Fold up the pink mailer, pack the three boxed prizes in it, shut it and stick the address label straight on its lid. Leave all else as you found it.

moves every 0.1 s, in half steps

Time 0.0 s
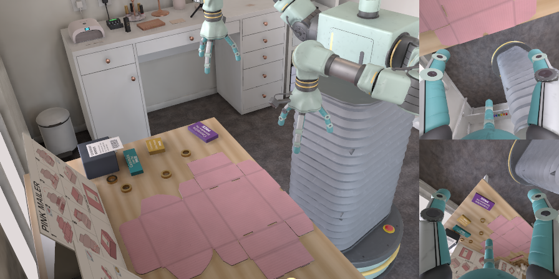C535 R494660594500600500564500423142t500418647i571541647m429541647e520585657 L556677499500600500436500577142t500582647i571459647m429459647e614624459

R504498500 L502498500
R502492500 L502492500
R502478500e497482494 L502480500e498484500
R502458500e497464494 L504460500e500466500
R504442500e499448494 L504442500e500448500
R504436502e499444494 L504436500e500442502
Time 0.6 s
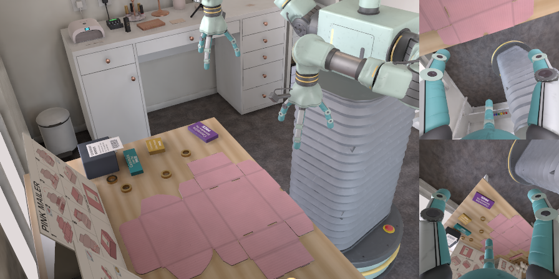C535 R494655593500600500564500423142t500418647i571541647m429541647e521580657 L556671499500600500436500577142t500582647i571459647m429459647e614619459

R504440502e499446494 L504440502e498446502
R504444500e497448494 L502446500e498450500
R502452500e494452495 L502452500e498454500
R502464500e490458495 L502464500e498464498
hold
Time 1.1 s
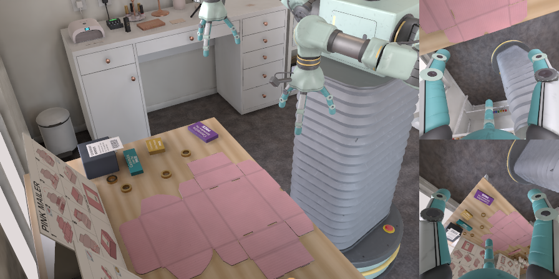C535 R494644593500600500564500423142t500418647i571541647m429541647e521569658 L556660499500600500436500577142t500582647i571459647m429459647e614608459

hold
hold
hold
hold
hold
R504496500
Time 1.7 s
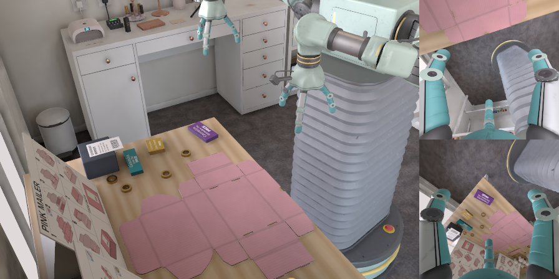C535 R494643594500600500564500423142t500418647i571541647m429541647e520568658 L556660499500600500436500577142t500582647i571459647m429459647e614607459

B504505496
B511514489
B519525480
B527535473
B533543467
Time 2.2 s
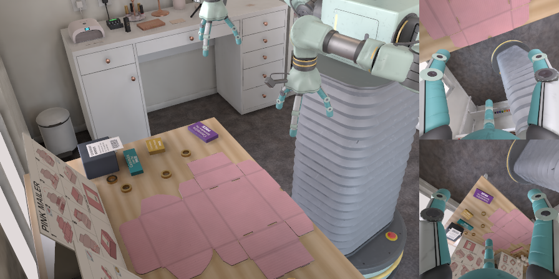C535 R495643589500600500560500420142t500418647i571541647m429541647e524568650 L552659492500600499441501580142t500582647i571459647m429459647e608608448

B537548463
B539550461
B539550461
B537546463
B532541468
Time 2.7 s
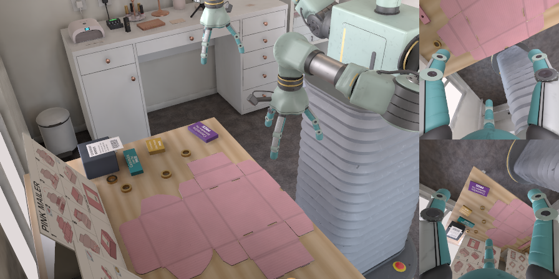C535 R496643573500600500548500412142t500418647i571541647m429541647e534568632 L539660469500600500452500588142t500582647i571459647m429459647e588607420

B526533474
B518524481
B510513490
hold
L503496510
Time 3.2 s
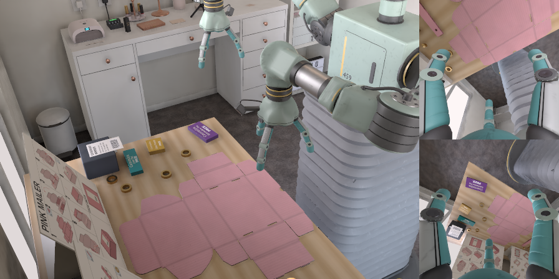C535 R496643567500600500543500410142t500418647i571541647m429541647e537568624 L532660460500600500457500590142t500582647i571459647m429459647e578607408

hold
hold
hold
hold
hold
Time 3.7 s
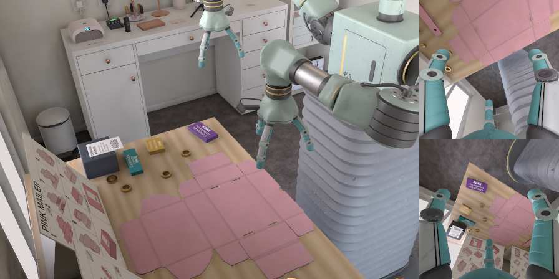C535 R496643568500600500543500410142t500418647i571541647m429541647e537568623 L532660461500600500457500590142t500582647i571459647m429459647e578608408

hold
hold
hold
hold
hold
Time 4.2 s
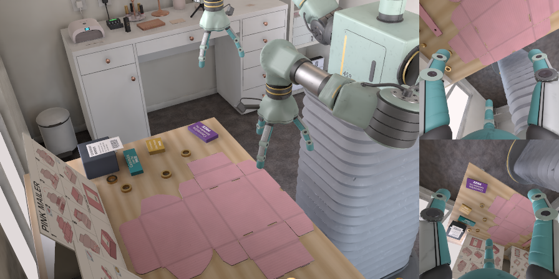C535 R496643568500600500543500410142t500418647i571541647m429541647e537568624 L532660461500600500457500590142t500582647i571459647m429459647e578607408

R507528461t500504500i497498500m503498500 L524518494506466501500t500496500i496502500m504502500
R512560425t500512500i490494500m510494500 L543538492512430505500t500488500i489506500m511506500
R515586394i490494500m510494500e417524421 L557554489518402504500t500488500i490506500m510506500
R516590384t500510500i491495500m509495500e407546418 L559556489522394502500t500490500i491506500m509506500
R514592384t500507499i491495499m509495499e404558416 L556554493524394498500t500493500i491506500m509506500
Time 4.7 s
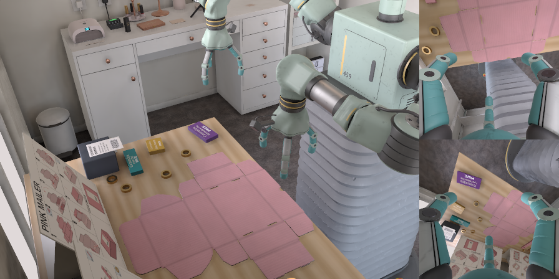C535 R497655553500600501543501410123t500430647i560535647m440535647e526571613 L540668460496600508421492561123t500569647i560465647m440465647e585619401

R514592388t500506500i491495500m509495500e408568410 L552554499526394496500t500495500i490506500m510506500
R514592388t500505500i491495500m509495500e417564399 L546552502525394492500t500495500i490505500m510505500
R514594388t500506500i490494500m510494500e428562388 L542550502527394490500t500494500i490505500m510505500
R514594386t500507500i490494500m510494500e428582392 L536548501527396488500t500493500i490505500m510505500
R515590392t500508500i490494500m510494500e428618412 L532546499529396483500t500492500i490506500m510506500
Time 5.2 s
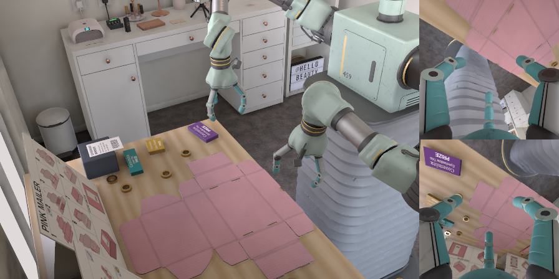C535 R500675529500600501543500410096t500440647i546527647m454527647e509584591 L549679460490597522401492486095t500560647i546473647m454473647e598639395

R511564423t500508500i490494500m510494500e443614449 L528546498530398481500t500492500i490506500m510506500
R507534461t500508500i490494500m510494500e468576477 L524542498530404479500t500491500i490506500m510506500
Rt500508500i490494500m510494500 L516528499523432486500t500491500i490506500m510506500
Rt500508500i489494500m511494500 Lt500492500i490506500m510506500
Rt500512500i495497500m505497500 L504502502504488498500t500489500i495503500m505503500
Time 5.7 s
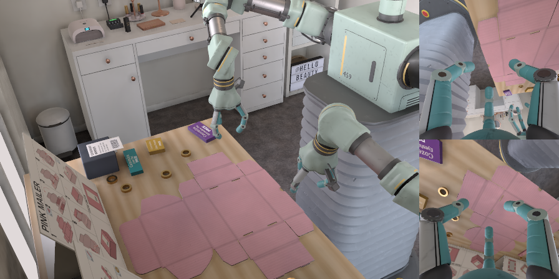C535 R501684519500600500543500410066t500452647i532518647m468518647e502598585 L553687460484593532426510434065t500547647i532482647m468482647e610651393

Rt500512500i495497500m505497500 Lt500488500i496503500m504502500
Rt500512500 Lt500488500
Rt500503499i493496498m507496498 Lt500496499i493504498m508504498
Rt500513496i481489492m519489492 Lt500487495i480511492m520511492
Rt500504499i496498499m504498499 Lt500497500i500499500m499500500
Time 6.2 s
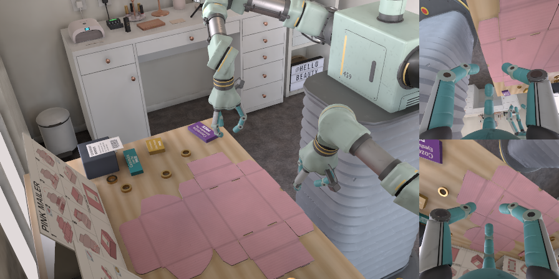C535 R501684519500600500543500410041t500466646i522513645m478513645e502598585 L553687460484593532427511433041t500533646i522487645m478487645e610651393

R504494504t500512497i490494496m510494496 L504494504m494497502
Rt500497502i511506504m489506504 Li511494504
Lm495497501
hold
hold
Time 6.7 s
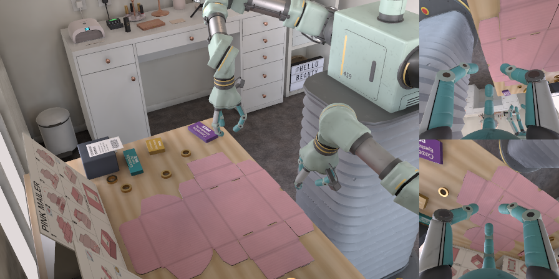C535 R501684520500600500543500410042t500470646i525514646m475514646e502598585 L553687460484593532427511433047t500532647i527484647m473484647e610651393

hold
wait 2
R498496504500500502500
R495492510
R488488519502502504500
R481482530505504506500
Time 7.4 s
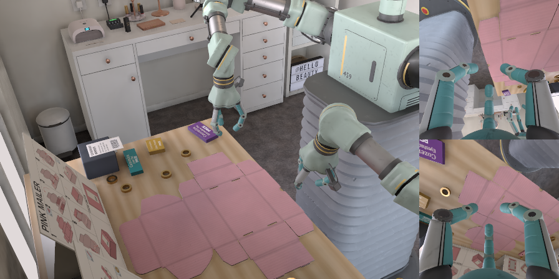C535 R500683521499600500543500410047t500468646i527515647m473515647e502597586 L553687460484593532427511433047t500532647i527484647m473484646e610651393

R475478538507506507500
R470474549507508509500
R467468557507510511500
R464464567507512513500e523462538
R460458576509512513500
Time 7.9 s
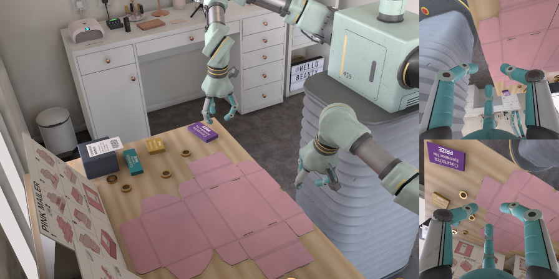C535 R494678530493600505538507408047t500468646i527515647m473515647e506592593 L553687460484593532427511433047t500532647i527484647m473484646e610651393

R459454584509514513500
R460450592509516513500
R462448600509518515500
R467446605509520515500e543462560
R474446613509522513500e550462564
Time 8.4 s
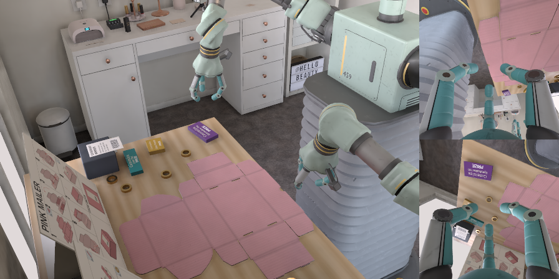C535 R484668551483598513524517404047t500468646i527515647m473515647e514584606 L553686460484593532427511433047t500532647i527484647m473484646e610651393

R480446616509522511500e554468568
R486448622507522509500e557476573
R495452623505524510500e559484575
R503456622503524508500e561490577
R512464619503526506500e563500577
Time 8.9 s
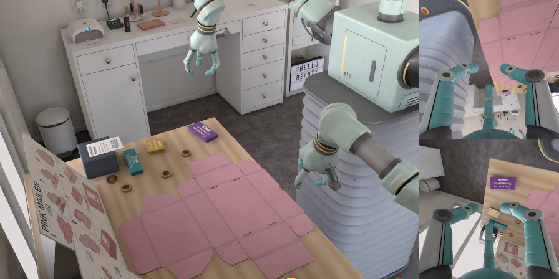C535 R481657576479596520507521403047t500468646i527515647m473515647e527579623 L553686460484593532427511433047t500532647i527484647m473484646e610651393

R522472615500524502500e563510577
R527484608498524500500e561520575
R533492600496522498500e561528575
R538504591494520497500e556538571
R543512579492516495500
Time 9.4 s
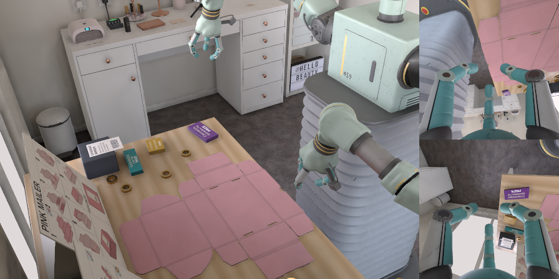C535 R486654599482596520490519402047t500468646i527515647m473515647e541584641 L553686460484593532427511433047t500532647i527484647m473484646e609651393

R546522564489514493500
R544530548487510491500e539564555
R543536532485508489500e530572550
R540542519485504489500e522576542
R537544505485500489500e511580533
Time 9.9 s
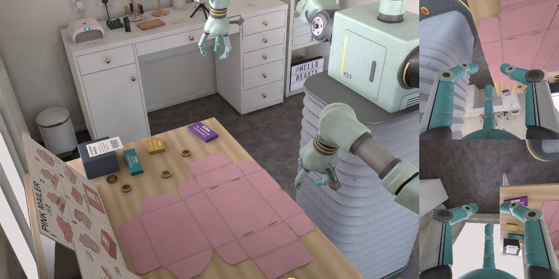C535 R495661610489599511483509402047t500468646i527515647m473515647e550598654 L553686460484593532427511433047t500532647i527484647m473484646e609651393

R535544491485496489500e502582526
R532542477485492489500e494584519
R527540468485490489500e485580509
R524538458485486489500e476582502
R520532450487482491500e467578495
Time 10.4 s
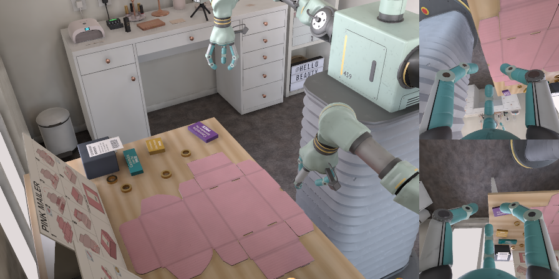C535 R501671605497600499489499401047t500468646i527515647m473515647e549614658 L553687460484593532427511433047t500532647i527484647m473484646e609651393

R517526444489480493500e463568487
R515520440492478495500
R513516439492476495500e454558478
R511508437494476497500e451548472 Le498498500
R509504439496476496500e447540468
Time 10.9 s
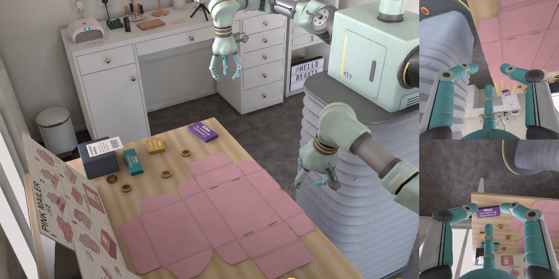C535 R504676592503600492505492400047t500468646i527515647m473515647e541627654 L553686460484593532427511433047t500532647i527484647m473484646e609651394

R509498439498474498500e445528465
R507494439500474500500e445520463
R507490445500476502500e451514462
R506488451502476502500e453506464
R504486455502478504500e457504466
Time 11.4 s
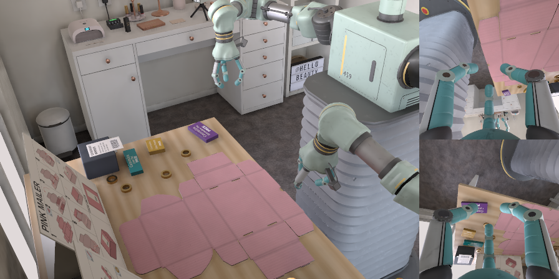C535 R505675580504600493523492403047t500468646i527515647m473515647e531631647 L553686460484593532427511433047t500532647i527484647m473484646e609651393

R505486461504480504500e459496465
R505484465504482504500e463494469
R503484470504482504500e467490471
R504484474504484504500e469490471
R504486478504486504500e474488474
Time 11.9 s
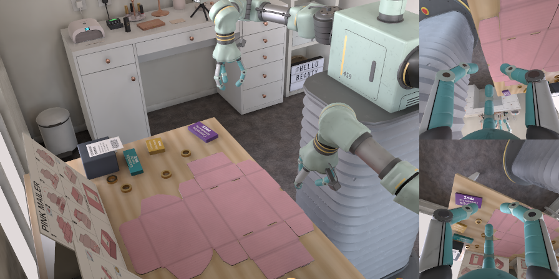C535 R505672573502600496537496407047t500468646i527515647m473515647e524629641 L553686460484593532427511433047t500532647i527484647m473484646e609651393

R504488482504490504500e478488478
R503488484504490504500
R501488488504492504500
R501492492
hold
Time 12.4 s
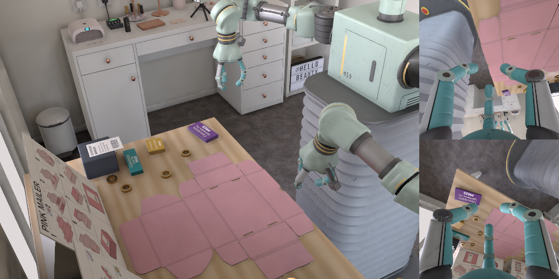C535 R505671570500600500543500410047t500468646i527515647m473515647e520627637 L553686460484593532427511433047t500532647i527484647m473484646e609651393

R504496498500498500500
hold
hold
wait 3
R502498498
hold
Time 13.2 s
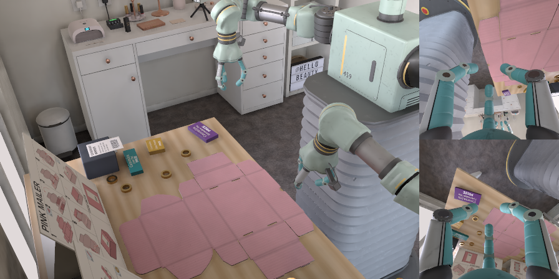C535 R505670570500600500544500410047t500468646i527515647m473515647e520627637 L553686460484593532427511433047t500532647i527484647m473484646e609651393

hold
hold
R502518456 L506512495511468491500
R501538414 L509526491525436482500
R501554377 L513538485534410473500
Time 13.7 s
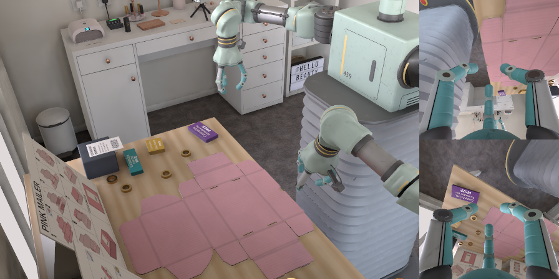C535 R505673564500600500544499410047t500468646i527515647m473515647e516629631 L553688460483592534438517423047t500532647i527484647m473484646e612654393

R501558367 L512542479539404468500
R500560365 L510542473539406464500
R501560369500500502500 L510542471541408462500e571556514
R501560371 L509544467541408460500
R501560371 L509544467541414460500
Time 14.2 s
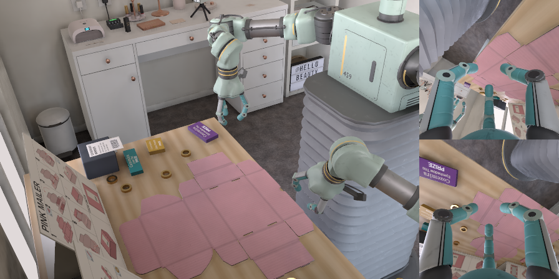C535 R504685538500600500544500410047t500468646i527515647m473515647e502639605 L555696455478586546500547412047t500532647i527484647m473484646e628666395

R501560369 L508530473528440471500
R501560369 L505514486515468485500
R501560371 L502502498
R499560372
R499560372
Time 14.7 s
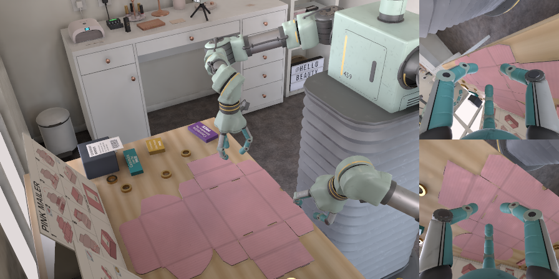C535 R504700507500600501544500410047t500468646i527515647m473515647e500648577 L556702451475582552536557427047t500532647i527484647m473484646e634669397

R500558380
R501540416
hold
R501504490
hold
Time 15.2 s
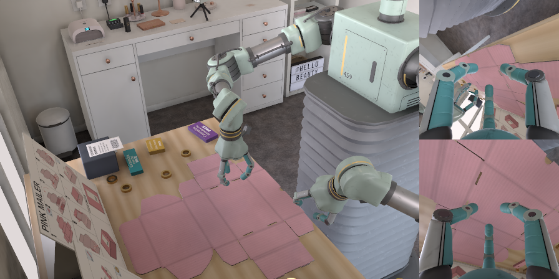C535 R504708491500600501544500410047t500468646i527515647m473515647e502653561 L556702451475582552536557426047t500532647i527484647m473484646e634669397

hold
hold
hold
hold
R500496504
hold
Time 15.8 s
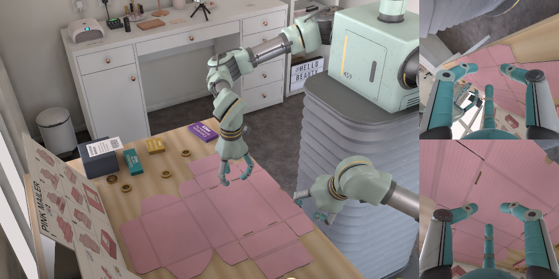C535 R504708491500600500544500410047t500468646i527515647m473515647e502653561 L556702451475582552536557426047t500532647i527484647m473484646e634669397

hold
hold
hold
R500528502e504510496 L500530500
R500558500e507522493 L500558498
R502576502e510530495 L502558500
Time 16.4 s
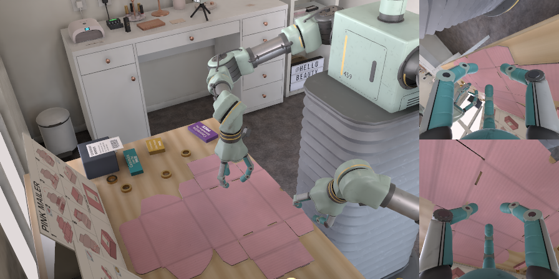C535 R504710491500600500544500410047t500468646i527515647m473515647e502654561 L555704451475582552536557426047t500532647i527484647m473484646e635671398

R502568502 L502532500
R500550502
R500536502
R500522502
R502514504
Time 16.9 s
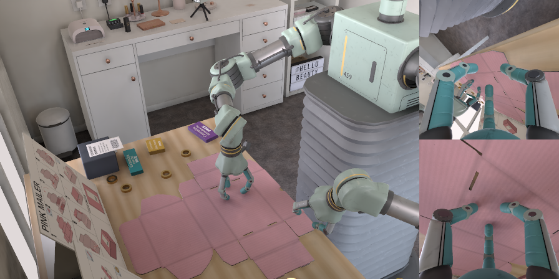C535 R504722490500600500544500410047t500468646i528515646m473515646e504659561 L556710451475582552536557426047t500532647i527484647m473484646e636673399

R502516504 L500498502
Ri500501501m500502501
Ri500502501
Ri499502501m501501501
Rt500504499i495498499m505498499
Rt500507498i490496497m510495497
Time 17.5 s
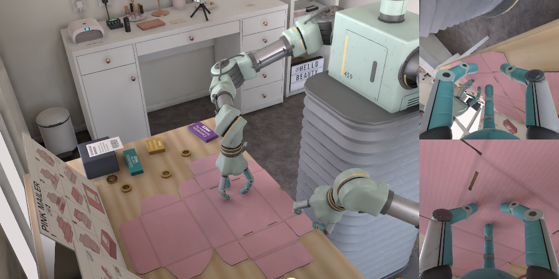C535 R504722490500600500544500410046t500469646i527514646m474514646e504659561 L556710451475582552536557426047t500532647i527484647m473484646e636673399

Rt500509497i488495496m512494496
hold
Rt500505500i497498500m502499500 L498498502
R504510500t500496503i510505504m490506504 L498498500
R504510500498500498500t500495503m489507504 L498498500
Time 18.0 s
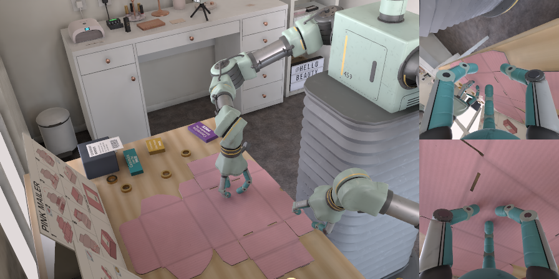C535 R504723491499600501543501410034t500471645i520511644m480511644e504659560 L555710451475582552536557426047t500532647i527484647m473484646e636673399

Rt500495503i509505503m490506503
Rt500495503i508505503m491505503
Ri508506503m492505503
Rt500495503i508506503m492505503
R502516504i508506502m492505502 L500508502
R502522504i508505502m492505502 L500526502
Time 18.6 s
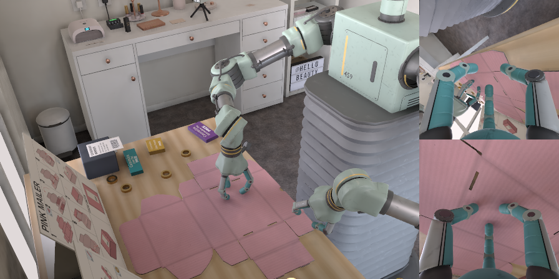C535 R504722490499600501543501410044t500469647i526515646m474515646e504659560 L555710451475582552536557426047t500532647i527484647m473484646e636673399

R502526504i507505502 L500538504
Ri507505502m493504502 L498540504
Rt500494501 L499532506
Rm494504502 L497522506
L495514508
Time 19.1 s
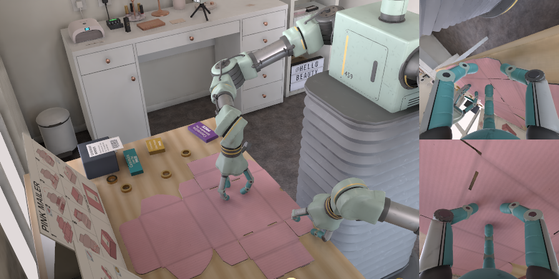C535 R504722490499600500543501410047t500469647i527515646m472515646e504659560 L555718452475582552536558426047t500532647i527484647m473484646e637676401

R503526506i507505503 L495506510
Ri507506503 L493500513
Rm494505503 L491498517
L491494517
L495488512
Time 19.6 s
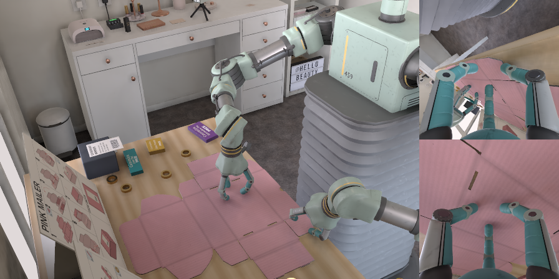C535 R504722490499600500543500410047t500468646i527515646m472515646e504659560 L554718454475582551536557426048t500532647i527484647m473484646e635677402

Ri507507504m494506503 L495480510
Rt500495502 L497472510
L495464512t500496499
Ri508508504 L493460515t500494498
R503526506m494507503 L490458521t500493498
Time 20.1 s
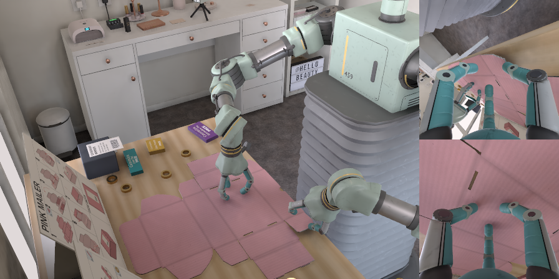C535 R504722490500600500543500410046t500468647i527515646m472515646e504659560 L553713455475582551536557426050t500536648i527484647m473484646e632676401

L488458527t500492498
L492462519t500492498
Ri508509504m494508503 L500472500t500492498
Ri509509503 L510490481t500494499
L515512467t500501501
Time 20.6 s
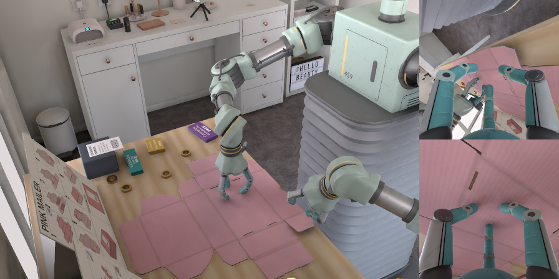C535 R504722490500600499543499410046t500469647i527515647m473515647e504659561 L552706457475582551536557426045t500528645i527484647m473484646e630674400

Ri509509503 L515538467t500504501
L512562475t500504501
Rm493508502 L507564487
L500548502
L491524517
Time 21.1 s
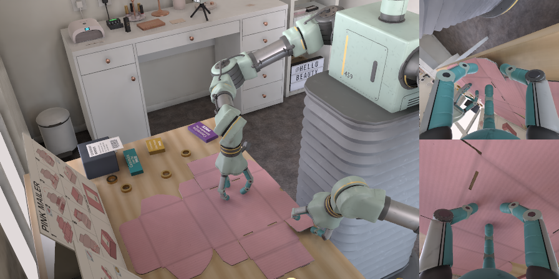C535 R504722490500600499543500410047t500468647i527515647m473516647e504659561 L555717452475582552536558426047t500531646i527484647m473484646e636676401

L484508529
Ri509510503 L483492536498500498500
L483474538494500497500
L481460538488500495500
Rt500495501m496505502 L480452544483500491500
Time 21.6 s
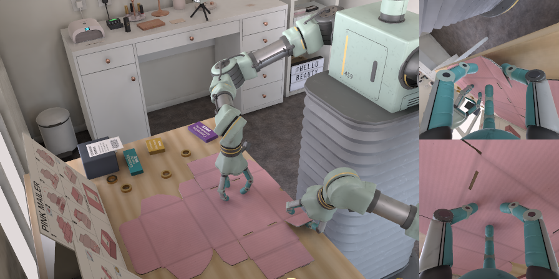C535 R504722490500600499543500410049t500468647i527515647m471518647e504659561 L552715458476584549536555425048t500532647i527484647m473484646e629678402

Rm496504502 L475454554477502488500
Ri509511503m497503502 L470462565471502484500
L464476573469500485500
Rm498502502 L463494578469500487500
L464512575475500488500
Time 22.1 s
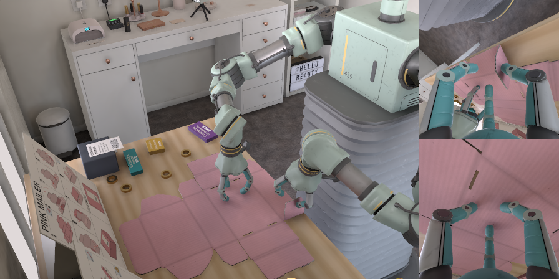C535 R504722490500600499543499410050t500467647i528515647m471518647e504659561 L546709471485594532541535416048t500533647i527484647m473484646e603674406

Rt500497501m499501502 L468528567481500492500t500498500
Ri508512503 L473542557490500495500
Ri508512502m499500501 L480550546e465514535
L487544531e482508520
Rm500499501 L493526517
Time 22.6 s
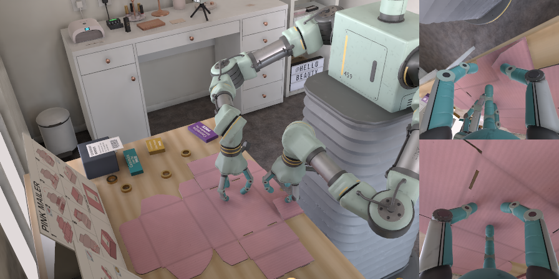C535 R503722490499600499543499410051t500467647i529516647m471519647e504659561 L540717482489597523542526413047t500531647i527484647m473484646e590676415

Rt500498500m500498501 L488496495
L473464470504500502500
Ri505509502m501498501 L455444442508500503500
Rt500500501i504508503m501498501 L445436420513500507500
Ri503507503m501497501 L439446401515500507500
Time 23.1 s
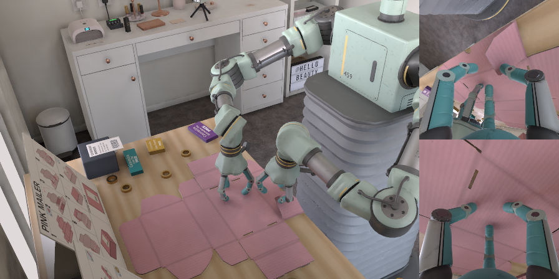C535 R504722490500600499543499410054t500466647i531520646m471518647e504659561 L534711475488595527541530414047t500531647i527484647m473484646e590671411

Ri503505503 L438460383517500509500t500501500
Rt500501500i502503502m502497500 L436476369519500510500
Ri501501502m502497500 L438486363521500510500
Rt500502500i501500502 L432496365521498510500
Rt500503500i500499502m503497500 L423506372521498510500
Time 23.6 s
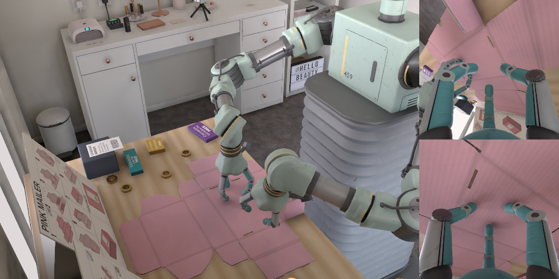C535 R504722490500600499543499410054t500466647i530522647m471517647e504659561 L521706448482590540539544419048t500532647i527484647m473484646e597666404

Ri499498502 L415514381519498510500
Rt500504500i499497502 L414522393517500511500
Ri498496502 L424522408515500509500
Rt500505499i498495501m504497499 L449516442511500507500
Rt500505499i497494501 L475508472
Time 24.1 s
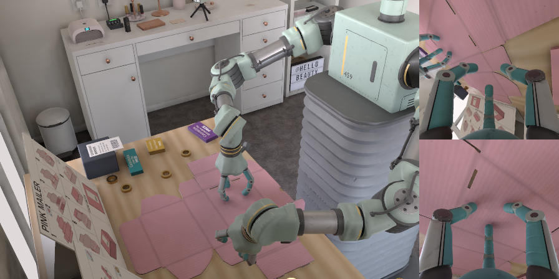C535 R504722489501600499543499410053t500466647i530521647m471516647e504659560 L504709427476582552536557426048t500532647i527484647m473484646e588662408

Rt500505499i497493501m505497499
Ri497492501
Rt500504499i497491501
Ri497490501m501500500
Rm500501500
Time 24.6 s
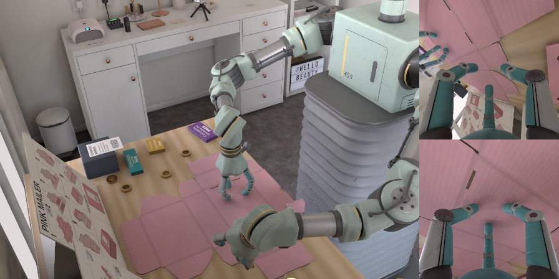C535 R504722489502600499543499410045t500470646i528520647m475513646e504659560 L503710425475581552535558426048t500532647i527484647m473484646e587662408

Ri497490500m499502500
Rt500501500i497490500m499503500 L498500504
Rt500499500i497489500m498504500
Ri497488500
Rt500498501m498503501
Ri497488500m498503501
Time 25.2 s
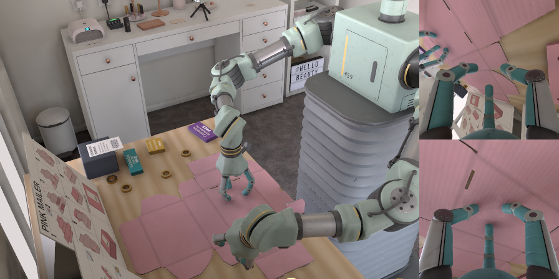C535 R505722489502600499543498410046t500471646i528518647m474515646e504659560 L503710426475582552535558426048t500532647i527484647m473484646e587662408

Rt500498501i497487500
Rt500497501m497502501
L498510502
Rt500496502m497502502 L498530502
Rt500495502i500495501m496502502 L498542504
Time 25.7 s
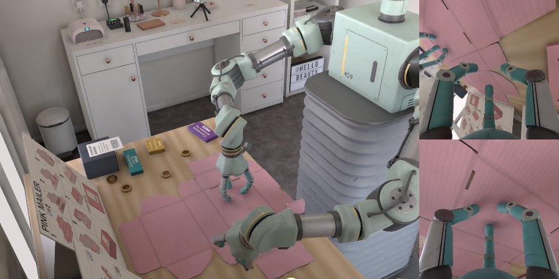C535 R505722489501600499543499410042t500472646i525510646m474516646e504659560 L503712426475582552535558426048t500532647i527484647m473484646e587662409

Rt500494502i501497501 L499542506
Rt500493502i502498501 L497530506
Ri502499501 L497522506
Rt500492502i503500501m495502502 L497512508
Ri503501501 L495506510
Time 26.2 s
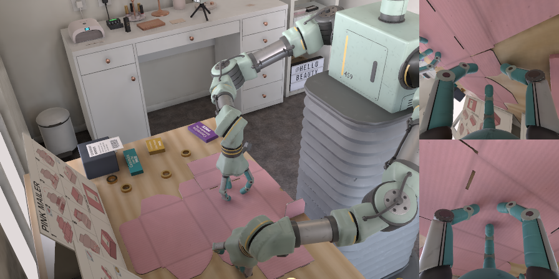C535 R505722489500600499543499410042t500472646i525510646m474516646e504659560 L503719427475582552535558426048t500532647i527484647m473484646e586665411

Rt500491503i503502502 L493500515
Ri504503503m494501503 L492498519
Rt500490503i504504503 L492494519
Ri505505503m493501503 L493488515
Rt500489502i505506502 L495480512
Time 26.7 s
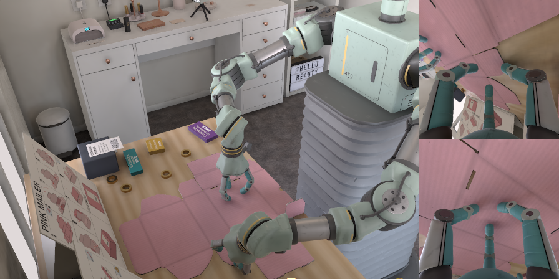C535 R504722489500600499543499410042t500471646i526511646m474516646e504659560 L502718429475582552535557426049t500534647i527484647m473484646e585665412

Ri505507502 L495472512500500500500
Ri506508502m492501502 L495464512t500495499
Ri506509503m491501503 L493458517t500494499
Ri506509503m490500503 L490456523t500493498
Ri506510503 L488456529t500492498
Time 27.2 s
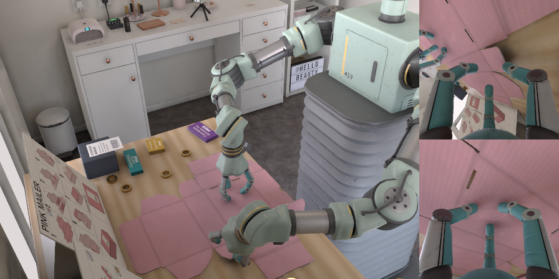C535 R504722489499600499544500410044t500468646i526511646m475517646e504659560 L501711430475582551536557426050t500536647i527484647m473484646e585663410

Ri506511503m489500503 L492464519t500491498
Ri506512503 L502472500
Rt500492503i506512503m488500503 L510492481t500494499
L517514466t500499500
Rt500493503i506510503m488499503 L517542468t500503501
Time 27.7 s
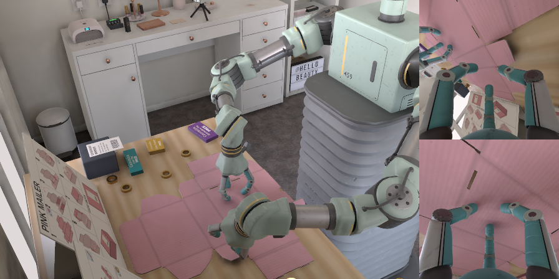C535 R504722490500600499544499410047t500468646i527516646m473517647e504659560 L501707429475582552535557426045t500527646i527484647m473484646e585661409

Ri506509503 L512564475t500504501
Rt500493502 L505564490
L498546504
Ri506507502m492500502 L492522521t500501500
Rt500494501i505506502m493500502 L485506531
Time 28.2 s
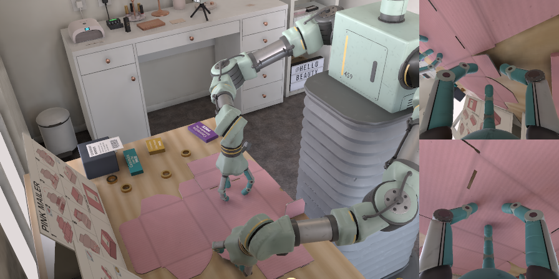C535 R504722490500600499544499410051t500468647i528519647m469516647e504659560 L502718427475582552535558426047t500531646i527484647m473484646e586665411

Ri505505502m495500502 L483490538498500498500
Rt500495501i504504502 L483472538494500497500
Ri503503502m498501501 L481458540487500493500
Rt500497501i503502502 L480452544481500492500e467476513
Ri502502502m499502501 L473454557475500488500
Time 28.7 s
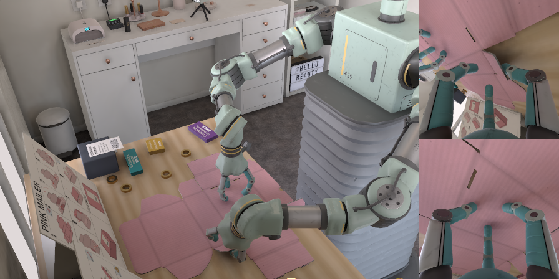C535 R504722490500600499543499410053t500467647i529519647m468515647e504659561 L499713435478585547537552423048t500533647i527484647m473484646e582662412

Ri502501502m500502501 L470462567471500486500
Rt500498501i502500502m501502501 L465476577469500485500
Ri501500502m502502501 L463496580469500485500t500498500
Ri501499502 L464516575475500488500
Rt500499500i500498502m503502501 L468532567483500491500
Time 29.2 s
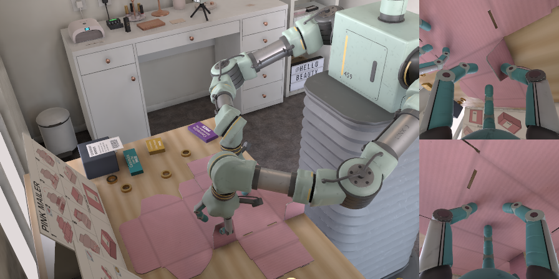C535 R504722490500600499543499410053t500467647i530519647m468515647e504659560 L493709447486595529541532415048t500533647i527484647m473484646e569656422

Ri500497502m504502501 L475544554490500495500
Rm505502501 L480550546
Ri499496501 L487542531498500500500
Ri498495501m506502500 L493526517
Rt500500501m506502500 L517492507502500502500
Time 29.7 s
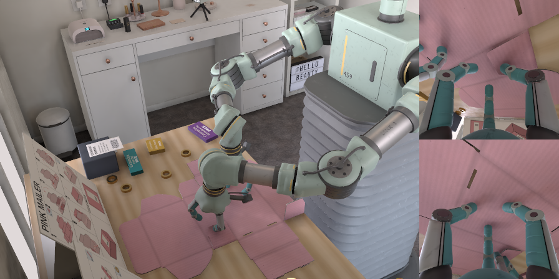C535 R504722489501600498543498410053t500467647i530519647m469515647e504659561 L488718458489597523542526413047t500531647i527484647m473484646e563659431

Ri497494501m507503500 L546460502506500503500t500499500
Rm507502500 L582440495510500505500
Rt500501500i496493500 L607436487515500507500
Ri496492500m505501499 L626446475517500507500t500501500
Ri495492500 L639464464521500508500
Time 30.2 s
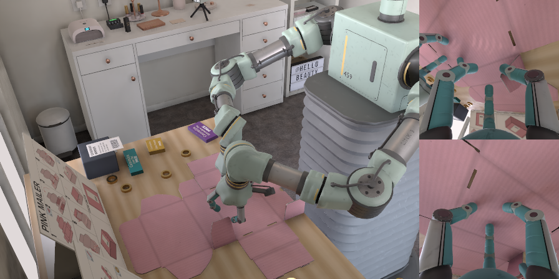C535 R504722489501600499543499410050t500467647i530519647m474517647e504659560 L504708456485594530541533415047t500530647i527484647m473484646e578661415

Rt500502500i495491500 L644480449523500508500
Rt500502500m501500500 L643490435523502510500
Ri495490500m499500500 L625500413523502510500
Rm498500500 L601510389521502508500
Rt500503499i495489499m497499500 L577520371519500506500
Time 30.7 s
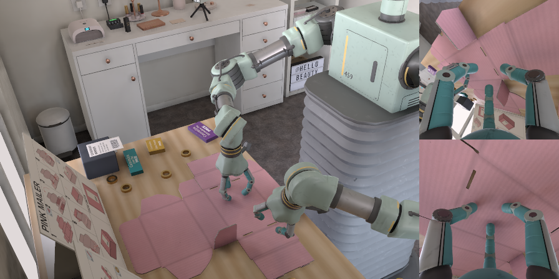C535 R504722489501600500543499410048t500467647i528518647m476517646e504659560 L532707441478587544537549421047t500531647i527484647m473484646e612666398

Ri495489499 L564522360517500507500
Rt500503500m497499501 L546518386513500507500
Rm496499501 L528510431
Rm496498501
Ri499496500m495498501
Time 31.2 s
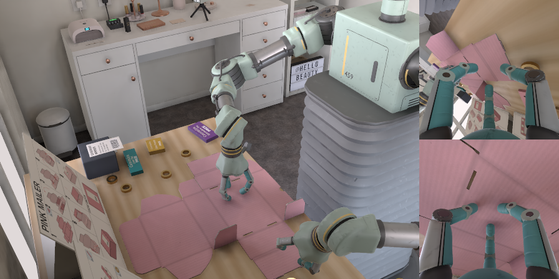C535 R504722490500600500543500410043t500468646i524511646m475517646e504659560 L541710421475582552535558426047t500531647i527484647m473484646e626663394

Ri500497501
Ri501499501m495497502
Ri502500502m494497502 L498504502
Ri503501502 L498520502
Rt500501501i504502502 L496538502
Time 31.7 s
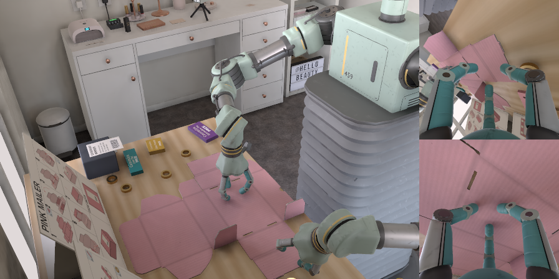C535 R504722490499600500543500410043t500469646i524511646m473516646e504659560 L541712421475582552535557426047t500531647i527484647m473484646e626663394

Ri504503502m495498502 L496542504
Ri505504502 L496536504e495526512
Rt500500501i506504502m495499502 L497526506500500500500
Ri506505502 L497518508
Rt500499501i507506502m496500502 L495508508
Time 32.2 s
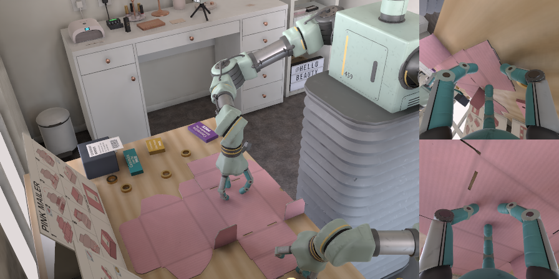C535 R504722490499600500543500410043t500470646i525512646m472514646e504659560 L540719422475582552535557426047t500531647i527484647m473484646e625668397

Ri507506502 L495504512
Rt500498501i508507502m497501502 L493500517
Rt500497501m497502502 L492498519
Ri508507502 L493498517
Rt500497501i507508503 L495498512
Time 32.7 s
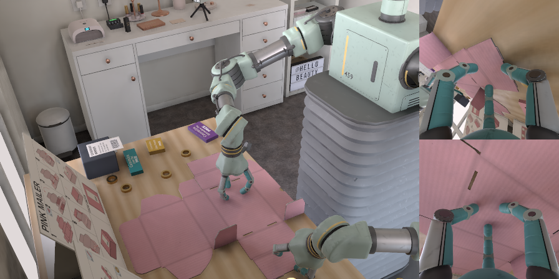C535 R504722490499600500543500410045t500470646i527514646m472514646e504659560 L540718423475582551535557426049t500533647i527484647m473484646e624668397

Rt500497501i507508503m497503503 L495494510
Rt500496501m497504503 L497486510
L495476512
Ri506507503m497505503 L495468512t500495499
Ri505507503 L493460517t500494499
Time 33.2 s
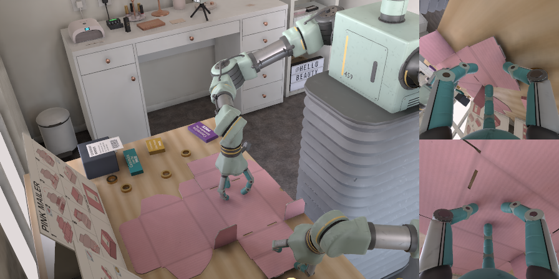C535 R504722490499600499543499410047t500469646i529516646m473513646e504659561 L539716424475583551535557426051t500537648i527484647m473484646e624667396

Rm496506502 L492456521t500492498
Rt500496501i504506503m496507502 L488456527t500491498
Rm496508502 L485458535t500489498
L482462542t500489498
Ri503506503m496509502 L482466542t500488498
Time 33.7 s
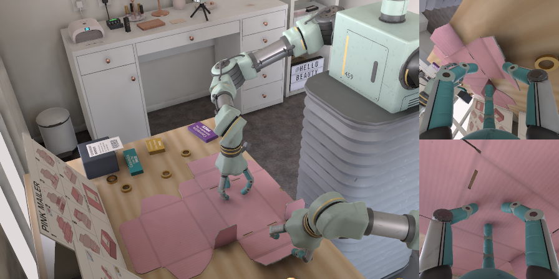C535 R504722490500600499543499410047t500469646i529517646m473513646e504659561 L537706428475583550536556425050t500535647i527484647m473484646e622664395

L490470525t500488498
Ri503505503m496509502 L502482500t500491498
Rt500496502m496509502 L519516464t500497499
Ri503504503 L529550439t500505501
L527578445t500507502
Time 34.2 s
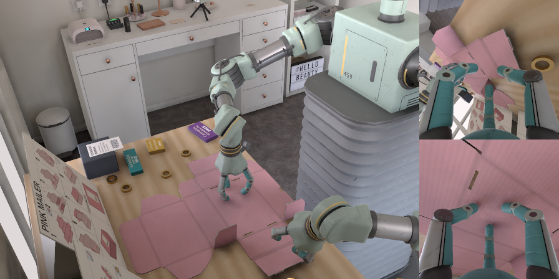C535 R504722490500600499543499410049t500469647i529517647m472517647e504659561 L539708424475582552535557426044t500527645i527484647m473484646e623664395

Ri502503503m497506502 L515580467
Rm497505502 L503560494t500503501
L493534513
Rm498504502 L488512525t500501500
L485502531
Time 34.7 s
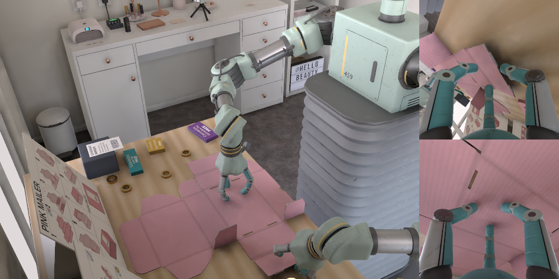C535 R504722490500600499543499410050t500468647i528516647m471519647e504659561 L540718423475582552535557426047t500531647i527484647m473484646e624668397

Rt500497500i502504502m498502501 L488498527
Rt500498500m499502501
Ri501504502m499501501
Ri501504502m499501501
Rm499500501
Rt500499500m500500501
L495494510
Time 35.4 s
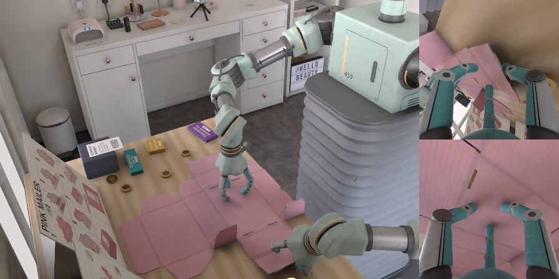C535 R504722490500600499544499410050t500467647i528516647m471518647e504659561 L539718426475582552535557426048t500532647i527484647m473484646e623669397

Rm500499501 L486488527
Rt500500501m501499501 L481476540
Ri500504502 L480462544t500499500
Rt500501500m501498500 L480448542498500498500
Ri500504501 L479440540496500496500
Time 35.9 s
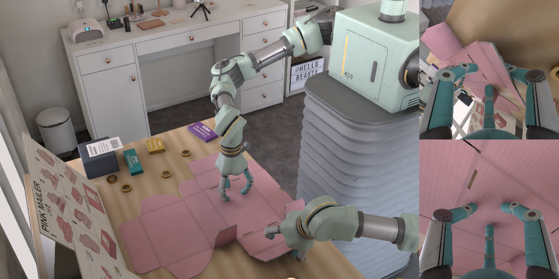C535 R504722490500600499544499410050t500467647i528516647m471518647e504659561 L535712433475582551535557426048t500533647i527484647m473484646e620668398

Rm502497500 L476434544492500497500
Rt500501500 L470432553488500495500t500498499
Rm502496500 L465434563485500493500
L460440570483500491500
Rt500502500m503495500 L456450576483500491500t500497499
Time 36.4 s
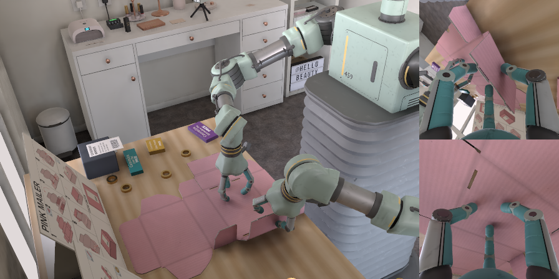C535 R504722490500600499544499410050t500467647i528516646m471518647e504659561 L528698445479588543538548421048t500532646i527484647m473484646e607663398

Ri499504502 L455462580483500491500
L457476580485500493500
Rm503494500 L459486580487500493500t500498500
Rt500502500m503495500 L469494563
L481496538494500499500
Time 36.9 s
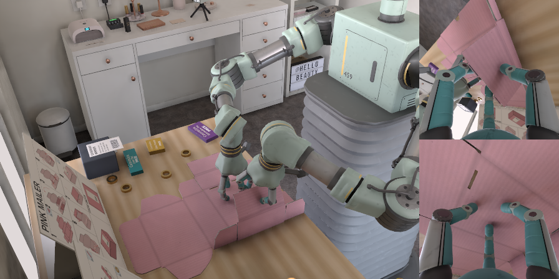C535 R504722490500600499544499410048t500468647i528516646m473516647e504659560 L520695460484592534540538417047t500531646i527484647m473484646e589659405

Ri498503502 L493478515
Rt500502500 L496448504
L498422504
L499410506
R503510510m501499501 L499424506t500500501
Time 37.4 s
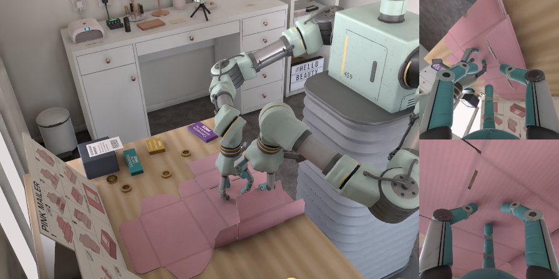C535 R504722490500600499544499410047t500468647i528517647m474514646e504659560 L520682461483593533540537416047t500530646i527484647m473484646e585652406

R505484512500502500500m500499501 L498454504t500501500
R513458529490502497500 L489498515487500491500
R527432554475500488500t500499500i500500501m501500500 L477538538466500481500
R541420581460500481500i501498499m499502499 L472578551452502476500
R547424602452500478500i501497498 L476612548452500478500
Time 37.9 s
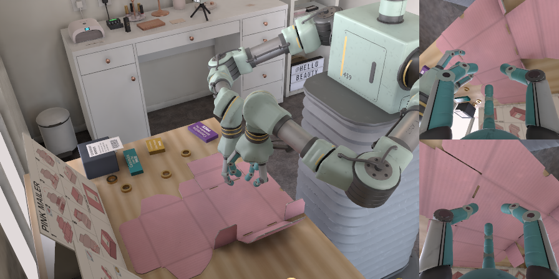C535 R509712499508599485542483411046t500469647i527518648m474514647e503659574 L516687466493598516542517411047t500531646i527484647m473484646e574645412

R546446614450500476500 L484638529463500485500
R541474621452500478500m499501500 L495650512475500490500
R537500625456500478500 L500644504486500495500
R533516626458500480500 L504626500492500497500e500560528
R527516600469500485500 L504594500e504544520
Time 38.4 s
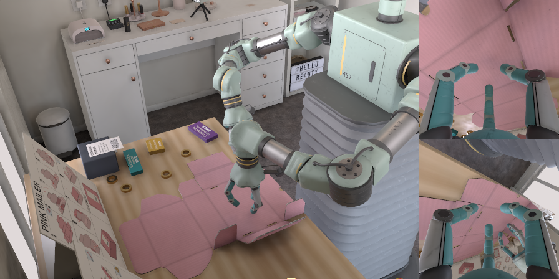C535 R517709524523585453537448423047t500469647i527516646m473515647e516666616 L514717468501600501543500410047t500531646i527484647m473484646e568656422

R515510561 L502562500
L502538500
R502500502 L502530498
R502500498500500500500 L504526496
hold
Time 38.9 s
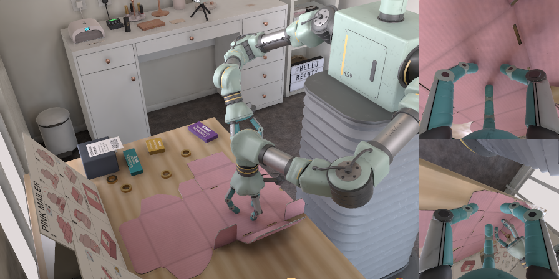C535 R518709529524582449536443426047t500469647i527516646m473515647e523665626 L514722469500600500543501410047t500531646i528485646m473484646e568659424

R500500498 Li498500500m501500500
Lt500495499i493503498m507504498
Lt500490497i486507496m513507496
Lt500484495i479511492m520511492
Lt500484496i482510493m517510493
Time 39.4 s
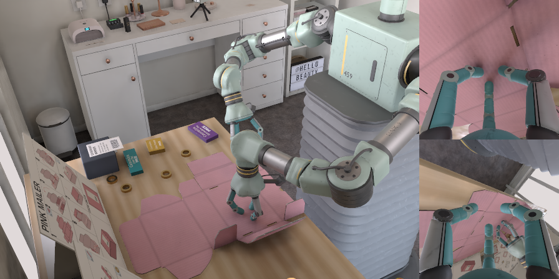C535 R518710529524582449536443426047t500469647i527516646m473515647e523665626 L515723468501600499544498410021t500524642i514492641m487492641e568659424

Lt500490498i493504497m507504497
R502500500 Lt500512506i517490507m483491507
R502500500 Lt500518508i519489508m481489508
Lt500522509
Lt500522507i514492505m486491505
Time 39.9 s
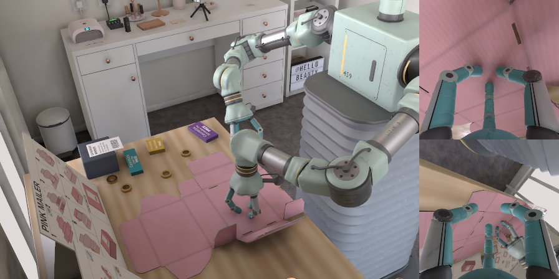C535 R518710529524582448536443426047t500469647i527516646m473515647e523665626 L514723469500600499543500410030t500523644i520489643m479489644e568659425

Lt500522506i513492504m487492504
Lt500523506i513492505m487492505
Lt500523505i513492504m488492504
R502502498 Lt500523505i512492504m489493504
R500520500 Lt500521504i512492503m489493503
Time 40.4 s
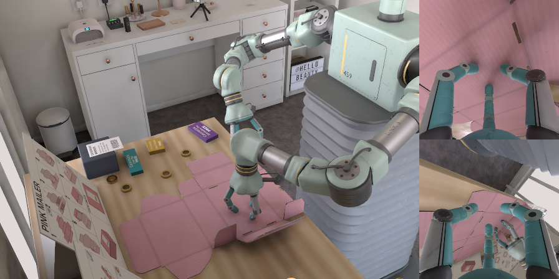C535 R518710529524582448536443426047t500469647i527516646m473515647e523665626 L513722469499600500543500410047t500532646i527485646m473484646e568659425

R498538500 Li511493503
R498542498
R500536496 Li509494503
R502526496 Lt500515503i508495503
R503516494 Lt500514503
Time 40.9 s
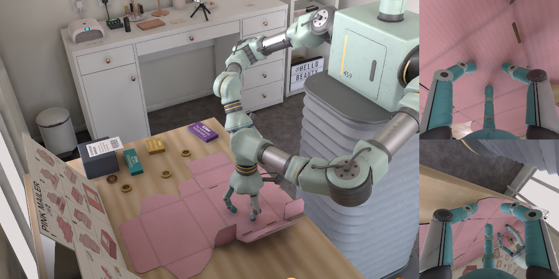C535 R518718529524582448536443426047t500469647i527516646m473515647e524669626 L513722469500600500543500410054t500535647i530483647m470482647e568659424

R505508490 Lt500512502i506496503m495497502
R507502487 Lt500511502
R509500483 Lt500510502i505497502m497498502
R508496481 Lt500508502i504497502
R509492483 Lt500507501m498499501
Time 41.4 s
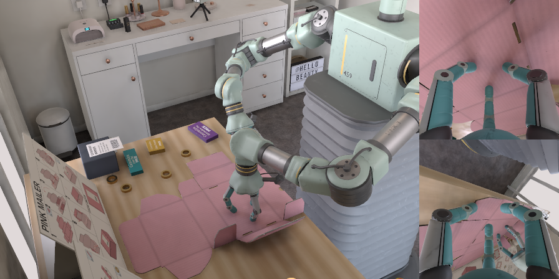C535 R519718527524583449536444426048t500467647i527516646m473515647e524670624 L513722469499600500543500410055t500536648i530483647m469482647e568659424

R507484485 Lt500506501i503497502m499499501
R507476487 Lt500505501i502497502
R507468487t500505499 Lt500503501m500500501
R509462485498500498500t500507499 Li501498502m501500501
R510458481t500509499 Lt500502501
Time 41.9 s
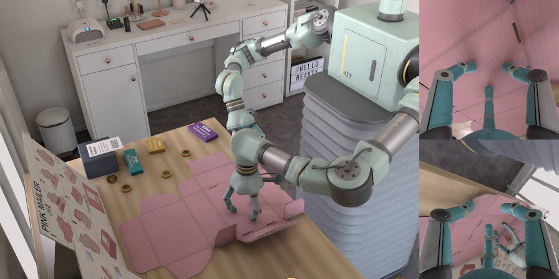C535 R519713525524583449535444425051t500462648i527516646m473515647e522669623 L513722469499600501543501410055t500536647i530483647m469482647e568659424

R514458475t500510498 Lt500501501i500498502m502501501
R514460473t500511498 Lt500500501i499499502
R507468489t500512497 Li499499501m503502500
R497480508t500512498 Lt500499500i498499501m504502500
R488504525 Lt500498500
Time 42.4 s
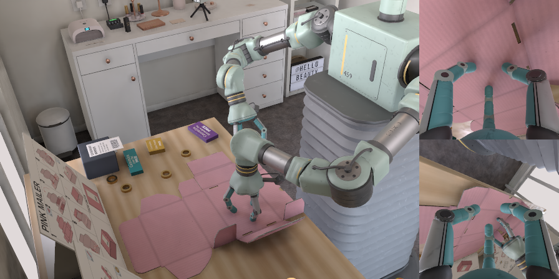C535 R520706524524583449535443426043t500474645i527516646m473515647e520667621 L514722469499600501543501410055t500535647i530482647m469481647e568659424

R483526534t500498501 Lt500498500i497500501m505504500
R486554529t500494501 Lt500498500i496501500
R492566519 Lt500497500m506505499
R498556504 Li495502500
R505534490t500498500 Lt500496500m507506499
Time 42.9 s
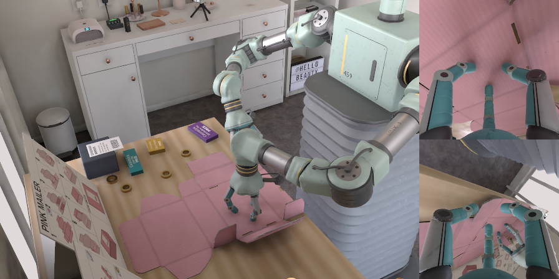C535 R518716529525582448535443426047t500469646i527516646m473515647e524669626 L514722469499600501543501410052t500534647i530482647m472483647e568659424

R512512475 Lt500496499i494503500
R517498464 Lt500495499m503503499
R519480462504500504500 Li493504500m502501499
R519466462510500505500 Li493505500
R518454458517500507500 Lt500496500i493505500m501500500
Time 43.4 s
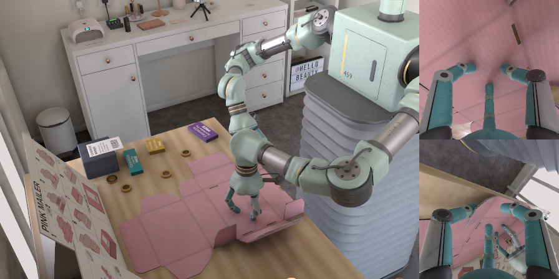C535 R521715522523584451536446424048t500468646i527516646m473515647e522671620 L514722469501600501543500410047t500532646i529482647m476487646e568659424

R522452450521500510500 Lt500496500i493506500m499499500
R529458439527500514500t500501500 Li492506500m497498501
R534470429531500515500t500502500 Li492507500m496497501
R535486423531500515500
R535504421529500514500t500503500 Lm496497501
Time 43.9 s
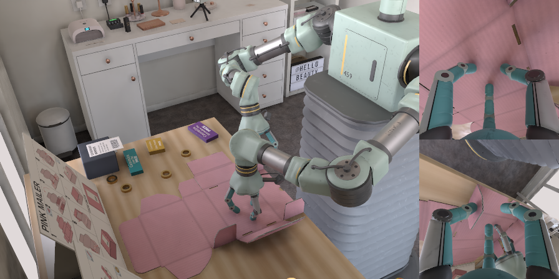C535 R527709509514594469540466415048t500467647i527516646m473515647e510668598 L514722469501600501543500410047t500532647i529482647m475486646e568659424

R534524429521500510500 Li492508499
R529538439515500507500 Lm496497501
R524548452t500502500 Li492509499m496497501
R519548462
R512534477
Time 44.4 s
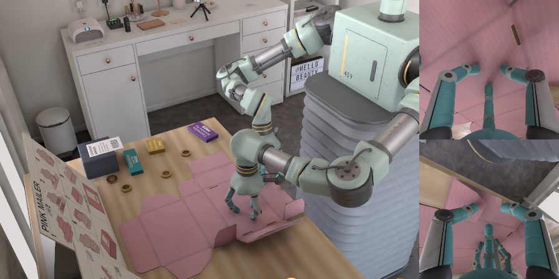C535 R533717498511597477542475413046t500469647i527516646m473515647e509671579 L514722469500600500543500410042t500530646i523487646m474484646e568659424

Lm495498502
Li499502500
Lt500499500i501501500
Rt500499500 Lt500499501i502499501m494498503
Li504498501
Lt500500501m493498503
Rt500501500m501500500 Li506497502
R495496508502500500500t500505500i496497500m504498500 Lt500501501i506496502
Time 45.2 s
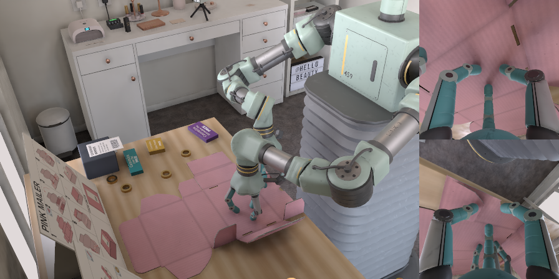C535 R533718497510597477542475413046t500469646i527516646m473515647e509672577 L514722469500600499543500410041t500530646i522488645m474484646e568659424

R488484523506500503500 Li507495502m492499503
R483476536512500505500t500505500m504498500 Lt500502501i508495502
R482472542515500507500t500504500i496498500m504498500 Li509494502m491499503
R483476540517500507500t500504500i496498500m504498500 Li509494502
R485482537515500507500t500504500i496498500m504498500 Lt500502501i509494502
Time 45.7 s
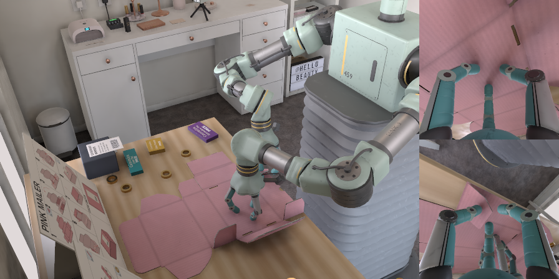C535 R530715503507598484542482411035t500476646i523513646m478513647e506666579 L514722469500600499543500410043t500530646i525487646m474484646e568659424

R489486533515500507500t500504500i496498500m504498500 Lt500503501i509494502m490499503
R489490533515500507500t500504500i496498500m504498500 Lt500503502i508494503
R491490531517500507500t500504500i496498500m504498500 Li508494503
R491492531517500507500t500504500i496497500m504497500 Lt500503502m489499504
R492494525513500507500t500504500i496497500m504497500 Li507494503
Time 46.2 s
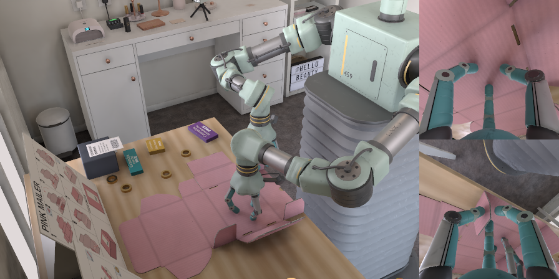C535 R527712512502600496543496410021t500483646i517510647m484510647e504660579 L514722469500600500543500410046t500531647i528485646m473484646e568659424

R494496519508500505500t500504500i496497500m504497500
R493498515t500504500i496498500m505498500 Lt500504502m490498503
R495498510t500504500i496498500m505498500 Lt500504501
R497498506t500504500i495498500m505498500 Li505495502
Rt500504500i495497500m505497500 Li504495502m492498502
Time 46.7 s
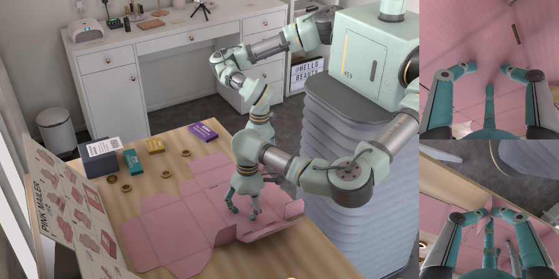C535 R526712515499600500543500410008t500488646i511506647m490506647e503658581 L514722469499600500543501410050t500532647i530484647m471485647e568659424

Rt500501500i495497500m505497500 Li503495502m493497502
Rt500499500i499499500m505496500 Li502495502
Rt500504498i496497497m504497497 Lm494497502
R500500500t500511495i490494493m509494493 Li501497502m495497502
Rt500515492i484490488m516490487 Lm496497502
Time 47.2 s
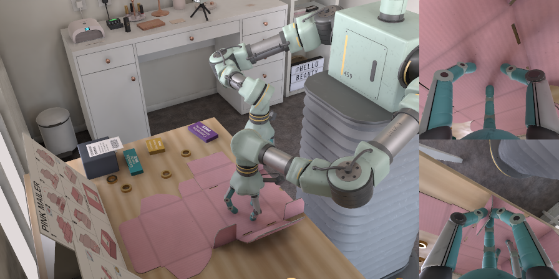C535 R526712515499600500543500410002t500489647i507505646m494504647e503658581 L514722469499600501543501410052t500532647i530482647m470484647e568659424

Rt500515492i484490489m517489488 Li500498502
Rm516489488 Lt500502501m497497502
Li499498502m498497502
R498494498m515490489 Li499499501
R494492497 Li498499501m499497501
R489486493
R483482489 Li497500501m500497501
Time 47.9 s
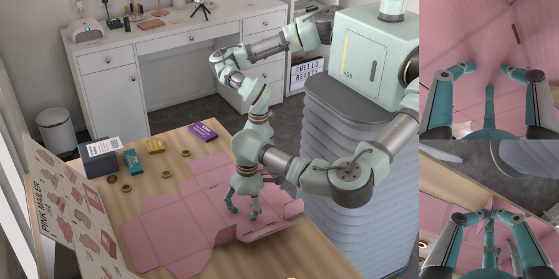C535 R525711515500600500543500410000t500490646i506504645m495504646e503658581 L514722469499600501543501410052t500532647i530482647m470484647e568659424

R477480486 Lt500501500i496500501
R469480485 Lm501497501
R464480481500500500500 Li495501501
R458482480 Lm502497501
R456488478 Li494502500m503497501
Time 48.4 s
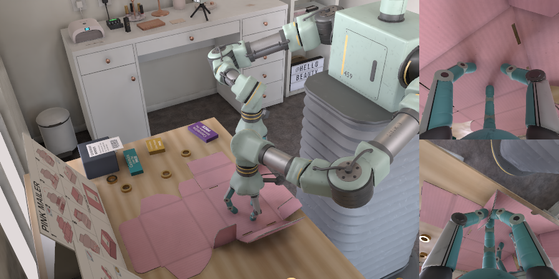C535 R520708513500600500543500410000t500490646i506504645m495504646e501655579 L514722469499600501543501410052t500532647i530482647m470484647e568659424

R454494476
R454500476 Lm504497501
R456506478 Li493502500
R456510480 Li492503500m505497501
R458516480 Lm505497500
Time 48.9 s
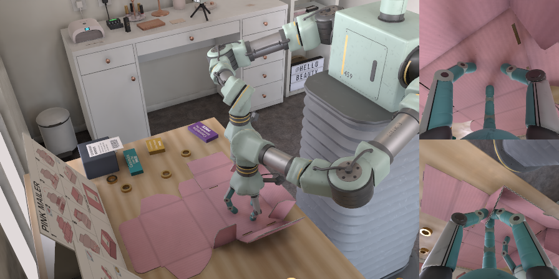C535 R511708508501600500543500410000t500490646i506504645m495504646e501653577 L514722469499600501543502410052t500532647i530483647m470484647e569659424

R462520481 Lt500500501m506497500
R466522483 Li491504499
R473522486 Li490504499m506497500
R477524488
R483520491 Lt500499500i491504499
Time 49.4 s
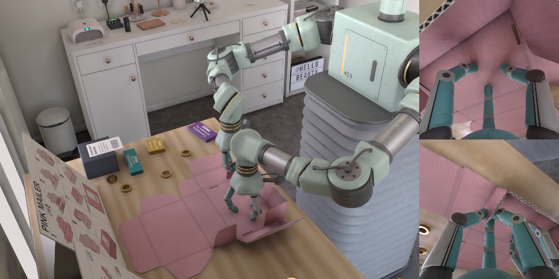C535 R504712505500600500543500410000t500490646i506504645m495504646e501654575 L514722469500600500543501410047t500532647i526484647m473482647e568659424

Lm504500500
Li496502499m503500500
Li498501500m502501501
Lt500500501i500501500
Li502500501m502502501
R500502500t500510495i489493493m511493493 Li503499501m501503501
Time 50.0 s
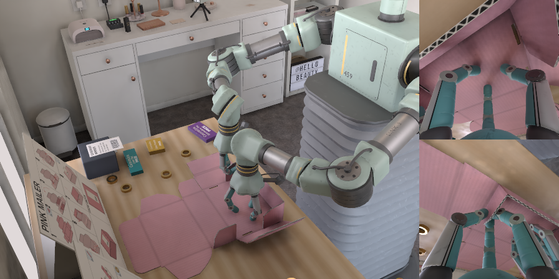C535 R503713504500600500543500410000t500490646i506504645m495504646e501655574 L514722469499600499544500410043t500532646i522486646m474482646e568659424

R504496502t500503499i497498498m503498498 Li504499501
R508490503t500499500i501500500m499500500 Li505498501
R515484507t500498500i502501500m498501500 Li506498501m500504501
R519484508t500497500i503501500m497501500 Li507497501
R521484510t500496500i503502500m496502500 Lm499505501
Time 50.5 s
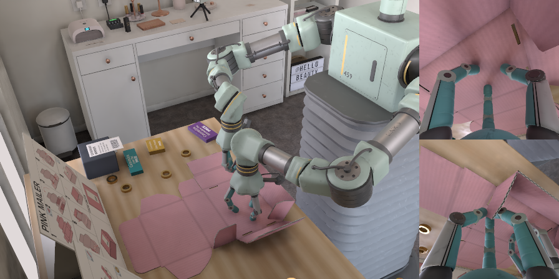C535 R505711506500600500543500410006t500487647i509506646m493506646e501654575 L514722469499600499543500410045t500532646i525486646m474482646e568659424

R515484507t500487499i512507500m487507500 Li507497502
R492488497498500498500t500481500i518510501m481510501 Lm499506501
R467492485494500497500t500485500 Li506497502
R450496478492500497500 Lm498506501
R444496475492500497500m495502500 Li507497502m498506501
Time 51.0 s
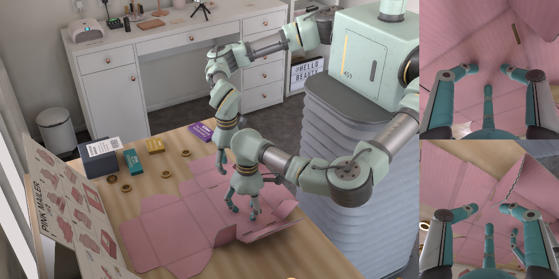C535 R501709504501600497543496410045t500469647i526515647m474516647e501653576 L514722469499600499543500410046t500532647i526485646m474482646e568659424

R441496473492500497500 Lm498507501
R438494477487500493500 Lm497507501
R431488490473500486500 Li507497502
R420484507458500480500 Li507497502
R407486520448500476500
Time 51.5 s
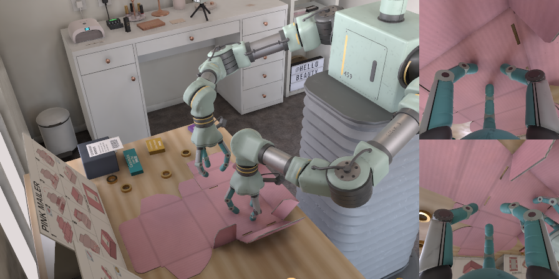C535 R487707501511597479542477412047t500469647i527516647m473516647e501654578 L514722469499600500543500410046t500532647i527484646m473486646e568659424

R396494525444500477500 Li506497503
R390512524448500478500 Lm497502502
R391526517454502480500
R421526511469502487500 Lm497499502
hold
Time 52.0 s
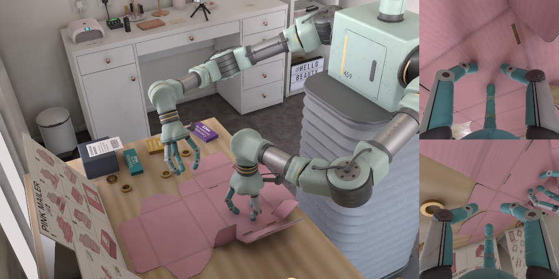C535 R466710504525582449535443425047t500469647i527516647m473516647e503660582 L514722469500600500543500410046t500532647i528484646m473489646e568659424

Lm497498502
Lm497497502
Lm497496502
Lm497495502
Lm497494501
hold
Lm497493501
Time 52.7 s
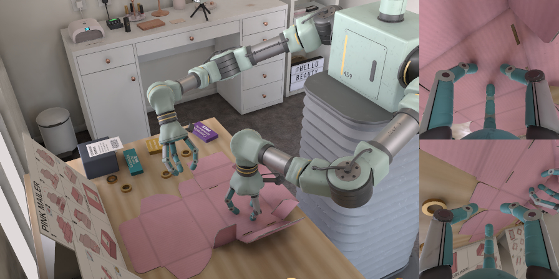C535 R465710504524582448535443426047t500469647i527516647m473516647e503660582 L514722469500600500544500410046t500531647i528484646m473488646e568659424

hold
Lm497493502
hold
R500508498 Lt500502501m497494502
R500526498 Lm497494502
R502540496 Li506498503
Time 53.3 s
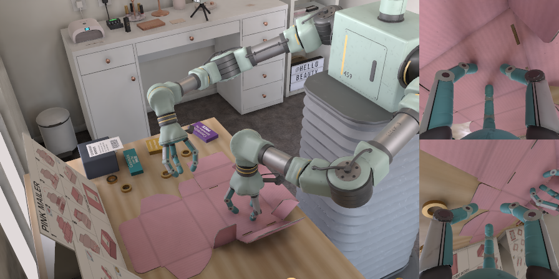C535 R465712504524582448535443426047t500469647i527516647m473516647e504660581 L514722469500600500544500410048t500531647i528484646m472484646e568659424

R504542496
R504532496
R504524496
R503514494
R505508490
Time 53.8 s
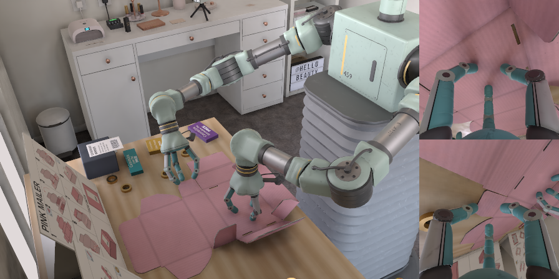C535 R466719503524582448535443426047t500469647i527516647m473516647e505664579 L514722469500600500544501410049t500532647i528484647m472482647e568659424

R507502485
R509500483 Lm498498501
R509496483t500499500
R509490485 Lt500502500
R507482487 Lm498499501
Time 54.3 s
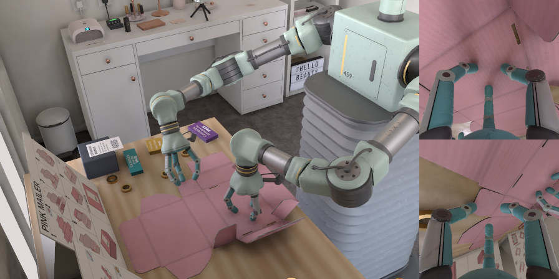C535 R467718501524582449535443425049t500465647i527516647m473516647e505664578 L514722469500600500543500410049t500532647i528485647m472483646e568659424

R507474487t500502500
R507464487t500504500 Lm499499502
R509458483t500506499
R512458479t500508499 Lt500500501
R514458473t500509498 Li505496502
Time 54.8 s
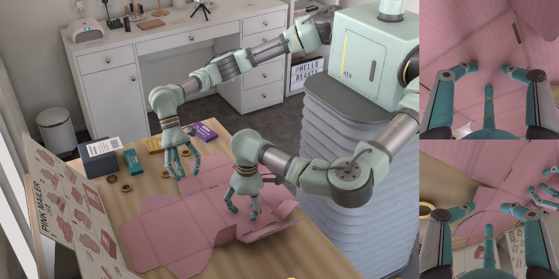C535 R467712500524583449535444425051t500463648i527516647m473516647e504661579 L514722469499600501543501410049t500533646i528485647m472484647e568659424

R512462477t500510498
R503470494t500511498 Li505495502
R495488514t500510498
R486512529 Lm499500501
R485536535t500497500
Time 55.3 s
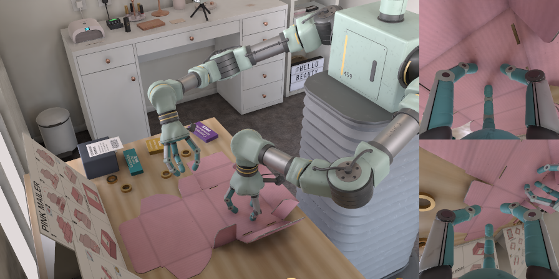C535 R467707500524582449535443426043t500474645i527516647m473516647e503659580 L514722469499600501543501410049t500531647i528484647m472482647e568659424

R488560527t500495501
R493564515t500494501 Lm499501501
R502550500t500497501 Lm500502501
R507526483
R514508471
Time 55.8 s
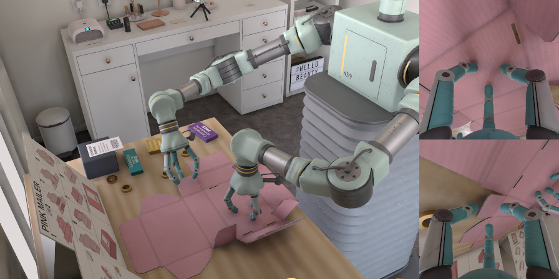C535 R466718502524582448535443426047t500468647i527516647m473516647e505663579 L514722469499600500543501410049t500532647i528484646m472483647e568659424

R519494464502500502500
R519476462506500503500 Lm500503501
R519462462510500505500
R520452458517500509500 Lt500500501
R526454448523500510500 Lm500503501
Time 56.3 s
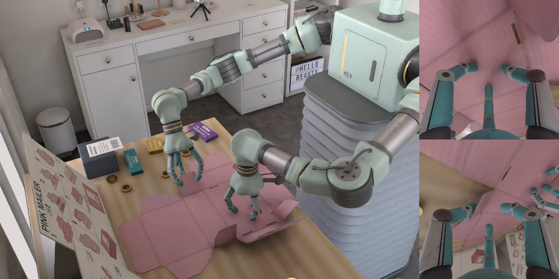C535 R470712495521586454537449422048t500467647i527516647m473516647e504661576 L514722469499600500543500410048t500532647i528485646m472483647e568659424

R530460435529500514500
R534474425531500515500 Lm500504501
R537492420531500515500 Li504495502
R536510425527500512500t500502499
R532528431519500508500
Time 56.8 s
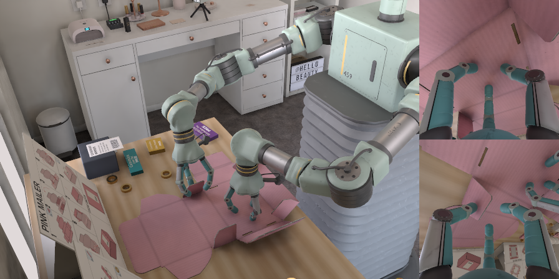C535 R477710480512596473541471414048t500467647i527516647m473516647e502653559 L514722469499600500543500410048t500532647i528484646m472483647e568659424

R527542443512500505500
R522550454t500502500 Lm501505500
R517544466t500502500
R510530481
Li504495503m501505501
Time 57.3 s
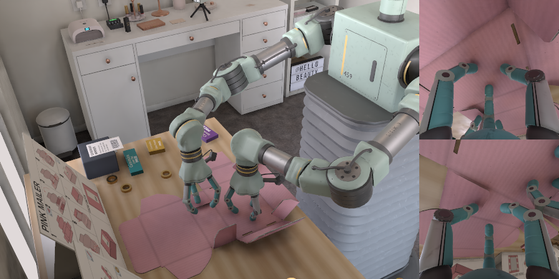C535 R481718472511597477541475412046t500470646i527516647m473516647e506656548 L514722469499600500543500410048t500531647i528484646m472484647e568659424

Lt500500501m501505501
Lt500501500
hold
Rt500499500 Li504495502m500502500
Lm500501500
R500500502t500503500i497498500m503498500 Lm500500501
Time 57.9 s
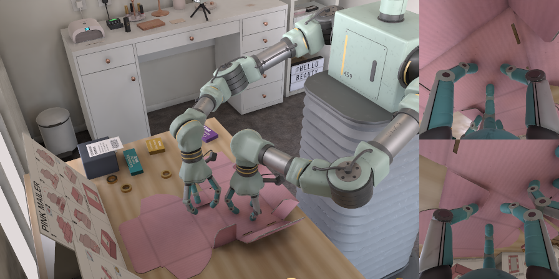C535 R481718472511597478541475412046t500469646i527516647m473516647e507656547 L514722469499600501543501410047t500532646i528484647m473487647e568659424

R493492515502498502500i496497500m505497500 Lm500499500
R486482529508498503500i496497500
R479474540513500507500t500504501i496497500m505497500 Lt500500501
R480472542515500507500t500504501i496498500m505497500 Lm500499501
R479478538515500507500t500504500i496498500m505497500 Lm499498501
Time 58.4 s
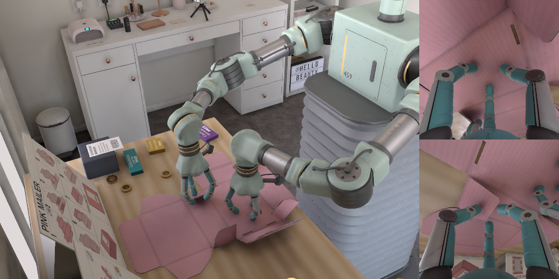C535 R477715478507599484542483411032t500476647i521512647m480512647e504653550 L514722469500600501543501410047t500531646i528483646m473486646e568659424

R481482534517500507500t500505500i495498500m505497500
R481488530517500507500t500505500i496498500m505497500 Lt500501501
R481488530517500507500t500505500i496497500m505497500
R482490528515500507500t500505500i496497500m505497500 Lt500502501i504497503m499498502
R482490526515500507500t500505500i496497500m505497500 Lm499497502
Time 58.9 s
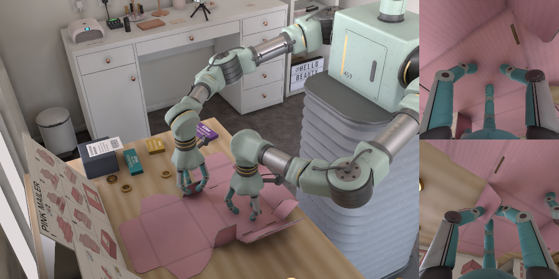C535 R473712485502600496543495410018t500483647i516509647m487508647e503648550 L514722468500600501543500410047t500531646i528483646m473486646e568659424

R486494523510500505500t500505500i495498500m505497500
R490496519508500503500t500505500i495498500m505497500 Lt500502501
R493498515t500505500i495498500m505497500 Lm498496501
R495498510502500502500t500505500i495497500m506497500 Li503497502
Rt500501500i495497500m506497499 Lt500503501m498495501
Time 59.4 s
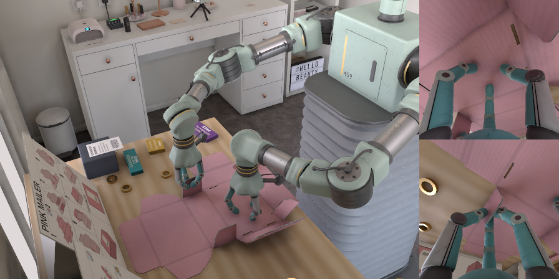C535 R471712489500600500543500410005t500489647i509506647m493505648e502646551 L514722469500600501543501410047t500531646i528483647m473486646e568659424

Ri495497500
Rt500505498i496497498m505496497
R502500500t500511495i490494493m511493492 Li503498503m498494502
Rt500516492i485491488m517489487
Rt500516491i483490487m519488486
Rt500515492
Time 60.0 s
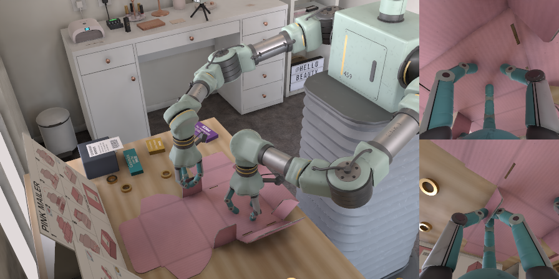C535 R471712489500600500543501410000t500490647i506504646m495504647e502646551 L514722469500600501543501410047t500531646i528484647m473485646e568659424

Lt500503501i503498502m498494501
Lm497494501
hold
R504494502
R510490503498500502500
R517486507498500504500
R523482510497500506500 Lm498496502
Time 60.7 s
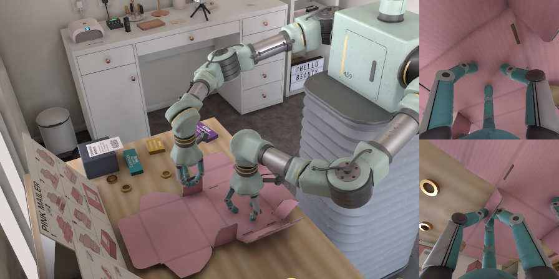C535 R472711489498600500543500410000t500490647i506504646m495504647e502646553 L514722469500600501543501410048t500531646i528484647m472483646e568659424

R529480514497500506500 Lm498497502
R534480517497500506500t500515492
R540482519497500506500
R544486520497500506500 Lm497498502
R548490520497500508500
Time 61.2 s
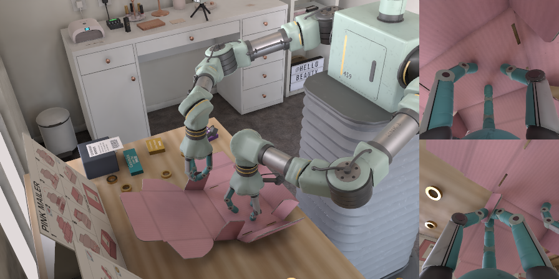C535 R477708492493600497543500410000t500490647i506504646m495504647e500645562 L514722469500600501543501410048t500532646i528484647m473483646e568659424

R548496520497500508500e499516538
R550502520497500506500 Li502497502
R548508520497500506500 Lm497499502
R546514520497500506500
R544518520497500506500
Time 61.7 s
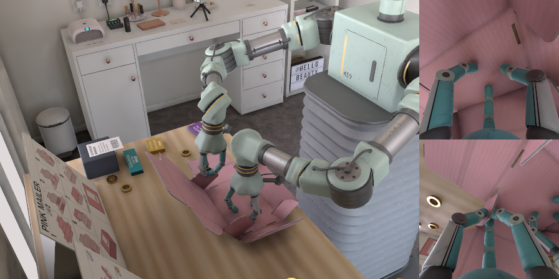C535 R487708497485599493543500410000t500490647i506504646m495503647e500649570 L514722469500600501543501410048t500532646i528484647m473483647e568659424

R540522519497500506500
R535524515499500506500e504514518 Lm497500502
R529526512499500506500e501506514 Li501497502
R525524510498500504500e501504510
R521524510
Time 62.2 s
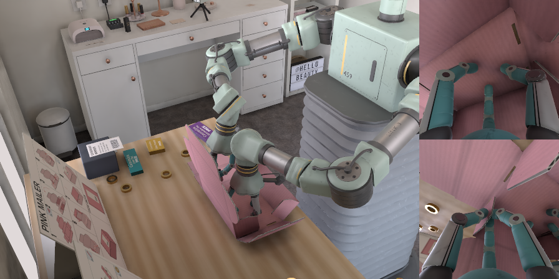C535 R493712500480597491543500410000t500490647i506504646m495503647e500651575 L514722469499600501543501410048t500532647i528485647m473483647e568659424

R517520507500500502500
Lt500502501m497500502
R504506500 Li501496502
R492490495501500494500 Lm497501502
R477476488503500492500
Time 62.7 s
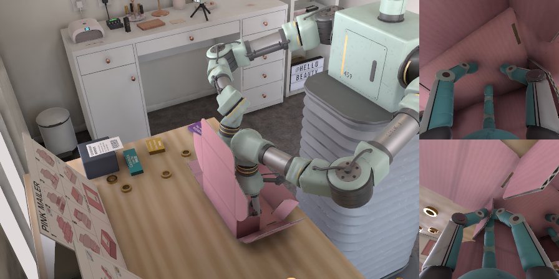C535 R494714500479597490543500410000t500490647i506504646m496504646e500651575 L514722469499600501543501410048t500532647i528485647m473483647e568659424

R462466481505500488500 Lm496501501
R452466476507500487500 Lt500501501
R448474474507500487500
R450480474505500490500i485491489
R464490483503500492500 Lm496502501
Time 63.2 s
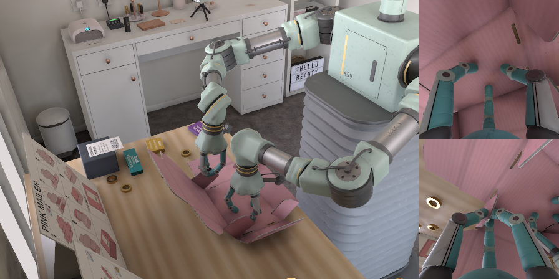C535 R485708496488599495543500410000t500490647i506504645m495504647e499646569 L514722469500600501543501410048t500532647i528484647m473483647e568659424

Li501496502
hold
Li501495502
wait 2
R498498498t500509496i491495495m510494494 Lm497503502
R494498497502502500500t500501500i499499500m501499500 Lt500501501
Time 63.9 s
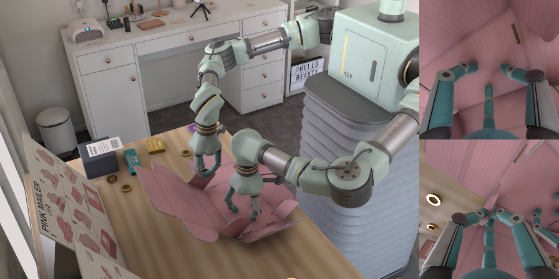C535 R483707495490599495543500410000t500490647i506504645m495504647e499645567 L514722469500600501543501409048t500532647i528484647m472483647e568659424

R492498497502502498500t500499500i501501500m499501500
R490498495t500498499i502501499m498501499
R492500497t500497499i503501499m497501499
R494496495t500493499i506503499m492504499 Lm496503501
R496482498t500485499i513508501m485508500 Lm496504501
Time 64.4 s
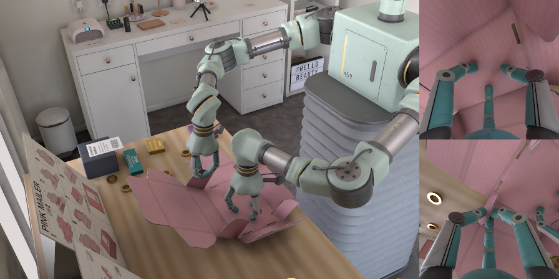C535 R481707494491600496542500409008t500485647i510506645m492506646e499645565 L514722469499600500543501410048t500532647i528485647m473483647e568659424

R496462500498500498500t500479500i520511501m479511500
R491444511489500493500t500475500i524514501m476513500
R482436522475498488500t500474500i526515501m475514500 Li500495501
R469446539458498482500t500480500i521512500m479512500
R460462550446496477500
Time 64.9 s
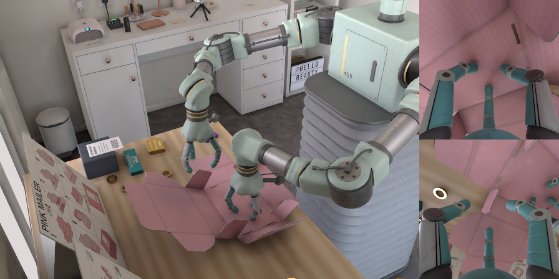C535 R478697497497599484543487410078t500451647i540524647m460523647e498642574 L514722469499600500542501409048t500532647i528484647m472483647e568659424

R456482552439496473500 Li500495501m496505500
R456496544435496471500
R461514532435498471500 Li500494501
R464526521435498471500 Lm497503501
R467540511435498471500
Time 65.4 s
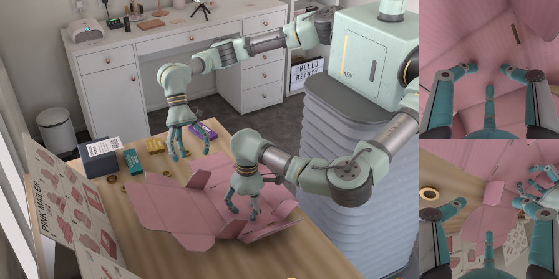C535 R470696504517580442537441429091t500446647i546527646m454527647e503655593 L514722469500600500543500410048t500531647i528484646m471486646e568659424

R470544507439498473500 Li500495502m498502501
R480534502456500482500
R490518499 Lm499500501
hold
Lm500499502
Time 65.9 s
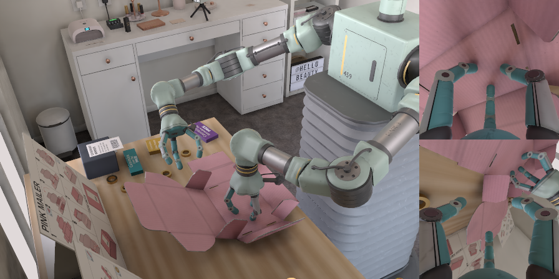C535 R466702505526558423528419449091t500446647i546527646m454527647e507665592 L514722469500600500543500410048t500531647i528484646m471487646e568659424

Lm500498502
hold
R503502486500500496500 Lt500502500m501497501
R505506459497504492500 Li499496502
R509512437495506488500 Lm501496501
R512518427495506488500 Lt500502501
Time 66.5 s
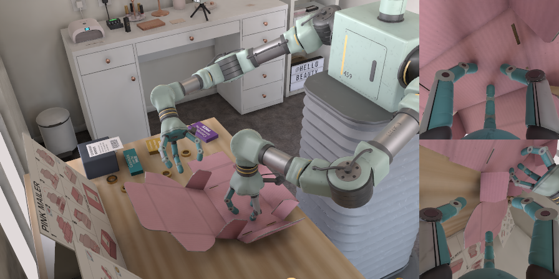C535 R467703500527556421525417450091t500446647i546527646m454527647e507666588 L514722469500600501543501410048t500531646i528484646m471487646e568659424

R514524431 Lm502495502
R517528438498504496500
R515528446 Lm502494502
R516522454 Lt500503501
R514516459500500500500 Li498496502m503493501
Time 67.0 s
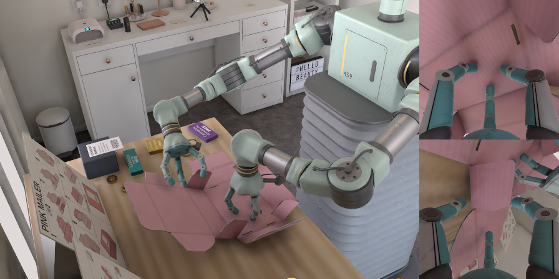C535 R470708487527553420520415451091t500446647i546527646m454527647e508670578 L514722469499600501543501410048t500531646i528484647m471486647e569659424

R515512463
R512502471502502496500 Lm503492501
R507488483505510486500
R503476494510516475500
R500470498511522469500
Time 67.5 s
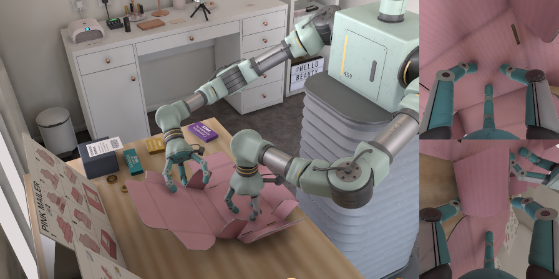C535 R472708482527553420512415448092t500445647i546527646m454527647e508671575 L514722469500600501543501410047t500531646i528484647m474483647e568659424

R498472500513524463500
R496476500514530457500t500503500 Lt500503501i498496501m500496501
R496480500514526459500t500505500m496498500
R498484500510518471500t500508500m494498500 Li497496501
R500494500501502494500t500510500m493498500 Lm498498501
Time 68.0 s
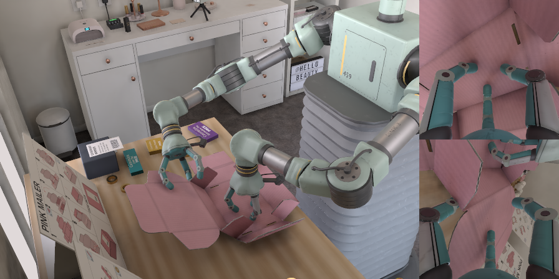C535 R470705482527553420483421442094t500440646i546527646m459529646e507669575 L514722469500600501543501410048t500531646i528484647m475481646e568659424

R500506504494486521500t500511500m492498500 Lm498499501
R495506514491478531500t500512500m491498501 Lm497500501
R487496531494484527500m492497500 Lm497500502
R493476557499492508500t500507499m495497500 Lm497501502
R515450585505500490500m497497500 Li497496501m496501502
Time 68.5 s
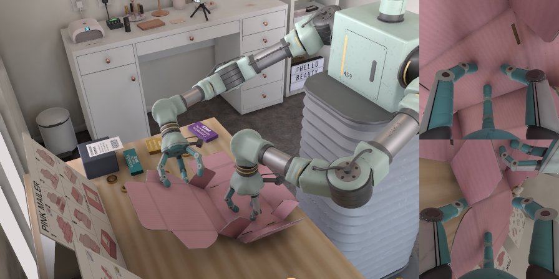C535 R469705485527553420500417445091t500450647i546527646m450527647e507668578 L514722469500600501543501410048t500531646i528484647m475481646e568659424

R541432603510504477500t500499500m502500500 Lt500503501m496502502
R554424612512504473500t500495501m504501500 Li496496501m495502502
R556428610517510462500t500494501m505502500 Lm495503502
R551438604523518446500m503501500e516474593 Lm494503502
R545456597532530429500e517480575 Lm494503502
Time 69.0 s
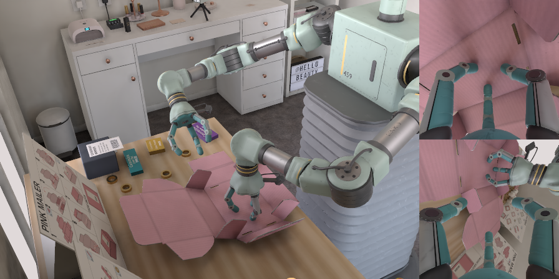C535 R478690509535554423478425438091t500447647i546527646m453527647e509663602 L514722469500600501542501409048t500532646i528485646m474482646e568659424

R540476587541538418500t500499500 Lm494503502
R528490566538536426500 Lm493504502
R517498537524522454500 Lt500502502
R507500513 Li496495502
Lm492504502
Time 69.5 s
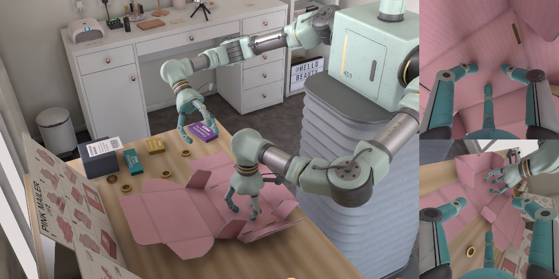C535 R484687522542553427439457434092t500447647i546527646m453527647e512661612 L514722469500600500542500409047t500532647i526484647m474483647e568659424

Li498496501m493504501
Lt500501501
Li500497501
Li501498501
hold
R500498496 Lt500501500i502499501m496501501
hold
Li503499501m498500501
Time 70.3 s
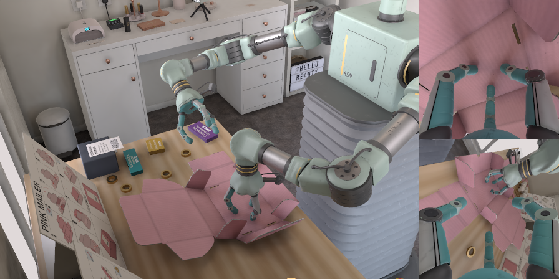C535 R484687522543553427439457433092t500447647i546527646m453527647e511661611 L514722469500600500543500410048t500532647i525482646m470487646e568659424

Li503500502m498499502
R502498498 Lm499498502
Li504500502
Rt500488500i510506500m489506500 Li504501502m500497502
Rt500490501i510505501 Li505501502
Rt500481498i518510497m481511496 Lm500496502
Rt500475493i521512493m479512493 Lm501496502
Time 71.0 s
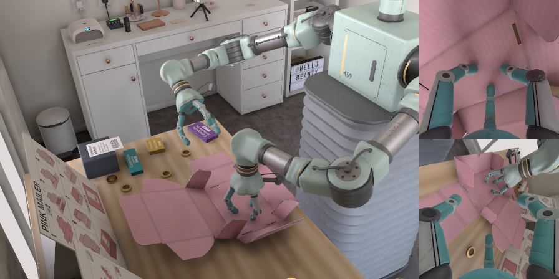C535 R484687522543553427439457433116t500435647i557533647m442533646e511661611 L514722469499600500544501410048t500532646i526483646m471487647e568659424

Rt500476493i521512492m479512492 Li505502502m501495502
Rt500482494i517510493m484509493
Rt500489496i511507495m489507495 Lm501494502
Rt500491496i508505496m491505496 Li505503502
Rt500492496i507504497m493504497
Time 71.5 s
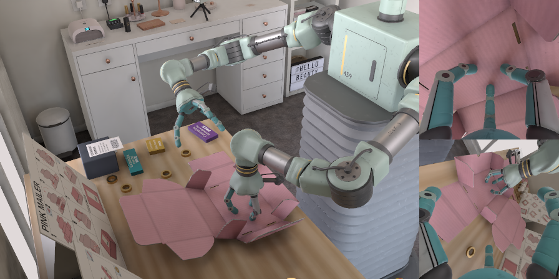C535 R484687522543553427439457433142t500407638i580547638m418547637e511661611 L513722469499600501544501410048t500532646i527483646m472486647e568659424

Rt500490495i506503498m493504497 Lt500501501m501493501
Rt500487492i506503498m494504496 Li505504502
Ri506503497m494504496 Lm501492501
Ri506504496m494504495
Ri506504495 Li505505502m501493501
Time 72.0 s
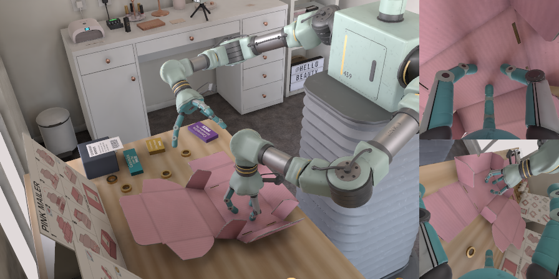C535 R484687522543553427439457433142t500391630i590552633m408553632e511661612 L513722469499600501544501410048t500532647i527483646m473484647e568659424

hold
R506516479498500498500 Li506505502m500494501
R517546444496498496500
R526578411492494495500 Li506506501m499496501
R531594393489492493500
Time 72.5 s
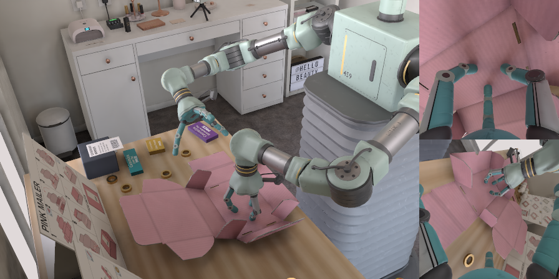C535 R486694515544551426439457434142t500391629i594555630m406555630e511665606 L513722469499600500544501410048t500532647i527483647m474482647e568659424

R530592401489494493500 Lm499498502
R525582422489494493500
R521564444490496495500 Lm498499502
R516542456490494495500 Li504503502m498500501
R517524462494494497500 Li504502502
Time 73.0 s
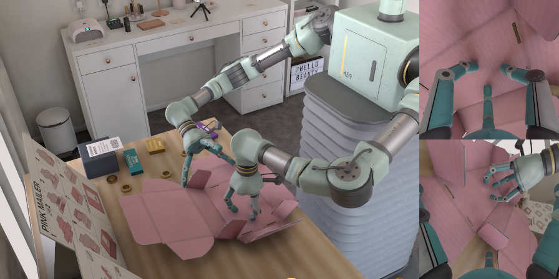C535 R491710499551542425440455434142t500391629i594555630m406555630e513676591 L513722469499600500543501410048t500532647i529487646m474481647e568659424

R517510464496494496500 Li503501502m497501501
R520496474496494500500 Lt500500501i503500502
R525484490494496503500 Lm497502501
R529474506491496507500 Li502499502
R535472511489496509500m501500501 Li502498502m497503501
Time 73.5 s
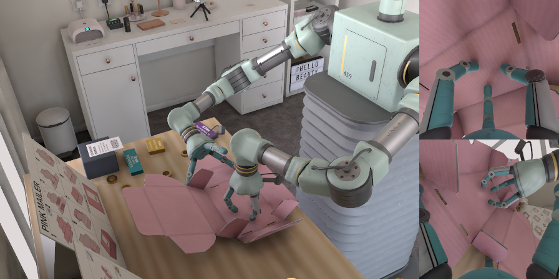C535 R495709496553539425442452434142t500391629i594555630m404555629e514677589 L513722469499600500543500410048t500532647i529488646m473482647e568659424

R541478512489496511500m502501502 Lm497503501
R545486514489496513500m504501503 Li501497502m497504501
R547492514489498513500m507500506 Li501496502
R545496510489500513500m512498510 Lm497505501
R540498501491508511500 Li501495502
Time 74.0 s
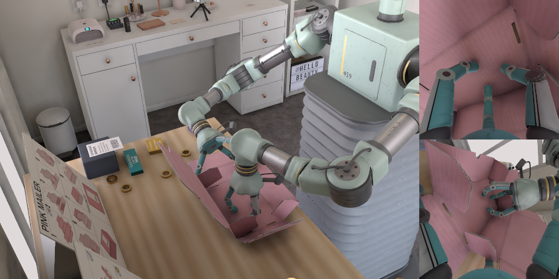C535 R503707499549538422447442438142t500391629i594555630m401557626e518681599 L514722469500600500543500410048t500532647i529487647m473482647e568659424

R531500487491516507500 Li500495502m497505501
R524498478492522503500 Li500494502m497505501
R518498472492524501500 Lt500499500i500493502
R510492473495520494500 Lt500499500i499493502
R500484476503512484500 Lt500500499i499492502
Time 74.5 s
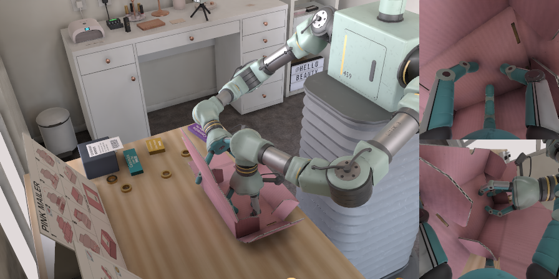C535 R505708497535535413439438450142t500388627i594555630m403558627e525686605 L514722469500600500543500409048t500531647i529487647m471486647e568659424

R492476479508504475500t500504504 Lt500501500
R486472479511500469500t500508506 Lt500501500i500491502m498500501
R486474483510498473500t500511508e477490466
Rt500513509 Li503492502
Rt500513509 Lt500501501
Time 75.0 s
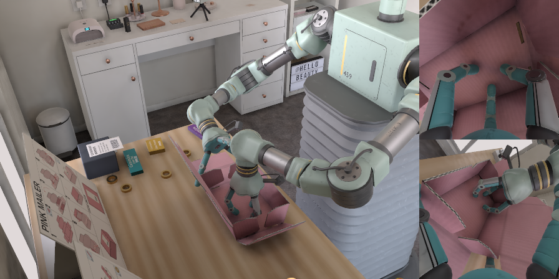C535 R503704494539535415429452448142t500393630i594555630m406558629e522684601 L514722468499600500543501410045t500531646i525485646m471489646e569659424

Li504492502m498496502
Li505492502
Li505492503m498495502
Li506492503m498494502
Rt500502503m506494506 Lm498493502
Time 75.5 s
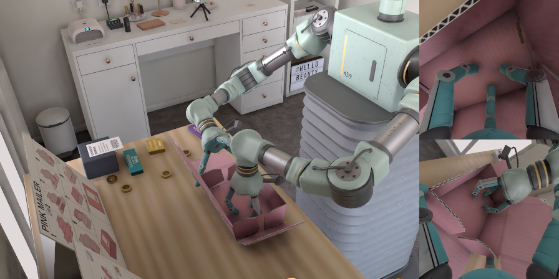C535 R502704494539535415429453448142t500397633i594555630m406558629e522684600 L514722468499600500543500410045t500531646i525484646m471489646e568659424

Rt500507507m510491510 Li507492503
Rt500508507 Lm499492502
Rt500510507m509494508 Lt500502502m499491503
Rt500508505 Li508492504
Rm508496506 Lt500503502m499490503
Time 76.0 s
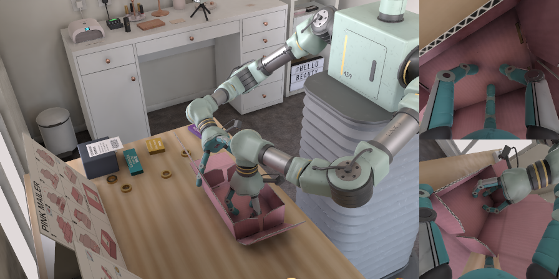C535 R502704494539535415429453448142t500399636i594555630m408554632e521684600 L514722468500600500544500410045t500530647i525484646m472488646e568659424

Li509492503m499489502
Lm499488502
Lt500504501i510492503
Lm499489502
hold
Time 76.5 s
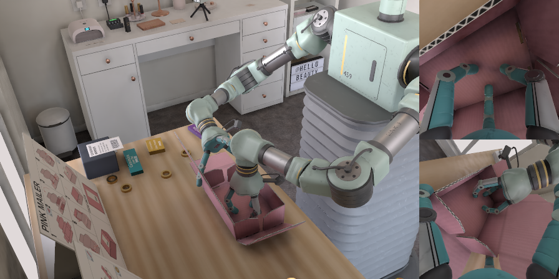C535 R502704494539535415429453448142t500399636i594555630m409554633e521684600 L514722468499600500544500410046t500531647i526484646m473483647e568659424

Lt500504501i511492503
Lm497493502
hold
Lm497495502
R503494494 Li510492503m497496502
R500494498
R500494500 Lm496497502
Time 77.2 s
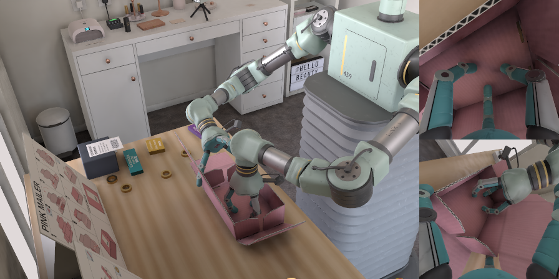C535 R502704495539535415429453448142t500400636i594555630m409554633e521684600 L513722468499600500543500410050t500532647i529483646m473481647e568659424

hold
Li507494503m496498502
hold
Lt500502501i506495503m496499502
Li505495503
Rt500498499m507495506 Li504496503m496499502
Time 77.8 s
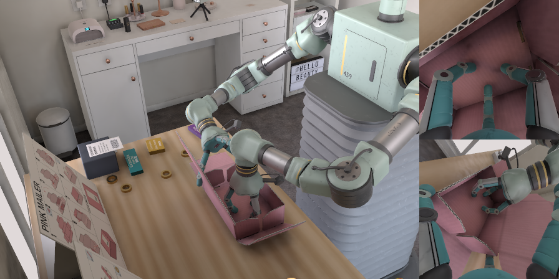C535 R502704495539535415429453448142t500401637i594555630m410553633e522684601 L513722469499600501543501410051t500533647i530482647m473482647e568659424

Rt500504502m512492509 Lm496500502
R502496496m511492509 Lt500501501i503496503
Rt500506504m510494508 Lm495500501
Rm508495506 Li502497502m495500501
Rm507495505 Lt500499500m495500501
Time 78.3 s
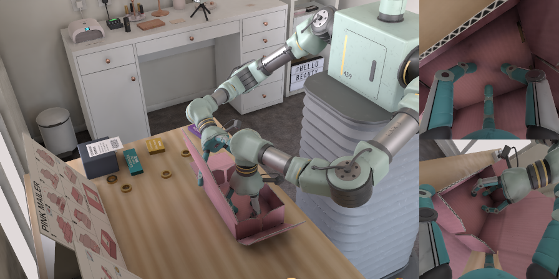C535 R502704495539535415428453448142t500401637i594555630m413551637e522684601 L514722469500600501543501410050t500533647i529483647m472483647e568659424

Rm506495505 Lm496501501
Li502497502
hold
Li501498502
Lt500498500
Li500498502m496502501
hold
Lt500497499
Rt500499499m502499501 Li500498502
Rt500505503m513493508 Li500499502m497502501
Li500498502
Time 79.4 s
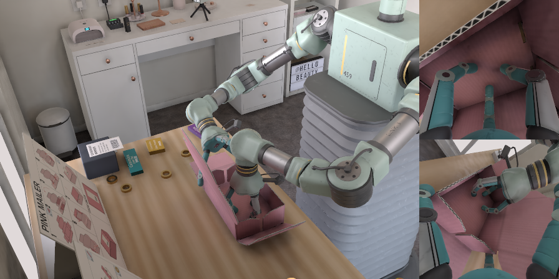C535 R502704495539535415428453448142t500400636i594555630m413550636e522684601 L514722469500600501543501410049t500531646i528484647m471484647e568659424

Rm512493509
Rm509494507 Lt500499500m498502501
Rt500505503 Lm499502501
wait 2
Lm500502501
Lt500500501i499498502
Li499498501
hold
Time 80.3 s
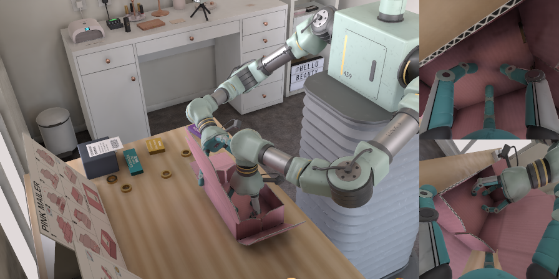C535 R502704495538535415428453449142t500402638i594555630m415549638e522684601 L514722469500600501543501410048t500531646i528484647m471484647e569659424

Lm501502501
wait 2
L508520495
L507514493t500501500m502502500
L507508493
L508502495
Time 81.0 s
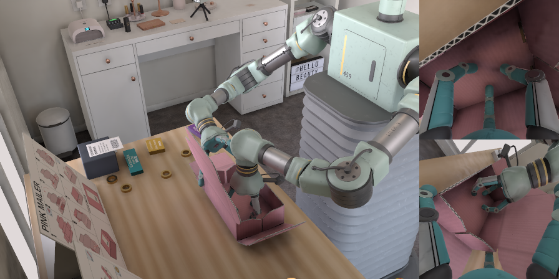C535 R502704495539535415428453448142t500403638i594555630m416549639e522684601 L514722469500600501543501410048t500531647i528484647m471484647e569659424

L506498497i498498501
R506494497 L506484497500500500500m503502501
L509444493502502504500
L513398487507504509500m501499500
R502496502500500500500 L516366481511504515500i501501499m500498499
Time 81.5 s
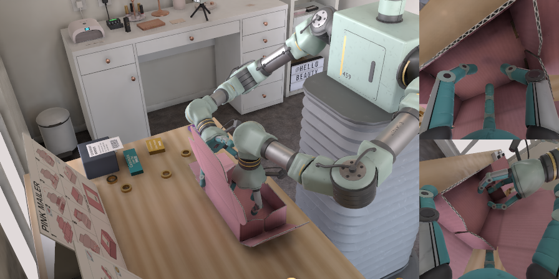C535 R502703494540534415429453448142t500403639i594555630m419548641e522684601 L515712467497600503542504409046t500532647i526482648m474486647e569655420

L520360472517504515500i501502499m499498499
L526368450529504516500
L532382427541504514500
L540400404552504516500
L545414392556502517500
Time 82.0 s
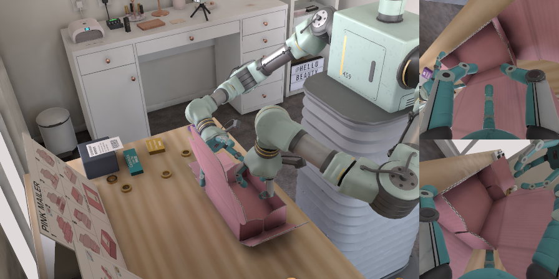C535 R502703495539534415428453448142t500403639i594555630m419548641e522684601 L521687455486595529537532413047t500532647i527484647m473484647e584647404

L550438381554502519500
L553466375548500518500
L554512379537500515500
L550550383529500512500
L549580391523500510500
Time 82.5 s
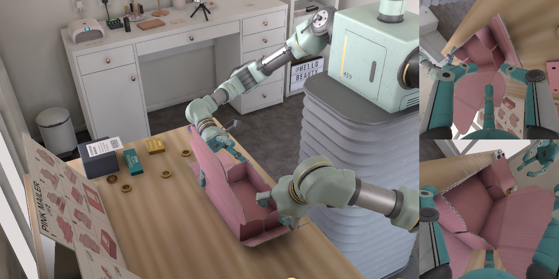C535 R502703494539534415428453448142t500403639i594555630m419548641e522684601 L531685430476579556532561427047t500532647i527484647m473484647e612652393

L543586400519500508500
L532564431513500507500
hold
hold
L502498502
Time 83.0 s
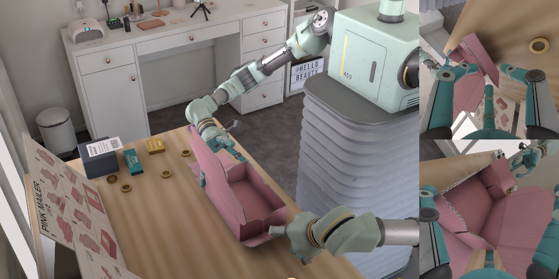C535 R502703494539535415428453448142t500403639i594555630m419548641e522684601 L536696419473574562529567432047t500532647i527484647m473484647e621656392

hold
hold
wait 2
R504496504 L504496502
hold
hold
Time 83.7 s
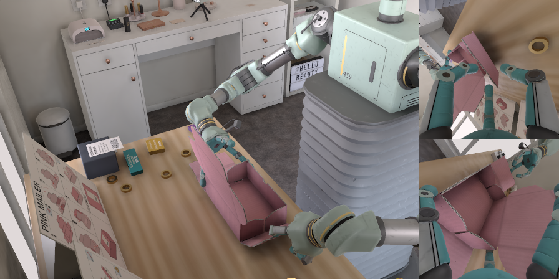C535 R502703494539534415428453448142t500403639i594555630m419548641e522684601 L536695419473574561529567432047t500532647i527484647m473484647e622656392

R502498504
hold
hold
L507536507500498500500
L511570515500496500500
L509584529500494500500
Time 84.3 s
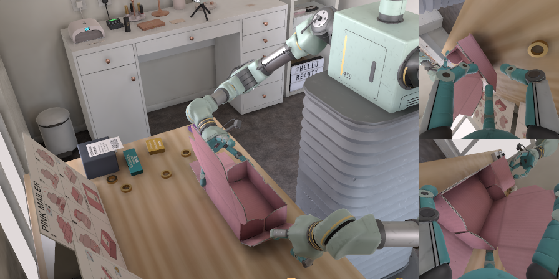C535 R502703495539534415428453448142t500403638i594555630m419548641e522684601 L537700419473574561530567432047t500532647i527484647m473484646e623658393

L500568544
L485538562
L476506570
L472482573
L472466571498500496500
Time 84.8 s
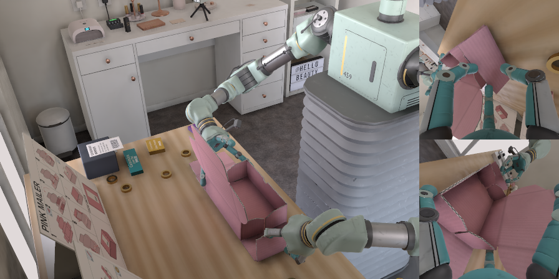C535 R502703495540535415428454448142t500403638i594555630m419548641e522684601 L534708430471574561531567433048t500532647i527484647m472483646e621664396

L472462569494500497500
L472466567490500495500
L471474565483500493500m501501501
L473482563477500490500
L475490560464500483500
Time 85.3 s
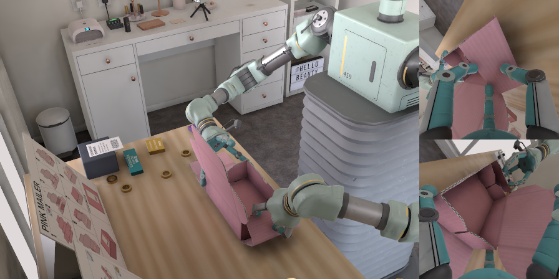C535 R502703495540535415428453448142t500403638i594555630m419548641e522684601 L527702444474580554534560427048t500532647i527484647m473484647e611663397

L479498554454500476500m501501500
L480510550441500473500m500500499
L484522542437500469500
L487532533437500471500
L492540525443500473500
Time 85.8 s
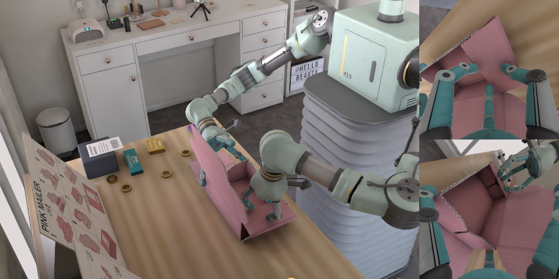C535 R502703495540535415429453448142t500403638i594555630m419548641e522684601 L523704452492598517542519411048t500533646i527484647m473484646e587652404

L494552519454502478500
L497564512462500481500
L502580504471500484500
L506592499477500486500i500495505m498494505
R497502494 L499502494502500500500i499491507m496491507
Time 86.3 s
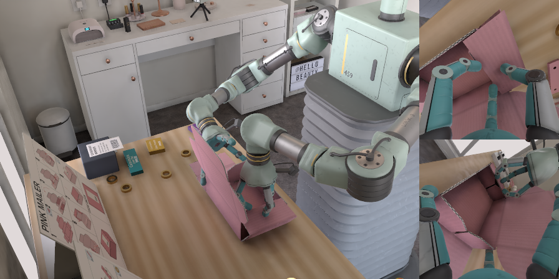C535 R503703496539534415429453448142t500404639i594555630m418548640e522684601 L521705456502600491543491410044t500532647i530495640m474495640e572645414

R497502494 L501498490506500501500i498487510m496487510
Rt500503502 Li499484510m495484510
Rt500505503 L502510498i499487506m494486506
Rm506495504 Li498486503m494486504
Rm507494505 Li498500498m492485504
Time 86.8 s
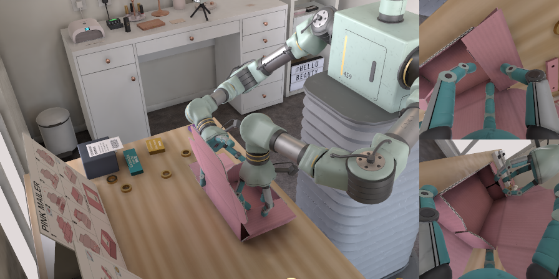C535 R502703495539535415428454448142t500403639i594555630m419548641e522684601 L520704454500600493543494410047t500532647i528479650m476489646e573644412

Li499504497m491484504
Li500506497m491484503
Lm490483503
Lm489483503
Lm500504499
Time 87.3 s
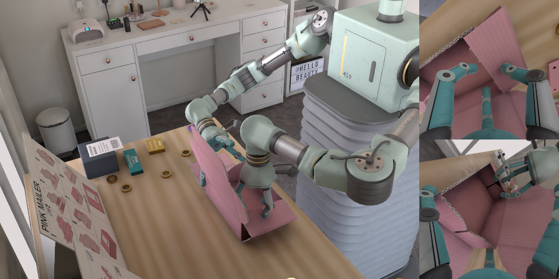C535 R502704495540535415428454448142t500404639i594555630m420548642e522684601 L521705455501600493543493410055t500533647i527484647m468473650e573645413

Lt500499500m504510498
L508486497508500503500m506511497
L513466493523500506500t500498500
L519444484537500513500
L524432474548500518500
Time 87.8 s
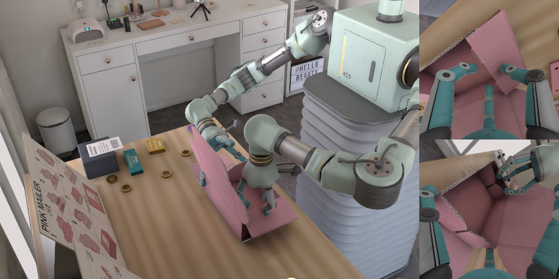C535 R502704495540534415428454448142t500404639i594555630m420548642e522684601 L522701454498600503543504410048t500532647i527484647m472483647e578646408

L529432463552500522500
L530438453554500525500
L533454443554500525500
L536474433552500526500
L540494426546500522500t500501500
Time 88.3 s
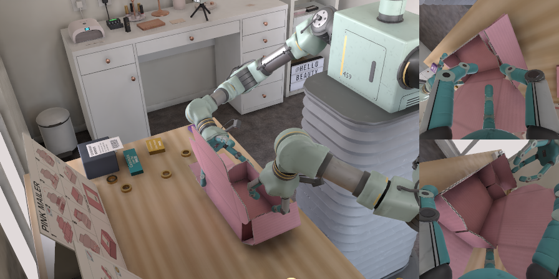C535 R502704495540535415428454448142t500404639i594555630m420548642e522684601 L528690445482589541538545419047t500531647i527484647m472484647e602652396

L540508424540500521500
L531512437531498515500
L521510460519498510500
L511504483
L504500496502500502500
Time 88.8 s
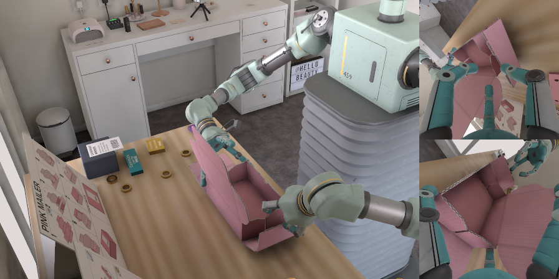C535 R502704495540535415428454448142t500404639i594555630m420548642e522684601 L533691434473576558533564431048t500532647i527484647m472484647e619657393

hold
hold
hold
L516510475502500500500
L530526447504500502500
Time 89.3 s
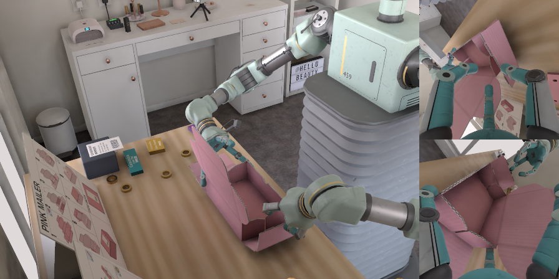C535 R502704495540535415428454448142t500404639i594555630m421548642e522684601 L534692432473576559533565431048t500532647i527484647m472484647e619657393

L536546435506500501500
L533562443504500504500
L523576464
L513584483
L500580504500500500500
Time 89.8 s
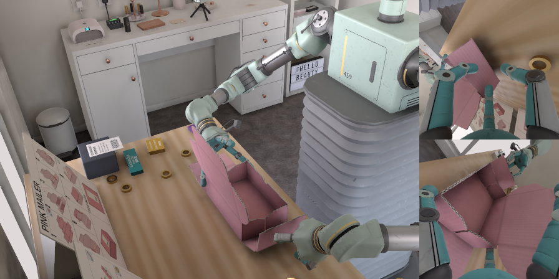C535 R502704495539535415428454448142t500404639i594555630m421548642e522684601 L539707422471574561532567433048t500532647i527484647m472484647e627660393

L492568521504500502500
L485540535512500505500
L480512546523498512500
L478488548532498517500
L478474548538500519500
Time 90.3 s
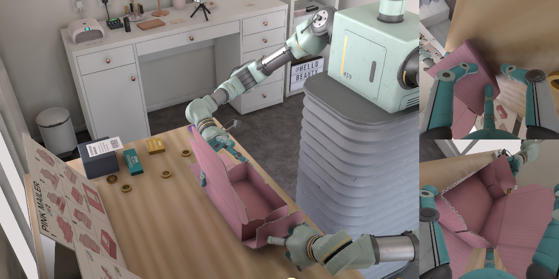C535 R502704495539535415428454448142t500404639i594555630m420548642e522684601 L536713430467563570527578444047t500532647i527484647m473484646e625668397

L478468548536500519500
L478468552531500515500
L477472554
L477476556
L476480552498500500500
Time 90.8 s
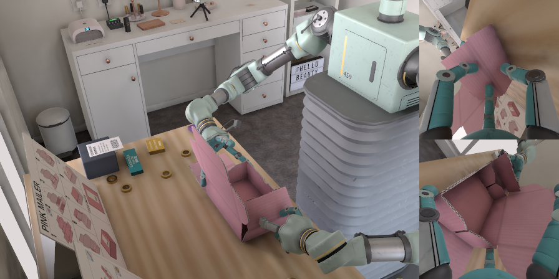C535 R502704495539535415428454448142t500404639i594555630m420548642e522684601 L530707441462547580520588458047t500532647i527484647m473484646e623674401

L478486550494500497500
L480490546492500497500m499499501
L483492540492500495500
L488494529494500497500
hold
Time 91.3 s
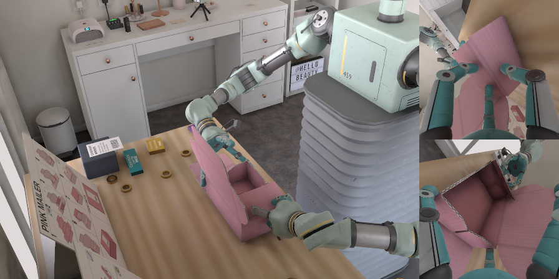C535 R502704495539535415428454448142t500404639i594555630m420548642e522684601 L526705449463552577523585453048t500532647i527484647m472483647e619675402

hold
Lm500501500
hold
hold
L499498508483500493500
L495498514469502485500
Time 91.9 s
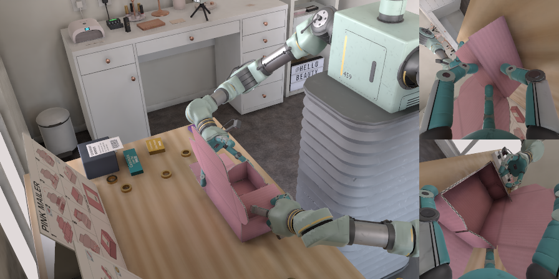C535 R502704495539535415428454448142t500404639i594555630m420548642e522684601 L526705450465556575524583449048t500532647i527484647m472484647e618674402

L492498519456502478500i501500500
L492498519452500476500m500501500
L493500517452500476500
L493502515452500478500m500502500
L495504514452500478500
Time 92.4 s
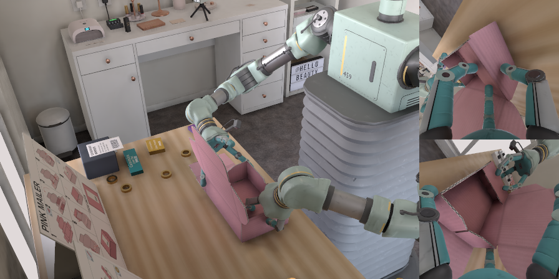C535 R502704495539535415428454448142t500404639i594555630m420548642e522684601 L525706452477583551536556425048t500532647i528484647m473484647e606664400

L495506512452500476500
L497512514452500476500i499500500
L497516512454500478500m500502500
L499512508467500485500i499501500
Li500501500
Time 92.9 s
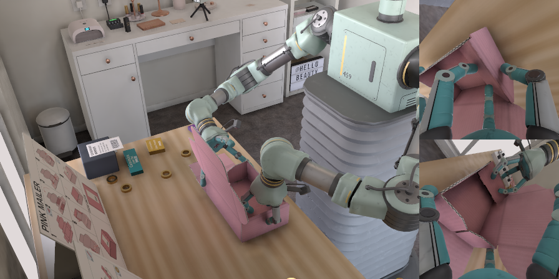C535 R502704495539534415428454448142t500404639i594555630m420549642e522684601 L524709454489597524542526413048t500532647i527484647m473484647e590655403

L502502500494500497500
hold
Lm499502500
hold
L502506502494500495500
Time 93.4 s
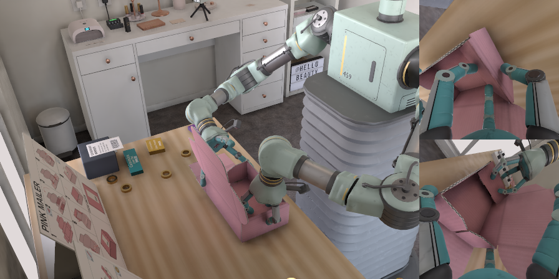C535 R502704495539534415428454448142t500404639i594555630m420549642e522684601 L524709454491597521542523412048t500532647i527484647m473484647e589655404

L500518504477500486500
L499534508460500479500i500501500
L497546512450500474500m499502500
L497544510452500478500
L499528506467500485500m499502500
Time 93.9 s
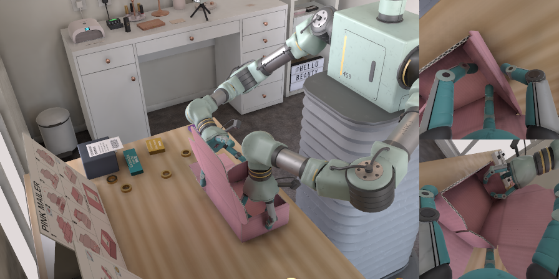C535 R502704495540534415428454448142t500404639i594555630m420549642e522684601 L523717455505600492543491410048t500532647i527484647m473484647e575651413

hold
hold
hold
hold
L504500498
Lt500493500i494504500m505504500
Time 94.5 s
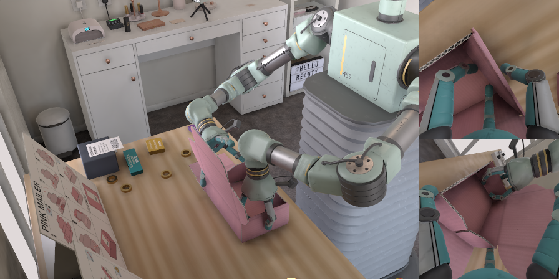C535 R502704495539534415428454448142t500404639i594555630m420549642e522684601 L523718455507599488543486411048t500532647i527484647m472484646e571649416

R504498496 Lt500487500i490506500m510506500
R505498494 L506500495t500487500i489507500
L505500494t500501499i488508499m512507499
L505502494t500493498i494506498m506506498
L505502494t500483493i485512491m515511492
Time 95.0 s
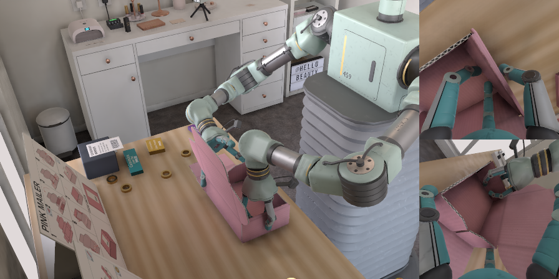C535 R502704494539534415428454448142t500404639i594555630m420549642e522684601 L523718454507599488543486411033t500529648i518487648m481487647e572649415

L507500491t500472488i476517483m523516484
L507498491504500502500t500469484i473519478m527519479
L507498493508500503500t500472485i480516483m520516483
L505496494513500507500t500473486i484515487m516514487
L505496492519500508500i485514488
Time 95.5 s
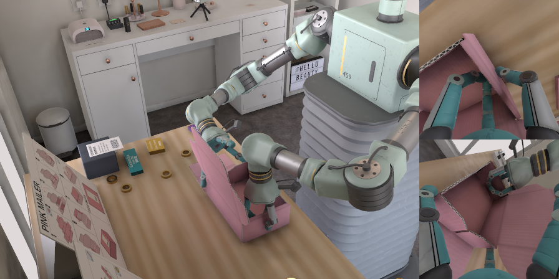C535 R502704494540535415428454448142t500403639i594555630m420549642e522684601 L524718452506599491543490410011t500520645i505491640m494491640e575650413

L507496489523500510500
L507496489525500512500i485515487
L507498489525500514500
L505498492523500512500
hold
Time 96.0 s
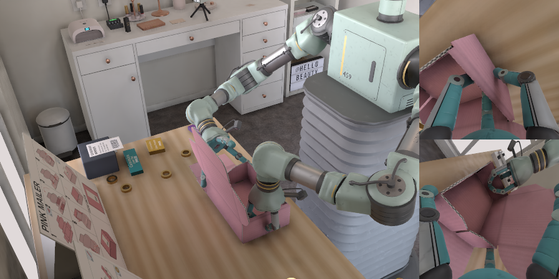C535 R503704494540534415428454448142t500404639i594555630m420549642e522684601 L525718451498600507543507410010t500516644i505490641m494490641e585655406

L504498498t500480489
hold
hold
L504498498513500507500
L504498496523500512500
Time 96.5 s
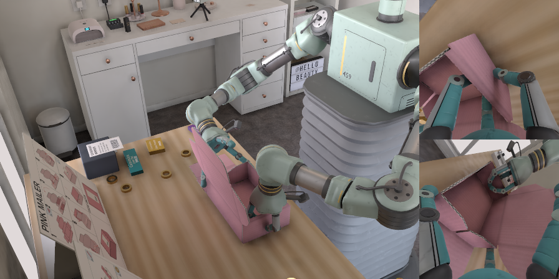C535 R503704494540534415428454448142t500404639i594555630m421549642e522684601 L525718451495599513543514411010t500516644i505490642m494490642e587656405

L504498496523500512500
hold
Li484517485m516517485
L502498500
hold
hold
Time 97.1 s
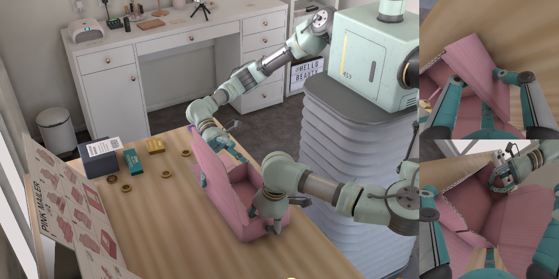C535 R503704494539534415428454448142t500404639i594555630m421549642e522684601 L525718450491597522542524412010t500515643i505489642m494489642e593659403

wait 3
L504498498t500482491i484518484m517517485
hold
hold
L502498500
hold
hold
L504498498515500507500
L504498496525500512500
L504498496523500512500
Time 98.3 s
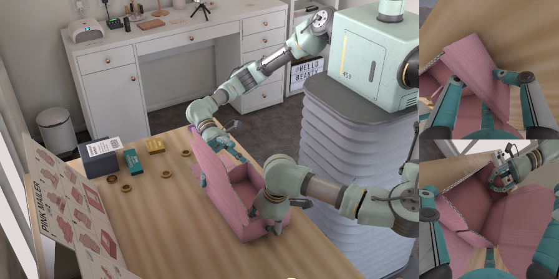C535 R502704494539534415428454448142t500404639i594555630m421549642e522684601 L525718450488595527541530414010t500514643i505489642m494489642e596661402

L504498498t500483491i483518483m517517483
L502498500506500503500
Lt500485493m518518483
hold
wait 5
L500496502t500492497i490510492m510510492
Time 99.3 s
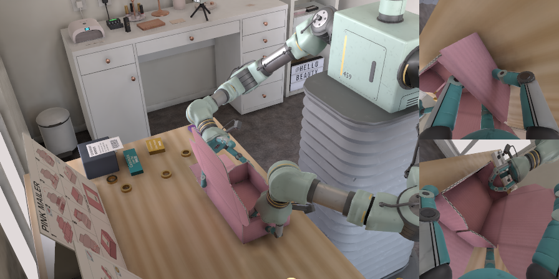C535 R503704494539534415428454448142t500404639i594555630m421549642e522684601 L526718450486594532541535416011t500514643i505488642m494488642e598662402

Lt500499500i499500500m501500500
Lt500501500i501499500m499499500
Lt500503500i502500500m498500500
L502498502t500503500i503500499m497500499
Lt500510501i511497501m489498501
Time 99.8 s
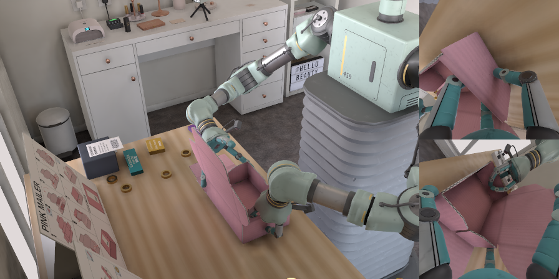C535 R502704494539534415428454448142t500404639i594555630m421549642e522684601 L525718450485593533540536416018t500517643i507485643m492485643e598662402

Lt500519502i521493502m480493502
Lt500519503i524492503m477492503
Lt500509502i523494502m478495502
Li518498501m483498501
Li512502500m488502500
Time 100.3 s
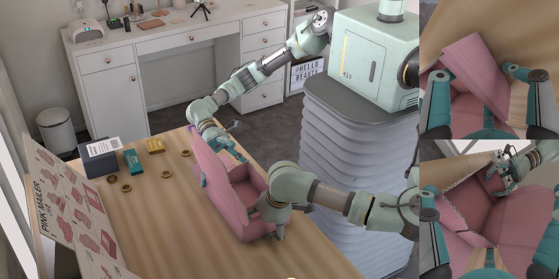C535 R502704494539534415428454448142t500404639i594555630m421549642e522684601 L525718450485593533540536416063t500535646i535477646m465478646e598662402

L502496500i507505500m493504500
L502482502490500495500i503506500m498505500
L502458504471500486500i499506500m502504500
L501436506458500480500i496505500m505504500
L500426504456500480500i494505500m507503500
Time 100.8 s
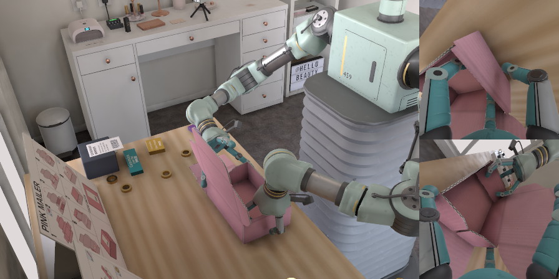C535 R503704494539534415428454448142t500404639i594555630m421549642e522684601 L526714450489596525542527413066t500535647i541481646m460482646e592656403

L504432498466498483500i493505500m508501500
L507446489479500490500i493504500m507500500
L512464481i494503500
L514484479i495499500
L512500481i497497500
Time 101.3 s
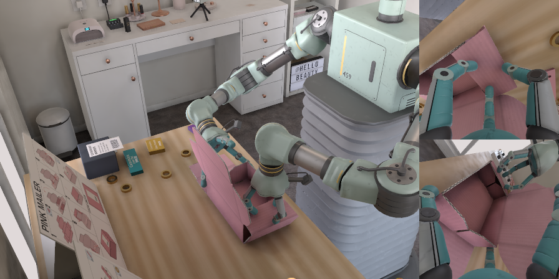C535 R502704494539534415428454448142t500404639i594555630m421549642e522684601 L527703447499600506544506410053t500535646i531486646m469483646e585645403

L507510487500500500500
L503516494i500498500
L502518500
L502516502
L504514502m500499501
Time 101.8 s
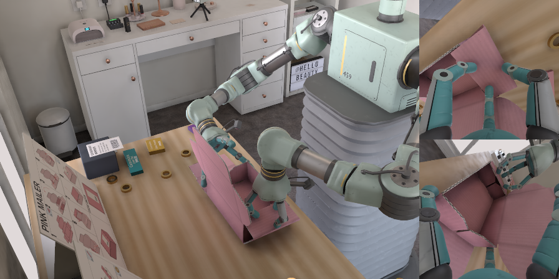C535 R503704494539534415428453448142t500404639i594555630m421548642e522684601 L527704446498600506543506410052t500535646i530484646m471483645e587646402

Lm499499502
hold
Li500498501
Lm498498502
Lt500505500i504495501m494496502
L506508499500500498500t500513500i513490501m484490502
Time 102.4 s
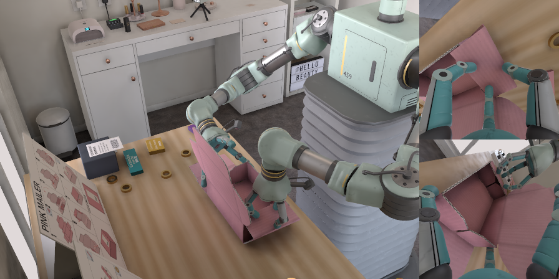C535 R503704494539534415428454448142t500404639i594555630m421548642e522684601 L527704446497600506543507410055t500537647i531483646m471483646e587646402

L508504499502500498500t500514500i517488501m480488502
L508502497506500499500i518488501m477488501
L506502497508500503500i515491500m478489500
L504506496510500505500i507496499m482490499
L504506496512500505500i498503499m486493499
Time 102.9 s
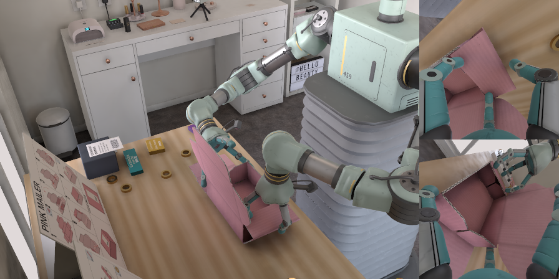C535 R502704494539535415428454448142t500404639i594555630m421548642e522684601 L528705445495599512543513411094t500549647i550470646m450471646e590648401

L506506495517500507500i494505500m492496500
L506504495519500508500m497499500
L506504495523500510500m501501501
L506506495525500512500i498501500m504503501
L504506496527500514500i498501500m507505501
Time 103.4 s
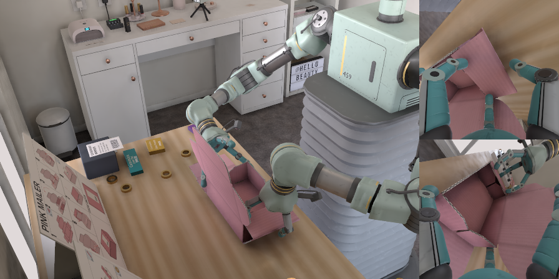C535 R502704494539535415428454448142t500404639i594555630m421548642e522684601 L529706444488596527542529414091t500549647i544475647m447470646e598653398

L504508496529500516500m509505501
L504508498531500515500m510506500
L504508498531500515500m509505500
L504506500531500513500m508505499
L502506500527498512500m507505500
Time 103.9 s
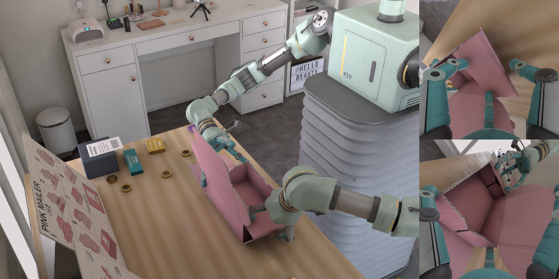C535 R502704494539535415428454448142t500404639i594555630m421548642e522684601 L529707444478585547537552423083t500549647i543475647m457475646e609660397

L502504500519498508500m506504500
hold
L502500502
hold
Lm502503500
hold
L502498504t500492500i493504500m508505500
L501498508502502500500t500488500i490506500m510507500
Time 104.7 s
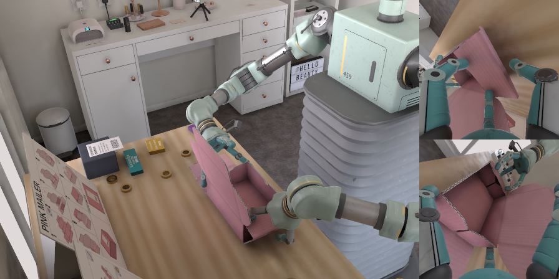C535 R502704494539535415428454448142t500404639i594555630m421548642e522684601 L529708444475582552536558427080t500548647i542476647m459476647e612662397

L497496512t500488500i490506500
L496498518t500488500i490506500m510507500
L494496521496500496500t500496499i495503499m506504499
L492494523492500495500t500485495i484510494m517511494
L492494525490500495500t500477491i474516487m527517487
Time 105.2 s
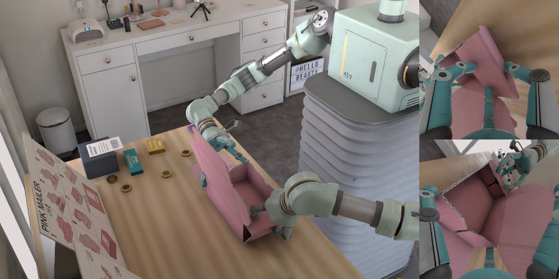C535 R502704494539535415428454448142t500404639i594555630m421548642e522684601 L527707447476582551536557426055t500537646i529483645m470481646e610662397

L490494525487500493500t500476491i474516487m527517486
L492492523485500493500t500476491i478513489m522514488
L492492523485500491500t500484496i491506498m509506498
L492496521481500492500t500490499i502501505m498500505
L492498519479500490500t500496501i507498506m493498507
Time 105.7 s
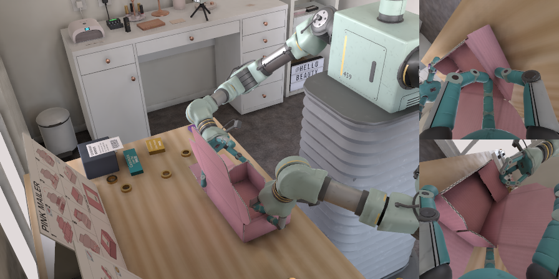C535 R502704494539535415428454448142t500404639i594555630m421548642e522684601 L526707451480588543539547421008t500519643i507494638m494494638e602660399

L494504519473502488500t500501501i510496506m490496506
L495510516466502483500t500503501i511495505m488495505
L495516516460502481500
L495524514458500480500i504499501m496499501
L497530512458500480500t500498499i501501500m500501500
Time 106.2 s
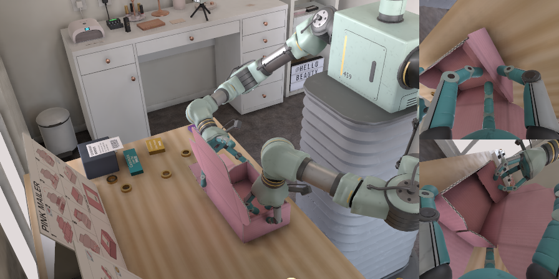C535 R502704494539535415428454448142t500404639i594555630m421549642e522684601 L525709453492598520543522412029t500525646i518488644m482489644e589654403

L497534510460500479500t500491498i494505499m506505499
L497536508460500481500t500489497i493505498m507505498
L497538508462500481500i493505498
L499530508469500487500t500493498i499502500m501501500
L499518508481500492500t500495499i503499501m497499501
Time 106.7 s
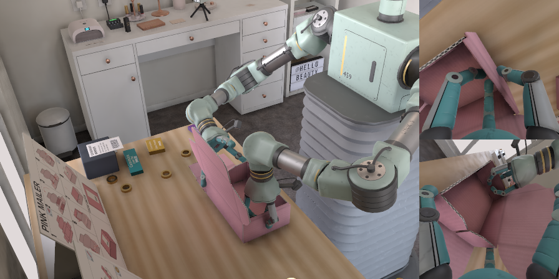C535 R502704494539535415428454448142t500404639i594555630m420549642e522684601 L524717453506600492544491411019t500524646i511492643m488492643e575649413

Lt500496499i506498502m495498502
L500504504t500496499i506498502m495498502
Lt500496499i505498502m495498502
Lt500496499
Lt500494498i500501500m500501500
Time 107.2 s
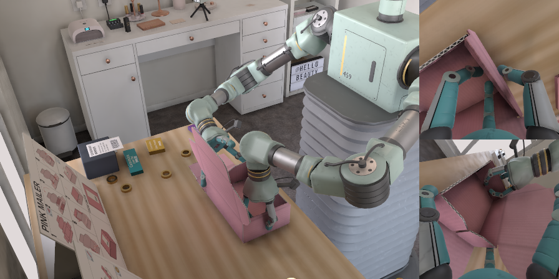C535 R502704494539535415428454448142t500404639i594555630m420549642e522684601 L524718453507599489544487411029t500525647i517489645m482489645e573649415

R506498495 L502504502t500486495i490507495m510506495
L502506500t500480492i482511490m518511490
L504506498t500480491i483511490m517510490
L504504498500502500500t500480491i487509492m513508493
L504504498t500480491
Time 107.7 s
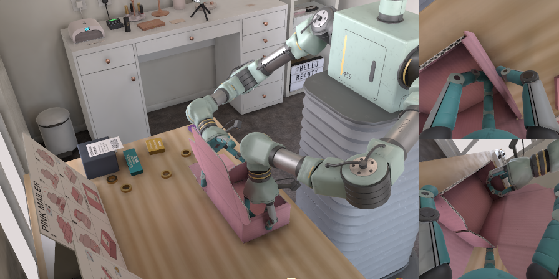C535 R502704494539535415429453448142t500404639i594555630m420549642e522684601 L524718453507599488544486411010t500522645i506494640m494494640e573650414

L504502498t500480491i491508493m509507494
L506502495502500502500t500480491i490508493m510508493
L505502494504500504500t500480490i489509492m510509492
L507502491510500505500t500480490i488510491m511510491
L507500491517500509500t500480490i487511490m512511491
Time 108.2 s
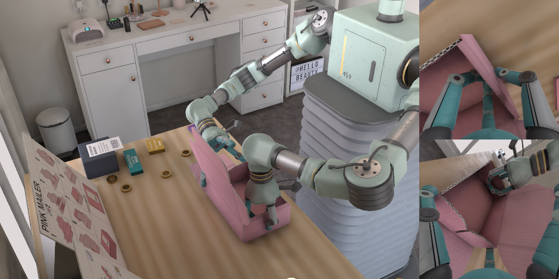C535 R502704494539535415428453448142t500404639i594555630m420549642e522684601 L525718452506599490544489411008t500518645i506493641m494493640e575650413

L507500487523500510500t500478489i485512488m515512489
L509500487525500512500i484513487m516513487
L509502487525500514500t500479489
L507502489525500512500i484514486
L505502494519500508500
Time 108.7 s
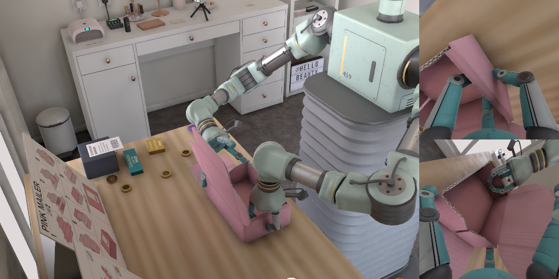C535 R503704494539535415428453448142t500404639i594555630m420549642e522684601 L526718450497600507544508410007t500514643i506491641m495491641e585655406

R502498498 L504502496510500505500
Lm516515486
hold
Li483515486
hold
L502502500498500498500
L502504500492500495500
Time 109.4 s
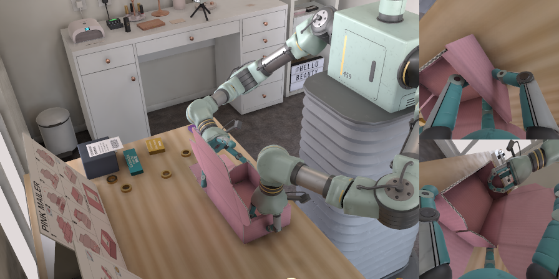C535 R503704494539535415428454448142t500404639i594555630m420549642e522684600 L526718450495599511544512411007t500513643i505491641m495491641e587656405

L502504502485500491500
L500504502481500490500
L500506502479500490500
L500506502479500490500t500483491i484515486
L502506502479500490500
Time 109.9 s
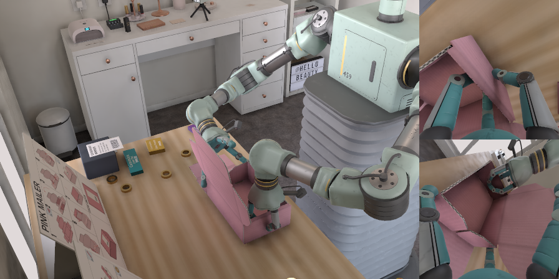C535 R503704494539535415428453448142t500404639i594555630m420549642e522684600 L526718450502600498544497410006t500514644i505492641m495492641e580652409

L502506502477500490500t500482490m516514487
L502506502481500492500
L502506500
hold
L504506498498500498500
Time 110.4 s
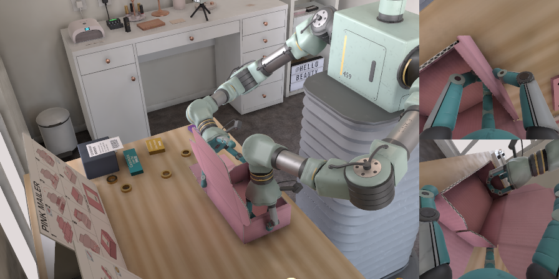C535 R503704494539535415428454448142t500404639i594555630m420549642e522684600 L526718451507599488543486411006t500515644i505493641m495493641e575649413

hold
hold
L504504498500500500500t500485492i488510490m512510491
L504504498502500502500t500495497i496504497m504504497
L504502498504500502500t500501500i501500500m499500500
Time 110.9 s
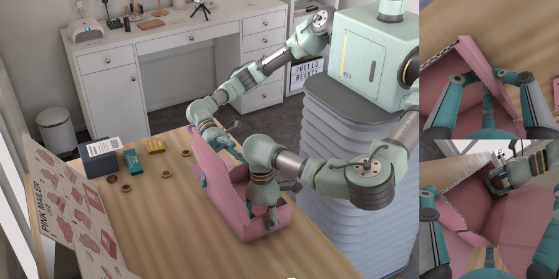C535 R503704494539535415428454448142t500404639i594555630m420549642e522684600 L526718451507599488543486411007t500516645i506493641m495493641e575649413

L504502498506500501500t500502500i502499500m498499500
L502502498506500503500t500503500i503499500m497499500
L502500500508500505500t500503500i503499500m497499500
L502498502510500505500t500507501i511497503m490497503
L502496502510500505500t500508501i515496505m485496505
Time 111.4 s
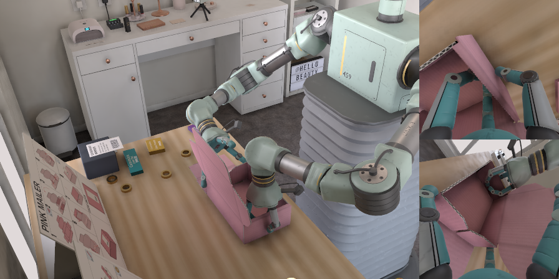C535 R503704494539534415428454448142t500404639i594555630m421549642e522684600 L525719451504600494544493410020t500522645i512489642m488490642e577651411

L502496502508500505500t500505502i517495506m483495506
L502496500506500503500i515496505m485496505
L502496500504500502500t500501501i511498503m488497503
hold
L502498500m497500501
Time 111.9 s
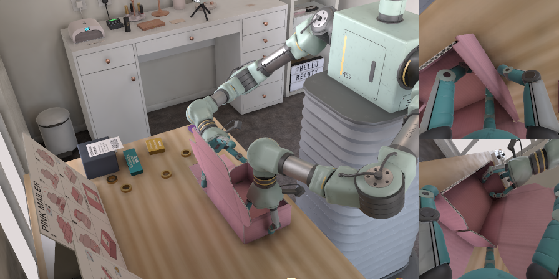C535 R503704494540534415428454448142t500404639i594555630m421549642e522684600 L525718451503600498544497410047t500526647i529484648m470484648e579652410

Li501501500m505502499
Li499502500m507502499
Li497502499m508502498
Li496503499
Li495503499m504502499
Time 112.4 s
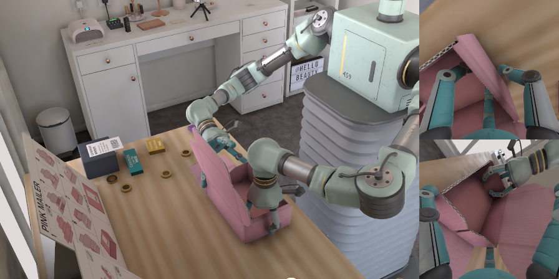C535 R503704494540534415428454448142t500404639i594555630m421549642e522684600 L525719451503600498544497410042t500527647i528485648m476486647e579652410

Li495503499m503502499
L502498498i495503498
Li495503498m502502499
hold
Li496502499
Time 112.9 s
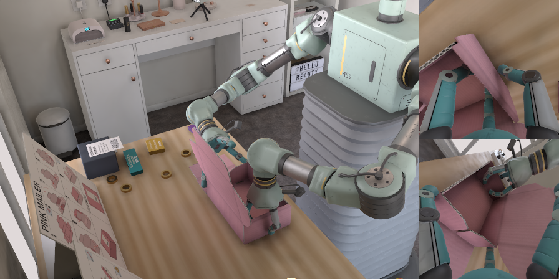C535 R503704494539534415428454448142t500404639i594555630m421549642e522684600 L525719451503600498544497410036t500527647i523487646m479487646e579652410

Lm500501500
hold
Lt500491500i493504500m506504501
L500500498t500487499i490506500m509506500
L496500496t500487499i490506500m510506500
L494500497502500502500t500498499i498502499m502502499
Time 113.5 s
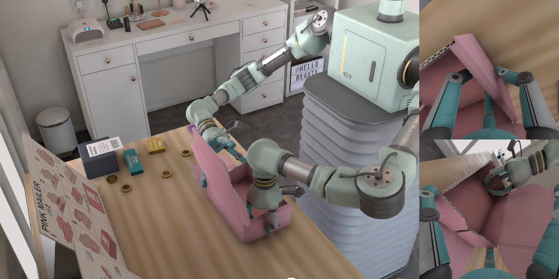C535 R503704494539534415428454448142t500404639i594555630m421549642e522684600 L525719450503600498544497410020t500518647i515490647m485490648e579652410

L494498497504500504500t500496497i497503496m504504496
L494498497506500503500t500493496i492506494m508506494
L495496494506500503500t500491495i491507494m510507493
L497496492506500503500t500490496i492506496m509507495
L499496492
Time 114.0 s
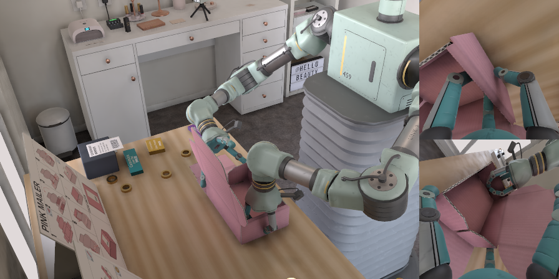C535 R502704494539535415428453449142t500405640i594555630m420549641e522684601 L523719450500600502544501410012t500517646i510492643m491492643e581653409

L499496492504500504500m504505498
L501496494506500501500t500491496i497505498
L502496496506500503500m503506498
hold
Rt500504502 L502498498502500502500
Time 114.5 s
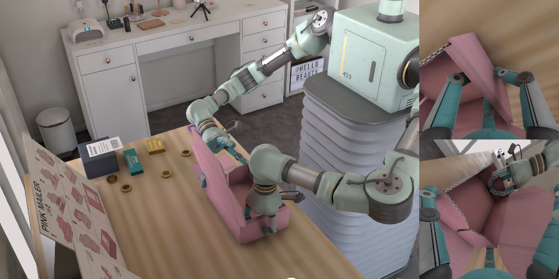C535 R503704494539534415428453448142t500405640i594555630m420549642e522685601 L523719449499600505544505410012t500517646i510492643m491492644e583654407

hold
L502498500
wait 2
Rt500503502i501500500m505494504 Li497506497m503507497
Rt500498498m499497500
Rt500492493i501500500m491502494 L502496500
Rt500487489i500500499m486505489
Rt500488489m486507488
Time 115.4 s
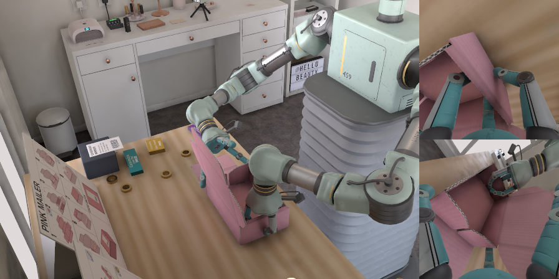C535 R503704494539534415428453448142t500398634i595555629m414550637e522684600 L523719449499600505544505410011t500517646i509493643m491492644e583654407

hold
Li498506498m502508497
hold
hold
R501496508t500507505i495497503m506496504
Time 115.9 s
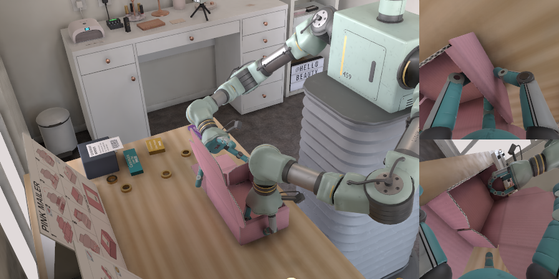C535 R503704494539534415428453448142t500391627i594554630m405555629e522684600 L523719448499600505544505410011t500517646i510493643m490493644e583654407

R495494516t500511509m510494507
R489492533t500507506i495497503
R488484547t500504504i496498503m504498502
R507462558t500499500i498499502m500500499
R535438559t500507504i490494506m507496504
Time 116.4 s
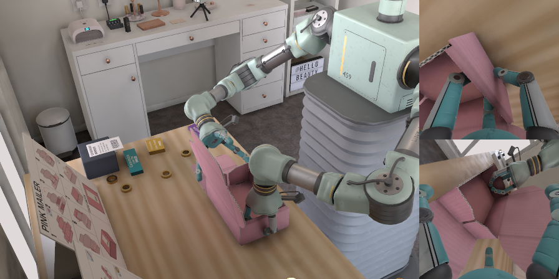C535 R501701501539535415428453448142t500400635i587550635m414550635e522682606 L523719448499600505544505410011t500517646i510493643m490493644e583654407

R565416555t500502501i498499501m501499501
R578412543t500506503i493496504m507496505
R568432524t500498499i503502498m498501499
R547460504502500498500
R531482489502500496500
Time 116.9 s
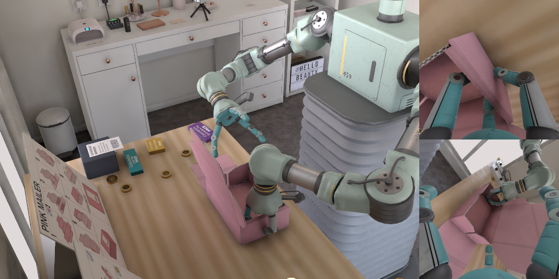C535 R514687509539535415428453448142t500403636i583548637m417548637e525677619 L523719449499600505544505410011t500517646i510493643m490493644e583654407

R523490484504502496500t500499500
R525490484502502496500
R525490486502502496500
R527490484502500496500e489492491
R528490479e466450501
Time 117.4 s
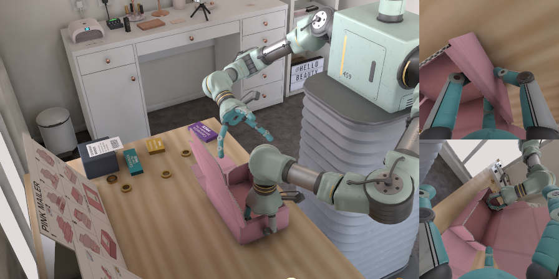C535 R518686506539535415426457448142t500402636i584549636m415549636e525677618 L523719449499600505544505410011t500517646i510493643m490493644e583654407

R525490482504500498500e449410512
R525490484504500498500e439384513 Lt500491496i499505499m501508498
R521492488504504496500e440376505
R527492484505506494500e445384495
R534492479507506493500e446386475
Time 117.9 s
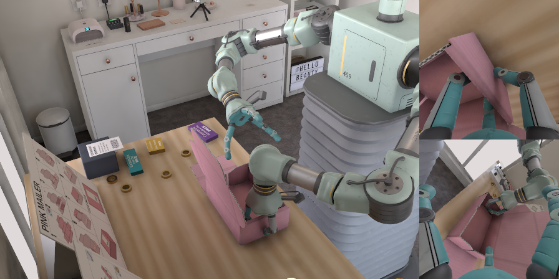C535 R523684502540536415425459448142t500402636i584549636m415549636e514655620 L523719448499600505544505410011t500517646i510493644m490493644e583654407

R542490472507504493500e448394460
R546488470507504493500e454404452
R547488468507504493500e459416443
R564482454511506489500e455408416
R587476438513508485500
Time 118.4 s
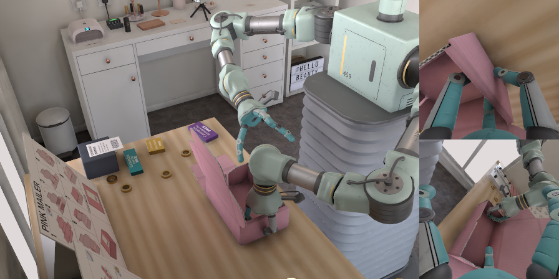C535 R533681494539538416420467449142t500402636i584549636m415549636e504634610 L523719449499600505544505410011t500517646i510493644m490493644e583654407

R592482422515508487500
R581498413511506491500
R564510406e478504365
R554516405e489534378
R550518405e496542386
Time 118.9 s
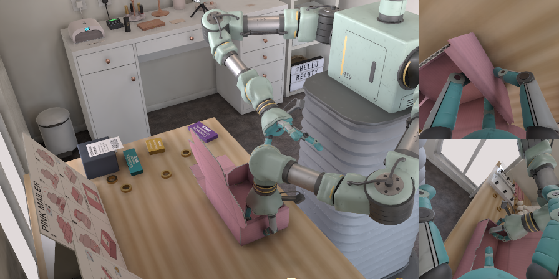C535 R549681476538541417417476450142t500402636i584549636m415549636e497626581 L523719448499600506544506410011t500517646i510493644m490493644e583654407

R548518407e503548393
R541518414e508544405
R529518423500502500500e511544421
R517514438e511534441
R506514451e508528459
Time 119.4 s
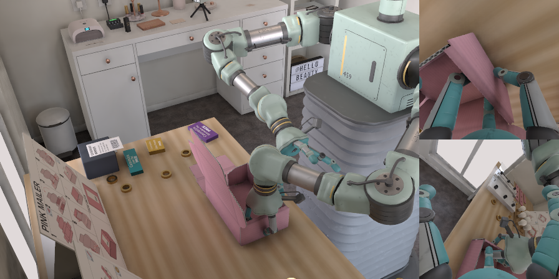C535 R556685458538541417417477450142t500402636i584549636m415549636e498635561 L523719448499600506544506410011t500517646i510493644m490494644e583654407

R499508470e506520477
hold
hold
hold
R502504502
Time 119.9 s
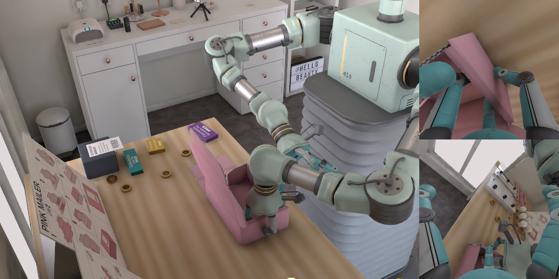C535 R556687454538541417416477450142t500402636i584549636m415549636e499638558 L523719448499600506544506410011t500517646i510493644m490494644e583654407

R500510500
R500514500
R500514500e502522504
R500514502e503524506 Lt500490495i500506498
R500516502
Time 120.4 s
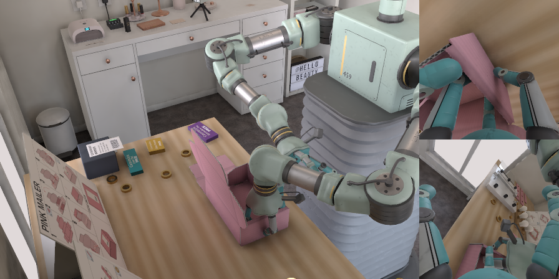C535 R556689454538541417417476450142t500402636i584549636m417549637e500641559 L523719448499600505544506410011t500517646i510494644m490494644e583654407

R500514502
Rm495499498
Rm492500497
Rm490500496
Rm489500495
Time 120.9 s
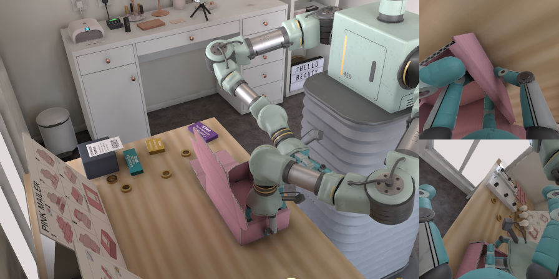C535 R556691454537541417417475451142t500402636i584549636m422550639e500642559 L523719448499600505544506410011t500517646i510495643m490494644e583654407

Rm488500494
R502508502m487500493
R503514506m485500492
R503516506m485500492
R501516506m484500491
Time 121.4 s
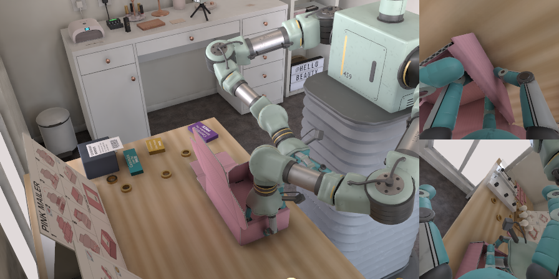C535 R556691454536541417417474451142t500402636i584549636m422550639e500643559 L523719448499600505544506410010t500517646i510495643m490495644e583654407

Rm482500491
Rm481500490
Rm480500489
Rm480500488
Rm479500487
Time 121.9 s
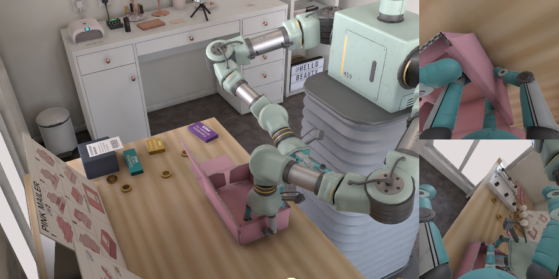C535 R556691455536542417417473451142t500402636i584549636m421551639e500643560 L523719448499600505544505410010t500517645i510496643m489495644e583654407

R502518500m479500487
R502524500m478500486
Rm477499486
R502524500m476499485 Li499503499m502505497
Rm475500484
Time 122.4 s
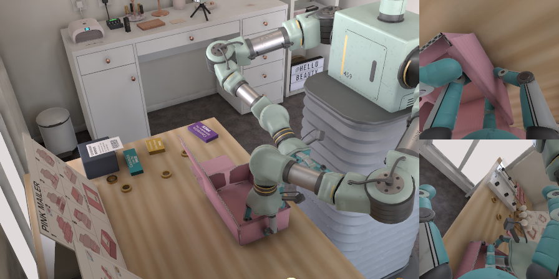C535 R556692455535542416418471451142t500402636i584549636m421551639e500643560 L523719448499600505544505410010t500517646i510496643m489495644e583654407

Rm474500483
hold
Rm473499482
Rm472499481
R500526500
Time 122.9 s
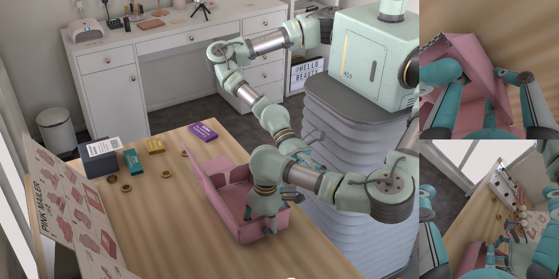C535 R557692455535542416418471451142t500402636i584549636m420551638e500643559 L523719448499600505544505410010t500516645i510495643m489495644e583654408

R500530502m471499480
R500532502m471499480
R500530500m470499479
Rm470499476
Rm503501501
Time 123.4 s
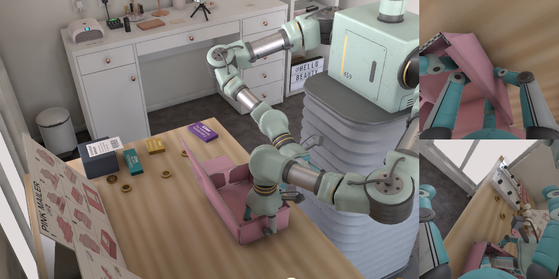C535 R556696455536542417417475451142t500402636i584549636m395548624e501647560 L523719448499600506544506410010t500516645i510495643m490495643e583654408

Rm516500510
Rm519499511 Li498503499m502504499
Rm517498506
Rm508501502
hold
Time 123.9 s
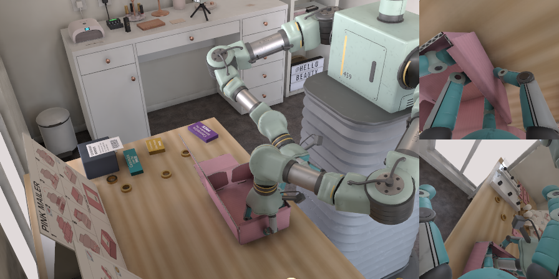C535 R557696455538541417416476451142t500402636i584549636m417546636e501648560 L523719448499600506544506410009t500516645i510495643m491494644e583654407

R502496502m500503500
hold
Rm500501501 Li497502498m501506498
Rm500501501
R502498502
hold
R500490502
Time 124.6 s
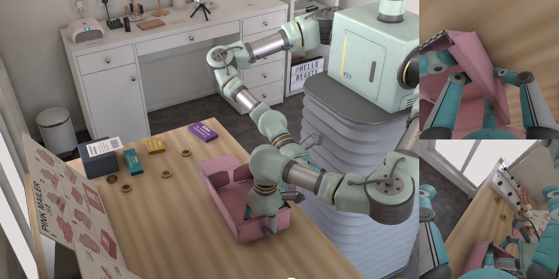C535 R557696455538541417416477451142t500402636i584549636m415550636e501648561 L523719448499600506544506410009t500516645i509495643m491494643e583654407

R498476504
R496464504
R496460502m500499500
R498462498
R499466492
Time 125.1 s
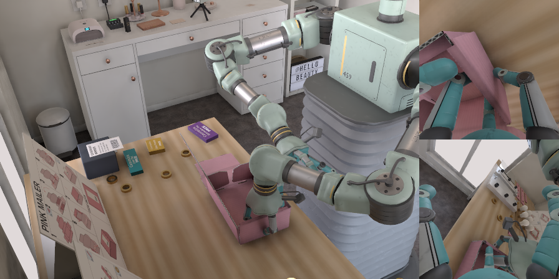C535 R556689455538541417416477450142t500402636i584549636m415549636e500642561 L523719448499600506544506410009t500516645i509495643m491494643e583654407

R503476488
R507490485
R507504487
R505512494
R504516500
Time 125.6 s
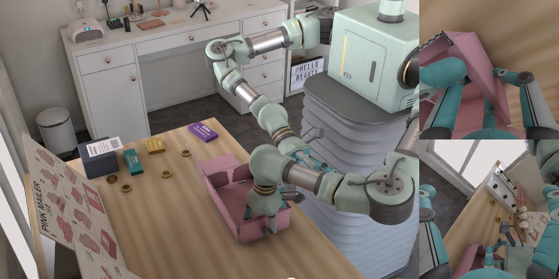C535 R557689452538541417416477450142t500402636i584549636m415549636e500641558 L523719448499600506544506410009t500516645i509495643m491494643e583654407

R504516504
R504516504
R505518506
R504516504m496499499
R504512504m494499498
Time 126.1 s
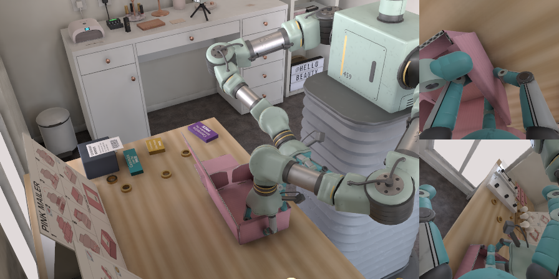C535 R557691453537541417417475450142t500402636i584549636m422551639e500644558 L523719448499600506544506410009t500516645i509495643m491494644e583654407

Rm492499497
Rm491499495 Lt500490496m502507498
Rm489499494
Rm488498494
Rm487498494
R502510504m486498493
R502514504m485498493
R503520506m484498492
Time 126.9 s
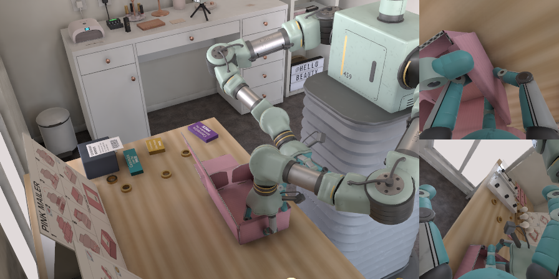C535 R557692453537541417417473450142t500402636i584549636m422552639e501645558 L523719448499600506544506410009t500516646i509495643m491494644e583654407

R505522506m483497491
R502522504m481497490
Rm480496490
Rm478496489
Rm476496488
Rm475496487
Rm474496486
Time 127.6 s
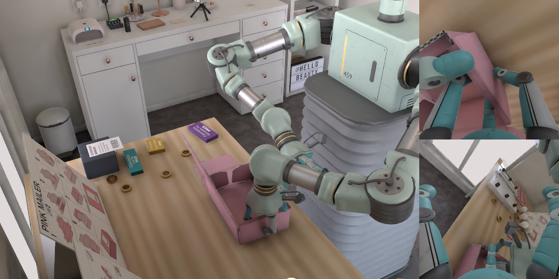C535 R558693453536542416418471450142t500402636i584549636m422552639e501645558 L523719448499600506544506410009t500516646i509495643m490494644e583654407

R502520504m474495485
R502526504m473495484
R503530506m472496483
Rm471495482 Lt500489494i498502499m502508497
Rm470495481
Rm469495480
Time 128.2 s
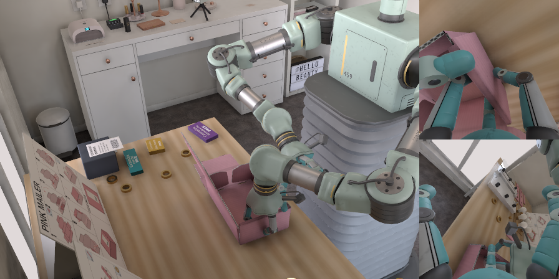C535 R558693453535542416419469450142t500402636i584549636m423552639e501646558 L523719448499600505544506410009t500515646i508494643m490494644e583654407

Rm468495479
Rm467495478
R500526504m466495478 L500496502500502500500t500493497i499501500m502505498
Rm466495476 L500496502498512498500t500498499i500501500m501502499
Rm467494474 L498496502496518498500t500501500i501500500m499500500
Rm477497476 L498496498496516498500t500504500i503502499m498499500
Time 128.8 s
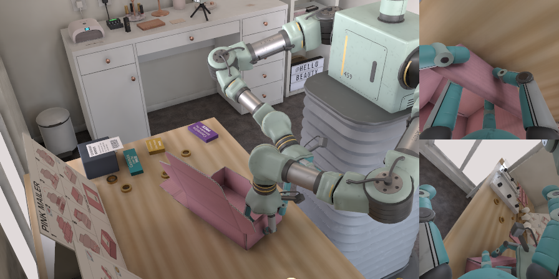C535 R559696452537542417418472449142t500402636i584549636m400544630e501648557 L523719449500600505539505408011t500517646i506489644m490495644e582653408

Rm487500483 L498496502t500503500i505501500m496497501
Rm493503487 Lt500503500i508502501m494496501
Rm498502490 L502496502t500507500i515499503m491494502
Rm500502492 L502496502t500508500i519499504m491495502
Rm503502494 L500496502i520498503
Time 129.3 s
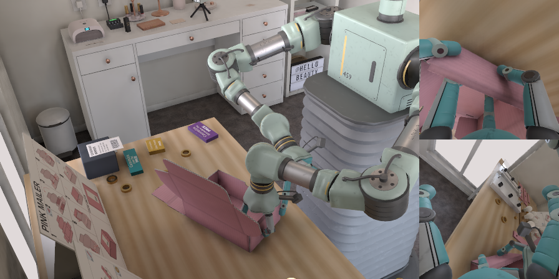C535 R558697453538541417417476450142t500402636i584549636m394540625e501649559 L522718449500600504536503407029t500527647i514486645m482489646e581652409

Rm502506492 L498496502t500504500i517498503m496498501
Rm504507493 Lt500501500i514500502
Rm502509491 Li505502500m502501499
Rm504507492 L502498502t500494498i493506497m507504497
Rm502508491 Lt500489497i486509495m511506495
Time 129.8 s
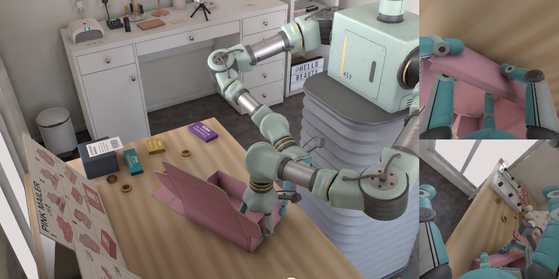C535 R558697453538541417416477450142t500402636i584549636m399545629e502650559 L522718449500600504536504407040t500530647i526485646m480489646e581652409

Rm502507491 Lt500488496i485509495m511506495
Rm503505491
Rm502505491 Lt500494498i495505498m504502499
Rm502505491 Lt500498500i500503501m499500502
Rm502505491 Lt500500501i503501502m497498503
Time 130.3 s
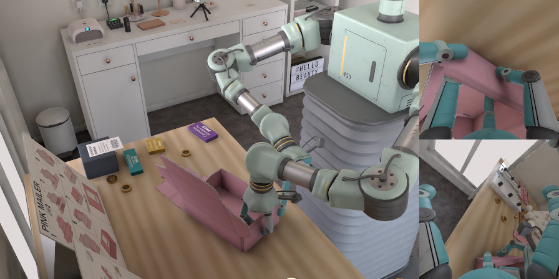C535 R558697453538541417416477450142t500402636i584549636m403552630e501649559 L522718449500600504536504407017t500522644i513490643m490494642e581652409

Rm503505491 L500496502i504501502m496498503
Rm502505491 Lt500500501
Rm501504490 Li504500502m497498502
Rm500502490 Li504500502
Rm499501490
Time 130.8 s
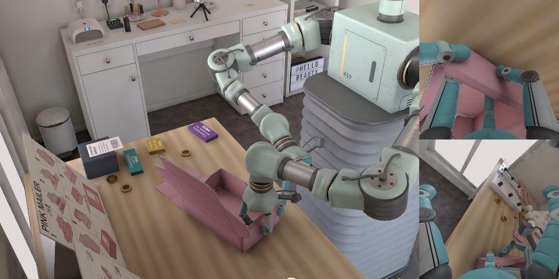C535 R558697453538541417416477451142t500402636i584549636m407557630e502650559 L522718449500600504536504407023t500523646i515489645m485491645e581652409

Rm499500490
Rm499500490 Li503501501
R504488504m499500490 Lm499500501
R508476505m499500490 Li503501501
R517464511m499499490e494470497
R524458518m499499491 Lt500500501
R532458527m506494503
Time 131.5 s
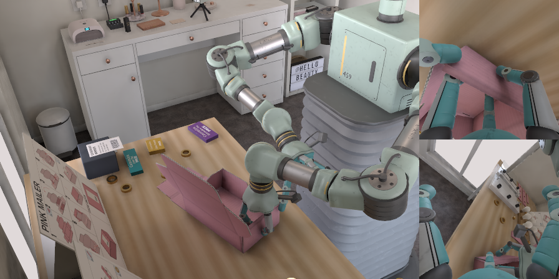C535 R560692454538541417416476450142t500402636i584549636m405556630e501646559 L522718449500600504536504407025t500523646i516488646m484491646e581652409

R539460537m509494505
R535468535m509494506 Lt500499499
hold
Rm502499501
Rm501499501
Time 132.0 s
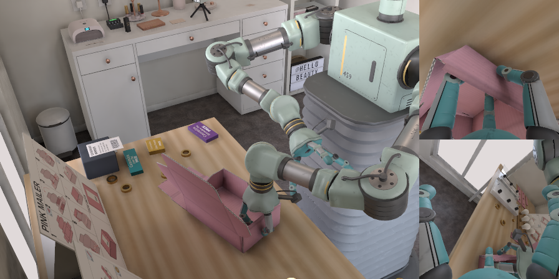C535 R565687460538541417416477451142t500402636i584549636m414550636e500644560 L522718449500600504535504407025t500524646i516489646m484491646e581652409

Lt500499500
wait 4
R502498500
hold
hold
R502498502
hold
hold
L506498499t500498499i501502499m501501499
L508498495500498500500t500494498i496504498m506503497
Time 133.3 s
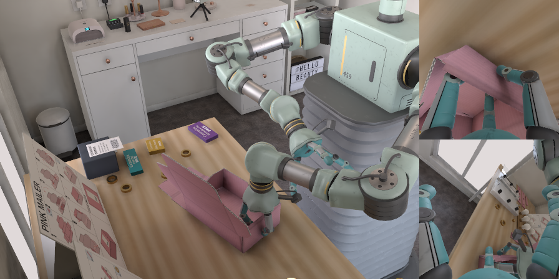C535 R565687460538541417416477450142t500402636i584549636m415549636e500644560 L522718449500600504536504407025t500524647i516489646m485492646e581652409

L509500493t500492497i494506497m508504496
L509498491500496500500t500492497i493506497m508504496
L509498491t500495498i496505497m504502498
L509498493500496500500t500495498i496505498m503502499
L510500495
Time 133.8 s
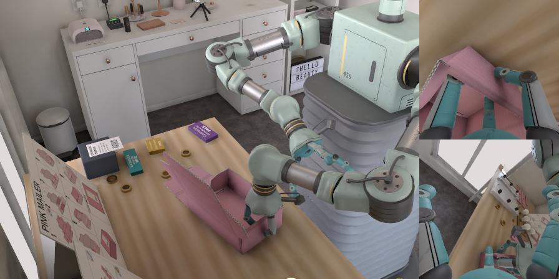C535 R565687460538541417416477450142t500402636i584549636m415549636e500644560 L523718447500600504538504407012t500519645i511491644m493496642e583652407

L508500497t500495499
L508498499500498500500t500495498i497504498m502501499
L506498501500496500500t500493498i495505497m504502498
L506500503t500492497i493506496m506504497
L504500504500496500500
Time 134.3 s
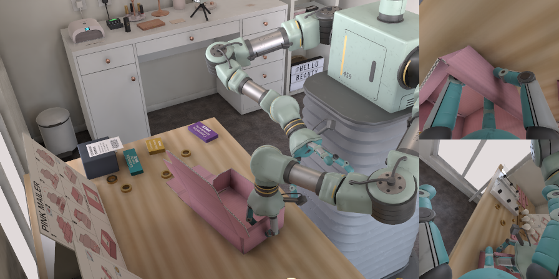C535 R565687460538541417416477450142t500402636i584549636m415549636e500644560 L525719447500600504540504408007t500516645i508492643m495496642e584653407

L504500504t500492497i494506497m506505497
L506500503500496500500t500492497
Lt500491496i494507496m507506496
L504500504t500489495i492508495m509507494
Lt500488494i491509493m510508492
Lt500487494i490509493m511508492
Lt500486494i490509493m512509492
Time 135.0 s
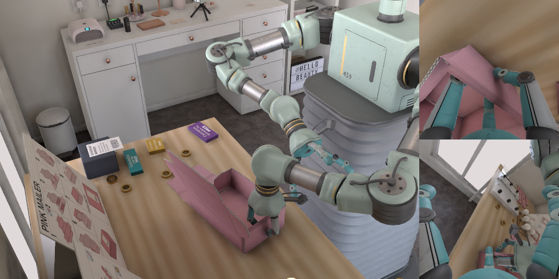C535 R565687460538541417416477450142t500402636i584549636m415549636e500644560 L525719447500600504542504409005t500516645i507493643m495496643e584653406

hold
Lt500480489i483513486m519513484
Lt500478487i481514484m521514482
L502498502500504500500t500477487i480515484m521515481
L504498502500506500500t500478487i479515482
L506498499500512500500
L508498495500518502500
L507498493500524502500i480515483
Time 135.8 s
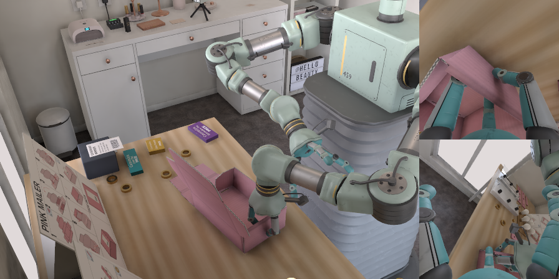C535 R565687460538541417416477450142t500402636i584549636m415549636e500644560 L526719447500600504537504407004t500515645i505493643m495496642e584653406

L505498494500528500500
L504498498500528500500
L502498500500526500500
L502498502500520500500
L502498502500514500500
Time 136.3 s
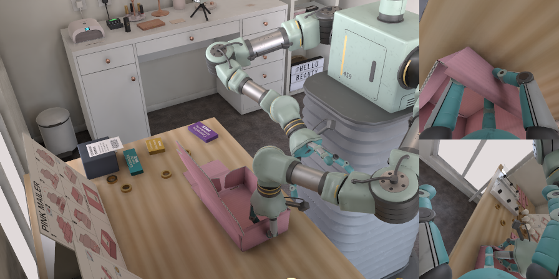C535 R565687460538541417416477450142t500402636i584549636m415549636e500644560 L526719446500600504519504402004t500515645i505493642m495497642e585651405

L502498502500508500500
hold
hold
hold
L502502502
L502506502
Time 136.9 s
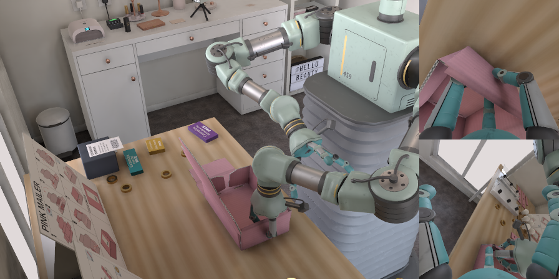C535 R565687460538541417416477450142t500402636i584549636m415549636e500644560 L526719446501600504515504401004t500515645i505493642m495497642e585651405

L502510502
L502512502
L502512502498490498500
L500514502496480496500
L500514502494470495500m522513482
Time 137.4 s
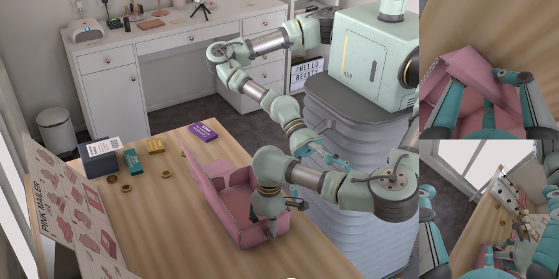C535 R566687460538541417416476450142t500402636i584549636m415549636e500644560 L526719446501600502522502403003t500515645i505494643m496496642e584651406

L502516502494466495500
L502516504494464497500
L502516504494466497500
L504516504494474497500
hold
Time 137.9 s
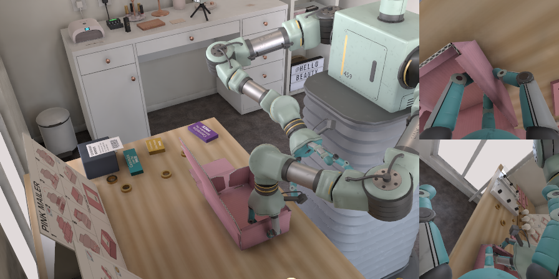C535 R565687460538541417416476450142t500402636i584549636m415549636e500644560 L526719445503600498544497410003t500515645i507495643m497495641e582652408

hold
Lm519514484
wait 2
L506518503498500496500
L504520504494500495500
L505524506491500493500
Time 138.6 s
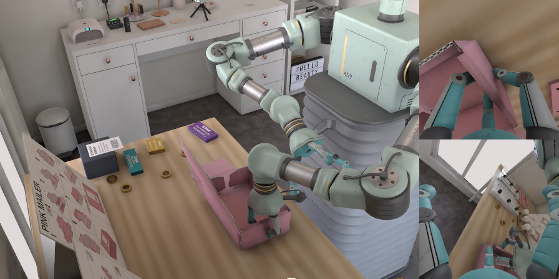C535 R566687460538541417416476450142t500402636i584549636m415549636e500644560 L526719445504600495545494411003t500515645i507495643m497495641e581652408

L505526506490500495500
hold
hold
L506522503
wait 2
L506514503
L506508503
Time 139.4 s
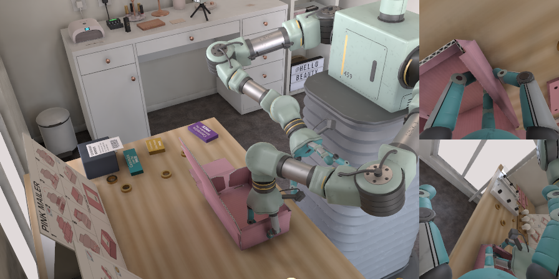C535 R566687460538541417416476450142t500402636i584549636m415549636e500644560 L526720446505599491545490411003t500515644i507495643m497495641e579651410

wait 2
L506508503500500498500
hold
Lm520515483
hold
Lt500489495i488507492m511508493
L505508506t500499500i499500500m501500500
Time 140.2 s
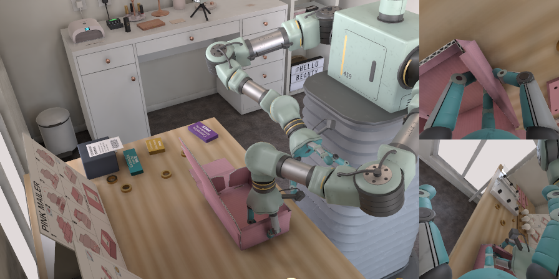C535 R565687460538541417416477450142t500402636i584549636m415549636e500644560 L526720445506599491545490411004t500515644i507495643m497495642e579651410

Lt500502500i501499500m499499500
L503508508t500503500i502499500m498499500
hold
hold
Lt500499499m499500500
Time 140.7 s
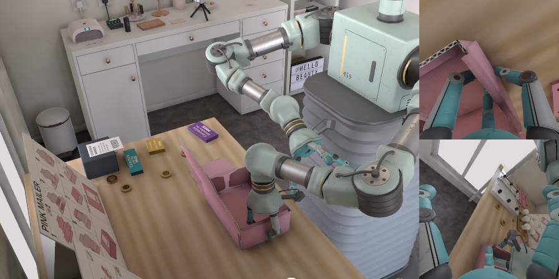C535 R565687460538541417416477450142t500402636i584549636m415549636e500644560 L526721446507599491544489411011t500519645i510493644m495493642e578651410

Lt500498499
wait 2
Lt500504502i501501503m495501505
L504496500
L504494496504500502500m497501504
L505494492506500503500i497502501m502503501
Li496503500m504504500
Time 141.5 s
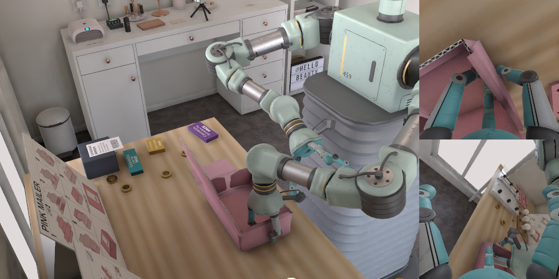C535 R565687460538541417416477450142t500402636i584549636m415549636e500644560 L526721446506600494544492411015t500523647i510494647m491494647e580651409

L504496498504500502500i495503500m504504500
Li495503499m505504499
Lt500498500i498501499m502502499
Lt500494498i494504496m507504495
Lt500490496i490506493m511507492
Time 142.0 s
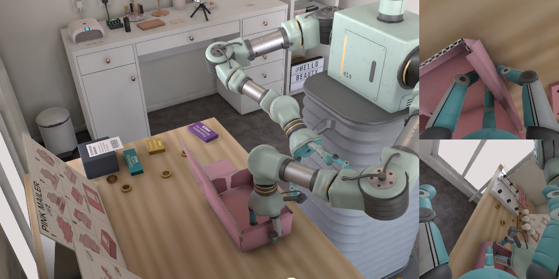C535 R565687460538541417416477450142t500402636i584549636m415549636e500644560 L526720445505600495545493411009t500522647i507497646m494496647e581652409

Lt500489495i488507492m513508491
hold
Lt500492497i488506493m513506492
R493498487 Lt500487495i482509488m518510487
R483500467502504500500 L502498500t500486494i481509487m519510486
R474500452502506500500
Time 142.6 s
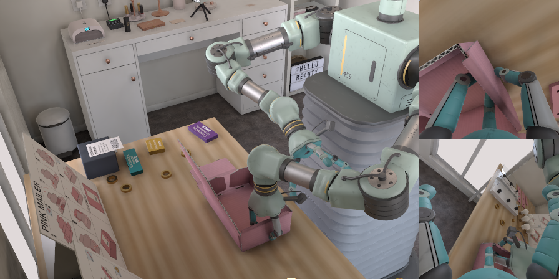C535 R564687458538541417416477451142t500402636i584549636m415549636e500643559 L526720445505600495545493411004t500519645i506498645m495498646e581652409

R469502446504508502500 Lm520510486
R470504452504506502500
R472504460504506502500 L502496500
R480504474
L502496502
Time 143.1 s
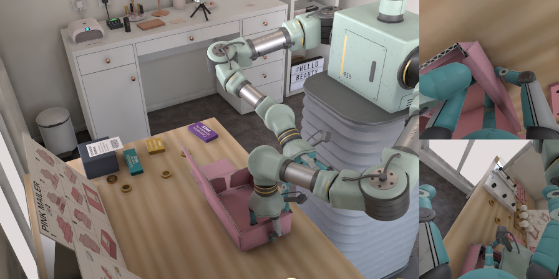C535 R558688447533544417414478454142t500402636i584549636m415549636e501640552 L527721445505600495545493411004t500518645i506498645m495498646e581652408

hold
hold
R500502504e500496498
R498508504
R498512504
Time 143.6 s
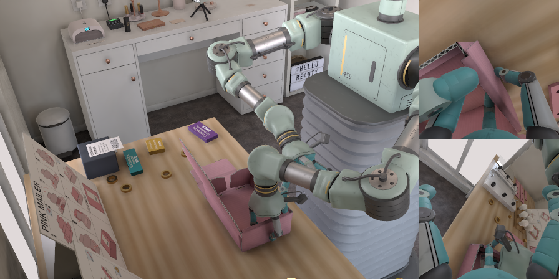C535 R557689447533544416414477454142t500402636i584549636m415549637e501640552 L527721445505600495545493411004t500518646i506498645m495498646e581652408

R500512504
hold
R502506502m497500498
Rm495500497
Rm494500497
Rm493499497
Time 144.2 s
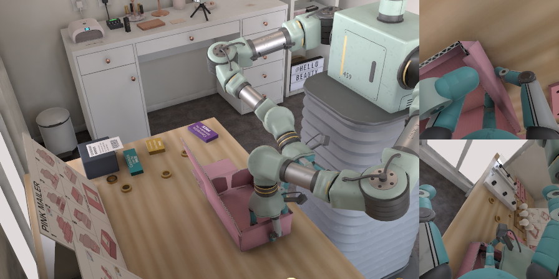C535 R557690447532544416414476454142t500402636i584549636m419549638e501641552 L527721445505600495544493411004t500518646i506498645m495498646e581652408

Rm492499496
R502506502
R502510504m491500496 L502498502
R503516506m491500496
R503520508m490500495 L502500502i481509487
R503520506m488499494
Rm487499493
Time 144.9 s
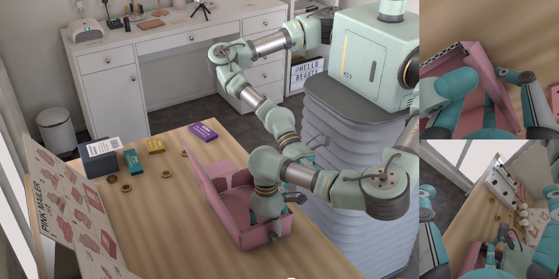C535 R557691448532544416415475454142t500402636i584549636m421551639e501642552 L527721445505600495545493411004t500518646i506498645m495498646e581652408

Rm485499493 L502500502
Rm484499492
Rm483499491
Rm482499490
Rm480499489 Lt500490495i485507490m515508490
Rm480499489 Lt500497498i495503497m505503497
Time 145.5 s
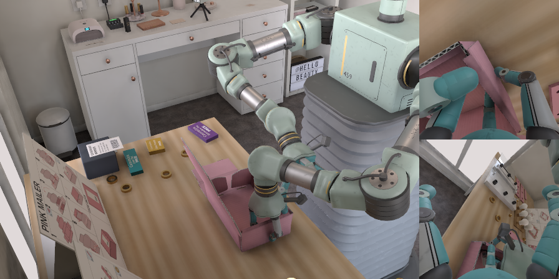C535 R557691448531544416415474454142t500402636i584549636m422551638e501642552 L527721445505600495545493411004t500519646i506498645m495498646e581652408

Rm479499488 Lt500501500i501500500m499500500
Rm478499488 L502500502t500502500i502499500m498499500
Rm477499487 Lt500503500i503498500m497498500
Lt500504500i503498500m497498500
R498514502m477498486 Lt500508500i512492500m486491500
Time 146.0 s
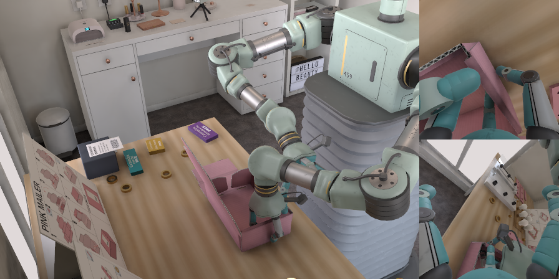C535 R558691448532544416415474454142t500402636i584549636m420551638e501642552 L527721445505600495544493411011t500523646i509497646m492496646e581652409

Rm477498485 Lt500506501i511492501
Rm489498493 Lt500502501i510493501
Rm500499500 Lt500498501i506496501m493497501
Rm503500501 Li501500500m498500500
Rm504500502 Lt500496498i493504497m506504498
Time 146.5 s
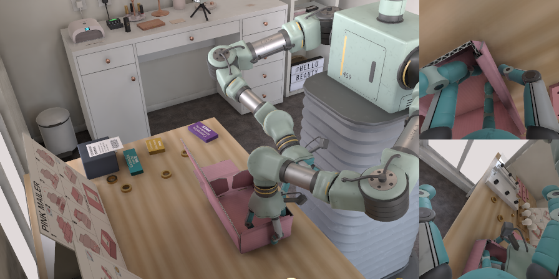C535 R557693448533544416414477454142t500402636i584549636m406545632e502644553 L527721445505600495545493411034t500527647i520489647m479487646e581652408

Rm508503503 Lt500492496i487508494m512508495
Rm508504503 Lt500495498i492505497m508506497
hold
Lt500497499m500501500
Li499501500m501501500
Rm501500501 Lt500498499i501500501m499500501
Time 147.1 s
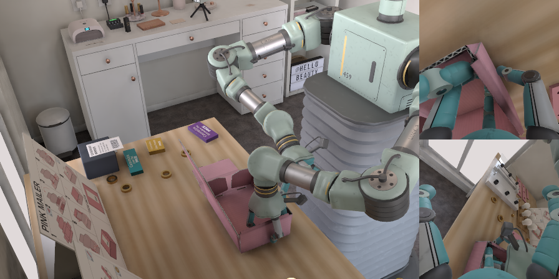C535 R557693448533544416414478454142t500402636i584549636m414549635e502644553 L527721445505600495545493411018t500523645i511493643m487492644e581652408

Lt500499501i502500502m497500502
hold
Lt500499500
Rt500502501i501500500 Li499501500m501501500
R500488504t500510507i494496506m508496506 Lt500495498i495503498m505503498
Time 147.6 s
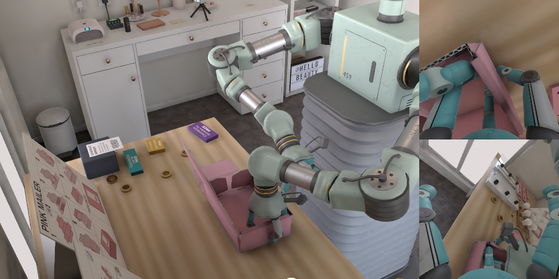C535 R557693448533544416414478454142t500403637i585549636m415549636e502644553 L527721445505600495545493411021t500524646i513493645m486491645e581652408

R497470508t500513508i491495508m510494508 Lt500491497i490506495m510506495
R490454525t500512508i489494508m510494508 L502498502504502496500t500489496i489506494m511507494
R482442548t500510505i488493507m510494507 L502496500509502489500t500489496
R471442577t500507502i488493504m511494504 L504496500515504483500i495504497m505504498
R461446604t500507501i490494502m511494502 L504496498516504479500m506504497
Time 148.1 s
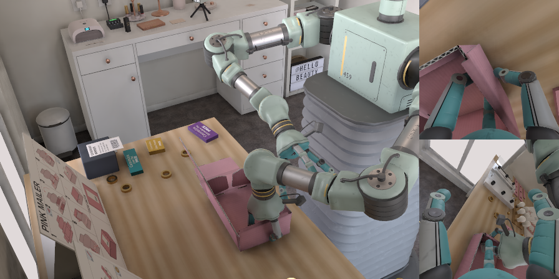C535 R553684457533544416414477454142t500420646i569540646m430540646e499636560 L527721445512599500543495410006t500517644i506496642m493495642e580652409

R454450622i490494501m510495501 L504498498516504479500t500494498m507505497
R453452631t500503500i489494500m511494500 L504498500516504477500i494505497m507505496
R448462621504490518500t500504500i490494500m511494500 L504500502516504477500t500493498
R439480604508476547500t500510500i490494500m510494500 L504500502514502477500t500493497
R429496588512460571500t500510500i490494500m511494500 L504500500514502477500t500492497i492505495
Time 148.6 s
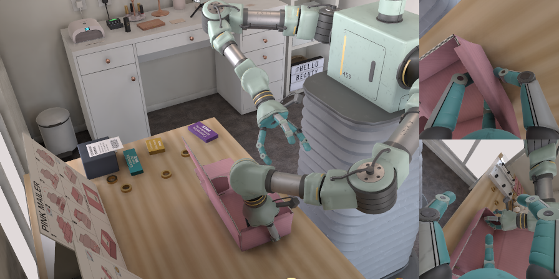C535 R541677482532550420422466448114t500430647i554531647m446531646e498618586 L528722445529595511540499408005t500517645i506496643m494496643e576651412

R423508583515450581500t500510500i490494500m511494500 L504498498514502477500i491505495m507505496
R432512570514454571500t500508500i490494500m511494500 L504498498510502481500i491506495
R450510552512466551500t500508500i490494500m511494500 L502498500
R469506535509476531500t500509500i489494500m510494500
R478504524508482521500t500510500i489494500m510494500 L502498502500500498500t500492497
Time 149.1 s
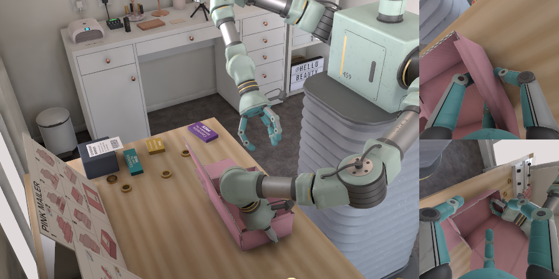C535 R530680494528568432458446428082t500443647i539522647m462523646e504592585 L528722445538591516539500408005t500517645i506496644m494496643e572651416

R482504522506484518500t500510500i489494500m510494500 Lm508505496
R484504519506486518500t500510500i490495500m510494500e507480493
R484502519504486518500t500511500i495497500m504497500e504492504 Lt500491496i491506494
R484504521506486518500t500512500i496498500m504497500e501498508 Li490506494m508506495
R482504522506486518500t500512500e501502512
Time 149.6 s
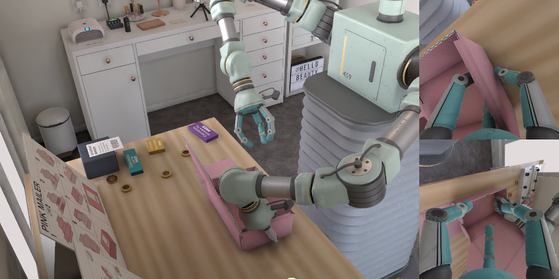C535 R526681499526574438473444422055t500460647i528517647m471517647e506588585 L528722445539591516539499408005t500517645i506496644m494496643e571650416

R467508537508474527500t500501500i498498500e502502522
R445516561514456541500t500505499i492495498m508495498e503504536
R423520585519438553500t500502500i498499500m501499500e502512550 Lt500490496i489507493m509506494
R406524600523428558500t500510498i492495497m508496497e499530562 Lt500491496i490506494m508506495
R417520587520436548500t500502500i504502501m497502501e497536554
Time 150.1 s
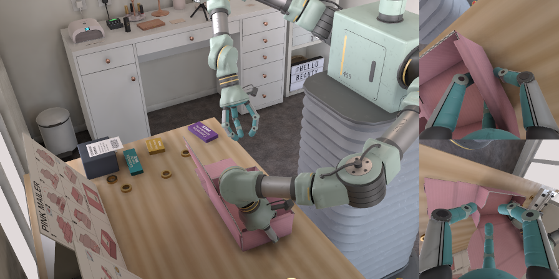C535 R511685514520587455521451415040t500468646i522513645m477513645e507589594 L528722445539591516539499408005t500517645i506496644m494496643e571650416

R447514557515460531500t500502500e495530533
Re497512510
hold
Ri501501500
Lt500490496i489507493m509506494
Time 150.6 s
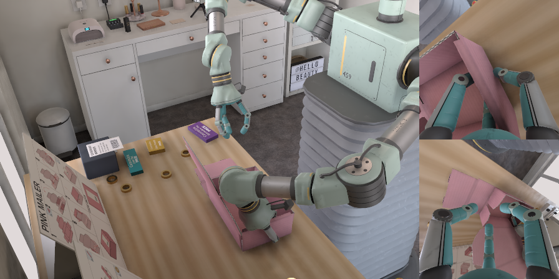C535 R506687519517591461536458417047t500468646i527515647m473515647e507592598 L528722445539591516539499408005t500517645i506496644m494496644e571650416

Lt500491496i490506494m508506495
hold
L504500500
R504496498
hold
Lt500490495i489508492m510507493
Lt500488494i487509490m512508492
Lt500487493i485510489m514509490
hold
L504500500
L504500498503500494500t500487494
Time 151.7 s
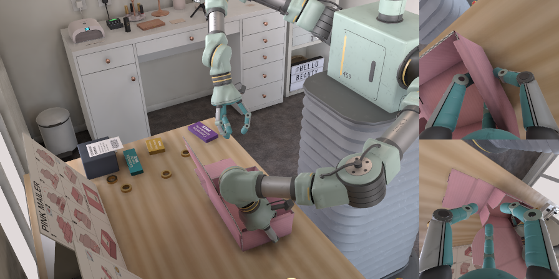C535 R506687519517591461536458417047t500468646i527516647m473515647e507591598 L528722445539591516539499408004t500516645i505496644m494496643e572650416

L502502498505500490500
L502502498507500485500
L502502500507500487500
L502502500
L502502500502500496500
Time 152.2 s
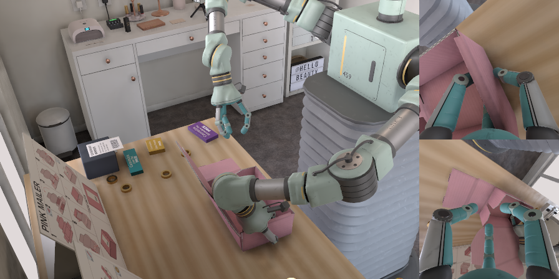C535 R506687519517591461536458417047t500468646i527516647m473515647e507591598 L528722445546586520539500408004t500516645i506496644m495496643e568650420

hold
hold
hold
L502502500502500496500
L502502500503500494500
L502502500505500490500
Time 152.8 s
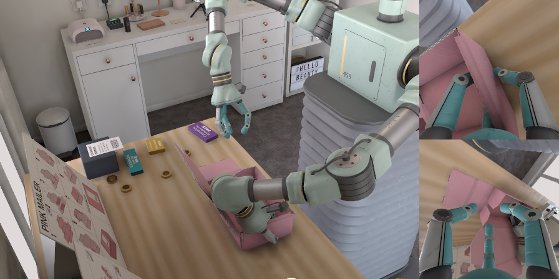C535 R507687519517591461536458417047t500468646i527516647m473515647e507591598 L528722445548585520539500408004t500516645i506496644m495496643e567650421

L502504500505500490500
hold
hold
hold
hold
L504504500502500498500
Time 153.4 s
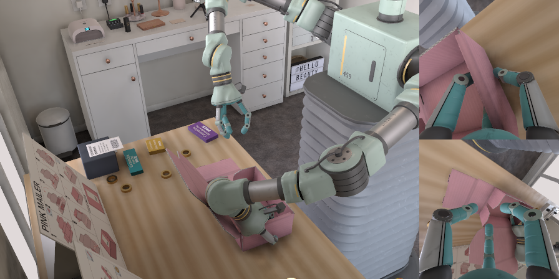C535 R507687519517591461536458417047t500468646i527516647m473515647e507591598 L528722445552583522539500408004t500516645i506496644m495496643e564650424

L502504500504500496500
L502506500503500492500
L502508500503500492500
hold
hold
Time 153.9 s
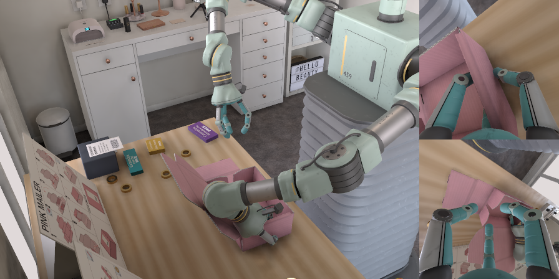C535 R507687519517591461536458417047t500468646i527516647m473515647e507591598 L528722445554580524540500409004t500516645i506496644m495496643e562651428

hold
Lm513509491
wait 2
L506510499501504494500
L508514499503504494500
L508516501503502492500
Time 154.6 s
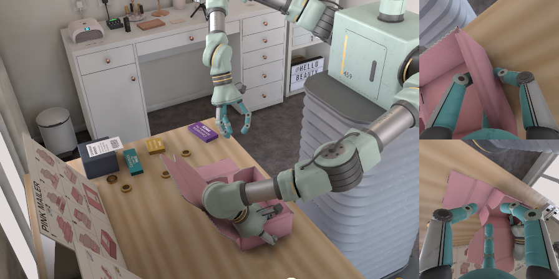C535 R507687519517591461536458417047t500468646i527516647m473515647e507592598 L528722445555580524540500408004t500516645i506496644m496496643e562651428

L510518501503502492500t500486493
L510520501
L510520501503504492500
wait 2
L512518501503504490500
hold
R500500498
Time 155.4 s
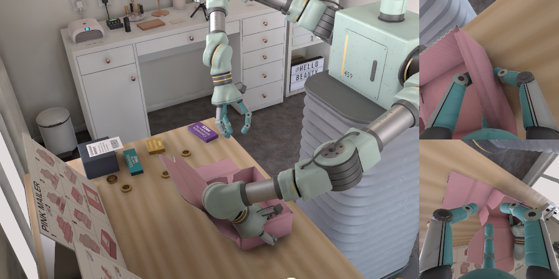C535 R507687519517591461536458417047t500468646i527516647m473515647e507592597 L528722445554580525541500409004t500516645i507496645m496496643e562651429

L512520503505504488500
L516522505505504486500
L518526504506504481500
L523528506506504479500
L523530506506504479500
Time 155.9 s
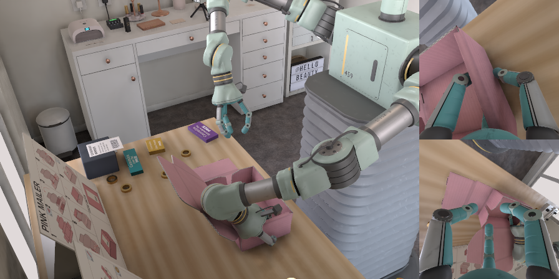C535 R507686519516591461536458417047t500468646i527516647m473515647e507592597 L527722445555580526542501409004t500516645i507496645m496496643e560651431

hold
hold
L529530506506506477500
Lt500487494
hold
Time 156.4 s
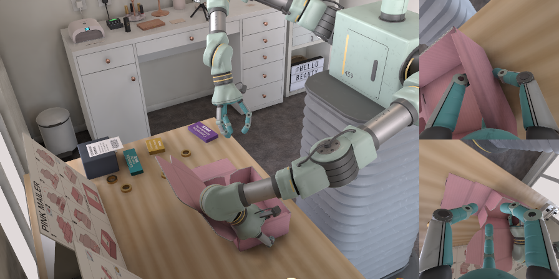C535 R507687519516591461536458417047t500468646i527516647m473515647e507592597 L526723445554580526541503409004t500515645i507495645m496495643e560652432

hold
L539526509
L543524510504504474500
L547524512506504471500
L547524514
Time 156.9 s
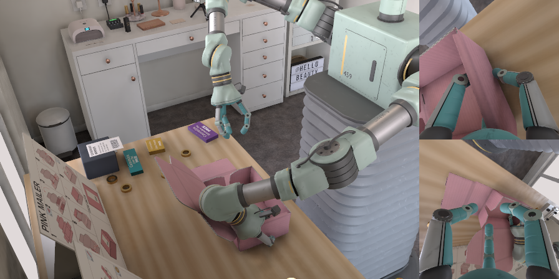C535 R506687519517591461536458417047t500468646i527516647m473515647e507592597 L526723445555579526541502409004t500515645i506495644m495495643e560651431

L548524516506504473500
hold
Li485511489
hold
hold
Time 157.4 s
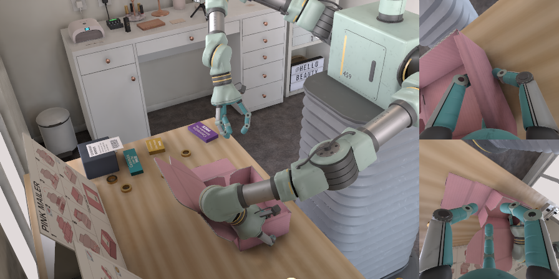C535 R507687519517591461536458417047t500468646i527516647m473515647e507591598 L527722445556578527541502409004t500514645i505494644m494494644e560651431

hold
L537520511504504480500t500494497i492506495m507505495
L531516509503504484500t500501500i500501500m501500500
L525512508503504486500t500502500i501499500m499499500
L519508506501502488500t500502500i502499500m498499500
L514506505501502492500
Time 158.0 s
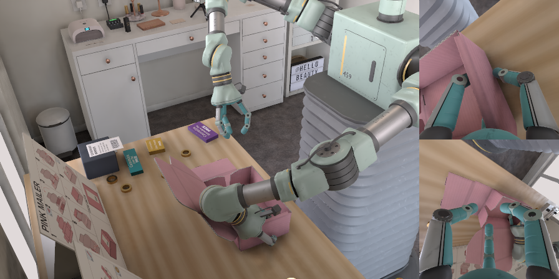C535 R507687519517591461536458417047t500468646i527516647m473515647e507591598 L527722445557578527541502409008t500516645i507492645m494493644e560651430

L508502503499502494500t500501500
L504498502500502496500t500499500
L502496502t500497500m498501501
L502496502500500498500i499502499
Lm497502501
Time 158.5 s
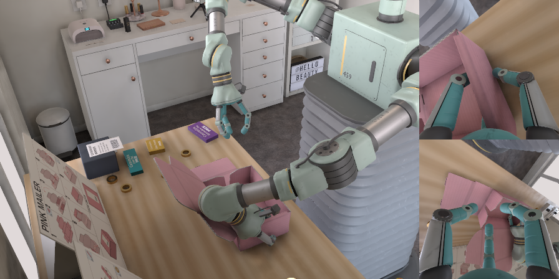C535 R507687519517591461536458417047t500468646i527516647m473515647e507591598 L527722445557578527542501409009t500515645i508492645m494492643e560651431

hold
hold
Lt500498499i498502498m496502501
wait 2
R504506453510498505500e484504433 Lt500497499m496503502
R504514405523498510500e475506370 Li498503499
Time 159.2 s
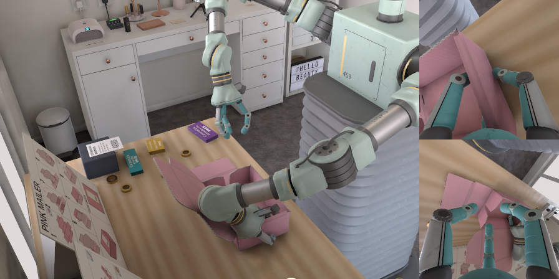C535 R506687519517591461536458416047t500468646i527516647m473515647e507591596 L527722445557578527542501409008t500515645i508492644m493492643e560651431

R506520367531496515500e472518322 Lm495503502
R507524355533498515500e482532313 Lt500497498
R512534360531498515500e498540311
R517548370529500514500 Lt500496498
R524568383525500512500
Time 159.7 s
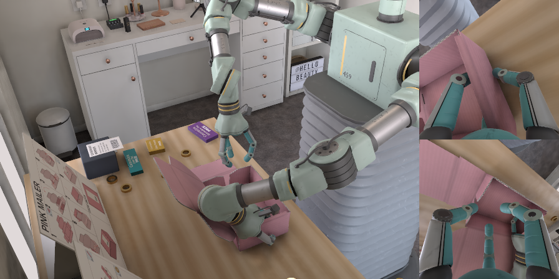C535 R507694490507599485541484410047t500468646i527516647m473515647e504596557 L527722445557578527542501409008t500515645i508493645m493493644e560651431

R529584397521500510500 Li498502498m494503501
R532596407517500509500
R531598417515500509500
R525594438511500507500e530596411 Lt500496498m494503502
R515584463e514598451 Li498503499
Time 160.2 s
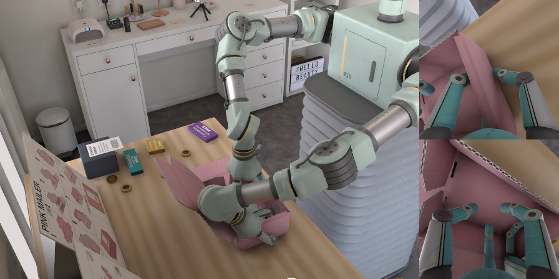C535 R513714471501600499541499409047t500468646i527516647m473515647e512612528 L527722445557578527542501409008t500515645i507493644m493493643e560651431

R507564485e499582486 Lt500495498
R502544498e496558498
R500524502e496536502
R500512504e496522504 Li498503499m494504502
hold
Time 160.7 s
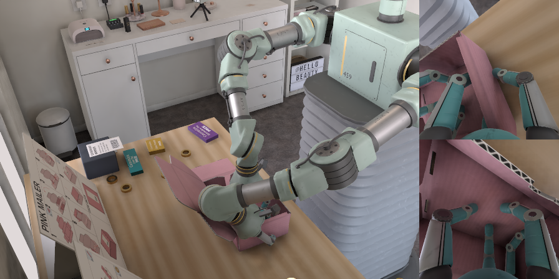C535 R514722468500600500541500409046t500468646i528515646m474515646e512623526 L527722445556578527541501409008t500515645i506493644m491493644e560651431

Rm499501501
Rm498501501 Lm496503501
Lt500494497
Ri500501501 Li500502499
Lm497503501
Rt500499501m497502501 L504498504t500497497i503501499m494502500
L504494504t500498497i503500500m494501501
L505492506i504500500m493501501
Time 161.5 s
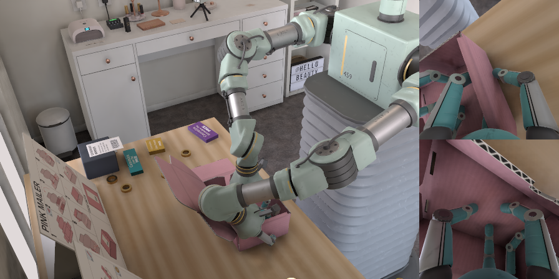C535 R514722468500600500541500409046t500469646i528516646m474515646e512623526 L527722445557578527541501409009t500515644i507493644m490493644e560651431

L506492505500502498500t500498498
L511494507500502496500i503500500m495501501
Rm496502501 L515494509t500498499
Ri500501502 L519496510502502496500m498500500
L519498510502502496500t500499500i500500501m500499500
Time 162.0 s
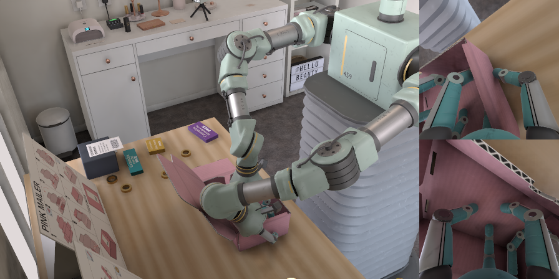C535 R514722468500600500541500409047t500469647i527516646m473516646e512623526 L529721446559577526540501408015t500516643i511492644m485492645e561650430

L517498511i499499501m502500500
L515498509t500499500
Lt500499500m503501499
Rm497502502 Lm504501499
hold
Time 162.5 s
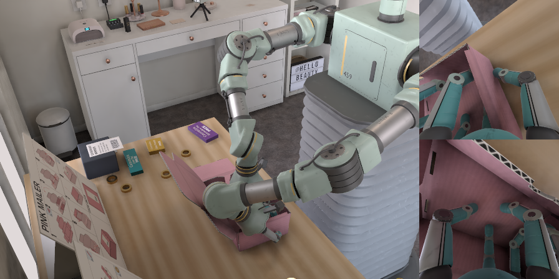C535 R514722468501600500541499409048t500468647i527515647m472516647e511623526 L531720447559576526540501408014t500516644i510491645m487491645e562650428

Lt500500501m504501499
Rt500499501i500502501m498502501
Lm503501498
L504500504500500498500
Ri500502501 L506502505501502494500
Rt500498500m498501501 L513506507503502492500t500499499m501502499
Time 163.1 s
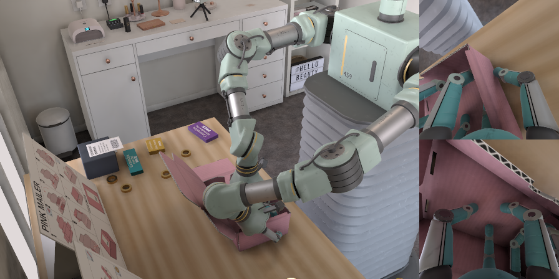C535 R514722468500600500541499409047t500469647i527516647m472516647e511623526 L531720447560575527540501409013t500517645i510491645m491491643e562650428

L515512509505502490500
L519516510505502488500
Ri501503501 L517514511505502488500m500502500
hold
hold
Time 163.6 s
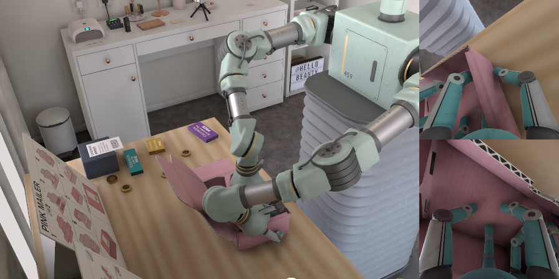C535 R514722468500600499541499409048t500468647i527515647m472516647e511623526 L532721447562573529542501409013t500517644i510491645m491491643e561651430

hold
Lm499502501
Rm499501500
Rt500499500 Lt500501501i501503500m497502502
Lt500496499i495506497m503505498
Ri501504501 Lt500492497i489509493m509508494
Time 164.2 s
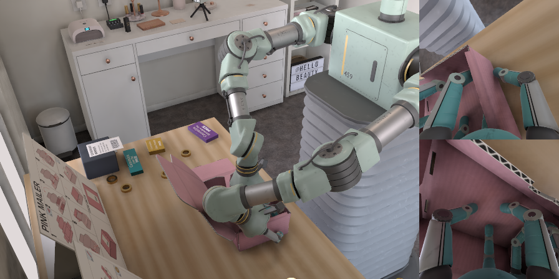C535 R514722468500600499541499409048t500468646i527515646m472516646e511623526 L532721447561574529542502409010t500516645i509493644m490493644e561651430

Lt500493497i491507495m508506495
Rm500501501 Lt500495499i495504498m504504498
Lt500497499i499503500m500502500
Rt500499501 Lt500499500i501501501m499501501
Lt500500499i502501501m498500501
Lt500501500i503500501m497500501
Li503500501m496499501
Ri502504501m500500501 Lt500501501i504500501
L519516510503506488500m497500501
L523518510505506484500m498500501
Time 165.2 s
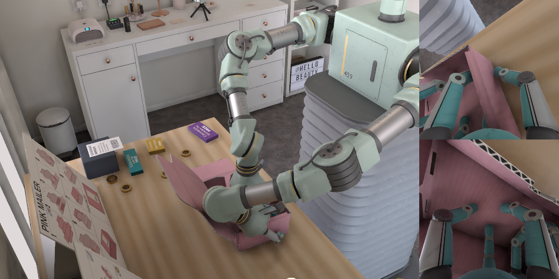C535 R514722468500600499541500409048t500468647i528516646m472517647e512623526 L532721447561574530542502409014t500518646i510493645m488492645e561651430

Rm500500501 L527522512504506482500
L531524511506506479500
L535528513506506477500i506498501m496498501
L537530513508506477500i507497502m495498502
Rm501499500 Li507497502m494498502
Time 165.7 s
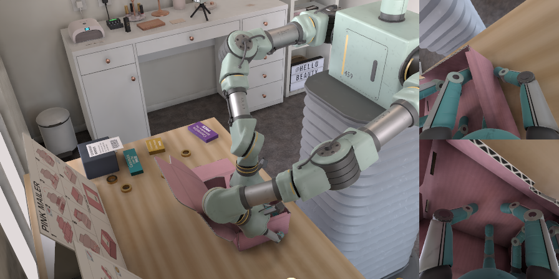C535 R514722468500600499541499409048t500469647i528516646m472517647e512623526 L532721447562573530543502410017t500518646i514492646m488492645e560652431

R498500500500500500500 L500500500500500500500i502499501
Lm492497503
Li499501499m491498503
Lt500499500m490498503
Rm500499500
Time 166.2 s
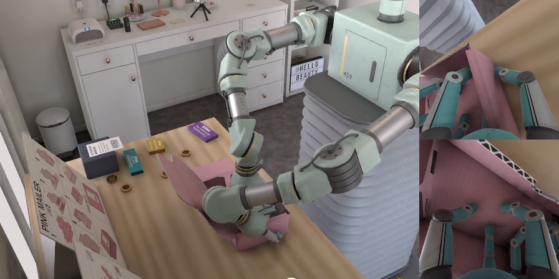C535 R514722468500600499541499409048t500468647i528517647m473516647e512623526 L531721447560574530543502410019t500518646i516491646m487491645e562651429

Rt500499500i501502501 Lm490498503
R505506506 Lt500499500m490498503
R507510507502500500500i501501501
Lm490498504
R505510508m500501500 Lt500499500
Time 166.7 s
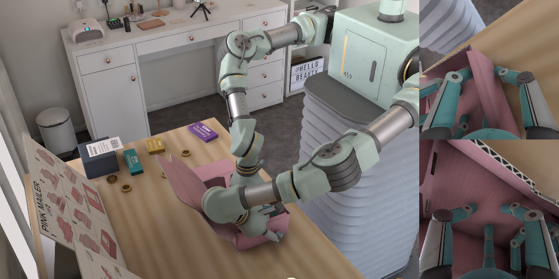C535 R514722468500600500541500409048t500468647i527517646m472515647e512623526 L531720447561573531543502410020t500518647i516491646m486491646e561651429

Ri502500502 Lm490498504
hold
Lm489498504
Ri503499502
L517510507501504490500
L535522513504508480500
Ri504499502 L544528518506510473500
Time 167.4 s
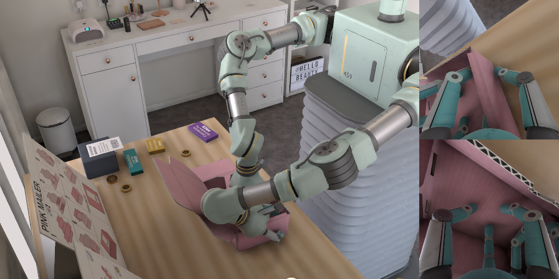C535 R514722468500600500540500409048t500468647i526517647m472516647e511623526 L532720447563571531542502409020t500518647i516491646m485491646e560651431

Rt500501500 L544532518506508475500m489499504
Ri505498502m502501500 L542536518506506479500m489499504
hold
hold
Rm501500500
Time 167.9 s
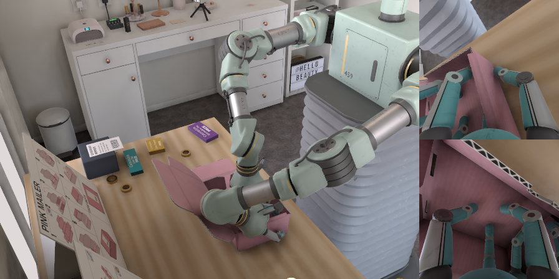C535 R514722468500600499540500409046t500468647i525517647m473516647e511623526 L532720447564570531542501409019t500518647i516491646m486491647e559652434

Ri507498502
hold
Ri508497501 Lt500496500i497501500m495501502
Rm500499500 Lt500495498i495503498m504504498
Ri509497501 Lt500487494i485508492m515510491
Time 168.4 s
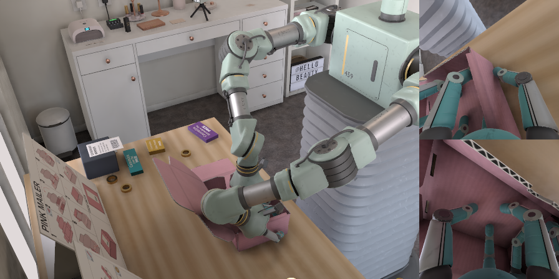C535 R514722468500600500540500408047t500468647i527515646m473516647e512623526 L532721447563571531541503409014t500516647i513492646m488492646e559652433

Rm499499500 Lt500481489i478513485m523514484
L546530520503504470500
R501510506 Lt500481490i486510490m516511488
Ri506500502 Lt500482491i487509491m515511489
Lm514510490
Lt500483491i488508492m513510490
Ri505501502 Lt500484492i489508493m512509491
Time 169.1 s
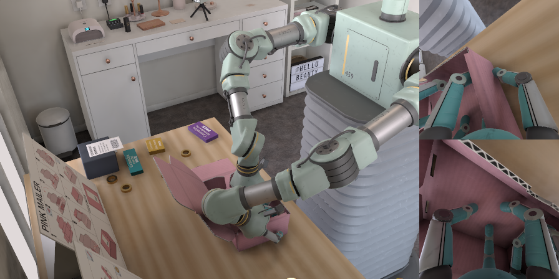C535 R514722468500600500541500409048t500469647i529514646m473516646e512623526 L532721447562572531540505409005t500515646i506495643m495495643e560652432

Lt500485492i491507494m511508492
Ri504502502 L542524516499504470500t500492496i495504497m506504496
L531514513496502478500t500499500i499500500m501500500
L519504508493502485500t500501500i501499500m499499500
Ri503503502 L508492505491502491500t500502500m498500500
L502486504496506498500
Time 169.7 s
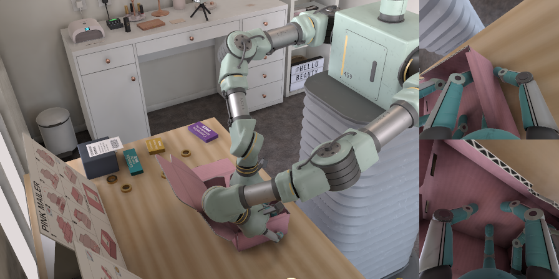C535 R514722468500600500540500409048t500469646i530514646m473516646e511623526 L532721447561574529542501409009t500517647i508493643m493493644e561651430

Rt500499500m499499501 L503486506
Ri501504503 L503490506
L504494504500504496500i500501499
Ri500504502
Rm499498500 Li500502499m501502498
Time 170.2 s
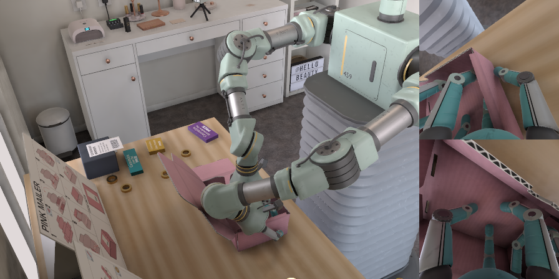C535 R514722469501600500541499409048t500468646i529515647m473516647e511623527 L532719447562573527540500408010t500518647i508493643m492493644e560650430

hold
Ri500505501 L502498504494502497500m502502498
L502500504488502495500
L502500504481502492500m502503499
L502498504481500492500t500499500
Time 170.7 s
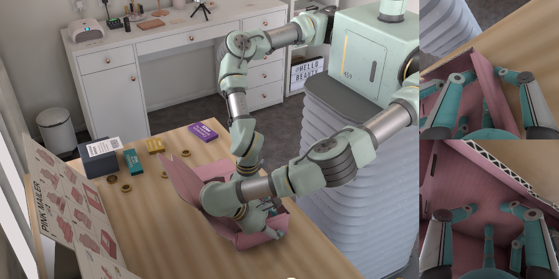C535 R514722469500600500541500409048t500468646i529515646m472516646e511623527 L532719447565573522540493409010t500518647i508493642m493493643e559649432

Ri499506502 L503498506485502493500
hold
Rt500501500
Li500502500m502504499
Ri499507502 Lm502505498
hold
Rt500499500m500499501 L504500504504504500500i499502500m502505498
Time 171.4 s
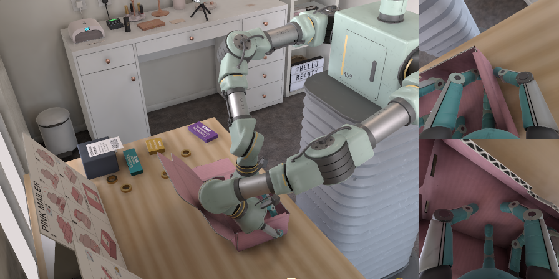C535 R514722469501600500541499409047t500469646i528515647m472516646e511623527 L532719447565573520541488409009t500517647i508494643m493493644e558649433

L504500504514504505500m502505498
Ri499508501 L504500504523504508500m502505498
L504498502529504510500
Rm501499500 L506498499529504510500
Ri498507501 L506500499529502512500t500498499
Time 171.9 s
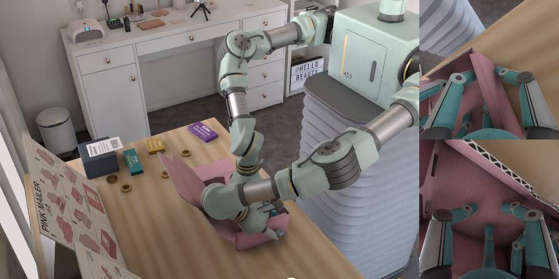C535 R514722469500600499541499409048t500468646i528517647m472516647e511623527 L531719447561573530540505408008t500518647i507495643m492495643e561650429

L506500499523502510500m503503498
Ri499504501 Li500501499m503502498
hold
Ri500502501 L502498502t500497499i500501499
Lm502501499
Ri500501501
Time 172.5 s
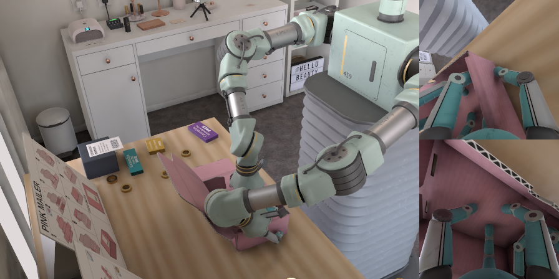C535 R514722469500600499541499409048t500468646i527519646m473516647e511623527 L532719447558572537538515409008t500518647i508494642m493495643e563651426

Ri500500501 Lm502500499
Rm500499500 L506502503502500496500
Ri501499501 L510508505503500492500t500497499
Rt500501500 L515512509505500488500
L517514509507500485500m501500500
Ri501498501 L519514508t500496499i500501500m500499501
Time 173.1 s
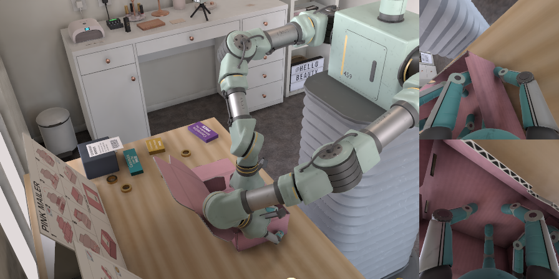C535 R514722468500600499541499409048t500468646i527518646m473515646e511623526 L532720448561570537539515409008t500518647i508494642m494495643e561652430

Ri501498502 Lt500496498
Ri502497502m500500501 Lm500499500
Lt500495498
Ri502497501
Ri503497501
Ri503496501m500501500 L521514508t500495498
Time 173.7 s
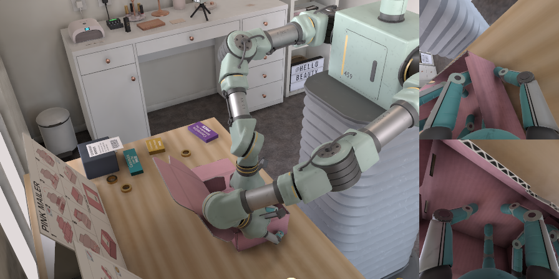C535 R514722468500600499540499409047t500469646i526517647m472515647e511623526 L532720448561570537538515409009t500518646i508494643m493494643e561652430

Rm500502500 L523520510507498487500
L527524512t500494498
L531530513507498485500
Ri504495501 L535534513
L539536515509500483500
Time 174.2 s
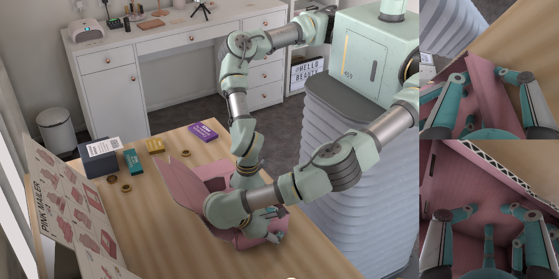C535 R514722468500600499540499408047t500469646i526517647m473515647e511623526 L532720448561570537538515409009t500518647i508494643m493494643e561652430

Rt500499500m500502500 L541538514t500493498
hold
Ri504494501
hold
Ri505494502m499502501 Lt500493497
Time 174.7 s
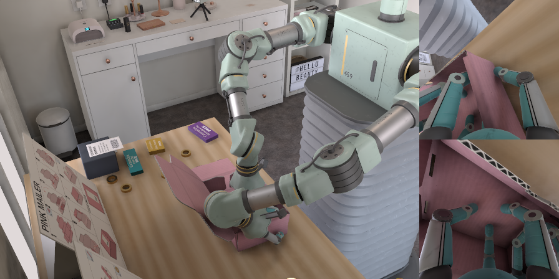C535 R514722468500600499540499408047t500468646i527517646m473516646e511623526 L532721448560572536538515409009t500518647i508494643m493494643e562652429

hold
Lt500496499i503500504m497500504
Ri504496501 Lt500498500m497500503
Ri504497501 L539534515t500499500i502500503
Rm499500500 L539532513t500490495i493505495m508506494
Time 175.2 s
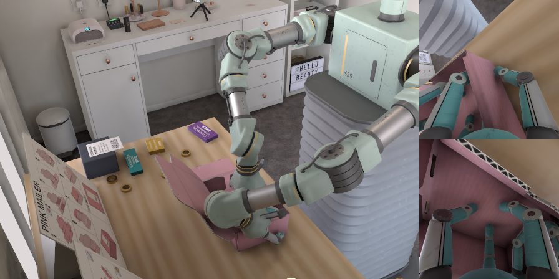C535 R514722469500600499540499409048t500468646i529513647m473517647e511623527 L532721448559572536538515409013t500519648i511493646m490494646e562652429

Ri503499501 L539532511t500480490i481511486m519512486
Ri503500501 Lt500473484i474515478m526515478
Li478513481
Ri503502501 Lt500473484
Rm500499500 Li478513482
Ri502503502m500498501 Lt500474485
Rt500500501
Ri502504502m501498501
Ri501505502
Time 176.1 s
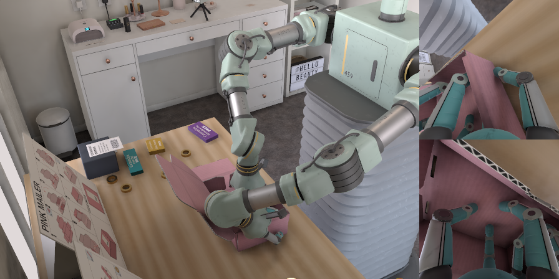C535 R514722469500600499541500409048t500468647i529512647m472518647e511623526 L532721448559572536538515409003t500517646i506496643m495498643e562652429

Rm501497501 L535526509512498479500t500486494i488507492m512507492
Rt500500499i501506501m500497500 L529518508509498483500t500499500i499500500m501500500
Ri501507502 L521510506507498487500t500501500i501499500m499499500
Ri500507501m500496499 L514500503505500492500t500502500i502499500m498499500
Ri500508501m500496500 L508494501506500495500t500503499i503499499m497499499
Ri499508501 L504490500504498498500t500504499i507497501m492496501
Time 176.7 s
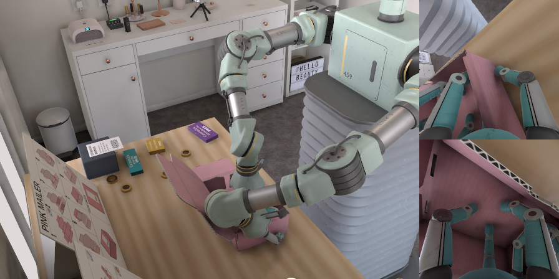C535 R514722469500600499541499409048t500468646i529514646m473516646e511623527 L532721448559573536538515409010t500520647i508494644m493496643e563652427

L502490500502498498500t500504499i510495502m489494502
Rt500500501 Lt500501500i511495503m488493503
Ri499506502m499498501 L504494502t500499500i510496503m489494503
Ri498506502 L504496502i508497502m491496502
Li506498501
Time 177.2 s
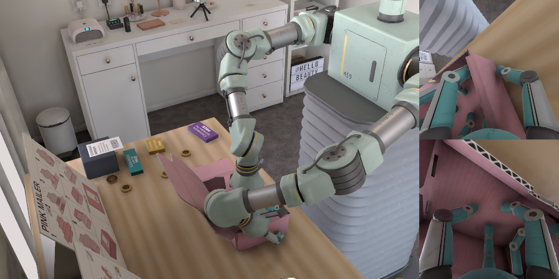C535 R514722469500600500541500409047t500469647i529516647m473515647e511623527 L532719447559572537539515409032t500522646i521488647m479487647e563651427

R502510504500500500500t500499500m499499501 Li504499501
Rm499500500 Li499501500m498500501
Li496502500m499501501
Lm500501501
Rm499501500 Li496502499m501502500
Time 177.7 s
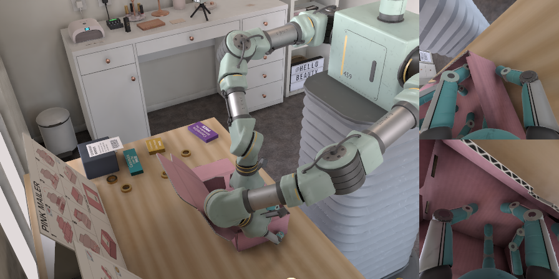C535 R514722469501600499541499409047t500468647i528516647m472514647e511623527 L532719447559572537539515409034t500522646i522487647m477486647e563651427

L504500502i497502499
Ri498506501 L508504503502500496500i497502499m502503500
Rm500501501 L514510505503500490500
Rm500502501 L519514508505502488500i498502499m502503500
Rt500499500i499505501 L521516508507502485500
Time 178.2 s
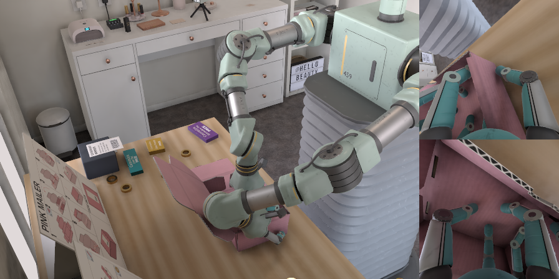C535 R514722469501600499541499409048t500469647i527517647m472515647e511623527 L532720448561570538539515409029t500522646i518489647m480488647e562652429

hold
hold
Rm501502500 L518518504i501500500m500501499
Ri499504501 Lm500501499
Rt500501500
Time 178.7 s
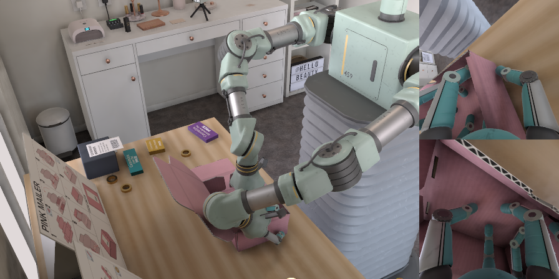C535 R514722469500600499541499409048t500468646i527517647m472516647e511623527 L532720448560570538539516409027t500522646i519489646m482490646e561652430

R500510500
Lm499500500
Ri500503501
L524514504t500491496i489506495m510506495
Lt500482491i478513487m521512487
L526512504t500475487i471517480m529517480
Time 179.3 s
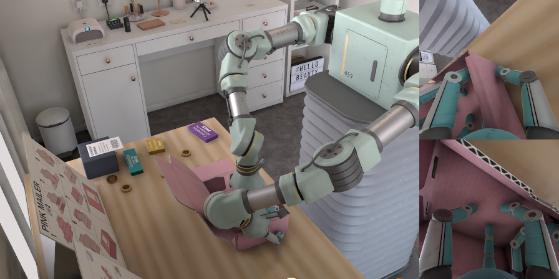C535 R514722469500600500541499409048t500468647i527517647m472516646e511623527 L532720448560571538539516409014t500520645i511493643m489494642e562652429

Rm501501501 Li479513484m521513485
Lt500477488i483510488m516509489
Ri500502501 Lt500479489i485509489m515508490
Lt500480490i486509490m514508491
Lt500482491i488508492m512507493
Lt500485492i490507494m510506494
Lt500487493i493505495m508504495
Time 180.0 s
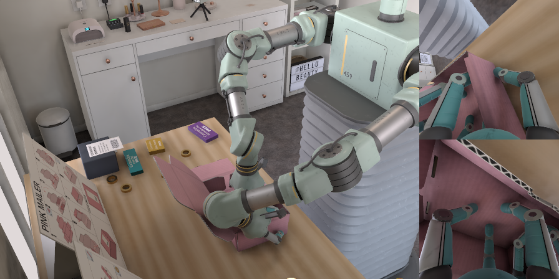C535 R514722469500600499541499409047t500468647i528516647m473516647e511623527 L532720448561570537538515409005t500517645i506496641m494497640e561652429

Ri499502501 Lt500488495i495504497m506503497
Rm499502500 Lt500491496i497503498m504502498
L523512508t500497498i498501499m502501499
L521512508t500500499i501500500m500500499
Lt500502500i501499500m499499500
Ri499501501m499501501
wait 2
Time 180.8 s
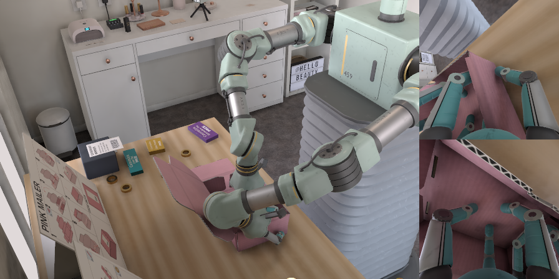C535 R514722469500600499541499409048t500468646i528516647m473516646e511623527 L532720448561570538539515409010t500521646i507494642m493495641e561652430

L523512506t500499499
Lt500498499m500501499
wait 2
L525516508507500485500
Rt500501501m498501501 L529520510i500501499
L533524511507500483500t500498499m500502499
L537528513508502481500t500497499i500501500m500502500
Rm498500501 L539532513
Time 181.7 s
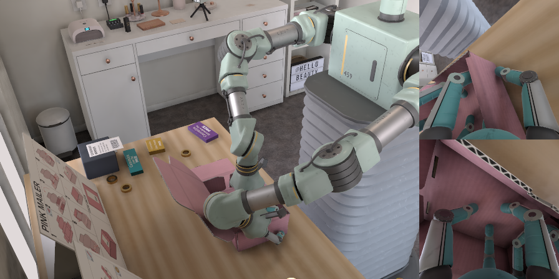C535 R514722469500600500541500409047t500469647i528517647m473517647e511623527 L533720448561569538539515409010t500520645i507494641m492496640e561652430

Ri499500501 L541536514510502479500
Lm501501500
Rt500500499
L543534514
Rm498500500 Lt500497499
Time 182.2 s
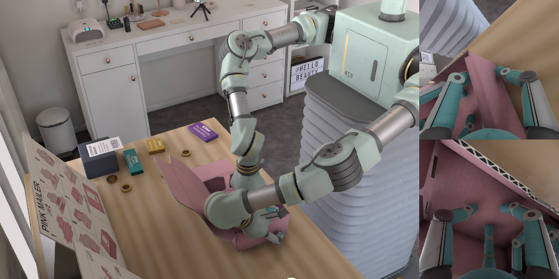C535 R515722469500600499541499409047t500469647i527516647m472515647e511623526 L532721448560571538539516409009t500520645i508495642m493496641e561652430

Rt500499500
Lt500496499
L539526511508500479500
Ri501501501 L525514506505500486500
Rm499501501 L514502503501500492500
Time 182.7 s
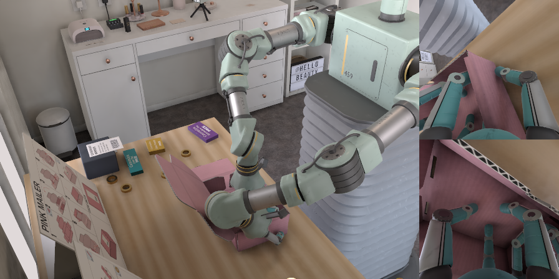C535 R515722469501600499541499409047t500469646i527515647m472515646e511623527 L532721448559571538539516409009t500520646i508495642m493496641e562652428

Ri501502501 L504492500500500498500m500500499
Rm499502501 L500486498499498506500t500496498
L496482498494496519500
L496478498490494529500t500496498i499501499
L494478499489492537500e558498433
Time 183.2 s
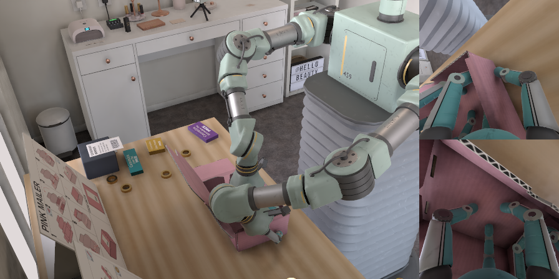C535 R514722469501600499541499409047t500469646i528515647m473515646e511623527 L531719447551579535538515409009t500519645i508494642m492495641e568650420

L492478499489490539500
Ri500503501 L492478499489490539500
Rt500499501 L490478497489492539500m501502500
Rm498503501 L490480497490492541500
L490480497492492541500
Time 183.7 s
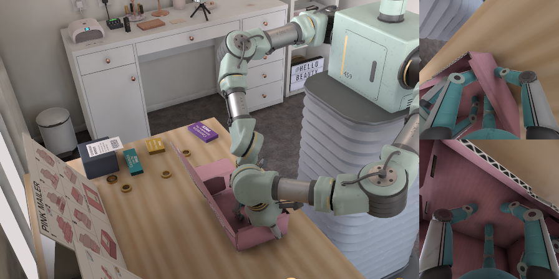C535 R514722469500600500541499409047t500469647i528515647m473515646e511623527 L529716446524592530539519410009t500519645i507494642m492495641e581650408

L490482497492490541500i500502499
Rm497503501 L490482497492490541500i500502498m501503498
L490482497492490541500t500496498
L494484497493492533500m501503498
Ri500503501 L496488498496496520500i499502499
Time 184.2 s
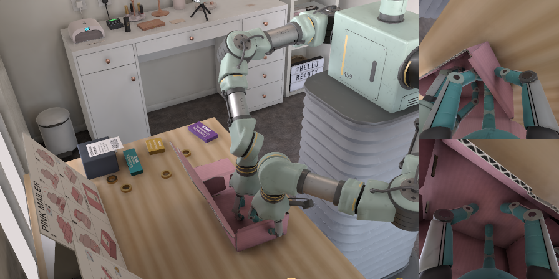C535 R514722469500600500541500409047t500469647i527516646m472516646e511623527 L526713445495597524539524411010t500520645i508495641m492495641e593653401

L498492500
Rt500497500 Lt500495497m501504498
hold
Ri501502501 Lt500494497i498502500m502504498
Rt500503501i497499501m502500501
R503504506t500510500i497497500m509496500 L500498502m502504498
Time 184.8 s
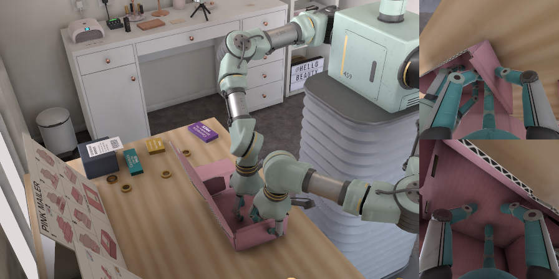C535 R514722469500600499541499409048t500468647i527516646m472516646e511623527 L526712445491597523538525411010t500520645i508495641m492495641e594653400

R502498504498498500500 L500500502t500493498
R499492494488496495500t500506500i496496500m505497500 L500502502m502505498
R496482482473492492500t500503500i496497500m504497500
R494478472461488489500i496497500
R493480468457482492500t500506498i493496497m508496497
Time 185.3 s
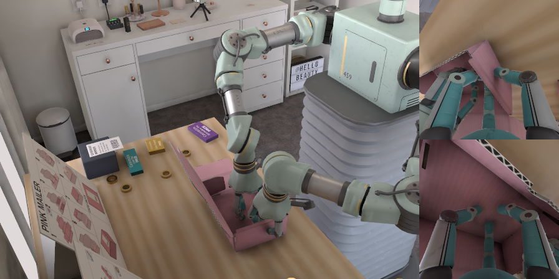C535 R514720465504599488544487411032t500477647i522513647m479512647e508623532 L525713445491597523538525411008t500518645i507495641m492495641e594653400

R493486464455480494500t500517492i480488489m521488488 Li499501499
R493490462455480496500t500499500i499500500m500501500 Lm502505497
R493492460454480498500t500495502i504502503m494503503
R493492460454480498500 Lm502506497
R493494460454482500500
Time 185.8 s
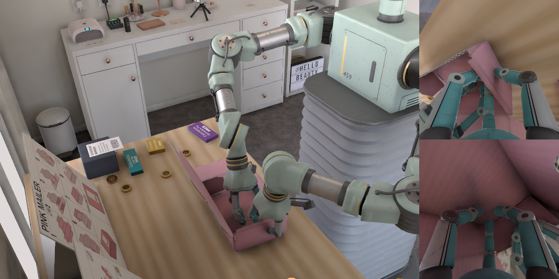C535 R512718456512590458555459428025t500479646i518510646m483510646e503631543 L525713445491597523538525411008t500518645i507495641m492495641e594653400

R495496460456482500500
R499500460458484500500
R501506464462488499500
R502506476474494498500
R503502490486498499500
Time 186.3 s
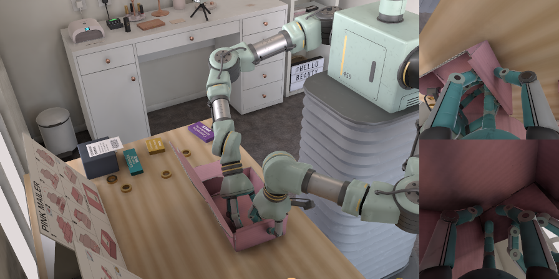C535 R511719447518574436561440448028t500478647i519511647m481511647e503646549 L525713445491597523538525411008t500518645i507495641m492495641e594653400

R504498498 Lm502507497
hold
Lt500496497
hold
Lt500496498
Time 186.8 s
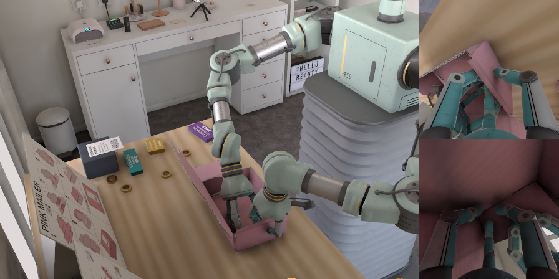C535 R511719446518573434561439450028t500478647i519511647m481511647e503647550 L525713445491597523538525411008t500518644i507495641m492496641e594653400

Li500501499
R502496504 L500496504
R503496506
Li500501500m503507498
R502496504 L500498504
hold
Lt500495499
hold
Lm502506497
R504498498 Lt500494498
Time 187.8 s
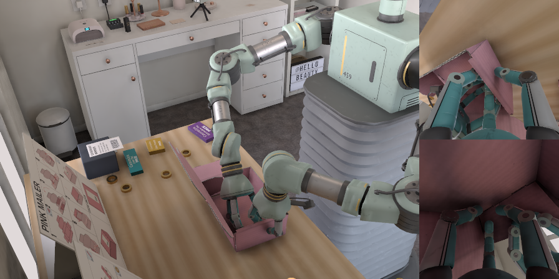C535 R511718447518573434561439450028t500478647i519511647m481511647e503647550 L525712445491597523538525411008t500519645i508495641m493496641e594653400

R506498495 Li499500500
R505498494
R506498495
Lm502505497
hold
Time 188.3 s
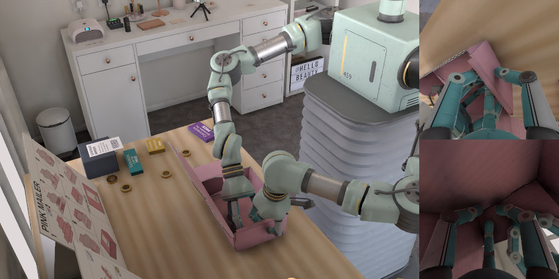C535 R512719445518573434561439450028t500478647i519511647m481511647e503647549 L525713445491597523538525411008t500519645i508495641m493496641e594653400

hold
R502500502
R502502502m500501500
R504504500
R504506500
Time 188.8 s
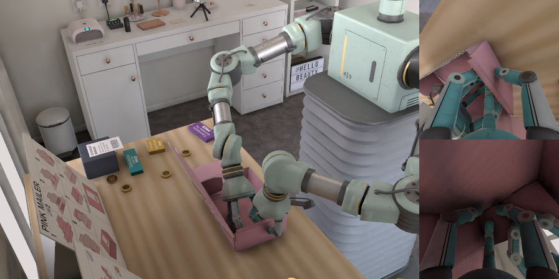C535 R512719445518573434561439450028t500479646i519511647m481511646e504647549 L525713445491597523538525411008t500519645i507495641m493496641e594653400

hold
Rt500498501 Lt500494497
Rt500496501
Rt500496502
Rt500495502m499501501 Lm502505497
Lt500495498
Rt500494502m498502501
hold
Rt500493503 Lt500505499i512493502m490498501
R504504500504500502500 Lt500514500i523487504m479492503
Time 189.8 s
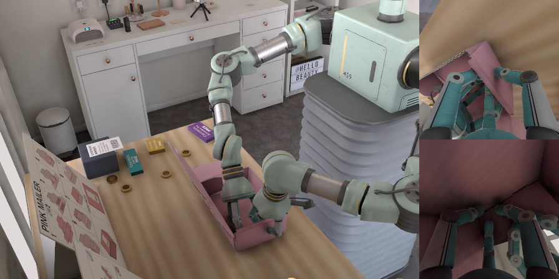C535 R512719445518573434561439450026t500480646i519511647m481510646e504648548 L525713445491597523538525411015t500521644i512492642m489495641e594653400

R504506500t500492503 L502496502t500517500i523488504m474489504
R504506500504500502500 L504496500t500513502i514493503m481488505
R504506502t500491503m497503501 L508494499t500505502m493492503
L508492497m500496502
Rt500490503m497504501 L508486497
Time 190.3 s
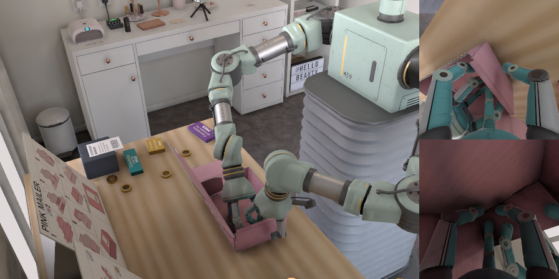C535 R512720445517574435562441448026t500480646i519511647m481510646e504647547 L526712445491597523538525411054t500535646i530483646m469483646e595653400

Rt500489503 L503478494
L501472492
Rt500488504 L499468492498500500500
Rt500488504 L499468494
Rt500487504m496504502 L498466496496500498500
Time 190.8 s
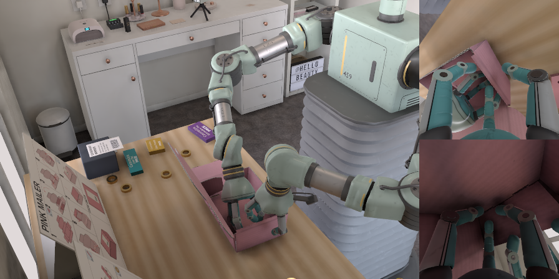C535 R512720445517574435562441448026t500480646i519511647m481510646e504647547 L526706443491597523538524411053t500535646i530483646m470483646e595650399

Rm496505502 L495470494492500497500
Rt500486504 L493474491488500495500
L489480485483500493500
Rt500485504 L486484481481500492500
L488492481483500491500
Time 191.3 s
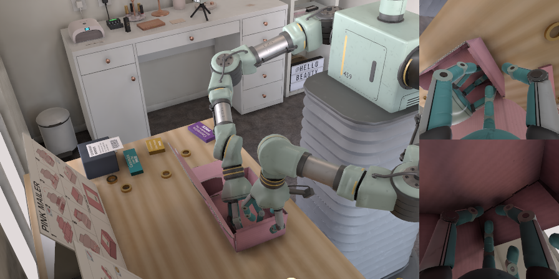C535 R512720445517574435562441448027t500480645i519511647m481510646e504647547 L524702440495599513539514409053t500535646i530483646m470483646e590644400

Rt500484505m496506503 L493498485
L499504492
Rt500484505m495506503 L500502498498500500500
Rt500483505m495507502 L502500500
hold
Rm495508502
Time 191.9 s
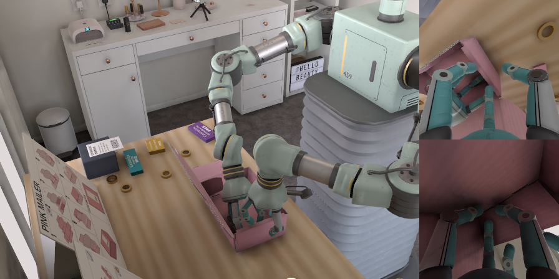C535 R512719445517574435562441449027t500479646i519511647m481510646e504646547 L524703438497600509540510409053t500535646i530483646m470483646e588643401

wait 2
Rm495509502 L500502500498500498500
Rt500484504 L500506498
Rm494509502 L500510500496500498500
Rm494510502 L500512500
Rm494510503 L502514502
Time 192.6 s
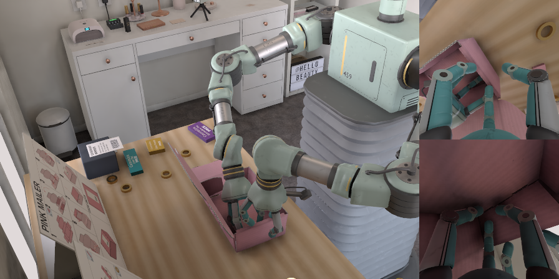C535 R512719445517574435562441449027t500479646i519511647m481510646e504647547 L524704438497600508540508409053t500535646i530483646m471483646e588643401

L502516500i500500501
L502516500m499499501
Rt500484504
hold
Rm495510503 Lm499499502
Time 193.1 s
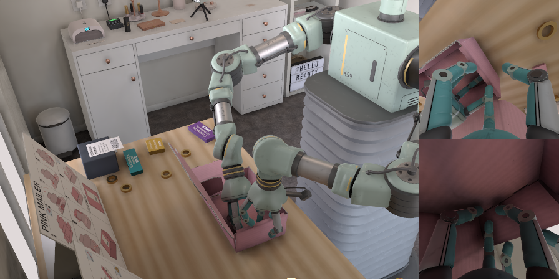C535 R512719445517574435562441449028t500479646i519511647m481511646e504647547 L523704438497600508540509409053t500535646i530483646m471483646e588643401

Li500499502
Lm498498502
hold
Rt500485504
L502520500m497498502
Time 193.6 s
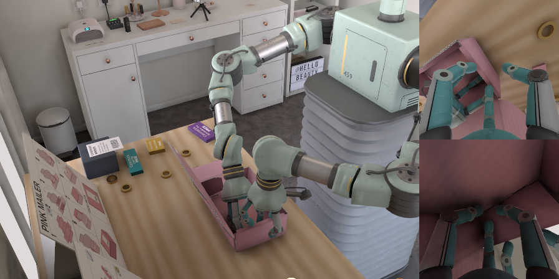C535 R512719445517574435562441449028t500479646i519511647m481511647e504647547 L523704438497600508540509409053t500535646i530483646m471483646e588643401

Rm494511502 L502524500
L504526500
R504508502502498500500 L504526500m496497502
Li499498502
hold
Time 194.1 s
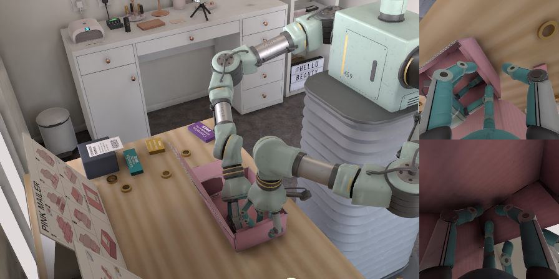C535 R512719445517574435562441449028t500479646i519511647m480511647e504647547 L523704438496600509539509409053t500535646i530483646m471483646e588643401

hold
L504530500
L504532500i499498502m495497503
L504534500
hold
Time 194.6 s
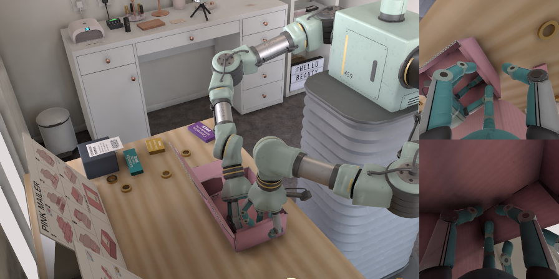C535 R512719445517574435562441449028t500479646i519511647m480511646e504647547 L523704438496600509539510409053t500535646i530483646m471483646e588644401

hold
Rt500486504m495510503 L504536500m494496503
L504540500
hold
L504540500m493496503
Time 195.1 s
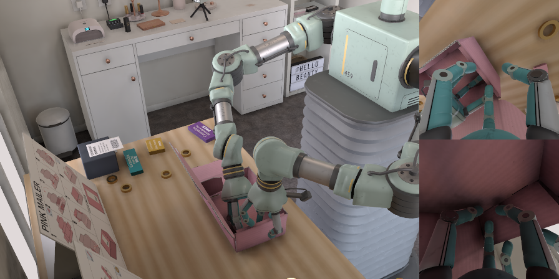C535 R512719445517574435562441449028t500479646i519511647m480511647e504647547 L523704438496599509539510409053t500535646i531483646m471483646e588644401

hold
hold
R506510499m496510502 L504544500m492496503
L504548502i498498502
R506512499 Li497498503m491496503
hold
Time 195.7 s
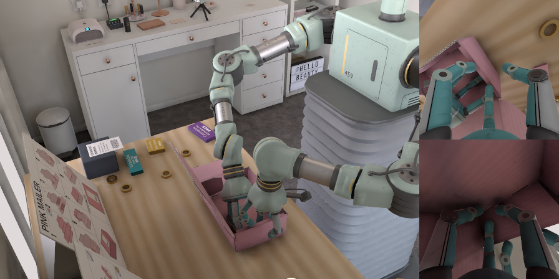C535 R512719445517574435562441449028t500479646i519511647m480511647e504647547 L523704438495599510539511409053t500535646i531483646m471483646e588644401

hold
L504550500m491495503
Rt500487504 L504552500
R506514497 L504554500m490494503
Rt500487503 Lm490494504
Li497497504
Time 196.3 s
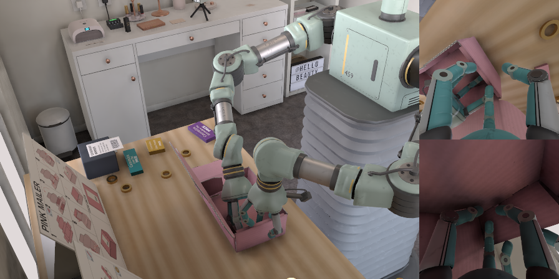C535 R512719445516574435562441449028t500479646i519511647m480511647e504647547 L523704438496599510539511409053t500535646i530483646m471484645e588644401

hold
R506512499m496510502
Lm490493505
Rt500487504 Li498496504
R504506502t500476503i508505500m488515500 L504548500t500509500i507491504m480487503
R503498506t500474503m486516500 L504540500t500517500i517485503m470481501
R498484518504500496500t500473503m485517500 L504528500t500521500i524480502m462477498
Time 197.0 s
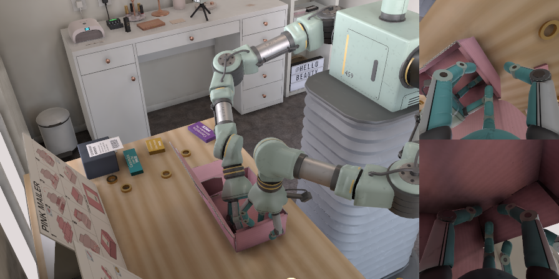C535 R512719445517574435562441449033t500477645i522513647m479512646e504647547 L523704438496599510539511409056t500539646i530482646m471483646e588644401

R491468539505502492500t500475503m485516502 L502514502i529480501m458477497
R485452560507504487500t500478503m487514502 L505504508i531480499m460479495
R485434580509506485500t500491501i497499499m497505500 L505494512496500496500i533481498m480491495
R486416594511510485500t500518496i483490493m521489494 L507486513i527485496m490495497
R485408602513514485500t500539488i469482482m537474483 L505472508i513494496m501501499
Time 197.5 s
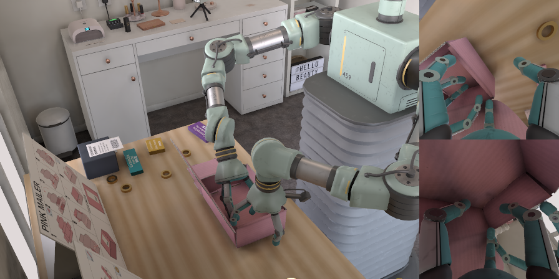C535 R508709457520576438555439443056t500458647i523514645m468523646e499638559 L523704438498600509540509409125t500557646i562460646m431461643e588643401

R481414608515514485500t500501499i504502501m499497500 L503474508496500500500i492508501m514508503
R476428613515514485500t500494503m492503504 L495484516494500499500i485513502m518510503
R468446619513514485500t500488505 L488498525494500497500i485512502m515509503
R463462624513514487500 L485502531492500497500i491507501m509505501
R459474628513514489500t500501500e509474602 L486512529492500497500
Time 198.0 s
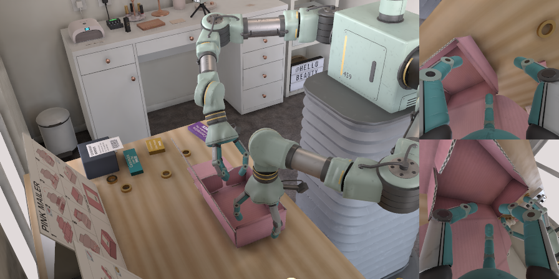C535 R502695481522580444541440431046t500468646i526515646m473516646e497626581 L522701441499600505540505408101t500557646i551470646m449471647e584641403

R459478628513514489500e515476601 L492526521492500499500
R457484628509510491500e519488599 L497540514494498499500
R455494628505506494500e522498594 L499546510494500499500
R453510625e524512588 L497544512494500499500e487516515
R452532619 L497544514494500497500e480526524
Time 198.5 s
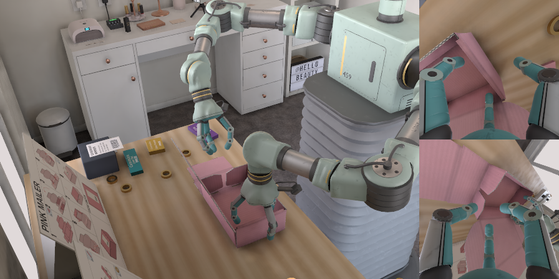C535 R492693509523582447533442425047t500468646i527516646m473516646e501623603 L520709444500600500540499408099t500557646i549471647m450471646e580644407

R457560606 L495542516
R464586589 L494540519496500498500
R475586564 L494538519496500498500
R487556535 L494538519494500499500
L495534514
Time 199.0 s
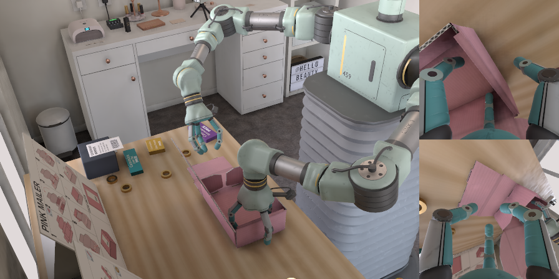C535 R485708526524581447533442425047t500468646i527516646m473516646e505632613 L519718448503600496540495409099t500557646i549471647m450471646e576650412

R502502502 L499532510
L502526502
L502524500
L504524500
hold
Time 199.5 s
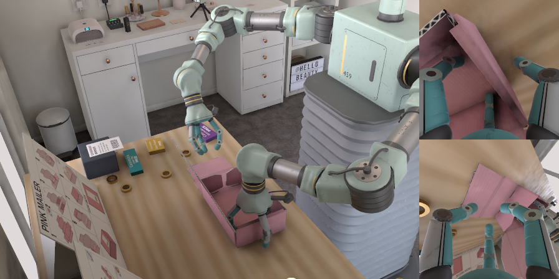C535 R485708527523582447533442425047t500468646i527516646m473516646e505632613 L518722449502600496540495409098t500557646i550472646m451472646e575652414

Lm500499501
Li498499501
Li498498501
Li497498501m500497501
hold
Li496497502m499497502
R500498496
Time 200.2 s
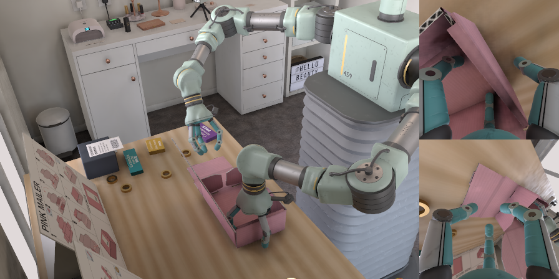C535 R485708527523582447533442425047t500468646i527516646m473516646e505632613 L518722449501600497540497408098t500557646i551473646m451473646e575653413

R499498494 Li495497502m499497502
Lm499496501
Lm499496501
Li495497501
hold
Li494497501
R500502500 Lm498495501
R497520510500498500500 Li494496501
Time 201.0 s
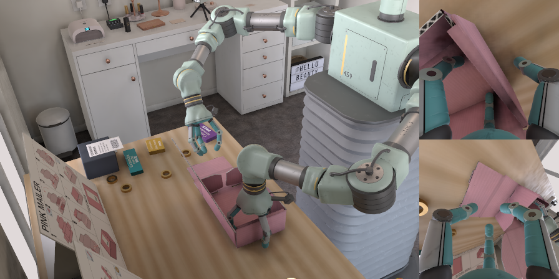C535 R485709526523582447533442425047t500468646i527516646m473516646e505632612 L518722449501600497540497408098t500557646i551472646m451472646e576653413

R494540521 Li493496501
R494550521
R497544512500498500500
R500532500
R501520494
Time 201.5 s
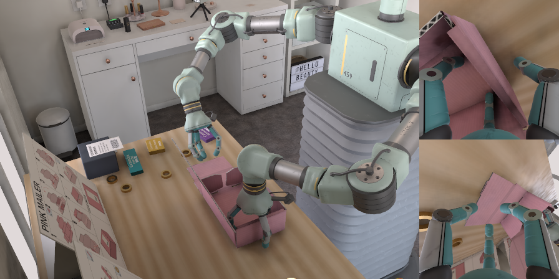C535 R484717529524582447534442426047t500468646i527516646m473516646e505637612 L518722449501600497540497408098t500557646i550472646m451472647e576653413

R503512490 Li493496501m498495501
R505504488
R509500485 Li492497501
R511498483
R507498485
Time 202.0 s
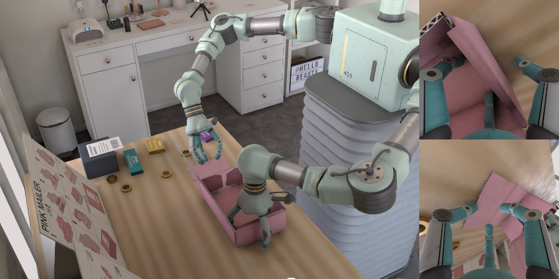C535 R484719527524582447534442426047t500468646i527516646m473516646e504638610 L518722449501600497540497408099t500557646i550472646m451472647e576653413

hold
R505494492t500502500 Lm499494501
R505488492
R505478492t500503500 Li492496502
R505470492t500505500 Li491496502
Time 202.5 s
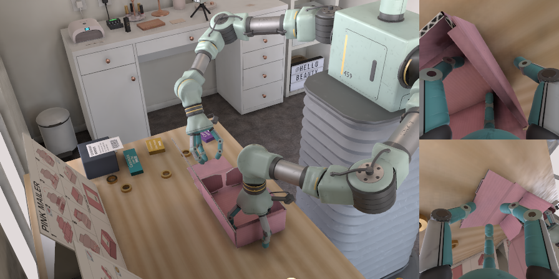C535 R485717526524582448534443425050t500464647i527516646m473516646e504637610 L518722449501600497540497408098t500557646i550472646m451472647e576653413

R507462487
R508458481t500508499
R512456475t500509498 Li491496501m499494501
R515456467t500510497
R519460460t500511497 Lm499493501
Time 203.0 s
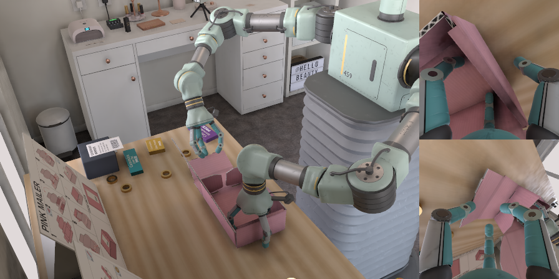C535 R486710524523582448534443425050t500463648i527516646m473516646e504632610 L518722449501600497540497408098t500557646i550472647m451472647e576653413

R520464456t500512497
R514468473t500512498
R502476496 Li491496500
R485510533t500503500 Lm499493500
R473544561t500495501
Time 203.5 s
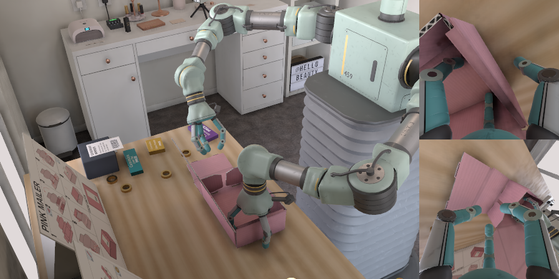C535 R487703521524582448535443426042t500476645i527516646m473516646e503629610 L518722449501600497540497408098t500557646i548469647m451471647e576653413

R475576560t500493501
R484582542500500500500 Li493500501m498495500
R495564514t500496501 Li494500501
R503538494 Li495500501
R512514475 Li496501501m498494501
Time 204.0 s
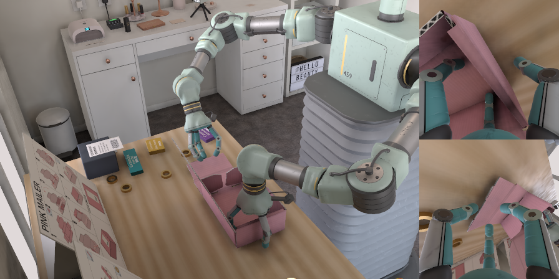C535 R484717529524582448534442426047t500468647i527516646m473516646e505637611 L518722449501600497541497409097t500557646i547469646m451472646e576653413

R515502467
R514500471 Li497501502
Li497502502
hold
Li498502502
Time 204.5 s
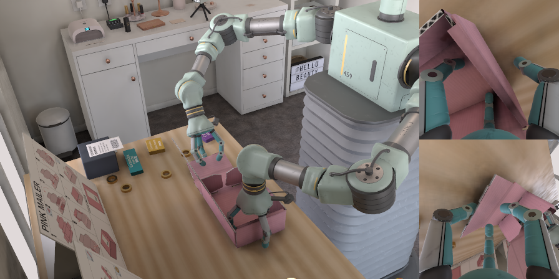C535 R486718524524582448534443426047t500468647i527516646m473516646e504638609 L518722449501600497541497409097t500557646i547470647m452472647e576653413

Li498502502
Li499503501m497493501
R505494492
R512488477
R517478462 Li500503501
R518464458t500501500 Lm496492500
R518452458502500502500 Li500503501
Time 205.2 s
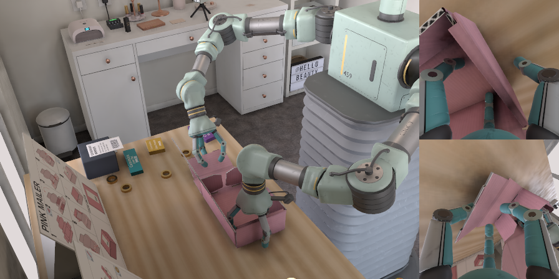C535 R488715520524582448534442426047t500468647i527516646m473516646e503636607 L518722449501600497541497409097t500557646i548471647m452472647e576653413

R519440460504500502500e488456475 Lm495492500
R520434456508500503500 Li501504501
R524430448510500505500
R529432437515500507500t500502499
R534438427517500509500 Li502503501m497497500
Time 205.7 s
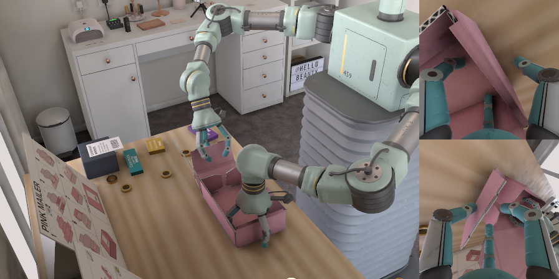C535 R492702510521585453536448422048t500467647i527516646m473516646e500625600 L517722450501600497541497409099t500557646i548472646m449468646e575653413

R537450420519500508500t500503499 Lm498498501
R539462418517500507500 Lm498499501
R539474418515500507500 Li503503502m499500501
R537484418512500505500 Lm499501501
R532492431510500505500 Li504503502m500501501
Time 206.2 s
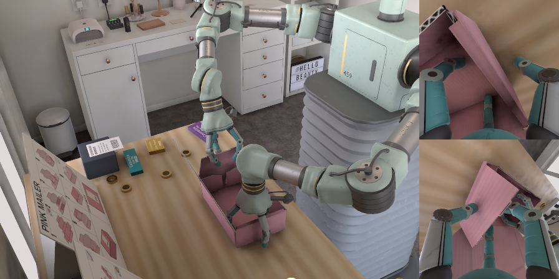C535 R500695494517591463538460417047t500469646i527516646m473516646e498615580 L517722450501600498541497409099t500557646i548472647m449468647e575653414

R520496456 Lm500502501
R510484481 Lm500503501
R503456494 Li504502501
R504426496 Lm500504501
R502408496t500501500 Li505502501
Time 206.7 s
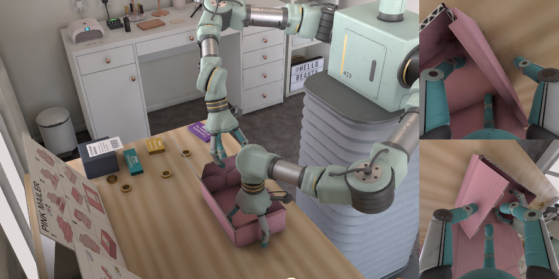C535 R502689488515593466539462416046t500469646i527516646m473516646e498610574 L517722450501600498540497409099t500557646i548472647m449469647e575653414

R504418498e510452503 Lm501505501
R502448498
R494476519496500496500t500499500 Lm501506500
R473492561485500491500 Li506501500m502506500
R453498602475500488500 Lm502507500
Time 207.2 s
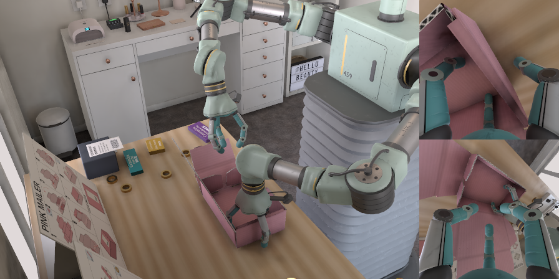C535 R501678491517591463538460417046t500469646i527516646m473516646e500605580 L517722450501600498540498408099t500557646i548472647m450470646e575653414

R443506627469500487500
R443526631469500487500 Li506501501
R448552621473500488500 Lm502505501
R451576611477500490500
R455590602479500490500
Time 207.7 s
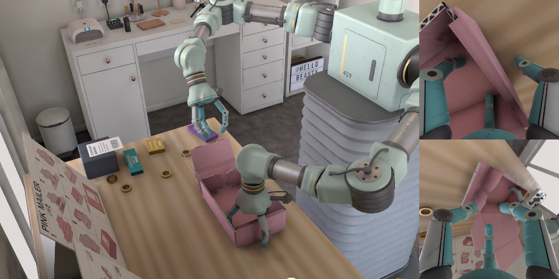C535 R489685517525580445533440428047t500468646i527516646m473516646e504621610 L517722450501600497540497408098t500557646i548473646m450472646e575653414

R461580586483500491500 Li507500501
R477550554 Lm503505501
R492520523 Li507499501
hold
R504498498500500502500
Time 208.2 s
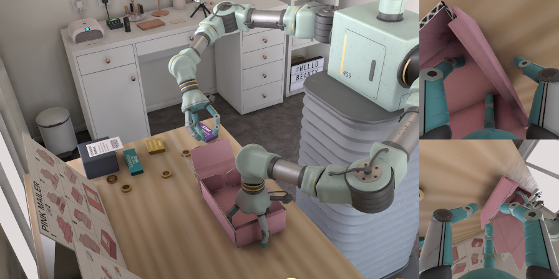C535 R484695528528574439531433433047t500468646i527516646m473516646e507630618 L517722450501600497540497408098t500557646i549473646m450472646e575653413

R502498498 Li507499501
hold
R502502498
R503532494 Li508498501
R507566487
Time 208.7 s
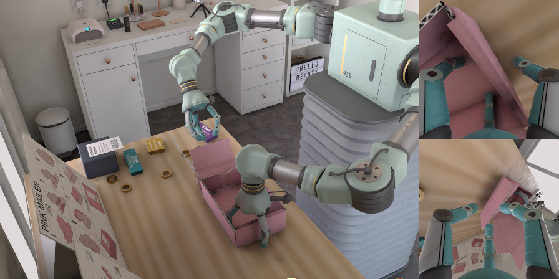C535 R484696528527574439531433433047t500468646i527516646m473516646e507630618 L517722450501600497540497408098t500557646i549472646m450472647e575653414

R514582475498500498500
R519574464496500498500 Lm503505501
R526550448492500495500
R529526439485500493500
R530500435475500490500
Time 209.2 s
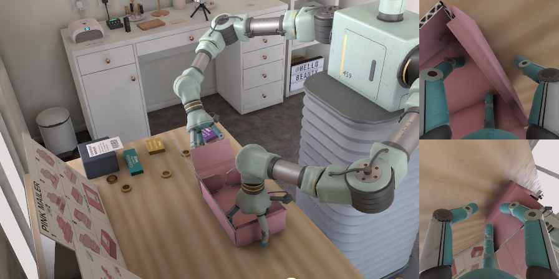C535 R488710520530571436529429436047t500468646i527516646m473516646e505640612 L517722450501600497540497408098t500557646i549472647m451472647e575653414

R529482439467500487500 Li508498501
R529472439465500485500 Lm503505501
R529472437467500485500
R531476437477500490500 Li508497501
R529482439
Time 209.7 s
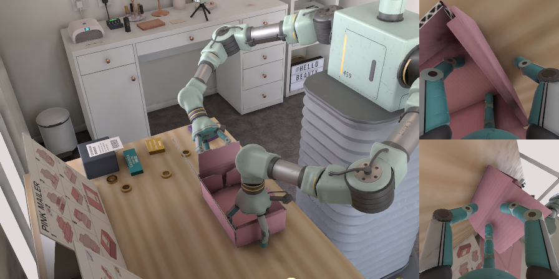C535 R494706506536551422522414454047t500468646i527515646m473515646e506649609 L517722450501600497540497408098t500557646i549472647m451472647e575653414

R527486443500500500500e485494465
R524490450508500503500e481478462
R519494460519500508500
R514496473529500514500m499502501 Li509497500
R512498477538500517500i501502501
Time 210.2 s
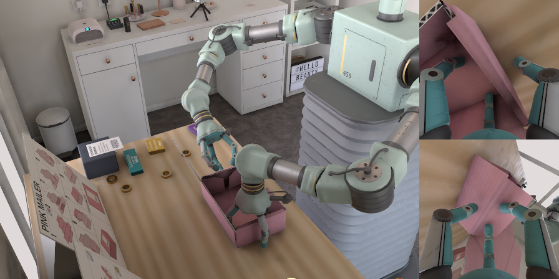C535 R498704498534557426524418448045t500468646i527514646m473514646e502644602 L517722450501600497540497408098t500557646i549472647m451472647e575653414

R512500481542500518500i501503501
R510502481542500518500m498502501
R509504485542500518500i502502501m498502501 Li508496500m503505500
R507506487542500518500i502501501
R507506489544500520500
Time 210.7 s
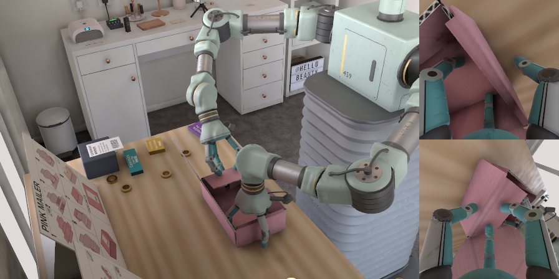C535 R499705495525580445533440427047t500468646i527517646m473517646e498625588 L517722449501600497540497408098t500557646i549472647m451471647e575653414

R507508489544500520500 Lm502505500
R505510490544500520500
R505514492544500520500i502500501m499500501e508456403
R503514492542500518500e510474407
R502512496529500514500m499499500e507492437 Li509497500
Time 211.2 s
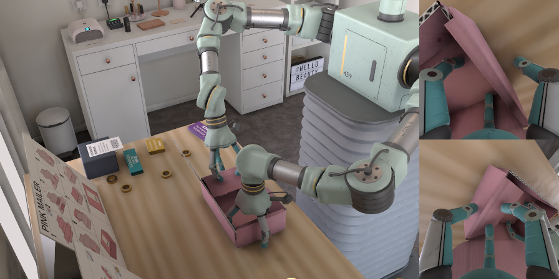C535 R500707493513595472540469414049t500468646i528517647m472518647e498612568 L517722449501600498540497408098t500557646i549471646m451471646e575653414

R500508498517500509500i501499501m500498500e505498461 Lm502505501
hold
Ri500498500m500498500 Li509498500
hold
Lm502506501
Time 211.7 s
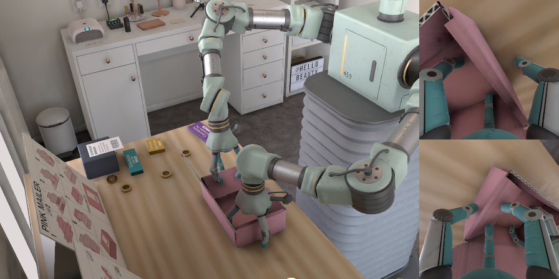C535 R500708493510597479541477412049t500468646i529516647m472516647e499611563 L517722449501600497540497408098t500557646i549471646m451471646e575653414

Rm500499499
R500502502504502502500i499499499
R502510500515502507500e503508470
R502520498527500512500m501499500e509510441
R504528496535500515500i499499500e513518423 Lm501505501
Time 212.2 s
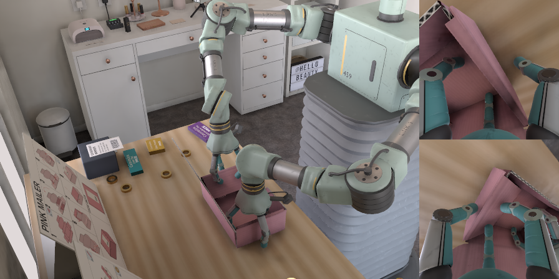C535 R500709493507599485541484410048t500468646i528516646m472516646e500611559 L517722449501600497540497408098t500557646i549472646m451472647e575653414

R503534494538500517500e517526414
R504538496540500519500e521532414
R502536496536500517500m500499500e521538418
R502524498525500512500e517528440
Re509516469 Li509498501
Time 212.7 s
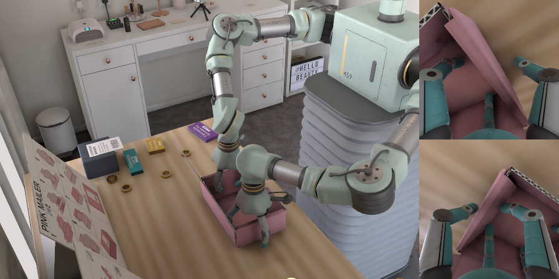C535 R500716492496599510542511410047t500468646i527516647m473516646e504616543 L517722449501600497540497408098t500557646i549471646m451471647e575653414

R500502502 Lm501506501
hold
hold
R500500502
Rt500507500i494496500m506496500
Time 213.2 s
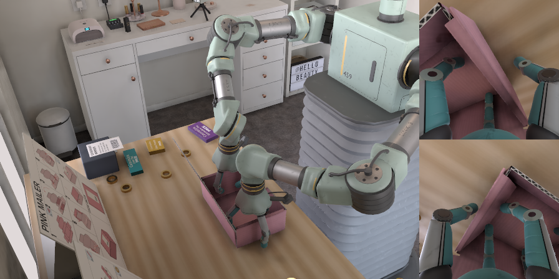C535 R500717492495599512542513410047t500468646i527516647m473516646e504616542 L517722449501600498540497408098t500557646i549471647m451472647e575653413

R500500504t500511500i490494500m510494500e496516502
Rt500511500i489494500m510494500e495516508 Lm500506500
R500500504t500498500i489493500m511493500
R500500504500500500500t500505498i495496498m505497498e495518508 Li509498500
R499500506t500515493i485490490m515490490
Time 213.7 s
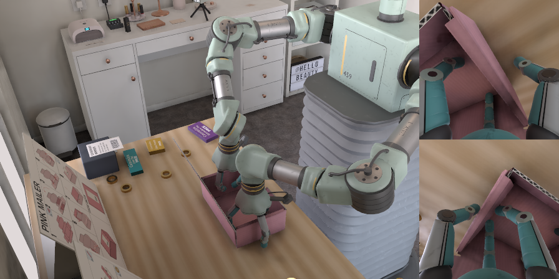C535 R500717493495599512542513410030t500472647i517511648m483511648e503618543 L517722449501600498540497408098t500557646i549471647m451472647e575653414

R497500510t500526488i476485481m524485482
R495498510498500500500t500527486i474482479m525483480 Li510499500m500505501
R495498512494500499500t500526487i480483484m520483484
R495498512488500495500t500525487i485484487m516484487
R495496512483500491500
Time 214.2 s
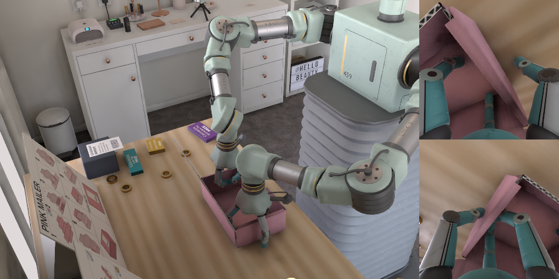C535 R499717495496599509542510410005t500484644i505505639m494505640e502619548 L517722449501600498540497408098t500557646i549471647m451472647e575653414

R497494508477500490500t500520489i484489488m516489488
R497496508475500488500t500519490m516489488
R497496510473500488500i484488488
R497498508477500490500m517487487
Rt500518490i483487487 Lm499504500
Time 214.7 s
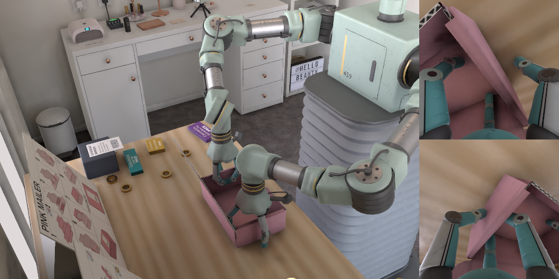C535 R499717496504599490542489410004t500487643i505507641m494507641e498623562 L517722449501600498540497408098t500557646i549472647m451472647e575653413

R498498504i482486486m518486486
Rt500518490
hold
Ri482485485m519485485
R500498500
Li511499500m500504501
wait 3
Lm499503501
Rm518486484
Ri483485485
Rm517486484
Rt500516491i486487487m514487487
R500500502t500505497i499494496m501494496
R500500504t500492501i515503503m485503503
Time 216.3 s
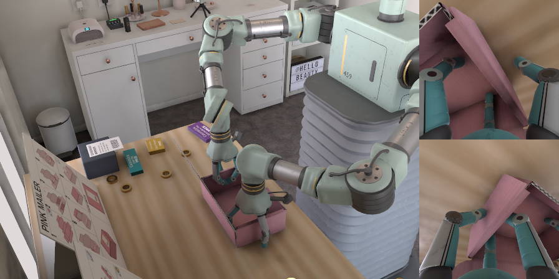C535 R499717496505599489542488410005t500487644i505507641m494507642e498623563 L517722449501600497540497408098t500557646i549472646m451472647e575653414

Rt500487503i521506505m479506505
Rt500486503i522507506m478507506
Rt500491502i517506504m484506504
Rt500498501i506503502m494503502
Ri499500500m501500500 Lm498502500
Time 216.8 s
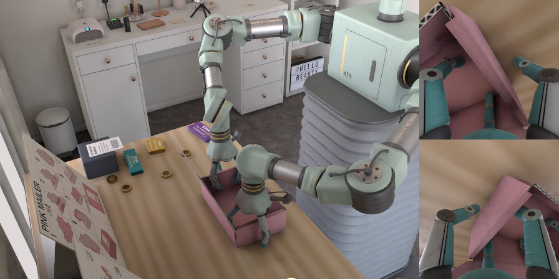C535 R499717496505599489542488410045t500473647i529515647m471515648e498623564 L517722449501600497540497408098t500557646i549472646m451472647e575653413

Rt500501500i495499499m504499499
Rm504499499
hold
Rm502499500
Ri499499500
Ri498499500m502500500 Lm498502501
hold
Rm501500500
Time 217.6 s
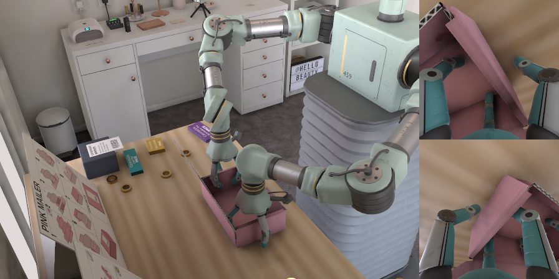C535 R499717496505599489542488410037t500474647i523513646m477513647e498623564 L517722449501600497540497409098t500557646i549472646m451472647e575653413

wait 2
R500472500502500500500t500492500i507505500m493504500
R500448500504500502500i508505500 Lm497502500
R500428500506500503500t500493500
R500428504
R499438508506500501500
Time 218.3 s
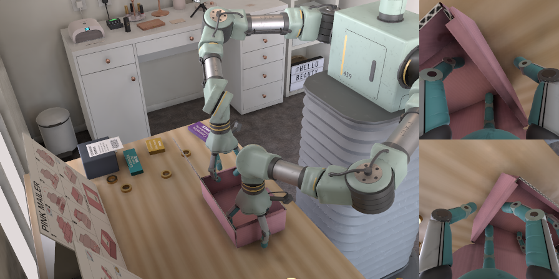C535 R498707496504600492542491410053t500466647i530517646m471517647e498616564 L517722449501600497540497409098t500557646i549471646m451472646e575653413

R495452516 Lm497502501
R492476521
R492494521 Li512499500
R493510517 Li509499501
R497516508
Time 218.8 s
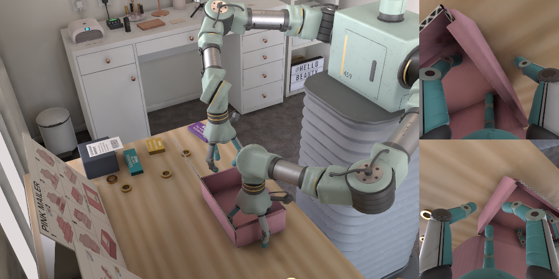C535 R497702500503600493542492410054t500465647i530518646m470517647e498612567 L517722450501600497540497408102t500557646i555471646m450472646e575653413

R498520504 Li504499501
R500520500 Li501500501
Li498501501
Li497501501m499502501
Rm498500501 Li496502501
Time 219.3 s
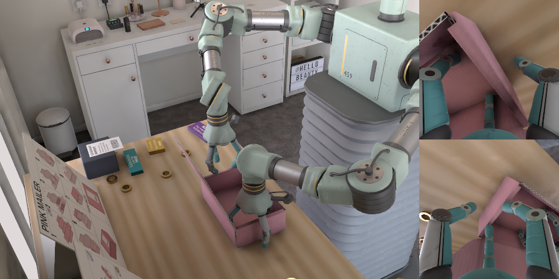C535 R497704500503600492542492410053t500465647i530518646m471517646e498614567 L518722450501600498540497408104t500557646i556470647m449472647e575653413

Ri500500501 Li495502501
Li494502501
Li492503501m501501501
Li491503501m502501501
Rm498501501 Li490503501
Ri500500502 Li489503501m503501501
Li488504501m504501501
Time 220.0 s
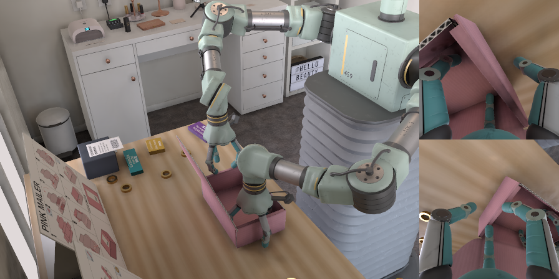C535 R497704500503600492542492410053t500465647i530518646m470517646e498614567 L518722450501600497540497408104t500557646i555470646m448472646e576653413

R500512502 Li487504501
Rm498501501 Li486505501m505501501
R500508502t500493500i507503501m492504501 L506516495t500496500i490504500m508502500
R500500502t500485500i516509501m482510501 L506506495t500490500i487506500m512505500
R500492502t500480500i525514500m473515500 L507490491i488506500
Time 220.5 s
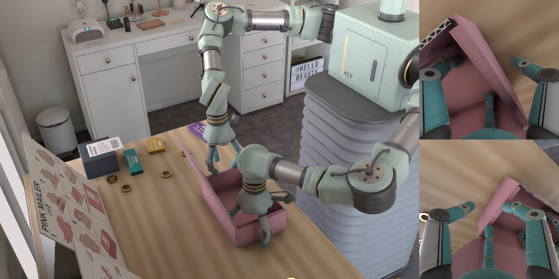C535 R496704500504600493542492410061t500459647i532519647m467519646e498614568 L518722450501600497540497408097t500553646i551471646m449472646e575653413

R502482500502500502500i527514499m472515499 L512470481i488507501m512506501
R500478518502488504500i521511497m478512497 L516448475t500497500i489507501m511506501
R494482565501458506500i502501499m498501499 L518424472t500493500i490506500m510506500
R484494612501426506500i494497500m507496500 L516412479t500498500i497502500m503502500
R476504643501406506500i491495501m510495501 L511404485t500486498i484509496m516509496
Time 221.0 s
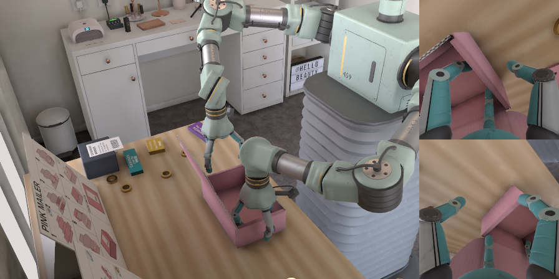C535 R495702509502600494559494419105t500444647i554531646m444532646e498611575 L520712444502600495540495409067t500543646i535480646m465480647e578645409

R473508651501400506500m507496501 L517406488500514500500t500496500i498501500m503502500
R473508651503400506500e518514633 L547424484504544502500t500496500
R473508649503400506500m502499500e523526630 L578442477506576503500t500501501
R475508649505398506500e531536630 L598456471507596507500
R475508649504398504500e541536629 L604458471507602509500
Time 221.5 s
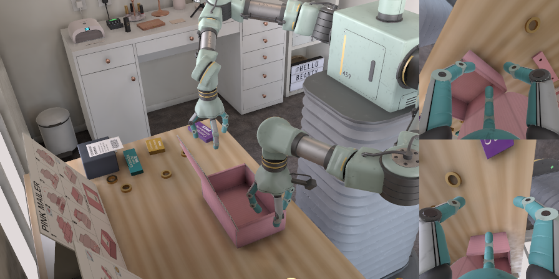C535 R489704537502600496596497473096t500444647i549528647m451528647e502613604 L528698441500600497513497401058t500538646i532482646m469482647e588634400

R475508651504398504500e549538622 L604460471505604510500
R475508651502398504500e556532616 L604460473503604512500
R473508649502398504500e559532605 L602460473501604512500
R477506630504410502500 L602460473501604514500
R485504586504440502500 L598460473499600514500
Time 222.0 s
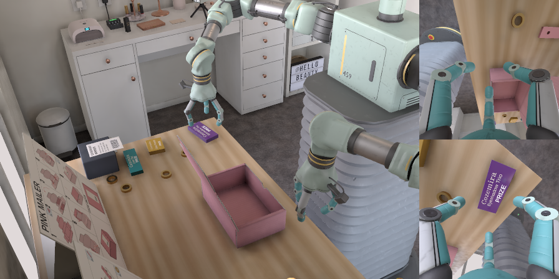C535 R482706572500600499586500550096t500444647i549528647m451528646e515620629 L552688435490599504435496424059t500538647i532481646m468482647e613627389

R495500539 L586468476499588514500
L559478483499560510500
L531488491498532504500
hold
hold
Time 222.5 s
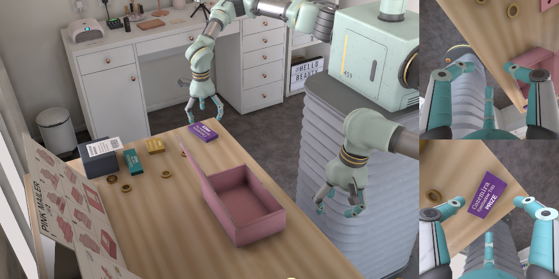C535 R481706577500600500579500561096t500444647i549528647m451528646e516620632 L564684432486599508410491457059t500538647i533481646m468482647e629624387

L502498500500500500500
hold
hold
hold
hold
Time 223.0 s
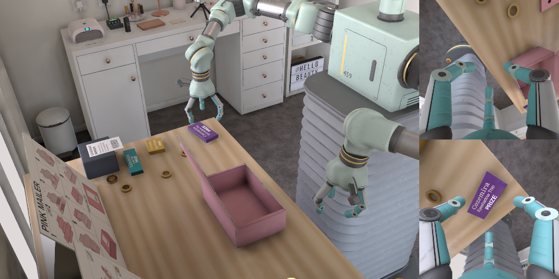C535 R481706577500600500579500561096t500444647i549528647m451528646e516620632 L564684432486599508410491457059t500538647i533481646m468482647e629624386

hold
L502498500
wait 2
R502528502t500499500i501501500m499501500
R502556504500498500500
R502570504
R502562504
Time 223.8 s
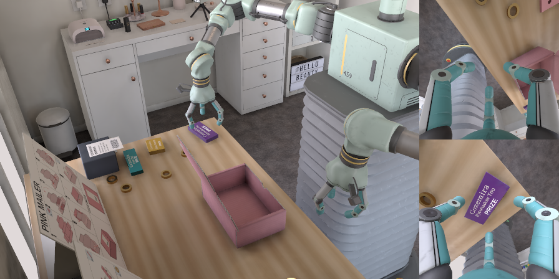C535 R481714577500600500579499561098t500443647i549529647m451528646e515623631 L564684432486599508410491457059t500538647i533481646m468482647e630624386

R502550502
R502540502
R502526500
hold
hold
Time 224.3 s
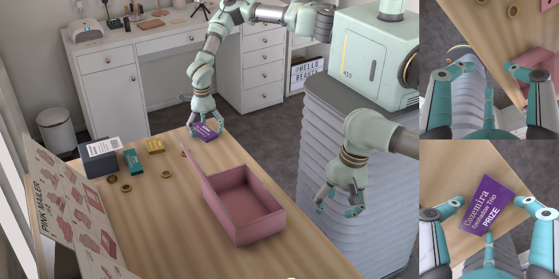C535 R481722578500600500579500562098t500443647i550529647m451529646e514627629 L564684432486599508410491457059t500538647i533481646m468482647e630624386

hold
hold
hold
hold
R504496502
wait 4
Rt500505500i496498500m505497500
hold
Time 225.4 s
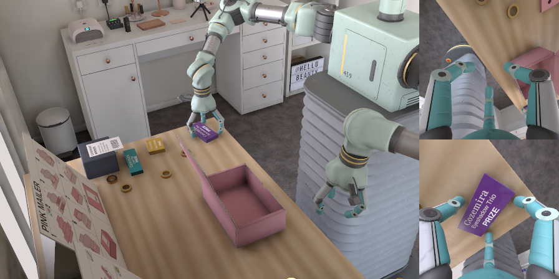C535 R481722578500600500579500562097t500444647i549529647m451528646e514627629 L564684432486599508410491457059t500538647i533481646m468482647e630624386

Ri496498500
Ri496497500m505497500
Ri496497500m504497500
Rt500502500i496497500m504497500
Rt500504500i496498500m504497500
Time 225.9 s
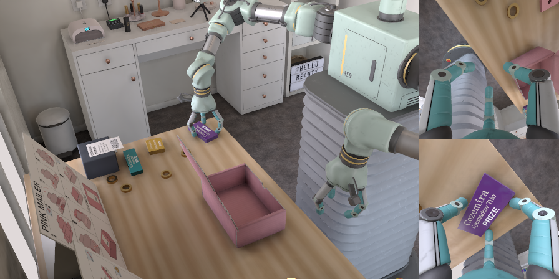C535 R481722578500600500579500562082t500449647i543524647m459523646e514627629 L564684432486599508410491457059t500538647i533481646m468482647e630624386

Rt500505500i496498500m505498500
Rt500505500i496498500m504498500
Rt500505500i496498500m504498500
Rt500499500i496497500m500499500
Rt500499500i496497500
Ri496497500m499500500
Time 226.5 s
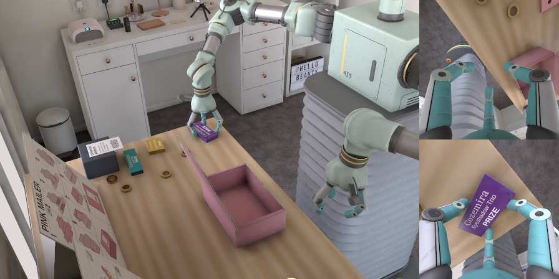C535 R481722578500600500579500562075t500452647i538522647m462522647e514627629 L564684432486599508410491457059t500538647i533481646m468482647e630624386

Ri496497500
Ri496497500
Ri495497500
Rt500504499i497498499m504498499
Rt500508499i493495498m509495499
Rt500511499i491493497m512493498
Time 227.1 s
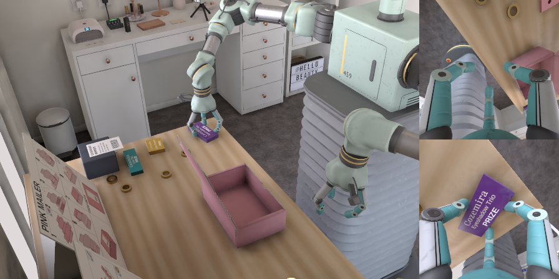C535 R481722578500600500579500562068t500452647i532520646m466521646e514627629 L564684432486599508410491457059t500538647i533481646m468482647e630624386

Rm509494498
R502494502t500513498i491491497m507493498
R502486502i493491498m504493499
R502472500t500511498i494491498
R502454500
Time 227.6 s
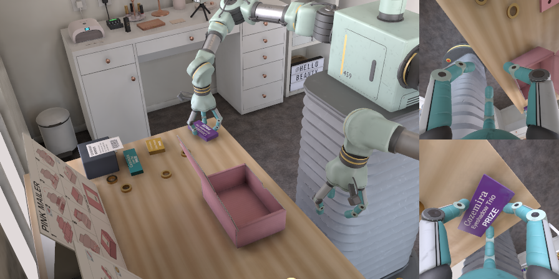C535 R481720578500600500579500562063t500453647i529519646m469520646e514626630 L564684432486599508410491457059t500538647i533481646m468482647e630624386

R502436500i495490498m503492499
R502422500
R502428500
R502452500i497490498m502493499
hold
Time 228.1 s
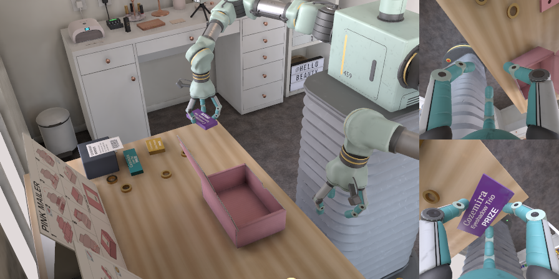C535 R481707578500600500579500562063t500452646i529518646m469519646e517621633 L564684432486599508410491457059t500538647i533481646m468482647e630624386

hold
hold
R516488450500504500500
R531478399500506500500e454484434
R544468356500508500500m501492499e440476407
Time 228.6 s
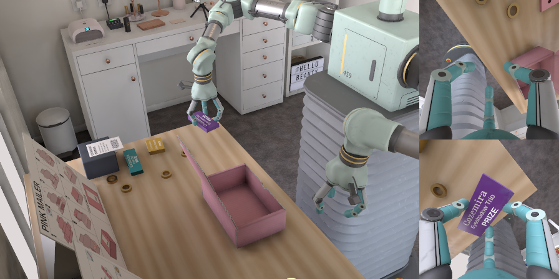C535 R484705568500600500580500560064t500452646i530518646m469519646e514620629 L564684432486599508410491457059t500538647i533481646m468482647e630624386

R547466345500510500500e436476387
R549466345500510500500
R549468347500510500500
R549476347498510500500
R549482347498510500500
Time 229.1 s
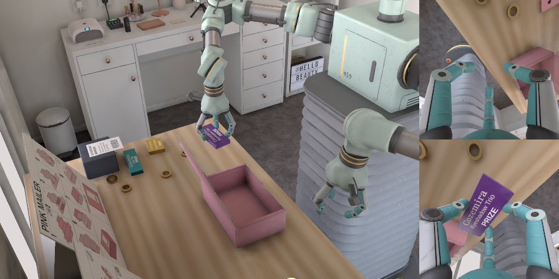C535 R494699535500600501584500554064t500451646i529518646m468518646e502616604 L564684432486599508410491457059t500538647i533481646m468482647e630625386

R547490345498510500500
R547494345500510500500
R549496345500510500500
R549496345498508500500
R549496347498508500500e511510344
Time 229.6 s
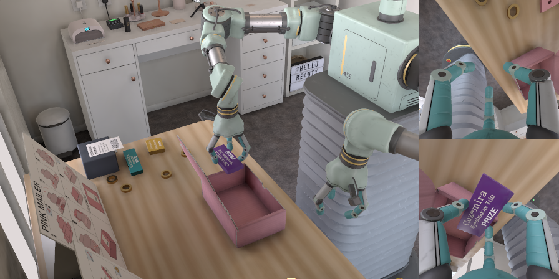C535 R504698502500600501588499548064t500451646i529518646m468518646e497618572 L564684431486599508410491457059t500538647i533481646m468482647e630625386

R547498347498510500500
R547498347498510500500
R546502356498510500500
R533528399
R518558448
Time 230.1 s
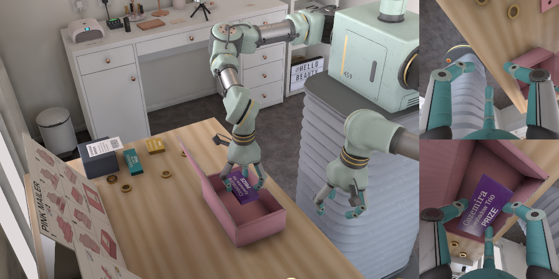C535 R513701472501600501591499542064t500451646i529518646m468518646e504621541 L564684431486599508410491457059t500538647i533481646m468482647e630624386

R505582488
R500588504
R501580506
R500566504
R502548502
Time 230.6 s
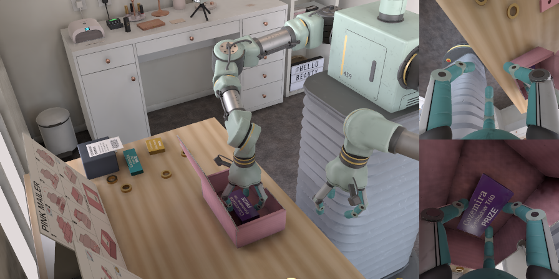C535 R513718472501600500591499542064t500451646i529518646m468518646e506634538 L564684431486599508410491457059t500538647i533481646m468482647e629624386

R502532502
R500518504
hold
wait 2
R500500502t500510499i497495499m501496499
R500498502t500503500i499498500m500498500
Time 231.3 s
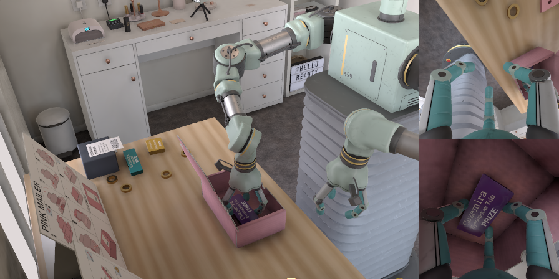C535 R513721472500600500591500542064t500451646i529519646m468518646e506637537 L564684431486599508410491457059t500538647i533481646m468482647e629624386

Rt500499500i501500500m499500500
R502496504t500497500i502500500m498501500
R502494504t500497500i503501500m497501500
R500490504t500496500i505501500m495502500
R500476504t500493500i516507500m488506500
R500458502t500495500i513506500
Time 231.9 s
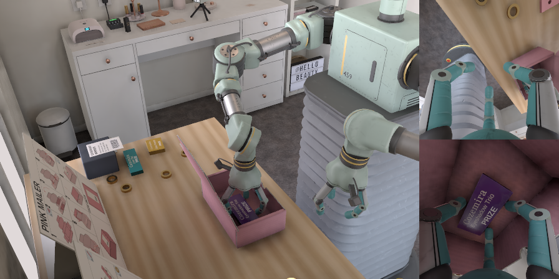C535 R513719472501600500591500542081t500444647i538523646m461522646e506636538 L564684431486599508410491457059t500538647i533481646m468482647e629624386

R502434502t500499500
R502416502t500504500i504502500m496502500
R502406502t500505500
R499406510
R485432554500500502500
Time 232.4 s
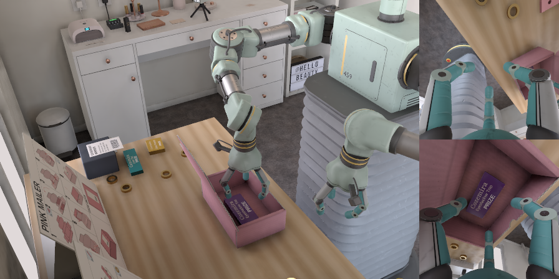C535 R513702472500600500591500542088t500448647i545526646m455526646e505624539 L564684431486599508410491457059t500538647i533481646m468482647e629624386

R469462603500502502500
R456486642500504502500
R447494655498504502500
R437496650498504502500
R426498641498504502500
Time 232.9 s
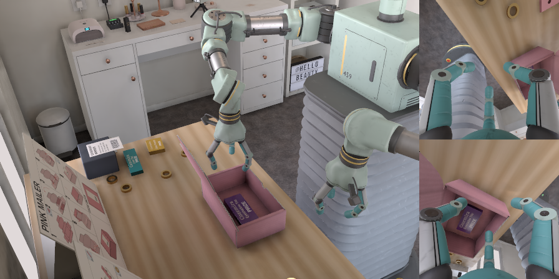C535 R502699501498600499592502540088t500448647i545526646m455526646e498619566 L564684432486599508410491457059t500538647i533481646m468482647e629624387

R406496625500504502500
R389496612500504504500
R374496595500504504500
R364496578498504504500
R354496551
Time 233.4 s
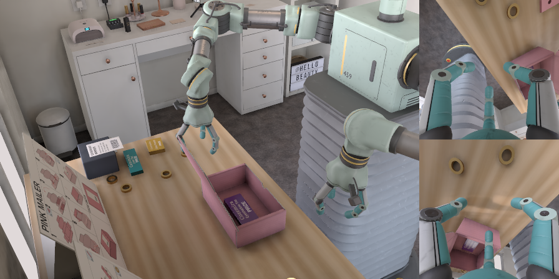C535 R479699520496600498593504537088t500448647i545526646m455526646e498618587 L564684432486599508410491457059t500538647i533481646m468482647e630624386

R348496527498504504500
R348496509
R356496503498504504500
R394494499
R442496501
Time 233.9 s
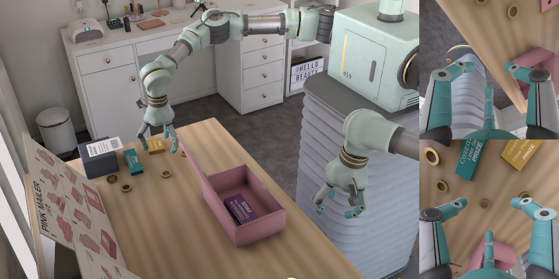C535 R448699524495600497594505535088t500448647i545526646m455526646e497622577 L564684431486599508410491457059t500538647i533481646m468482647e630624386

hold
hold
hold
R504498500500500502500
R502498500
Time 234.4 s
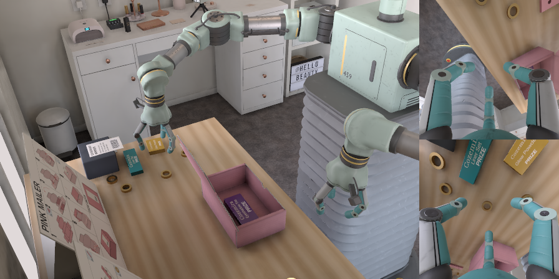C535 R446699523494600497594507535088t500448647i545526646m455526646e497623575 L564684432486599508410491457059t500538647i533481646m468482647e630624386

hold
hold
hold
B504495501
B512485504
B522473507
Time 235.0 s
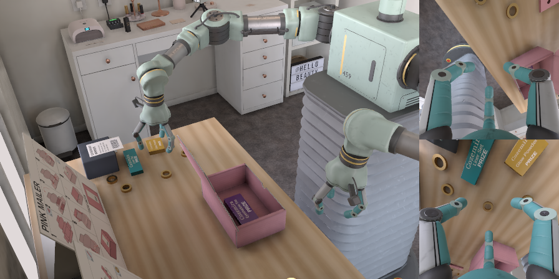C535 R444698523493600497593507535088t500448647i545526646m455526646e494623576 L563684432485599508410490456059t500538647i533481646m468482647e627624388

B529465508
B530464507
B524471506
B513484504
hold
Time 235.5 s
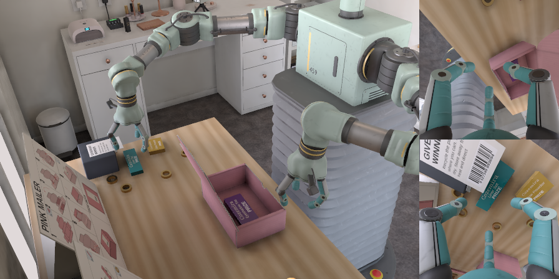C535 R423701529495600496593506537088t500448647i545526646m455526646e475623581 L543684441487599507411492455059t500538647i533481646m468482647e613624396

hold
hold
hold
hold
hold
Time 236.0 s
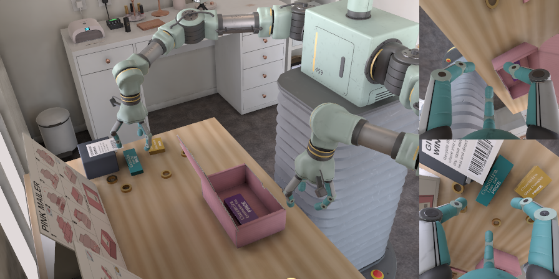C535 R426699528494600497592507537088t500448647i545526646m455526646e476623581 L546684439486599508411491454059t500538647i533481646m468482647e613624396

hold
hold
hold
hold
hold
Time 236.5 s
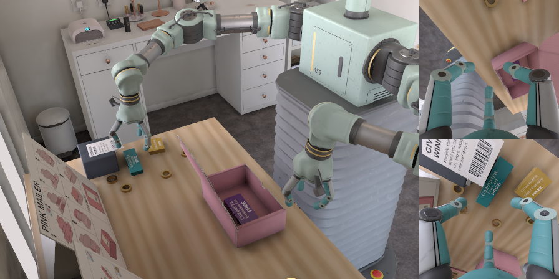C535 R426698528494600497592507537088t500448647i545526646m455526646e475623581 L546684439486599508412491454059t500538647i533481646m468482647e613624396

hold
R502530502t500505500i496497500m504498500
R504560502
R506582501t500501500i499500500m501500500
R502582502t500504500i495497500m506497500
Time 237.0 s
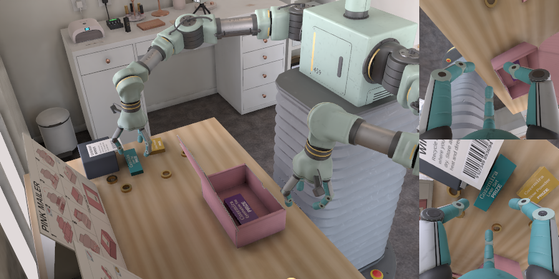C535 R426707528494600497593507537081t500452647i542524646m458524646e475628580 L546684439486599508411491454059t500538647i533481646m468482647e613624396

R502574500t500501500i499500500m501500500
R500564502t500504500i495497500m505497500
R500552502t500501500i500500501m499500500
R500540502t500499500
R502524500t500499500i502501500
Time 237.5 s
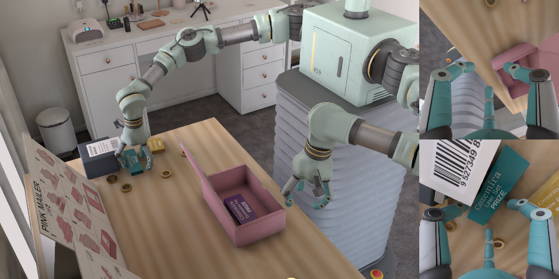C535 R425721528494600497592507537076t500454647i540523647m460523646e476637576 L546684439486599508411491454059t500538647i533481646m468482647e613624396

R502512502
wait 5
R502498504
hold
hold
Rt500505500i496498500m504498500
hold
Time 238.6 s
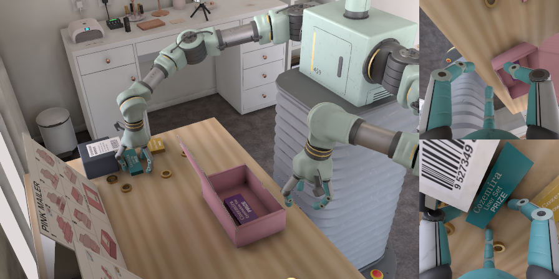C535 R425722528494600497593507537076t500454647i540523646m460523646e476638576 L546684439486599508411491454059t500538647i533481646m468482647e613624396

Rt500505500i496497500m504498500
Rt500505500i496497500m504498500
Rt500505500i496498500m504498500
Rt500505500i496498500m504498500
Rt500505500i496498500m504498500
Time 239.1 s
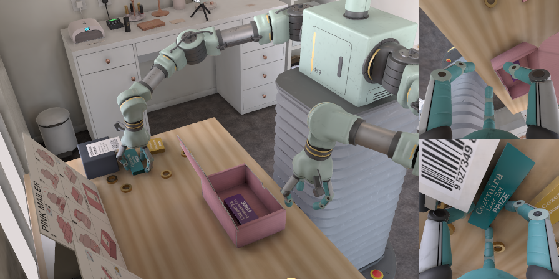C535 R425722528494600497593507537062t500462647i534520646m466520646e476638576 L546684439486599508411491454059t500538647i533481646m468482647e613624396

Rt500505500i496498500m504498500
Rt500499500i496498500m499500500
Rt500502499i499499500m501499500
Rt500506499i495496499m505496499
Rt500510498i492494498m510494498
R504494502t500511497i490493497m511493497
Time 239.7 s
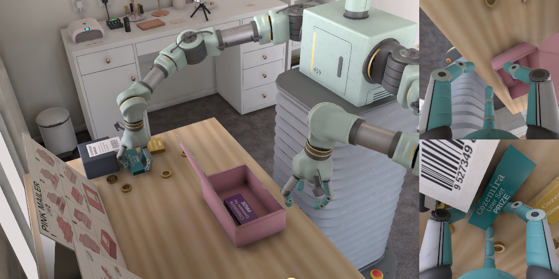C535 R425722528494600497593507537054t500465647i529518646m471519646e476639576 L546684439486599508411491454059t500538647i533481646m468482647e613624396

R504486504t500511497i490493497m510492497
R510470503t500512497i493493498m506492498
R520454502t500511498i493493498m506493498
R538436499t500511497
R556422493
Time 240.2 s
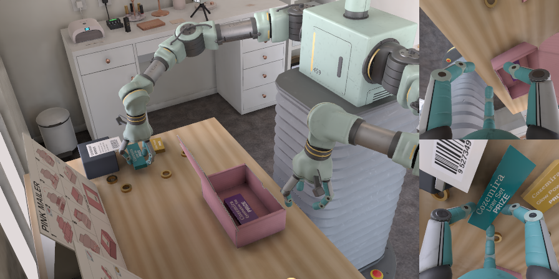C535 R429715528494600497593507537049t500465647i525518646m475518645e476633580 L546684439486599508411491454059t500538647i533481646m468482647e613624396

R554428493
R536454497
hold
R504494502
hold
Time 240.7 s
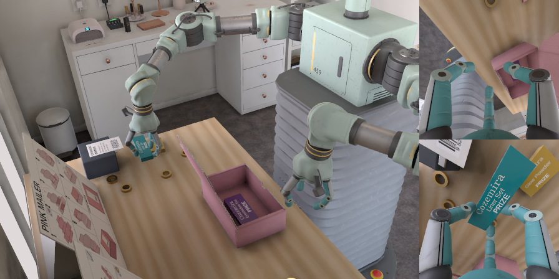C535 R435708527494600497593507537048t500465647i525518645m475518645e475626585 L546684439486599508411491454059t500538647i533481646m468482647e613624396

hold
hold
hold
R556482493
R609466486
R653452479500498500500
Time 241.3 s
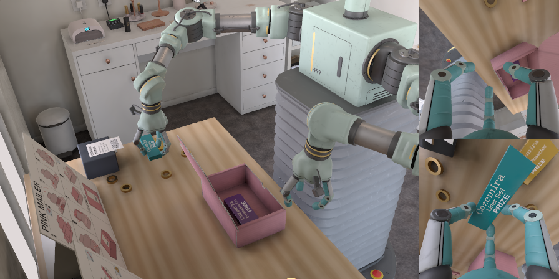C535 R445704525494600497592507538048t500465647i525518645m475518645e475624588 L546684439486599508411491454059t500538647i533481646m468482647e613624396

R663448478
R664452472500498500500
R661458464500498498500
R656470446500498498500
R648480427500498498500
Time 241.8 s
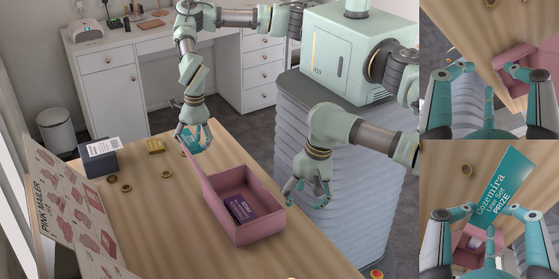C535 R479696517493600497592507539048t500465647i525518645m475518645e476617588 L546684439486599508411491454059t500538647i533481646m468482647e613624396

R643490409
R638496398500498500500
R622500385500496500500
R607504372e536512342
R586510358
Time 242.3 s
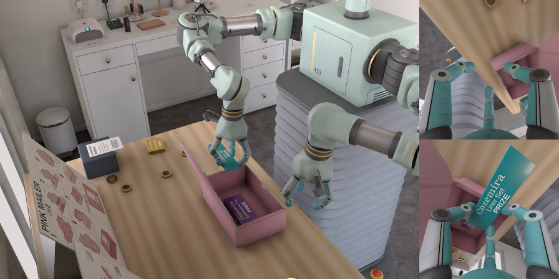C535 R505696493493600497591507541048t500465647i525518645m475518645e479618559 L546684439486599508411491454059t500538647i533481646m468482647e613624396

R571514351
R558526356498498500500
R549540371
R533562413498498500500
R518578452
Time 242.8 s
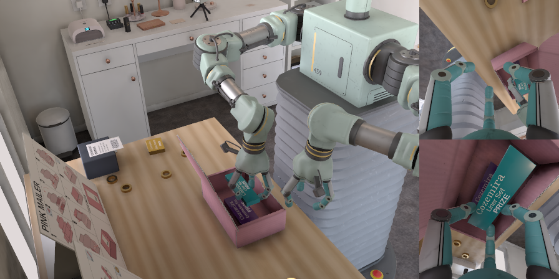C535 R516705466494600497591507542048t500465647i525518645m475518645e492625531 L546684439486599508411491454059t500538647i533481646m468482647e613625396

R507582485
R502572498
R500554502
R500538504
R500520504
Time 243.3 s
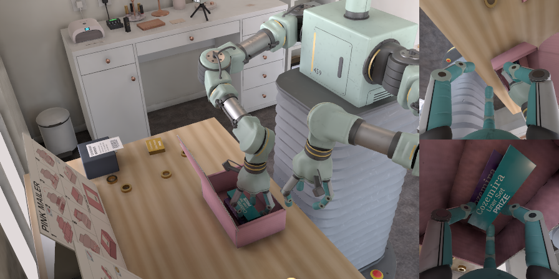C535 R517718465494600497591507542048t500465647i524518645m475518645e495636528 L546684439486599508411491454059t500538647i533481646m468482647e613625396

hold
R500504504
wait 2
R500502504t500508498i498495499m502495499
R500500504t500497500i508501501m492501501
R500498504t500484501i519507502m481507502
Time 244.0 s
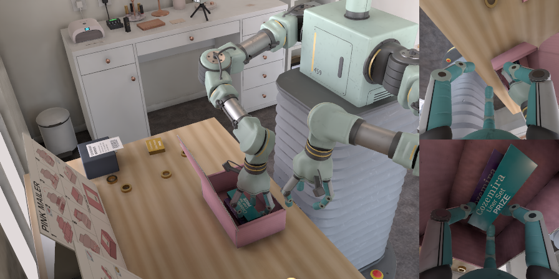C535 R517718464493600496591508542049t500465646i524518645m475518645e495636528 L546684439486599508411491454059t500538647i533481646m468482647e613625396

R500496504t500481500i523509501m478509501
Rt500483499i520508500m481508500
R502488504t500492499i510505499m491505499
R502480504i504502500m496502500
R502466502
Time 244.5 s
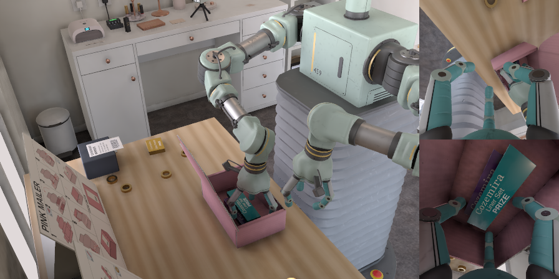C535 R517718465494600497591507542093t500445646i547527646m453527646e495635528 L546684439486599508411491454059t500538647i533481646m468482647e613625396

R500448502
R500430502
R500420502
R497418510500496500500
R474438548502482500500
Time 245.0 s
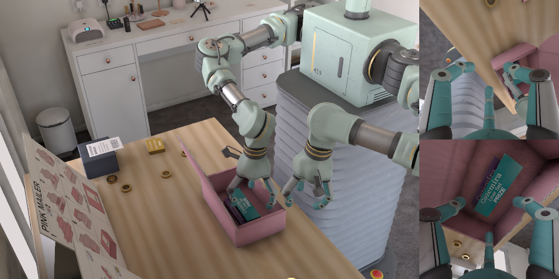C535 R517704465494600496590507542095t500445646i548528647m452528647e494626529 L546684439486599508411491454059t500538647i533481646m468482647e613625396

R450458593504466500500
R429476629504452498500
R422482641504448498500
R420484643504446498500
R420486639504446500500
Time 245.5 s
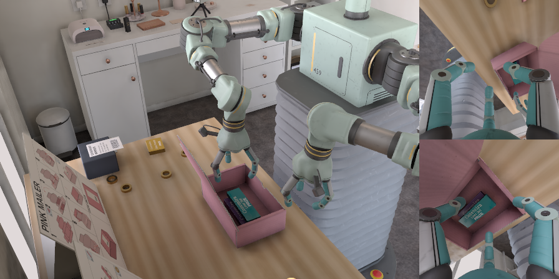C535 R503698489495600497573506568095t500445646i548528647m452528647e481618553 L546684439486599508411491454059t500538647i533481646m468482647e613625396

R415488634504446500500
R409492632506446499500
R401494629504446498500
R396496625504446498500
R394500624504444498500
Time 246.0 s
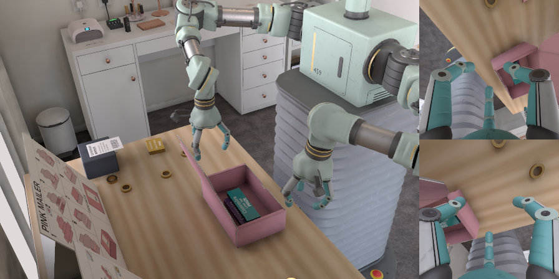C535 R483697516497600498541503591095t500445646i548528647m452528647e476613583 L546684439486599508412491454059t500538647i533481646m468482647e613625396

R394502620504444500500
R389510614504444500500
R385518608502444500500
R378528601502444498500
R376534595502446498500
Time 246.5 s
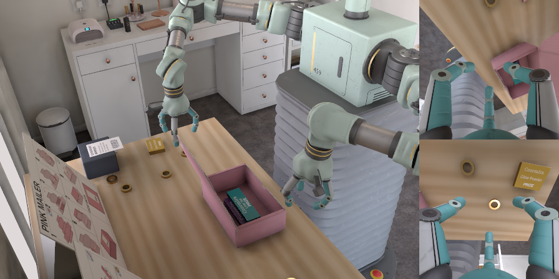C535 R461699537499600499505501600095t500445646i548528647m452528647e478613603 L546684439486599508412491454059t500538647i533481646m468482647e613625396

R377536589502446498500
R387534582502450500500
R419524559502462500500
R457512536500478502500
R485502513
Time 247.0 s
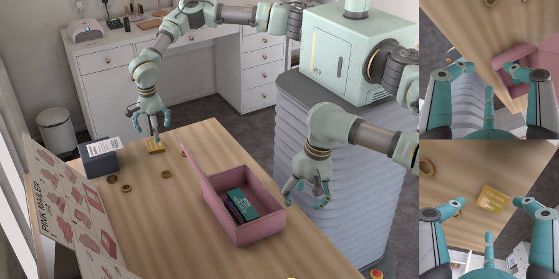C535 R437706554501600500470500595095t500445646i548528647m452528647e478619605 L546684440486599508411491454059t500538647i533481646m468482647e613625396

hold
hold
hold
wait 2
R502496500
R502496498
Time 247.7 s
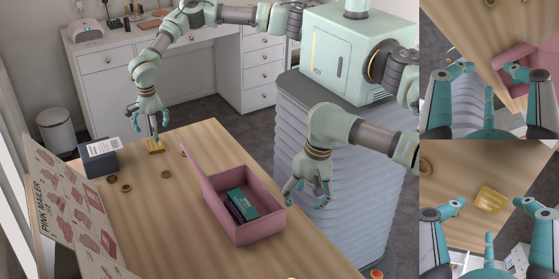C535 R436707555500600500469500595095t500445646i548528647m452528647e478619605 L546684439486599508411491454059t500538647i533481646m468482647e613625396

hold
hold
hold
R500528504t500499500
R499558506
R499572506
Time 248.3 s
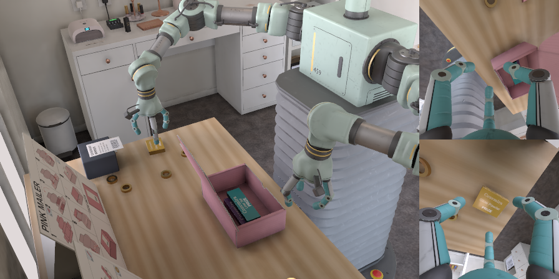C535 R436710555500600500469500595095t500444646i548528647m452528647e478622604 L546684439486599508411491454059t500538647i533481646m468482647e613625396

R498562504500498500500
R500548502
R502540502
R502526502
hold
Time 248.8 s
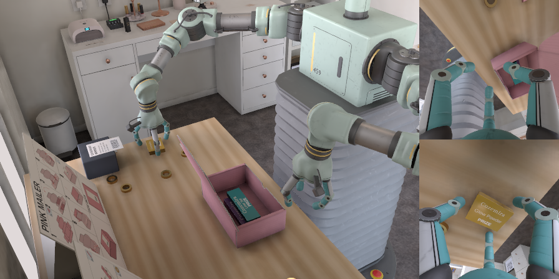C535 R436722555500600500468500595095t500444646i548528647m452528647e477629602 L546684439486599508411491454059t500538647i533481646m468482647e613625396

hold
hold
Rt500504500i496498500m504498500
Rt500505500m504497500
Ri496498500m504497500
Rt500505500i496497500m504497500
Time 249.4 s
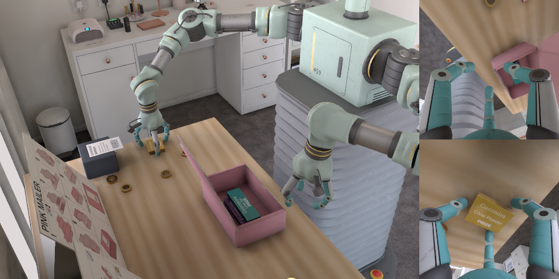C535 R436722555500600500468500595086t500449646i544526647m456525647e477629602 L546684439486599508411491454059t500538647i533481646m468482647e613625396

Rt500505500i496497500m505498500
Rt500505500i496497500m505498500
Rt500505500i496498500m504498500
Rt500505500i495498500m504497500
Rt500505500i495498500m504497500
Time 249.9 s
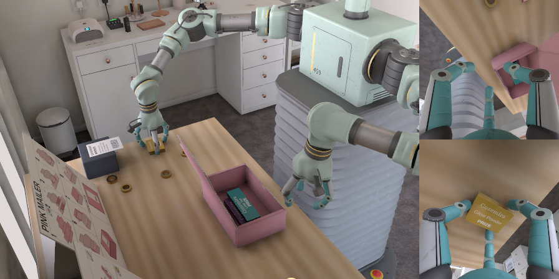C535 R436722555500600500468500595074t500455646i539522647m461523647e477629602 L546684439486599508411491454059t500538647i533481646m468482647e613625396

Rt500505500i496498500m504497500
Rt500505500i496497500m504498500
Rt500505500i496497500m504498500
Rt500501500i498499500m502499500
Rt500503500i494497499m506497499
Rt500506498i489495497m511494497
Rt500508498i488494497m513493497
R502496502m512494497
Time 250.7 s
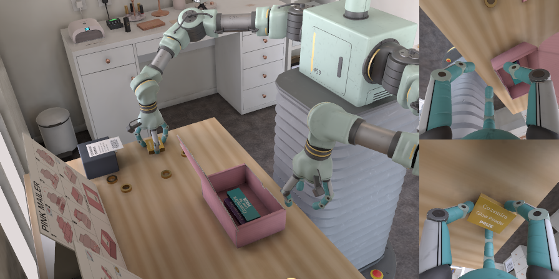C535 R436722555500600500468500595063t500461646i535520646m465519646e477629602 L546684439486599508411491454059t500538647i533481646m468482647e613625396

R502488502
R502478502e497482492
R502462500e500474496
R502446500
R502430500
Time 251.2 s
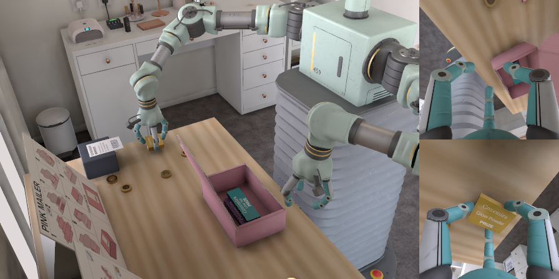C535 R436717555500600500468500595063t500462646i535519646m465519646e477625603 L546684439486599508411491454059t500538647i533481646m468482647e613624396

R502422502
R502440502
hold
Ri488496497
hold
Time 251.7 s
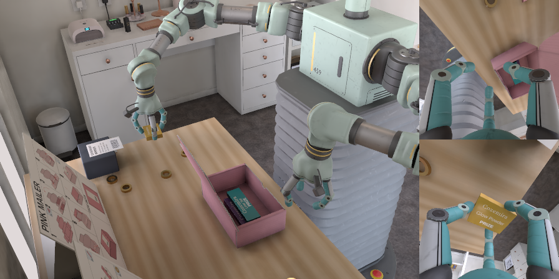C535 R436707555500600500468500595063t500462646i534520646m465519646e478619605 L546684439486599508411491454059t500538647i533481646m468482647e613625396

hold
hold
R545480468
R589464436500498500500
R623450411500496500500
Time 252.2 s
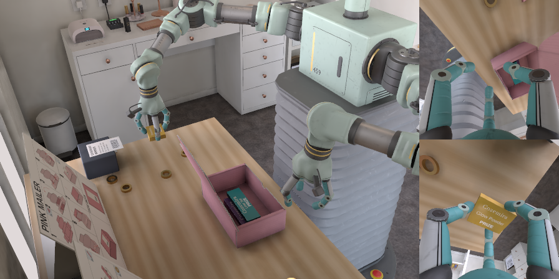C535 R439706553500600500468500595062t500462646i534520646m465519646e478617604 L546684440486599508411491454059t500538647i533481646m468482647e613625396

R632450404500496500500
R632452402500496500500
R630458400500496500500
R625468393500494500500
R623480387
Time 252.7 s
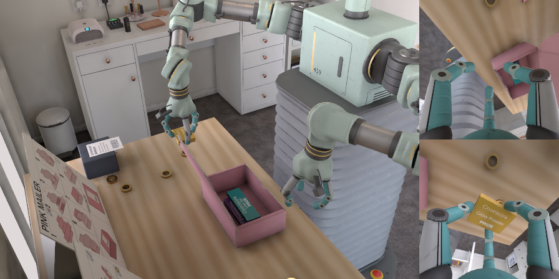C535 R469696530500600500465500594062t500462646i534520646m465519646e477609594 L546684439486599508411491454059t500538647i533481646m468482647e613624396

R616488379500494498500
R614494376e504498365
R609498372500496498500
R605502368498496500500
R597508365498494500500
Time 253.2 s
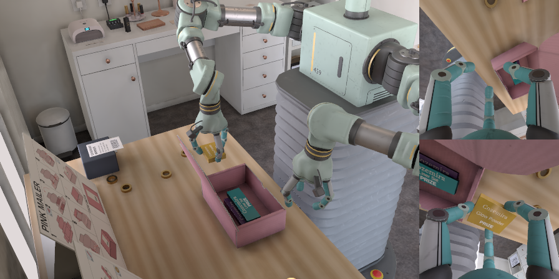C535 R493695503500600501462499592062t500462646i534520646m465519646e479609566 L546684439486599508411491454059t500538647i533481646m468482647e613625396

R588510360
R582514358500496500500m513496497
R574520363498496500500
R559544394498496500500
R538566430
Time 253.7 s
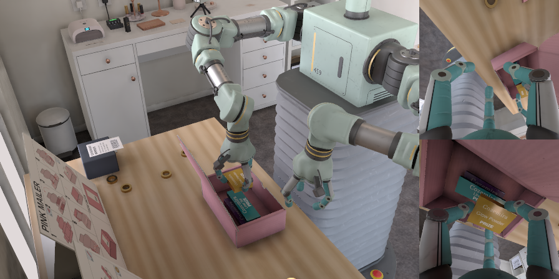C535 R510700474500600501459500591062t500462646i534520646m465520646e490615536 L546684439486599508411491454059t500538647i533481646m468482647e613624396

R517576468
R505568490
R500552502
R500536504
R502520504
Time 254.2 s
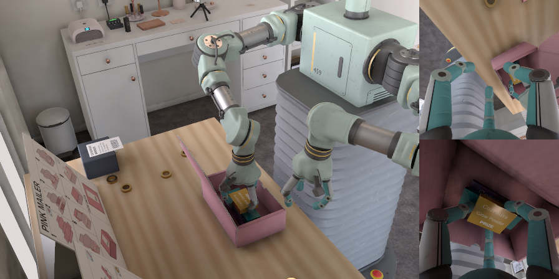C535 R512714469500600500458500591062t500462646i534520646m465520646e493626531 L546684439486599508411491454059t500538647i533481646m468482647e613624396

hold
hold
hold
hold
R500500504t500503500i494498499m506497499 L455474488502518502500
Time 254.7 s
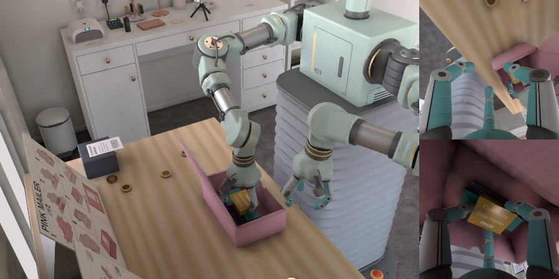C535 R512714469500600500458500591062t500462646i534520646m466520646e493626531 L546684439486599508411491455059t500538647i533481646m468482647e613624396

Rt500499500i500500501m501500500 L407450472504538504500
R500498504t500498500i501501500m499501500 L368430461506552505500
R500496504t500497500i502501500m498501500 L358426460506556505500
R500494504t500496500i503502500m497502500 L358424460507556507500
R500488504t500492500i507504500m493504500 L360424460507556509500
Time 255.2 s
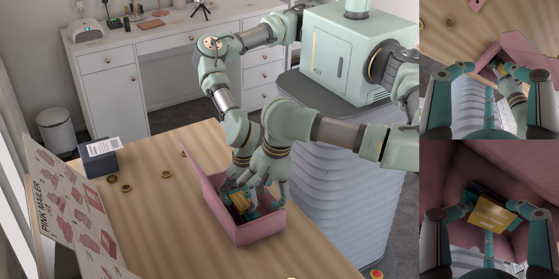C535 R512714469500600500458500591069t500458646i538522647m463521646e492626531 L519670431487598518401489489059t500538647i533481646m468482647e596618399

R502474502t500491500i507504500m492505500 L364424460509556511500
R502458502i505503500m494503500 L370428461507554513500
R502432502 L407448474505538510500
R498412504498502500500 L451470486
R485388513484514503500 L486488497500506504500
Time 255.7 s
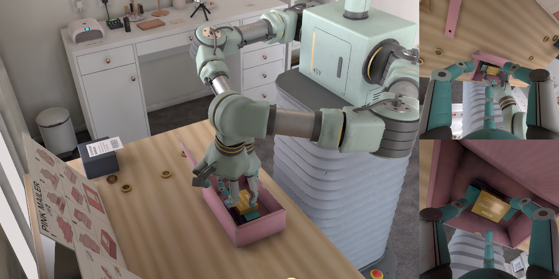C535 R511703469500600499459501591084t500450646i543525647m456525646e492619532 L498660425488596526403484517059t500538647i533481646m468482647e576611407

R468372525467532509500
R453360532453544512500
R447356537445550511500t500499500 L500498504498500500500
R445358537442550505500 L500498504
R443360537440550501500
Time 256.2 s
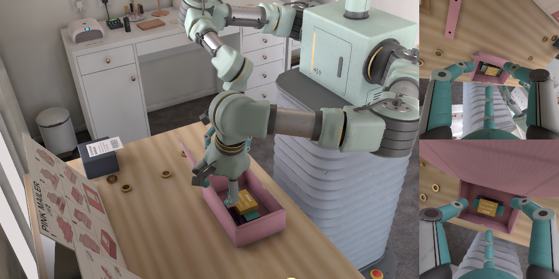C535 R501673475488593466488533594085t500450646i543525647m456525646e483603555 L498659425488596526403483518059t500538647i533481646m468482647e575611407

R429376542446550497500
R410398550451550490500
R389434560463548485500
R375468567474546480500
R379490563488540475500
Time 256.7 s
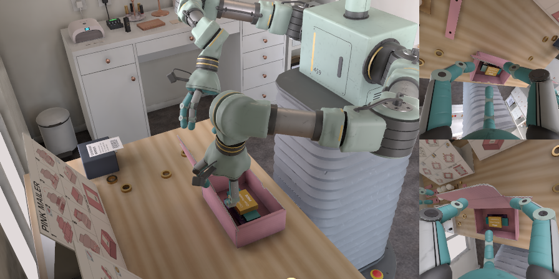C535 R479657485479581446524558578085t500449646i543525647m456525646e478604584 L498659425488596526403483518059t500538647i533481646m468482647e576611407

R394500555501532470500
R429504534519520462500
R461508515532508455500
R488508501540500452500
R498508496540496454500
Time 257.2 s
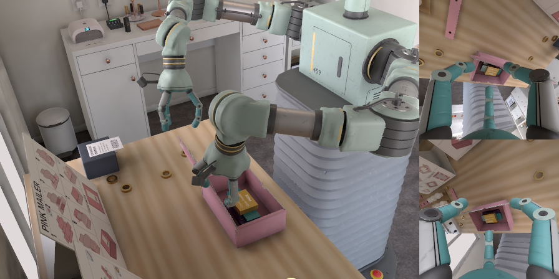C535 R467659491500593463547533582085t500449646i543525647m456525646e478606585 L498659425488596526403483518059t500538647i533481646m468482647e576611407

R502502498529496465500
R502500500518498478500
hold
hold
hold
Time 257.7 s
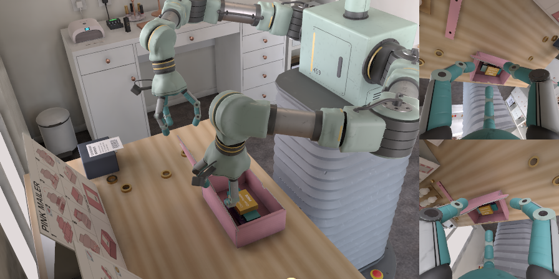C535 R467659491513596474549517586085t500449646i543525647m456525646e479604575 L498659425488596526403483518059t500538647i533481646m468482647e576611407

hold
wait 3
R502498504
L503496506
hold
hold
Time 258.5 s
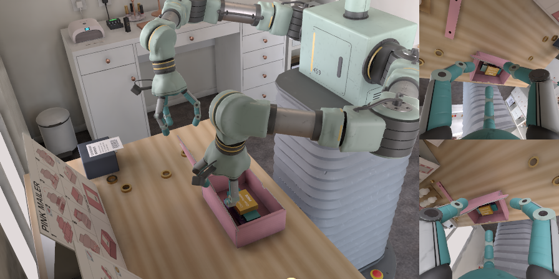C535 R467660491512596474549517585085t500449646i543525647m456525646e478604575 L498659425488596526403483518059t500538647i533481646m468482647e576611407

hold
R501526488t500504500i497498500m503498500 L489524513
R502552472t500512500i490494500m511494500 L478552524
R503574464t500503500i496498500m504498500 L473572532
R505574467t500506500i492495499m509495499 L477574532
R510566479t500504500i496498500m504498500 L490564527500498500500
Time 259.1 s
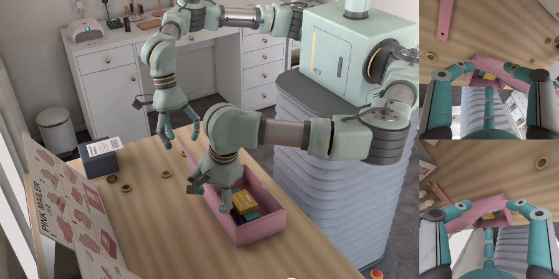C535 R467670486513596474549517586071t500456646i537521647m463521646e478610570 L494670429488596526403483518059t500538647i533481646m468482647e572617408

R513552491500506498500t500504500i496498500 L502554520502492498500
R512534501503528494500t500501500i500500501m500500501 L507534511503472492500
R508518505507552487500t500503500i495497499m505497499 L506520505507450485500
R503504510508570481500t500502500i499499500m501500500 L506504499508432481500
R501496512508578479500t500503500i496498499m504498499 L508498495510422479500
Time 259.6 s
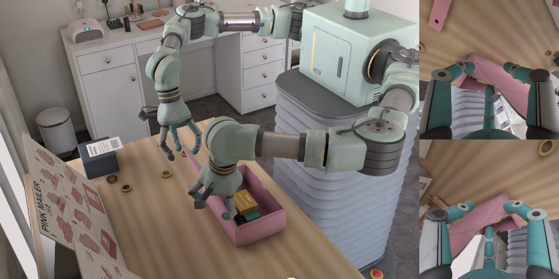C535 R469678485512596474569511572058t500462646i532518646m468518646e477615569 L494678431488596526401490494059t500538647i533481646m468482647e571622408

R503490514508580479500t500501500i501501500m499501500 L512492495510420479500
R507490515510580479500 L516488499510420479500
R513488513510578479500m498500501 L518488504508422479500
R519488510510576479500i501502501 L519488510508424479500
R523490506508572481500i500503501m498497501 L517490515508428479500i499497500m499503499
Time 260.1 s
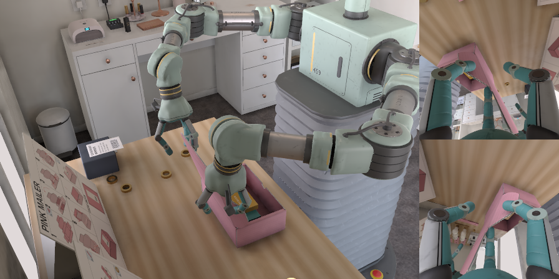C535 R470676487512596474597494523060t500462646i534517646m468522647e477615572 L497676430488596526420506440060t500538647i534484646m468479647e574622406

R524490502508566481500m498496500 L516490519508432481500i498496500
R524492496507560483500i498504500m498496500 L512490523509438483500
R525494492507554485500 L508492527507446485500m498503500
R525496486505546488500m498497500 L505494532505456488500i498496501m497502501
R524496480505536490500i499504500 L499496536505466492500
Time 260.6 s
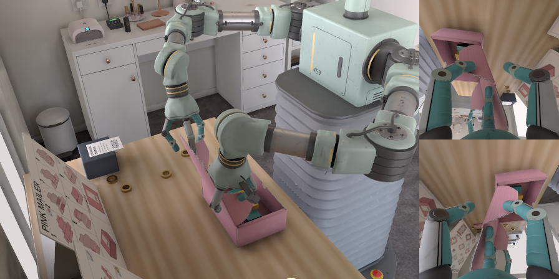C535 R475675486512596474596482479059t500462646i533517647m468519647e477615572 L499675434488596526454518413058t500538647i533483646m469482646e575623406

R524496472i499505500m497498500 L492496541503480494500i497495501
R521496468 L488498541m497501500
R516498475 L489496531
R507498489498498502500i498504500m498500500 L495496516500502502500i498496499
R499496510496486504500 L506496495498514504500m499499500
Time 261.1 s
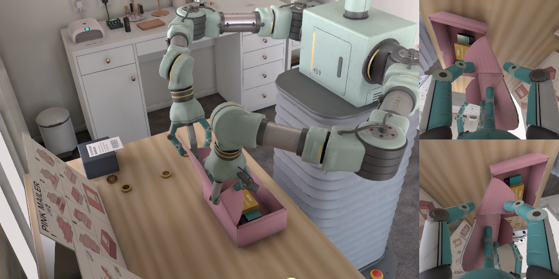C535 R478675480512596474594480471060t500462646i533520647m466517646e478615566 L497675441488596526462520410060t500538647i532480647m466483646e572624407

R492492527495472508500m499501501 L514492479497528508500m501499500
R487478539495460510500m500502500 L521478466495540512500i498499499
R484460546495456512500i499501500m501502500 L523460460493544513500
R482432552497466508500i499500500m502501500 L526434456495534510500i498501499
R483412556i499499500 L530410453i499501500
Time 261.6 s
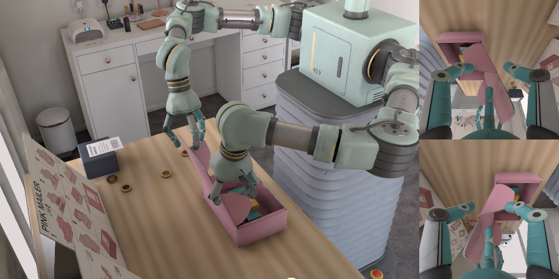C535 R476670487512596474599486496061t500462646i532522647m466519647e477611573 L500670434488596526439514422060t500538647i531478646m467482646e577620405

R483396560498494502500i500498500m501500500 L532396453i501502500
R485398556i501497500 L532396455i502502501
R490426541 L523426468
R494460523 L513460485i501501500
Li500501500
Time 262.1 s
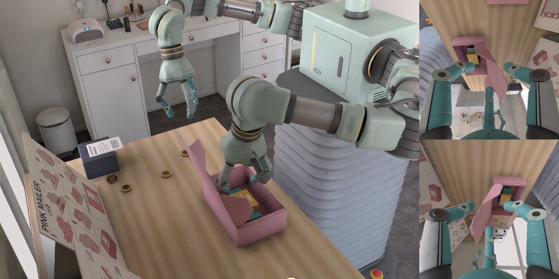C535 R473652497512596473599487499060t500462646i533519647m467519647e479601582 L506652426488596526437513423060t500538647i533480647m467482646e582610404

hold
hold
hold
hold
hold
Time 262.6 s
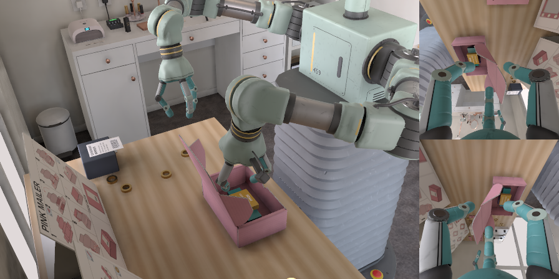C535 R472652497512596474599487499060t500462646i533519647m467519647e479601582 L506652425488596526437513423060t500538647i533481647m467482646e582610404

L502496504
R502498502
hold
L502496502
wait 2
R506490453t500508501i492496500m508496500 L539532513498496500500
R508484405t500501500i498499499m502499499 L576568521494492501500
R512478362t500504499i493496498m507496498 L609598529492488501500
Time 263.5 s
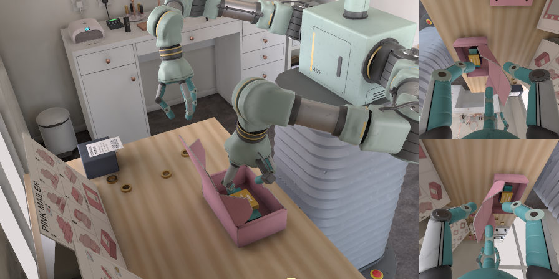C535 R472651491512596474599487499051t500467647i529517647m471517647e479600575 L511656427487596525439512422060t500538647i533481647m467482646e587613402

R515478352502496504500t500505500i495497500m505497500 L619606526492486501500
R520484366506482518500t500504500i497498500m503498500 L619606530494486501500
R526494387511464535500t500504501i497498501m502498501 L615606532494486501500
R533502413518448549500t500501500i499500500m500499500 L612604536494488501500e591546488
R534510435523442554500t500504499i495497499m505497499 L602602539494488501500
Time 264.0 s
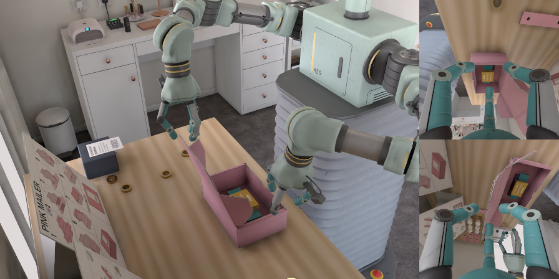C535 R477650464501598481599502516042t500471647i525514646m475514646e490596545 L535680433484597518447507416060t500538647i533481647m467482646e609625396

R532522455522450546500t500503500i498499500m502499500 L564596545
R528536471519462534500t500503499i497498499m503499499 L522590548498496500500
R521546488512478519500t500501501i500500501m500500501 L488578549
R514546501t500502499i497498499m504498499 L476570544
R508530505t500499501i501500501m499501501 L481554532
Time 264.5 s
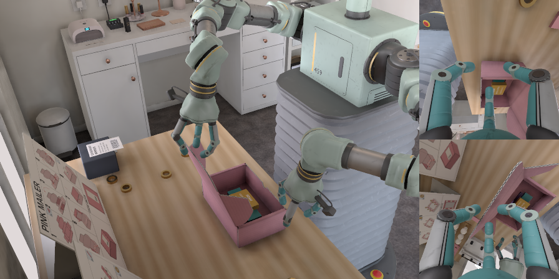C535 R482657457482598491588520542035t500474646i522513646m478513646e497595533 L541699442484597516450505414060t500538647i533481647m467482646e610634397

R507512507m499501500 L491542517
Rt500499501 L501532508
L502526502
L502516502
hold
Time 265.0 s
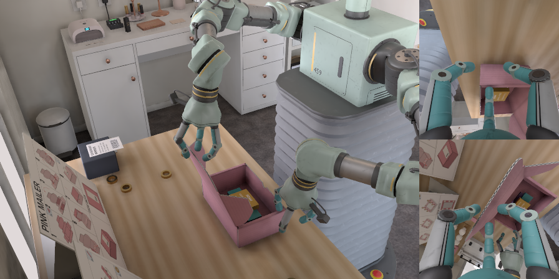C535 R482659457481598491588521542037t500474647i523513647m477513646e497596534 L539706444483597516450505414060t500538647i533481647m467481646e608638397

L500504502m501500501
hold
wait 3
R500498502 L502504502
hold
R498498502 Lm500500502
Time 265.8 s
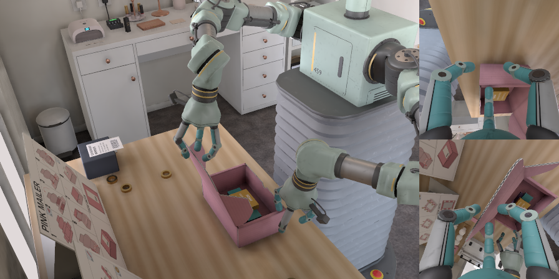C535 R482659457482598491588521542037t500474647i523513647m477513646e497596533 L539706444483597516450506414060t500538647i533481647m467481646e608638397

hold
Lm500501502
hold
Lm501501501
hold
Rt500506500i495498500m504498501
hold
Rt500506500i495497500m504498500
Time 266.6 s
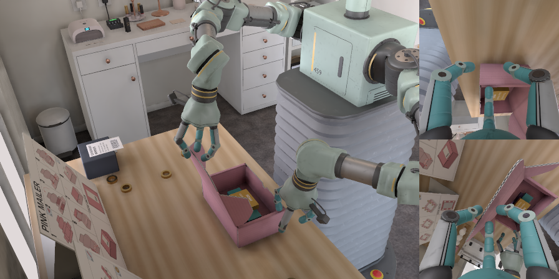C535 R482659457482598491588521542029t500479647i519511647m479512647e497596533 L539706444483597517450506414060t500538647i533481647m467481647e608638397

Rt500506500i495497500m505497500
Rt500506500i495497500m505497500
Rt500506500i495497500m505497500
Rt500506500i495497500m505497500
Rt500506500i495497500m505497500
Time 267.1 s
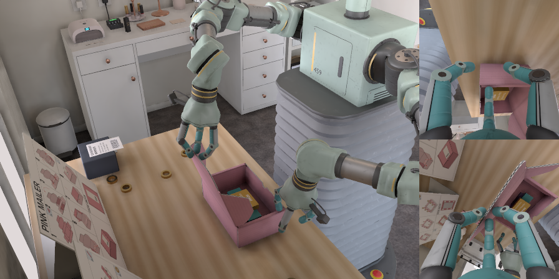C535 R482659457482598491588521542014t500487647i513508647m486508647e497596533 L539706444483597517450506414060t500538647i533481647m467481647e608638397

Rt500506500i495497500m505497500
Rt500501499i494496499m505497499
Ri494495499m506496499 Lm501502501
Ri493495498m506496499
Ri494495499m505496500
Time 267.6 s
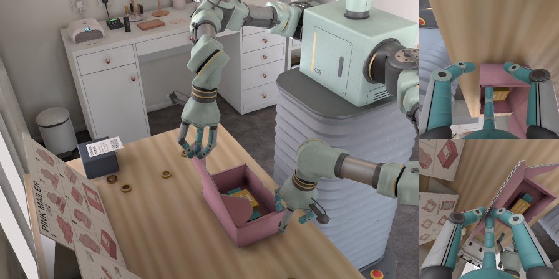C535 R482659457482598491588520542007t500485648i507506648m492506647e497596533 L539706444483597517450506414060t500538647i533481647m467481647e608638397

Ri497497498m503497499
Rt500516492i483489488m516490489
Rt500528483i470481472m529482473 Lm501501500
Rt500536474i463477459m537478459
Rt500534475m535478461
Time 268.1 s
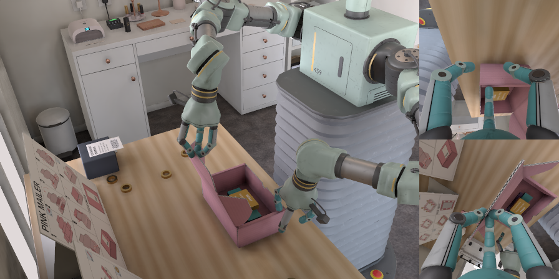C535 R482659457482598491589520542000t500489647i505504646m495504646e497596533 L539706444483597517450506414059t500538647i533481647m467481646e608638397

R502498504497500510500
R507498507490500525500m535478462
R515498511483500538500
R523500514478498542500
R530504517479498540500 Lm501501501
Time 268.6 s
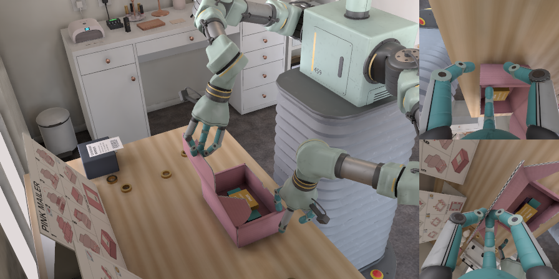C535 R484659458467593484584537540000t500489646i505505646m495505646e496593537 L539706444483597517450506414060t500538647i533481647m467481646e608638397

R532512519485500531500
R534520519488500523500
R532528517491500517500
R527536516493500515500
R523542514493500517500t500530478
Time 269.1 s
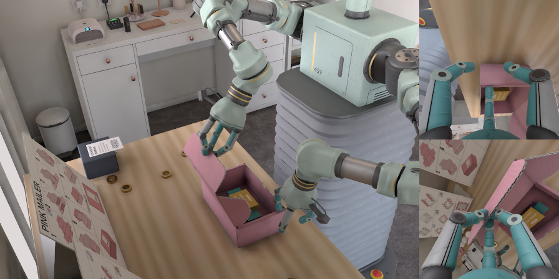C535 R490663461450583475575556536000t500491645i504503646m495503645e496590538 L539706444483597516450505414060t500538647i533481647m467482646e608638397

R523546514492500519500i464479461
R521550512490500521500
R517542511492500519500 Lm501500502
R511530509
R507506507502500498500
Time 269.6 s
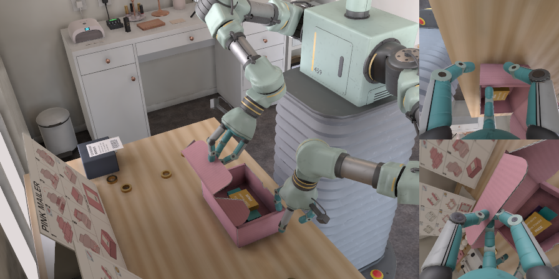C535 R493670463439574470566568532000t500492643i504505646m495505646e498592534 L539706444482597516450506414060t500538647i533481647m467481647e608638397

R506482505509502483500t500527481i465478462m534479463
R506460505514502473500t500524484i468480468m531480469 Lm502501501
R506448505517500468500t500522487i470481472m529482473
R506452505514500473500e498478520 Lm502501500
R506468503508500481500t500523486i470481471m529481472
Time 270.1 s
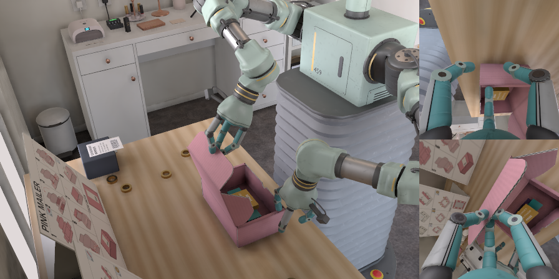C535 R494662464453585477577552537000t500492645i505504646m495504646e497589538 L539706444482597517450506414060t500538647i533481647m467481647e608638397

R504486504t500524484i469480470m530481471
Ri468480468m531481470
Rt500525482i467480467m531481468
Rt500526482i467479466m532480468
hold
R500496502t500514490i479486480m520487481
Rt500490499i505502496m494502496
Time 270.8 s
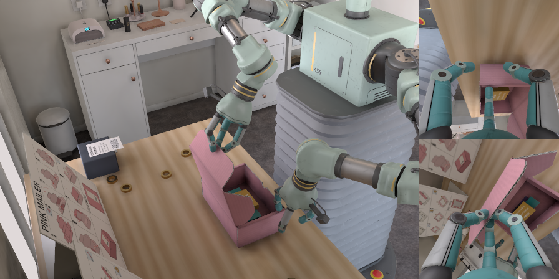C535 R495661464455587478578550537000t500491644i505504646m495504645e497588539 L539706444482597517450506414060t500538647i533481647m467481647e608638397

R500492502t500474502i526513501m474513501
R500486502t500470503i528515502m473515502
R500466502t500476502
R501442506t500490500 L504500500
R494424521499500494500t500499500 L505476492
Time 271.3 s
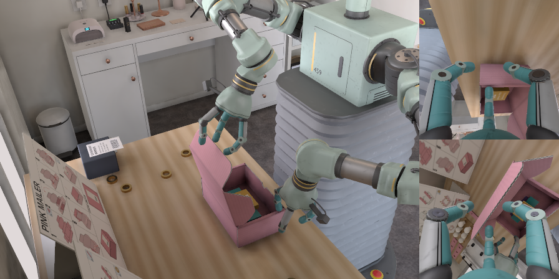C535 R495655464455587478578550537060t500460646i532518647m468518647e498585540 L539706443483597517450506414060t500538647i533481647m467481647e608638397

R486420543499500486500 L504446480
R469438581500502472500 L493410460
R456460612499504460500 L479388444m500500499
R445478633498506452500 L466380431e500438496
R439492634497508448500 L457380425
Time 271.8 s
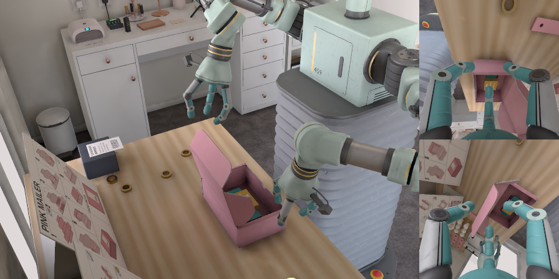C535 R487645483477595478589530535060t500462647i533519647m468519647e489582562 L536687433483597516450505414059t500538647i533481647m468482646e611630396

R429518605494518450500 L435392427504504500500
R418548569490530453500 L414408433510506499500
R409572544488538455500 L391428441514510499500
R405580534488540455500 L375442449518512498500
R408580532490538457500 L372452455518514500500
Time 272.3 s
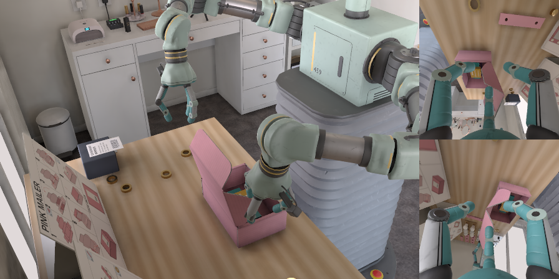C535 R469657496505596473599498512060t500462647i533519647m467519647e479599581 L515670419486596525445514418059t500538647i533481647m468481646e597621398

R414574532492536459500 L378456460518514500500
R438554525495526468500 L411466472512510503500
R467530517 L450478484
R493508507499506494500 L486490495
R504498502
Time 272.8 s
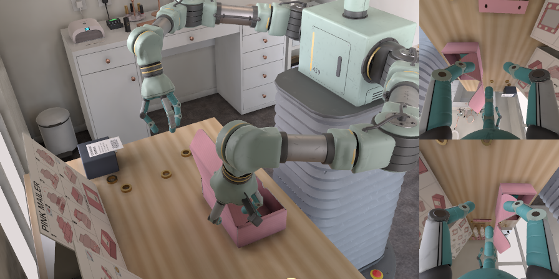C535 R459666499518593469598480498060t500462647i533519647m468519647e477610583 L500665414487593533440519422059t500538647i533481647m468481646e579617405

hold
hold
hold
hold
L498500502
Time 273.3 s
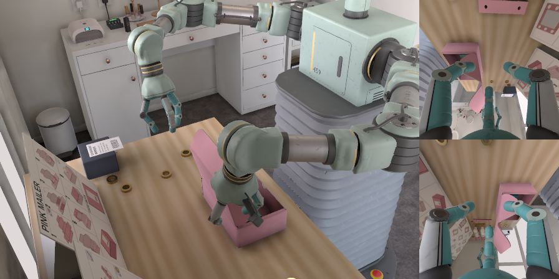C535 R459666499518593469598481498060t500462647i533519647m468519647e477610583 L501665414487593533440519422059t500538647i533481647m468481646e579617405

R502498502
hold
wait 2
R510524477 L488524523
R520546456500502500500 L478546542
R530554451 L479554554500500498500
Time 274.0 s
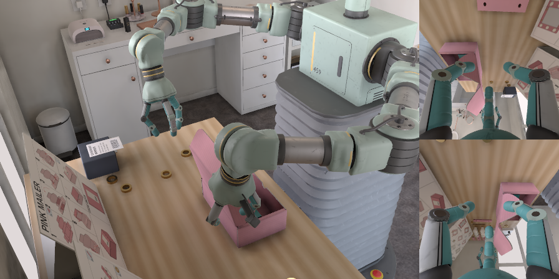C535 R461669496518593469598481498060t500462647i533519647m468519647e476612580 L499669417487594533440519422059t500538647i533481647m468481646e577619405

R535546461 L490544549
R540532474500502502500 L504532548500498500500
R545524482498502502500 L514524549500498502500
R549512490498504504500 L524514548500496504500
R552506497496506504500 L530504546498492504500
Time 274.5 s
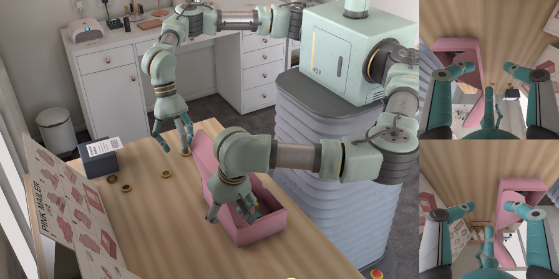C535 R469677489516594468598482496060t500462647i533519647m468519647e476616577 L499677427486594533441519421059t500538647i533481647m468481646e578625405

R554500501498510502500 L532498543498490504500
R554498501498514500500 L534498543500486502500
R552500497500518498500 L530500544502484500500
R550502494500520498500 L526500546502480498500
R549504490498520500500 L522504546502480502500
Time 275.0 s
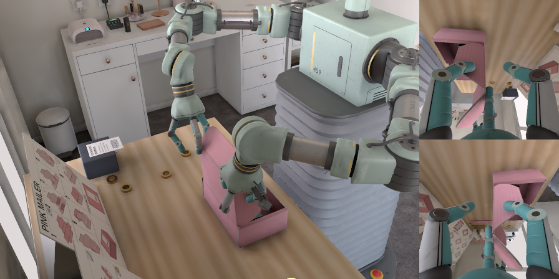C535 R479678489512593466597482486060t500462647i533518647m467519647e476616579 L505677436482593531450518416059t500538647i533482647m468482646e584627402

R551504490494518505500 L522506548499482506500
R552510497493510513500 L530510544495490512500
R553514509491502517500i498502499 L540514539491498517500i499498500
R554522519492496521500 L549522532490504519500
R554528521492494521500e499502510 L551528530490506521500
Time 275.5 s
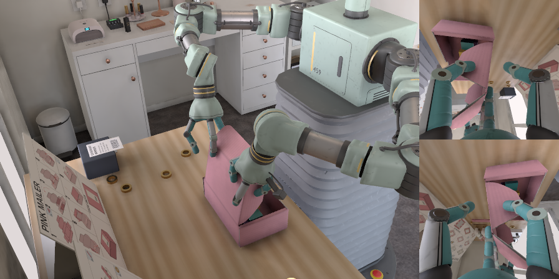C535 R488680488503592462597488480060t500462647i534517646m467519647e476617580 L510680443473593526455512412059t500538647i533483646m468482646e592630400

R552538522494494519500i498503500 L549536528489506517500i498497500
R548542520495496516500i498504501 L544542524491504515500i498497500e540522493
R542548518497502510500 L538548521493498509500i498496500
R534552519497508506500i499504501 L534552517497492506500
R528558518498516502500m500501500 L529556512500484502500
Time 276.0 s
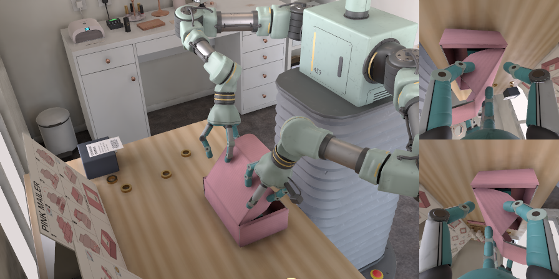C535 R499690492492590458598500481060t500462647i533519647m467518647e476620580 L520690448463591520453500412059t500538647i533481646m468482646e600635398

R520558518498522498500 L525556508502480500500
R513540513m501501500 L516540505502482500500
R507520507500510498500 L508520503502490500500
Rm503500500
hold
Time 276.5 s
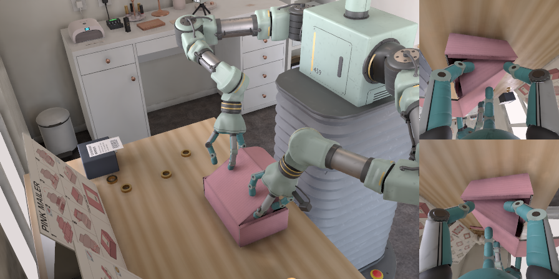C535 R501697494489590458596499472062t500462647i533520647m465519647e475627579 L523697449461590517462501408060t500538647i533480647m467481646e603640398

Rm504500500 Li498499500
Ri498502499
R495486510t500491500i507507499m496505500 L499482494t500509500i507494500m493494500
R480460528t500485500i514511499m489509500 L496452476t500517500i516489500m483489500
R478430542504498500500i516512499m487510500e500442550 L475436470500516504500t500517500i520487499m483489500
R488408549508492497500i511507499m489509499e505422552 L446440481501546512500i517489499m489494500
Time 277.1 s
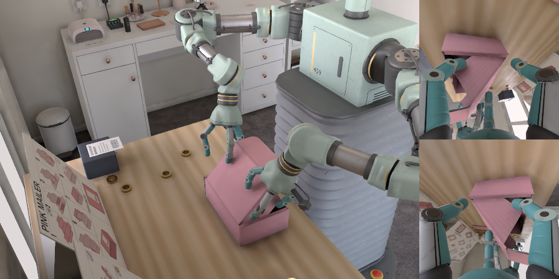C535 R498691499489591459596499472090t500449647i546530646m454527647e475623584 L521691445461590520457501410095t500554647i548470647m452472647e604637398

R518400543515484493500i503499500m493506499e510410523 L422458501500574522500i505498500m497499500
R555402529525474488500i499496501m499501500 L411474514501592530500i499503500
R586404517533466485500m502497500 L411482518501596540500i496504500
R601406509534462481500m503496500 L419486515502596546500i497503500
R611418504534458481500i499499500m503497500 L433492516500590550500
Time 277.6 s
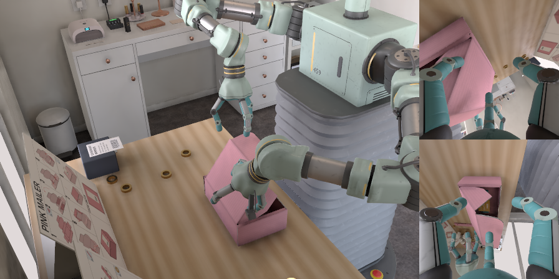C535 R512671504504597477599493492092t500447647i547527647m453528646e478604581 L502686448462580547412485454097t500556647i550471646m451472647e594638400

R618444500530456481500 L448504523495586553500
R626472493529452481500 L471520533488574547500
R629496487525452482500 L494534541481558536500
R629510481521452482500 L512540541480538522500
R629518479519452482500 L517540533481522512500
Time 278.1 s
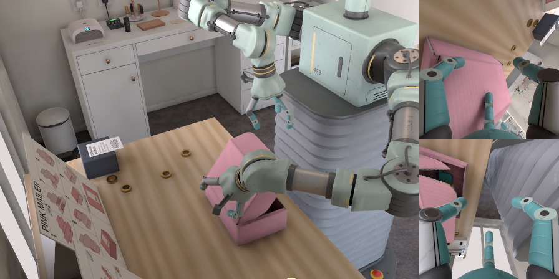C535 R539667503521598501595480524090t500447647i546526647m454527646e483599559 L498691455465575556409459499096t500556647i549472647m451473647e587644403

R614522474515458483500 L516536521485514507500
R589530466511466485500 L513534515488510505500
R558538457507478489500 L511528511492508503500m501497500
R526544450503488494500 L507516509494504503500
R506538455 Lm502496500
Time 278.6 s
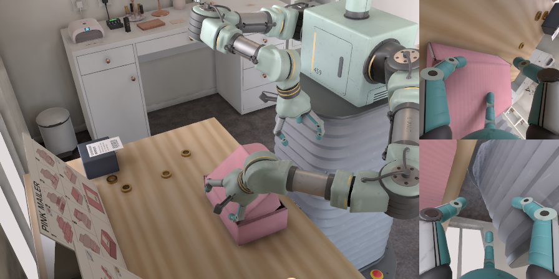C535 R554675494528595513586469540090t500447647i546526647m454527646e490606538 L500697457466578553411456508095t500556647i548475646m450475646e587645403

R497524470 Li501496500m502495500
L502504504
R500502498 Li501495500m503494500
hold
Li502494501
Lm504494500
Li502494501
Lm504494500
Li503493500
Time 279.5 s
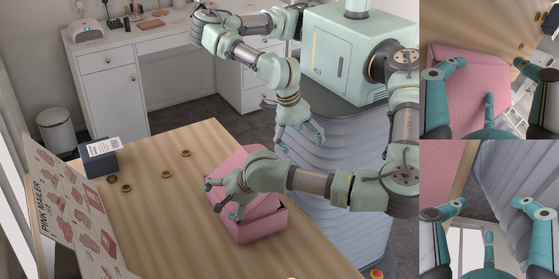C535 R554677491528595513586469540090t500447647i546526647m454527646e492608535 L500697457466578552411456508095t500556647i548473647m451472646e587645403

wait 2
Li503493500
Lm503494501
Li504492500
hold
Lm503495500
hold
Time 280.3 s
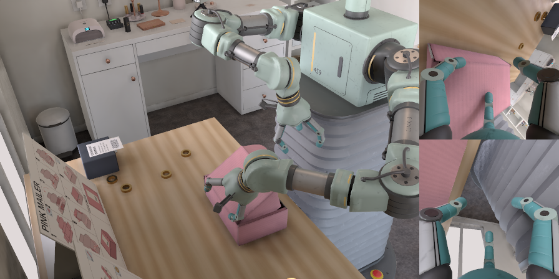C535 R554677491528595513586469540090t500447647i546526647m454527646e492608535 L500696457466578552411455508096t500556647i548473647m452471647e587645403

R496510502 Li504492500
R492526501500502500500
R486540499 Li505491499
R486546499500502502500
R488546497496502504500 Lm502496499
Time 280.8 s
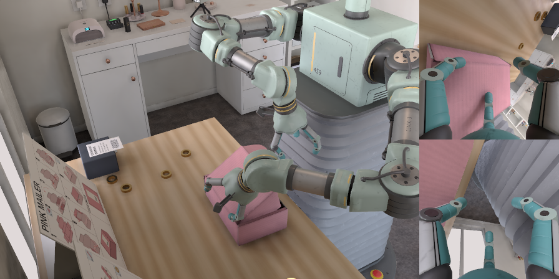C535 R551684491528595513587470539090t500447647i546526647m454527646e491612535 L500696457466578552411455508096t500556647i548473646m452471647e587645403

R490546499495502508500
R490544497493500513500 Lm502497499
R488544497493500517500
R486542495490500523500 Li506491500
R479538494488500527500t500498500 Li506490500
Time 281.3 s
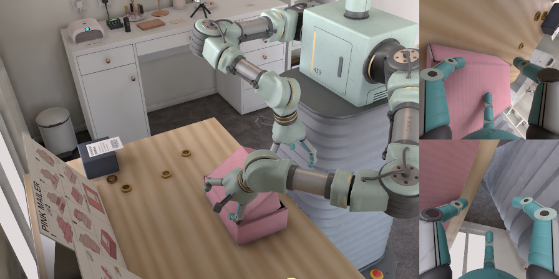C535 R548694489517598507590482540089t500450647i546526647m454527646e492615533 L500697457466578552411455508095t500556647i548473646m453471646e587645403

R475530490486500529500t500497500 Lm500498501
R471522488486500529500
R475514490490500523500t500494500
Rt500493500
R490500497497500506500t500492500 Li506490499m499496500
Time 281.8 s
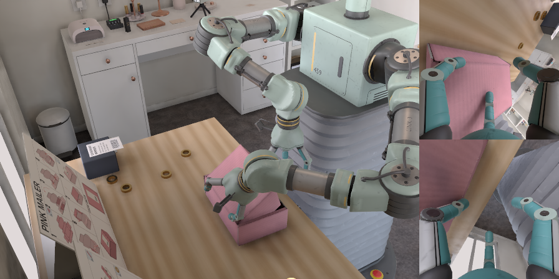C535 R544698487501600501591499541088t500451647i546526647m454527646e495612530 L500696457466578553411455508094t500556647i548472647m453474647e587645403

Rt500491500 Lm498495500
L506508503i507490499m498494500
Rt500491500 Lm497493500
Rt500491500
Rt500490499
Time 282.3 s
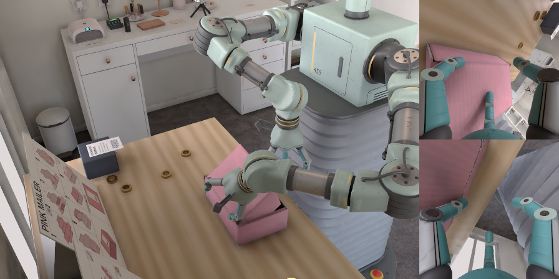C535 R543698487500600500591500541089t500449647i546526647m454527646e495612530 L500696457466577553411455508094t500556647i548472647m453474646e587645403

Lm496492500
Lm496491500
Lm495491500
Rt500492500 Lm495490500
Li507490498
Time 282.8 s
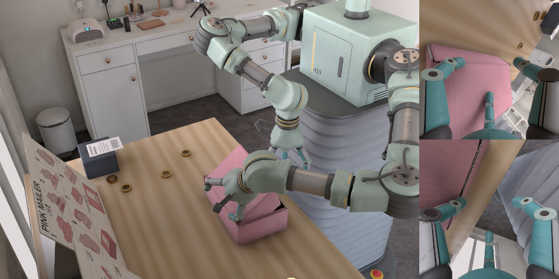C535 R543699487501600500591499541091t500446646i546526647m454527646e495612530 L500696457466577553411455508094t500556647i548472647m453475646e587645403

R496488498498500504500 L505510510498502498500m494489500
R492484497495502510500t500493500 L503510514496504498500
R483488493491502517500 L503510516496506498500m493488500
R475498490488500523500t500493500 L505512514494504499500i506493499m493487500
R469506487487500531500 L507514513494504499500m493485500
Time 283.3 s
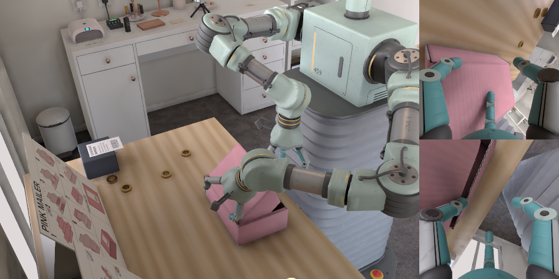C535 R541698486492600496591509540089t500449647i546526647m454527646e496610529 L499696457467578553411455511096t500556647i551467646m453478646e585645404

R469510487485500535500 L509516513490504499500i504496500m492483500
R483516491485500531500t500489499e537482463 L511518515484510501500i504498500m491482500
R494522497486500525500 L514522517476514502500i503499500m491481500
R506526501490500519500t500487499 L514526521468518501500i500503501m493478500
R513530507493500515500 L514526519462520499500i496506501m497477500
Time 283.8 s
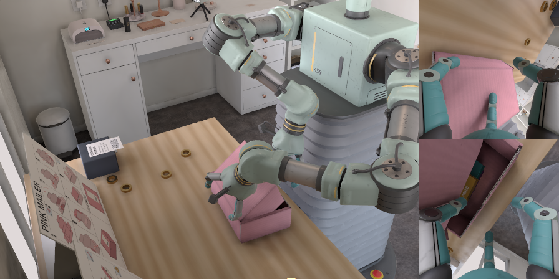C535 R538704485475596488588528539091t500447647i546526647m454527646e502608522 L500697459471584546412457523102t500556647i553466646m447479646e582642404

R519528510t500490499 L514530521457522496500i495506501m498476500
R523520512498500504500 L514536521453520492500m499475499
R525494512503500494500t500491499 L512542519449520488500m500473499
R525464512507500485500 L512546517445518487500i499501500m500471499
R519434510508500479500 L511550515442514485500m500470500
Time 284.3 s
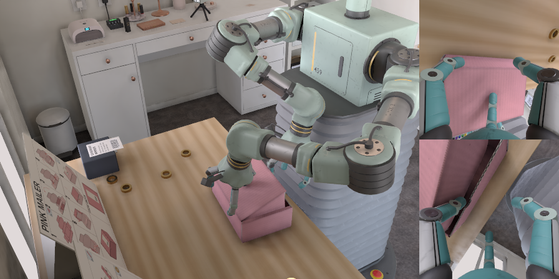C535 R544707487477597490588525540091t500445647i546526647m454527646e504612519 L501699462483595527414472543097t500556647i549471647m447480645e570634409

R506422505512500473500t500493498 L509548509445510487500m501469500
R500412500515502467500 L505534506457506490500m497475499
R502412502515500465500t500504500 L500512502474504496500m500491499
R504434502510500473500t500508501 Lm503495500
L508512497492502503500m505498501
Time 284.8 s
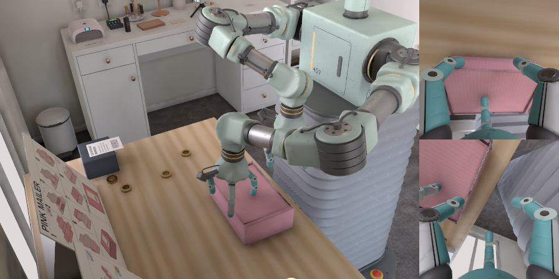C535 R545690488499600499591501541092t500444646i546526647m454527646e496605530 L502704463493600503415492551105t500556647i549471647m447456645e558629417

R504488500 L508512497m506501501
Lm507503501
Lm508504501
Lm509505501
Lm510506502
Lm510508502
R498500502 Lm511509502
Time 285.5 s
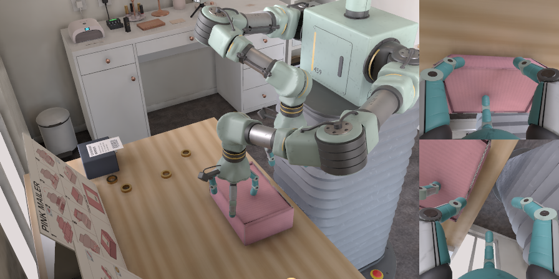C535 R545689488500600499591500541091t500447646i546526647m454527646e495605531 L503704463494600502415494552102t500556647i549471647m448461645e558629417

Lm512511502
Lm513512502
Lm513513502
Lm514514502
Lm514516502
Lm515517502
R473500514494516503500t500507500i493496500m507496500 L494504499t500494500i493504500m510513502
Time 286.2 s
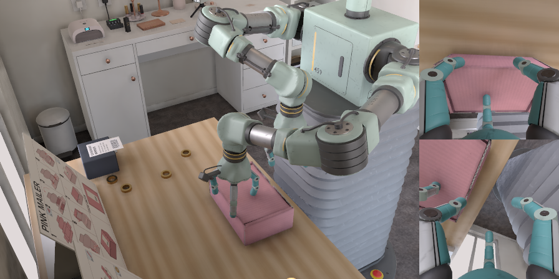C535 R545689488500600499591500541091t500447646i546526647m454527646e495606531 L504704463494600502415494553100t500556647i549471647m450465645e558629417

R427500538481544508500t500511500i489494500m510494500 L494496499t500490500i490506500m511512501
R383502560467570509500t500512500m510494500 L494488501i490506500m510510501
R362502574457582508500t500512500i489494500m510494500 L496478502t500494500i490506500
R358502577452586502500t500512500i489494500m510494500 L498466504t500491500i490506500m510507500
R360500576450586498500t500512500i489494500m510494500e437548702 L502450502t500489500i490506500m510506500
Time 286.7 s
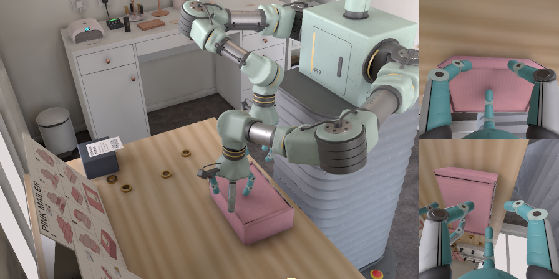C535 R522690498491597479600508495059t500463647i532519647m467519647e481608557 L502702462492600501415493553072t500545647i536479647m461477647e558627416

R360500574449586494500t500511500i490495500m510494500e454562715 L525442488500488504500t500488500i491506500m510506500
R360502574447582489500t500508498i489494497m511494497e479574723 L561438463504468504500t500490500i495503500m510506500
R358504573444580485500t500502500i498498500m502499500e503592725 L593440438508448505500t500495500i496502500m504503500
R358504573442578479500t500506498i493495497m507496497 L612440424510438505500t500497500m504503500
R358504573440574475500t500515494i482489491m518490491e556614710 L618442422512434505500t500495498i492505497m506504498
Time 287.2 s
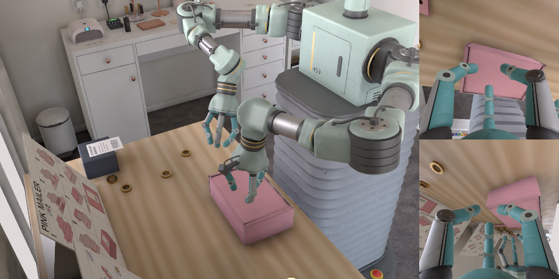C535 R492690512479585451579485440035t500474646i521512646m478513645e477624603 L515690454488599502405488530048t500531647i527484647m472484647e574621406

R356502573437572471500t500503499i496498499m504497499e577620690 L618440422512434503500t500499500i499501500m502501500e650484443
R354504575435568468500t500495502i506504503m495503503e590616659 L618442422514434503500i501500500e659486456
R352504577435564464500e591604627 L616442424514434501500
R354506577432558460500e585586597 L618442424516436501500
R356504575430554456500t500498501e570576564 L616442422516436501500
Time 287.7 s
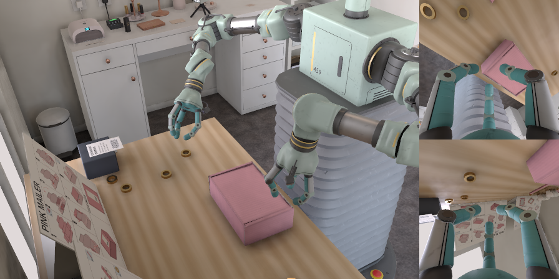C535 R463691525469565431539442428033t500475646i521512646m479512646e494647636 L537679439484599505402485486044t500530647i526485646m474485647e609619397

R364504570432548458500e551564536 L597452435512448501500
R379502561440538461500e535560513 L561470463508468499500
R392500554447532464500e526564496 L525486486
R396502549447528462500e522582476
R392504552442526459500e518596454
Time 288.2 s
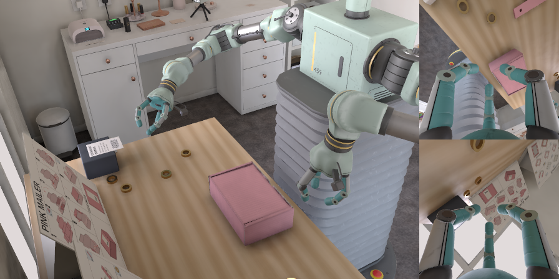C535 R434691538462540417493409459036t500474646i522513647m478513646e503661640 L552671429482598507410487458045t500530647i526485647m474485647e627619397

R394502551442522459500e509592439 L500498502498500500500
R425498539455516470500
R462496521
hold
hold
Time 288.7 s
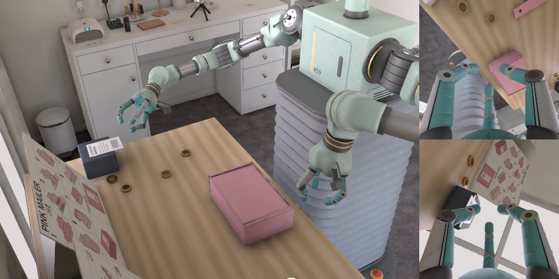C535 R419692545459524412471405487036t500474646i522513647m478513646e504673632 L552671429482598506410486458045t500530647i526485647m474485647e627619397

hold
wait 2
R504496498 L502498500
R506494497 L504498498
hold
hold
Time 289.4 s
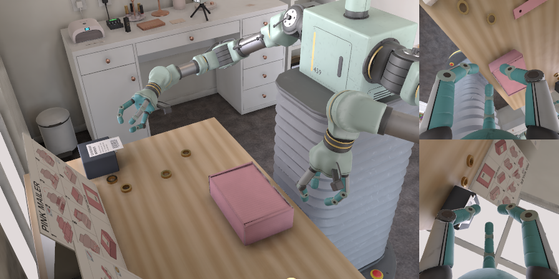C535 R419691545459524412472405487036t500474646i522513647m478513646e504673632 L552671429482598506410486458045t500530647i526485647m474485647e627619397

hold
hold
R487526493
R473552488
R466570483
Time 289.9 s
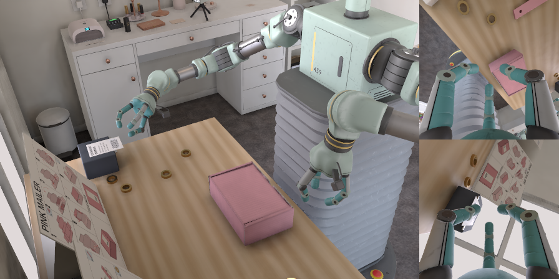C535 R416697544459524412471405487036t500474646i522513647m478513646e503675629 L552671429482598506410486458045t500530647i526485647m474485647e627619397

R469566485
R475552488
R477532490
R477516492
R479506490
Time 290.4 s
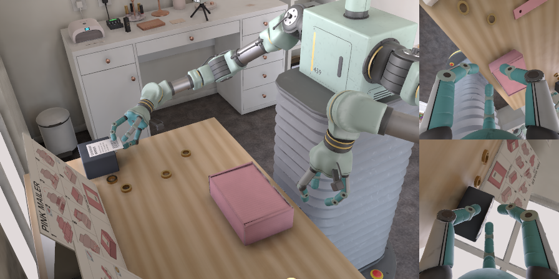C535 R410706541459524412472405488036t500474646i522513647m478513646e500680618 L552671429482598506410486458045t500530647i526485647m474485647e627619397

R485500493
hold
hold
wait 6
R502496502t500505500i496498500m504498500
hold
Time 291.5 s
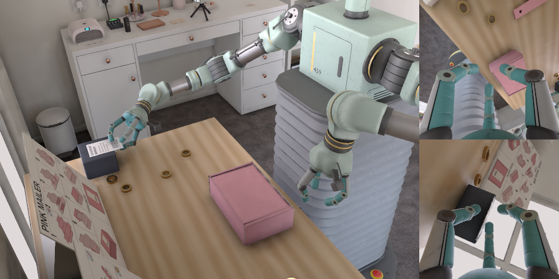C535 R409706540459524412471405487036t500474646i522513647m478513646e499679615 L552671429482598506410486458045t500530647i526485647m474485647e627619397

Rt500505500i496497500m504498500
Rt500505500i496497500m504497500
Rt500505500i496497500m504497500
Rt500505500i496498500m504497500
Rt500505500i495498500m504498500
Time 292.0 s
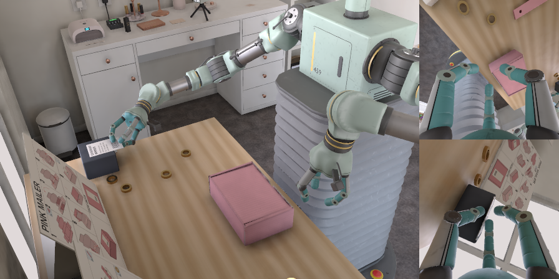C535 R409706540459524412471405487021t500482646i517509647m483509647e499679615 L552671429482598506410486458045t500530647i526485647m474485647e627619397

Rt500505500i495498500m504498500
Rt500505500i495497500m504498500
Rt500505500i495497500m504498500
Rt500505500i495497500m504497500
Rt500505500i495497500m504497500
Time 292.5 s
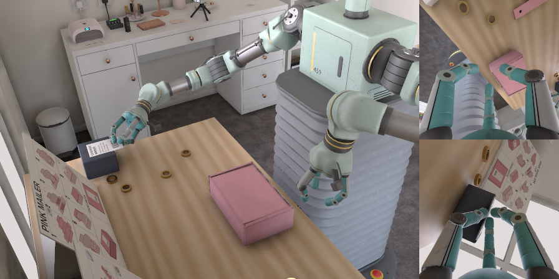C535 R409706540459524412471405487007t500490647i509506647m489507647e499679615 L552671429482598506410486458045t500530647i526485647m474485647e627619397

Rt500499500i495497500m505497500
Ri495497499m505496499
Rt500499499i499499499m506495499
Rt500506498i496498497m504496497
Rt500509497i492496495m508495495
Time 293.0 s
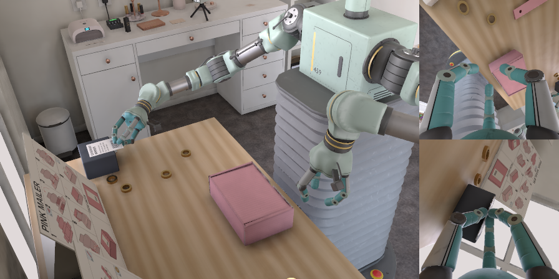C535 R409706540459524412472405487002t500489647i506503647m493505648e499679615 L552671429482598506410486458045t500530647i526485647m474485647e627619397

Rt500512495i488494493m511492492
R502494502i488493492
R502484502i488493493
R504470502
R506458503
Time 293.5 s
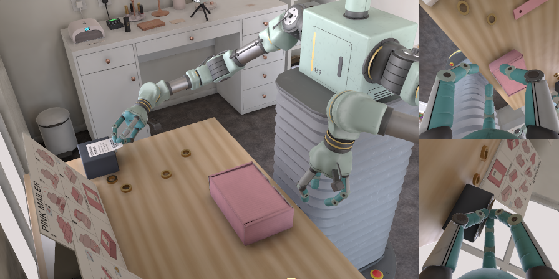C535 R409705540459524412471405487000t500492647i505503646m493505647e498678616 L552672429482598506410486458045t500530647i526485647m474485647e627619397

R510446505
R513438507
R515430507
R517424507
R516432505
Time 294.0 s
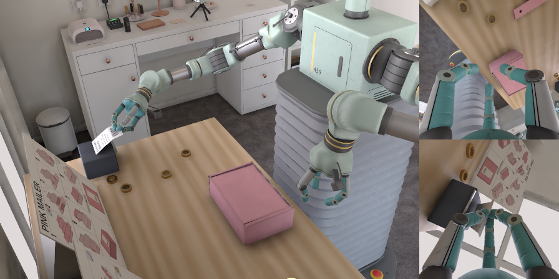C535 R411692542459524412471405487000t500492647i505503646m493505647e499673624 L552671429482598506410486458045t500530647i526485647m474485647e627619397

R512452505
hold
R502490502
R502494500
hold
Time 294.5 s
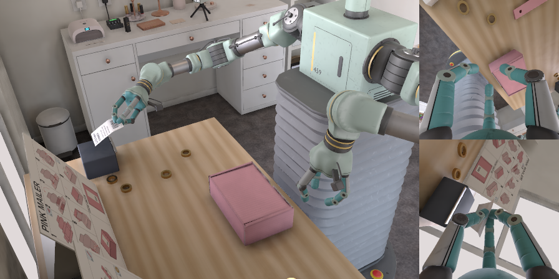C535 R412686542459524412471405487000t500492647i505503646m493505647e499670627 L552671429482598506410486458045t500530647i526485647m474485647e627619397

hold
hold
R544474472502492500500 L455502516498484496500
R586452444504486500500 L408508530495470492500
R618434422504478500500e503466534 L369512543493458491500
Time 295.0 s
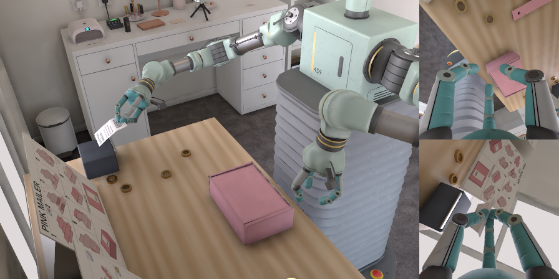C535 R416684540461524411472405486000t500492647i505503646m493505647e499668630 L549672430483598505412487454045t500530647i526485647m474485647e618618397

R625434417504476500500e498464526 L357514547491454491500
R631442414502476500500e493470513 L357514547489454493500
R635450412502476500500e488474503 L359514546490454495500
R641468409500474500500e487490489 L361514546490454495500
R641480409500474500500e486504477 L369514543490456497500
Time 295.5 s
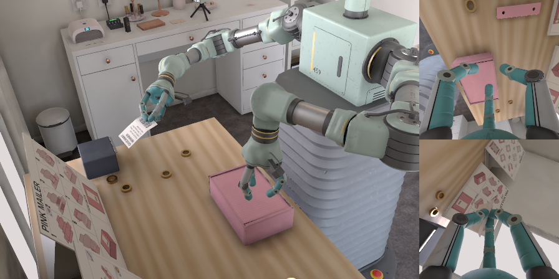C535 R446672520478527406475405479000t500492647i505503646m493505647e498661634 L515676440490599493434488426045t500530647i526485647m474485647e580616404

R643492407500474500500 L406508532492470499500
R640496405498476502500 L453502518496484500500
R644498403496476502500e496566434
R646500403494476503500e511598415
R644504405494474501500e529624397
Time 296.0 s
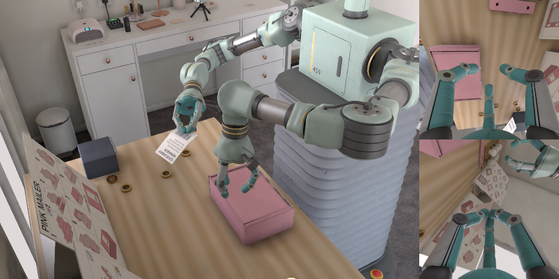C535 R476672500495525403480405476000t500492647i505503646m493505647e497670623 L503677444493599489444487418045t500530647i526485647m474485647e567616411

R641508407494476503500e546632382
R639510408492476503500e563630370
R631510412492478503500e575618369
R593504438e560580404 L502498500
R549500468
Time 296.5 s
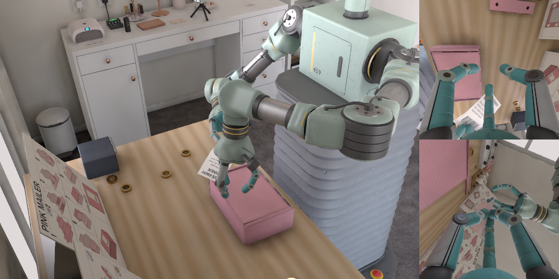C535 R502674482510521403485404478000t500492647i505503646m493505647e509696599 L503677443492599489444487418045t500530647i526485647m474485647e567616411

hold
R504498502
hold
hold
B499503497
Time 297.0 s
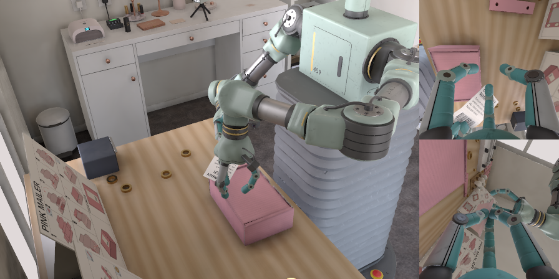C535 R506674480511520403485404478000t500492647i505503646m493505647e511698597 L503677443492599489444487418045t500530647i526485647m474485647e567616411

B496511487
B492522472
B488534457
B485544445
B483552436
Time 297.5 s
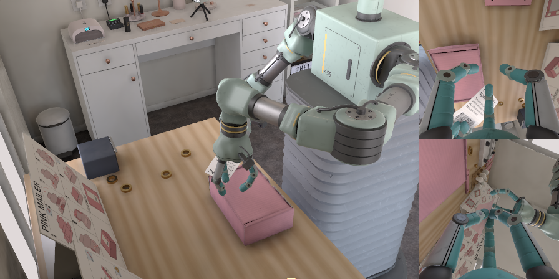C535 R509674482500520402483403480000t500492647i505503646m493505647e528698597 L502677446491599490435486425045t500530647i526485647m474485647e562616406

B482558429
B481561425
B481561424
B482558428
B483554434
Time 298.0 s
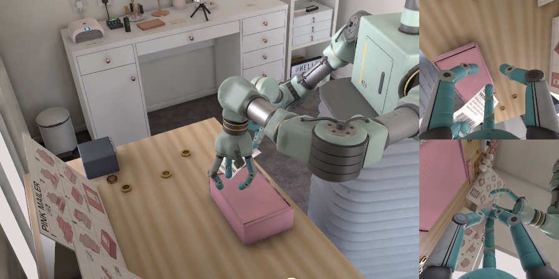C535 R518674482474520406478403485000t500492647i505503646m493505647e566697589 L502677450489599493417487445045t500530647i526485647m474485647e549616397

B485546442
B488537453
R501498506498500500500 B491526467
B495514482
R501498506
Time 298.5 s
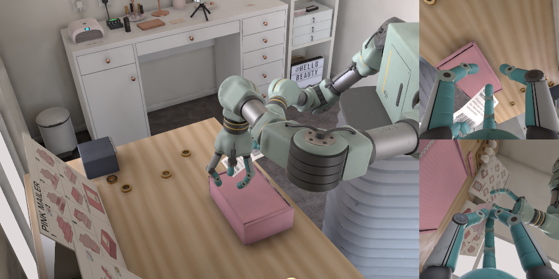C535 R523674482460520411476403489000t500492647i505503646m493505647e587698581 L502677452488599495410487458045t500530647i526485647m474485647e540616393

hold
hold
hold
hold
hold
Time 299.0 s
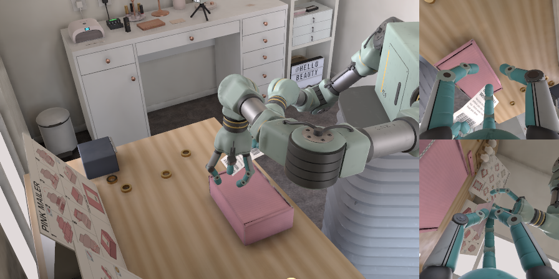C535 R523674483460520411476403489000t500492647i505503646m493505647e587698581 L502677453488599494410486458045t500530647i526485647m474485647e540616393

hold
hold
hold
R498534498505500490500e506514481 L494526541
R495568494510500477500e510518475 L486554575
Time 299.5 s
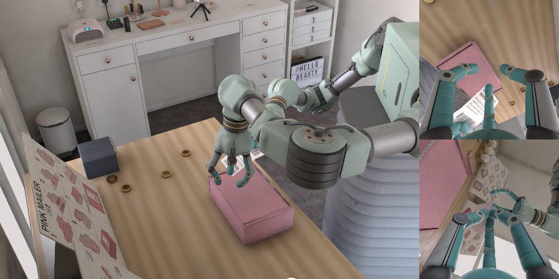C535 R523675483460521411475404489000t500492647i505503646m493505647e587698580 L502678454488599494410486458045t500530647i526485647m474485647e539616394

R495592492513500469500 L483578600500502500500
R494588497514502471500 L486584592
R498572498512502477500 L498582564
R500556498508502481500 L509574535
R502542498507500485500 L513550513500500502500
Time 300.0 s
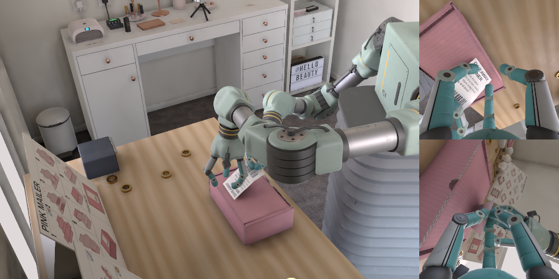C535 R521693482465536413457412481000t500492647i505503646m493505647e589701576 L499695470488599494410487459045t500530647i526485647m474485647e533628409

R502536498507500487500
R502524498505500492500 L504506502
hold
hold
hold
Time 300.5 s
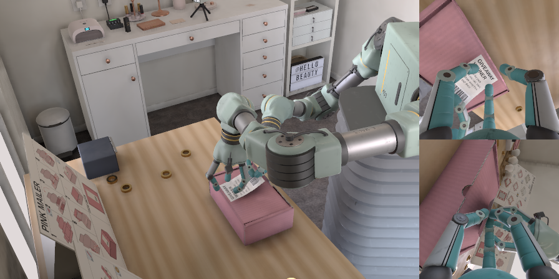C535 R521699482467540415452415478000t500492647i505503646m493505647e589701576 L500699471487599494410486459045t500530647i526485647m474485647e533630410

R502498500
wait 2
L502508500
L502518500
L504526500
L502524498
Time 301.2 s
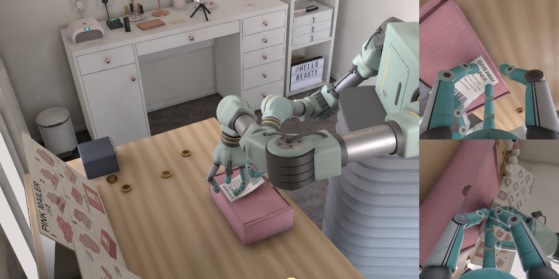C535 R521699482467540415452415478000t500492647i505503646m493505647e589701576 L500701471488599494410486459045t500530647i526485647m474485647e533632410

L502522498
L502518500
hold
hold
L502510498
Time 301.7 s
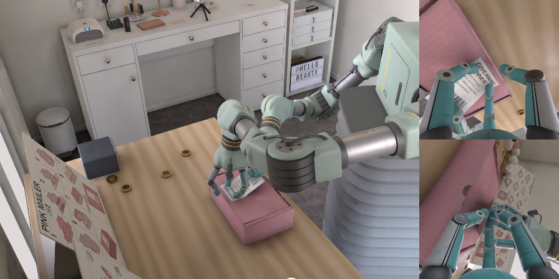C535 R521699482467540415452415478000t500492647i505503646m493505647e589701576 L500704471487599495410486459044t500530647i527486646m475486646e533633410

hold
Li499498501
hold
Lm498499502
hold
Rt500505498i494497497m506496497
Rt500501500i499500500m501500500 Li499497502
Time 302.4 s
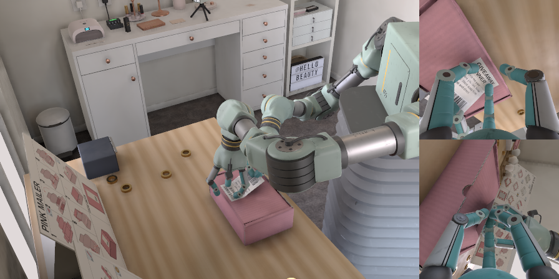C535 R521699482467540415452415478000t500491647i505503647m493505647e589701576 L500704471488599495410487459044t500530647i527486646m475485646e533633410

Rt500498500i501501500m499501500
Rt500497500i502501500m498501500 Lm497498502
Rt500496499i504502499m497502499
Rt500492499i508505499m494503499 Li499497501
Rt500491499i509505500m493503499
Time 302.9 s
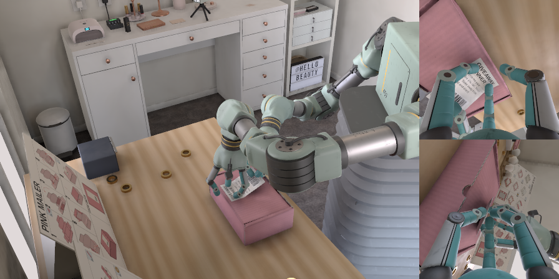C535 R521699481467540415452415478011t500484647i510506646m489507646e589701576 L500703471488599494410487459044t500530647i526485647m475485647e533633410

Rt500492499 Li499497501
Rt500495500 Li499497501m497499501
hold
R506496501 Li499497501m496499501
R510498503t500501500
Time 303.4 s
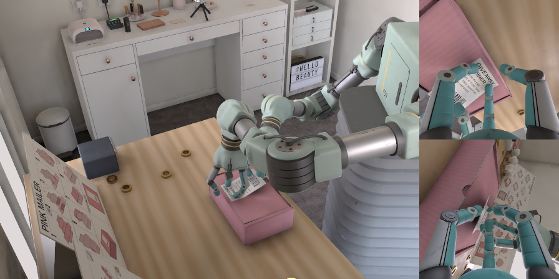C535 R521699482467540415452415478023t500478647i516509647m484509646e589701576 L500704471488599494410487459045t500530647i526485647m474484647e533633410

R514498505
R517498507t500502500
R517496507t500502499
Rt500502499 Lm497502501
Rt500503499
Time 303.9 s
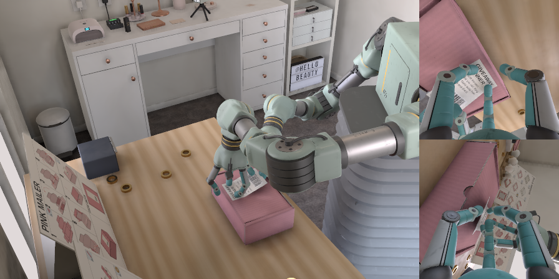C535 R523699482467540415452415479022t500479647i516509647m484509646e591701577 L500703471488599495410487459046t500530647i525483647m473482647e533633410

Li501500501m497503501
Rt500503499 Lm497504501
Li502501501
Lm497504501
Lm497504501
Li502501501m498504501
Li503502501
Rt500501500
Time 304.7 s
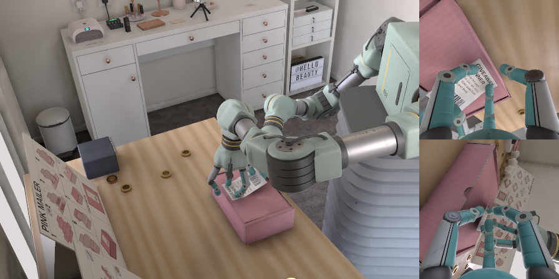C535 R524698482467540415452415478021t500482646i516509647m484509646e591701577 L500704471488599495410487459045t500530647i525483647m473485647e533633410

hold
hold
R510500505 Li503502501m498500501
R523500510e518508504 Li503503501m499500501
R542494516e535514507 Lm499499501
R550486526e540510519 L500508496m499498501
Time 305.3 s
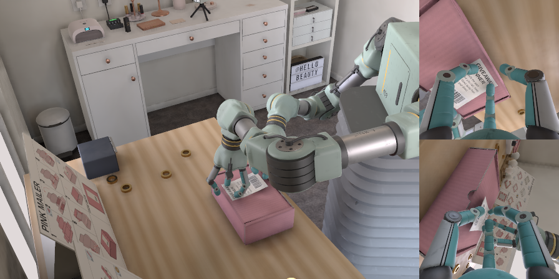C535 R527699484467540415452415478020t500482646i516509647m484509646e594702578 L500704471488599495410487459044t500530647i526484646m473488647e533633410

R528474550e525490538 L502496500498502502500
R496466573 L505484506m499497501
R470460591 L519476512m499496501
R460458598 L538472519i500500499m501498500
R460456600 L554484523500502500500i498499499
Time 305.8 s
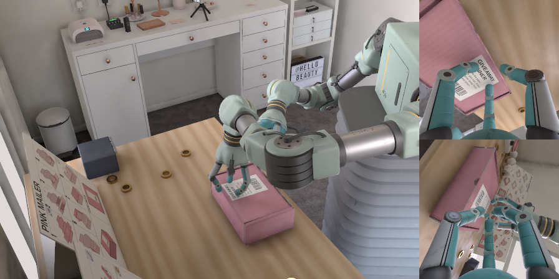C535 R527692499467541415452415478020t500482646i516509647m484509646e596698589 L502701473487599494409486460046t500530647i528487647m473484648e533631411

R462460594 L556502521i498498499m501500499
R473470565 L539522515
L521534506
L508528501
R500496500 L502512500
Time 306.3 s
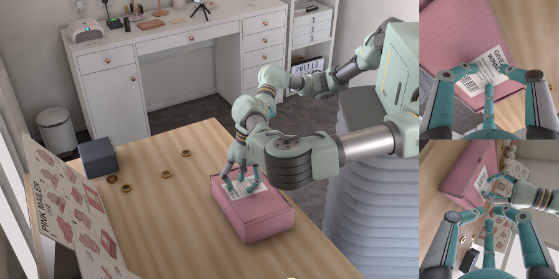C535 R521687512467540415452415478020t500482646i516509647m484509646e595692596 L510704476487599494409486461044t500530647i526485646m474485646e533634412

R502498500500500500500 L502496498m499500501
L504482498i500499501
L518474504m499499501
R502498498 L537470513
L552484520
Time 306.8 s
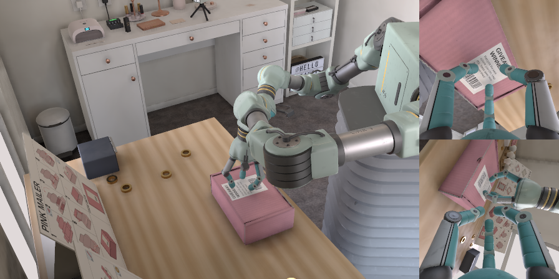C535 R521687512467540415452415478020t500482646i516509647m484509646e595692596 L512701477488599494409486460045t500530647i527485647m473485647e532632412

L554502521
L539522515
L521534506
L508528501
hold
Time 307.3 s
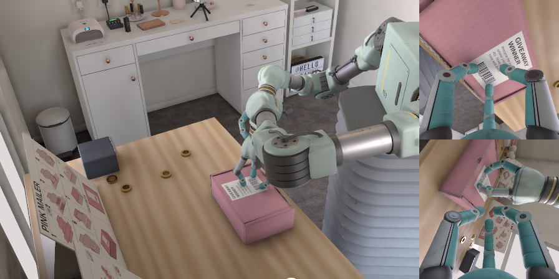C535 R521687512467540415452415478020t500482646i516509647m484509646e595692596 L519704481488599494409486461045t500530647i527485646m474485646e532635415

Lm500499500
hold
Li499498501m500498501
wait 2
Li498498501m500497501
Li498497501m500497502
R500498496
hold
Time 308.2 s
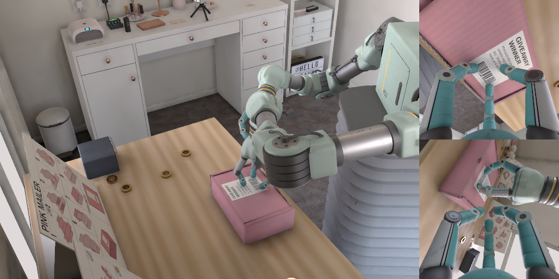C535 R521687511467540415452415478020t500482646i516509647m484509646e595692596 L519704481488599494409487461044t500530647i527486646m474486646e532635415

Lm499496501
Li498497501
Li498497501
hold
Lm499496502
R500492502t500491500i508504500m493504500 L502494496t500508500i508494501m490491501
R497484510t500483500i515508500m485509500 L503466494t500517500i518488501m481485501
R493474517t500475500i521512500m479512500 L516438477502500502500t500521500i527484500m473481499
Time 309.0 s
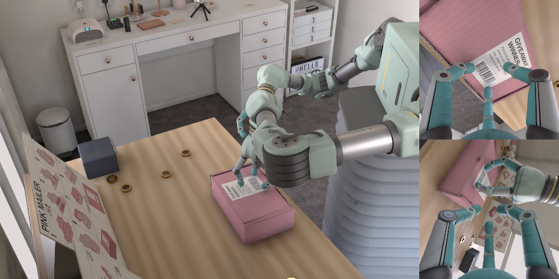C535 R520686512467540415452415478040t500471647i524514647m476514646e595691596 L519702480488599494409487461068t500541647i534477648m464476648e532634414

R494468521t500480500i518511500m481511500 L538418449506500501500i518491499m482490499
R494468521m488507500 L559416421510500501500i507498499m494499499
R494468519t500495500 L572422401512500501500i500503500m502504500
R491468517 L577428391512502501500i498503500
R492468519 L579430389512502501500
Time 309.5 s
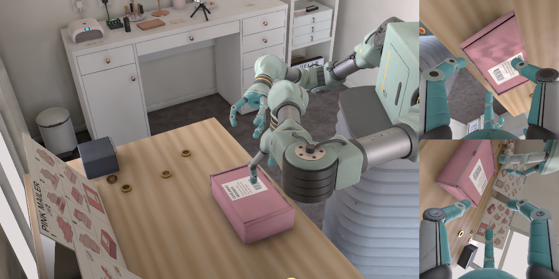C535 R519680517467540415452415478074t500455647i539523647m461523646e592687599 L532685463486599502409488460090t500552647i546473647m454473647e538625395

R494468521 L581430391512502499500
R494468521 L581428393512500499500
R495474516 L567442412510500499500
R497484510 L541464444
hold
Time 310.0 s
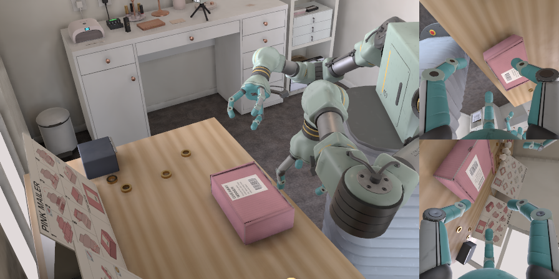C535 R517675520467540415452415478074t500455647i539523647m461523646e591684601 L545674445486599510409491460090t500553647i546474647m454473647e555621370

hold
R500498502
hold
hold
hold
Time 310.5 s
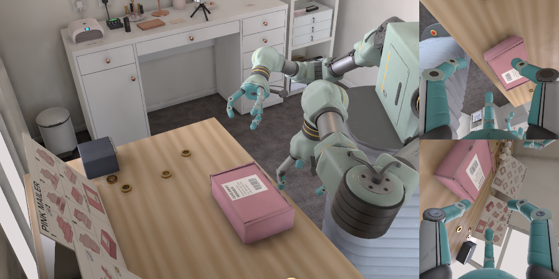C535 R517675520467540415452415478074t500455647i539523647m461523646e590684601 L545674444487599509409491460090t500553647i546474647m454473647e556620369

R504498500
R504498500 L504496500
hold
hold
L502498500
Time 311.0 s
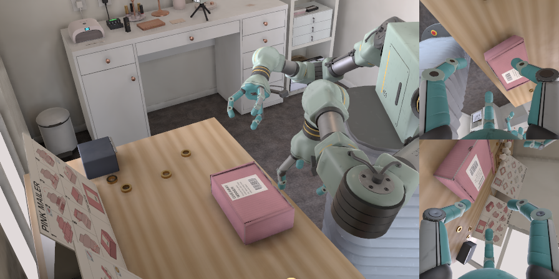C535 R517675520467540415452415478074t500455647i539523647m461523646e591684601 L546674444487599509409491460090t500553647i546474647m454473647e556620369

hold
hold
hold
hold
hold
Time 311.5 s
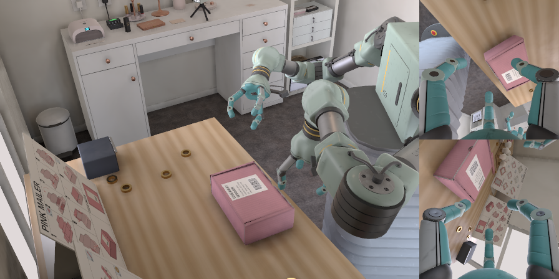C535 R517675520467540415452415478074t500455647i539523647m461523646e591684601 L545674444487599509409491460090t500553647i546474647m454473647e556620369

done
